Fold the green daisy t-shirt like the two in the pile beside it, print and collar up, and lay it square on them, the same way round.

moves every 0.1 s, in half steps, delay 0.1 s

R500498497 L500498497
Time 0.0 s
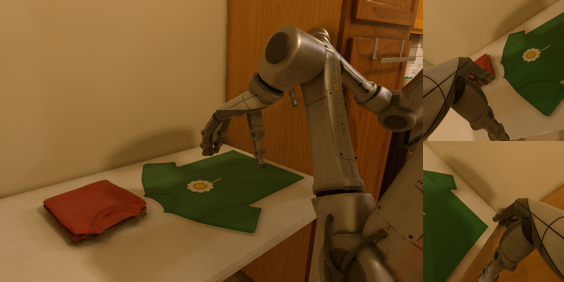C518 R559544509500600500420500560104t509490633i525612635m507613635r489613631e648545477 L513552394500600500580500440104t509510633i525388635m506387635r489387631e553568328

L488498492
L469496485e473494486
L453494479e443486467
L442492475e431482456
L434490472e442482463
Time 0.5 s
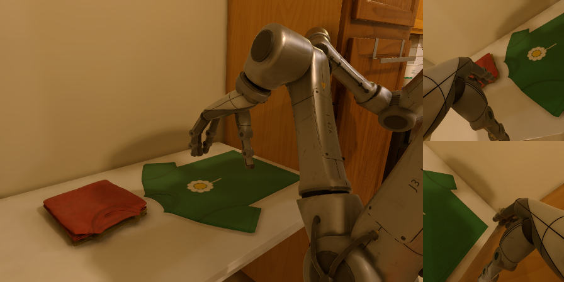C518 R559544509500600500420500560104t509490633i525612635m507613635r489613631e648545477 L504551391500600499580499440104t509510633i525388635m506387635r489387631e542565321

L429488469e446480464
L423488468e449478465
L419488466
L415488465
L415488465
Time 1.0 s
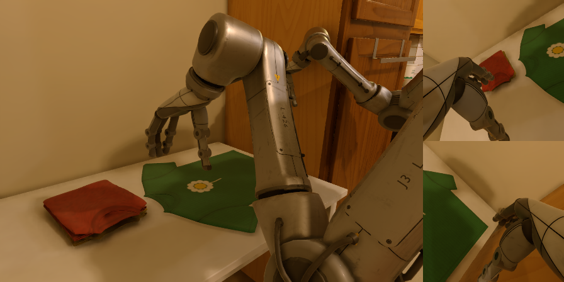C518 R559544509500600500420500560104t509490633i525612635m507613635r489613631e648545477 L482548383501600499580499439104t509510633i525388635m506387635r489387631e529559313

L412488464
L412488464
L415488465
L416488466
L419488466
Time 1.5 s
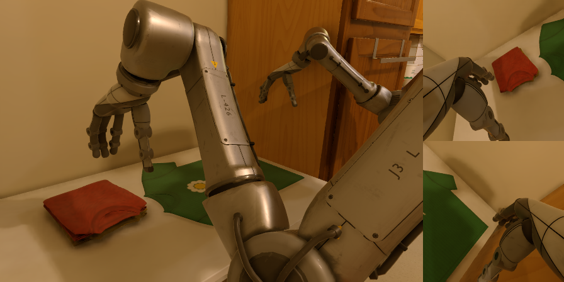C518 R559544509500600500420500560104t509490633i525612635m507613635r489613631e648545477 L457545374501600500580499439104t509510633i525388635m506387635r489387631e518552308

L423488468
L429490471
L436492473
L444492477
L451494479
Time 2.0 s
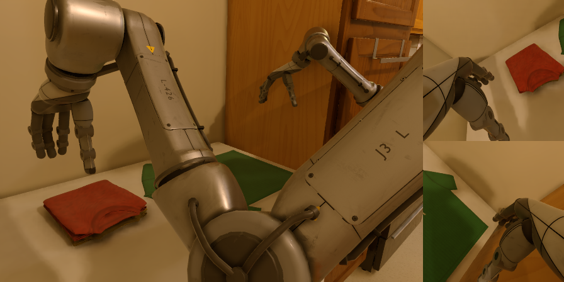C518 R558544509500600500420500560104t509490633i525612635m507613635r489613631e648545477 L438543366501600500580499439104t509510633i525388635m506387635r489387631e510544305

L469494485
L489496493
hold
hold
hold
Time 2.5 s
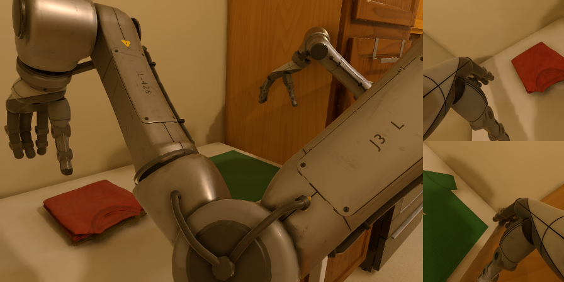C518 R559544509500600500420500560104t509490633i525612635m507613635r489613631e648545477 L433542364500600500580500440104t509510633i525388635m506387635r489387631e508543305

hold
hold
L503498497
hold
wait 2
B501505496
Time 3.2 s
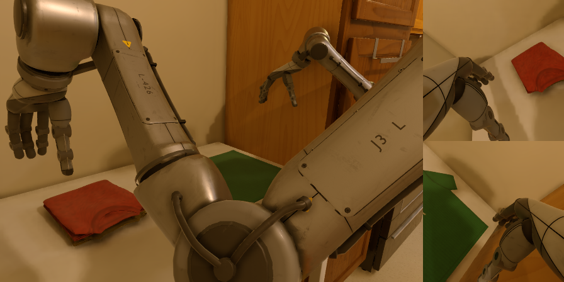C518 R559544509500600500420500560104t509490633i525612635m507613635r489613631e648545477 L433542364500600500580500440104t509510633i525388635m506387635r489387631e508543305

B505516487
B510530475
B514542465
B517549459
B518551458
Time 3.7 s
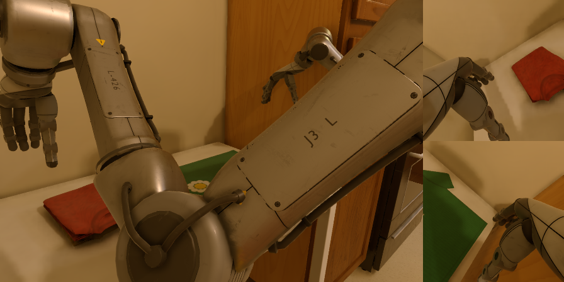C518 R559544505500600500427500568104t509490633i525612635m507613635r489613631e645545464 L420543374500600500573500432104t509510633i525388635m506387635r489387631e488543307

B516547461
B513538468
B508525479
B503511490
hold
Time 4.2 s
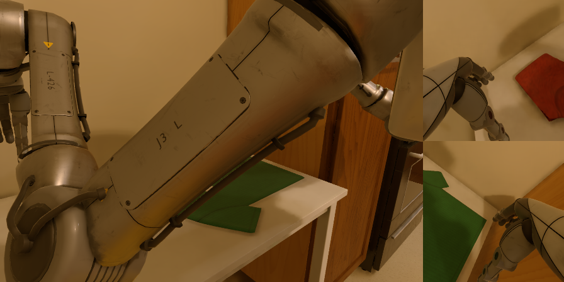C518 R559544501500600500434500575104t509490633i525612635m507613635r489613631e642545451 L407543385501600500566499425104t509510633i525388635m506387635r489387631e469543311

hold
hold
hold
L497502497
hold
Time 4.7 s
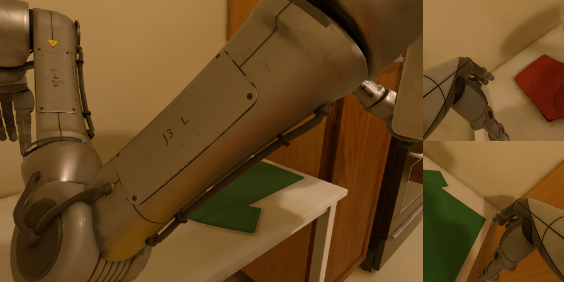C518 R560544501500600500434500575104t509490633i525612635m507613635r489613631e641545451 L408543385500600500566500425104t509510633i525388635m506387635r489387631e469543311

hold
hold
hold
R494504508t500501500i500499500m500498500r500498500 L510504515t500498500i500502500m500502500r500502500
R484512516t501505501i500495501m500495500r500495500 L518508534t501495501i500505501m500505500r500505500
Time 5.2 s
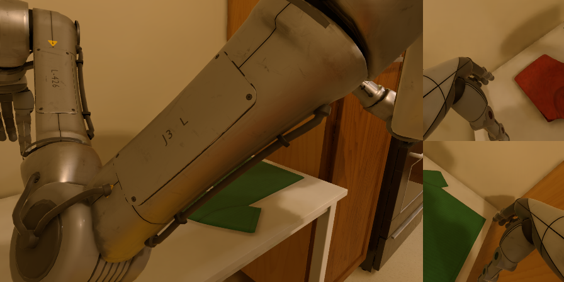C518 R560545502500600500434500575104t509490633i525612635m507612635r489613631e641545451 L409543386500600500566500425104t509510633i525388635m506388635r489387631e470543312

R481518521t501508501i500492501m500492500r500492500 L526510546t501492500i500508500m500508500r500508500
R481520524t502510500i500490500m500490500r500490500 L530512554t502491500i500509500m500510500r500510500
R479520525t502510500i500490500m500489500r500489500 L532514557t502490500i500510500m500511500r500511500
R478522527t502509500i500491499m500489500r500489500 L535518560t502490500i500510500m500511500r500511500
R475526529t502510500i500491500m500489500r500489500 L536520564t502489500i500511500m500511500r500511500
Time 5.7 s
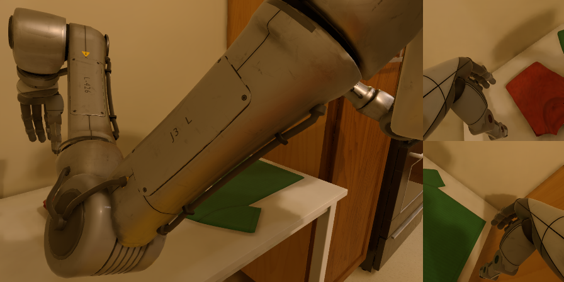C518 R553551509500600499434501575077t511504634i525597636m506598635r489598631e636544453 L417547401500600499566499425077t511496634i525403636m506403635r489402631e473545321

R473528530t502510500i500490500m500489500r500490500 L537520568t502489500i500511500m500511500r500511500
R472530532t500505500i500498500m500499500r500495500 L539524571t500490500i500504500m500503500r500505500
R472534532t501517498i500491499m500496499r500496500 L541526573t500501500m500501500r500501500
R472536532t500501500i500499500m500498500 L542528574t500500501i500501500m500502500r500501500
R472536532t500502500i500497500m500498500 L543532576t500492500i500506500
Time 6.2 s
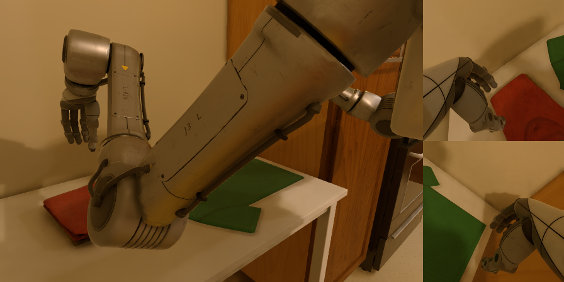C518 R545560519500600499434501575051t514520633i525586635m506588635r489588631e629543454 L428555422500600499566499425060t512487634i525411636m506411635r489411631e479546335

R472540529t499495501m500499501 L543534576t502477497i499513499m500507499r500502500
R472542529m500499500 L542536574t500500499i500501500m500501500
R474542528 L541540573t499507500i500496500
R475544526 L538544570t498513501
R477544525 L538544567e514490538
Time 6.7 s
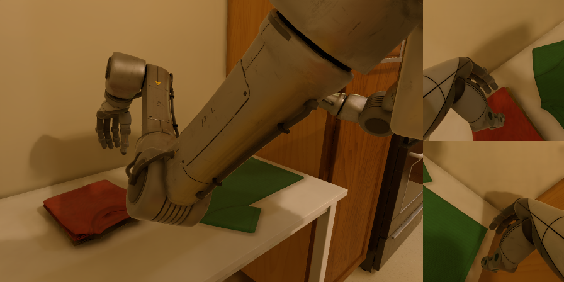C518 R538572527500600499434501575055t513515634i525587635m506587635r489587631e621542455 L439566443500600499566499425053t513483634i525414635m506414635r489413631e486546348

R480546522 L537548563e500484528
R481544518 L532552557e495482525
R483544514 L528554552e499482527
R486544512 L525554545e498482525
R489542512 L522556539e491478521
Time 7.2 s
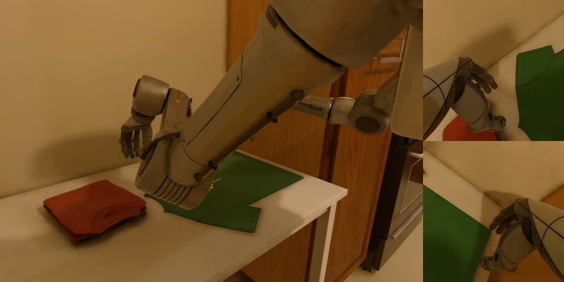C518 R533586533500600499434501575055t513515634i525587635m506587635r489587631e614542455 L448581459500600499566499425056t513485634i525413635m506414635r489413631e487542355

R491540508 L516554528e493480519
R493536504 L511552519e507490520
R494530502 L509548514
R497524503 L505542506
R499512498 L503524500
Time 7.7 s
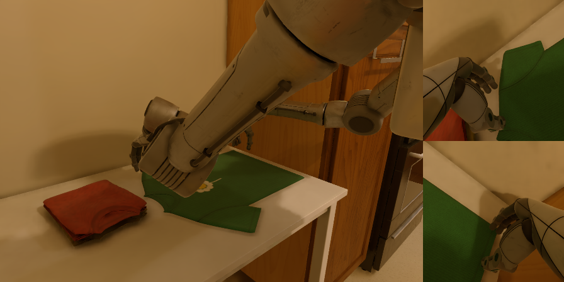C518 R531596536500600499434500575055t513515634i525587635m506587635r489587631e609541454 L451595466500600499566499425056t513485634i525413635m506414635r489413631e488540360

L500506497
hold
R500498497
L500498497
hold
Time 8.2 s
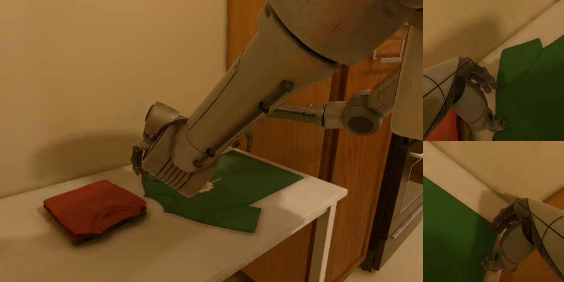C518 R530597536500600500434500575055t513515634i525587635m506587635r489587631e609542454 L451596466500600500566500425056t513485634i525413635m506414635r489413631e489540360

hold
R502494496
L499496496
R500494494
R499496496
hold
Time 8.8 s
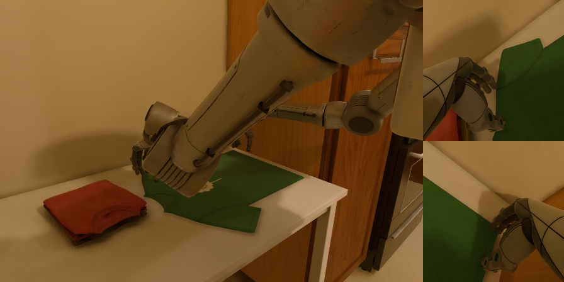C518 R531596535500600500434500575055t513515634i525587635m506587635r489587631e610542454 L451596466500600500566500425056t513485634i525413635m506414635r489413631e489540360

hold
R502504496 L500506497
R502512496 L502512499
R502518496 L503518497
R502518496 L502520499
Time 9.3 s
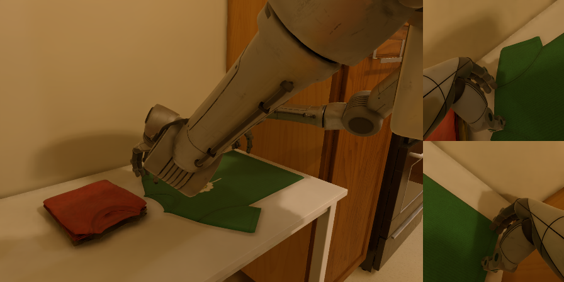C518 R531599535500600500434500575055t513515634i525587635m506587635r489587631e609542453 L451599466500600500566500425056t513485634i525413635m506414635r489413631e490540361

R502516496 L502518499
R500514497 L504514499
R500508497501498502500
L500500497
hold
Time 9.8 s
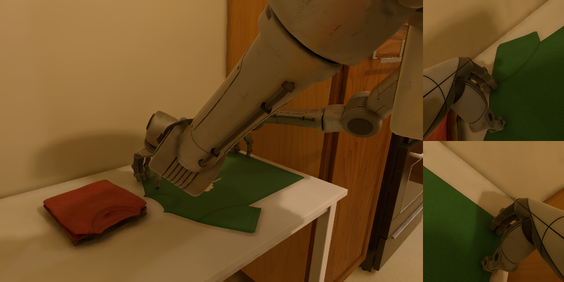C518 R531603535500600500433500575055t513515634i525587635m506587635r489587631e609543453 L451602466500600500566500425056t513485634i525413635m506414635r489413631e491540362

hold
hold
R500498497 L500502497
R500500497 L502504496
L502504496
R500500494 L500504497
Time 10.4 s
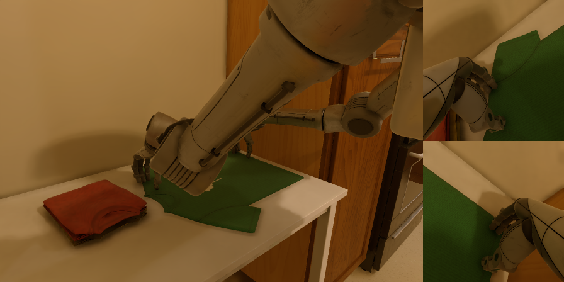C518 R531603535499600500433500575055t513515634i525587635m506587635r489587631e608543453 L451604466500600500566500425056t513485634i525413635m506414635r489413631e491541362

L500504497
R500500497 L500504497
L500506497
R500502497 Li501500500
Lm500499500
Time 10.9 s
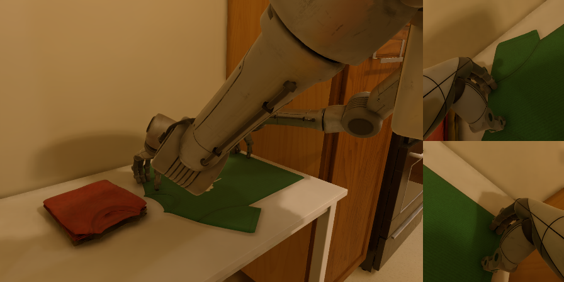C518 R531604535499600500433499575055t513515634i525587635m506587635r489587631e608543452 L451604466500600500566500425056t513486634i524414635m506414635r489413631e492540363

hold
R499502498
Lt500499500i501499500
Lm500498501
L502506496500500500500
Li500499501
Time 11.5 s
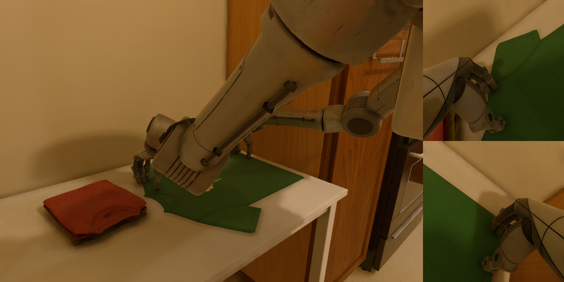C518 R531604535499600500433499575055t513515634i525586635m506586635r489587631e608543452 L451604466500600500566501425056t513486634i525414635m506414635r489413631e492541362

Rt500500499i500501500 Lt500499501
Lt500499501
hold
Rt500502500i500499500m500499500r500498500 Lt500498500i500502500m500501500r500502500
R500502497t501505500i500495500m500495500r500495500 L500506497t501495500i500505500m500505500r500505500
hold
Ri500495500r500495500 Li500505500m500505500r500505500
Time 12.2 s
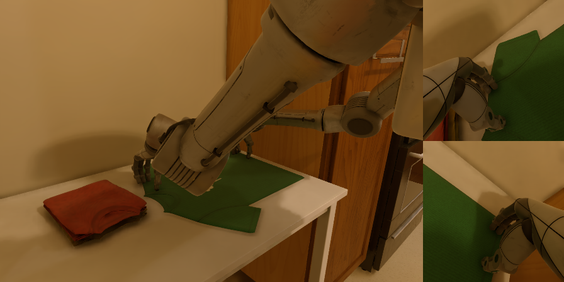C518 R531604535499600500433499575051t513517633i525584635m506584635r489584631e608543452 L451604467499600501566501425053t513484635i525415636m506416636r489416631e492540363

R503504497t501504500i500495500m500496500r500495500 Lt501495500i500506500m500505500r500505500
Ri500495500m500496500r500495500 Lt501495500i500506500m500505500r500505500
Ri500495500m500496501r500495500 Lt501495500i500506500m500505500r500505500
Rt501504501i500495500m500496501r500495500 Lt501494500i500507500m500505500r500505500
Ri500495500m500496500r500495500 Lt501494500i500507500m500505500r500505500
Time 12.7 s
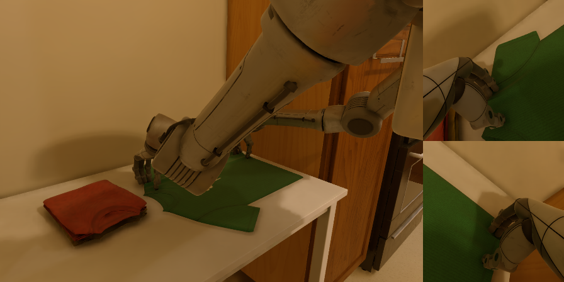C518 R531604535499600500433499575042t514520634i525578635m506578635r489576631e608543452 L451604467499600501566501425042t514480635i525421636m506423636r489423631e492540363

Rt501504501i500495500m500495500r500495500 Lt501494500i500507500m500506500r500505500
Rt501505500i500495500m500495500r500495500 Lt501493500i500507500m500506500r500505500
Rt501506500i500495500m500495500r500495500 Lt501493499i500508499m500506499r500505500
Rt501507500i500495500m500495500r500495500 Lt501493499i500508499m500506499r500505500
R500504497t501507500i500495500m500495500r500495500 Lt501493500i500507500m500505500r500505500
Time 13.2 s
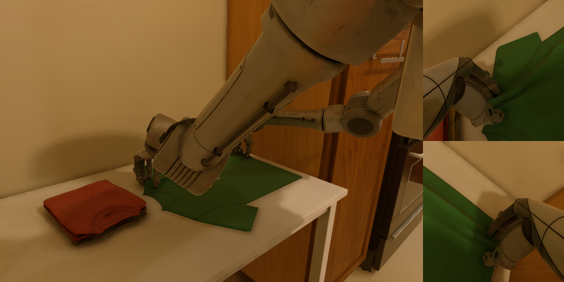C518 R531604535499600500433499575031t514524635i525571636m506571635r489569631e608543453 L451604467500600501566501425025t515472635i525431636m506432635r489431631e492540363

Rt501507500i500495500m500495500r500495500 Lt501495500i500505500m500504500r500505500
Rt501507500i500494500m500495500r500495500 Lt501495500i500505500m500504500r500505500
Rt501507500i500494500m500495500r500495500 Lt501494500i500507500m500505500r500505500
R500504497t501508500i500494500m500495500r500495500 Lt501494500r500505500
Rt501508499i500494500m500495500r500495500 Lt501494499i499507499m500505500r500505500
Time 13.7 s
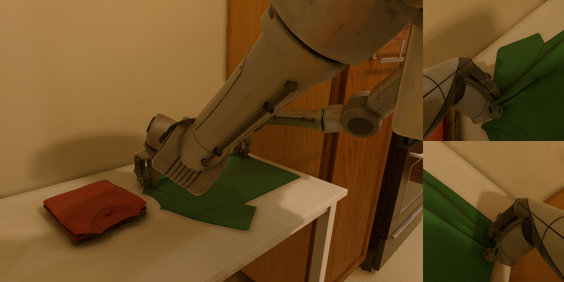C518 R531604535499600500433500575017t515531635i525563636m506563635r489561632e608543453 L451604467500600501566501425010t516466635i525440636m506439635r489439631e492540363

Rt502509499i500494500m500495500r500495500 L500506494t501493500i499507499m500505500r500505500
R500504497t502509499i500493499m500495500r500494500 Li500507499m500505500r500505500
Ri500493499m500494500r500494500 Lt501493500m500506500r500505500
Ri500493499m500494500 Lt500498499m500507499r500505500
Rt500502499m500494499 Lt502487497i498506498m500504498
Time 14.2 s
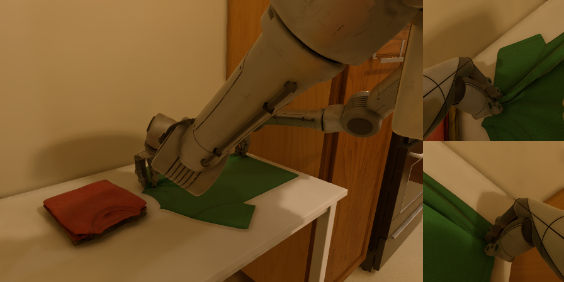C518 R531604535499600500433499575003t516537635i526556636m507557636r489552632e608543453 L451604467500600501566501425003t516463636i526445636m507443637r489446632e492541362

Rt501512497i498494498m500496498 Lt504472490i495514494m499508495
Rt503528491i496488495m499493496 L500506494t506459482i493521490m499511493
Rt505541482i494481491m499489494 Lt506455478i493524488m499513493
Rt506543479i494478489m499488493 Lt506457478
Rt506542479m499487493 Lt506457478
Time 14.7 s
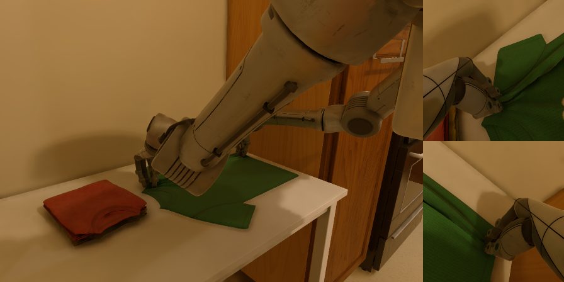C518 R531604535499600500433499575000t516539635i525554636m507556636r489551632e608543453 L451604466500600500566500425001t516461636i526445636m508443636r489449632e492541362

Rt506542479 Lt506457478
Rt506542479m498486493 Lt506457479
Rt506542479 Lt506457479
R502506499t506542479 L500508497t506457479
Rt506542479 Lt506457478
Rt506543479 Lt506457478
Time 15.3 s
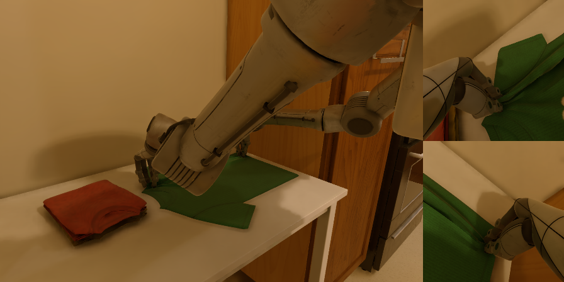C518 R531604535499600500434499575000t516539635i525553635m509556636r489551632e608543453 L451604466500600500566500425001t516461635i526445636m509443636r489449632e492540363

Rt506543479 L500506497t506457479
Rt506543479 Lt506457479
Rt506543479 Lt506457479
Rt506543479 Lt506457478
Rt506542479 Lt506457478
Rt506542479 Lt506457478
Rt506543479 L499508496t506457478
R502504496t506543479 Lt506457478
Rt506543479 L500506497t506457479
R502506499t506542478i493477488 Lt506457479
Rt506542478 Lt506457478
Rt506543478 Lt506457478
Rt506543479 Lt506457478
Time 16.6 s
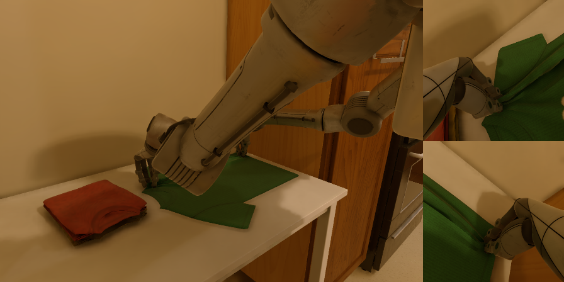C518 R531604535499600500434499575000t517539636i526553635m509556637r489551632e608543453 L451604466500600500566501425001t517461635i526445636m509443636r489449632e492540363

Rt506543479 Lt506457478
Rt506543479 L499508496t506457478
R500508497t506543479 Lt506457478
Rt506543478m496485492 Lt506457478
R500506497t506543478 Lt506457479
Rt506543478 L500506497t506457479
Rt506543478 Lt506457478
R503506497t506543478 Lt506457478
Rt506543478 Lt506457478
Rt506543478 Lt506457478
R503504497t506543478 Lt506457478
R503496497t506543478 L499496496t506457478
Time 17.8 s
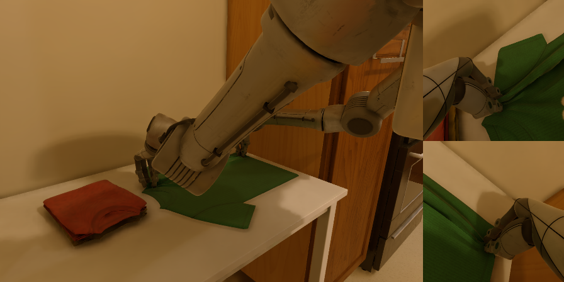C518 R531604535499600500433499575000t517539635i526553635m507556637r489551632e608543453 L451604466500600500566500425001t516461635i526445636m509443636r489449632e492541362

R502484499t506543478 L499484496t506457478
R500470497t506543478 L497470497501500502500t506457478
R500460497503502500500t506543478 L499460496t506457478
R502456496t506543478 L500456494501500502500t506457478
R500454497501500502500t506543478 L500454497t506457478
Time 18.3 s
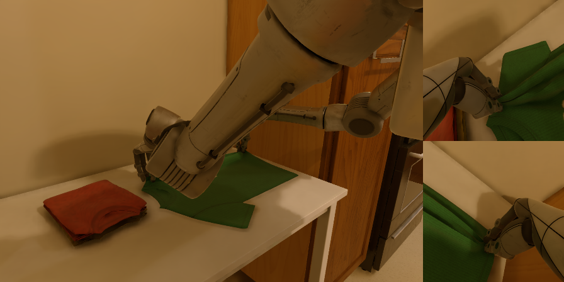C518 R531596535499600501434499575000t517539635i526553635m507555637r489551632e610543453 L451596466499600501566502425001t517461635i526445636m509443637r489449632e489541360

R499454498501500502500t506543478 L499454498503500500500t506457478
R499454498501500502500t506543478 L497454500t506457478
R499454498t506543478 L497454497501500502500t506457478
R499454498501500502500t506543478 L499454498t506457478
R500456497t506543478 L500458497501500502500t506457478
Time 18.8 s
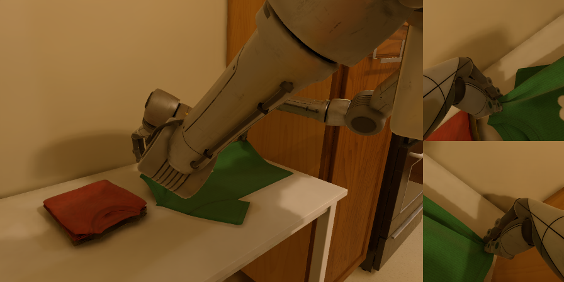C518 R530584535497600503434496575000t517539635i526553635m507555637r489551632e613541455 L450584466498600503566504425001t517461635i526445636m509443637r489449632e487540359

R500460497503500500500t506543478 L499460496t506457478m496514492
R499466498t506543478 L497466497t506457478
R499472498t506543478 L499472498501500502500t506457478
R500484497t506543478 L500484497t506458479
R500492497t506543478 Lt506458479
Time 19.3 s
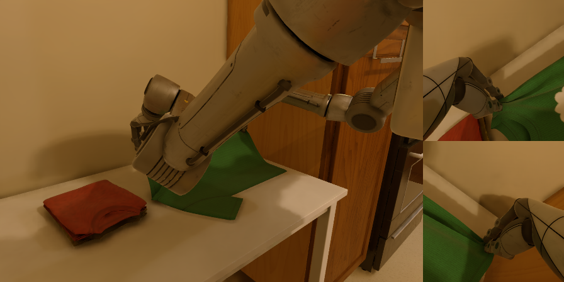C518 R530576535497600504434495575000t517539635i526553635m507555637r489551632e613540456 L450576466496600504566505425000t517460635i527445636m502446635r489451631e485539359

Rt506543478 Lt506458479m503511495
Rt506543478 Lt506459479
Rt506543478 Lt506459479
Rt506543478 Lt506459479
Rt506543478 Lt506459479m502511494
Rt506543478 Lt506459479
Rt506543478 Lt506459479
Rt506543478 Lt506459479
R500490497t506543478 L497490497t506459479
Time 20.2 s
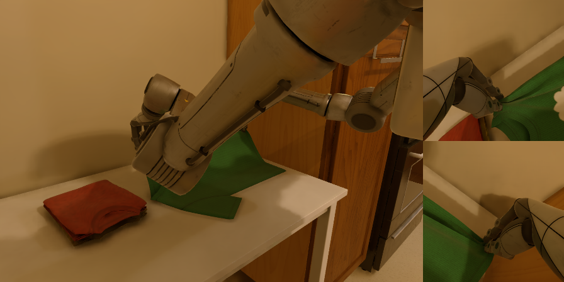C518 R530576535497600504434495575000t517539635i526553635m507555637r489551632e613540456 L450576466497600504566505425000t517459635i527445636m503446635r489450631e485539359

R499480498501500502500t506543478 L497478497t506459479e488488505
R497470500t506543478 L499470498501500502500t506459479e488486505
R497464500501500502500t506543478 L497466500t506459479
R497460500501500502500t506543478 L496460498503500500500t506459479
R497458500501500502500t506543478 L496458498503500500500t506459479
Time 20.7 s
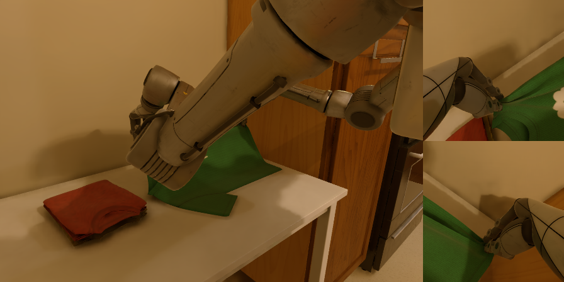C518 R529569536496600505434494575000t517539635i526553635m507555637r489551632e613538458 L449568467496600505566506425000t517459635i527445636m503446635r489450631e482536359

R497454500504500502500t506543478 L496456498503500503500t506459479
R497450500t506543478 L497452500t506459479
R496448501501500502500t506543478 L497448500501500502500t506459479
R496448501503500503500t506543478 L496448501503502503500t506459479
R494446500t506543478 L494446500t506459479
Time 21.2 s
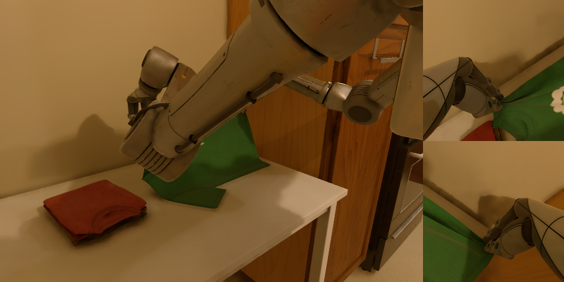C518 R528556537494600507435490575000t517539635i526553635m507555637r489551632e613535461 L448556468493600507566510425000t517459635i527445636m503446635r489450631e480533360

R494444500501500502500t506543478 L494444500503500500500t506459479
R494440502503500503500t506543478 L494444500504500502500t506459479
R496442501504500502500t506543478 L494442500503500503500t506459479
R494442500504500502500t506543478 L494442500503500503500t506459479e485470513
R494442500503500503500t506543478 L496442501503500503500t506459479
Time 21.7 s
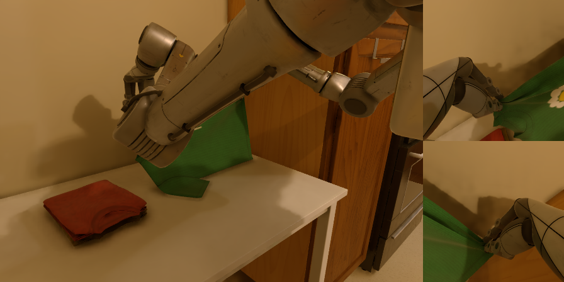C518 R526540538492599510435487575000t517539635i526553635m507555637r489551632e610529465 L446540469491599510565513425000t517459635i527445636m503446635r489450631e477527363

R496442501503500503500t506543478 L496442498t506459479
R496442501t506543478 L496444498501500502500t506459479
R496444501503500503500t506543478 L496446501504500502500t506459479
R496444501t506543478 L496444501504500502500t506459479
R494446500504500502500t506543478 L496446498503500503500t506459479
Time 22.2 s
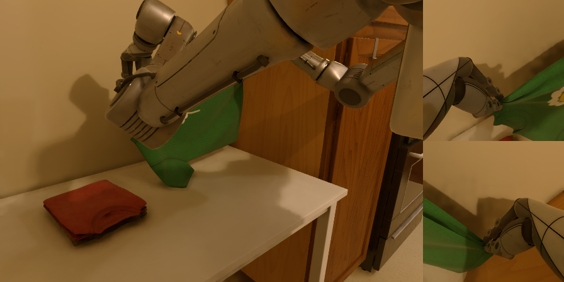C518 R525526539489599512435484575000t517540635i526553635m507556637r489551632e608523468 L445525470490599512565516426000t517459635i527445636m503446635r489450631e474520366

R494446500t506542478 L496448498503500503500t506459479
R496452498501500502500t506542478 L496452498t506459479
R497454500503500503500t506542478 L494454500501500502500t506459479
R497456500t506542478 L496458498503500503500t506459479
R497460500501500502500t506542478 L497460500t506459479
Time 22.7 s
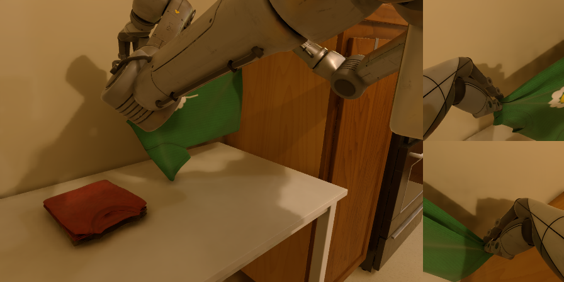C518 R523513540487598515436481574000t517540635i526553635m507556637r489551632e605517471 L443513470488598514565519426000t517459635i527445636m503446636r489450631e472514369

R497464500t506542478 L499464498501500502500t506459479
R497468500501500502500t506542478 L497468497501500502500t506459479
R497476497t506542478 L497478497t506459479
Rt506542478 Lt506459479
R502496496t506542478 Lt506459479
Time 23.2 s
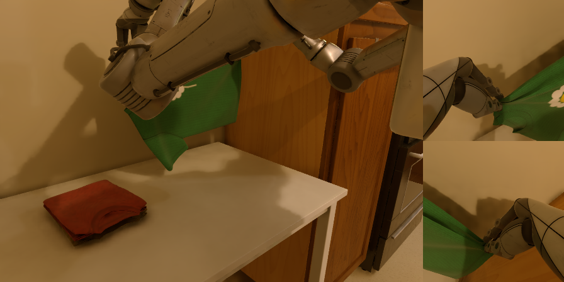C518 R522506541486598515436480574000t517540635i526553635m507556637r489551632e604513473 L443506471487598515565520426000t517459635i527445636m503446636r489450631e471510371

Rt506542478 Lt506459479
Rt506542478 Lt506459479
Rt506542478 L502496496t506459479
Rt506542478 Lt506459479
Rt506542478 Lt506459479
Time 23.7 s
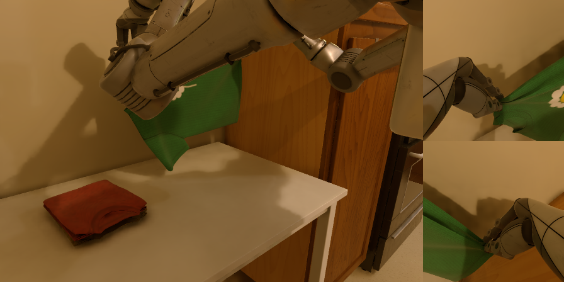C518 R523506541486598515436480574000t517540635i526553635m507556637r489551632e604513473 L443506471487598515565520426000t517459635i527445636m503446636r489450631e471510371

Rt506542478 Lt506459479
Rt506542478 Lt506459479
Rt506542478 Lt506459479
Rt506542478 Lt506459479
R500500497t506542478 L500502497503500500500t506459479
R500510497503498500500t506542478 L500512497t506459479
R499522496t506542478 L502522496t506459479e498510491
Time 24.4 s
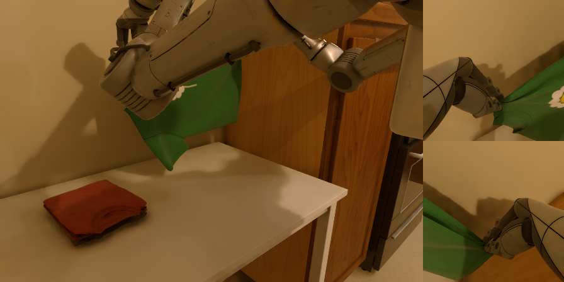C518 R523507541486598515436479574000t517540635i526553635m507556637r489551632e604514472 L443507471487598516565521427000t517459635i527445636m503446636r489450631e472512370

R499528496501500502500t506542478 L502528496501502502500t506459479
R502528496501500502500t506542478 L499530496503502503500t506459479
R503530495t506542478 L500530494t506459479
R505530493504500502500t506542478 L505532490503500500500t506459479
R510532484t506542478e519526489 L510532484t506459479
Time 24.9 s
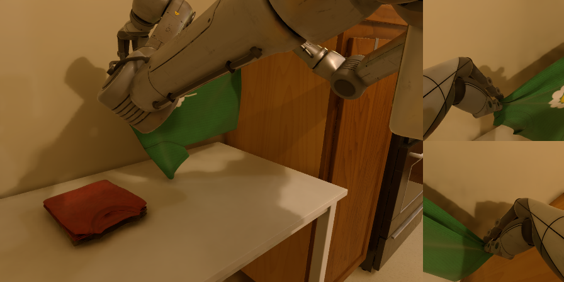C518 R523515541485597517435478573000t517540635i526553635m507556637r489551632e607521470 L443515471485597517564523426000t517459635i527445636m503446636r489450631e472518366

R515530474501500502500t506542478 L516530476503500503500t506459479
R523526468501500502500t506542478 L523526468t506459479
R527522464t506542478 L526524462501500502500t506459479
R529520463501500502500t506542478 L529520463t506459479
R529516463t506542478 L529516463t506459479
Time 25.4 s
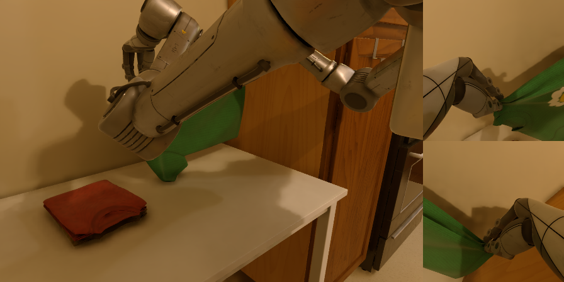C518 R528523534484597519436475573000t517540635i526553635m507556637r489551632e616530465 L449524464484597519564525427000t517459635i527445636m503446636r489450631e474528359

R530516461501498502500t506542478 L529516460500500500500t506459479
R532516460t506542478 L529518460501500502500t506459479
R530518461500500500500t506542478 L530518461t506459479
R527520464t506542478 L529520463t506459479
R527522464500500500500t506542478 L527524464500500500500t506459479e505524472
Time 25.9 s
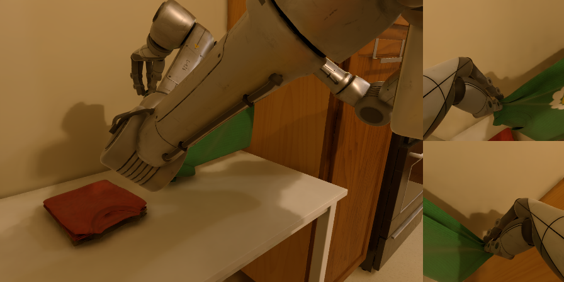C518 R536529524482596520436473572000t517540635i526553635m507556637r489551632e625539459 L457529454483596521563527427000t517459635i527445636m503446636r489450631e477537351

R526524465501500502500t506542478 L526526465501500502500t506459479
R524524467t506542478 L525524468t506459479
R525524468t506542478 L525524468t506459479
R524526469500500500500t506542478 L524526469500500500500t506459479
R522526471t506542478 L521526472t506459479
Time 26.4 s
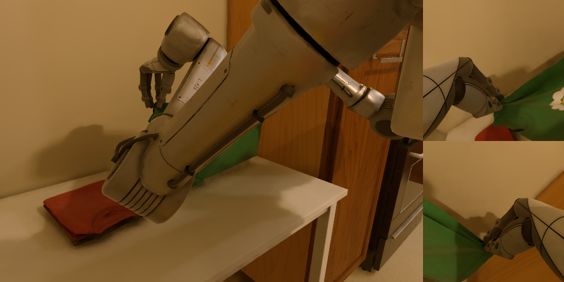C518 R543536515482596521436472572000t517540635i526553635m507556637r489551632e633546451 L464536445482596521563528428000t517459635i527445636m503446636r489450631e480544342

R519524473501500502500t506542478 L519524473501500502500t506459479
R518524475t506542478 L518524475t506459479
R516522476t506542478 L516524476t506459479
R514520480t506542478 L514522480t506459479
R513518484t506542478 L514520483t506459479
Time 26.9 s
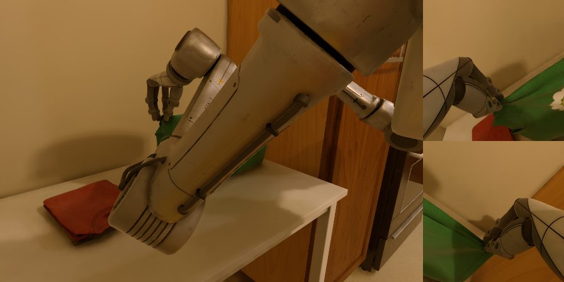C518 R548543508481596522437471572000t517540635i526553635m507556637r489551632e639551444 L469543439481596522563529428000t517459635i527445636m503446636r489450631e483550335

R511516485t506542478 L511516485t506459479
Rt506542478 L505508490t506459479
R502500496t506542478 Lt506459479
R500498497t506542478 Lt506459479
Rt506542478 Lt506459479
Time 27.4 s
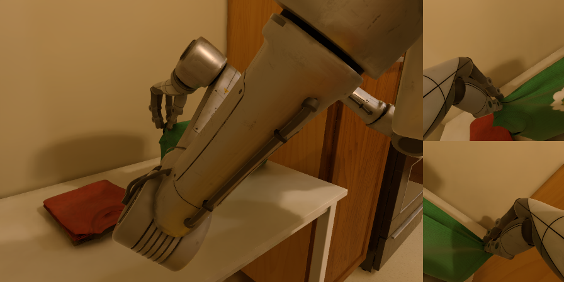C518 R550546506481596522437471572000t517540635i526553635m507556637r489551632e641553442 L470546436481596522563529428000t517459635i527445636m503446636r489450631e485551333

Rt506542478 Lt506459479
Rt506542478 Lt506459479
Rt506542478 Lt506459479
R500498497503500500500t506542478 Lt506459479
Rt506542478 Lt506459479
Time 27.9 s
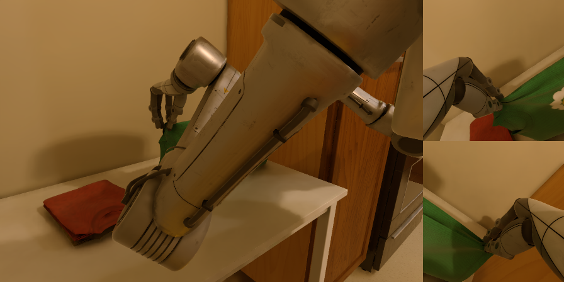C518 R550546506481596522437471572000t517540635i526553635m507556637r489551632e641553442 L470546437481596522563529428000t517459635i527445636m503446636r489450631e485551333

R500498497500500500500t506542478 L500498497503500500500t506459479
Rt506542478 Lt506459479
Rt506542478 Lt506459479
Rt506542478 Lt506459479
Rt506542478 Lt506459479
Rt506542478 Lt506459479
Rt506542478 Lt506459479
Rt506542478 Lt506459479
Rt506542478 Lt506459479
R506504492t506542478 L505504490t506459479
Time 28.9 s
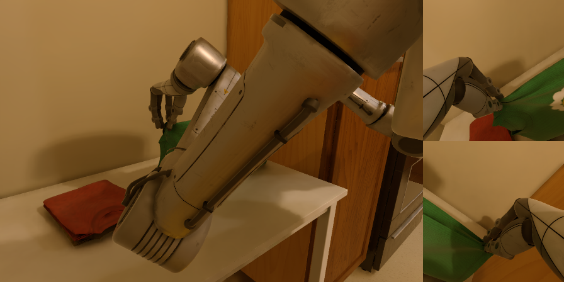C518 R550546506481596522437471572000t517540635i526553635m507556637r489551632e641553442 L470546437481595523563530428000t517459635i527445636m503446636r489450631e485552332

R511510485t506542478 L511510485t506459479
R514514480501500502500t506542478 L516516481501500502500t506459479
R516518479t506542478 L517518480t506459479e505508478
R518520477501500502500t506542478 L518522477t506459479
R519524476t506542478 L518522475501500502500t506459479
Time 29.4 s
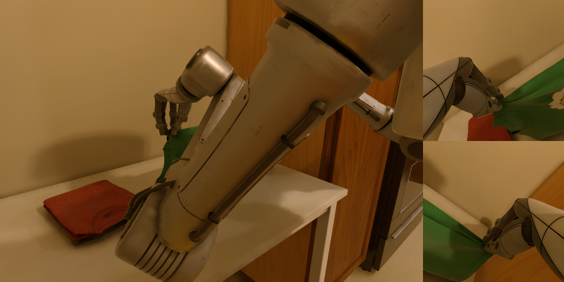C518 R554551502480595523437469571000t517540635i526553635m507556637r489551632e646556436 L474551432480595523563531429000t517459635i527445636m503446636r489450631e487555327

R521526475501500502500t506542478 L521526472t506459479
R522526473t506542478 L522526473501500502500t506459479
R524528472503500500500t506542478 L524528472t506459479
R525530471t506542478 L525532471501500502500t506459479
R524532469501500502500t506542478 L522532471t506459479
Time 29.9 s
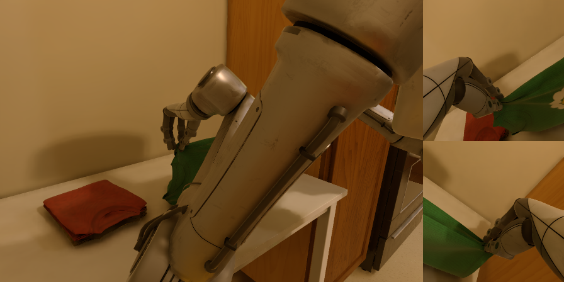C518 R560559495479595525437468571000t517540635i526553636m507555637r489551632e653560425 L480559425479595525562532429000t517459635i527445636m503446636r489450631e493560317

R524534469503500503500t506542478 L524534469501500502500t506459479
R527534470t506542478 L525536468501500502500t506459479
R527534470501500502500t506542478 L527536470501500502500t506459479e519510458
R527536470501500502500t506542478 L527536470503500503500t506459479e518508456
R527538470t506542478 L524536469t506459479
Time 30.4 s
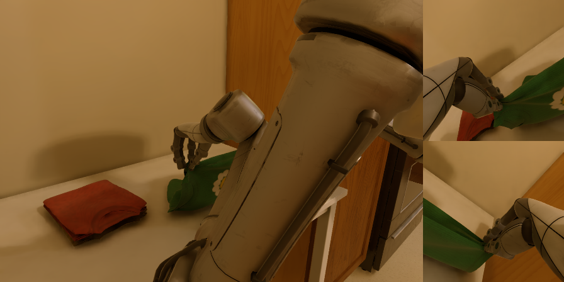C518 R567569487477594526438465570000t517540635i526553636m507555637r489551632e661562410 L487569417477594526562535430000t517459635i527444636m503446636r489450631e499563306

R525538468501500502500t506542478 L524538469503500500500t506459479
R525538468503500503500t506542478 L527538470503500500500t506459479
R527538470t506542478 L527538470501500502500t506459479
R527538470503500500500t506542478 L524538469503500503500t506459479
R525538471504500502500t506542478 L525538471t506459479
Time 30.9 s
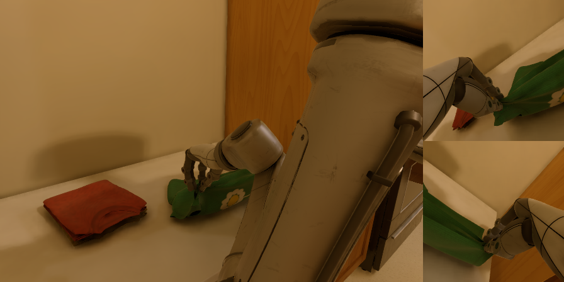C518 R574580479476593528439463570000t517540635i526553636m507555637r489551632e668563395 L494580409475593528561537430000t517459635i527444636m503446636r489450631e507565294

R524536472t506542478 L525536471501502502500t506459479e517500462
R524534472501500502500t506542478 L522536471501502502500t506459479e515498461
R524534472501500502500t506542478 L522534473504500502500t506459479e518498466
R522534473503500503500t506542478 L522534473t506459479
R521532475t506542478 L521532475501500502500t506459479
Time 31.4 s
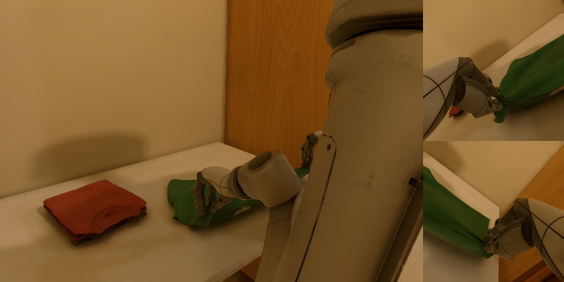C518 R580590472474592530439460569000t517540635i526553636m507555637r489551632e672561381 L500590402474592530560540431000t517459635i527444636m503446636r489450631e513565284

R519530476501500502500t506542478 L519530476501500502500t506459479
R519528479501500502500t506542478 L519528479503500500500t506459479
R517526480501500502500t506542478 L517526480503500500500t506459479
R517524480501500502500t506542478 L517524480501500502500t506459479
R516522481501500502500t506542478 L514522483501500502500t506459479
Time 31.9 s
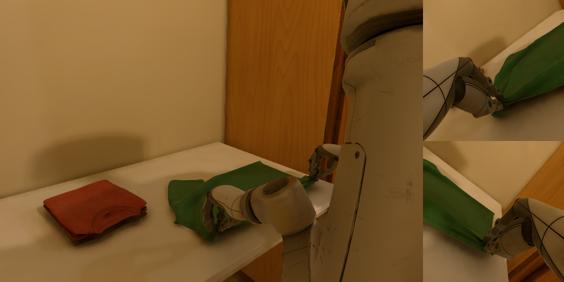C518 R585598466473591531440458568000t517540635i526553636m507555637r489551632e674560371 L505597397473591531560542432000t517459635i527444636m503446636r489450631e518565277

R514518486501500502500t506542478 L513520484501500502500t506459479e504496486
R508512491t506542478 L508512491t506459479
Rt506542478 Lt506459479
Rt506542478 Lt505459479
R502498499t506542478 Lt505459479
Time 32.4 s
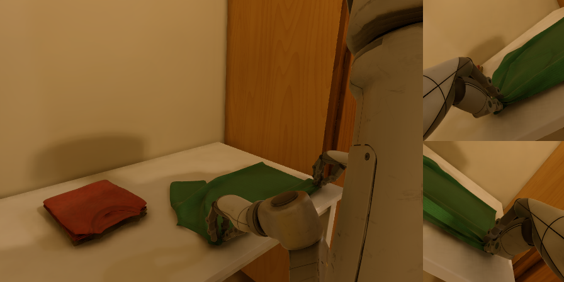C518 R587601464472591532440458568000t517540635i526553636m507555637r489551632e674559368 L507600395472591532560542432000t517459635i527444636m503446636r489450631e519564275

Rt506542479i492478489 L500498497t505460479r500499500
Rt504533485i495485493m499492495r500505501 Lt504469485i494517492m502506495r500495500
R502496499t500508495i498505499m499509499r499518501 L502496496t500494495i498497498m502492499r500483502
Rt497485499i500522500m499521499r500527500 Lt497516499i500481500m501479500r500473501
R503496497t497479499i500525499r500521500 L503496497t496522500i498480500m502476501r500477501
R502494496t496476501i500523499m499517499r500510499 L503496497t496525501i499477499m502479500r500489499
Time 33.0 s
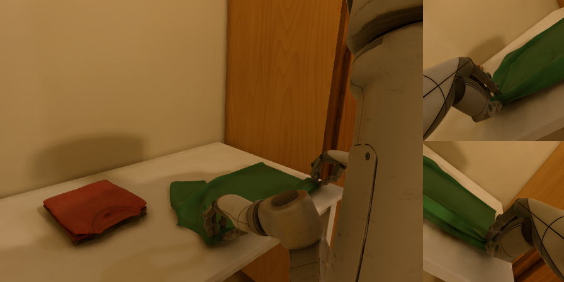C518 R587600464472591532440458568025t515531634i525571636m507573636r489575632e674559368 L507600394472591532560542432025t515469634i527429636m505427636r489425632e519564275

R502494496t498489500i499510500m500509500r500506499 L502496496t498511500i498489499m501491499r500493499
R502496496t500497500i500502500m500504500 L502496496t500502500i499496500m500498500
R503496497 Li499501500
R503496497t500501500 L502496499m500501500
L503494497
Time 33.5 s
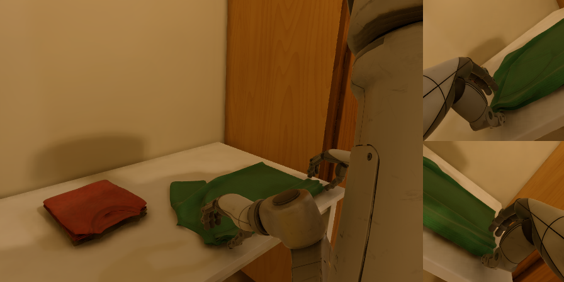C518 R587599464472591532440458568044t514520634i525581635m506581635r489581631e675558367 L508599394472591532560542432044t514479634i525420635m506419636r489419632e519564275

R502496496
R502494496 L502496496
R502488499 L500488497
R500478500497500497500 L500478500497500497500
R498470501496500495500 L498470501496500495500
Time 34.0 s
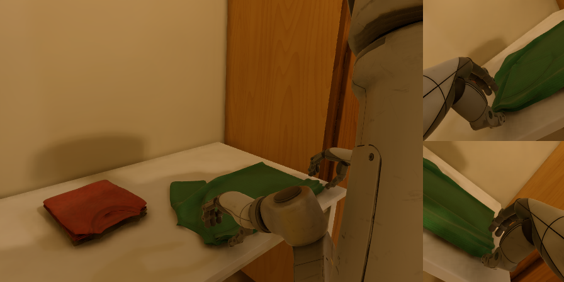C518 R588596463473591531440459568044t514521634i525581635m506580635r489581631e676558368 L508596393473591531560541432044t514479634i525420635m506419635r489418632e519564274

R498466501495500494500 L498466501495500497500
R496460501493500495500 L497462503493500495500
R495456504493500495500 L495456504492500494500e484504521
R494454505494500492500 L493454504492500494500e481506527
R492452506494500492500e510500555 L491452505492500494500e486506530
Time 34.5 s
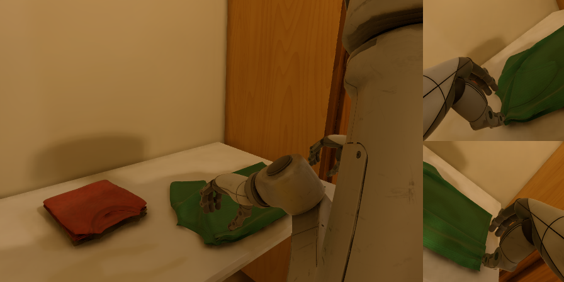C518 R587586464478594526438466571044t514521634i525581635m506580635r489581631e679558377 L507586394478594525562533429044t514479634i525420635m506419635r489418632e516565279

R491452508492500494500 L491452508492500494500e487506537
R492452509491500492500 L491452508492498494500e485506541
R492452509491500492500 L488452508492498494500
R489452509492500494500 L488454508492500494500
R488454510494500492500 L488456508492500494500
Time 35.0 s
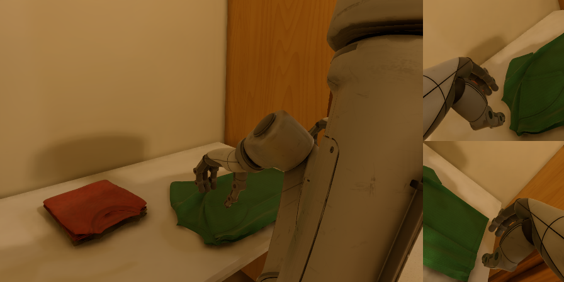C518 R584573467484597518436476573044t514521634i525581635m506580635r489581631e678557394 L504573396485597518564524427044t514479634i525420635m506419635r489418632e513566290

R488456510494500492500 L486456509493500495500
R489460509493500495500 L486460509493500495500
R489462509493500495500 L488464508493500495500
R491468508495500494500 L490468506495500497500e478496542
R492474506496500495500 L491474505495500497500
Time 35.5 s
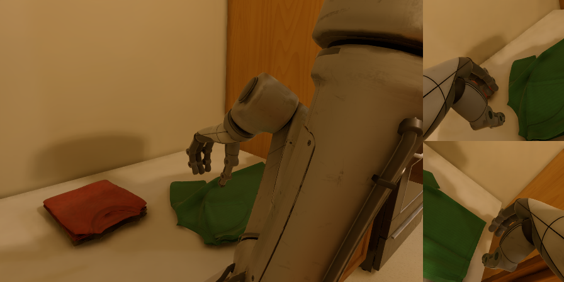C518 R582563470490599512435484574044t514521634i525581635m506580635r489581631e673557410 L501563399489599512565516426044t514479634i525420635m506419635r489418632e508566303

R494482502 L493482501
hold
hold
hold
hold
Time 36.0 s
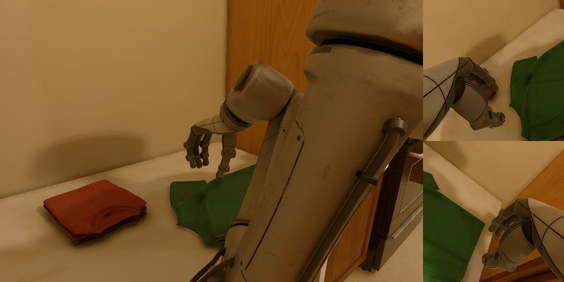C518 R581561470491599511435485574044t514521634i525581635m506580635r489581631e672557413 L500561399490599511565515426044t514479634i525420635m506419635r489418632e507566306

hold
R500500500 L499500498
R500500500 L499500498
R499500498
hold
hold
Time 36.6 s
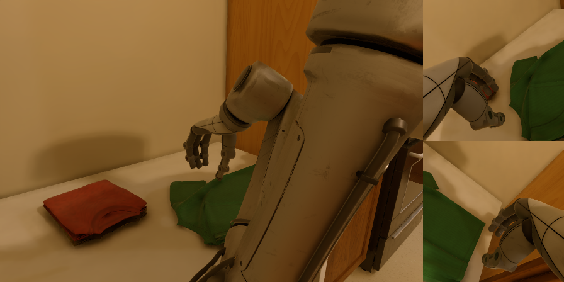C518 R581562471491599511435485574044t514521634i525581635m506580635r489581631e672557413 L500561400490599511565515426044t514479634i525420635m506419635r489418632e507566306

R491498508499500498500 L493500516
R480500520 L484500534499500498500
R473502530499500498500 L478502545497500497500
R470504533499500498500 L474502553
R467506536499500498500 L473504557499500498500
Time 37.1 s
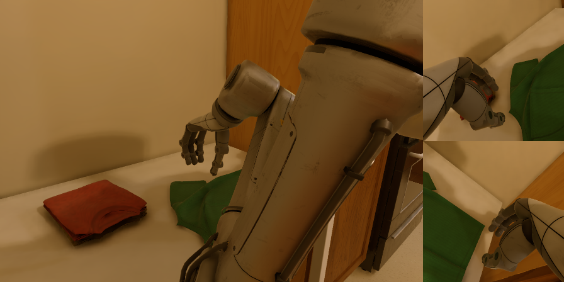C518 R575563477492599510435488575044t514521634i525581635m506580635r489581631e666557420 L495562410492599509565512425044t514479634i525420635m506419635r489418632e504565315

R464506538499500498500 L471504561499500498500e479486552
R464508541496500498500 L469506566500500497500e477482553
R461512544 L467510570500500497500e481482555
R459514545499500498500 L467514572499500498500e482480557
R458518543499500498500 L465516574499500498500e484478558
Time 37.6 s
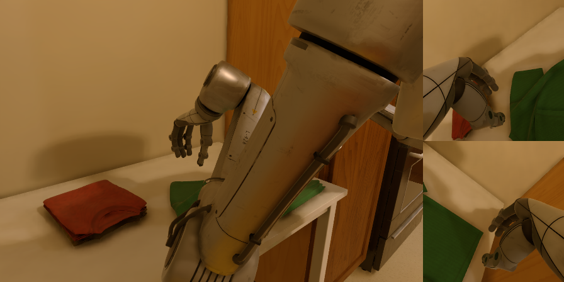C518 R565566489494600506434492575044t514521634i525581635m506580635r489581631e655556431 L487565429494600506566508425044t514479634i525420635m506419635r489418632e499560330

R461524544499500498500 L465520574499500498500e485476557
R461528544499500498500 L467524575500500497500e470466551
R463532539497500497500 L467528572500500497500e460460549
R463536537 L466532568499500498500e473466549
R467540533499500498500 L471538564500500497500e485468547
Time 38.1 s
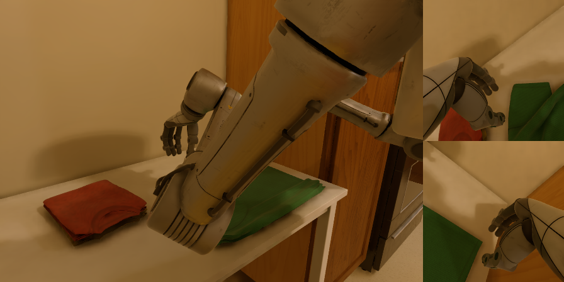C518 R554575502497600503434496575044t514521634i525581635m506580635r489581631e644555438 L477573450497600502566504425044t514479634i525420635m506419635r489418632e492551345

R472542529499500498500 L475542560500500497500e478464542
R478544524499500498500 L477546553e484468540
R481544518499500498500 L479550544502500499500
R486542514 L486550536500500497500
R489542509500500500500 L488548529
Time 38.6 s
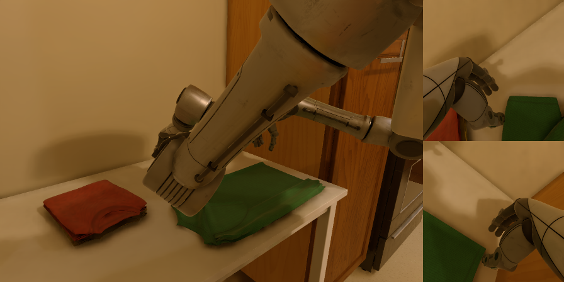C518 R548588509499600501434499575044t514521634i525581635m506580635r489581631e636554440 L472587465500600500566500425044t514479634i525420635m506419635r489418632e491544356

R491538505499500498500 L491546521500500500500
R493530504 L493538514500500500500
R497514503 L498522504
hold
hold
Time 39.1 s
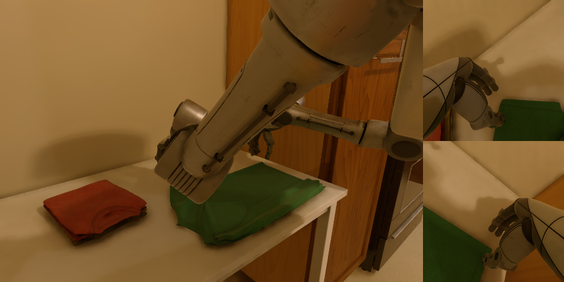C518 R547595511500600500434500575044t514521634i525581635m506580635r489581631e634555440 L470595468501600500566499425044t514479634i525420635m506419635r489418632e493543360

hold
R500498497
L499500498
hold
hold
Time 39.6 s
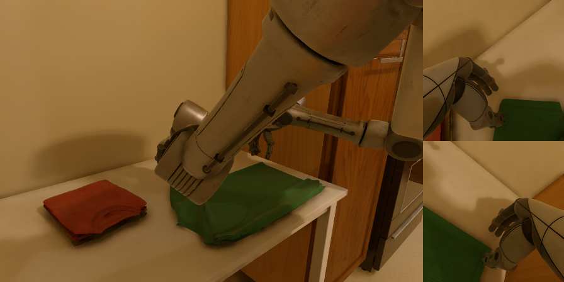C518 R547595510500600500434500575044t514521634i525581635m506580635r489581631e634555440 L470595468500600500566500425044t514479634i525420635m506419635r489418632e493543360

hold
R502504493 L503504495
R504510492 L505510493
R504514492 L506514492
R504518492 L506518492
R505520490 L505520490
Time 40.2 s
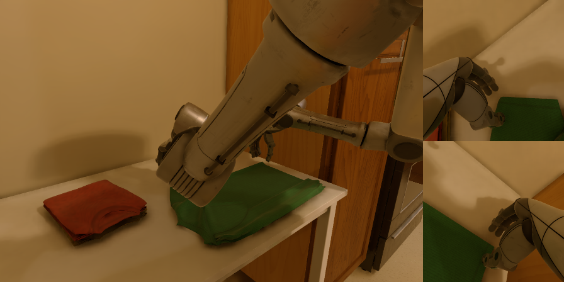C518 R547598509500600500434500575044t514521634i525581635m506580635r489581631e635556438 L471598467500600500566500425044t514479634i525420635m506419635r489418632e495545359

R507518489 L505518490
R506516492 L506514492
R503512495 L505512493
R502506496 L503506495
hold
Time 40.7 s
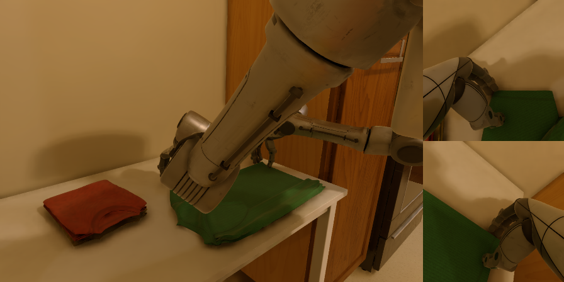C518 R549603508500600500434500575044t514521634i525581635m506580635r489581631e636557436 L473603466500600500566500425044t514479634i525420635m506419635r489418632e496546358

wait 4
L499496496
hold
hold
hold
R500498497 L500500497
R500500497 L500502497
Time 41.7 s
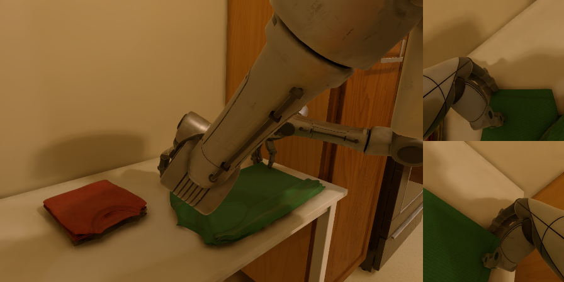C518 R549603508500600500434500575044t514521634i525581635m506580635r489581631e636557436 L473603466500600500566500425044t514479634i525420635m506419635r489418632e496546358

R500502497 L500504497
L500506497
R500500497 L500506497
R500500497 L500504497
L500506497
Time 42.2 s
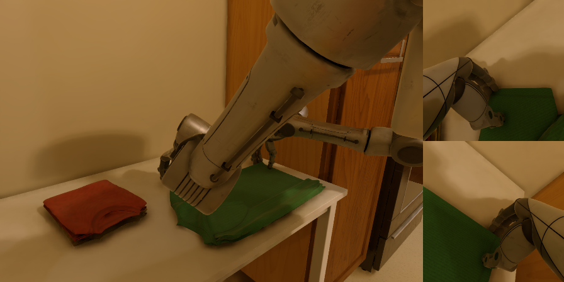C518 R549604508500600500434500575044t514521634i525581635m506580635r489581631e636557435 L473604466500600500566500425044t514479634i524420635m506419635r489418632e496546358

R499500498
R499502498 L500504497i501499501
hold
hold
R500502497
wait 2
Rt500503500i500497500m500497500r500497500 Lt501497500i500505500m500503501r500504500
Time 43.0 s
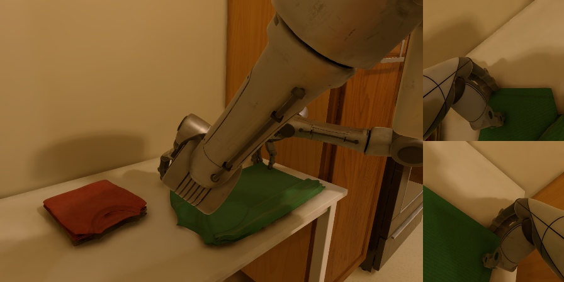C518 R549604508500600500434500575044t514521634i525581635m506580635r489581631e635557435 L473604466500600500566500425044t514479634i525419636m506419635r489418632e496546358

R500502497t501504500i500496500m500495500r500495500 Lt501495500i500506500m500504501r500505500
R500502494i500496500m500495500 Li500507500m500505500r500505500
R500504494t501504500i500496500m500495500r500495500 L500506497t501495500i500507500m500506500r500505500
R502504496t501504500i500496500m500495500r500495500 Lt501496500i500507500m500506500r500505500
R502504496i500496500m500495500r500495500 Lt501495500i500507500m500505500r500505500
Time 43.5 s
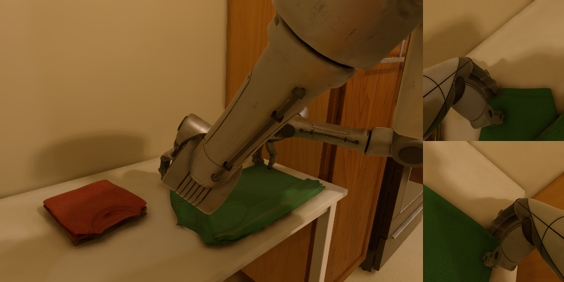C518 R549604507500600500434500575034t514524634i525575635m506573635r489574631e636558435 L473604466500600500566500425032t514475634i525428636m506427635r489426632e497546358

R502504496t501504500i500496500m500495500r500495500 Lt501495500i500507500m500505500r500506500
R500502494t501504500i500496500m500495500r500495500 Lt501495500i500507500m500505500r500506500
R500504494t501504500i500496500m500495500r500495500 Lt501494500i500507499m500505500r500506500
R502504496t501504500i500496500m500495500r500495500 Lt501494500i500507499m500505500r500506500
R503504495t501505500i500496500m500495500r500495500 Lt501494500i500507500m500505500r500506500
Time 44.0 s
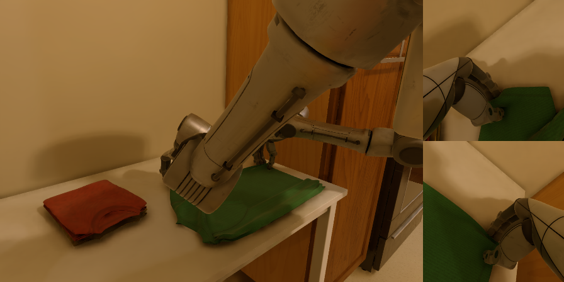C518 R550604507500600500434500575024t515527634i525569635m506566635r489566631e636558435 L473604466500600500566500425018t515471635i525439635m506434635r489435632e497546359

Ri500496500m500495500r500495500 Lt501493500m500505500r500506500
R502506496500502500500t501505500i500495500m500495500r500495500 Lt501492500i500506500m500505500r500506500
Rt501505500i500495500m500495500r500495500 Lt501492499i500507499m500505500r500506500
R500506494t501505500i500495500m500495500r500495500 Lt502491499m500505500r500506500
R500506494t501506500i500495500m500494500r500495500 Lt501493499i499504499m500505500r500506500
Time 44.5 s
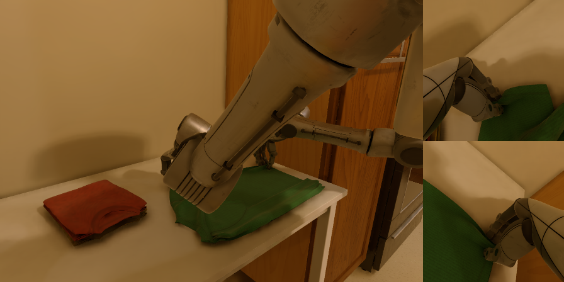C518 R550604506500600500434500575013t515532634i525562635m506558636r489559631e636558434 L473604466500600500566500425003t516464635i525448635m506442636r489444632e497546359

R502506496t501506500i500495500m500494500r500495500 Lt501497500m500506500
Rt501506500i500495500m500494499r500495500 L497506497m500506500
R500506497t500502500i500494500r500496500 Lt501488497i498506498m500502498
Ri500494499 Lt503473490i496513494m500505496
R500504497t501505499i500496499m500499499 L499506496t505461482i494520490m499509494
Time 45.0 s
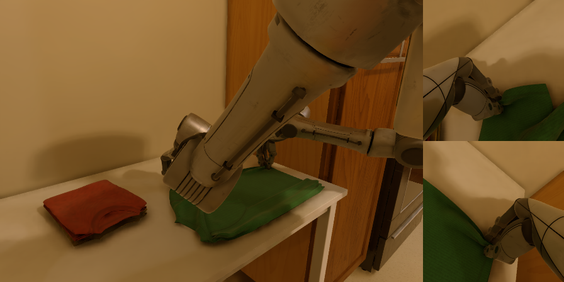C518 R550604506500600500434501575004t516534635i525555636m506552636r489552631e637558434 L473604466500600500566500425000t516462635i525448635m507446635r489448632e497546359

Rt502519495i498492497m500495498 Lt505459480i494522489m499510494
Rt504533487i496488493m499490495 Lt505460480
Rt506543480i495482490m499487493 Lt505460480
Rt506542480 Lt505460480
Rt505540481i498478489 Lt505460480m499510495
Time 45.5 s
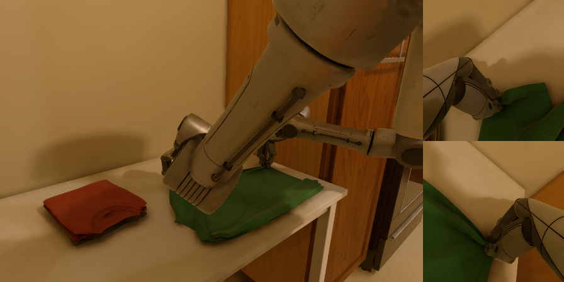C518 R550604506500600500434500575000t516538634i523555635m504552636r489552631e637558434 L473604466500600500566500425000t517461635i525448635m507447635r489448632e497546358

Rt505539481 Lt505460480
Rt505539481 Lt505460480
Rt505539481i494479490 Lt505460480m499510494
Rt505539481 Lt505460480
Rt505539481 Lt505460480
Rt505539481 Lt505460480
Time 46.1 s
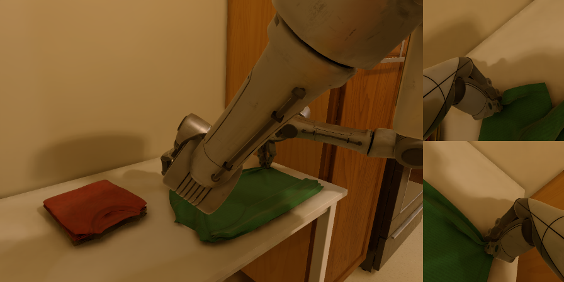C518 R550604506500600500434500575000t516538634i525553636m504552636r489551631e637558434 L473604466500600500566500425000t517460635i525447635m507447635r489448632e497546358

Rt505539481 Lt505460480
Rt505539481 Lt505460480
Rt505539481 Lt505460480
Rt505539481 Lt505460480
Rt505539481 Lt505460480
Rt505539481 Lt505461480
Rt505539481 Lt505461480
Rt505539481 Lt505461480
Rt505539481 Lt505461480
Rt505539481 Lt505461480
Rt505539481 L497500497t505461480
R500498500t505539481 L497492497t505461480
R500494500501500502500t505539481 L496482498501500502500t505461480
R500490500t505539481 L497474497t505461480
R499486498t505539481 L499468496501500502500t505461480
R500484497503500500500t505539481 L502466496t505461480
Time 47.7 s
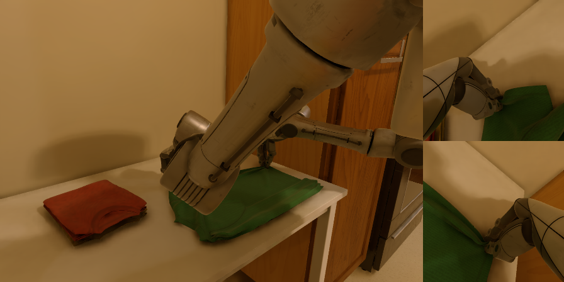C518 R550603506500600500434500575000t517539634i526554636m504552636r489551631e637558434 L472600466500600501566501425000t517459635i525447635m507447635r489448632e495546357

R502484499504500502500t505539481i494479489 L502466493501502502500t505461480
R502486499t505539481 L504466492503502503500t505461480
R502484496501500502500t505539481 L505464488503500503500t505461480
R503484495503500503500t505539481i494478489 L507462486t505461480e487498490
R503484495503500503500t505538481 L510462484504500502500t505461480e478494490
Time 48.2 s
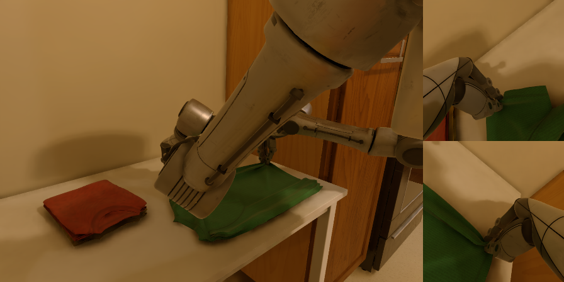C518 R550599506498600502434497575000t517539634i525554636m504552636r489551631e639558434 L473591464498600503566504425000t517459635i526447635m507447635r489448632e493547354

R502486493503500503500t505538481 L513462481t505461480e483498486
R504486492504500502500t505538481 L516464479503500503500t505461480e491502486
R505486490505500503500t505538481 L516464476503500503500t505461480
R508486491504500505500t505538481 L519464473503500503500t505461480
R508486488504500505500t505538481 L524466469504500505500t505461480
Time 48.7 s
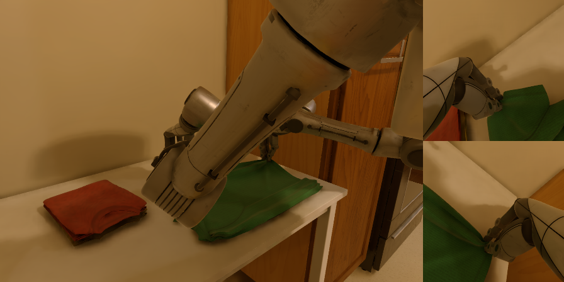C518 R551596505495600506435492575000t517539634i525554636m504552636r489551631e642559431 L477581459495600506566508425000t517459634i526447635m507447635r489448632e490548349

R508488488505500503500t505538481 L527470467505500503500t505461480
R508488488505500503500t505538481 L527474464505500503500t505461480
R510490487505500506500t505538481 L530476461504500505500t505461480
R511492485505500506500t505538481 L532480460504500505500t505461480
R511492485507500505500t505538481 L535486457504500505500t505461480
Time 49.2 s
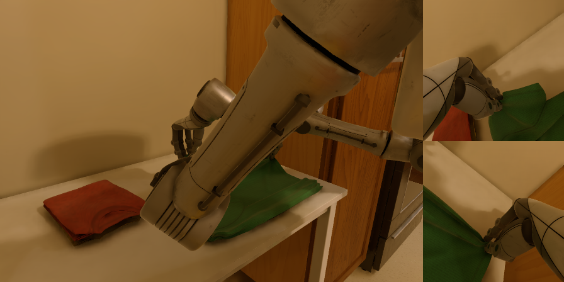C518 R554593502490599510435486575000t517539634i525554636m504552636r489551631e646560427 L485573450490599511565515426000t517459634i526447635m507447635r489448632e492553341

R511494485507500505500t505538481 L536490459505500506500t505461480e508516469
R511496485507500505500t505538481 L536494459507500505500t505461480e507516468
R511500485507500505500t505538481 L535502457505500503500t505461480
R510500487505500506500t505538481 L533508459504500505500t505461480
R511502485504500505500t505538481 L533512462504500505500t505461480
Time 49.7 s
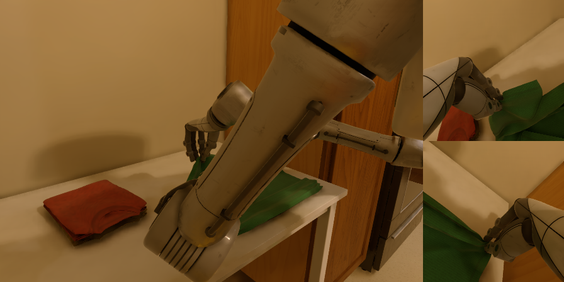C518 R557592499486598516436478573000t517539634i525554636m504552636r489551631e651562420 L494572439486598517564522427000t517459634i526447635m507447635r489448632e496559331

R510504487505500503500t505538481 L531516463505500506500t505462480
R510506487507500505500t505538481 L530520464505500506500t505462480
R508506488507500505500t505538481 L530524464505500503500t505462480
R508506488507500505500t505538481 L527526467505500503500t505462481e512510461
R507506489507500505500t505538481 L527528470505502506500t505462481e509508464
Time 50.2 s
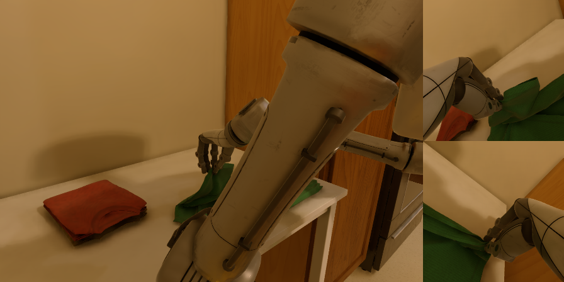C518 R559594496481596521437472572000t517539634i525554636m504552636r489551631e654564413 L502577430481596522563529428000t517459634i526447635m507447635r489448632e501563320

R507506489505500506500t505538481 L524530472504500505500t505462480e512508464
R506506492505500506500t505538481 L522530473505500503500t505462480
R506506492505500503500t505538481 L521530475505500503500t505462480
R506508492505500503500t505538481 L518528477505500503500t505462481
R505506493504500505500t505538481 L514526480505500503500t505462481
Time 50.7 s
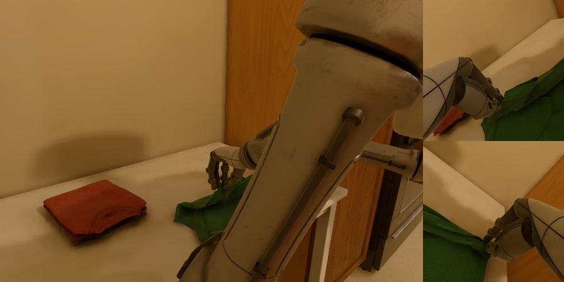C518 R561596494477594526438465570000t517539634i526554636m504553636r489551631e655565407 L508585423477594526562535430000t517459634i526447635m507447635r489448632e505565311

R503506495504500505500t505538481 L511528483504500505500t505462480
R503506495505500503500t505538481 L510526487504500505500t505462480
R503504495t505538481 L508524488503500503500t505462480
R503504495503500503500t505538481 L508518491504500502500t505462481
R503504495504500505500t505538481 L506518492504500502500t505462481e498500491
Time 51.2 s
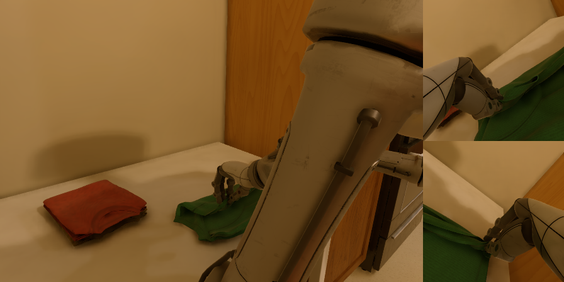C518 R561597493474592529439461569000t517540634i526555636m504553636r489551631e655566403 L511592420474592530560540431000t517459634i526447635m507447635r489448632e508566305

R503504495t505538481 L505516493t505462480
R502502496501500502500t505538481 L503514495503502503500t505462480
R502502496503500503500t505538481 L502510496t505462481
R502502496t505538481 L500508497t505462481
Rt505538481 Lt505462481
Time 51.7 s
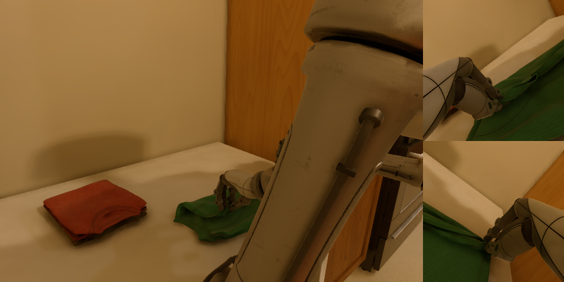C518 R562599493472591531440458568000t517540634i526555636m504553636r489551631e655567400 L512596419472591532559542431000t517459634i526447635m507447635r489448632e507566304

Rt505538481 Lt505462481
Rt505538481 Lt505462481
Rt505538481 Lt505462481
Rt505538481 Lt505462480
Rt505538481 Lt505462480
Rt505538481 Lt505462480
Rt505538481 Lt505462481
Rt505538481 Lt505462481
Rt505537482 Lt505462481i493522489
R500498497499500498500t503527488i496487494m502494496r500505501 Lt503474488i496513494m499502497r500494501
R502498496496500495500t499503497i500510501m503512499r500523503 L502498496497500497500t499498497i499492500m500487500r500485501
R503498497495500494500t497483500i500524500m502524499r500524501 L502498496495500494500t497519500i500478501m500475501r500476500
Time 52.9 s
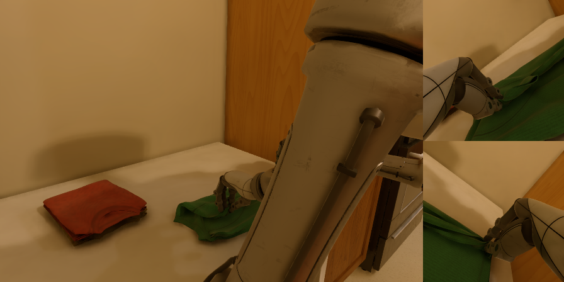C518 R562599492473591530440459569000t517541634i525557636m506556636r489558633e656566401 L512597419473591531560541431000t517457634i526444636m506443634r489442632e507566304

R502498496495500494500t496477500i500525499m501526499r500523499 L503498497495498494500t496524500i499474499m500477501r500476499
R502498496495500494500t496476501i499520498m500519499 L503498497493498495500t496524501i499478499m500483501
R503498495492500494500t498490500i499508499m500509500r500507499 L503498495492500494500t498510500i499490499r500492499
R503496495491500492500t500498500m500502500 L503498495491500492500t500502500m500498500
R502496496491500492500i500499501 L502498496491500492500
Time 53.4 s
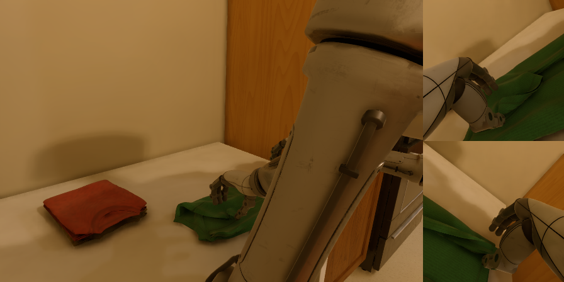C518 R563599492479595524437468571048t513518634i524583635m506582635r489582632e657565406 L513597418479595524562532429047t513481634i525418635m507418636r489418631e508567305

R502496496491500492500t500502500 L502498496492500494500
R503498495492500491500 L502498496492500494500
R503498495492500491500 L503498495491500492500
R502496496491500492500 L503496495492500491500
R502496496491500492500 L503498495494500492500e495498512
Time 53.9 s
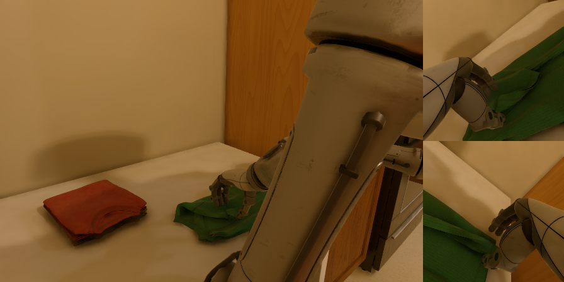C518 R564599491486598516435479573046t514520634i524582636m506582635r489582632e657563412 L514597417486598516564522427046t513481634i525418635m507418635r489418631e509567307

R503498495492500494500 L502498496492500494500
R503498497494500492500 L502498496492500494500
R503496497494500492500 L503498497492498494500
R502496496493500495500 L502498496493498495500
R502498496495500497500 L502498496496500495500
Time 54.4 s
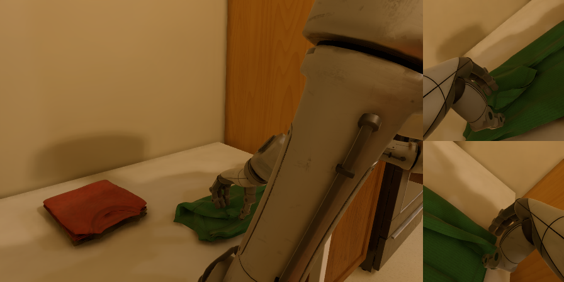C518 R565599490492599509434488575046t514520634i524582636m506582635r489582632e657562416 L515597416492599509566512426046t513481634i525418635m507418635r489418631e508567310

L500498497
hold
hold
R500498497496500495500 L499502498495500497500
R500498494494500492500 L500506500492500494500
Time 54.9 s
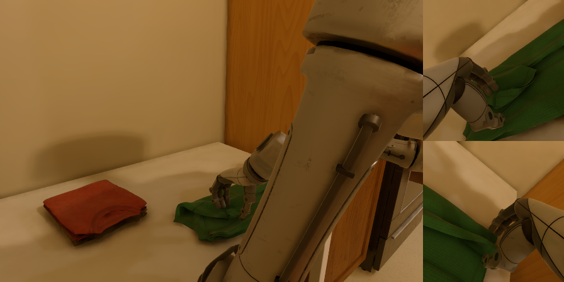C518 R565599489494600507434491575046t514520634i524582636m506582635r489582632e656562417 L515597416494600507566509425046t513481634i525418635m507418635r489418631e508567311

R500500494491500492500 L500506503491500492500
R502500493489500491500 L501506502489500491500
R502500490489500491500 L505504496489502491500
R504498489492500491500 L508502494491502492500
R504498489494500492500 L508502491492500494500
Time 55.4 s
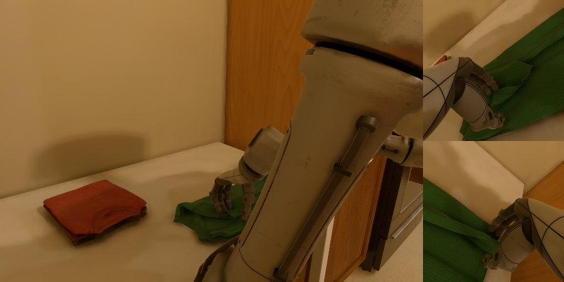C518 R566600487503600498434503575046t514520634i524582636m506582635r489582632e654561422 L516599416502600497566497425046t513481634i525418635m507418635r489418631e509567314

R505500488493500495500 L509502489493500495500
R507500489495500497500 L511500488496500495500
R507500489496500495500 L512500487497500497500
R507500486 L514498486497500497500
R507500486499500498500 L512498487e500500497
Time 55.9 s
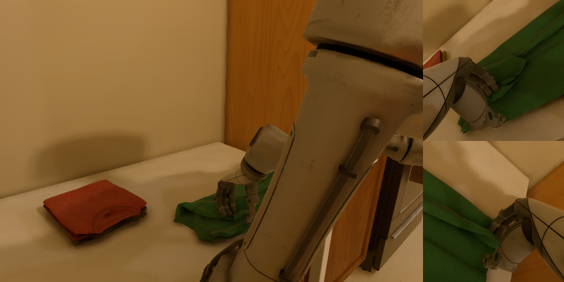C518 R568600485506600494434509575046t514520634i524582636m506582635r489582632e655560422 L519600413506600493565491425046t513481634i525418635m507418635r489418631e511567314

R507500489 L510500487499500498500
R505498490499500498500 L508500488
R505498490 L507498489
R504498492 L506498492
hold
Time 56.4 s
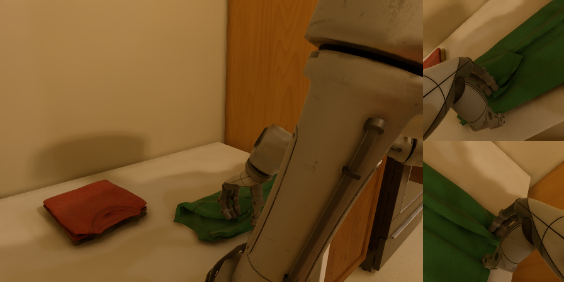C518 R569601482507599493434510575046t514520634i524582636m506582635r489582632e656561421 L521600410507600492565490425046t513481634i525418635m507418635r489418631e511567312

hold
R500498497
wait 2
R502496496 L500498494
R505494493 L504496492499500498500
R506494492498500501500 L505498490
R506494492 L506498492
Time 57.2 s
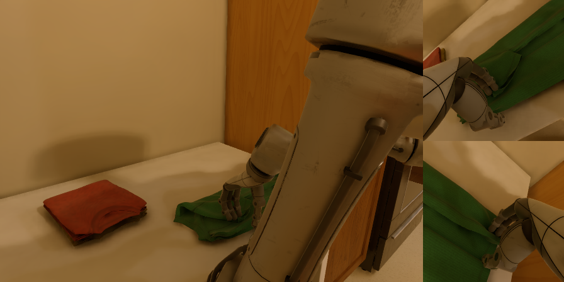C518 R570600482507599493434510575046t514520634i524582636m506582635r489582632e657560420 L522599409507599492565489425046t513481634i525418635m507418635r489418631e512568311

R506494492 L506500492
R508496491 L505500490
R508496491 L507500489
R507496489 L508502488
R508496488 L508500488
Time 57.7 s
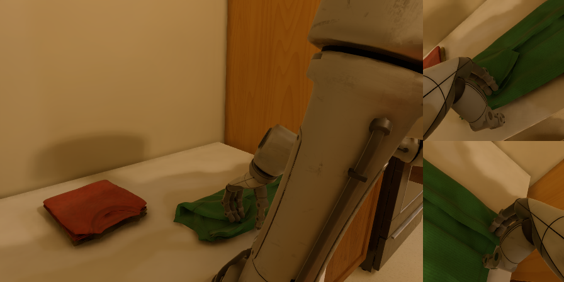C518 R572599480507599492434510575046t514520634i524582636m506582635r489582632e659560419 L524600407507599492565489425046t513481634i525418635m507418635r489418631e513568310

R508496488 L508498488
R509494489 L508496488
R509490489 L510494487
R508486488 L510490487
R508484488 L508484485501500502500
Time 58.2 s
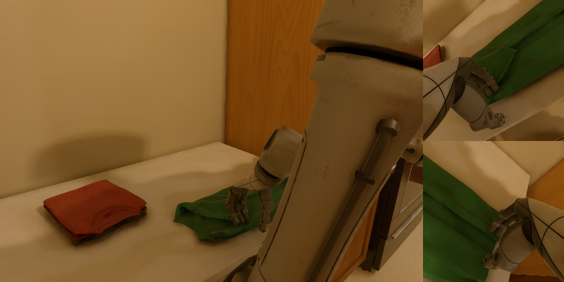C518 R574598477507599492434510575046t514520634i524582636m506582635r489582632e662560417 L526599404507599492565489425046t513481634i525418635m507418635r489418631e515568307

R508480488501500502500 L506478485503500503500e496500495
R508474488503500503500 L503474485503500503500e495498497
R508468488504500502500 L500468484503500503500e496498498
R507464486504500502500 L496462485503500503500e496498498
R506460485504500505500 L491456486504500505500e492498499
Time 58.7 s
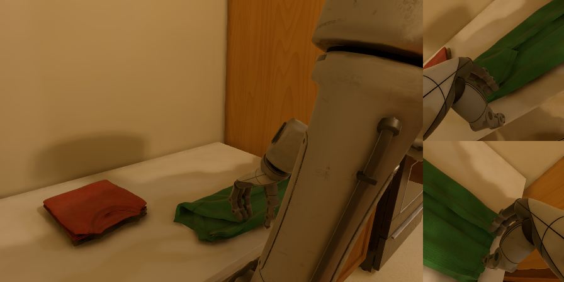C518 R577591474505600495434507575046t514520634i524582636m506582635r489582632e665559415 L527592401505600494566493425046t513481634i525418635m507418635r489418631e514568306

R506456485504500505500 L486454486504500505500e488498502
R506452485504500502500 L483452486504500502500e487496503
R504452486504500502500 L480452488504500502500e485496504
R503454485503500503500 L478454490504500505500e484494509
R503458485503500503500 L478460490
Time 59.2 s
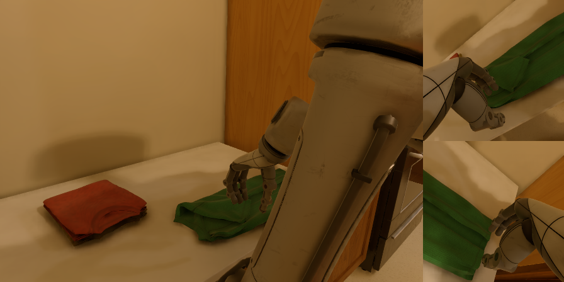C518 R578579471501600499434502575046t514520634i524582636m506582635r489582632e667559415 L522579398502600499566498425046t513481634i525418635m507418635r489418631e510567306

R502474490 L486476493501500502500
hold
L500498497
hold
hold
B500501499
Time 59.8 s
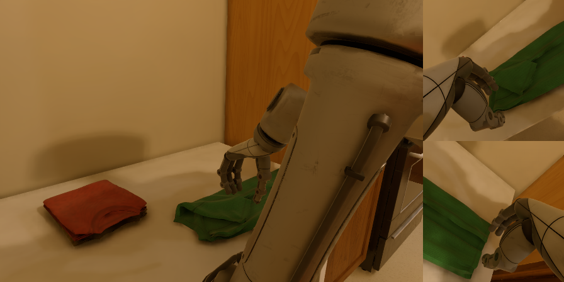C518 R578575470500600499434501575046t514520634i524582636m506582635r489582632e667558415 L520575397500600500566499425046t513481634i525418635m507418635r489418631e509567307

B500501498
B499502496
B499503495
B499504493
B499505491
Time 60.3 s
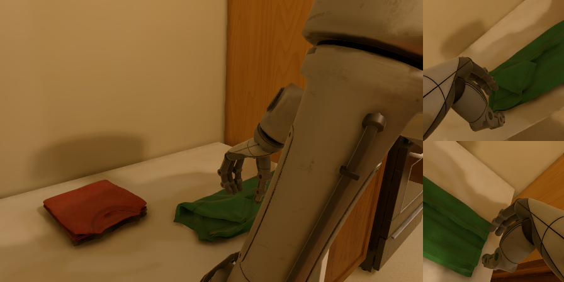C518 R579575469500600499435501576046t514520634i524582636m506582635r489582632e668558413 L520575397500600499565499424046t513481634i525418635m507418635r489418631e508567307

B499506490
B499506489
B498507488
B498508487
B498508486
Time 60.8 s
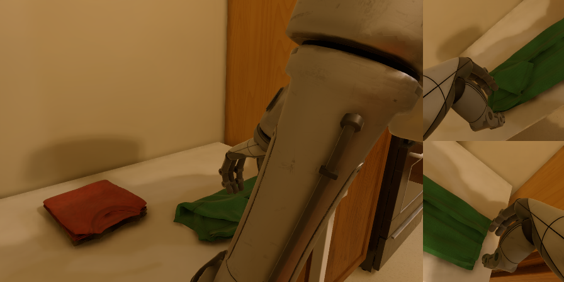C518 R583575467500600499438501579046t514520634i524582636m506582635r489582632e669558407 L521575398500600499562499421046t513481634i525418635m507418635r489418631e504567308

B498508485
B498509484
B498509483
B498510483
B498510483
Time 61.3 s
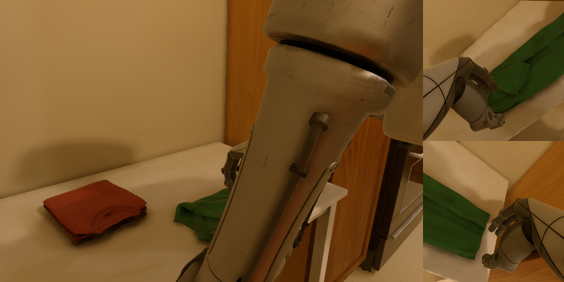C518 R588575463500600499443501582046t514520634i524582636m506582635r489582632e670558398 L522575398500600499557499418046t513481634i525418635m507418635r489418631e500567310

B498510483
B498510483
B498510483
B498509483
B498509484
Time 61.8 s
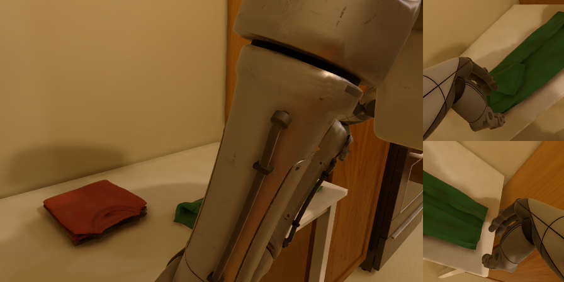C518 R593575459500600499449501586046t514520634i524582636m506582635r489582632e671558388 L523575398500600499551499414046t513481634i525418635m507418635r489418631e495567312

B498509484
B498508485
B498508486
B498508487
B498507488
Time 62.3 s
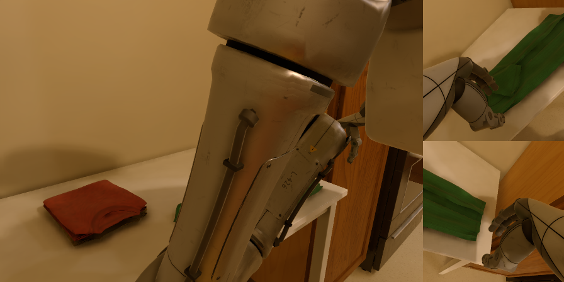C518 R598575455500600499454501589046t514520634i524582636m506582635r489582632e671558380 L524575399500600499546499411046t513481634i525418635m507418635r489418631e491567313

B499506489
B499505491
B499504492
B499503493
B499503495
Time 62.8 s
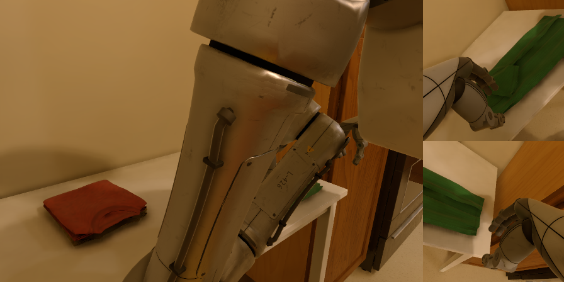C518 R601575452500600499457501590046t514520634i524582636m506582635r489582632e671558375 L525575399500600499543499410046t513481634i525418635m507418635r489418631e489567315

B500502497
hold
R499498498
hold
hold
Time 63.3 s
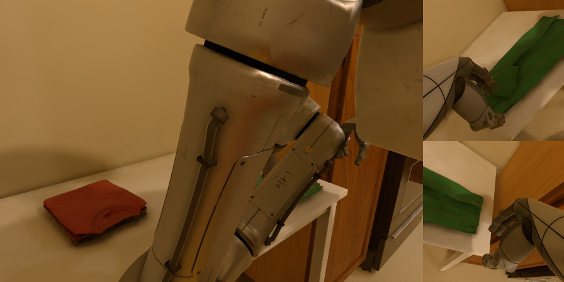C518 R601575452500600499458501591046t514520634i524582636m506582635r489582632e671558375 L525575399500600499542499409046t513481634i525418635m507418635r489418631e489567315

L500498497
hold
hold
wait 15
R497496500500504500500t500503500i500495499m500497500r500496500 L500496513500506500500t501496500i500503500m500504500r500503500
R493494501500506500500t501504500m500496500r500495500 L500494528500512500500t501495500i500505500m500505500r500505500
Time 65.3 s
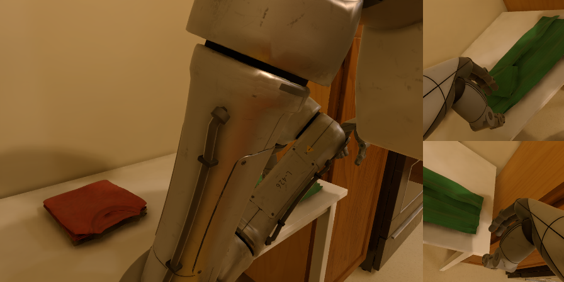C518 R601575452500600499459501591045t514520634i524581636m506581635r489582632e671559375 L525575400500600499540499408045t514480634i525418635m507419635r489418631e488567316

R491494502500508500500m500496500 L500492537500514500500
R491494502500508500500t500503500i500498500m500499500 L500490540502516499500t500496500i500502500m500501500
R491492502500510500500t501514497i500492499m500497499 L502488543502518499500t501486498i499507499m500504499
R491492502502512499500t500501500i500500501m500499500 L503488547502520499500t500501500i500500501m500501500
R490492503502512499500t500507499i500497500m500497500 L504488551502522499500t500503500i500500501m499500500
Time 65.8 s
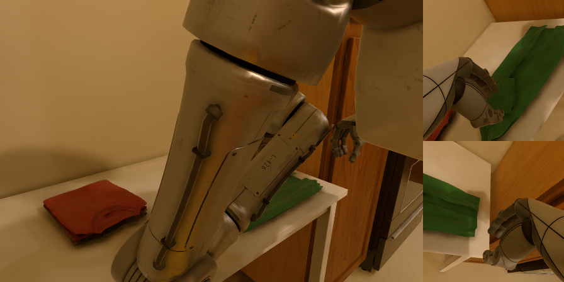C518 R599573453500600500467500595027t516531632i524572635m506577634r489577632e665561377 L526573412500600499525499403027t516469633i524426635m507425635r489423631e485564327

R488492505500512500500t499494502i500504501m500500501 L507490554503522500500t499507501i501497500m500498500e476478549
R488492508500512500500t499496501 L507490557503522500500
R488490508500512500500 L508488559502524499500
R488490505500514500500 L512488561502526499500
R488492505502514499500 L515488564502526499500
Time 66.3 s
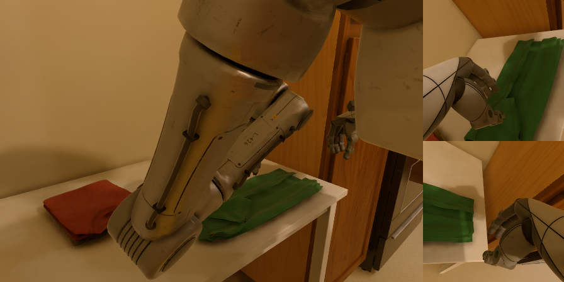C518 R596571456500600499480501598035t514525634i524576636m506576635r489577632e658563380 L528570429500600499502499400036t514475634i525423635m507423635r489423631e480557341

R487492506502514499500 L516488565502526499500
R486492509500516500500 L519490565502528499500
R486492509500516500500 L520490564502528499500
R486492509500514500500 L521490566502528499500
R488490508500514500500 L524490566503528500500
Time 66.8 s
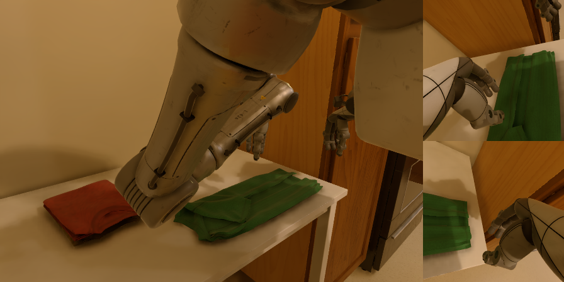C518 R592570459500600500494500600035t514525634i524576636m506576635r489577632e650565383 L534568448500600498476498403036t514475634i525423635m507423635r489423631e479548358

R488492508500516500500 L527492563503528500500
R486492509502516499500 L529492562503528497500
R486492509502514499500 L532492562503526497500
R486492509500514500500 L532494559502526499500
R489494509500514500500 L532496557502526499500
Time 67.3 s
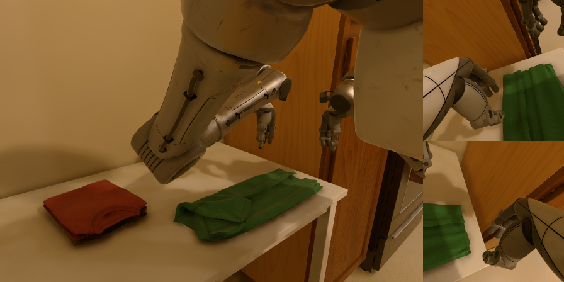C518 R589568462500600500508500600035t514525634i524576636m506576635r489577632e641565387 L542567466500600499451499413036t514475634i525423635m507423635r489423631e482537374

R489494509500514500500 L531496555502526499500
R488494508500514500500 L534496553502524499500
R490494506502512499500 L534496550503524500500
R490494506502512499500 L533496545503524500500
R491494508500512500500 L531496542502522499500
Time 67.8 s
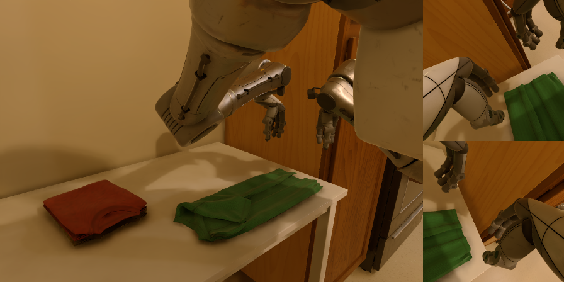C518 R586567465500600500521500598035t514525634i524576636m506576635r489577632e634565390 L552566481500600499432499427036t514475634i525423635m507423635r489423631e492525388

R491496508500512500500 L529498541502518499500
R492496506500510500500 L528498536502518499500
R491496505500508500500 L527498532503518500500
R493494504502508499500 L525498526503514500500e543454532
R494496502502508499500 L521498522502512499500e539450527
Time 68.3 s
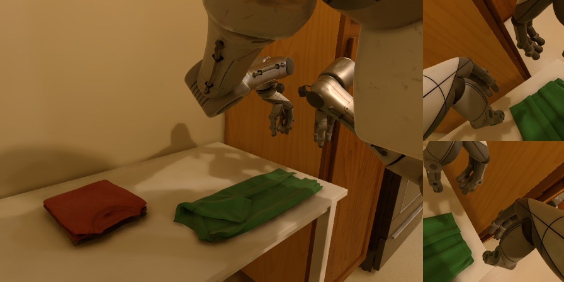C518 R584566467500600500530500595035t514525634i524576636m506576635r489577632e629565393 L560566491500600499420499440036t514475634i525423635m507423635r489423631e504513398

R496496501 L509496511e525466518
L503496500
R499498496
hold
hold
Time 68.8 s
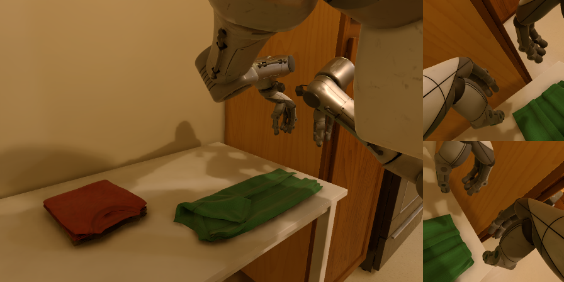C518 R583566468500600500532500595035t514525634i524576636m506576635r489577632e628565393 L561566493500600500419500442036t514475634i525423635m507423635r489423631e507509400

hold
R499502498e502502509 L499502496
R499512498e502512509 L499512496e505512503
R500526497e500528506 L499526496e505526503
R500540497e500538503 L497538497e507536502
R500550497e502542499 L497548497e510542502
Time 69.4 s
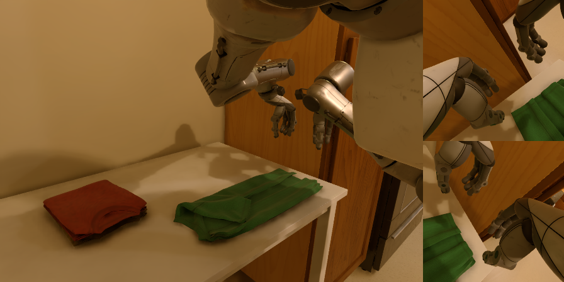C518 R584571468500600500532500595035t514525634i524576636m506576635r489577632e629570393 L561571493500600500419500442036t514475634i525423635m507423635r489423631e507515400

R497550497e500542497 L499550496e511542501
R497542497e498540501 L500542494e508540501
R499534496e498538504 L500534494e504536502
R500536497e498538504 L499536496e505536503
R499538498e498540504 L497536497e507536502
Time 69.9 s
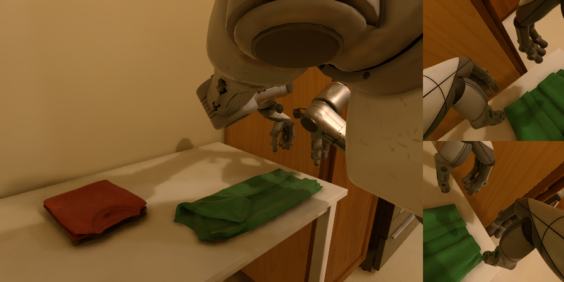C518 R584584467500600500532500595035t514525634i524576636m506576635r489577632e629582393 L561584493500600500419500442036t514475634i525423635m507423635r489423631e507527399

R499538498e497540503 L499538496e507538502
R499536498e497538503 L499536496e507536502
R500528497e496536508 L499528496e503534503
R500514497e495526512 L499514496e501522504
hold
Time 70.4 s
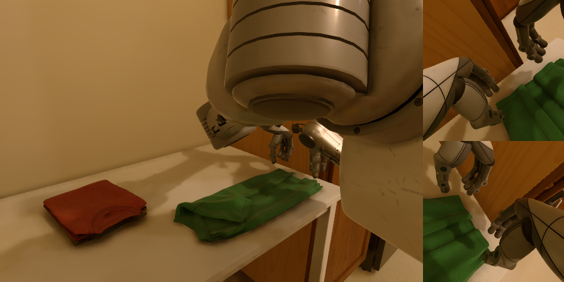C518 R584594468500600500532500595035t514525634i524576636m506576635r489577632e629592394 L561594493500600499419500442036t514475634i525423635m507423635r489423631e507537400

hold
R499498496
hold
hold
R499502498 L500502497
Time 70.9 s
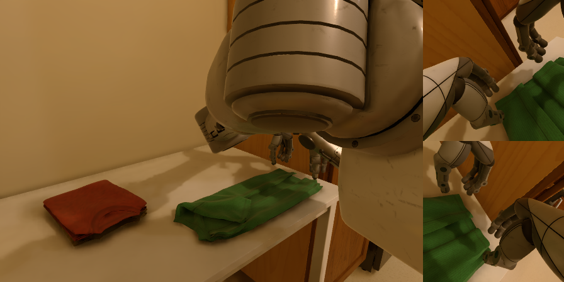C518 R584594467500600500532500595035t514525634i524576636m506576635r489577632e628592394 L561594493500600500419500442036t514475634i525423635m507423635r489423631e507537400

R499508498 L500506497
R502512499500502500500 L500510494501502502500e505492503
R502514499 L500514494e504490505
R500516500500502500500 L500514497e508492504
R500518500500502500500 L502516496e511496504
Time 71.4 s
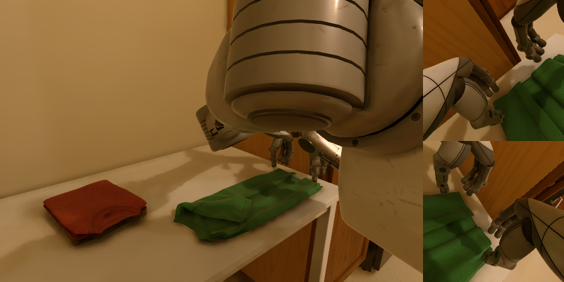C518 R584597468500600500533500594035t514525634i524576636m506576635r489577632e629593392 L561597493500600500418500443036t514475634i525423635m507423635r489423631e507536400

R500518500500502500500 L502516496e513496502
R499518498500502500500 L500516497e514494501
R500514497 L500514497e513494502
R502512499502502499500 L500512494e510496502
R500508500 Le508496501
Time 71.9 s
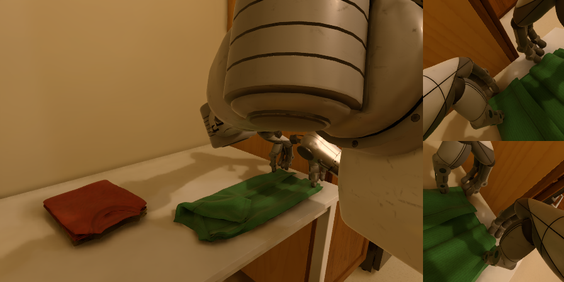C518 R584602468500600499535501594035t514525634i524576636m506576635r489577632e630593390 L562602493500600500418500442036t514475634i525423635m507423635r489423631e509535401

R499502498 L499500496
hold
hold
Rt500499500
hold
L499496496
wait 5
L500498494
R500502497 L500502494
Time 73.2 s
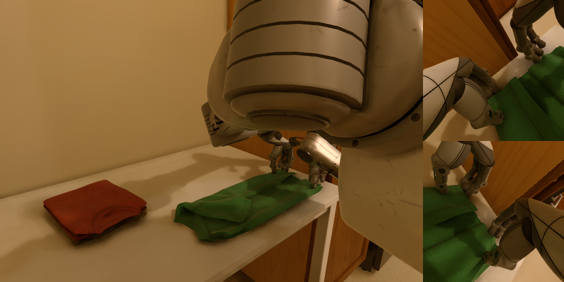C518 R584603468501600500535500594035t514525634i524576636m506576635r489577632e630593390 L562603493500600500418500443036t514475634i525423635m507423635r489423631e509535401

L498504494
L499504496
R497500497 L499504496
R499502498 L499504496
R499502498
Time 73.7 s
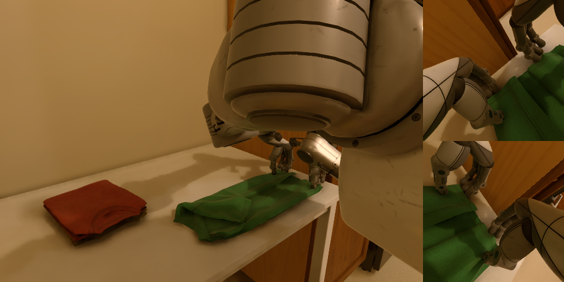C518 R584603468501600500535500594035t514525634i524576636m506576635r489577632e630593389 L562604493500600500418500442036t514475634i525423635m507423635r489423631e510535401

R499502498
R499502498
hold
R499502498i501501500
Rt500499501
hold
R500502497
Ri500500499
Rt500499500
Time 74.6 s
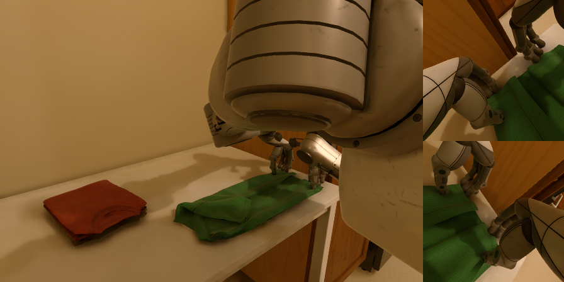C518 R584604468500600500535500594035t514525635i525577635m506576635r489577632e630593389 L562604493499600500418499442036t514475634i525423635m507423635r489423631e510535401

Rt500501500m500499500r500499500 Li500499500
Rt501505500i500497501m500496500r500495500 Lt501496500i500503500m500503500r500503500
R497504497t501506500m500495500r500494500 L498504494t501495500m500504500r500505500
R496502495t501506500i500496501m500495500r500494500 L496504493t501496500i500504500m500504500
Rt501506500i499494500m500495500r500494500 L496504493t501496500i500504500m500504500r500505500
R497504497t501506500i500493500m500495500r500494500 L498506494t501496500i500504500m500504500r500505500
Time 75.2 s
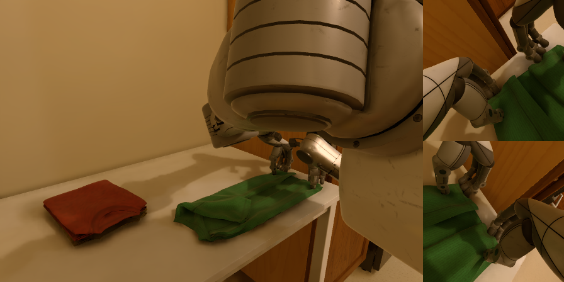C518 R584604468500600500535500594026t515530635i525572636m506570635r489570632e630593389 L561604493499600500418499443029t515472634i525427635m507428635r489428631e509535400

R496504495t501506500i500493500m500495500r500494500 L496506493i500504500m500504500
R496504495t501507500i500493500m500495500r500494500 Lt501496500i500504500m500504500r500505500
R495502497t501507500i500493500m500495500r500494500 L496504493t501496500i500504500m500504500r500505500
Rt501507499i500493499m500495499r500494499 L496506493i500504500m500505500
R497504497t501508499i500492499m500494500r500494499 L496506493t501497500i500504500m500505500r500505500
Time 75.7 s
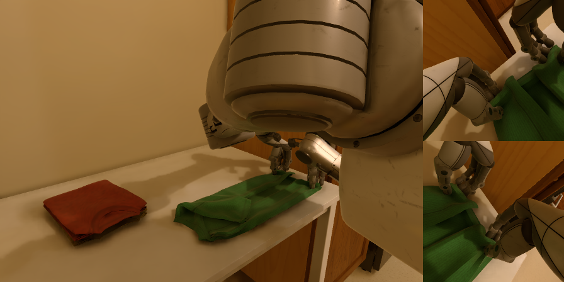C518 R583603467500600500535500594010t516537635i525562636m506562635r489560632e629593389 L561604492499600500418499443018t516468634i525433635m507434635r489436631e507536400

R496504495t501507499i500493499m500495500r500494500 Lt500497500i500504500m500505500r500505500
Rt501504499i499494499m500495500 L499506493t500497500i500504500m500505500r500505500
R497504497t500500499i499493499m500494499r500495500 L499506493t500497500i500504500m500505500r500505500
Rm500494499r500496500 Lt501497501i500505500m500505500r500505500
Ri499493498m500494499 Lt501496500i499505500m500506499r500505500
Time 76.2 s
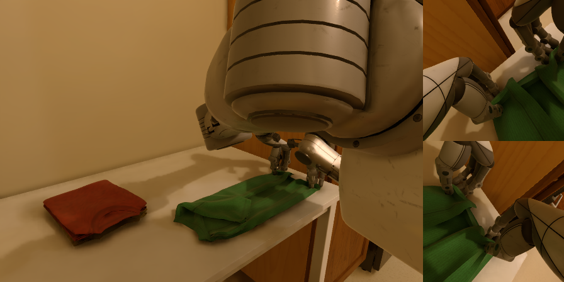C518 R582604467500600500535500594003t516538635i526556636m507556636r489553632e629594389 L560604492499600500418499443010t516465634i525438636m507440636r489443631e506536400

Rt500503499i499497499m500499499 Lt501495500i499506500m500507499r500505500
Rt502519494i497490496m500495497 L499506496t500498500i499506500m500507499r500504500
Rt504532487i495483492m499492495 Li500507499m499508499
Rt505539481i494478489m499489494 Lt501496499m499504498
R500504500t505538481 L498506494t502480494i498511496m499508496
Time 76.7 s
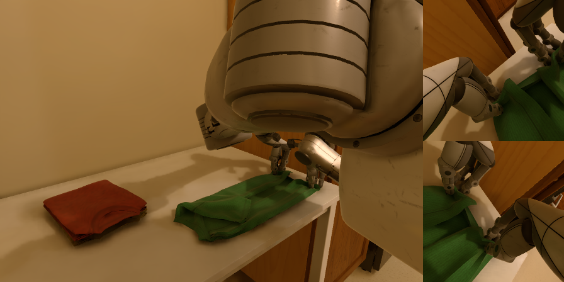C518 R582604467500600500535500594000t517540634i528553635m507556636r489551632e629594388 L560604492499600500418500443005t516465635i525445636m507444637r489449631e506536400

R500504500t505537482i492481491m499488494 L498506494t504466487i496517492m499512493
Rt505537482i493479490 Lt505459481i494521489m499515492
Rt505537481i493478489 Lt505460481i496522489
Rt505537481i494476488m499488493 Lt505461481i499523489
Rt505537481 Lt505461481
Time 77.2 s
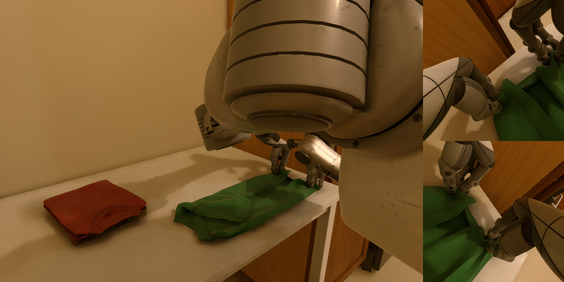C518 R582604467500600500535500594000t517541634i526555636m506556636r489551632e629594389 L560604491499600500418500443001t517462635i525445636m507444637r489449631e506536400

Rt505537482 Lt505461480m498515492
Rt505537481i493477489 Lt505460480i494522489
Rt505537481m501488494 Lt505460480
Rt505537481 Lt505460480
Rt505538481 Lt505460480
Rt505538481m498487494 Lt505460480
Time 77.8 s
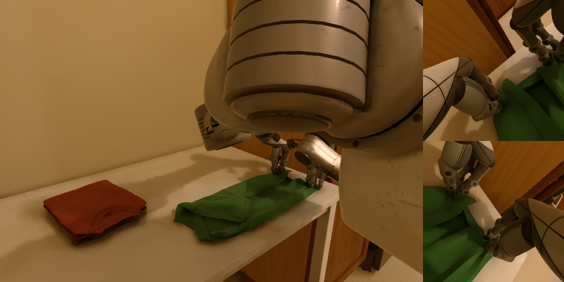C518 R582604467500600500535500594000t517540634i526554636m508555636r489551632e629594389 L560604491500600500418500442000t517462635i525446636m508444637r489449631e506536400

Rt505538481e511498507 Lt505460480
Rt505539481e541486533 Lt505460480
R499504498t505539481i492477488e570472558 Lt505460480
Rt505539481e577460569 Lt505460480
R502504499498500501500t505539480m497486493e572452570 Lt505460480
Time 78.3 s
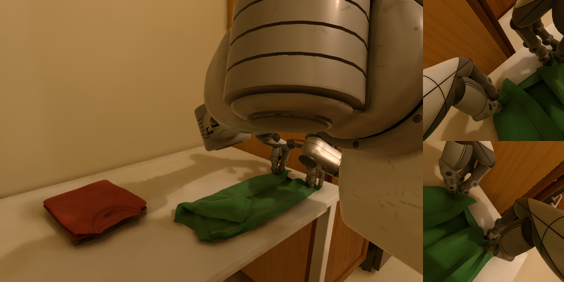C518 R582604467501600501535499594000t517541634i527554636m509555636r489551632e641588399 L560604491499600500418500442000t517462635i525446636m508444637r489449631e506537400

Rt505539481e565446571 Lt505460480
Rt505539481e559438573 Lt505460480
Rt505539481e552432574 Lt505460480
R500504500t505538480e544426570 Lt505460480
Rt505538480e537422568 Lt505460480
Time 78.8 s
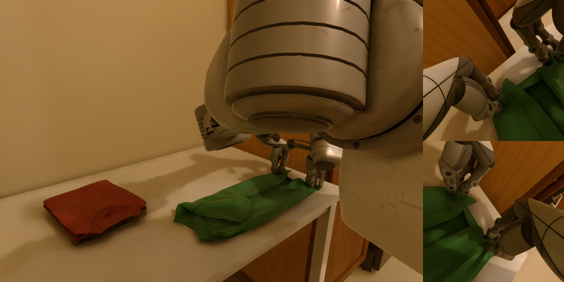C518 R582604467500600501535499594000t517541634i527555636m506556636r489551632e656571418 L560604491499600500418500442000t517462635i525446636m508444637r489449631e506537400

Rt505538480e528416568 Lt505460480
Rt505538480e521414566 Lt505460480
Rt505538480e513412562 Lt505460480
Rt505538480e505410559 Lt505460480
Rt505538480e497410555 Lt505460480
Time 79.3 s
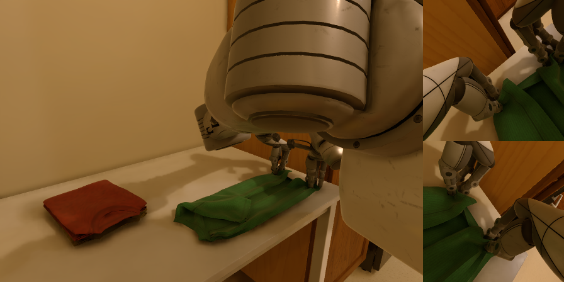C518 R582604467500600501535499594000t517541634i527555636m506556636r489551632e661548436 L560604491499600500418500442000t517462635i525446636m508444637r489449631e506537400

Rt505538480e490410550 Lt505460480
Rt505538480e482412547 Lt505460480
Rt505538480e474412543 Lt505460480
R500504497t505538480e470414539 Lt505460480
R502498499t505538480e474432528 L499500496t505460480
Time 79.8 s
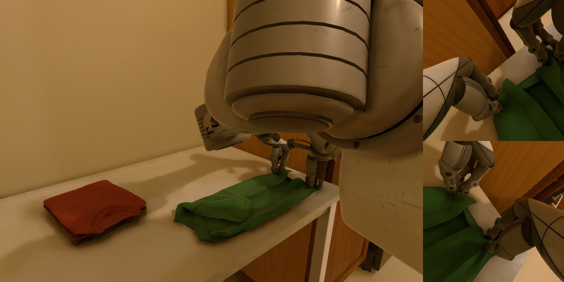C518 R582604467500600500535500594000t517541634i527555636m506556636r489551632e656523448 L560604491499600500418500442000t517462635i525446636m508444637r489449631e505537400

R502486499500500500500t505538480e488460513 L500488497502500499500t505460480
R502474499t505538480 L500474497t505460480
R499464496502500499500t505538480 L498464494502500499500t505460480
R495458494t505538480 L496458493502500496500t505460480
R494456492502500499500t505538480e492474506 L492456491t505460480
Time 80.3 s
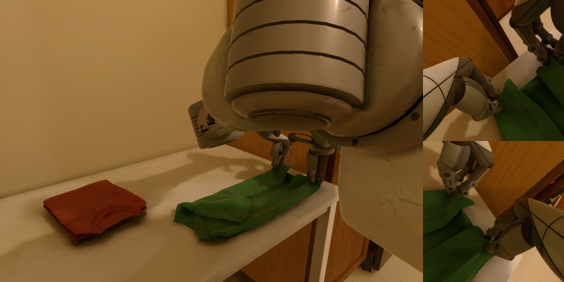C518 R582597467500600501535499594000t517541634i527555636m506556636r489551632e655516450 L560597492501600501418501442000t517461634i525446636m508444637r489449631e500535399

R491454492504500499500t505538480e485464510 L491454489500500497500t505460480
R488452489t505538480 L488452489502500496500t505460480
R486452486503500497500t505538480 L486450486t505460480
R482450481503500497500t505538480 L482450481502500496500t505460481
R479450478503500497500t505538480 L476450478502500496500t505460481
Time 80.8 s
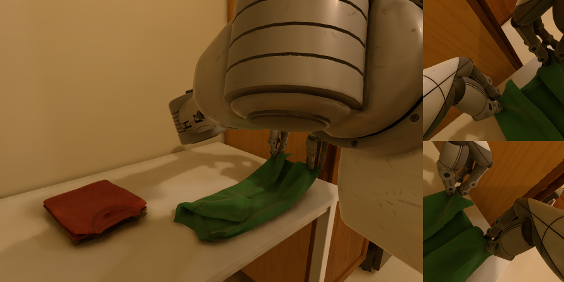C518 R579584464501600504535496594000t517541634i527555636m506556636r489551632e652508452 L557584489504600503419505442000t517461635i525446636m508444637r489449631e490532398

R475450477504500499500t505538480e467480510 L474452475502500496500t505460481i494523489m497516492
R471452472504500499500t505538480 L472452474502500496500t505460480
R468454472503500497500t505538480 L470454471502500496500t505460480
R466456469505500496500t505538480e448476513 L466454469502502496500t505460480
R463458466506500498500t505538480e436450515 L463456466502502496500t505460480
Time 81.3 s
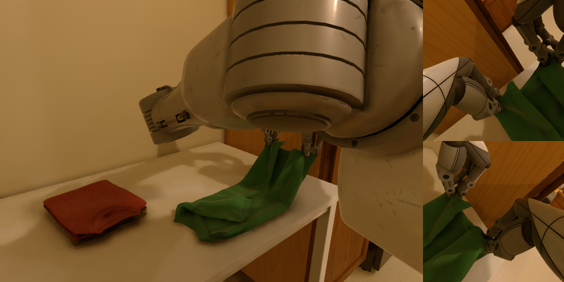C518 R571571457502600509535491593000t517541634i527555636m506556636r489551632e642502455 L549571482507600506419509443000t517461635i525446636m504445637r489449631e476530393

R462460464t505538480e428434511 L462460464502500496500t505460480
R461462463503500497500t505538480e422430503 L461466463500500494500t505460480
R459466461503500497500t505538480e421432499 L461468463502500496500t505460480
R459472461503500497500t505538480e420432492 L459474461500500497500t505460480e453498472
R461472463503502497500t505538480e419430488 L459472464500500497500t505460480e456488469
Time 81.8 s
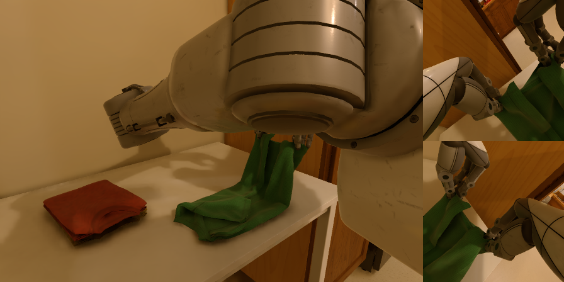C518 R560562448504599513535487593000t517541634i527555636m506556637r489551632e621483456 L538562473511599508419513443000t517461635i525446636m504445637r489449631e461529385

R462478461t505538480e423442484 L461480463500500497500t505460480e460496468
R462482464502500499500t505538480e429450481 L463484463500500497500t505460480e463500469
R464486467503500497500t505538480e432454479 L465488464500502497500t505460480
R467490467t505538480e434458475 L466490469500502497500t505460480
R469492469502500499500t505538480e445468478 L468494472500500497500t505460480
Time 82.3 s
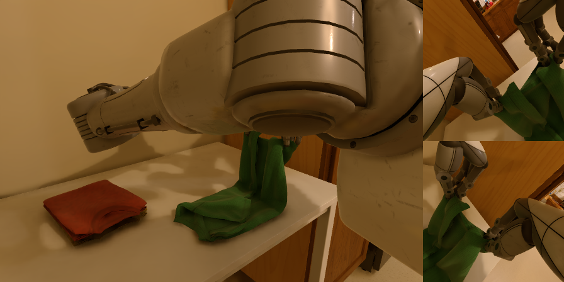C518 R550558439506599515535484592000t517541634i527555636m506556637r489551632e600469450 L528558463513599509419516443000t517461635i525446636m504445637r489449631e451529375

R472494474t505538480e451478479 L472496474t505460480
R475498477t505538480e456480479 L478498477502500499500t505460480
R484498482t505538480e471488485 L486498483t505460480
R495498491t505538480e489496493 Lt505460480
Rt505538480e500502500 Lt505460480
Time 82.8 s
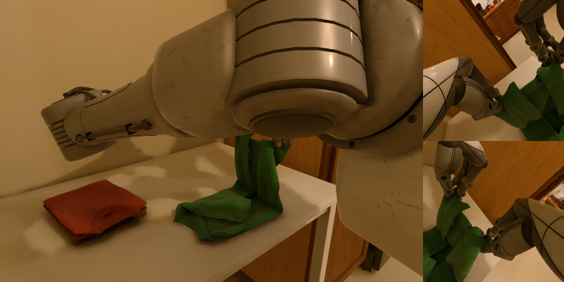C518 R544557434506599516535483592000t517541634i527555636m506556637r489551632e591464445 L522558459515598511420518443000t517461635i525446636m504445637r489449631e446529370

Rt505538480 L503498500t505460480
Rt505538480 Lt505460480
Rt505538480 Lt505460480
Rt505538480 Lt505460480
R503498497t505538480 L503500497t505460480
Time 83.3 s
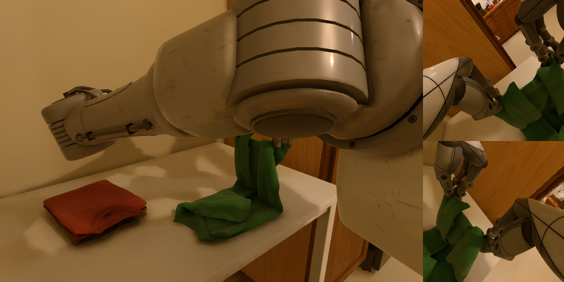C518 R544557434506599516535483592000t517541634i527555636m506556637r489551632e591464445 L522557459515598510420518443000t517461635i525446636m504445637r489449631e446529370

R504498499t505538480 L504500499t505460480
Rt505538480 Lt505460480
Rt505538480 Lt505460480
Rt505538480 L502498499t505460480
Rt505538480 Lt505460480
Rt505538480 Lt505460480
Rt505538480 Lt505460480
Rt505538480 Lt505460480
Rt505538480 Lt505460480
R498498494t505538480 L498498494t505460480
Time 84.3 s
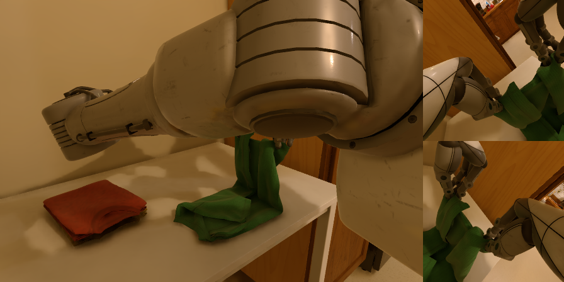C518 R545557434506599516535483592000t517541634i527555636m506556637r489551632e591464446 L522558459515598510420518443000t517461635i525446636m504445637r489449631e446529370

R488498486498498501500t505538480 L490498488t505460480
R482500481t505538480 L482500481t505460480
R478500480496498501500t505538480 L476500478t505460480
R475502477496498501500t505538480 L475500477502500499500t505460480
R474506475494498502500t505538480 L474504475t505460480
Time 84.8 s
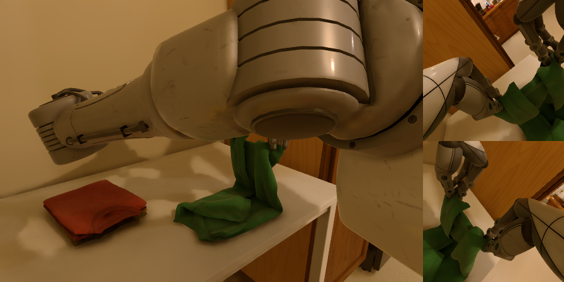C518 R539558429505599513534486593000t517541634i527555636m506556637r489551632e586465444 L517558454515598511420519443000t517461635i525446636m504445637r489449631e442530364

R472508474494498502500t505538480 L472508474t505460480
R472510474496498501500t505538480 L471510472499500498500t505460480
R471512472497498503500t505538480e475530498 L470512471500500497500t505460480
R470516471495498504500t505538480e479542502 L470514471t505460480
R470520471494498502500t505538480e479544502 L470520471t505460480
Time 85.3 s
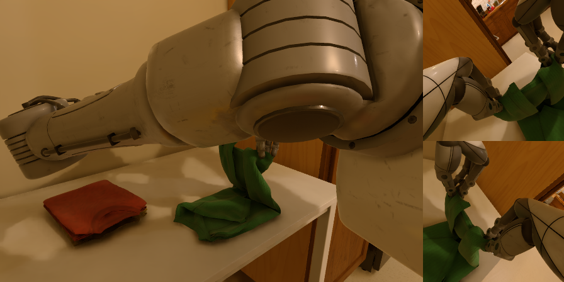C518 R530562422503600509533491594000t517541634i527555636m506556637r489551632e579472443 L508561447517598512420520443000t517461635i525446636m504445637r489449631e436532354

R470522471496498501500t505538480e472550498 L470522471502500499500t505460480
R471524472497496503500t505538480e473550496 L470524471t505460480
R473526471t505538480e474546494 L470526471t505460480
R474528472498498501500t505538480e470542489 L474528472500500497500t505460480
R474530472497496503500t505538480e470538486 L474530472t505460480
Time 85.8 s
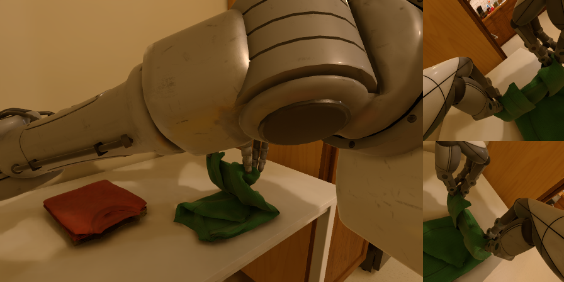C518 R522569414502600506530494595000t517541634i527555636m506556637r489551632e570484441 L500569439518598513420522444000t517461635i525446636m504445637r489449631e432534342

R475532474t505538480e473538486 L474532472502500499500t505460480
R478532477498498501500t505538480e476536487 L477532475t505460480
R479532478498498501500t505538480e477534485 L478532477t505460480
R480532480t505538480e483540489 L479532481500500497500t505460480
R482530481498500501500t505538480e483536489 L482532481t505460480e498512476
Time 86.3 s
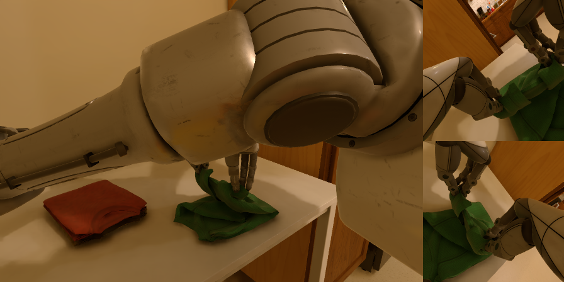C518 R514578408502600504529495596000t517541634i527555636m506556637r489551632e563494437 L492578433520597514421524444000t517461635i525446636m504444637r489449631e430538332

R484528482t505538480e481530487 L484528482t505460480
R486528483t505538480 L486528483t505460480
R490528485497498503500t505538480 L488528486t505460480
R491524489t505538480 L490524488t505460480
R492522491t505538480 L492522491503500500500t505460480
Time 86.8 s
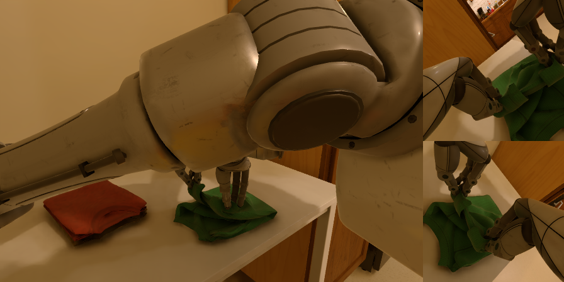C518 R510586404501600503528497596000t517541634i527555636m506556637r489551632e559501433 L488586429520597514421525444000t517461635i525446636m504444637r489449631e430539327

R495520491t505538480 L494520492t505460480
R495516491t505538480 L494516492500500500500t505460480
R498514494t505538480 L496514493t505460480
R499512496t505538480 L499512496t505460480
R499508496t505538480 L500508497t505460480
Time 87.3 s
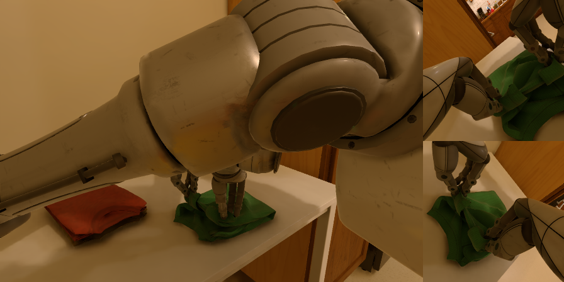C518 R508591402501600503528497596000t517541634i527555636m506556637r489551632e557505431 L486591427521597514421525444000t517461635i525446636m504444637r489449631e430541325

Rt505538480 Lt505460480
Rt505538480 Lt505460480
Rt505538480 Lt505460480
Rt505538480 Lt505460480
Rt505538480 Lt505460480
Rt505538480 Lt505460480
R503498500t505538480 L504498499t505460480
Rt505538480 L506498500t505460480
R504500499t505538480 Lt505460480
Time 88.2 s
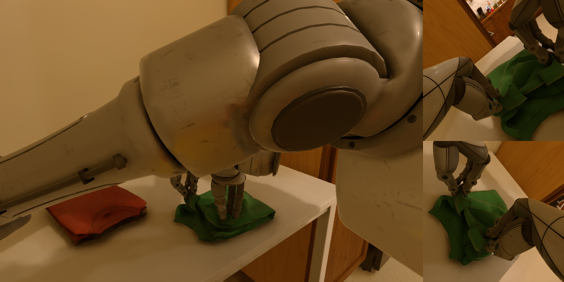C518 R508592402501600503528497596000t517541634i527555636m506556637r489551632e557505431 L486592427521597514421525444000t517461635i525446636m504444637r489449631e430542325

Rt505538480 Lt505460480
Rt505538480 L502498499t505460480
R503496500t505538480 L502496499t505460480
R506488500t505538480 L504490502t505460480
R508480504498502501500t505538480 L508480504t505460480
R512476505t505538480 L512474505t505460480
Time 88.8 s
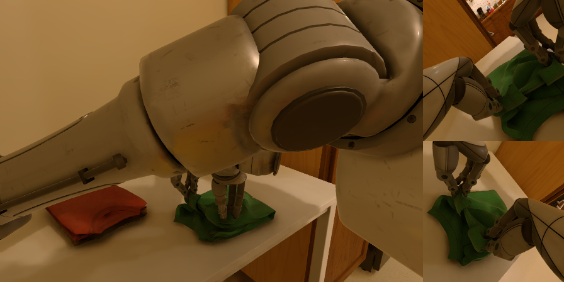C518 R508591403500600502528498596000t517541634i527555636m506556637r489551632e558504432 L486591428521597514421525444000t517461635i525446636m504444637r489449631e430541325

R514474507t505538480 L514472507t505460480
R513470510t505538480 L513470510t505460480
R516466510t505538480 L515468511498500501500t505460480
R520464514t505538480 L520464514t505460480
R524462516499500498500t505538480 L524460516500500503500t505460480
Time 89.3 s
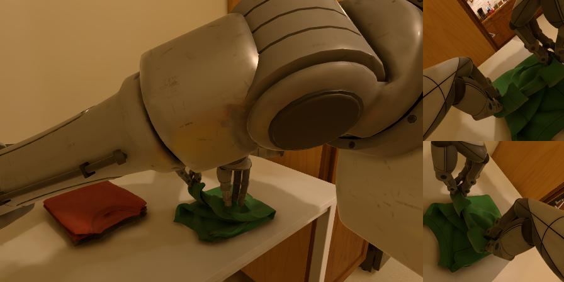C518 R512583405500600502529498596000t517541634i527555636m506556637r489551632e563498436 L489583430520597514421524444000t517461635i525446636m504444637r489449631e430538330

R525460518t505538480e525464518 L527460519t505460480
R528458521t505538480e522442513 L529458522t505460480e503486534
R531458524t505538480e525432511 L531456524498500501500t505460480e507480539
R533456527t505538480e529444512 L533456527498500504500t505460480
R537460529502502499500t505538480e541460520 L537462529t505460480
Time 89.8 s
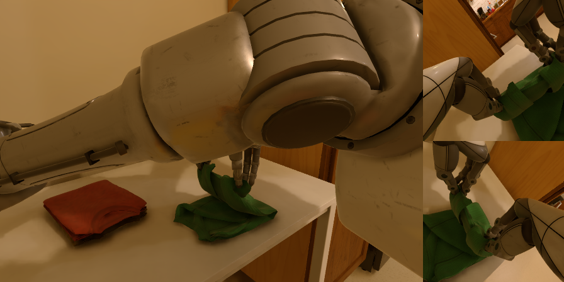C518 R519572411500600501529499596000t517541634i527555636m506556637r489551632e570484441 L496572437518597513420522444000t517461635i525446636m504444637r489449631e431534340

R540460532t505538480 L541458533500500503500t505460480
R543464535502500499500t505538480 L543462535498500504500t505460480
R544466536t505538480 L544464536498500504500t505460480
R547470537502500499500t505538480 L548470538498500504500t505460480
R548476538t505538480 L549474540498500504500t505460480
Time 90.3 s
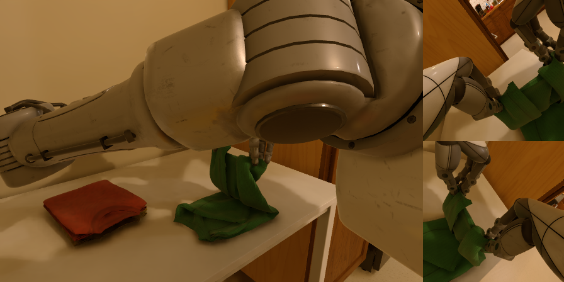C518 R530562421500600502529497596000t517541634i527555636m506556637r489551632e585475447 L507562446515598511420518443000t517461635i525446636m504445637r489449631e437531356

R549484540t505538480 L549480540498498504500t505460480
R549488540t505538480 L550486541498498504500t505460480
R549492540500502500500t505538480 L552492540497500505500t505460480
R549498540t505538480 L550496541497500505500t505460480
R549502540502502499500t505538480e560496512 L549502540498500504500t505460480
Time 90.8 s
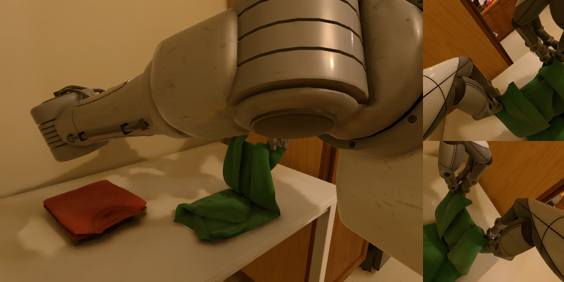C518 R543559433501600502530497595000t517541634i527555636m506556637r489551632e603473452 L521559458511599507419513443000t517461635i525446636m504445637r489449631e447528372

R548504538502502499500t505538480 L548504538498500504500t505460480
R545508538500502500500t505538480 L547508537500500506500t505460480
R544512536498502501500t505538480 L544510536500500506500t505460480
R541514533496502501500t505538480 L541512533498500504500t505460480
R539514530t505538480 L539514530498500504500t505460480
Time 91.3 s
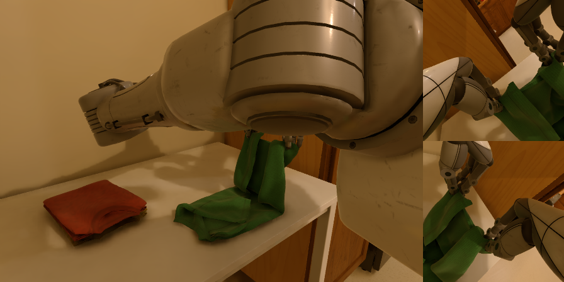C518 R556561444501600502532498595000t517541634i527555636m506556637r489551632e620474454 L533561469507600504418508443000t517461635i525446636m504445637r489449631e460527384

R533516527498502501500t505538480 L533516527498498504500t505460480
R529518522t505538480e544526505 L529518522498498504500t505460480
R524520519t505538480 L525518518500500503500t505460480
R520520517t505538480 L521518516500500503500t505460480
R515520511t505538480 L516518513500500503500t505460480
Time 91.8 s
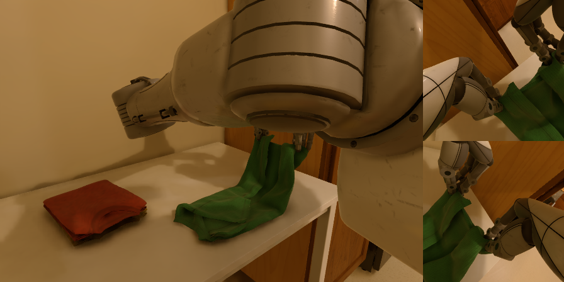C518 R564567451500600500533500595000t517541634i527555636m506556637r489551632e631479455 L542567476503600502418503442000t517461635i525446636m504445637r489449631e470527391

R511520507t505538480 L512518508t505460480
R508518504t505538480 L505520503501500502500t505460480
R503518500t505538480 L503520500500500503500t505460480
R500518497t505538480 L500516497t505460480
R497516497t505538480 L497516497t505460480
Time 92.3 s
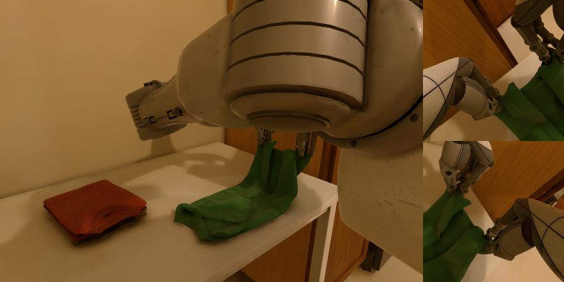C518 R566573453500600500533500595000t517541634i527555636m506556637r489551632e632484455 L544573478501600501418501442000t517461635i525446636m504445637r489449631e473529392

R495514494t505538480 L495516494t505460480
R494512492t505538480 L494512492t505460480
R496508493t505538480 L495506494t505460480
R499502496t505538480 L499500496498500501500t505460480
Rt505538480 Lt505460480
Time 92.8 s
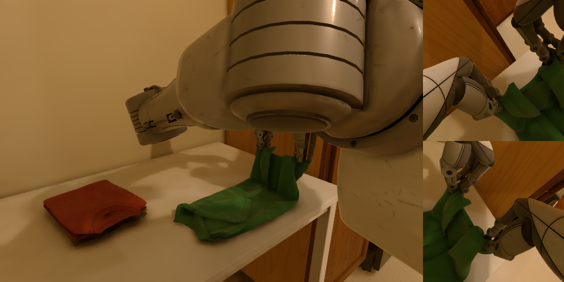C518 R566576452500600500533500594000t517541634i527555636m506556637r489551632e631487456 L543576478501600501418501442000t517461635i525446636m504445637r489449631e473530392

Rt505538480 Lt505460480
Rt505538480 Lt505460480
Rt505538480 Lt505460480
R497496497t505538480 L496498495t505460480
R496496495t505538480 L496498495t505460480
R496498495t505538480 L496498495t505460480
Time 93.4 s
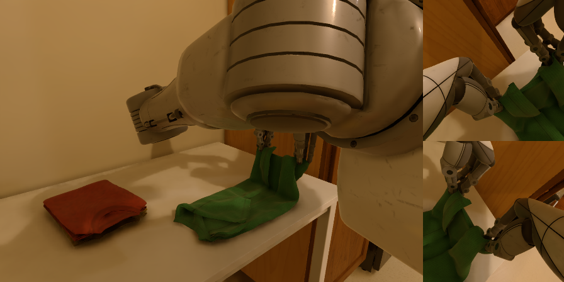C518 R565576452500600500533500595000t517541634i527555636m506556637r489551632e631486456 L543576477500600500418500442000t517461635i525446636m504445637r489449631e473530391

Rt505538480 Lt505460480
Rt505538480 Lt505460480
Rt505538480 Lt505460480
Rt505538480 Lt505460480
R499496496t505538480 L499496496t505460480
R494490492t505538480 L494490492502500499500t505460480
R490484488t505538480 L488484489t505460480
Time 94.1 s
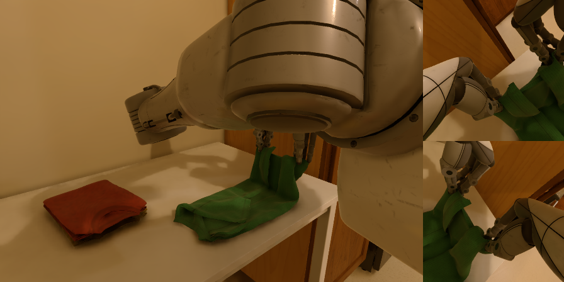C518 R565575452500600500533500595000t517541634i527555636m506556637r489551632e630486456 L542575477501600500418501442000t517461635i525446636m504445637r489449631e472530391

R487482485502500499500t505538480 L486482486502500499500t505460480
R486482483t505538480e479486500 L484480484503500497500t505460480
R484480484t505538480 L484480484t505460480
R483480483502500499500t505538480 L484480484500500497500t505460480e481492490
R484482482t505538480 L483482483502500496500t505460480e477490488
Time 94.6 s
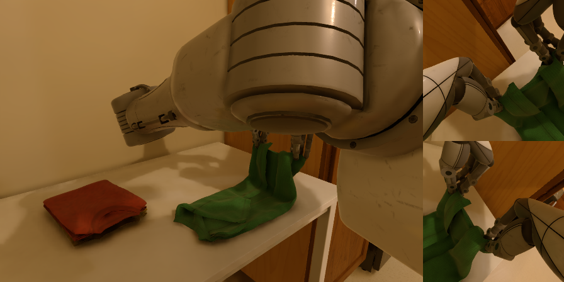C518 R561571448500600501533499595000t517541634i527555636m506556637r489551632e624483456 L538571474503600502418503442000t517461635i525446636m504445637r489449631e466529388

R482482481502500499500t505538480 L482482481t505460480e477496485
R480484480t505538480 L480482480502500496500t505460480
R479484478502498499500t505538480 L479482481502500496500t505460480
R479484478t505538480 L478486480503500497500t505460480
R479486478503500500500t505538480 L478488477503500497500t505460480
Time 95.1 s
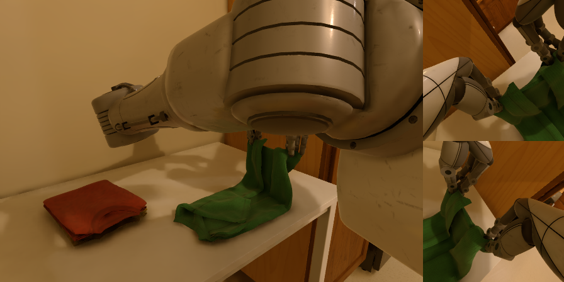C518 R555566443501600502532497595000t517541634i527555636m506556637r489551632e617480455 L533567469506600505419507442000t517461635i525446636m504445637r489449631e458529382

R478488477t505538480 L478488477502500496500t505460480
R477490475t505538480 L475490477502500496500t505460480
R477494475t505538480 L477494475502500496500t505460480
R475496477502498499500t505538480 L474494475502500496500t505460480
R475498477t505538480 L474498475502500496500t505460480
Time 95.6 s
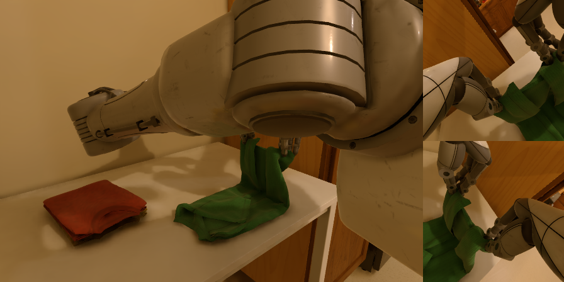C518 R549565437502600504532496595000t517541634i527555636m506556637r489551632e607480454 L526564463510599507419512443000t517461635i525446636m504445637r489449631e451530375

R477500475t505538480e462500493 L474502475502500496500t505460480
R477502475500498500500t505538480 L474502475503500495500t505460480
R475506474t505538480 L475506474t505460480
R475510474t505538480 L475510474503500497500t505460480
R477512475501498502500t505538480 L474512475502500496500t505460480
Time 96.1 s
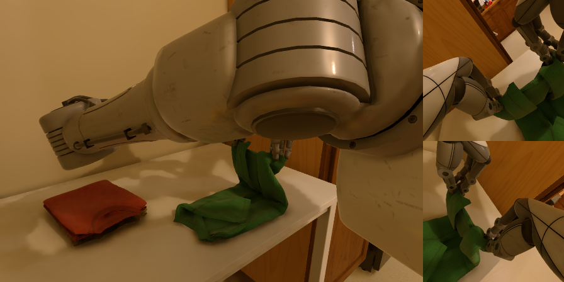C518 R542566431502600504531495595000t517541634i527555636m506556637r489551632e597482452 L519566456513599510420517443000t517461635i525446636m504445637r489449631e444533366

R477514475t505538480 L474514475502500496500t505460480
R477516475t505538480 L474518475t505460480
R476520478t505538480 L475522474502500499500t505460480
R478522477500498500500t505538480 L477522475503500497500t505460480
R478524477t505538480 L478524477t505460480
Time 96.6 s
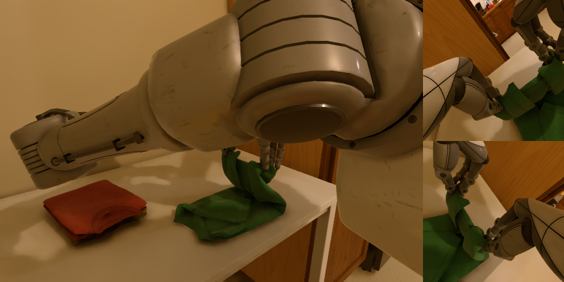C518 R534572425502600505529495595000t517541634i527555636m506556637r489551632e587487449 L511572450516598512420520443000t517461635i525446636m504445637r489449631e439537355

R478524477t505538480 L478524477500500497500t505460480
R479526478t505538480 L478524477t505460480
R482526479t505538480 L479526478502500499500t505460480
R480526480t505538480e469516485 L479526478502500499500t505460480
R482526479t505538480e473520486 L480526480t505460480
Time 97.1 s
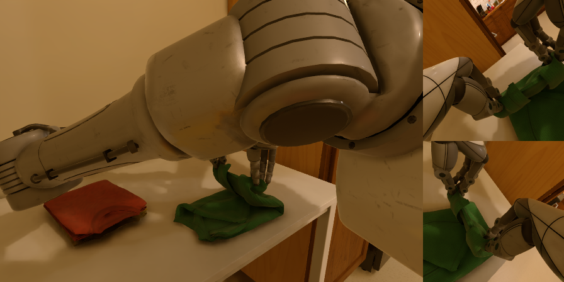C518 R528579419502600505529495596000t517541634i527555636m506556637r489551632e577494446 L505579444518597513421523443000t517461635i525446636m504445637r489449631e436540346

R482524479t505538480e477524488 L480526480502500499500t505460480e493506477
R483522483t505538480 L482526481t505460480
R483522483t505538480 L483522483502500499500t505460480
R486524483t505538480 L484522482t505460480
R487520485t505538480 L484518484t505460480
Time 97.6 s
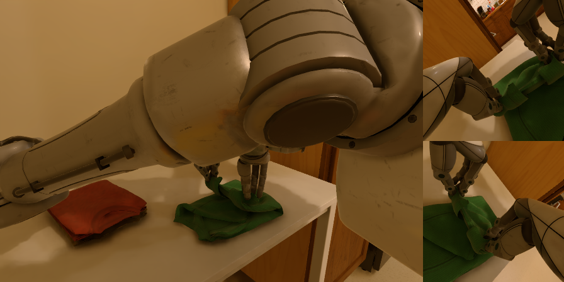C518 R522586414502600505529495596000t517541634i527555636m506556637r489551632e571500442 L499586439520597514421524444000t517461635i525446636m504445637r489449631e434542339

R487518485t505538480e485526489 L487518485500500497500t505460480
R487516485t505538480e491528492 L488516486t505460480
R488514486t505538480 L488514486t505460480
R491512486t505538480 L488514486t505460480
R492510488t505538480 L490512488t505460480
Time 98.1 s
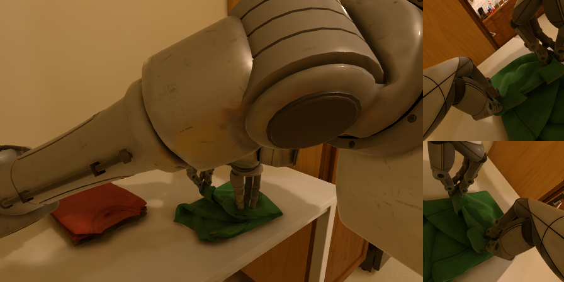C518 R518591411502600505529495596000t517541634i527555636m506556637r489551632e567506439 L495591435521597515421525444000t517461635i525446636m504445637r489449631e433543334

R492510491t505538480 L494508490502500499500t505460480
R494508492t505538480 L496506493t505460480
Rt505538480 L499502496t505460480
Rt505538480 Lt505460480
Rt505538480 Lt505460480
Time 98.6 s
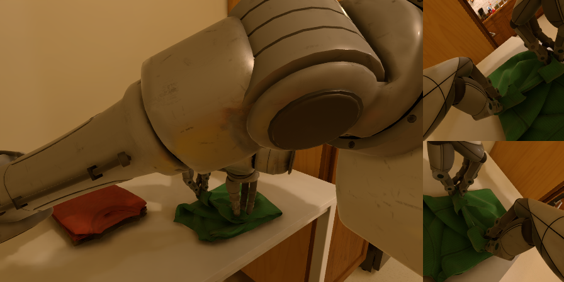C518 R517593409502600505529495596000t517541634i527555636m506556637r489551632e565508437 L493593434522596515421526444000t517461635i525446636m504445637r489449631e433544332

Rt505538480 Lt505460480
Rt505538480 Lt505460480
Rt505538480 Lt505460480
R504498499t505538480 L504498502t505460480
R506498500t505538480 L506498500t505460480
Rt505538480 Lt505460480
Rt505538480 Lt505460480
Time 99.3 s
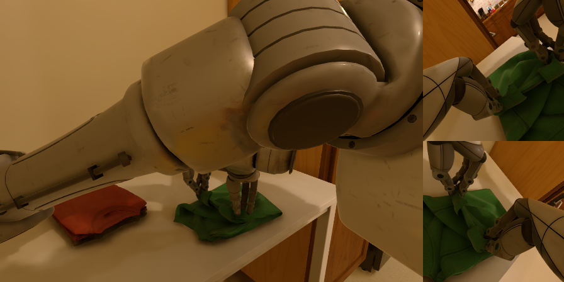C518 R517593410501600505529495596000t517541634i527555636m506556637r489551632e565507438 L494593434522596515421526444000t517461635i525446636m504445637r489449631e433544332

Rt505538480 Lt505460480
Rt505538480 Lt505460480
R503500497500498500500t505538480 L500498497t505460480
Rt505538480 L497500497t505460480
R503500497t505538480 L495502494t505460480
R502500496t505538480e504512502 L494502492t505460480
Rt505538480e503514500 L494500492t505460480
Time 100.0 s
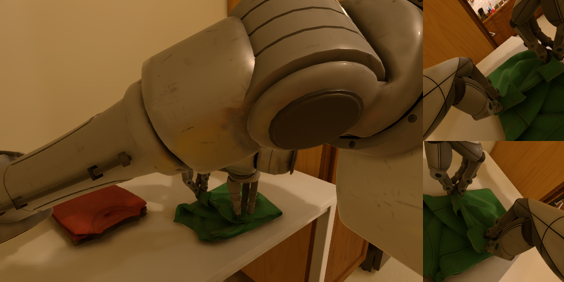C518 R517593409502600505528495596000t517541634i527555636m506556637r489551632e565509438 L492594433522596515421526444000t517461635i525446636m504445637r489449631e433544331

R503500497t505538480 L495500494t505460480
Rt505538480 L497500497t505460480
Rt505538480 Lt505460480
Rt505538480 L502498499500502503500t505460480
Rt505538480 Lt505460480
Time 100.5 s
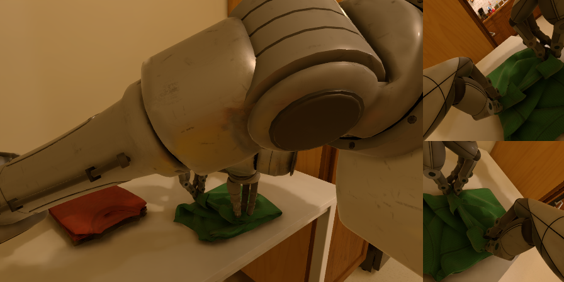C518 R517594409502600505528495596000t517541634i527555636m506556637r489551632e566509438 L491594432521596515421526444000t517461635i525446636m504445637r489449631e432543330

Rt505538480 L503498500500500500500t505460480
Rt505538480 Lt505460480
Rt503529487i494484493m500493495r500505501 L503498497498500501500t503469486i496515493m501509493r500495501
R500498497t499505496i498505499m500510499r500518501 L500498497498500504500t500494497i500495500m502491498r499481502
R502498496498502501500t497483500i499521500m500526501r500528500 L500498497498500504500t497516500i502479501m502477499r500472500
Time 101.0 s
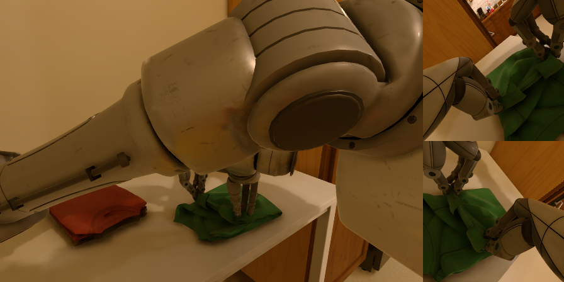C518 R517594409502600505528495596000t517542634i526556636m507557636r489554632e565509437 L491594432520597514421525444000t517460634i521444636m505444636r489446632e432543331

R500498494t496477500i499523500m500521500r500521500 L500498497497500505500t496522500i504476499m501480499r500476500
R499498496497500503500t496474501i498522498m500516499r500510499 L500498497497500505500t496524500i502477498m501483499r500490498
R499498496496500501500t498488500i499511499m500506498r500506499 L502498496497498505500t498510499i500489498m500491499r500494499
R502500496497502500500t500497500i500504499 L500498494495498507500t500502500i500497500m500495500
R500500494498502501500t500502500m500501500 L499498496495500507500t500498500r500497500
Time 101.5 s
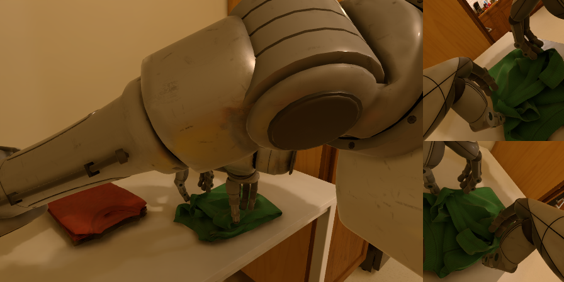C518 R516594408501600502529498596048t513518634i524583635m507581635r489580631e566510438 L490594432516598511420519443048t513482634i525417635m507419635r489420631e432542332

R499498496497502503500i500499500 L499500496495500507500i500501500
R499498496496502501500 L500500497495500507500i500501500
R499500496496502501500 L500498497495500507500
R498500494 L500498494494498508500
R498500494496500501500 L500498494494498508500
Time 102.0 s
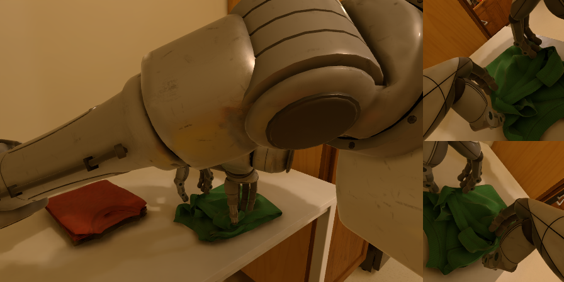C518 R515594407500600499531501595046t514520634i525582635m507582635r489582631e566511438 L489594431509599507419511442046t514480634i525418635m506418635r489418631e431540334

R498500494494500502500 L499498496494498508500
R499500496497502503500 L499500496495498510500
R499500496497502503500 L500500494496500508500
R496500495496502501500 L499498493495500507500
R495498497496502501500 L496498493495498507500
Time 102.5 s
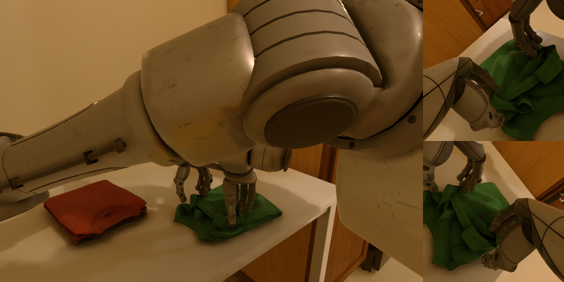C518 R514594405498600495532505595046t514520634i525582635m507582635r489582631e567512438 L488595429502600502420502441046t514480634i525418635m506418635r489418631e431538335

R493498495497504503500 L498500491495498507500
R495500494497504503500 L499500493495498507500
R495500494 L499498493495498507500
R493500495498502501500 L498498491497500505500
R492500494 L497500490498500504500
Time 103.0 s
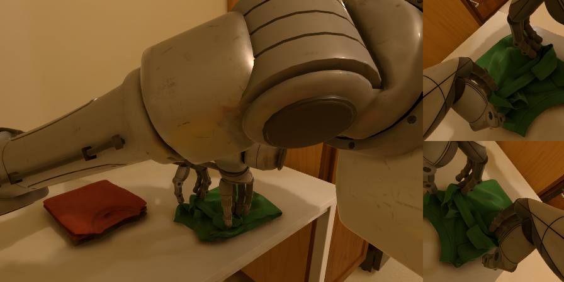C518 R512595404497600493535508594046t514520634i525582635m507582635r489582631e566513437 L486595427496600497421495439046t514480634i525418635m506418635r489418631e431537336

R492500494 L495500491497500503500
R494498492 L495500491
R494498492 L495498491
R494500492 L497498490500500503500
R494500492 L496498493
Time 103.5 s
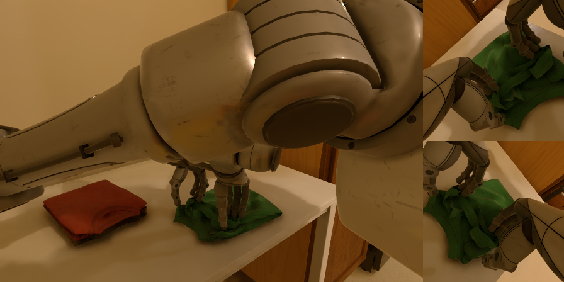C518 R509595402497600492535508593046t514520634i525582635m507582635r489582631e564514435 L484595425494600495421493439046t514480634i525418635m506418635r489418631e430536334

R495500494 L496500493
R495498494 L496500493
R495498491 L496498493
R496500493 L496498493
R499500496
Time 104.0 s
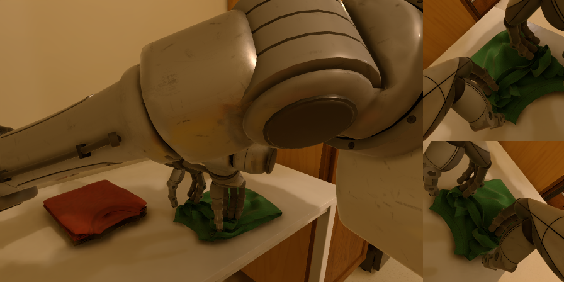C518 R507595400497600492535508593046t514520634i525582635m507582635r489582631e562514434 L482596423493600495421492439046t514480634i525418635m506418635r489418631e429535332

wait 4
R502498499
hold
L502498499
R500498497 L500498497
R497498497 L500498494
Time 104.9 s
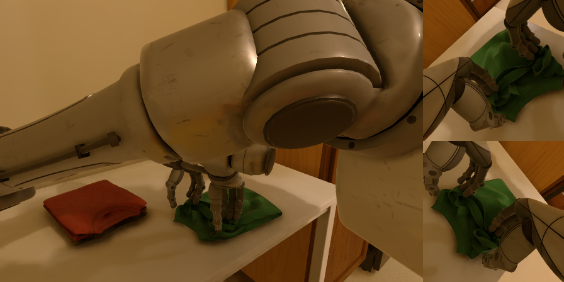C518 R506595400497600492535508593046t514520634i525582635m507582635r489582631e561515433 L482596423493600495421492439046t514480634i525418635m506418635r489418631e429535332

R495500497 L499498493
R495500497 L498498491498500501500
R495500494500498500500 L498500491
R494500492 L496500493
R494500492 L495498491
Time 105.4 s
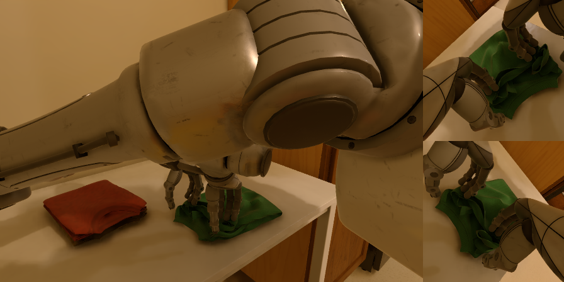C518 R504596399497600492534508594046t514520634i525582635m507582635r489582631e560515432 L481596421493600495421491440046t514480634i525418635m506418635r489418631e428535330

R494500492 L495498488
R492500491500498500500 L495500488
R492500491 L495500491
R492498491 L495498491
R491498489498498501500 L494498490
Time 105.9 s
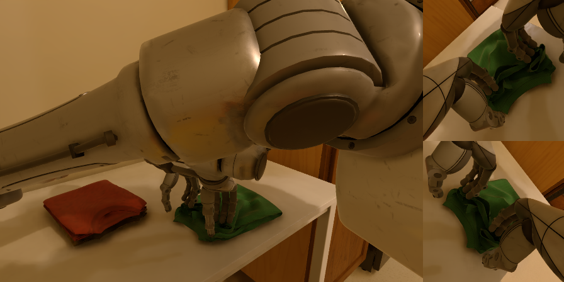C518 R502596397498600492534508594046t514520634i525582635m507582635r489582631e557516430 L479596418493600495421491439046t514480634i525418635m506418635r489418631e427534327

R490500488e488496489 L492498488
R490500488 L492498488
R490496488500498500500 L492496488
R491496486 L492494488
R491494486 L491492489
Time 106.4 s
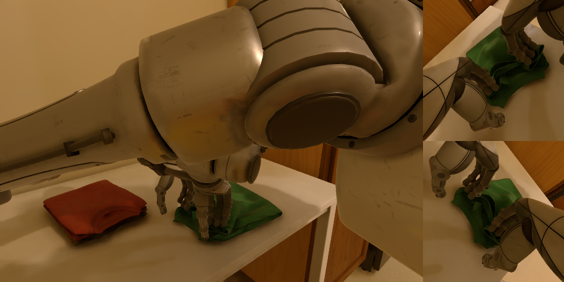C518 R498596394498600491532509594046t514520634i525582635m507582635r489582631e554515427 L476596415493600495421491440046t514480634i525418635m506418635r489418631e426532324

R490492488501498502500 L491492489
R491490489 L492488491
R492486488500498500500 L492486491
R495480488500498500500 L494482492
R498476491500496500500 L498478494500498497500
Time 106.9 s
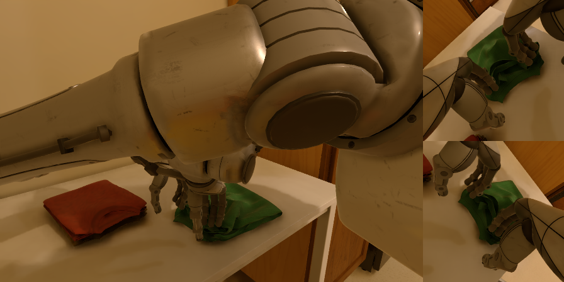C518 R495593391498600492530509595046t514520634i525582635m507582635r489582631e552514424 L473593413493600495421491439046t514480634i525418635m506418635r489418631e425529321

R500474494500496500500 L500472497
R502470496500496500500 L502470499502496499500
R505468496500494500500e498468504 L503470500503496497500
R507468496500494500500e494446502 L504470499503496497500
R512468498500494500500e500452506 L506468500503496497500
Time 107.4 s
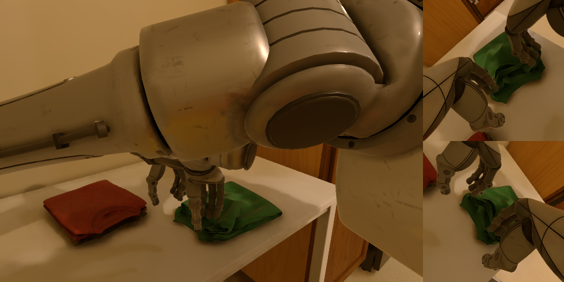C518 R495586390498600492526509596046t514520634i525582635m507582635r489582631e551505425 L473586412495600496422494437046t514480634i525418635m506418635r489418631e424525319

R513468500500494500500e502470506 L507468502
R515468503503494500500e508476509 L510470505500498497500
R517470504503494500500e504462507 L510472505502498496500
R518474503502492499500e501446502 L510474505503498497500
R518476503502492499500e503454500 L510476505503498497500
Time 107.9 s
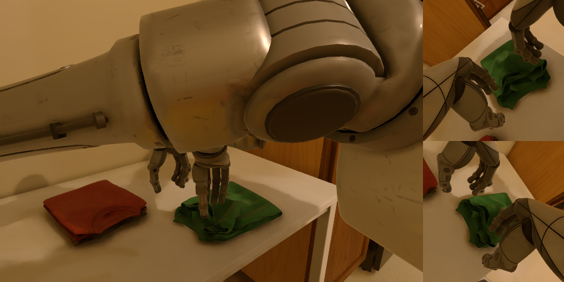C518 R498578390498600493520507598046t514520634i525582635m507582635r489582631e552495427 L474578414498600498424497435046t514480634i525418635m506418635r489418631e423522319

R518476503502494499500e508472506 L508476506e498488507
R519482504502496499500 L510480505500498497500
R514488504502496499500 L508486504
hold
hold
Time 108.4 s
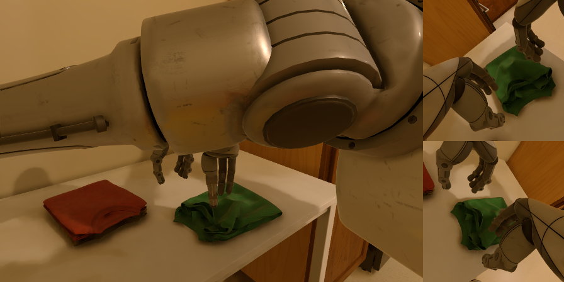C518 R502574392499600495515506599046t514520634i525582635m507582635r489582631e554490428 L476574415500600499425500434046t514480634i525418635m506418635r489418631e423520320

R511500507
R523502515501498502500 L504500499
R529504522501496502500 L507500502501500502500
R532504525500496500500 L508498504
R533504527502494499500 L508498504
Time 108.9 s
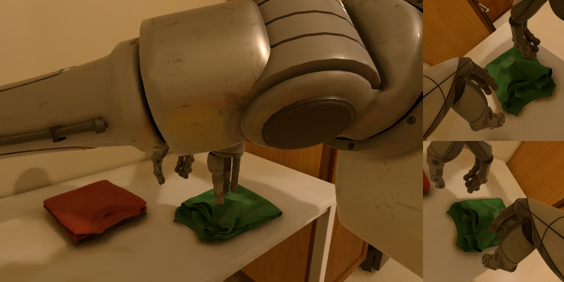C518 R506575395499600495513505599046t514520634i525582635m507582635r489582631e559489433 L476574416500600500425500434046t514480634i525418635m506418635r489418631e423521320

R536504527503492500500 L510500505502500499500
R540504532501490502500 L511500507
R542504538500490500500 L512500508
R546502542502490499500 L515500511
R547502544503488500500e550484531 L517500514
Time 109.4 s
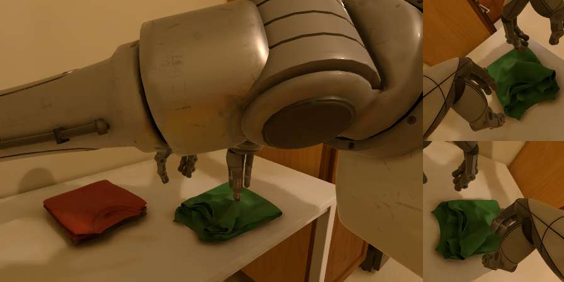C518 R516576405500600496505504600046t514520634i525582635m507582635r489582631e570488441 L479574418500600500425501434046t514480634i525418635m506418635r489418631e423523323

R549502545503484500500e557486530 L520500514500500503500
R547502547503480500500e564488532 L522502513
R548500548503478500500 L527506514498500501500
R548500551503476500500 L530506517497500503500
R547502552503474500500 L534508516498500504500
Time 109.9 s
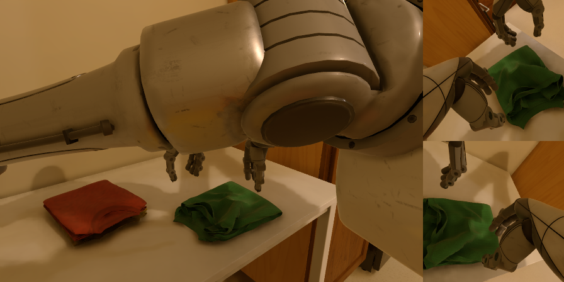C518 R529577418500600499486501599046t514520634i525582635m507582635r489582631e589484450 L484576422499600499425499434046t514480634i525418635m506418635r489418631e426526331

R547500552503474500500e586486524 L537510516
R544498552501472502500e592486519 L540514513500500503500
R540496550501470502500e595484516 L542514512498500504500
R537496550501470502500 L545516509
R536498548500470500500 L546518508498500501500
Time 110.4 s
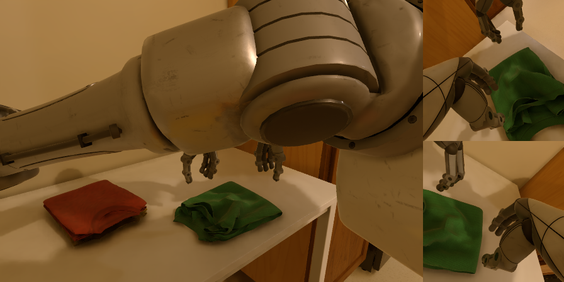C518 R540577433500600501460499591046t514520634i525582635m507582635r489582631e614480455 L494580426496600497425495434046t514480634i525418635m506418635r489418631e430532339

R532498547498468501500 L545520507498500501500
R527496545498468501500 L542520506500500503500
R524494540500470500500e566484491 L541520505
R521494537501472502500e560484491 L537520503498500501500
R518494534500474503500 L534518503
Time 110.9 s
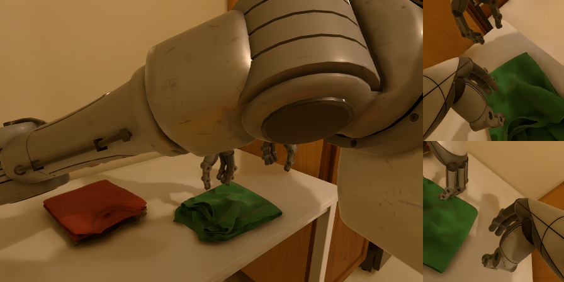C518 R548576445500600501434500575046t514520634i525582635m507582635r489582631e635476454 L506586428495600496425493434046t514480634i525418635m506418635r489418631e436539347

R517494533498476501500 L531516503
R515496527500478500500 L525516502
R512496524500478500500 L520514502498500501500
R510496521500480500500 L516512500
R509496516498482501500 L513510500
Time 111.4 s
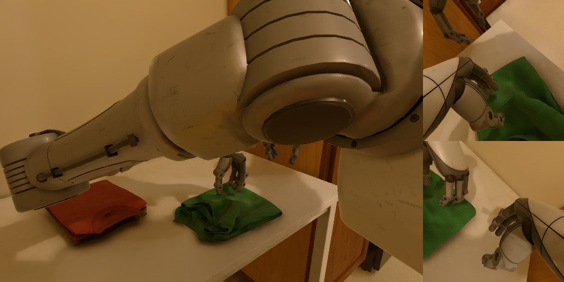C518 R552575453500600500419500558046t514520634i525582635m507582635r489582631e645474451 L513590429494600494425491434046t514480634i525418635m506418635r489418631e440543351

R506496513498484501500 L508508501
R506496510500486500500 L504506502
hold
R500496500
L500498497
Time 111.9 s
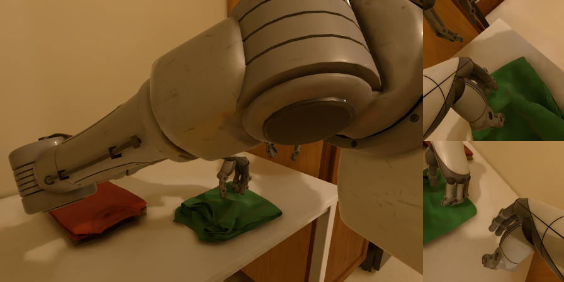C518 R554575456500600500412500548046t514520634i525582635m507582635r489582631e647472450 L514593430494600494425491434046t514480634i525418635m506418635r489418631e441544351

hold
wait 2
R500500497
R497500497
hold
hold
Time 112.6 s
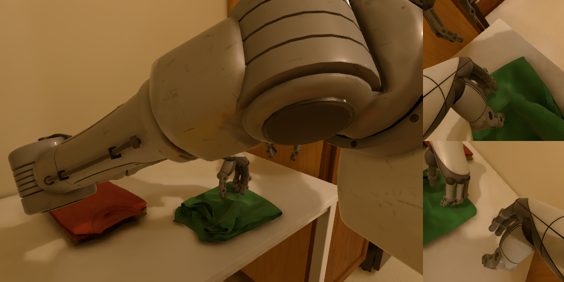C518 R553575456500600500413500549046t514520634i525582635m507582635r489582631e647473450 L514593430494600494425491434046t514480634i525418635m506418635r489418631e441544351

L500498497
hold
L500500497
L500502497
L499502496
L498502494
L495504494
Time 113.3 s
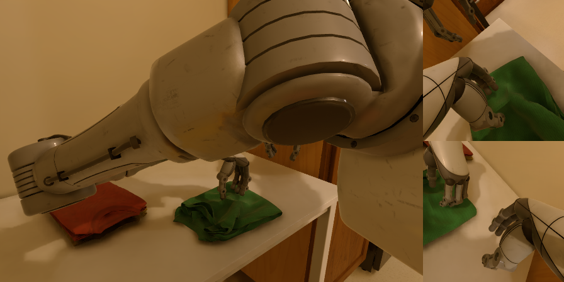C518 R553575456500600500413500549046t514520634i525582635m507582635r489582631e647473450 L514593429494600494425491434046t514480634i525418635m506418635r489418631e440545350

L494504492
L491502489
L490502488
L487502485500502500500
L483502483
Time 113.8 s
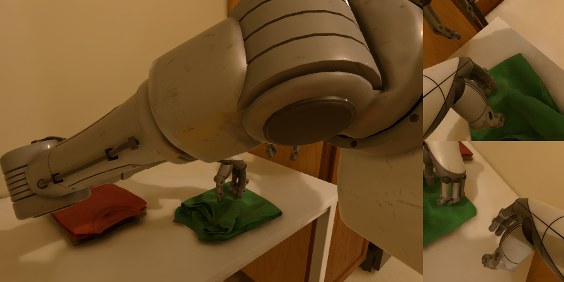C518 R553575456500600500413500549046t514520634i525582635m507582635r489582631e647473450 L512594427494600494425492434046t514480634i525418635m506418635r489418631e439544347

L479502481
L476500478
L474500475
L471502475
L470500473
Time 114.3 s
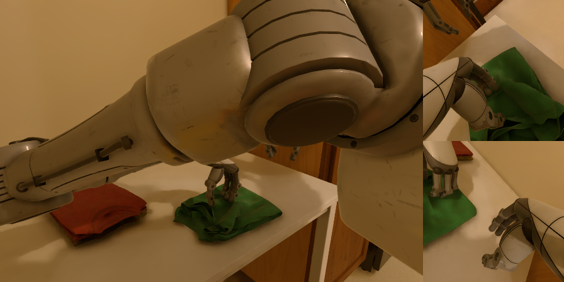C518 R553575456500600500413500549046t514520634i525582635m507582635r489582631e647473450 L505595422494600495425492435046t514480634i525418635m506418635r489418631e434542339

L470500473
L467502473
L467500473
L467500473
L467502473
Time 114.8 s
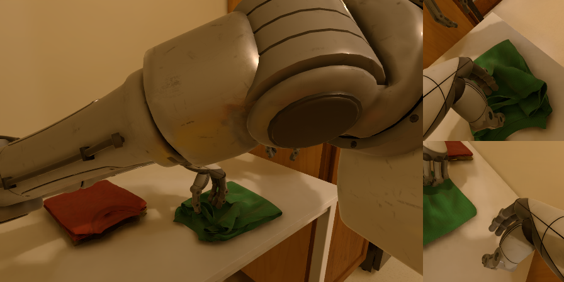C518 R553575456500600500413500549046t514520634i525582635m507582635r489582631e647473450 L496595415494600495425492435046t514480634i525418635m506418635r489418631e429538329

L467500473
L468500475
L469500476
L471498478
L473496478
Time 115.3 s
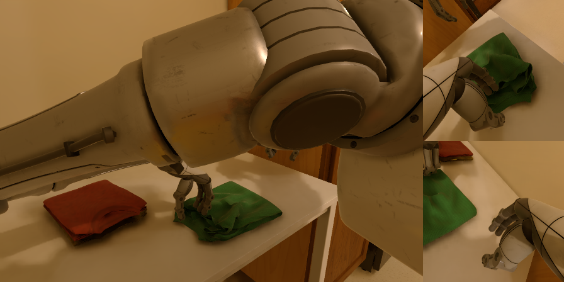C518 R553575456500600500413500549046t514520634i525582635m507582635r489582631e647473450 L487596408494600495425492435046t514480634i525418635m506418635r489418631e426533320

L478494480
L479490481
L483486483
L490482488500498500500
L494476490502494499500
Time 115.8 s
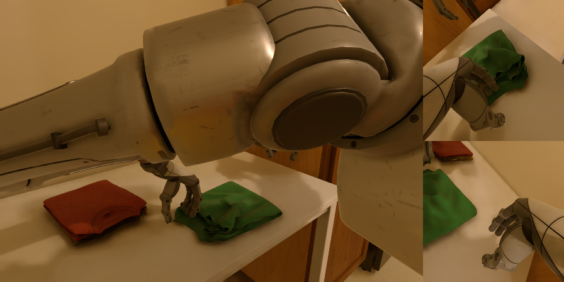C518 R553575456500600500413500549046t514520634i525582635m507582635r489582631e647473450 L481594403494600495425492435046t514480634i525418635m506418635r489418631e424527314

L498472491502492499500
L500470494503488497500
L507468496503484497500
L509466498503482497500
L512466498503482497500
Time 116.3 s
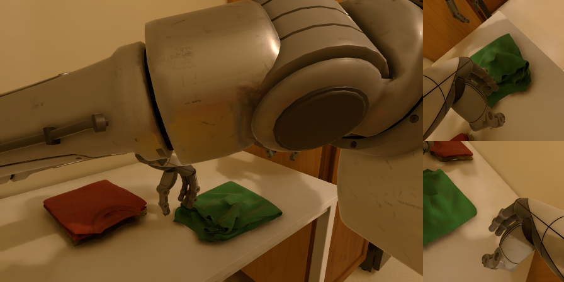C518 R553575456500600500413500549046t514520634i525582635m507582635r489582631e647473450 L481586402496600496433495426046t514480634i525418635m506418635r489418631e423524310

L516466500503484497500
L520470502503482497500
L523470502503480497500
L524472501502480499500
L525474502503480500500
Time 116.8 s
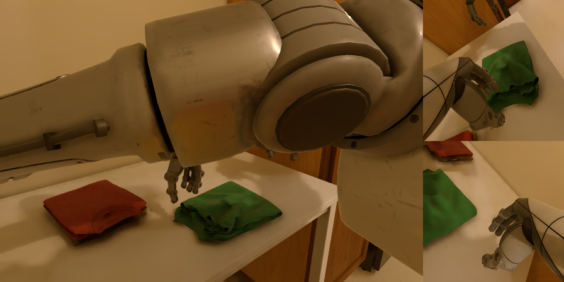C518 R553575456500600500413500549046t514520634i525582635m507582635r489582631e647473450 L485577403499600499447498415046t514480634i525418635m506418635r489418631e423526309

L521480503503484500500
L514488501500490500500
L510492499500494500500
L518492506503498500500e514540517
L534486521507502505500e558638537
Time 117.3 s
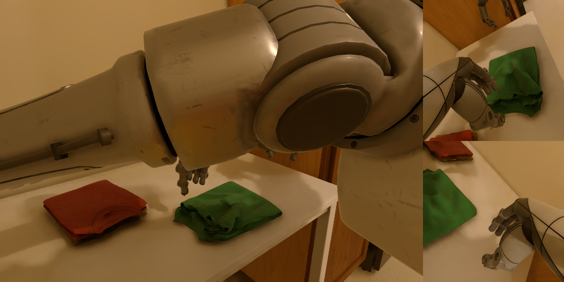C518 R553575456500600500413500549046t514520634i525582635m507582635r489582631e647473450 L490573404499600500457500410046t514480634i525418635m506418635r489418631e425532312

L527484519507500505500e614716542
L496496493499490498500e657722524
L488498486497484500500e692694544
L504494492500484503500e724654585
L516498491496488501500e709600593
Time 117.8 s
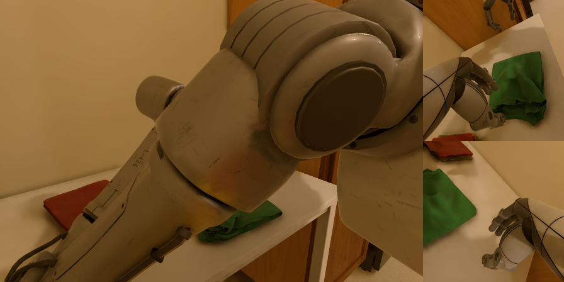C518 R553575456500600500413500549046t514520634i525582635m507582635r489582631e647473450 L492571405500600503464503407046t514480634i525418635m506418635r489418631e470585324

L515502493493494501500e616540557
hold
hold
hold
hold
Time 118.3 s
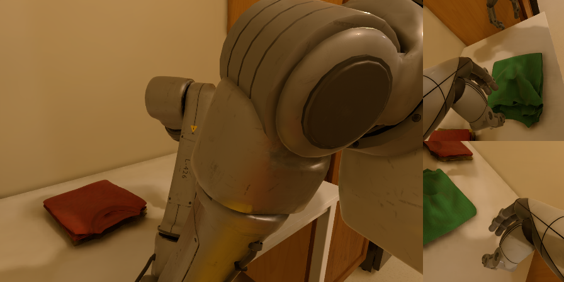C518 R553575456500600500413500549046t514520634i525582635m507582635r489582631e647473450 L494571404500600500468500405046t514480634i525418635m506418635r489418631e485590331

hold
hold
hold
hold
hold
Re521532503
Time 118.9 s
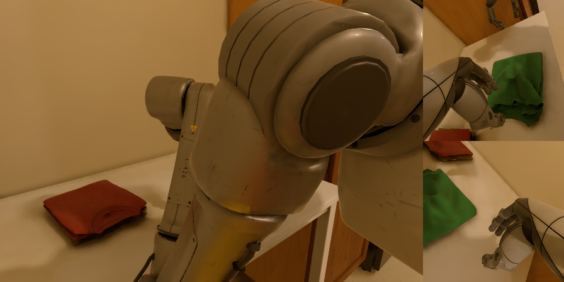C518 R553575456500600500413500549046t514520634i525582635m507582635r489582631e647473450 L494571404500600500468500405046t514480634i525418635m506418635r489418631e485590331

Re539560503
Re540568500
Re536570499
Re534572497
Re533576496
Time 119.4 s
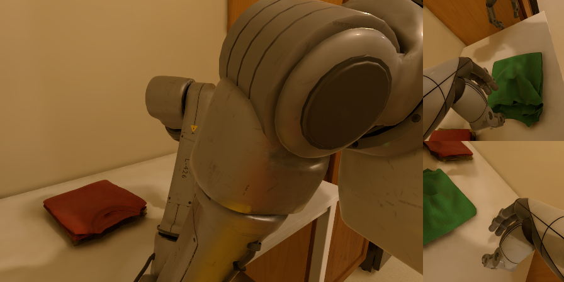C518 R553575456500600499413500548046t514520634i525582635m507582635r489582631e657490450 L494571405500600500468500405046t514480634i525418635m506418635r489418631e485590331

Re528582492
R500500497e525586489
Re518588487
Re516590484
Re507596481
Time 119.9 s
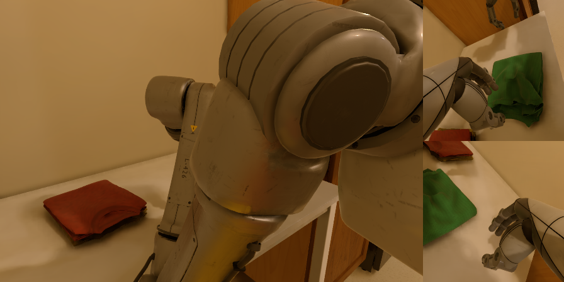C518 R553575456500600499413500549046t514520634i525582635m507582635r489582631e664513447 L494571405500600500468500405046t514480634i525418635m506418635r489418631e485590331

Re503600476
Re495604473
Re488608468
Re478612461
Re465614456
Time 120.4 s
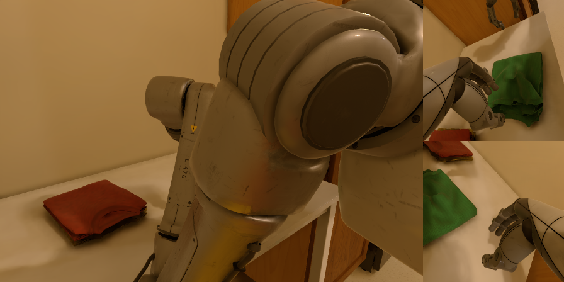C518 R553575456499600499413500549046t514520634i525582635m507582635r489582631e663542438 L494571404500600500468500405046t514480634i525418635m506418635r489418631e485590331

R497498497e453614451
Re441612445
Re427606441
Re420594439
R497498497e442556463
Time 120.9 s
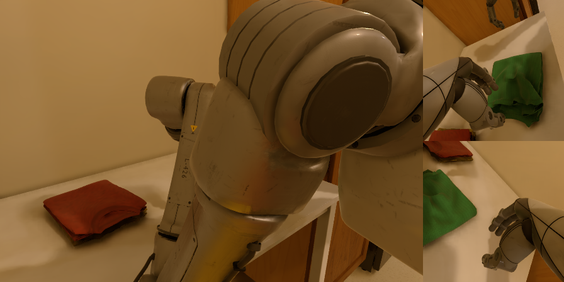C518 R553575456499600499413499549046t514520634i525582635m507582635r489582631e647571422 L494571404500600500468500405046t514480634i525418635m506418635r489418631e485590331

Re475518489
hold
hold
hold
R497498500500498500500 L507500502500494500500
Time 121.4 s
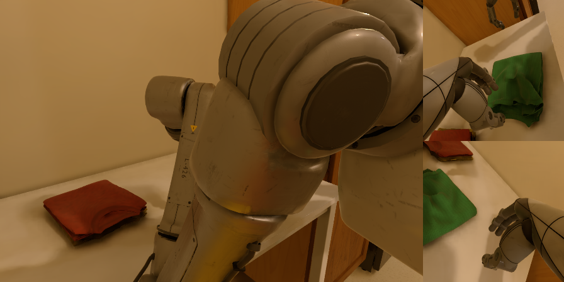C518 R553575456500600500413500549046t514520634i525582635m507582635r489582631e644574421 L494571404500600500468500405046t514480634i525418635m506418635r489418631e485590331

R497498500500496500500 L512500505500488500500
R498496501500494500500 L518500509500484500500e503500503
R498496504501494502500 L520502512500482500500e489496499
R495498504501494502500 L522504513501480502500e480494498
R497498503500494500500 L523504515501478502500e483494501
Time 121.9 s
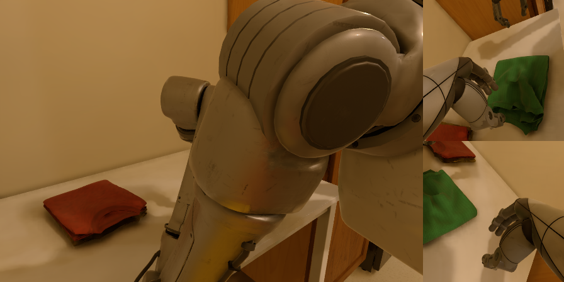C518 R552575457499600500410499544046t514520634i525582635m507582635r489582631e644572422 L498572408499600500483500401046t514480634i525418635m506418635r489418631e484590332

R497496503500494500500 L526504515502476499500e502498512
R497496505500492500500 L527504516502476499500e520502517
R497498505500492500500 L529504515500476500500e528504521
R495496504500492500500 L531502515500474500500e515498521
R495496504500492500500 L533504514500472500500e502494521
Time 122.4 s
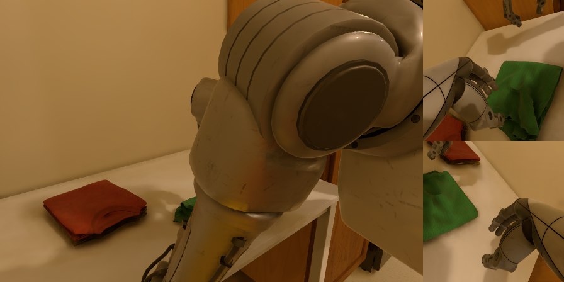C518 R551575459500600500407500537046t514520634i525582635m507582635r489582631e644570424 L506573412500600500507500400046t514480634i525418635m506418635r489418631e487590336

R494496505500492500500 L533504514500472500500e501492526
R495498504500490500500 L534502513500474500500e455472533
R497498505502492499500 L536500514502474499500e381428548
R494496505502492499500 L533502511502474499500e349386570
R494496505501492502500 L529504507499474498500e368360585
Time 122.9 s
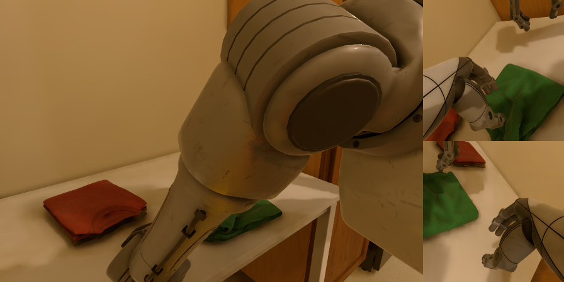C518 R550574461500600500404500530046t514520634i525582635m507582635r489582631e643568426 L516575417499600501533501406046t514480634i525418635m506418635r489418631e467575349

R495496504501492502500 L529502507497474497500e406354593
R498498504500492500500 L531500505497474497500e441362592
R500498503500492500500 L529500504499476498500e472378584
R497496503500494500500 L527498504499478498500e492394575
R497496503500494500500 L525498502499480498500e507412564
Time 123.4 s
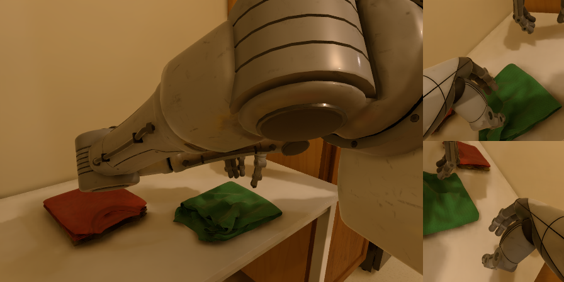C518 R549574463500600500403500523046t514520634i525582635m507582635r489582631e643567428 L524576419499600501555501416046t514480634i525418635m506418635r489418631e455540373

R496496501500494500500 L524498501499480498500e515428555
R497496503500496500500 L521498500499484498500e516442544
R498498501500496500500 L517498501499488498500e517450535
R499498498 L510498499499492498500e508472519
hold
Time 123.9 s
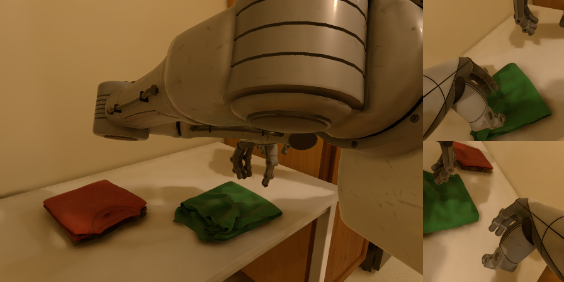C518 R548574464500600500402500518046t514520634i525582635m507582635r489582631e642565429 L529576420500600500566500425046t514480634i525418635m506418635r489418631e459526384

hold
hold
hold
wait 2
L497500497
hold
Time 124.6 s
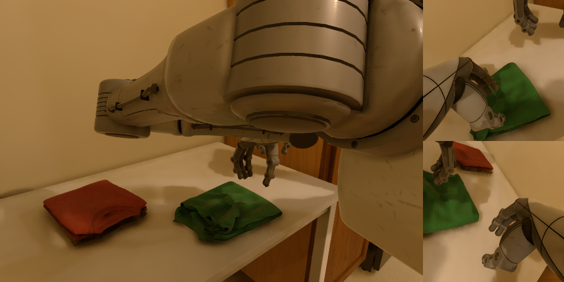C518 R548574464500600500402500518046t514520634i525582635m507582635r489582631e642566429 L529576420500600500566500425046t514480634i525418635m506418635r489418631e459526384

hold
hold
B500499503
B499495513
B499491526
B499486538
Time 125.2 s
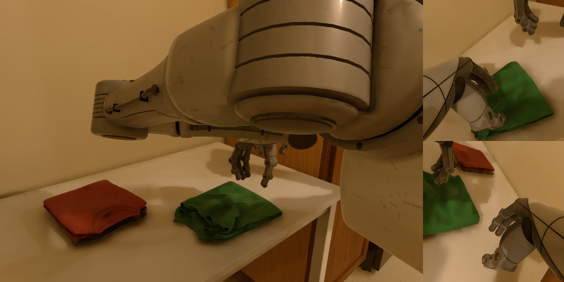C518 R544574463500600500401500514046t514520634i525582635m507582635r489582631e639566432 L526576418500600500569500428046t514480634i525418635m506418635r489418631e458526379

L502498499 B498482549
B498478560
B498475567
B498474571
B498474574
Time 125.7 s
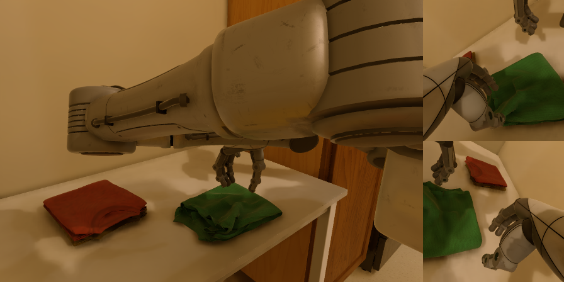C518 R522574456500600500400500491046t514520634i525582635m507582635r489582631e622566448 L516576408500600500584500445046t514480634i525418635m506418635r489418631e458526355

B498474573
B498474570
B498477563
B498480555
B498484545
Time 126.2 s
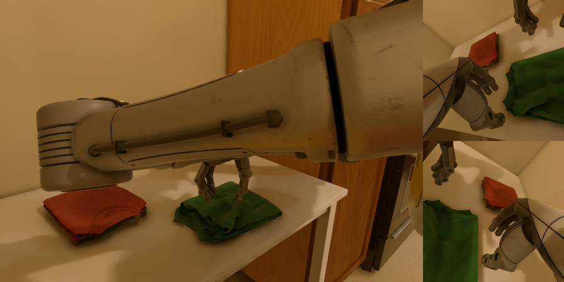C518 R501574443500600500406500466046t514520634i525582635m507582635r489582631e600565460 L507576395500600500595500468046t514480634i525418635m506418635r489418631e464526329

B499488533
B499493519
hold
hold
R506500500500498500500r500499500 L510500505500498500500i500501500e503496513 B500500500
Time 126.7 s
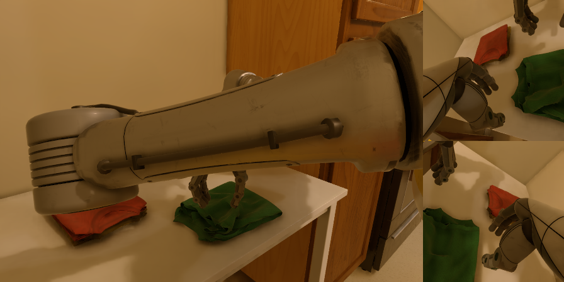C518 R496574438500600500408500460046t514520634i525582635m507582635r489582631e593566462 L505576391500600500597500475046t514480634i525418635m506418635r489418631e467526322

R511504507500496500500t501504500i500497500m500496500r500496500 L517502514500494500500t501497500i500504500m500504500r500504500e506492529
R515506511500494500500i500496500m500495500r500495500 L521504522500494500500t501496500i500505500r500505500e511490538
R517506511500494500500t501504500 L523504525500492500500m500505500e512486542
R517504511500494500500i500499500m500499500 L528504526500492500500t500496500i500502500m500501500e516480550
R517506511500492500500t501514497i500494499m500497499 L530504527500490500500t501485497i499508498m500504499e518482553
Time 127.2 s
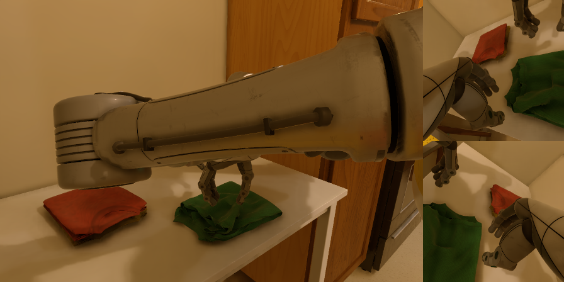C518 R500575441500600500410500456038t514524634i525578635m507577635r489577631e598565464 L511578397500600500598500481037t514476634i525423635m506423635r489423631e470523333

R520508512500492500500t500501500i500499500m500499500 L533504530501490502500t500499500i500501500m500501500e522484554
R523508515500492500500t500507499i500496500m500497500 L533506533500490500500t500495499i500504500m500503500e525484555
R521508516500492500500t499493502i500502501m500501501 L534506534500490500500t499507502i501496501m500499501e530488554
R520510514500492500500 L534506534500490500500e530490551
R523510515500492500500t499495501 L534506534502488499500e533484551
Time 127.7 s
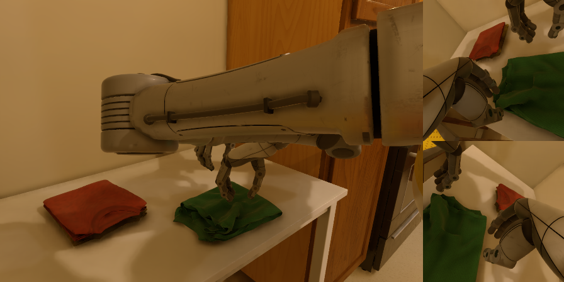C518 R505578446500600500414500448033t515527634i525576635m507576635r489577631e604565466 L520580406500600499600500491033t515473634i525425635m506424635r489423631e478520349

R523508515500492500500 L534506534502488499500e533474551
R520508514500490500500 L536504533501490502500e533466551
R520510514500490500500 L533504530501490502500e537470550
R520508514500492500500 L531504531500490500500e536466546
R519506513500494500500 L530504529502490499500e535464541
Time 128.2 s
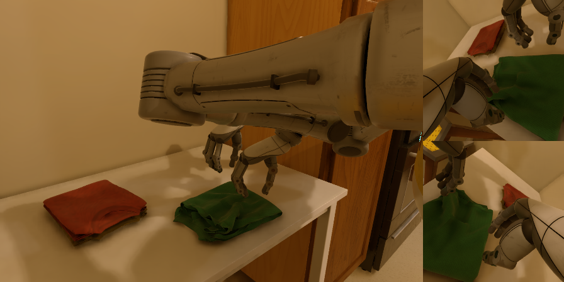C518 R511581450500600500419500441036t514525634i525577635m507576636r489577631e610564467 L529582416500600500600500502035t514475634i525424635m506424635r489423631e489512363

R519506510500494500500 L528504526502492499500e534466537
R516506510502494499500 L524504522500494500500e533468533
R514504507502494499500 L521502519500494500500e532478528
R511502507500496500500 L519500516500494500500e525486521
R507502502 L511500509e516492513
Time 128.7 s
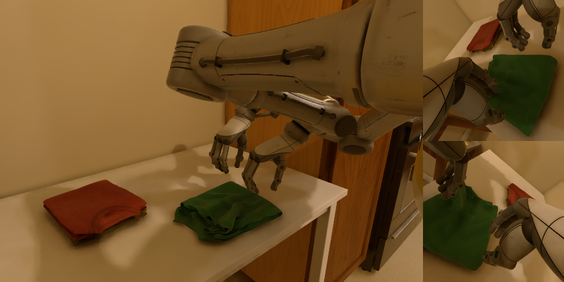C518 R515583454500600500422500437036t514525634i525577635m507576636r489577631e614563468 L535584423500600500600500509035t514475634i525424635m506424635r489423631e498504372

hold
R500498497
hold
hold
hold
R506500500500498500500 L506500500
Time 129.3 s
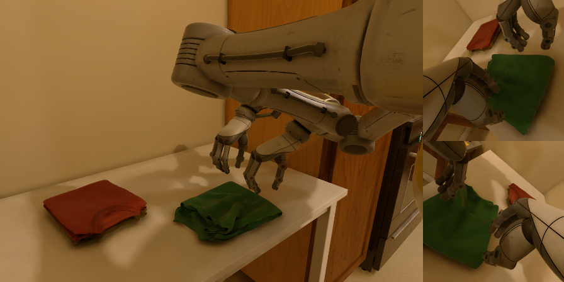C518 R515584454500600500422500437036t514525634i525577635m507576636r489577631e615563468 L535584423500600500600500509035t514475634i525424635m506424635r489423631e499504372

R508504504 L510504505500498500500
R511508507500498500500 L512506508
R512510505 L513508510
R512512505500498500500 L515510511502498499500
R510514505 L513512512
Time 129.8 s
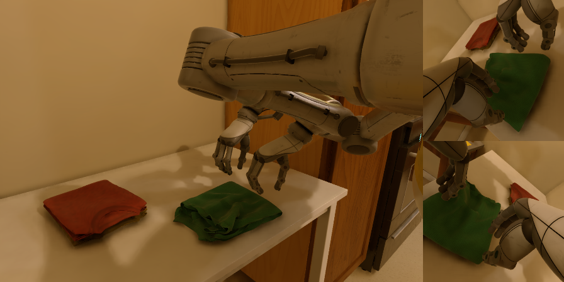C518 R518586456500600500423500436036t514525634i525577635m507576636r489577631e618563468 L538586426500600500599500510035t514475634i525424635m506424635r489423631e502506375

R508518504500498500500 L513516510501498502500
R508520504502496499500 L513518510501496502500
R508522504 L512520508
R507522502500498500500 L509522508
R506522500500498500500 L510524505502498499500
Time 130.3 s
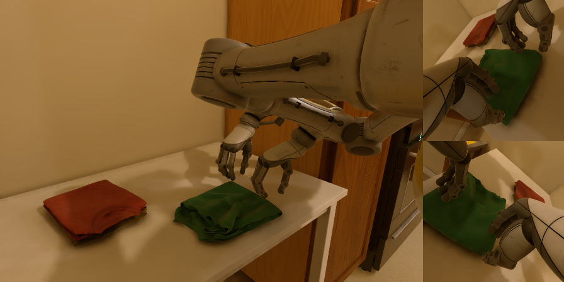C518 R520592457500600500425500434036t514525634i525577635m507576636r489577631e620564467 L541591429500600500599500513035t514475634i525424635m506424635r489423631e507511377

R506522500500496500500 L507524502
R504520499 L504522502500498500500
R502518499 L504522502500498500500
R502518499501498502500 L503520500
R502518499 L502518499501498502500e506526498
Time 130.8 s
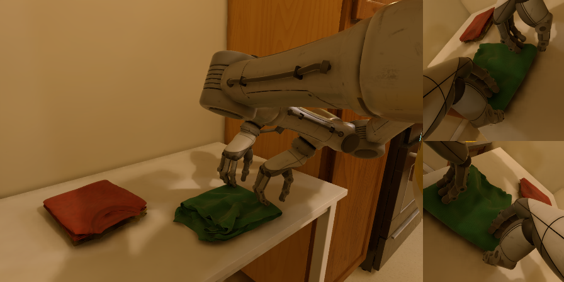C518 R521598458500600500426500432036t514525634i525577635m507576636r489577631e622566466 L543598431500600500599500515035t514475634i525424635m506424635r489423631e510515378

R502514499500498500500 L502516499e502530493
R500510497 L502514496500498500500e503528495
R500504497 L502508496e502518496
hold
hold
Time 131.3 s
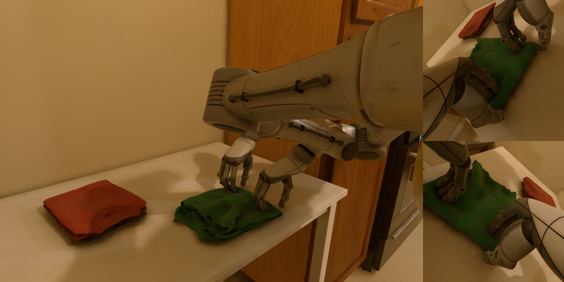C518 R521601458500600500427500431036t514525634i525577635m507577636r489577631e622567465 L543602431500600500599500516035t514475634i525424635m506424635r489423631e511521377

hold
R500500497
R500502497 L500500497i499499500
L500502497
R502500499i501500500 L500504497
R502502499m500501500 L500504497
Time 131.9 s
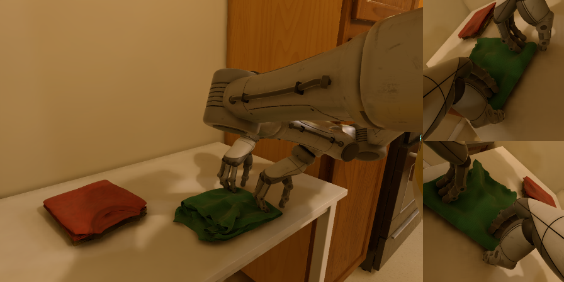C518 R521602458500600500427500431036t514525634i525577635m506576635r489577631e622567465 L543602431500600500599500516035t514475635i524423635m506424635r489423631e511521377

Rm500501499 Lm500499500
L502502499
R500502497 Li501499501
L500504497
Ri499500500m500500501
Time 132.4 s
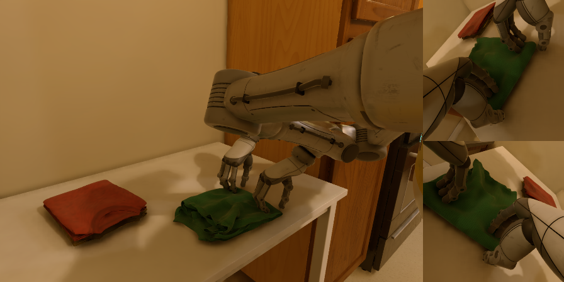C518 R521602458500600500427499431036t514525634i525576635m506577634r489577631e622567465 L543603431499600500599501516035t514475635i525424636m506423635r489423631e511522377

R502502499
Li500499500
Rm500500501
hold
R500504497
hold
R502502499
Lm501498501
Rm500501501
Li501498500
R502504499498500501500i501501501 L502504499500500503500
R503506500495500504500 L503506497500500506500m500498501
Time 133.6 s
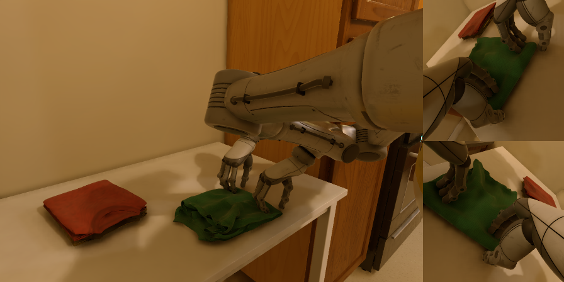C518 R521603458499600499427498431035t514525634i525576635m506576635r489577631e622567465 L543603431498600500599502516035t514475635i525424635m507423635r489423631e512522377

R506504500492500506500 L504504499499500508500
R503504500494500508500i500501500 L503504500498500510500i500499500
R503506500494500508500 L502506499498500510500m499499501
R504506499494500505500m500501500 L502504499499500508500
R502504499497500503500 L502504499500500506500
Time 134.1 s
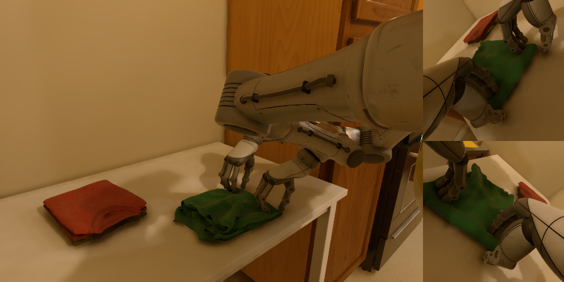C518 R522603458491599492428488432036t514525634i525577636m506577636r489577631e625569463 L544603431489599498598511516036t514475635i525423635m506423635r489423631e517522380

Li500499501
hold
Li500500501
R500502497t500502500i500497500m500499500r500498500 Lt500497499i500501500m500501500r500502500
Rt501505500i500494500m500495500r500495500 Lt501494500i500505500m500505500r500505500
Rt501505500i500494500 Li500506500
Rt501505500i500493499m500495500r500495500 Li500506500m500505500r500505500
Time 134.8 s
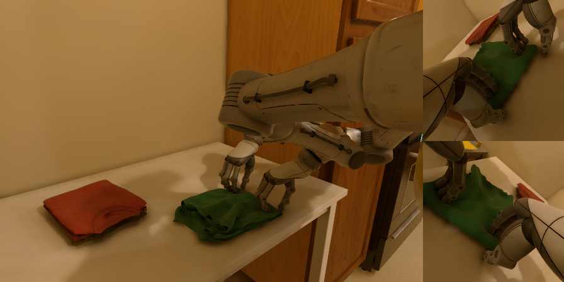C518 R521603458491599492428488432031t515528634i525575636m506575635r489574631e625569463 L543603431487599498598513516030t515471634i525425636m506425635r489426631e517522380

Rt501504500i500493499m500495500r500495500 Lt501496500i500507500m500505500r500505500
Rt501504500i500493499m500495500r500495500 Lt501496500i500507499m500505500r500505500
Rt501504500m500496500r500495500 Lt501495500i500508499m500505500r500505500
Rt501504500i499494500m500496500r500495500 L503504497t501496500i500508499m500505500r500505500
Rt501504500m500496500r500495500 Lt501495500m500505500r500505500
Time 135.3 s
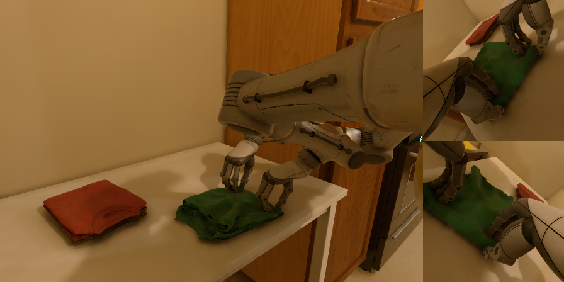C518 R521603458491599492428487432019t516534634i525569635m506569635r489566631e625569463 L543603431487599498598513516018t516465635i525432636m506431635r489433631e518522380

Rt501505500i499494500m500496500r500495500 Lt501495500i500501500m500505500r500505500
Rt501505500i500492499m500495500r500495500 Lt501495500m500506500r500505500
Rt501506500i500496499m500495500r500495500 L503506497t501494500m500501500r500505500
Rt501506500m500495500r500495500 Lt501494499r500505500
Rt501507499m500494500r500495500 Lt501493499r500505500
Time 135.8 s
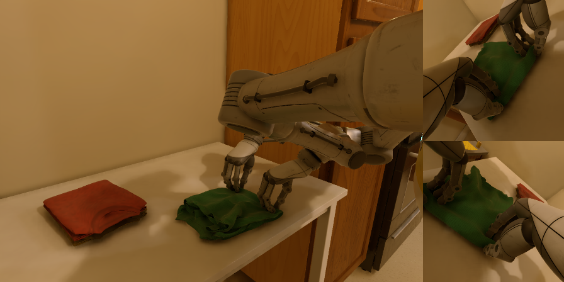C518 R521603458491599491428487432012t516537635i525565636m507565636r489559631e625569463 L543603431487599498598513516012t517461635i525433636m507433636r489441631e518522380

Rt501508499m500499499r500495500 L503504497t501493499r500505500
Rt501511497i499493498m500496498r500501500 Lr500506500
Rt503524490i498486495m499492496 Lt501495499
Rt505536482i497478491m499488495 Lt501494500
Rt505536480i496479490m499488495 L500506497t501493497i499507498m500503498r500492499
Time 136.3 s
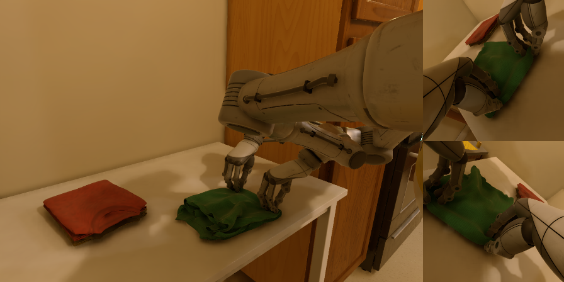C518 R521603458491599492428488432001t518545634i525563635m506563635r489557631e626569463 L543603431487599498598513516007t518455635i525432636m507432636r489448632e518522380

Rt504533482i496479491 Lt502479491i498515495m500508497
Rt504532482 Lt504467482i497522491m499512495r500494500
Rt504532483 L503504497t504469482i497522491m499512496
Rt504531483 Lt503475485
Rt504532483 Lt502477486m500505498
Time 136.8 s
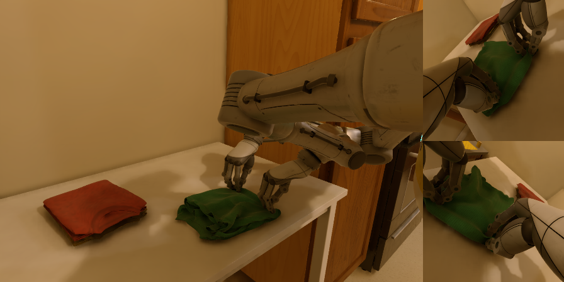C518 R521603458491599492428488432000t518548633i528561635m506562634r489557632e625569463 L543603431487599498598513516000t520440629i527437635m506442632r489441631e517522380

Rt504532483 Lt502478487i494520492
Rt504532483 L500504497t502478486
R500498497500500500500t504532482r500499500 L500498497500500500500t502478486
Rt504532482 Lt502478487i495522491
Rt504532482 L499502498t502478486
Rt504532482 Lt502478486
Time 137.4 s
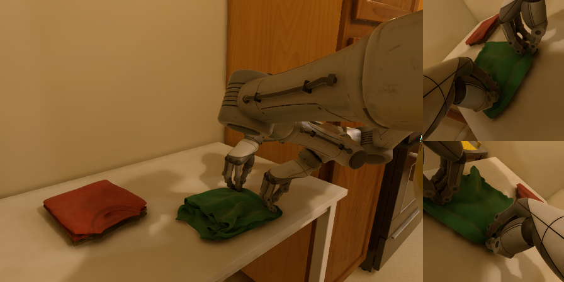C518 R521603458491599491428487432000t518548633i528561635m506562635r489556632e626569463 L544603431487599498598513516000t521439629i528436636m506444631r489441631e517522380

Rt504532482 L500500497t502478487m500502500r500501500
Rt504532482 Lt502479487
Rt504532482 Lt502479487
Rt504532482 Lt502478486
Rt504532482 Lt502478486i492522491
R502502499t503525487i494486494m500494497r500504500 L500498497t500485491i493518493m500498501r500497500
R500504500t498501497i497501499m501507500r500513501 L500496497t496511502i496502498m500490502r500490501
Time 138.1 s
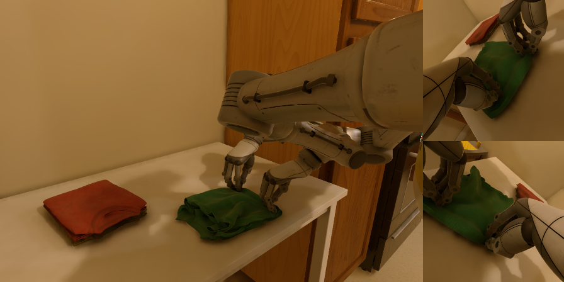C518 R521603458491599491428487432000t518548633i528561635m506562635r489557631e626569463 L544603431487599498598513516000t521439629i527434636m506445632r489442631e517522380

R499504498502500499500t495474502i498519501m501519501r500525501 L500492497500500497500t493535505i499485499m500476503r500477501
Rt494466502i499521500m500524501r500527500 L500490497t492545504i499480499m501472503r500475500
R499500496502500499500t494465501i498526500m500523501r500518499 L499488498t494536503i499476500
R500498497502500499500t497484499i498520499m500517500r500509499 L500488500t497521500i499488500m500488501r500490499
R500494497502500499500t499496499i498515498m500511499 L502488499500500497500t499507499i499497500
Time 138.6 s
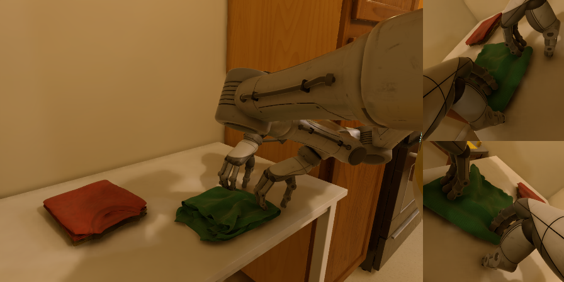C518 R521603459492599492428489432061t512512634i524589635m506589635r489587632e625569463 L543600431489599498598511516054t513484634i525412635m507416635r489414632e516521380

R499490496502500499500t500502500i499508499 L502486496t500502500
R499488496i501500500m500501500 L500486497m500499500
R500486497i501493501m500495501 L500488500
R500486497i501492501m500493501 L500490500
R500484497i501494501 L500490500
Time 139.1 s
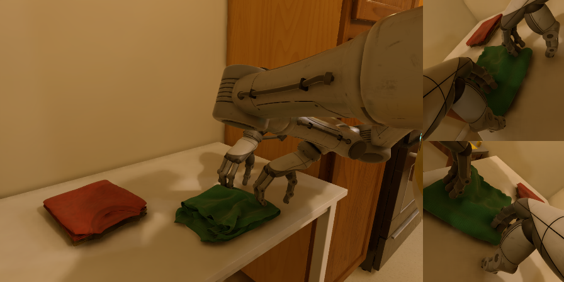C518 R521600458492599493428490432060t513514634i524590635m506590635r489588632e625568464 L544597432490599498598510516057t513486634i525413635m506413635r489412631e515519379

R499484496m500497500 L499490498
R499484496 L499492498
R500486497 L500494500
R500488497 L500494500
R499492496 L500496500
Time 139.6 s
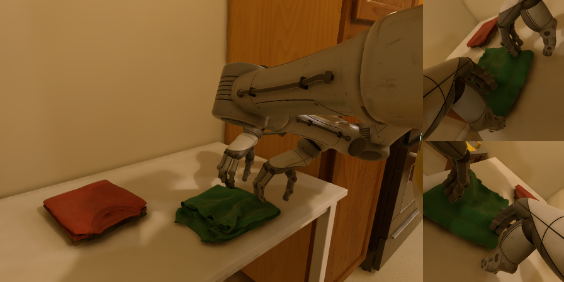C518 R521597458492599493428490432057t513514634i525587635m506588635r489588632e624567466 L543596432490599498598510516057t513486634i525413635m506413635r489412631e515519379

R499494496 L500498500
L500500500
R500498497 L500502500
R500502497 L499504498
R500504497 L499504498
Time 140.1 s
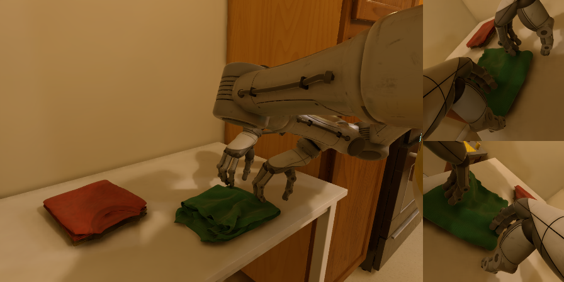C518 R521597458492599493428490432057t513514634i525587635m506588635r489588632e624567466 L543596433490599498598510516057t513486634i525413635m506413635r489412631e515519380

R500504497 L502506499
R500506497 L502508499
R502508499 L500508497
R502508499 L500508497
R500508497 L500508497
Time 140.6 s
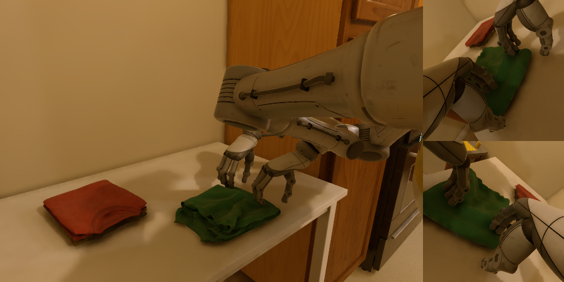C518 R521599458492599493428489432057t513514634i525587635m506588635r489588632e624567465 L543599433490599498598510516057t513486634i525413635m506413635r489412631e516520380

R500508497 L502508496
R502508499 L502508496
R500498497 L500498497
hold
hold
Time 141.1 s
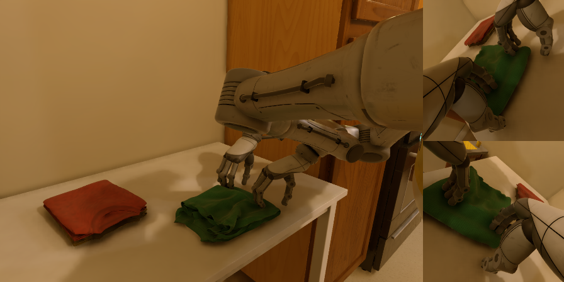C518 R520600458492599493428490432057t513514634i525587635m506588635r489588632e624568465 L543600433490599498598510516057t513486634i525413635m506413635r489412631e516521379

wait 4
R500500497 L500500497
L500502497
R500500497 L500504497
R500500497
L500502497
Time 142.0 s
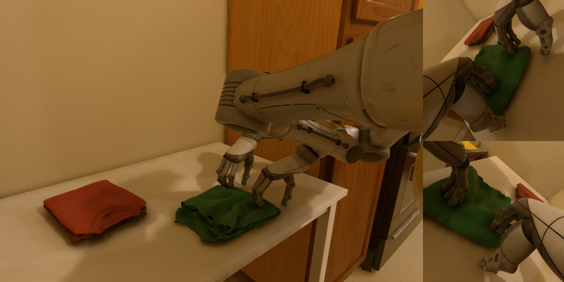C518 R520601458492599493428490432057t513514634i525587635m506588635r489588632e624568464 L543601433490599498598510516057t513486634i525413635m506413635r489412631e516522379

R502500499 L500502497
L500502497
L500502497
R502500496 L500504497
L500504497
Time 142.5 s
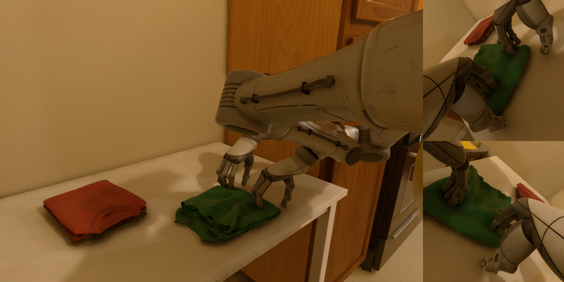C518 R521601458492599493428490432057t513514634i525587635m506588635r489588632e624568464 L543602433490599498598510516057t513486634i525413635m506413635r489412631e516522379

L500502497
R500498497 L500502497
R500500497 L500504497
hold
hold
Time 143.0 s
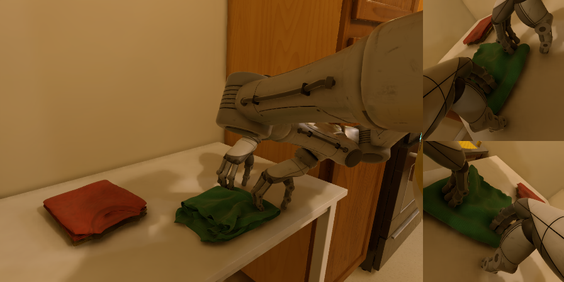C518 R521602458492599493428490432057t513514634i525587635m506588635r489588632e624568464 L543603433490599498598510516057t513486634i525413635m506413635r489412631e517523379

L500500497
R500500497 L500502497
Li501500500
R500500497 L500504497
R500502497
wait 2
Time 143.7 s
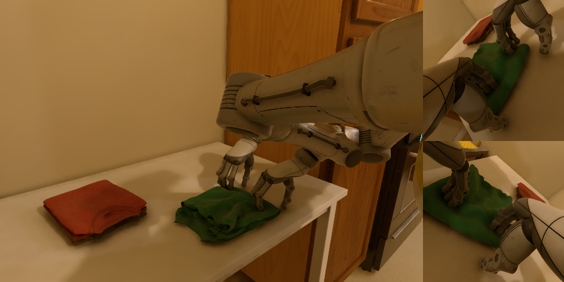C518 R520602458492599493428490432057t513514634i525587635m506588635r489588632e624568464 L543603433490599499598510516057t513485634i525413635m506413635r489412631e517523379

R499500498 L500506497
R499502498
Li500500501
L499504498
R500502497
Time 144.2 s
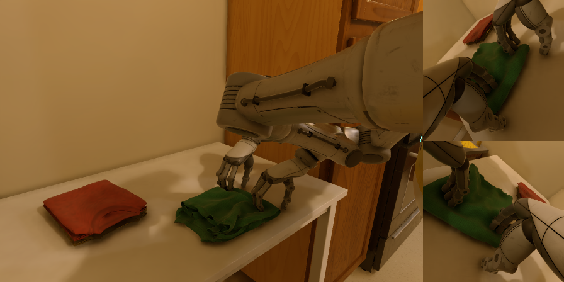C518 R520603458492599493428489432057t513514634i525587635m506587635r489588632e624568464 L543603433490599498598510516057t513485634i525413636m506412635r489412631e517523379

Lm501501500
L500506497
R502502499i499500500 Li500500499
hold
hold
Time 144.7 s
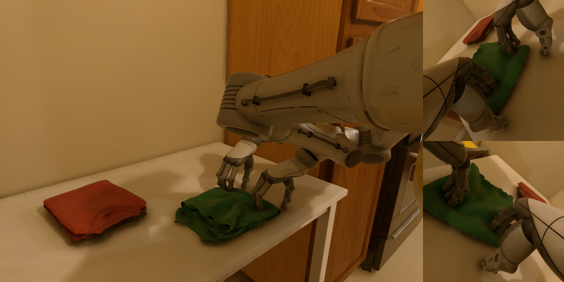C518 R520603458492599493428489432057t513514634i524587635m506587635r489588632e624569464 L543603433490599499598510516057t513485634i525413635m507413635r489412631e517523379

Lt500500499i499500500m500501500
hold
Rt501504500i500496500m500496500r500496500 Lt501496500i500504500m499504500r500504500
Rt501505500i501495500m500495500r500495500 L500504497i500505500m500505500r500505500
Rr500495500 Lt501495501r500505500
Rt501504500i500495500m500495500r500495500 Li500505500m500505500r500505500
Rt501504500i500495500m500496500r500495500 Lt501495500i500505500m500505500r500505500
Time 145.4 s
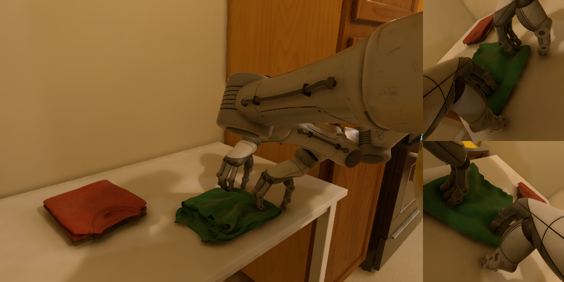C518 R520603458492599493428489432049t513519634i525584635m506583635r489583632e624569464 L543603433490599499598510516052t513484634i525416635m507416635r489417631e517523379

Ri500495500m500496500r500495500 Li500505500r500505500
Rt501503500i500495500m500496500r500494500 Lt501495500i500505500m500504500r500505500
Rt501503500i500495500m500496500r500494500 Lt501495500i500505500m500504500r500505500
Rt501503500i500495500m500496500r500494500 Li500505500m500504500r500505500
Rt501504500i500494500m500496500r500494500 Lt501495500i500505500m500504500r500506500
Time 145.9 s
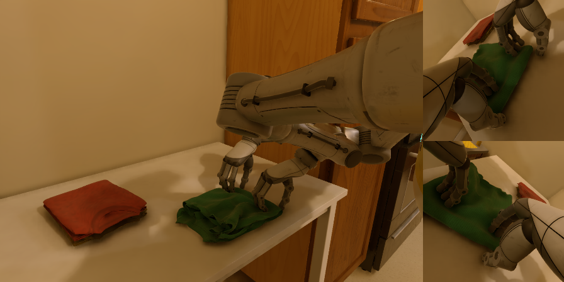C518 R520603457492599492428489432038t514524634i525578636m506578635r489574632e624569464 L542603433490599499598511516043t514480634i525421636m507421635r489424632e517523379

Ri500494499m500496500r500494500 Lt501495500i500506500m500504500r500506500
Rt501504500i500494499m500496500r500494500 Li500506500m500504500r500506500
Ri500494500m500496501r500494500 Lt501496500i500507499m500504500r500506500
Rt501504500m500496500r500494500 Lt501496500i500507499m500504500r500506500
Ri499495500m500496500r500494500 Lt501496500i500507499m500504500r500506500
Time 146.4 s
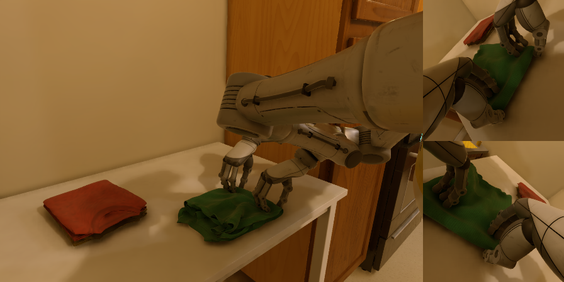C518 R520603457492599492428489432028t515529634i525572636m506572635r489565632e624569464 L542603433489599498598511516032t515474634i525425636m507425635r489432632e517523379

R502502499t501504500i499493499m500495500r500494500 Lt501496500m500504501r500506499
Rt501504500i499493499r500494500 Lt501496500i499500500m500504501r500507499
Rm500495500r500494500 Lt501496500m500504500r500506499
Rt501504500i500495500m500495500r500494500 Lt501496500m500502500r500505500
Rt501504500i500495500m500495500r500495499 Lt501495500m499500500r500505500
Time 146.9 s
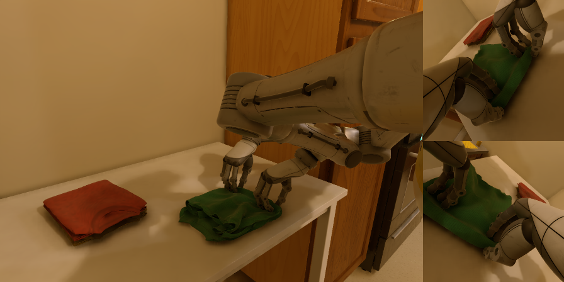C518 R520603457492599492428489432018t516533634i525566636m506567635r489556632e624569464 L542603433489599498598511516024t515468634i525427635m507428635r489441631e517523379

R502504499t501504500i500494500m500495500 L503504497r500505500
Rt501505500i500493499m500494499 Lt501495500r500506500
Rt501505500m500494499r500499500 Lt501495500
R503504500t501506500i499497499m500499499 L502506496t501495500
Rt501507500 Lt501495500
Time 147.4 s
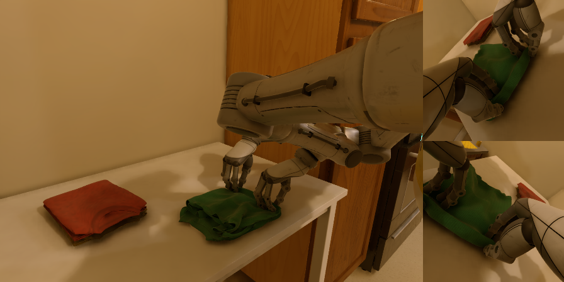C518 R520603457492599492428489432010t516536635i526562636m507562636r489552631e624569464 L542603433489599499598511516019t516462635i525427636m506427635r489447632e517523379

Rt501507499 Lt501495500
Rt501508499i500498499 L502504496t501495500
Rt501511496i499492497m500497499r500505500 Lt501494500
Rt503524490i498484494m500493497 Lt501494500
Rt504535482i496477490m499489495 Lt501493500
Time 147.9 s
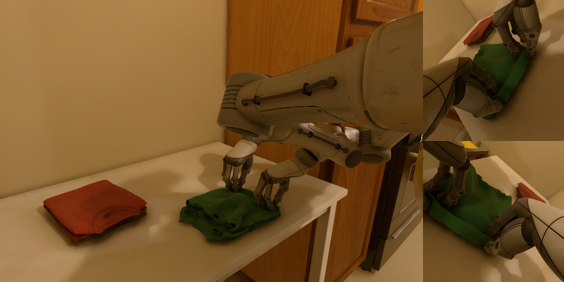C518 R520603457492599493428489432005t517543634i525563636m507564635r489553631e624569464 L542603433489599499598511516014t517457635i525426636m506427635r489448632e517523379

Rt504535481i496477490m499488495 Lt501490496i500505499m500503499r500486499
Rt504534482 Lt503476489i499514496m500508498
Rt504534482 Lt505465480i498522493m500512496
R500506500t504533482 Lt504467481i497522492m500512496
Rt504533482 Lt503470483i497521493
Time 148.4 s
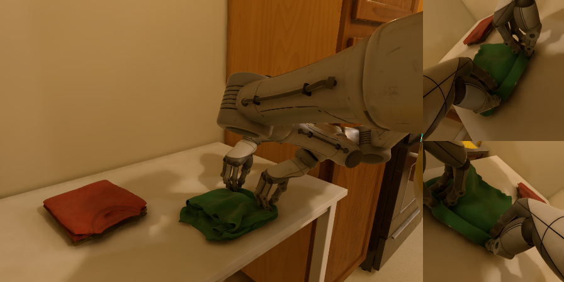C518 R520603457492599493428489432000t518546633i520562636m506562635r489556631e624569464 L542603433489599499598511516001t519446632i525429635m506430635r489434631e517523379

R502504499t504533482 Lt503470483
Rt504533482 Lt503471483
Rt504533482 L500506497t503471483
Rt504533482 Lt503471483
Rt504533482 Lt503471483
Rt504533482 Lt503471483
Rt504533482 L500504497t503471483
R500506500t504533482 Lt503471483
Rt504533482 Lt503471483
Rt504533482 L500506497t503471483
Rt504533482 Lt503471483
R500504500t504533482 Lt503471483
Rt504533482 L500504497t503471483
Rt504533482 Lt503471483
Rt504533482 Lt503471483
R502506499t504533482 Lt503471483
Rt504533482 Lt503471483
Rt504533482 L500506497t503471483
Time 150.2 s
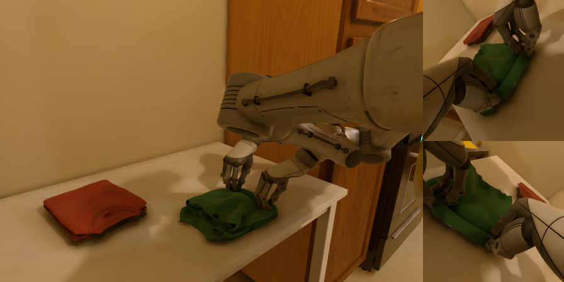C518 R520603457492599493428489432000t518546633i520562636m506562635r489556631e624569464 L542603433489599499598511516000t519446632i525428635m506430635r489434631e517523379

Rt504533482 Lt503471483
Rt504533482 Lt503471483
Rt504533482 Lt503471483
Rt504533482 L500504497t503471483
Rt504533482 Lt503471483
Rt504533482 Lt503471483
Rt504533482 Lt503471483
Rt504533482 Lt503471483
Rt504533482 Lt503471483
Rt504533482 Lt503471483
R499502498t504533482 L500500497t503471483
R497494497t504533482 L499494496t503471483
R497486497t504533482 L496486495t503471483
R496480495502500499500t504533482 L495480494500500497500t503471482
R495474494t504533482m500491496 L496476493t503471482
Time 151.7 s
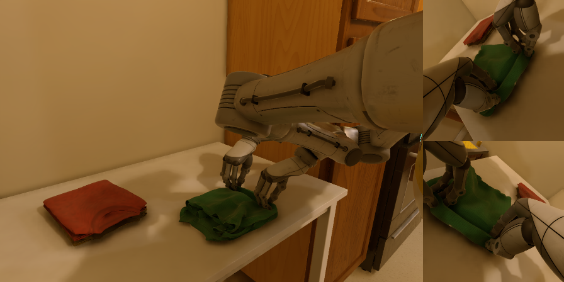C518 R520601457493599493428490432000t518546633i520562636m506561634r489556631e623568465 L542601433490599498598510516000t519446632i524428635m506430635r489434631e515522379

R494472492502500499500t504533482 L495472491t503471483
R494470492t504533482 L494472492t503471483
R494470492502500499500t504533482 L494472492500500497500t503471483
R491470492502500499500t504533482 L492470491t503471483
R489468491502500499500t504533482 L489470491t503471483
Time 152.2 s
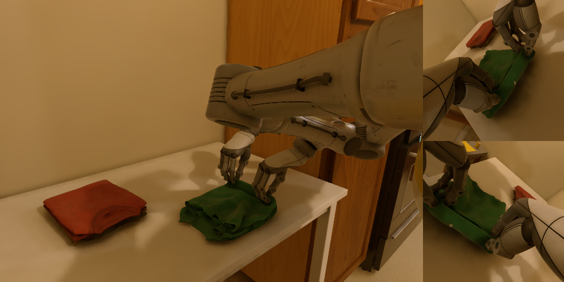C518 R518594456494600494428491432000t518546633i520562636m507561634r489556631e620565467 L540594431492600499598508516000t519446632i524428635m506430635r489434631e510518377

R489468491t504533482 L489470491t503471483e485466497
R489470491502500499500t504533482 L489468491500500497500t503471483e486450502
R488470489t504533482 L489470491t503471483e486456499
R488470489502500499500t504533482 L487470490t503471483e485472494
R487472490t504533482 L487472490t503471483e488478495
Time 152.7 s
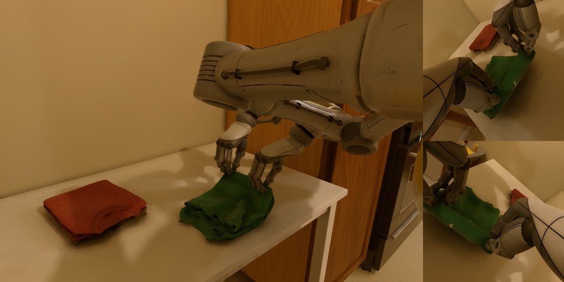C518 R515586454495600495427493432000t518546633i520562636m507561634r489556631e615562469 L537586429493600499598507516000t519446632i524428635m506430635r489434631e505508376

R489474491502500499500t504533482 L489474491499498498500t503471483e488470495
R489474491t504533482 L489476491t503471483e488468495
R491476492t504533482 L491478492500500497500t503471483e490466495
R491478492t504533482e482492500 L491480492t503471483e492470496
R491484492502500499500t504533482 L492482491t503471483
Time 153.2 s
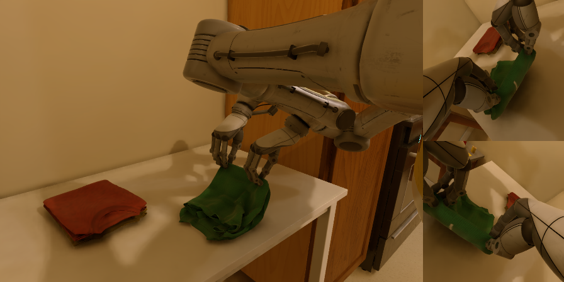C518 R511579452496600496427494431000t518546633i520562636m507561634r489556631e611560470 L533579428495600499598505517000t519446632i524428635m506431635r489434631e502499375

R495490494t504533482 L495488494t503471483
Rt504533482 Lt503471483
Rt504533482 Lt503471483
Rt504533482 Lt503471483
Rt504533482 Lt503471483
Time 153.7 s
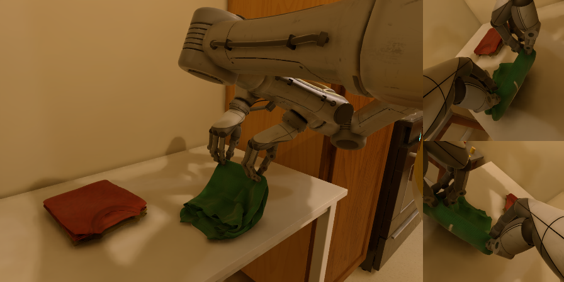C518 R511578452497600496427495431000t518546633i520562636m507561634r489556631e609560471 L533578427495600499599505516000t519446632i524428635m506431635r489434631e502498375

Rt504533482 Lt503471483
Rt504533482 Lt503471483
R499494496t504533482 L499494496t503471483
R494486492t504533482 L495486491t503471483e495480497
R491480489t504533482 L491480489t503471483e497464497
R490478488t504533482 L490478488t503471483e497466497
R490476488t504533482 L490476488t503471483e495462494
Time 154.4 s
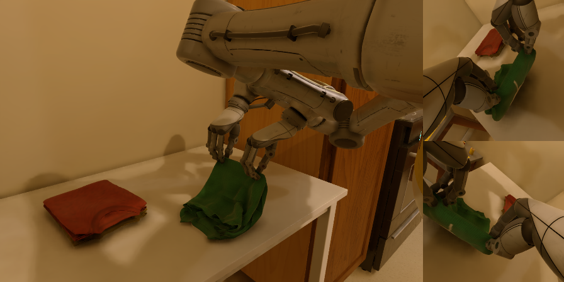C518 R509575450497600496427495431000t518546633i520562636m507561634r489556631e606559471 L531575426495600499598505516000t519446632i524428635m506431635r489434631e500492374

R488472489t504533482 L490474488t503471483e502446496
R488476486t504533482 L488474486t503471483e499452493
R487472485t504533482 L488470486t503471483
R486470486t504533482 L486470486t503471483
R486470486t504533482 L484470484t503471483e491468486
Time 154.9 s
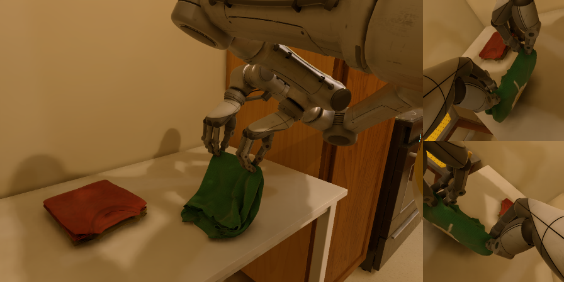C518 R505568448496600496427495431000t518546633i520562636m507561634r489556631e601556472 L528568423495600499599505516000t519446632i524428635m506431635r489434631e499481371

R484468484t504533482 L487470485t503471483e501452489
R486468483t504533482 L486468486t503471483e500454487
R487466485t504533482 L484466484t503471483e491468484
R484466484t504533482 L484466484t503471483e486476480
R483466486t504533482 L484466484t503471483
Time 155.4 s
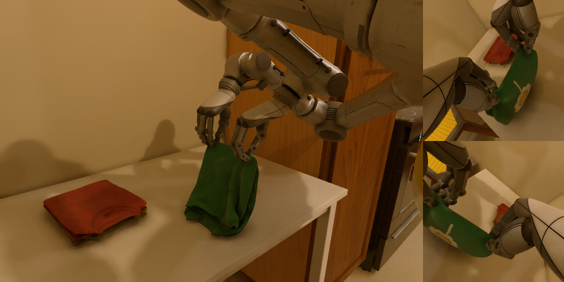C518 R501559444496600496427495431000t518546633i520562636m507561634r489556631e594552473 L523560420495600499599505516000t519446632i524428635m506431635r489434631e497470366

R484464484t504533482 L484466484t503471483
R484464484t504533482 L484464484t503471483
R486462486501502502500t504533482 L484464484500502500500t503471483
R486462486500504500500t504533482 L483462483t503471483
R486462486500504500500t504533482 L484462482500504500500t503471483e492464475
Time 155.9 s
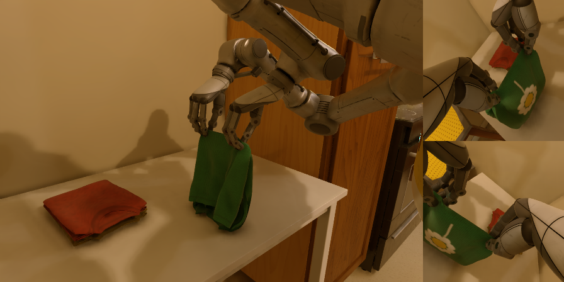C518 R496550441496600497427495432000t518546633i520562636m507561634r489556631e586547474 L518550416495600499599505516000t519446632i524428635m506431635r489434631e493463360

R487462488500506500500t504533482 L483462483500506500500t503471483e501450473
R490462488500508500500t504533482 L483462483498506501500t503471483e502452472
R490464488501508502500t504533482 L483466483498508501500t503471483e493468470
R490468488501508502500t504533482 L482470481500508500500t503471483e483480467
R488474489500508500500t504533482 L479474481500508500500t503471483e480486467
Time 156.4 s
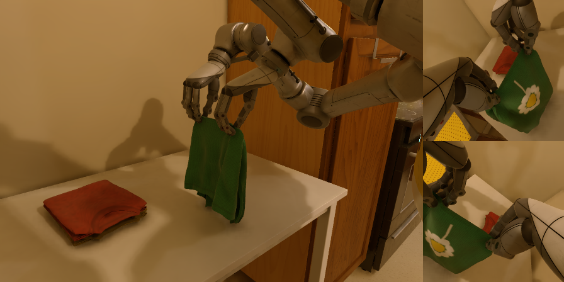C518 R493541438496600497423495437000t518546633i520562636m507561634r489556631e580542474 L513541412495600499599505509000t519446632i524428635m506431635r489434631e492452352

R488478489500510500500t504533482 L479478481500510500500t503471483e480488467
R490480488500510500500t504533482 L480480483500510500500t503471483
R492482488500512500500t504533482 L480482480500510500500t503471483
R494482490500514500500t504533482 L478482480500512500500t503471483
R494482490501514502500t504533482 L478484480500514500500t503471483
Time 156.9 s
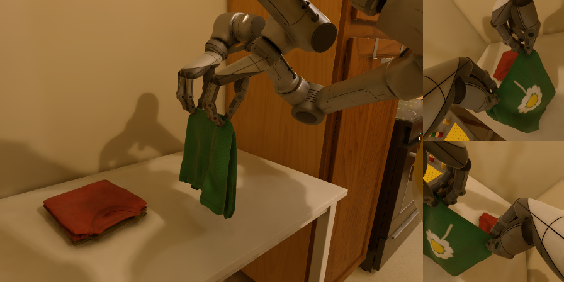C518 R490535436496600497417495445000t518546633i520562636m507561634r489556631e577539473 L507536408495600500600505499000t519446632i524428635m506431635r489434631e486449342

R494484490501514502500t504533482 L476486481500516500500t503471483
R495486491500516500500t504533482 L476488481500516500500t503471483
R495488491500516500500t504533482 L476488481500516500500t503471483
R498490491500516500500t504533482 L476488481500516500500t503471483e470512455
R499490490500516500500t504533482 L477490482500516500500t503471483e468520456
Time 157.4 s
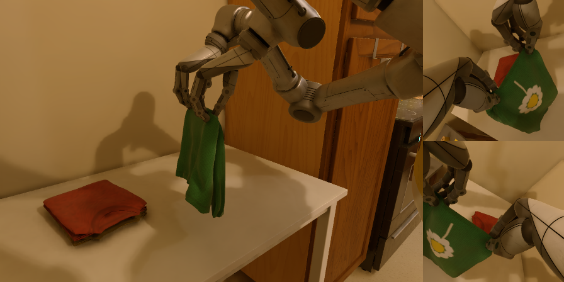C518 R488532434495600498409495458000t518546633i520562636m507561634r489556631e575538473 L500532403495600500599505484000t519446632i524428635m506431635r489434631e480449331

R499492490500516500500t504533482 L477492482502516499500t503471483
R498494491501516502500t504533482 L479494484502514499500t503471483
R499494493501514502500t504533482 L480496486500514500500t503471483
R501494492500514500500t504533482 L481496487500514500500t503471483
R501496492500512500500t504533482 L483496489500512500500t503471483
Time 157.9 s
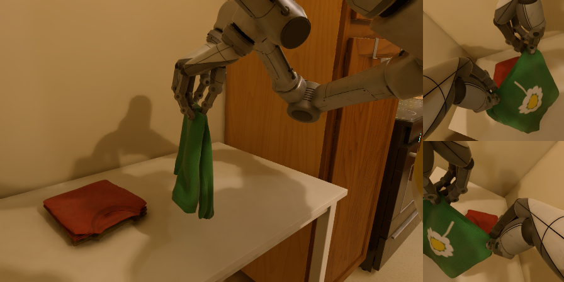C518 R487531432495600498404495472000t518546633i520562636m507561634r489556631e573538472 L494531400495600501595505470000t519445632i524428635m506431635r489434631e474452320

R500498494500508500500t504533482 L488498492501508502500t503471483
Rt504533482 Lt503471483
Rt504533482 L502498499500502500500t503471483
Rt504533482 L503498497t503471483
Rt504533482 Lt503471483
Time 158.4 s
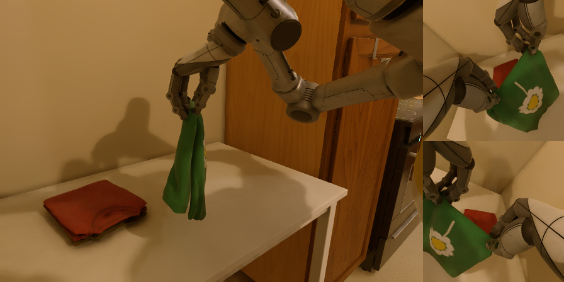C518 R487530432495600498403495477000t518546633i520562636m507561634r489556631e573538472 L492531399495600502593505465000t519445632i524428635m506431635r489434631e473453317

Rt504533482 Lt503471483
Rt504533482 Lt503471483
Rt504533482 Lt503471483
Rt504533482 Lt503471483
Rt504533482 Lt503471483
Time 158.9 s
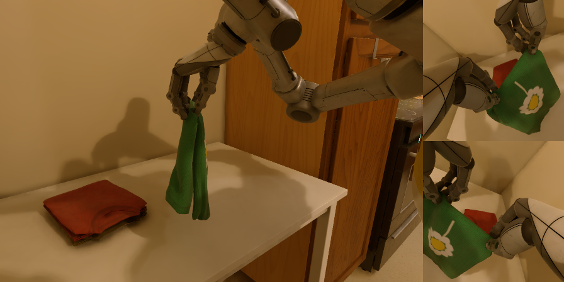C518 R487530432495600498403495477000t518546633i520562636m507561634r489556631e573538472 L492531399495600502593505465000t519445632i524428635m506431635r489434631e473453317

Rt504533482 Lt503471483
Rt504533482 Lt503471483
Rt504533482 Lt503471483
Rt504533482 Lt503471483
Rt504533482 Lt503471483
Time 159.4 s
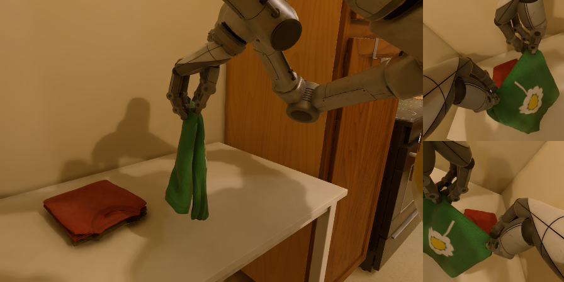C518 R487530432495600498403495477000t518546633i520562636m507561634r489556631e573538472 L492531399495600502593505465000t519445632i524428635m506431635r489434631e473453317

Rt504533482 Lt503471483
Rt504533482 Lt503471483
R502498493500504500500t504533482 L498498494500502500500t503471483
R501496489500508500500t504533482 L491498489500506500500t503471483
R498496486502510499500t504533482 L486498483500510500500t503471483
R497498481502510499500t504533482 L483496480500510500500t503471483
R499496480500512500500t504533482 L482496479500512500500t503471483
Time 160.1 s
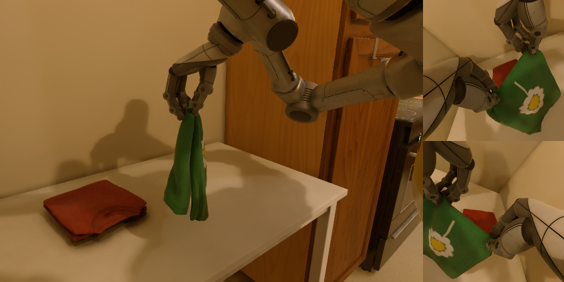C518 R487530430495600499402495483000t518546633i520562636m507561634r489556631e570538471 L489530397495600502591505460000t519445632i524428635m506431635r489434631e471454311

R499496480501512502500t504533482 L482498479500514500500t503471483
R499496477501514502500t504533482 L483498477502514499500t503471483
R498496476500514500500t504533482e484492493 L481496477502514499500t503471483
R498496473500514500500t504533482e485484497 L478496474500514500500t503471483
R501496473500516500500t504533482e486482499 L480498473500514500500t503471483
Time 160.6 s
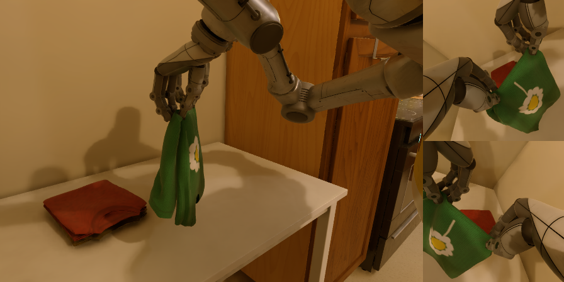C518 R486530424495600500400495495000t518546633i520562636m507561634r489556631e566536469 L484530391496600502585505448000t519445632i524428635m506431635r489434631e468456298

R500496472500516500500t504533482e484476500 L480496473501514502500t503471483
R500498469500514500500t504533482e487470503 L480496473501516502500t503472483
R500496469500514500500t504533482e485462504 L480498473500516500500t503472483
R498496467500516500500t504533482e483460504 L478498471500516500500t503472483
R500496466500516500500t504533482e480460501 L478496471500514500500t503472483
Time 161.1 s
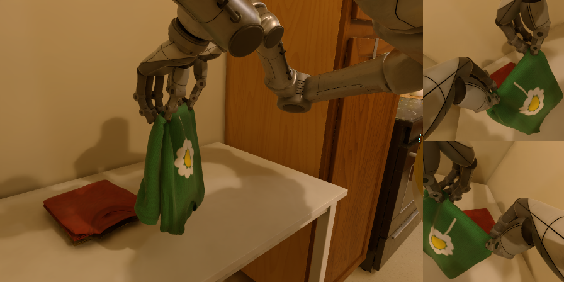C518 R485529416495600501401495510000t518546633i520562636m507561634r489556631e562527469 L477530384496600503577505436000t519445632i524428635m506431635r489434631e468459282

R500496466500516500500t504533482e479462497 L478496471500514500500t503472483
R500496466500514500500t504533482e478458495 L480496473500514500500t503472483
R500496466500514500500t504533482e478456495 L481498471500514500500t503472483
R500496466500514500500t504533482e477458491 L482498473502514499500t503472483i499522492
R502496465500514500500t504533482e477454491 L484496472502514499500t503472483
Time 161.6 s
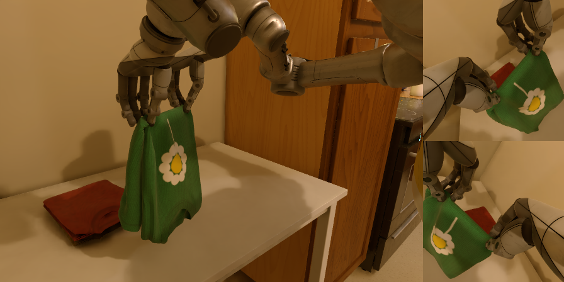C518 R484529407495600502403495524000t518546633i520562636m507561634r489556631e555515468 L471529376496600504567505426000t519445632i524428635m506431635r489434631e470461268

R502496465500512500500t504533482e474456485 L484496472500514500500t503472483
R502496465500512500500t504533482e476456487 L487498472500512500500t503472483
R503496463498512501500t504533482e476452484 L488496473500512500500t503472483e516500466
R504498465498512501500t504533482e476452481 L488496473500512500500t503472483
R506496466500510500500t504533482e479452481 L491496474500510500500t503472483
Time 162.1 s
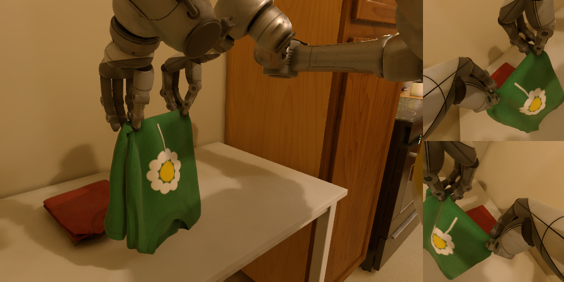C518 R484529396495600502407494536000t518546633i520562636m507561634r489556631e548501463 L466529369497600504557505418000t519445632i524428635m506431635r489434631e475462257

R504498468499510498500t504533482e479456478 L494500474500510500500t503472483
R503496469499510498500t504533482e479454476 L493496477500508500500t503472483
R504498471500508500500t504533482e482452476 L495498478500508500500t503472483
R506498474500506500500t504533482e486462480 L496498480500508500500t503472483
R506496474500506500500t504533482e486468480 L497496481498506501500t503472483
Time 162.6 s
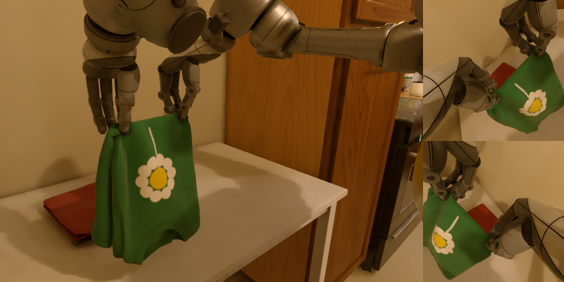C518 R484529388496600503410495544000t518546633i520562636m507561634r489556631e543489457 L463529362498600505550505413000t519445632i524428635m506431635r489434631e478462249

R506498476500506500500t504533482e485474476 L499498483498506501500t503472483
R504496481500506500500t504533482e488476479 L497498484500506500500t503472483
R504496486t504533482e492484488 L499498490t503472483
R503498495t504533482e497496497 Lt503472483
Rt504533482 Lt503472483
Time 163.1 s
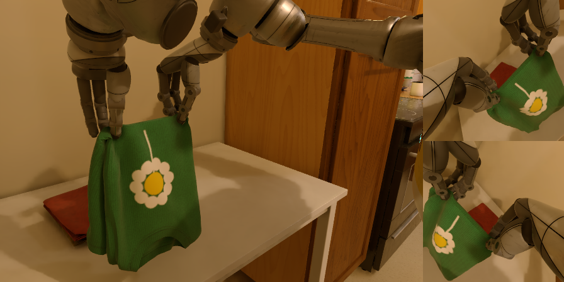C518 R485529382496600503412495548000t518546633i520562636m507561634r489556631e540483453 L462529358498600505546505411000t519445632i524428635m506431635r489434631e480463245

Rt504533482 Lt503472483
Rt504533482 Lt503472483
Rt504533482 Lt503472483
Rt504533482 Lt503472483
R504496502t504533482 Lt503472483
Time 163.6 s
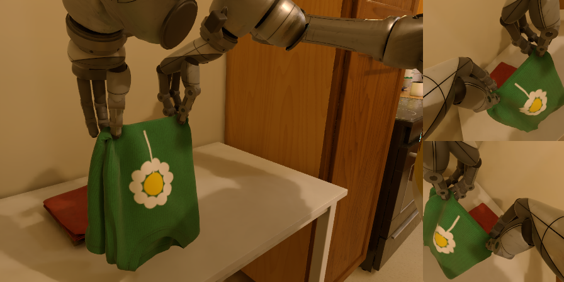C518 R485529382496600503412495548000t518546633i520562636m507561634r489556631e540483453 L462529358498600505546505411000t519445632i524428635m506431635r489434631e480463245

Rt504533482 L504496502t503472483
Rt504533482 Lt503472483
Rt504533482 Lt503472483
Rt504533482 Lt503472483
Rt504533482 Lt503472483
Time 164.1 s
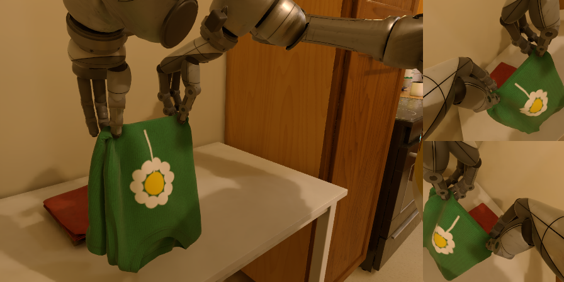C518 R485528382496600503412495548000t518546633i520562636m507561634r489556631e540483453 L462529358498600505546505411000t519445632i524428635m506431635r489434631e480462245

Rt504533482 Lt503472483
Rt504533482 Lt503472483
Rt504533482 Lt503472483
Rt504533482 Lt503472483
Rt504533482 Lt503472483 B504498500
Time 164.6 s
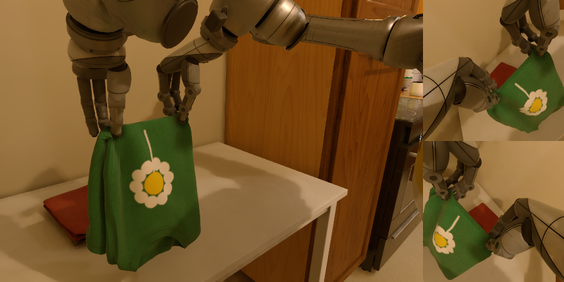C518 R485528382496600503412495548000t518546633i520562636m507561634r489556631e540483453 L462529358498600505546505411000t519445632i524428635m506431635r489434631e480462245

Rt504533482 Lt503472483 B513495500
Rt504533482 Lt503472483 B524491500
Rt504533482 Lt503472483 B534487500
Rt504533482 Lt503472483 B541484501
Rt504533482 Lt503472483 B545483501
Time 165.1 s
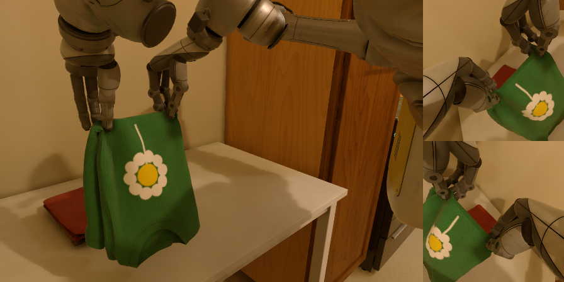C518 R475529395496600503412495548000t518546633i520562636m507561634r489556631e531484465 L453529370498600505546505411000t519445632i524428635m506431635r489434631e471462258

Rt504533482 Lt503472483 B545482500
Rt504533482 Lt503472483 B541484500
Rt504533482 Lt503472483 B535487500
Rt504533482 Lt503472483 B526490500
Rt504533482 Lt503472483 B515494500
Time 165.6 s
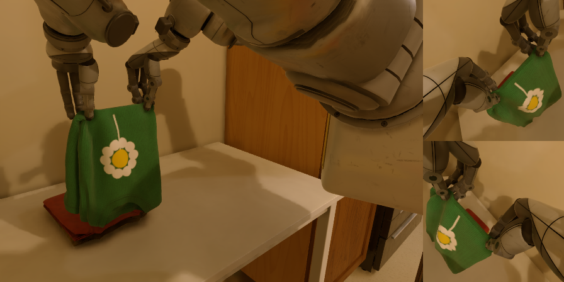C518 R461529412496600503412495548000t518546633i520562636m507561634r489556631e517483482 L439529388498600504546505411000t519445632i524428635m506431635r489434631e458462274

Rt504533482 Lt503472483
R509496495t504533482 Lt503472483
Rt504533482 Lt503472483
Rt504533482 Lt503472483
Rt504533482 Lt503472483
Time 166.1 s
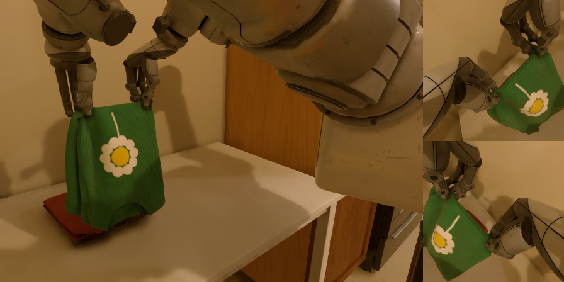C518 R461528412496600503412495548000t518546633i520562636m507561634r489556631e516483483 L439528388498600505546505411000t519445632i524428635m506431635r489434631e457462276

Rt504533482 Lt503472483
Rt504533482 Lt503472483
Rt504533482 Lt503472483
Rt504533482 Lt503472483
Rt504533482 Lt503472483
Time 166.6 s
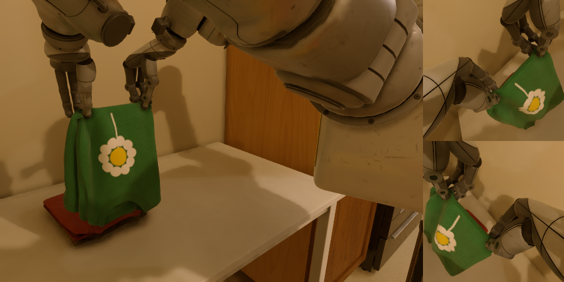C518 R461528413496600503412495548000t518546633i520562636m507561634r489556631e516483483 L439529388498600505546505411000t519445632i524428635m506431635r489434631e457462276

Rt504533482 Lt503472483
Rt504533482 Lt503472483
Rt504533482 Lt503472483
Rt504533482 Lt503472483
Rt504533482 Lt503472483
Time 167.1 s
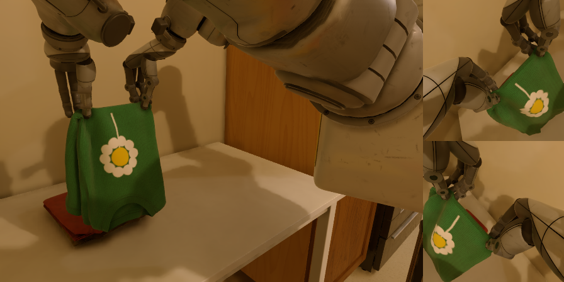C518 R461529413496600503412495548000t518546633i520562636m507561634r489556631e516483484 L438529389498600505546505411000t519445632i524428635m506431635r489434631e457462276

Rt504533482 Lt503472483
Rt504533482 Lt503472483
Rt504533482 Lt503472483
Rt504533482 Lt503472483
Rt504533482 Lt503472483
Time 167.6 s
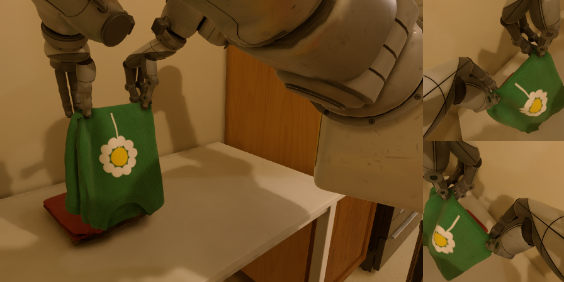C518 R461529413496600503412495548000t518546633i520562636m507561634r489556631e516483483 L438529389498600505546505411000t519445632i524428635m506431635r489434631e457462276

Rt504533482 Lt503472483
Rt504533482 Lt503472483
Rt504533482 Lt503472483
Rt504533482 Lt503472483
Rt504533482 Lt503472483
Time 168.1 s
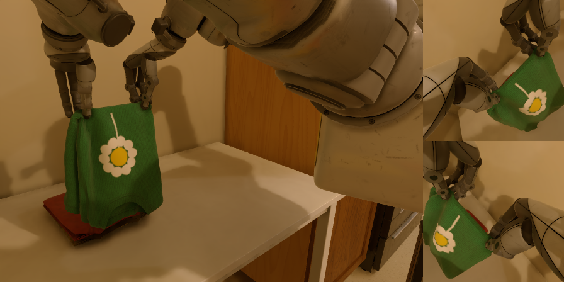C518 R461529413496600503412495548000t518546633i520562636m507561634r489556631e516483484 L438529389498600505546505411000t519445632i524428635m506431635r489434631e457462276

Rt504533482 Lt503472483
Rt504533482 Lt503472483
Rt504533482 Lt503472483
Rt504533482 Lt503472483
Rt504533482 Lt503472483
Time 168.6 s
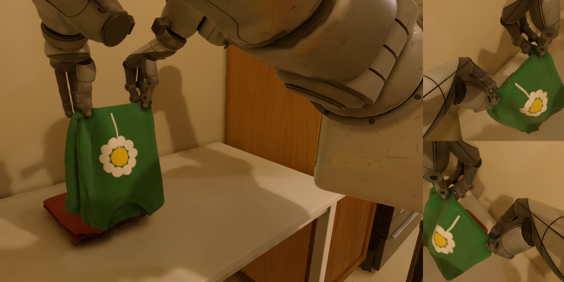C518 R461529413496600503412495548000t518546633i520562636m507561634r489556631e516483484 L438529389498600505546505411000t519445632i524428635m506431635r489434631e457462276

Rt504533482 Lt503472483
Rt504533482 Lt503472483
Rt504533482 Lt503472483
R503504500499500498500t504533482e501498502 L504502502499500498500t503472483
R503510500497500497500t504533482e503490500 L506510500496500498500t503472483
R504512502497500497500t504533482e504490502 L504514499494500500500t503472483
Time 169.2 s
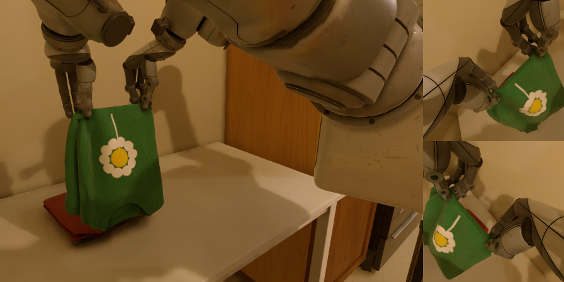C518 R461530413497600502412497548000t518546633i520562636m507561634r489556631e517482484 L439530389499600503546503411000t519445632i524428635m506431635r489434631e456462277

R506514500498500494500t504533482e504492505 L504514499495500497500t503472483
R504516502498500494500t504533482e501498502 L504516502495500497500t503472483
R504516502496500495500t504533482 L504518502493500498500t503472483
R504520502495500494500t504533482 L503520503493500498500t503472483
R503520503496500493500t504533482 L503520503493500498500t503472483
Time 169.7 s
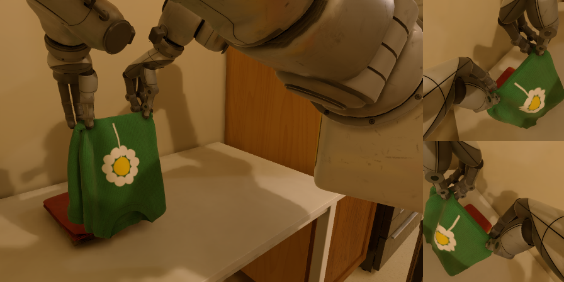C518 R461535413503600499412503548000t518546633i520562636m507561634r489556631e517483484 L439535388502600498546497411000t519445632i524428635m506431635r489434631e454463280

R500520503496500493500t504533482 L501520504492500496500t503472483
R497520505496502493500t504533482 L498518507493500495500t503472483
R493520511495502494500t504533482 L493520511493502495500t503472483
R490520513495502494500t504533482 L489520512493502498500t503472483
R487518516498502494500t504533482 L489518515493502498500t503472483
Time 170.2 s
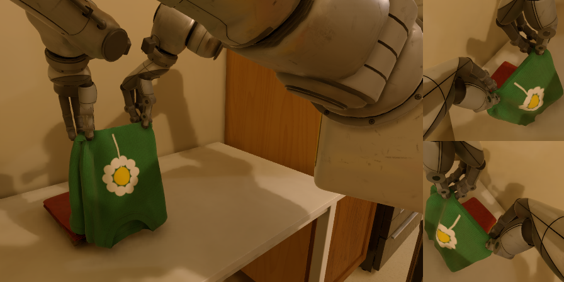C518 R459541415510599495413511548000t518546633i520562636m506561634r489556631e517487485 L437542390505599491545489411000t519445632i524428635m506431635r489434631e450464287

R487516516499502496500t504533482 L487514516496502498500t503472483
R484512516497502497500t504533482 L486512517496502498500t503472483
R483510517497502497500t504533482 L483510517497502500500t503472483
R484510519499502498500t504533482 L484510519497502500500t503472483
R484510519499502498500t504533482 L484510519497502500500t503472483
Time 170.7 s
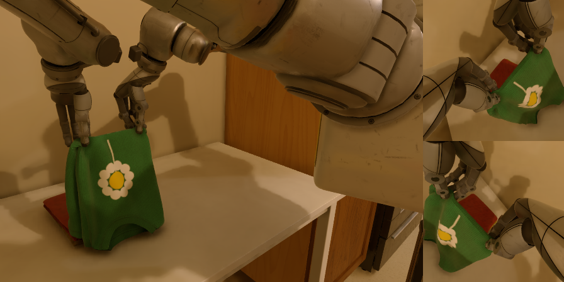C518 R454545419514599493414515550000t518546633i520562636m506561634r489556631e518490486 L432546395507599487543485411000t519445632i524428635m506431635r489434631e447465294

R486510517t504533482 L486510517t503472483
R486510517497502500500t504533482 L486510514t503472483e492498525
R487512516t504533482 L486510514500502500500t503472483e492500528
R489512515500502500500t504533482 L487510516497502500500t503472483e489508525
R489510515t504533482 L489510515t503472483e489510525
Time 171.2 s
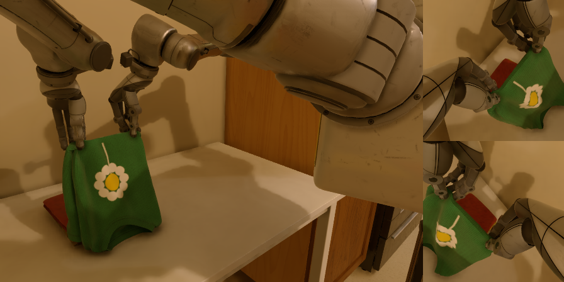C518 R450549423515599492415517551000t518546633i520562636m506561634r489556631e518493487 L428549399508599485542483411000t519445632i524428635m506431635r489434631e444465300

R489508512t504533482e500520503 L489508512t503472483
R491508511500502500500t504533482e500522503 L491508511t503472483
R493510511t504533482 L493510511t503472483
R493508511t504533482 L492508509500502500500t503472483
R494504508t504533482 L494504508t503472483
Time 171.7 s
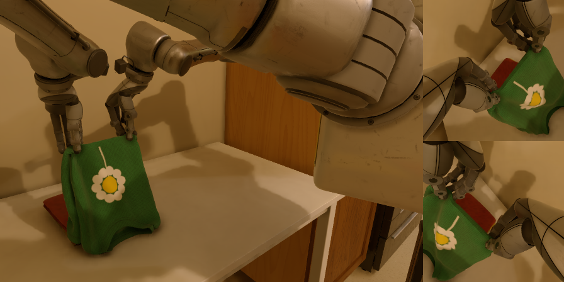C518 R446552427515598491416517551000t518546633i520562636m506561634r489556631e518496487 L424552402508598484541483411000t519445632i524428635m506431635r489434631e443467304

R498504504t504533482 L498502504t503472483
Rt504533482 L501500502t503472483
Rt504533482 Lt503472483
Rt504533482 Lt503472483
Rt504533482 Lt503472483
Rt504533482 Lt503472483
R503498503t504533482 Lt503472483
Rt504533482 L503498503t503472483
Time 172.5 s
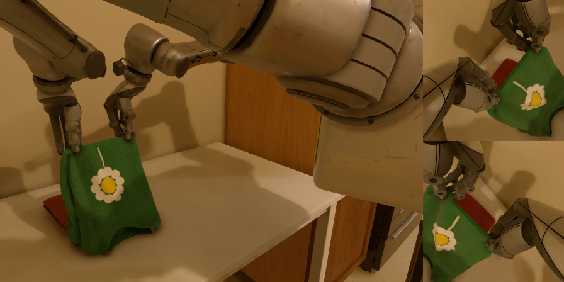C518 R446553427515599492416517551000t518546633i520562636m506561634r489556631e518497487 L423553403508598484541483410000t519445632i524428635m506431635r489434631e442467305

Rt504533482 Lt503472483
Rt504533482 Lt503472483
Rt504533482 Lt503472483
Rt504533482 Lt503472483
Rt504533482 Lt503472483
Rt504533482 Lt503472483
Rt504533482 Lt503472483
Rt504533482 Lt503472483
Rt504533482 Lt503472483
Rt504533482 Lt503472483
Rt504533482 Lt503472483
Rt504533482 Lt503472483
Rt504533482 Lt503472483
Rt504533482 Lt503472483
Rt504533482 Lt503472483
Rt504533482 Lt503472483
Rt504533482 Lt503472483
Rt504533482 Lt503472483
Rt504533482 Lt503472483
Rt504533482 Lt503472483
Rt504533482 Lt503472483
Rt504533482 Lt503472483
Rt504533482 Lt503472483
Rt504533482 Lt503472483
Rt504533482 Lt503472483
Rt504533482 Lt503472483
Rt504533482 Lt503472483
Rt504533482 Lt503472483
Rt504533482 Lt503472483
Rt504533482 Lt503472483
Rt504533482 Lt503472483
Rt504533482 Lt503472483
Rt504533482 Lt503472483
Rt504533482 Lt503472483
Rt504533482 Lt503472483
Rt504533482 Lt503472483
Rt504533482 Lt503472483
Rt504533482 Lt503472483
Rt504533482 Lt503472483
Rt504533482 Lt503472483
Rt504533482 Lt503472483
Rt504533482 Lt503472483
Rt504533482 Lt503472483
Rt504533482 Lt503472483
Rt504533482 Lt503472483
Rt504533482 Lt503472483
Rt504533482 Lt503472483
Rt504533482 Lt503472483
Rt504533482 Lt503472483
Rt504533482 Lt503472483
Rt504533482 Lt503472483
Rt504533482 Lt503472483
Rt504533482 Lt503472483
Rt504533482 Lt503472483
Rt504533482 Lt503472483
Rt504533482 Lt503472483
Rt504533482 Lt503472483
Rt504533482 Lt503472483
Rt504533482 Lt503472483
Rt504533482 Lt503472483
Rt504533482 Lt503472483
Rt504533482 Lt503472483
Rt504533482 Lt503472483
Rt504533482 Lt503472483
R501500504t504533482 L500500503t503472483
R496504508499500498500t504533482 L495502507t503472483
R492508512t504533482 L492506509t503472483
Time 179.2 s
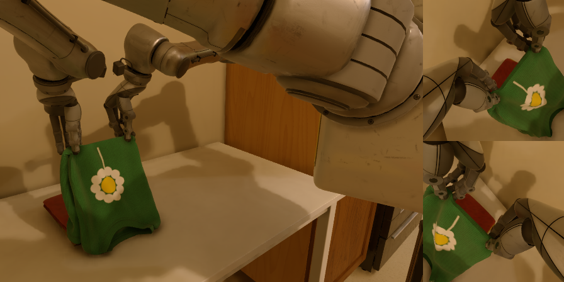C518 R445553428515598492416517551000t518546633i520562636m506561634r489556631e518497488 L423553403508598484541483410000t519445632i524428635m506431635r489434631e442468306

R489508512t504533482 L489508512t503472483
R489508512t504533482 L488510513t503472483
R488510513500502500500t504533482 L489510515497500500500t503472483
R487512516t504533482 L489510515t503472483
R487512516t504533482 L487512516t503472483
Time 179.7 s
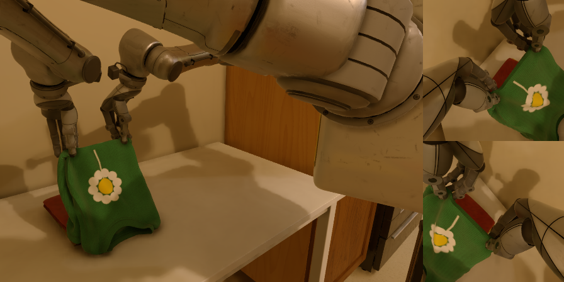C518 R441556431516598491417519552000t518546633i520562636m506561634r489556631e518499487 L419556407508598483541481411000t519445632i524428635m506431635r489434631e440470311

R486512514t504533482 L486514514500502500500t503472483
R484514516500502500500t504533482 L484514516t503472483
R486516517t504533482 L484516516t503472483
R484518519497502500500t504533482 L484516516498502501500t503472483
R484518519t504533482 L484518519t503472483e494510534
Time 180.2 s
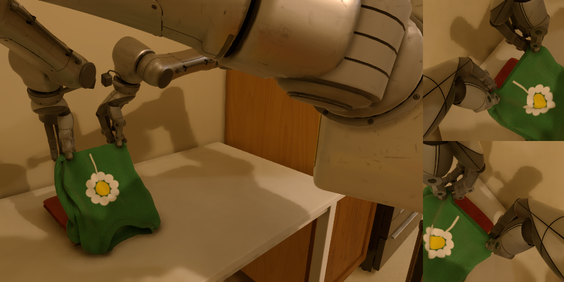C518 R436561435517598490417519553000t518546633i520562636m506561634r489556631e517502487 L414561411509598483540481410000t519445632i524428635m506431635r489434631e439474317

R486518517t504533482 L484518519t503472483
R484520516500502500500t504533482 L486518517t503472483
R484522516t504533482 L484522516500502500500t503472483
R484522516500502500500t504533482 L484524516497502500500t503472483
R486524517t504533482 L484522516t503472483
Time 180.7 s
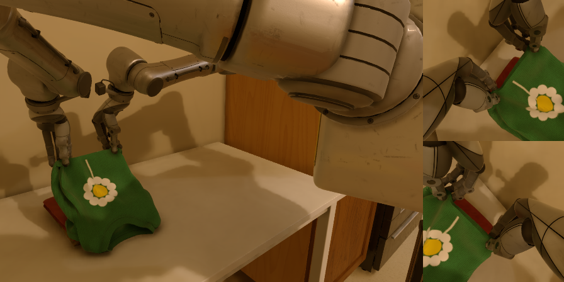C518 R431567440518598489418521553000t518546633i520562636m506561634r489556631e516506485 L409567416509598481538480410000t519445632i524428635m506431635r489434631e437478325

R487524519499502498500t504533482 L486522517500502500500t503472483
R486522517t504533482e494508490 L486524517500502500500t503472483
R484522516t504533482 L484524516498502501500t503472483
R484522516500502500500t504533482 L484522516498502501500t503472483
R486524517t504533482 L486522514t503472483
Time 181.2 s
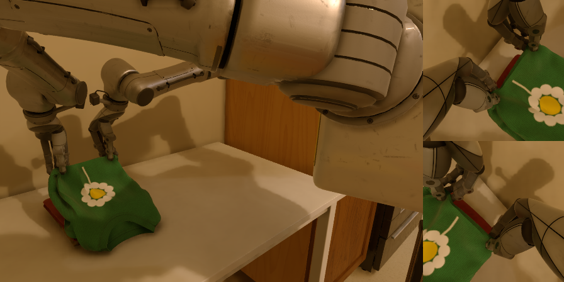C518 R426574445519597488419522554000t518546633i520562636m506561634r489556631e515509483 L404574420509598480537478410000t519445632i524428635m506431635r489434631e436484332

R486522517500502500500t504533482 L487522516498502501500t503472483
R486522514t504533482 L484520516t503472483
R487520516499502498500t504533482 L484520516t503472483
R487520516t504533482 L486520514499500498500t503472483
R486518514t504533482 L488520513497500500500t503472483
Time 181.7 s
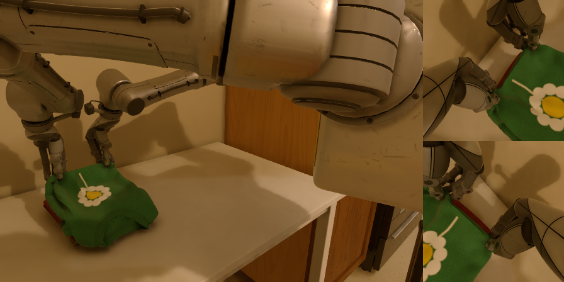C518 R421581449520597487420524555000t518546633i520562636m506561634r489556631e513513479 L399581425509597479536477409000t519445632i524428635m506431635r489434631e436491339

R486518514t504533482 L489518515t503472483
R489518515500502500500t504533482 L489516515498502501500t503472483
R490516513t504533482 L489516512t503472483
R492514512497500500500t504533482 L489516512t503472483
R491514511t504533482 L491514511t503472483
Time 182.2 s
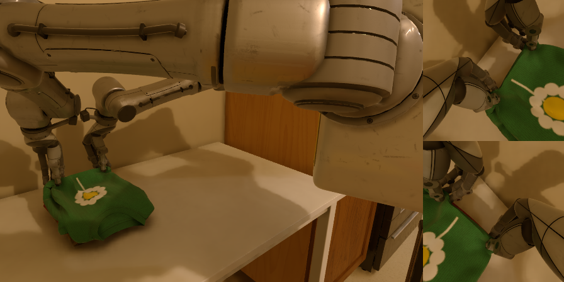C518 R417586453521597486421525556000t518546633i520562636m506561634r489556631e511516476 L395587428510597477535475410000t519445632i525428635m506431635r489434631e437497346

R491514511500502500500t504533482 L492512509498500501500t503472483
R492510509t504533482 L494510508t503472483e507518536
R495508510500500500500t504533482 L494510508t503472483e507520530
R500506506t504533482 L498504507t503472483e505518525
R501502502t504533482 Lt503472483e503512516
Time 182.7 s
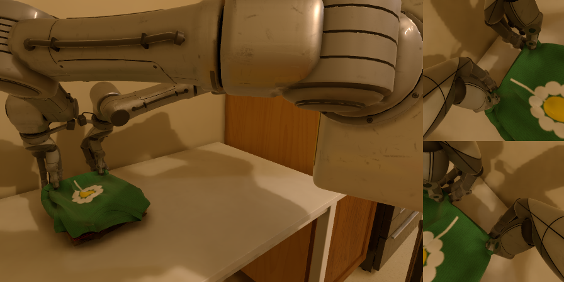C518 R414590455522596485421527556000t518546633i520562636m506561634r489556631e510518472 L392590431510597476534474410000t519445632i525428635m506431635r489434631e439501351

Rt504533482 Lt503472483
Rt504533482 Lt503472483
Rt504533482 Lt503472483
Rt504533482 Lt503472483
Rt504533482 L503498500t503472483
R503498503t504533482 L501500502t503472483
R501500504t504533482 L501500502t503472483
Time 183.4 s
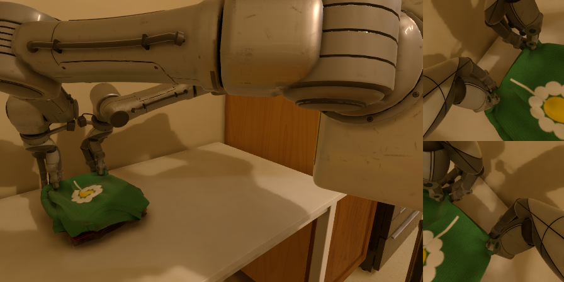C518 R414590456522597485421526556000t518546633i520562636m506561634r489556631e510518472 L392590431509597476535474410000t519445632i525428635m506431635r489434631e439501351

R500502503t504533482 L500500503t503472483
R501502504t504533482 L500500503t503472483
R501502504t504533482 L501502504t503472483
R501500504t504533482 L501500504t503472483
R501500504t504533482 L501500502t503472483
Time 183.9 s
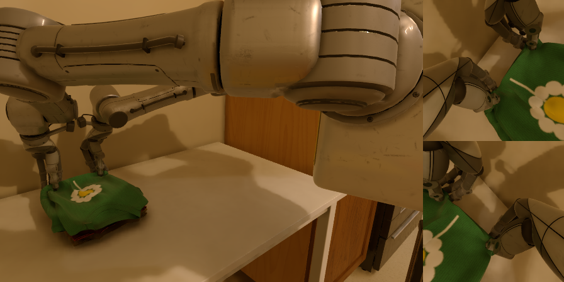C518 R413591457522596485421526556000t518546633i520562636m506561634r489556631e509519471 L391591433509597476535474410000t519445632i525428635m506430635r489434631e439502353

Rt504533482 L501500502t503472483m500510496
Rt504533482 Lt503472483
Rt504533482 Lt503472483
Rt504533482 Lt503472483
Rt504533482 Lt503472483
Rt504533482 Lt503472483
Rt504533482 Lt503472483
Rt504531483m499492496r500501500 Lt503474484i498521493m500509496
Rt501516492i502487494m500500498r500508501 Lt500491494i499512496m500503498r500495501
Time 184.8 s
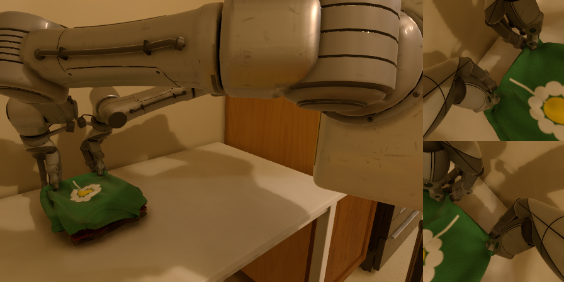C518 R413591457522596485421526556000t518546633i520562636m506561634r489556631e509519471 L391592433509597476535474410000t520445632i525428635m506430635r489434631e439503353

R501498502t497490499i504506499m500513500r500519501 Lt496518501i500499499m500494500r500489501
Rt496476501i504519500m501519501r500523500 Lt495530502i500492500m500489500r500489500
Rt495473501i503520500m500518501r500516499 Lt494535502i500489501m500489501r500490500
Rt497479501m500509501r500508499 L503496500499500498500t496524501
Rt499493500i501504500r500503500 Lt498509500i500497500m500498500
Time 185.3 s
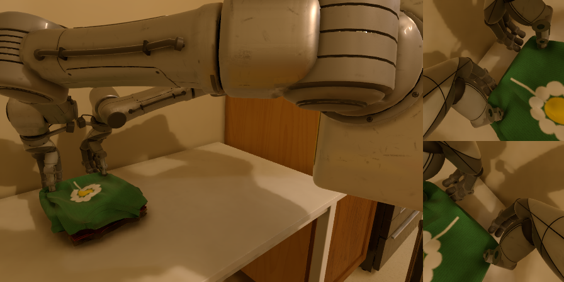C518 R413591457522596485421526556044t514521634i525582635m507581635r489580631e509519471 L391592433510597476534474410043t514479634i525420635m507419635r489420632e440503354

Ri500499500
Rt500502500 Lt500498500
hold
R503496500 L503496500
R501496502 L501496502
R500496503 L501496502
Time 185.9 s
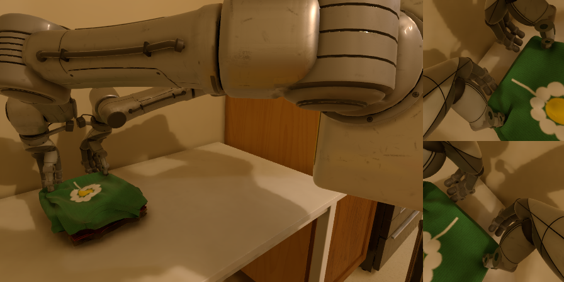C518 R412591457522596485421526556044t514521634i525581635m506581635r489581631e509519471 L390591433510596476534474410044t514479634i525419635m507419635r489419632e440503355

R500496503 L500496503
R500496503 L500496503
R501496504501500502500 L501496502501500502500
R501496504 L501494502
R500496503503500503500 L500494503504500502500
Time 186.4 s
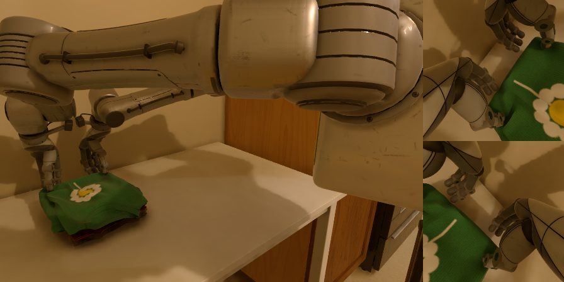C518 R411591459521597486421526556044t514521634i525581635m506581635r489581631e509518470 L389591434509597476534474410044t514479634i525419635m507419635r489419632e440504356

R500496503 L500496503
R500496503503500503500 L501496502504500502500
R500496503502500506500 L501496502504500502500
R503496503502500506500 L500496500504500502500
R503496503503500503500 L501496502505500503500
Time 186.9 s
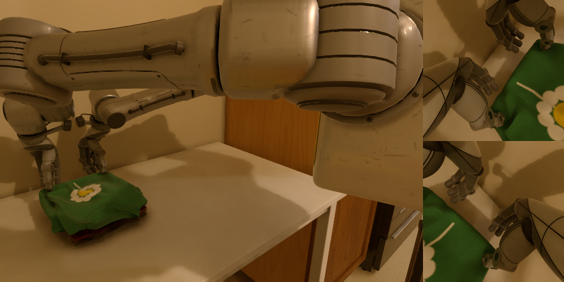C518 R410590459517598488420521556044t514521634i525581635m506581635r489581631e509519471 L388591435508598480535478409044t514479634i525419635m507419635r489419632e440504354

R501494502503500503500 L501494502505500503500
R501492502504500505500 L500492500505500503500
R501490502504500505500 L503488500505500503500
R503486503502500506500 L503486500504500502500
R503482503502500506500 L503482500504500502500
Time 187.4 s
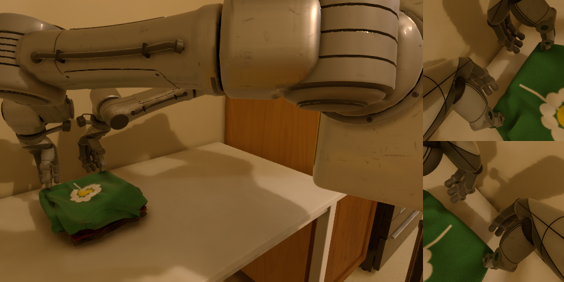C518 R410588460513599491419516557044t514521634i525581635m506581635r489581631e510518473 L387589436506599485535484408044t514479634i525419635m507419635r489419632e439503352

R503482500503500503500 L503480500504500502500
R503478497503500503500e494484500 L504476499504500502500
R504476499502500506500e498484507 L506476498506500500500
R506474500502500506500e501492507 L505474496507500502500
R506472498503500503500 L506472498
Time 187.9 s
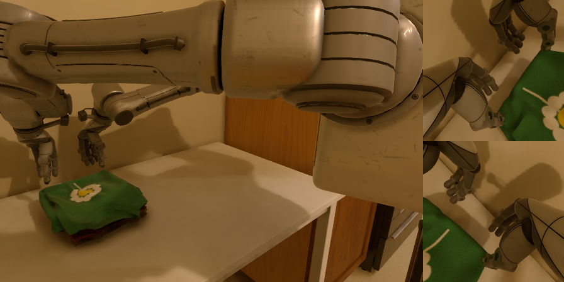C518 R409583460509599494419511557044t514521634i525581635m506581635r489581631e511514476 L387583436504599490535489407044t514479634i525419635m507419635r489419632e438499347

R507472496503500503500 L506472495504500502500
R507474496503500503500e497498500 L507474496504500502500e499486493
R507476496503500503500e500492503 L507474496504500502500e496484495
R507476496501500504500 L507474496504500502500
R507476496501500504500 L509476495504500502500
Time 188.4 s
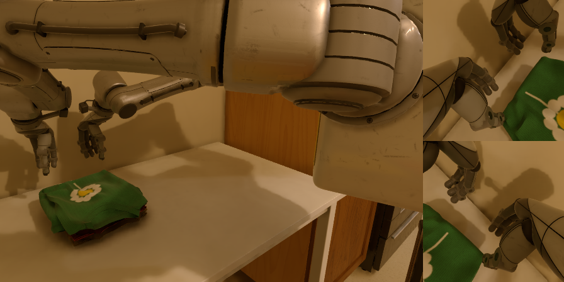C518 R410576459506600496419507558044t514521634i525581635m506581635r489581631e513511479 L388576435503600494535493407044t514479634i525419635m507419635r489419632e437493342

R509480498503500503500 L509480495
L507488496
hold
L503498500
hold
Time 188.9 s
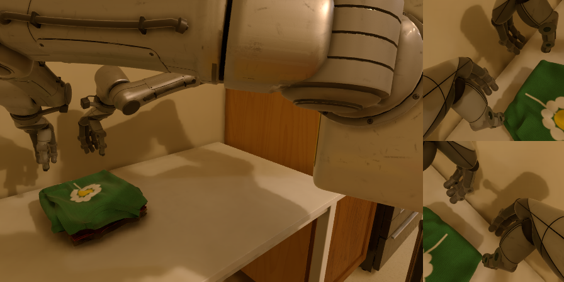C518 R411574459504600497419505558044t514521634i525581635m506581635r489581631e513510480 L389574435502600495535494407044t514479634i525419635m507419635r489419632e437492341

R506496498t499497500i500503500m500503500r500503500 L506496498t499503500i500497500m500497500r500496500
R513488494t499493500i500507500m500507500r500507500 L508488491501498502500t499507500i500493500m500493500r500493500
R523482491500498500500t498490500i500510500m500510500r500510500 L513480484t498510500i500490500m500491500r500490500
R529482488t498489500i500511500m500511500r500511500 L519476479501498502500t498511500i500489500m500489500r500489500
R532482486500496500500t498489500i500511500m500511500r500511500 L520476478500496500500t498511500i500489500m500489500r500489500
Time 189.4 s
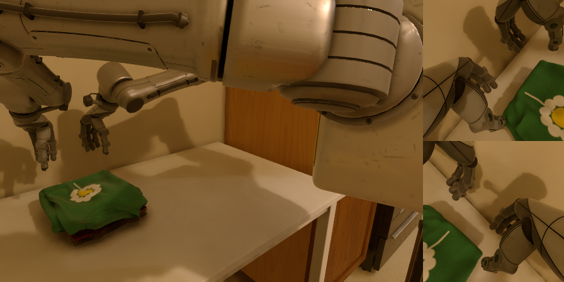C518 R415571457504600497418505557063t512511634i525591635m507591635r489591632e515509483 L391571432501600495537495407063t512488634i525409635m507410635r489409632e436488336

R535482486500496500500t498489500i500511500m500511500r500511500 L522476473500496500500t498511500i500489500m500489500r500489500
R537482485500496500500t498489500i500511500m500511500r500511500 L524476469502496499500t498511500i500489500m500489500r500489499
R543484482500496500500t498489500i500510500m500511500r500511500e514490520 L527476467502496499500t498511500i500490500m500489500r500489499e501476467
R546486480500496500500i500507500e517492520 L528478465500496500500i500493500
R549486480500496500500e516496518 L530478464500496500500r500496500
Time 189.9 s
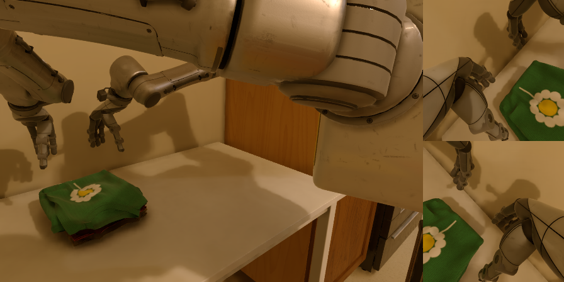C518 R425567452503600498416504554097t509494634i525608635m507608636r489608632e520506490 L396565423501600496540496409097t509505634i525392635m507392635r489392631e437480325

R550488479500496500500e514496517 L532482460500496500500t500501500
R550488479500496500500e514492517 L532482457501496502500
R552490477499496498500 L533484456502496499500
R553492479499496498500 L535484457502496499500
R554492478500494500500 L535486457500494500500
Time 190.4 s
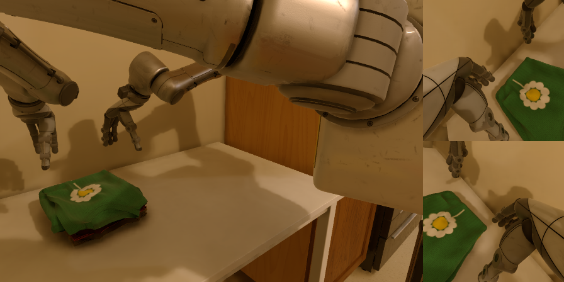C518 R438564446502600498414503551099t509494634i525608635m507609635r489609632e526505495 L404560412501600498544498410099t509506634i525391635m507392635r489391631e439477310

R554494478500494500500 L536488456500494500500
R554496478502496499500 L535490455500496500500
R554496478502496499500 L535492455500496500500e512492458
R554498478500494500500 L535492457502496499500
R553498479 L535494457502496499500
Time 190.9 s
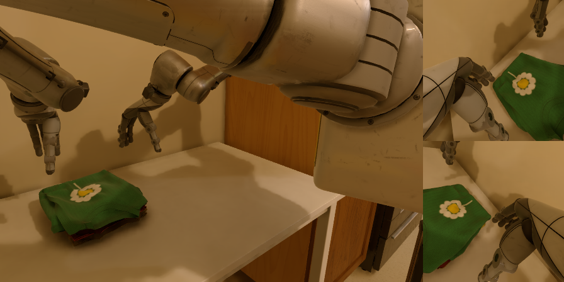C518 R453563440501600499411501546099t509494634i525608635m507609635r489609632e530505499 L413557399500600499549499413099t509506634i525391635m507392635r489391631e443476295

R551500480500496500500e509498508 L533496459500496500500
R549498480500496500500 L532494460500496500500
R545498483499496498500 L531496463499496498500
R544500484499496498500 L528496465499496498500
R541500484500496500500 L527496467500496500500
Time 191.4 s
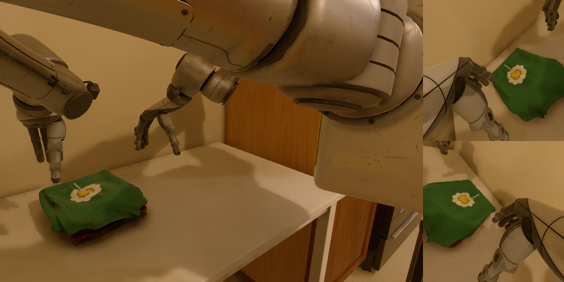C518 R466563434501600499410501543099t509494634i525608635m507609635r489609632e533506501 L421557388500600500553500415099t509506634i525391635m507392635r489391631e448476283

R540500485 L527496470
R535500486502498499500 L524498472500498500500
R531500487502496499500 L519498476500496500500
R526500491 L516498481
L511498491
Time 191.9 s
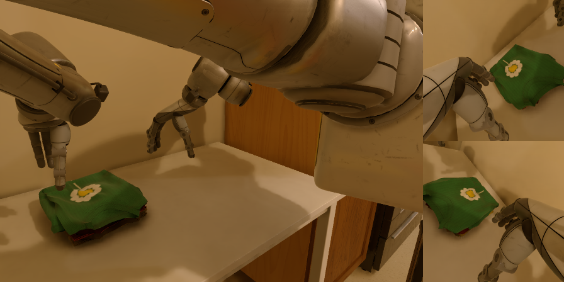C518 R474563430500600500409500540099t509494634i525608635m507609635r489609632e534508502 L426556381499600500555500416099t509506634i525391635m507392635r489391631e452477276

R506500500 L506498498
hold
hold
hold
hold
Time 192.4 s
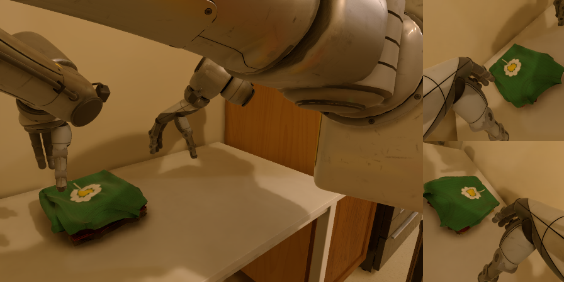C518 R474564430501600500409501540099t509494634i525608635m507609635r489609632e534508502 L427556380500600500555500416099t509506634i525391635m507392635r489391631e452477275

hold
hold
hold
hold
hold
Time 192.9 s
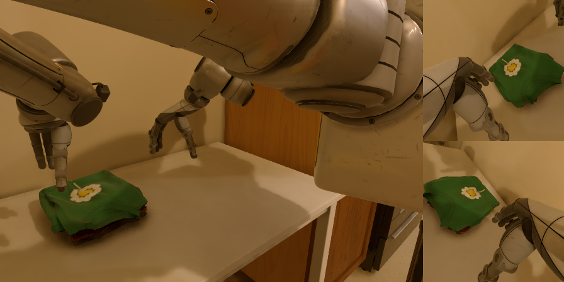C518 R474564430501600500409501540099t509494634i525608635m507609635r489609632e534508502 L427556380500600500555500416099t509506634i525391635m507392635r489391631e452477275

done
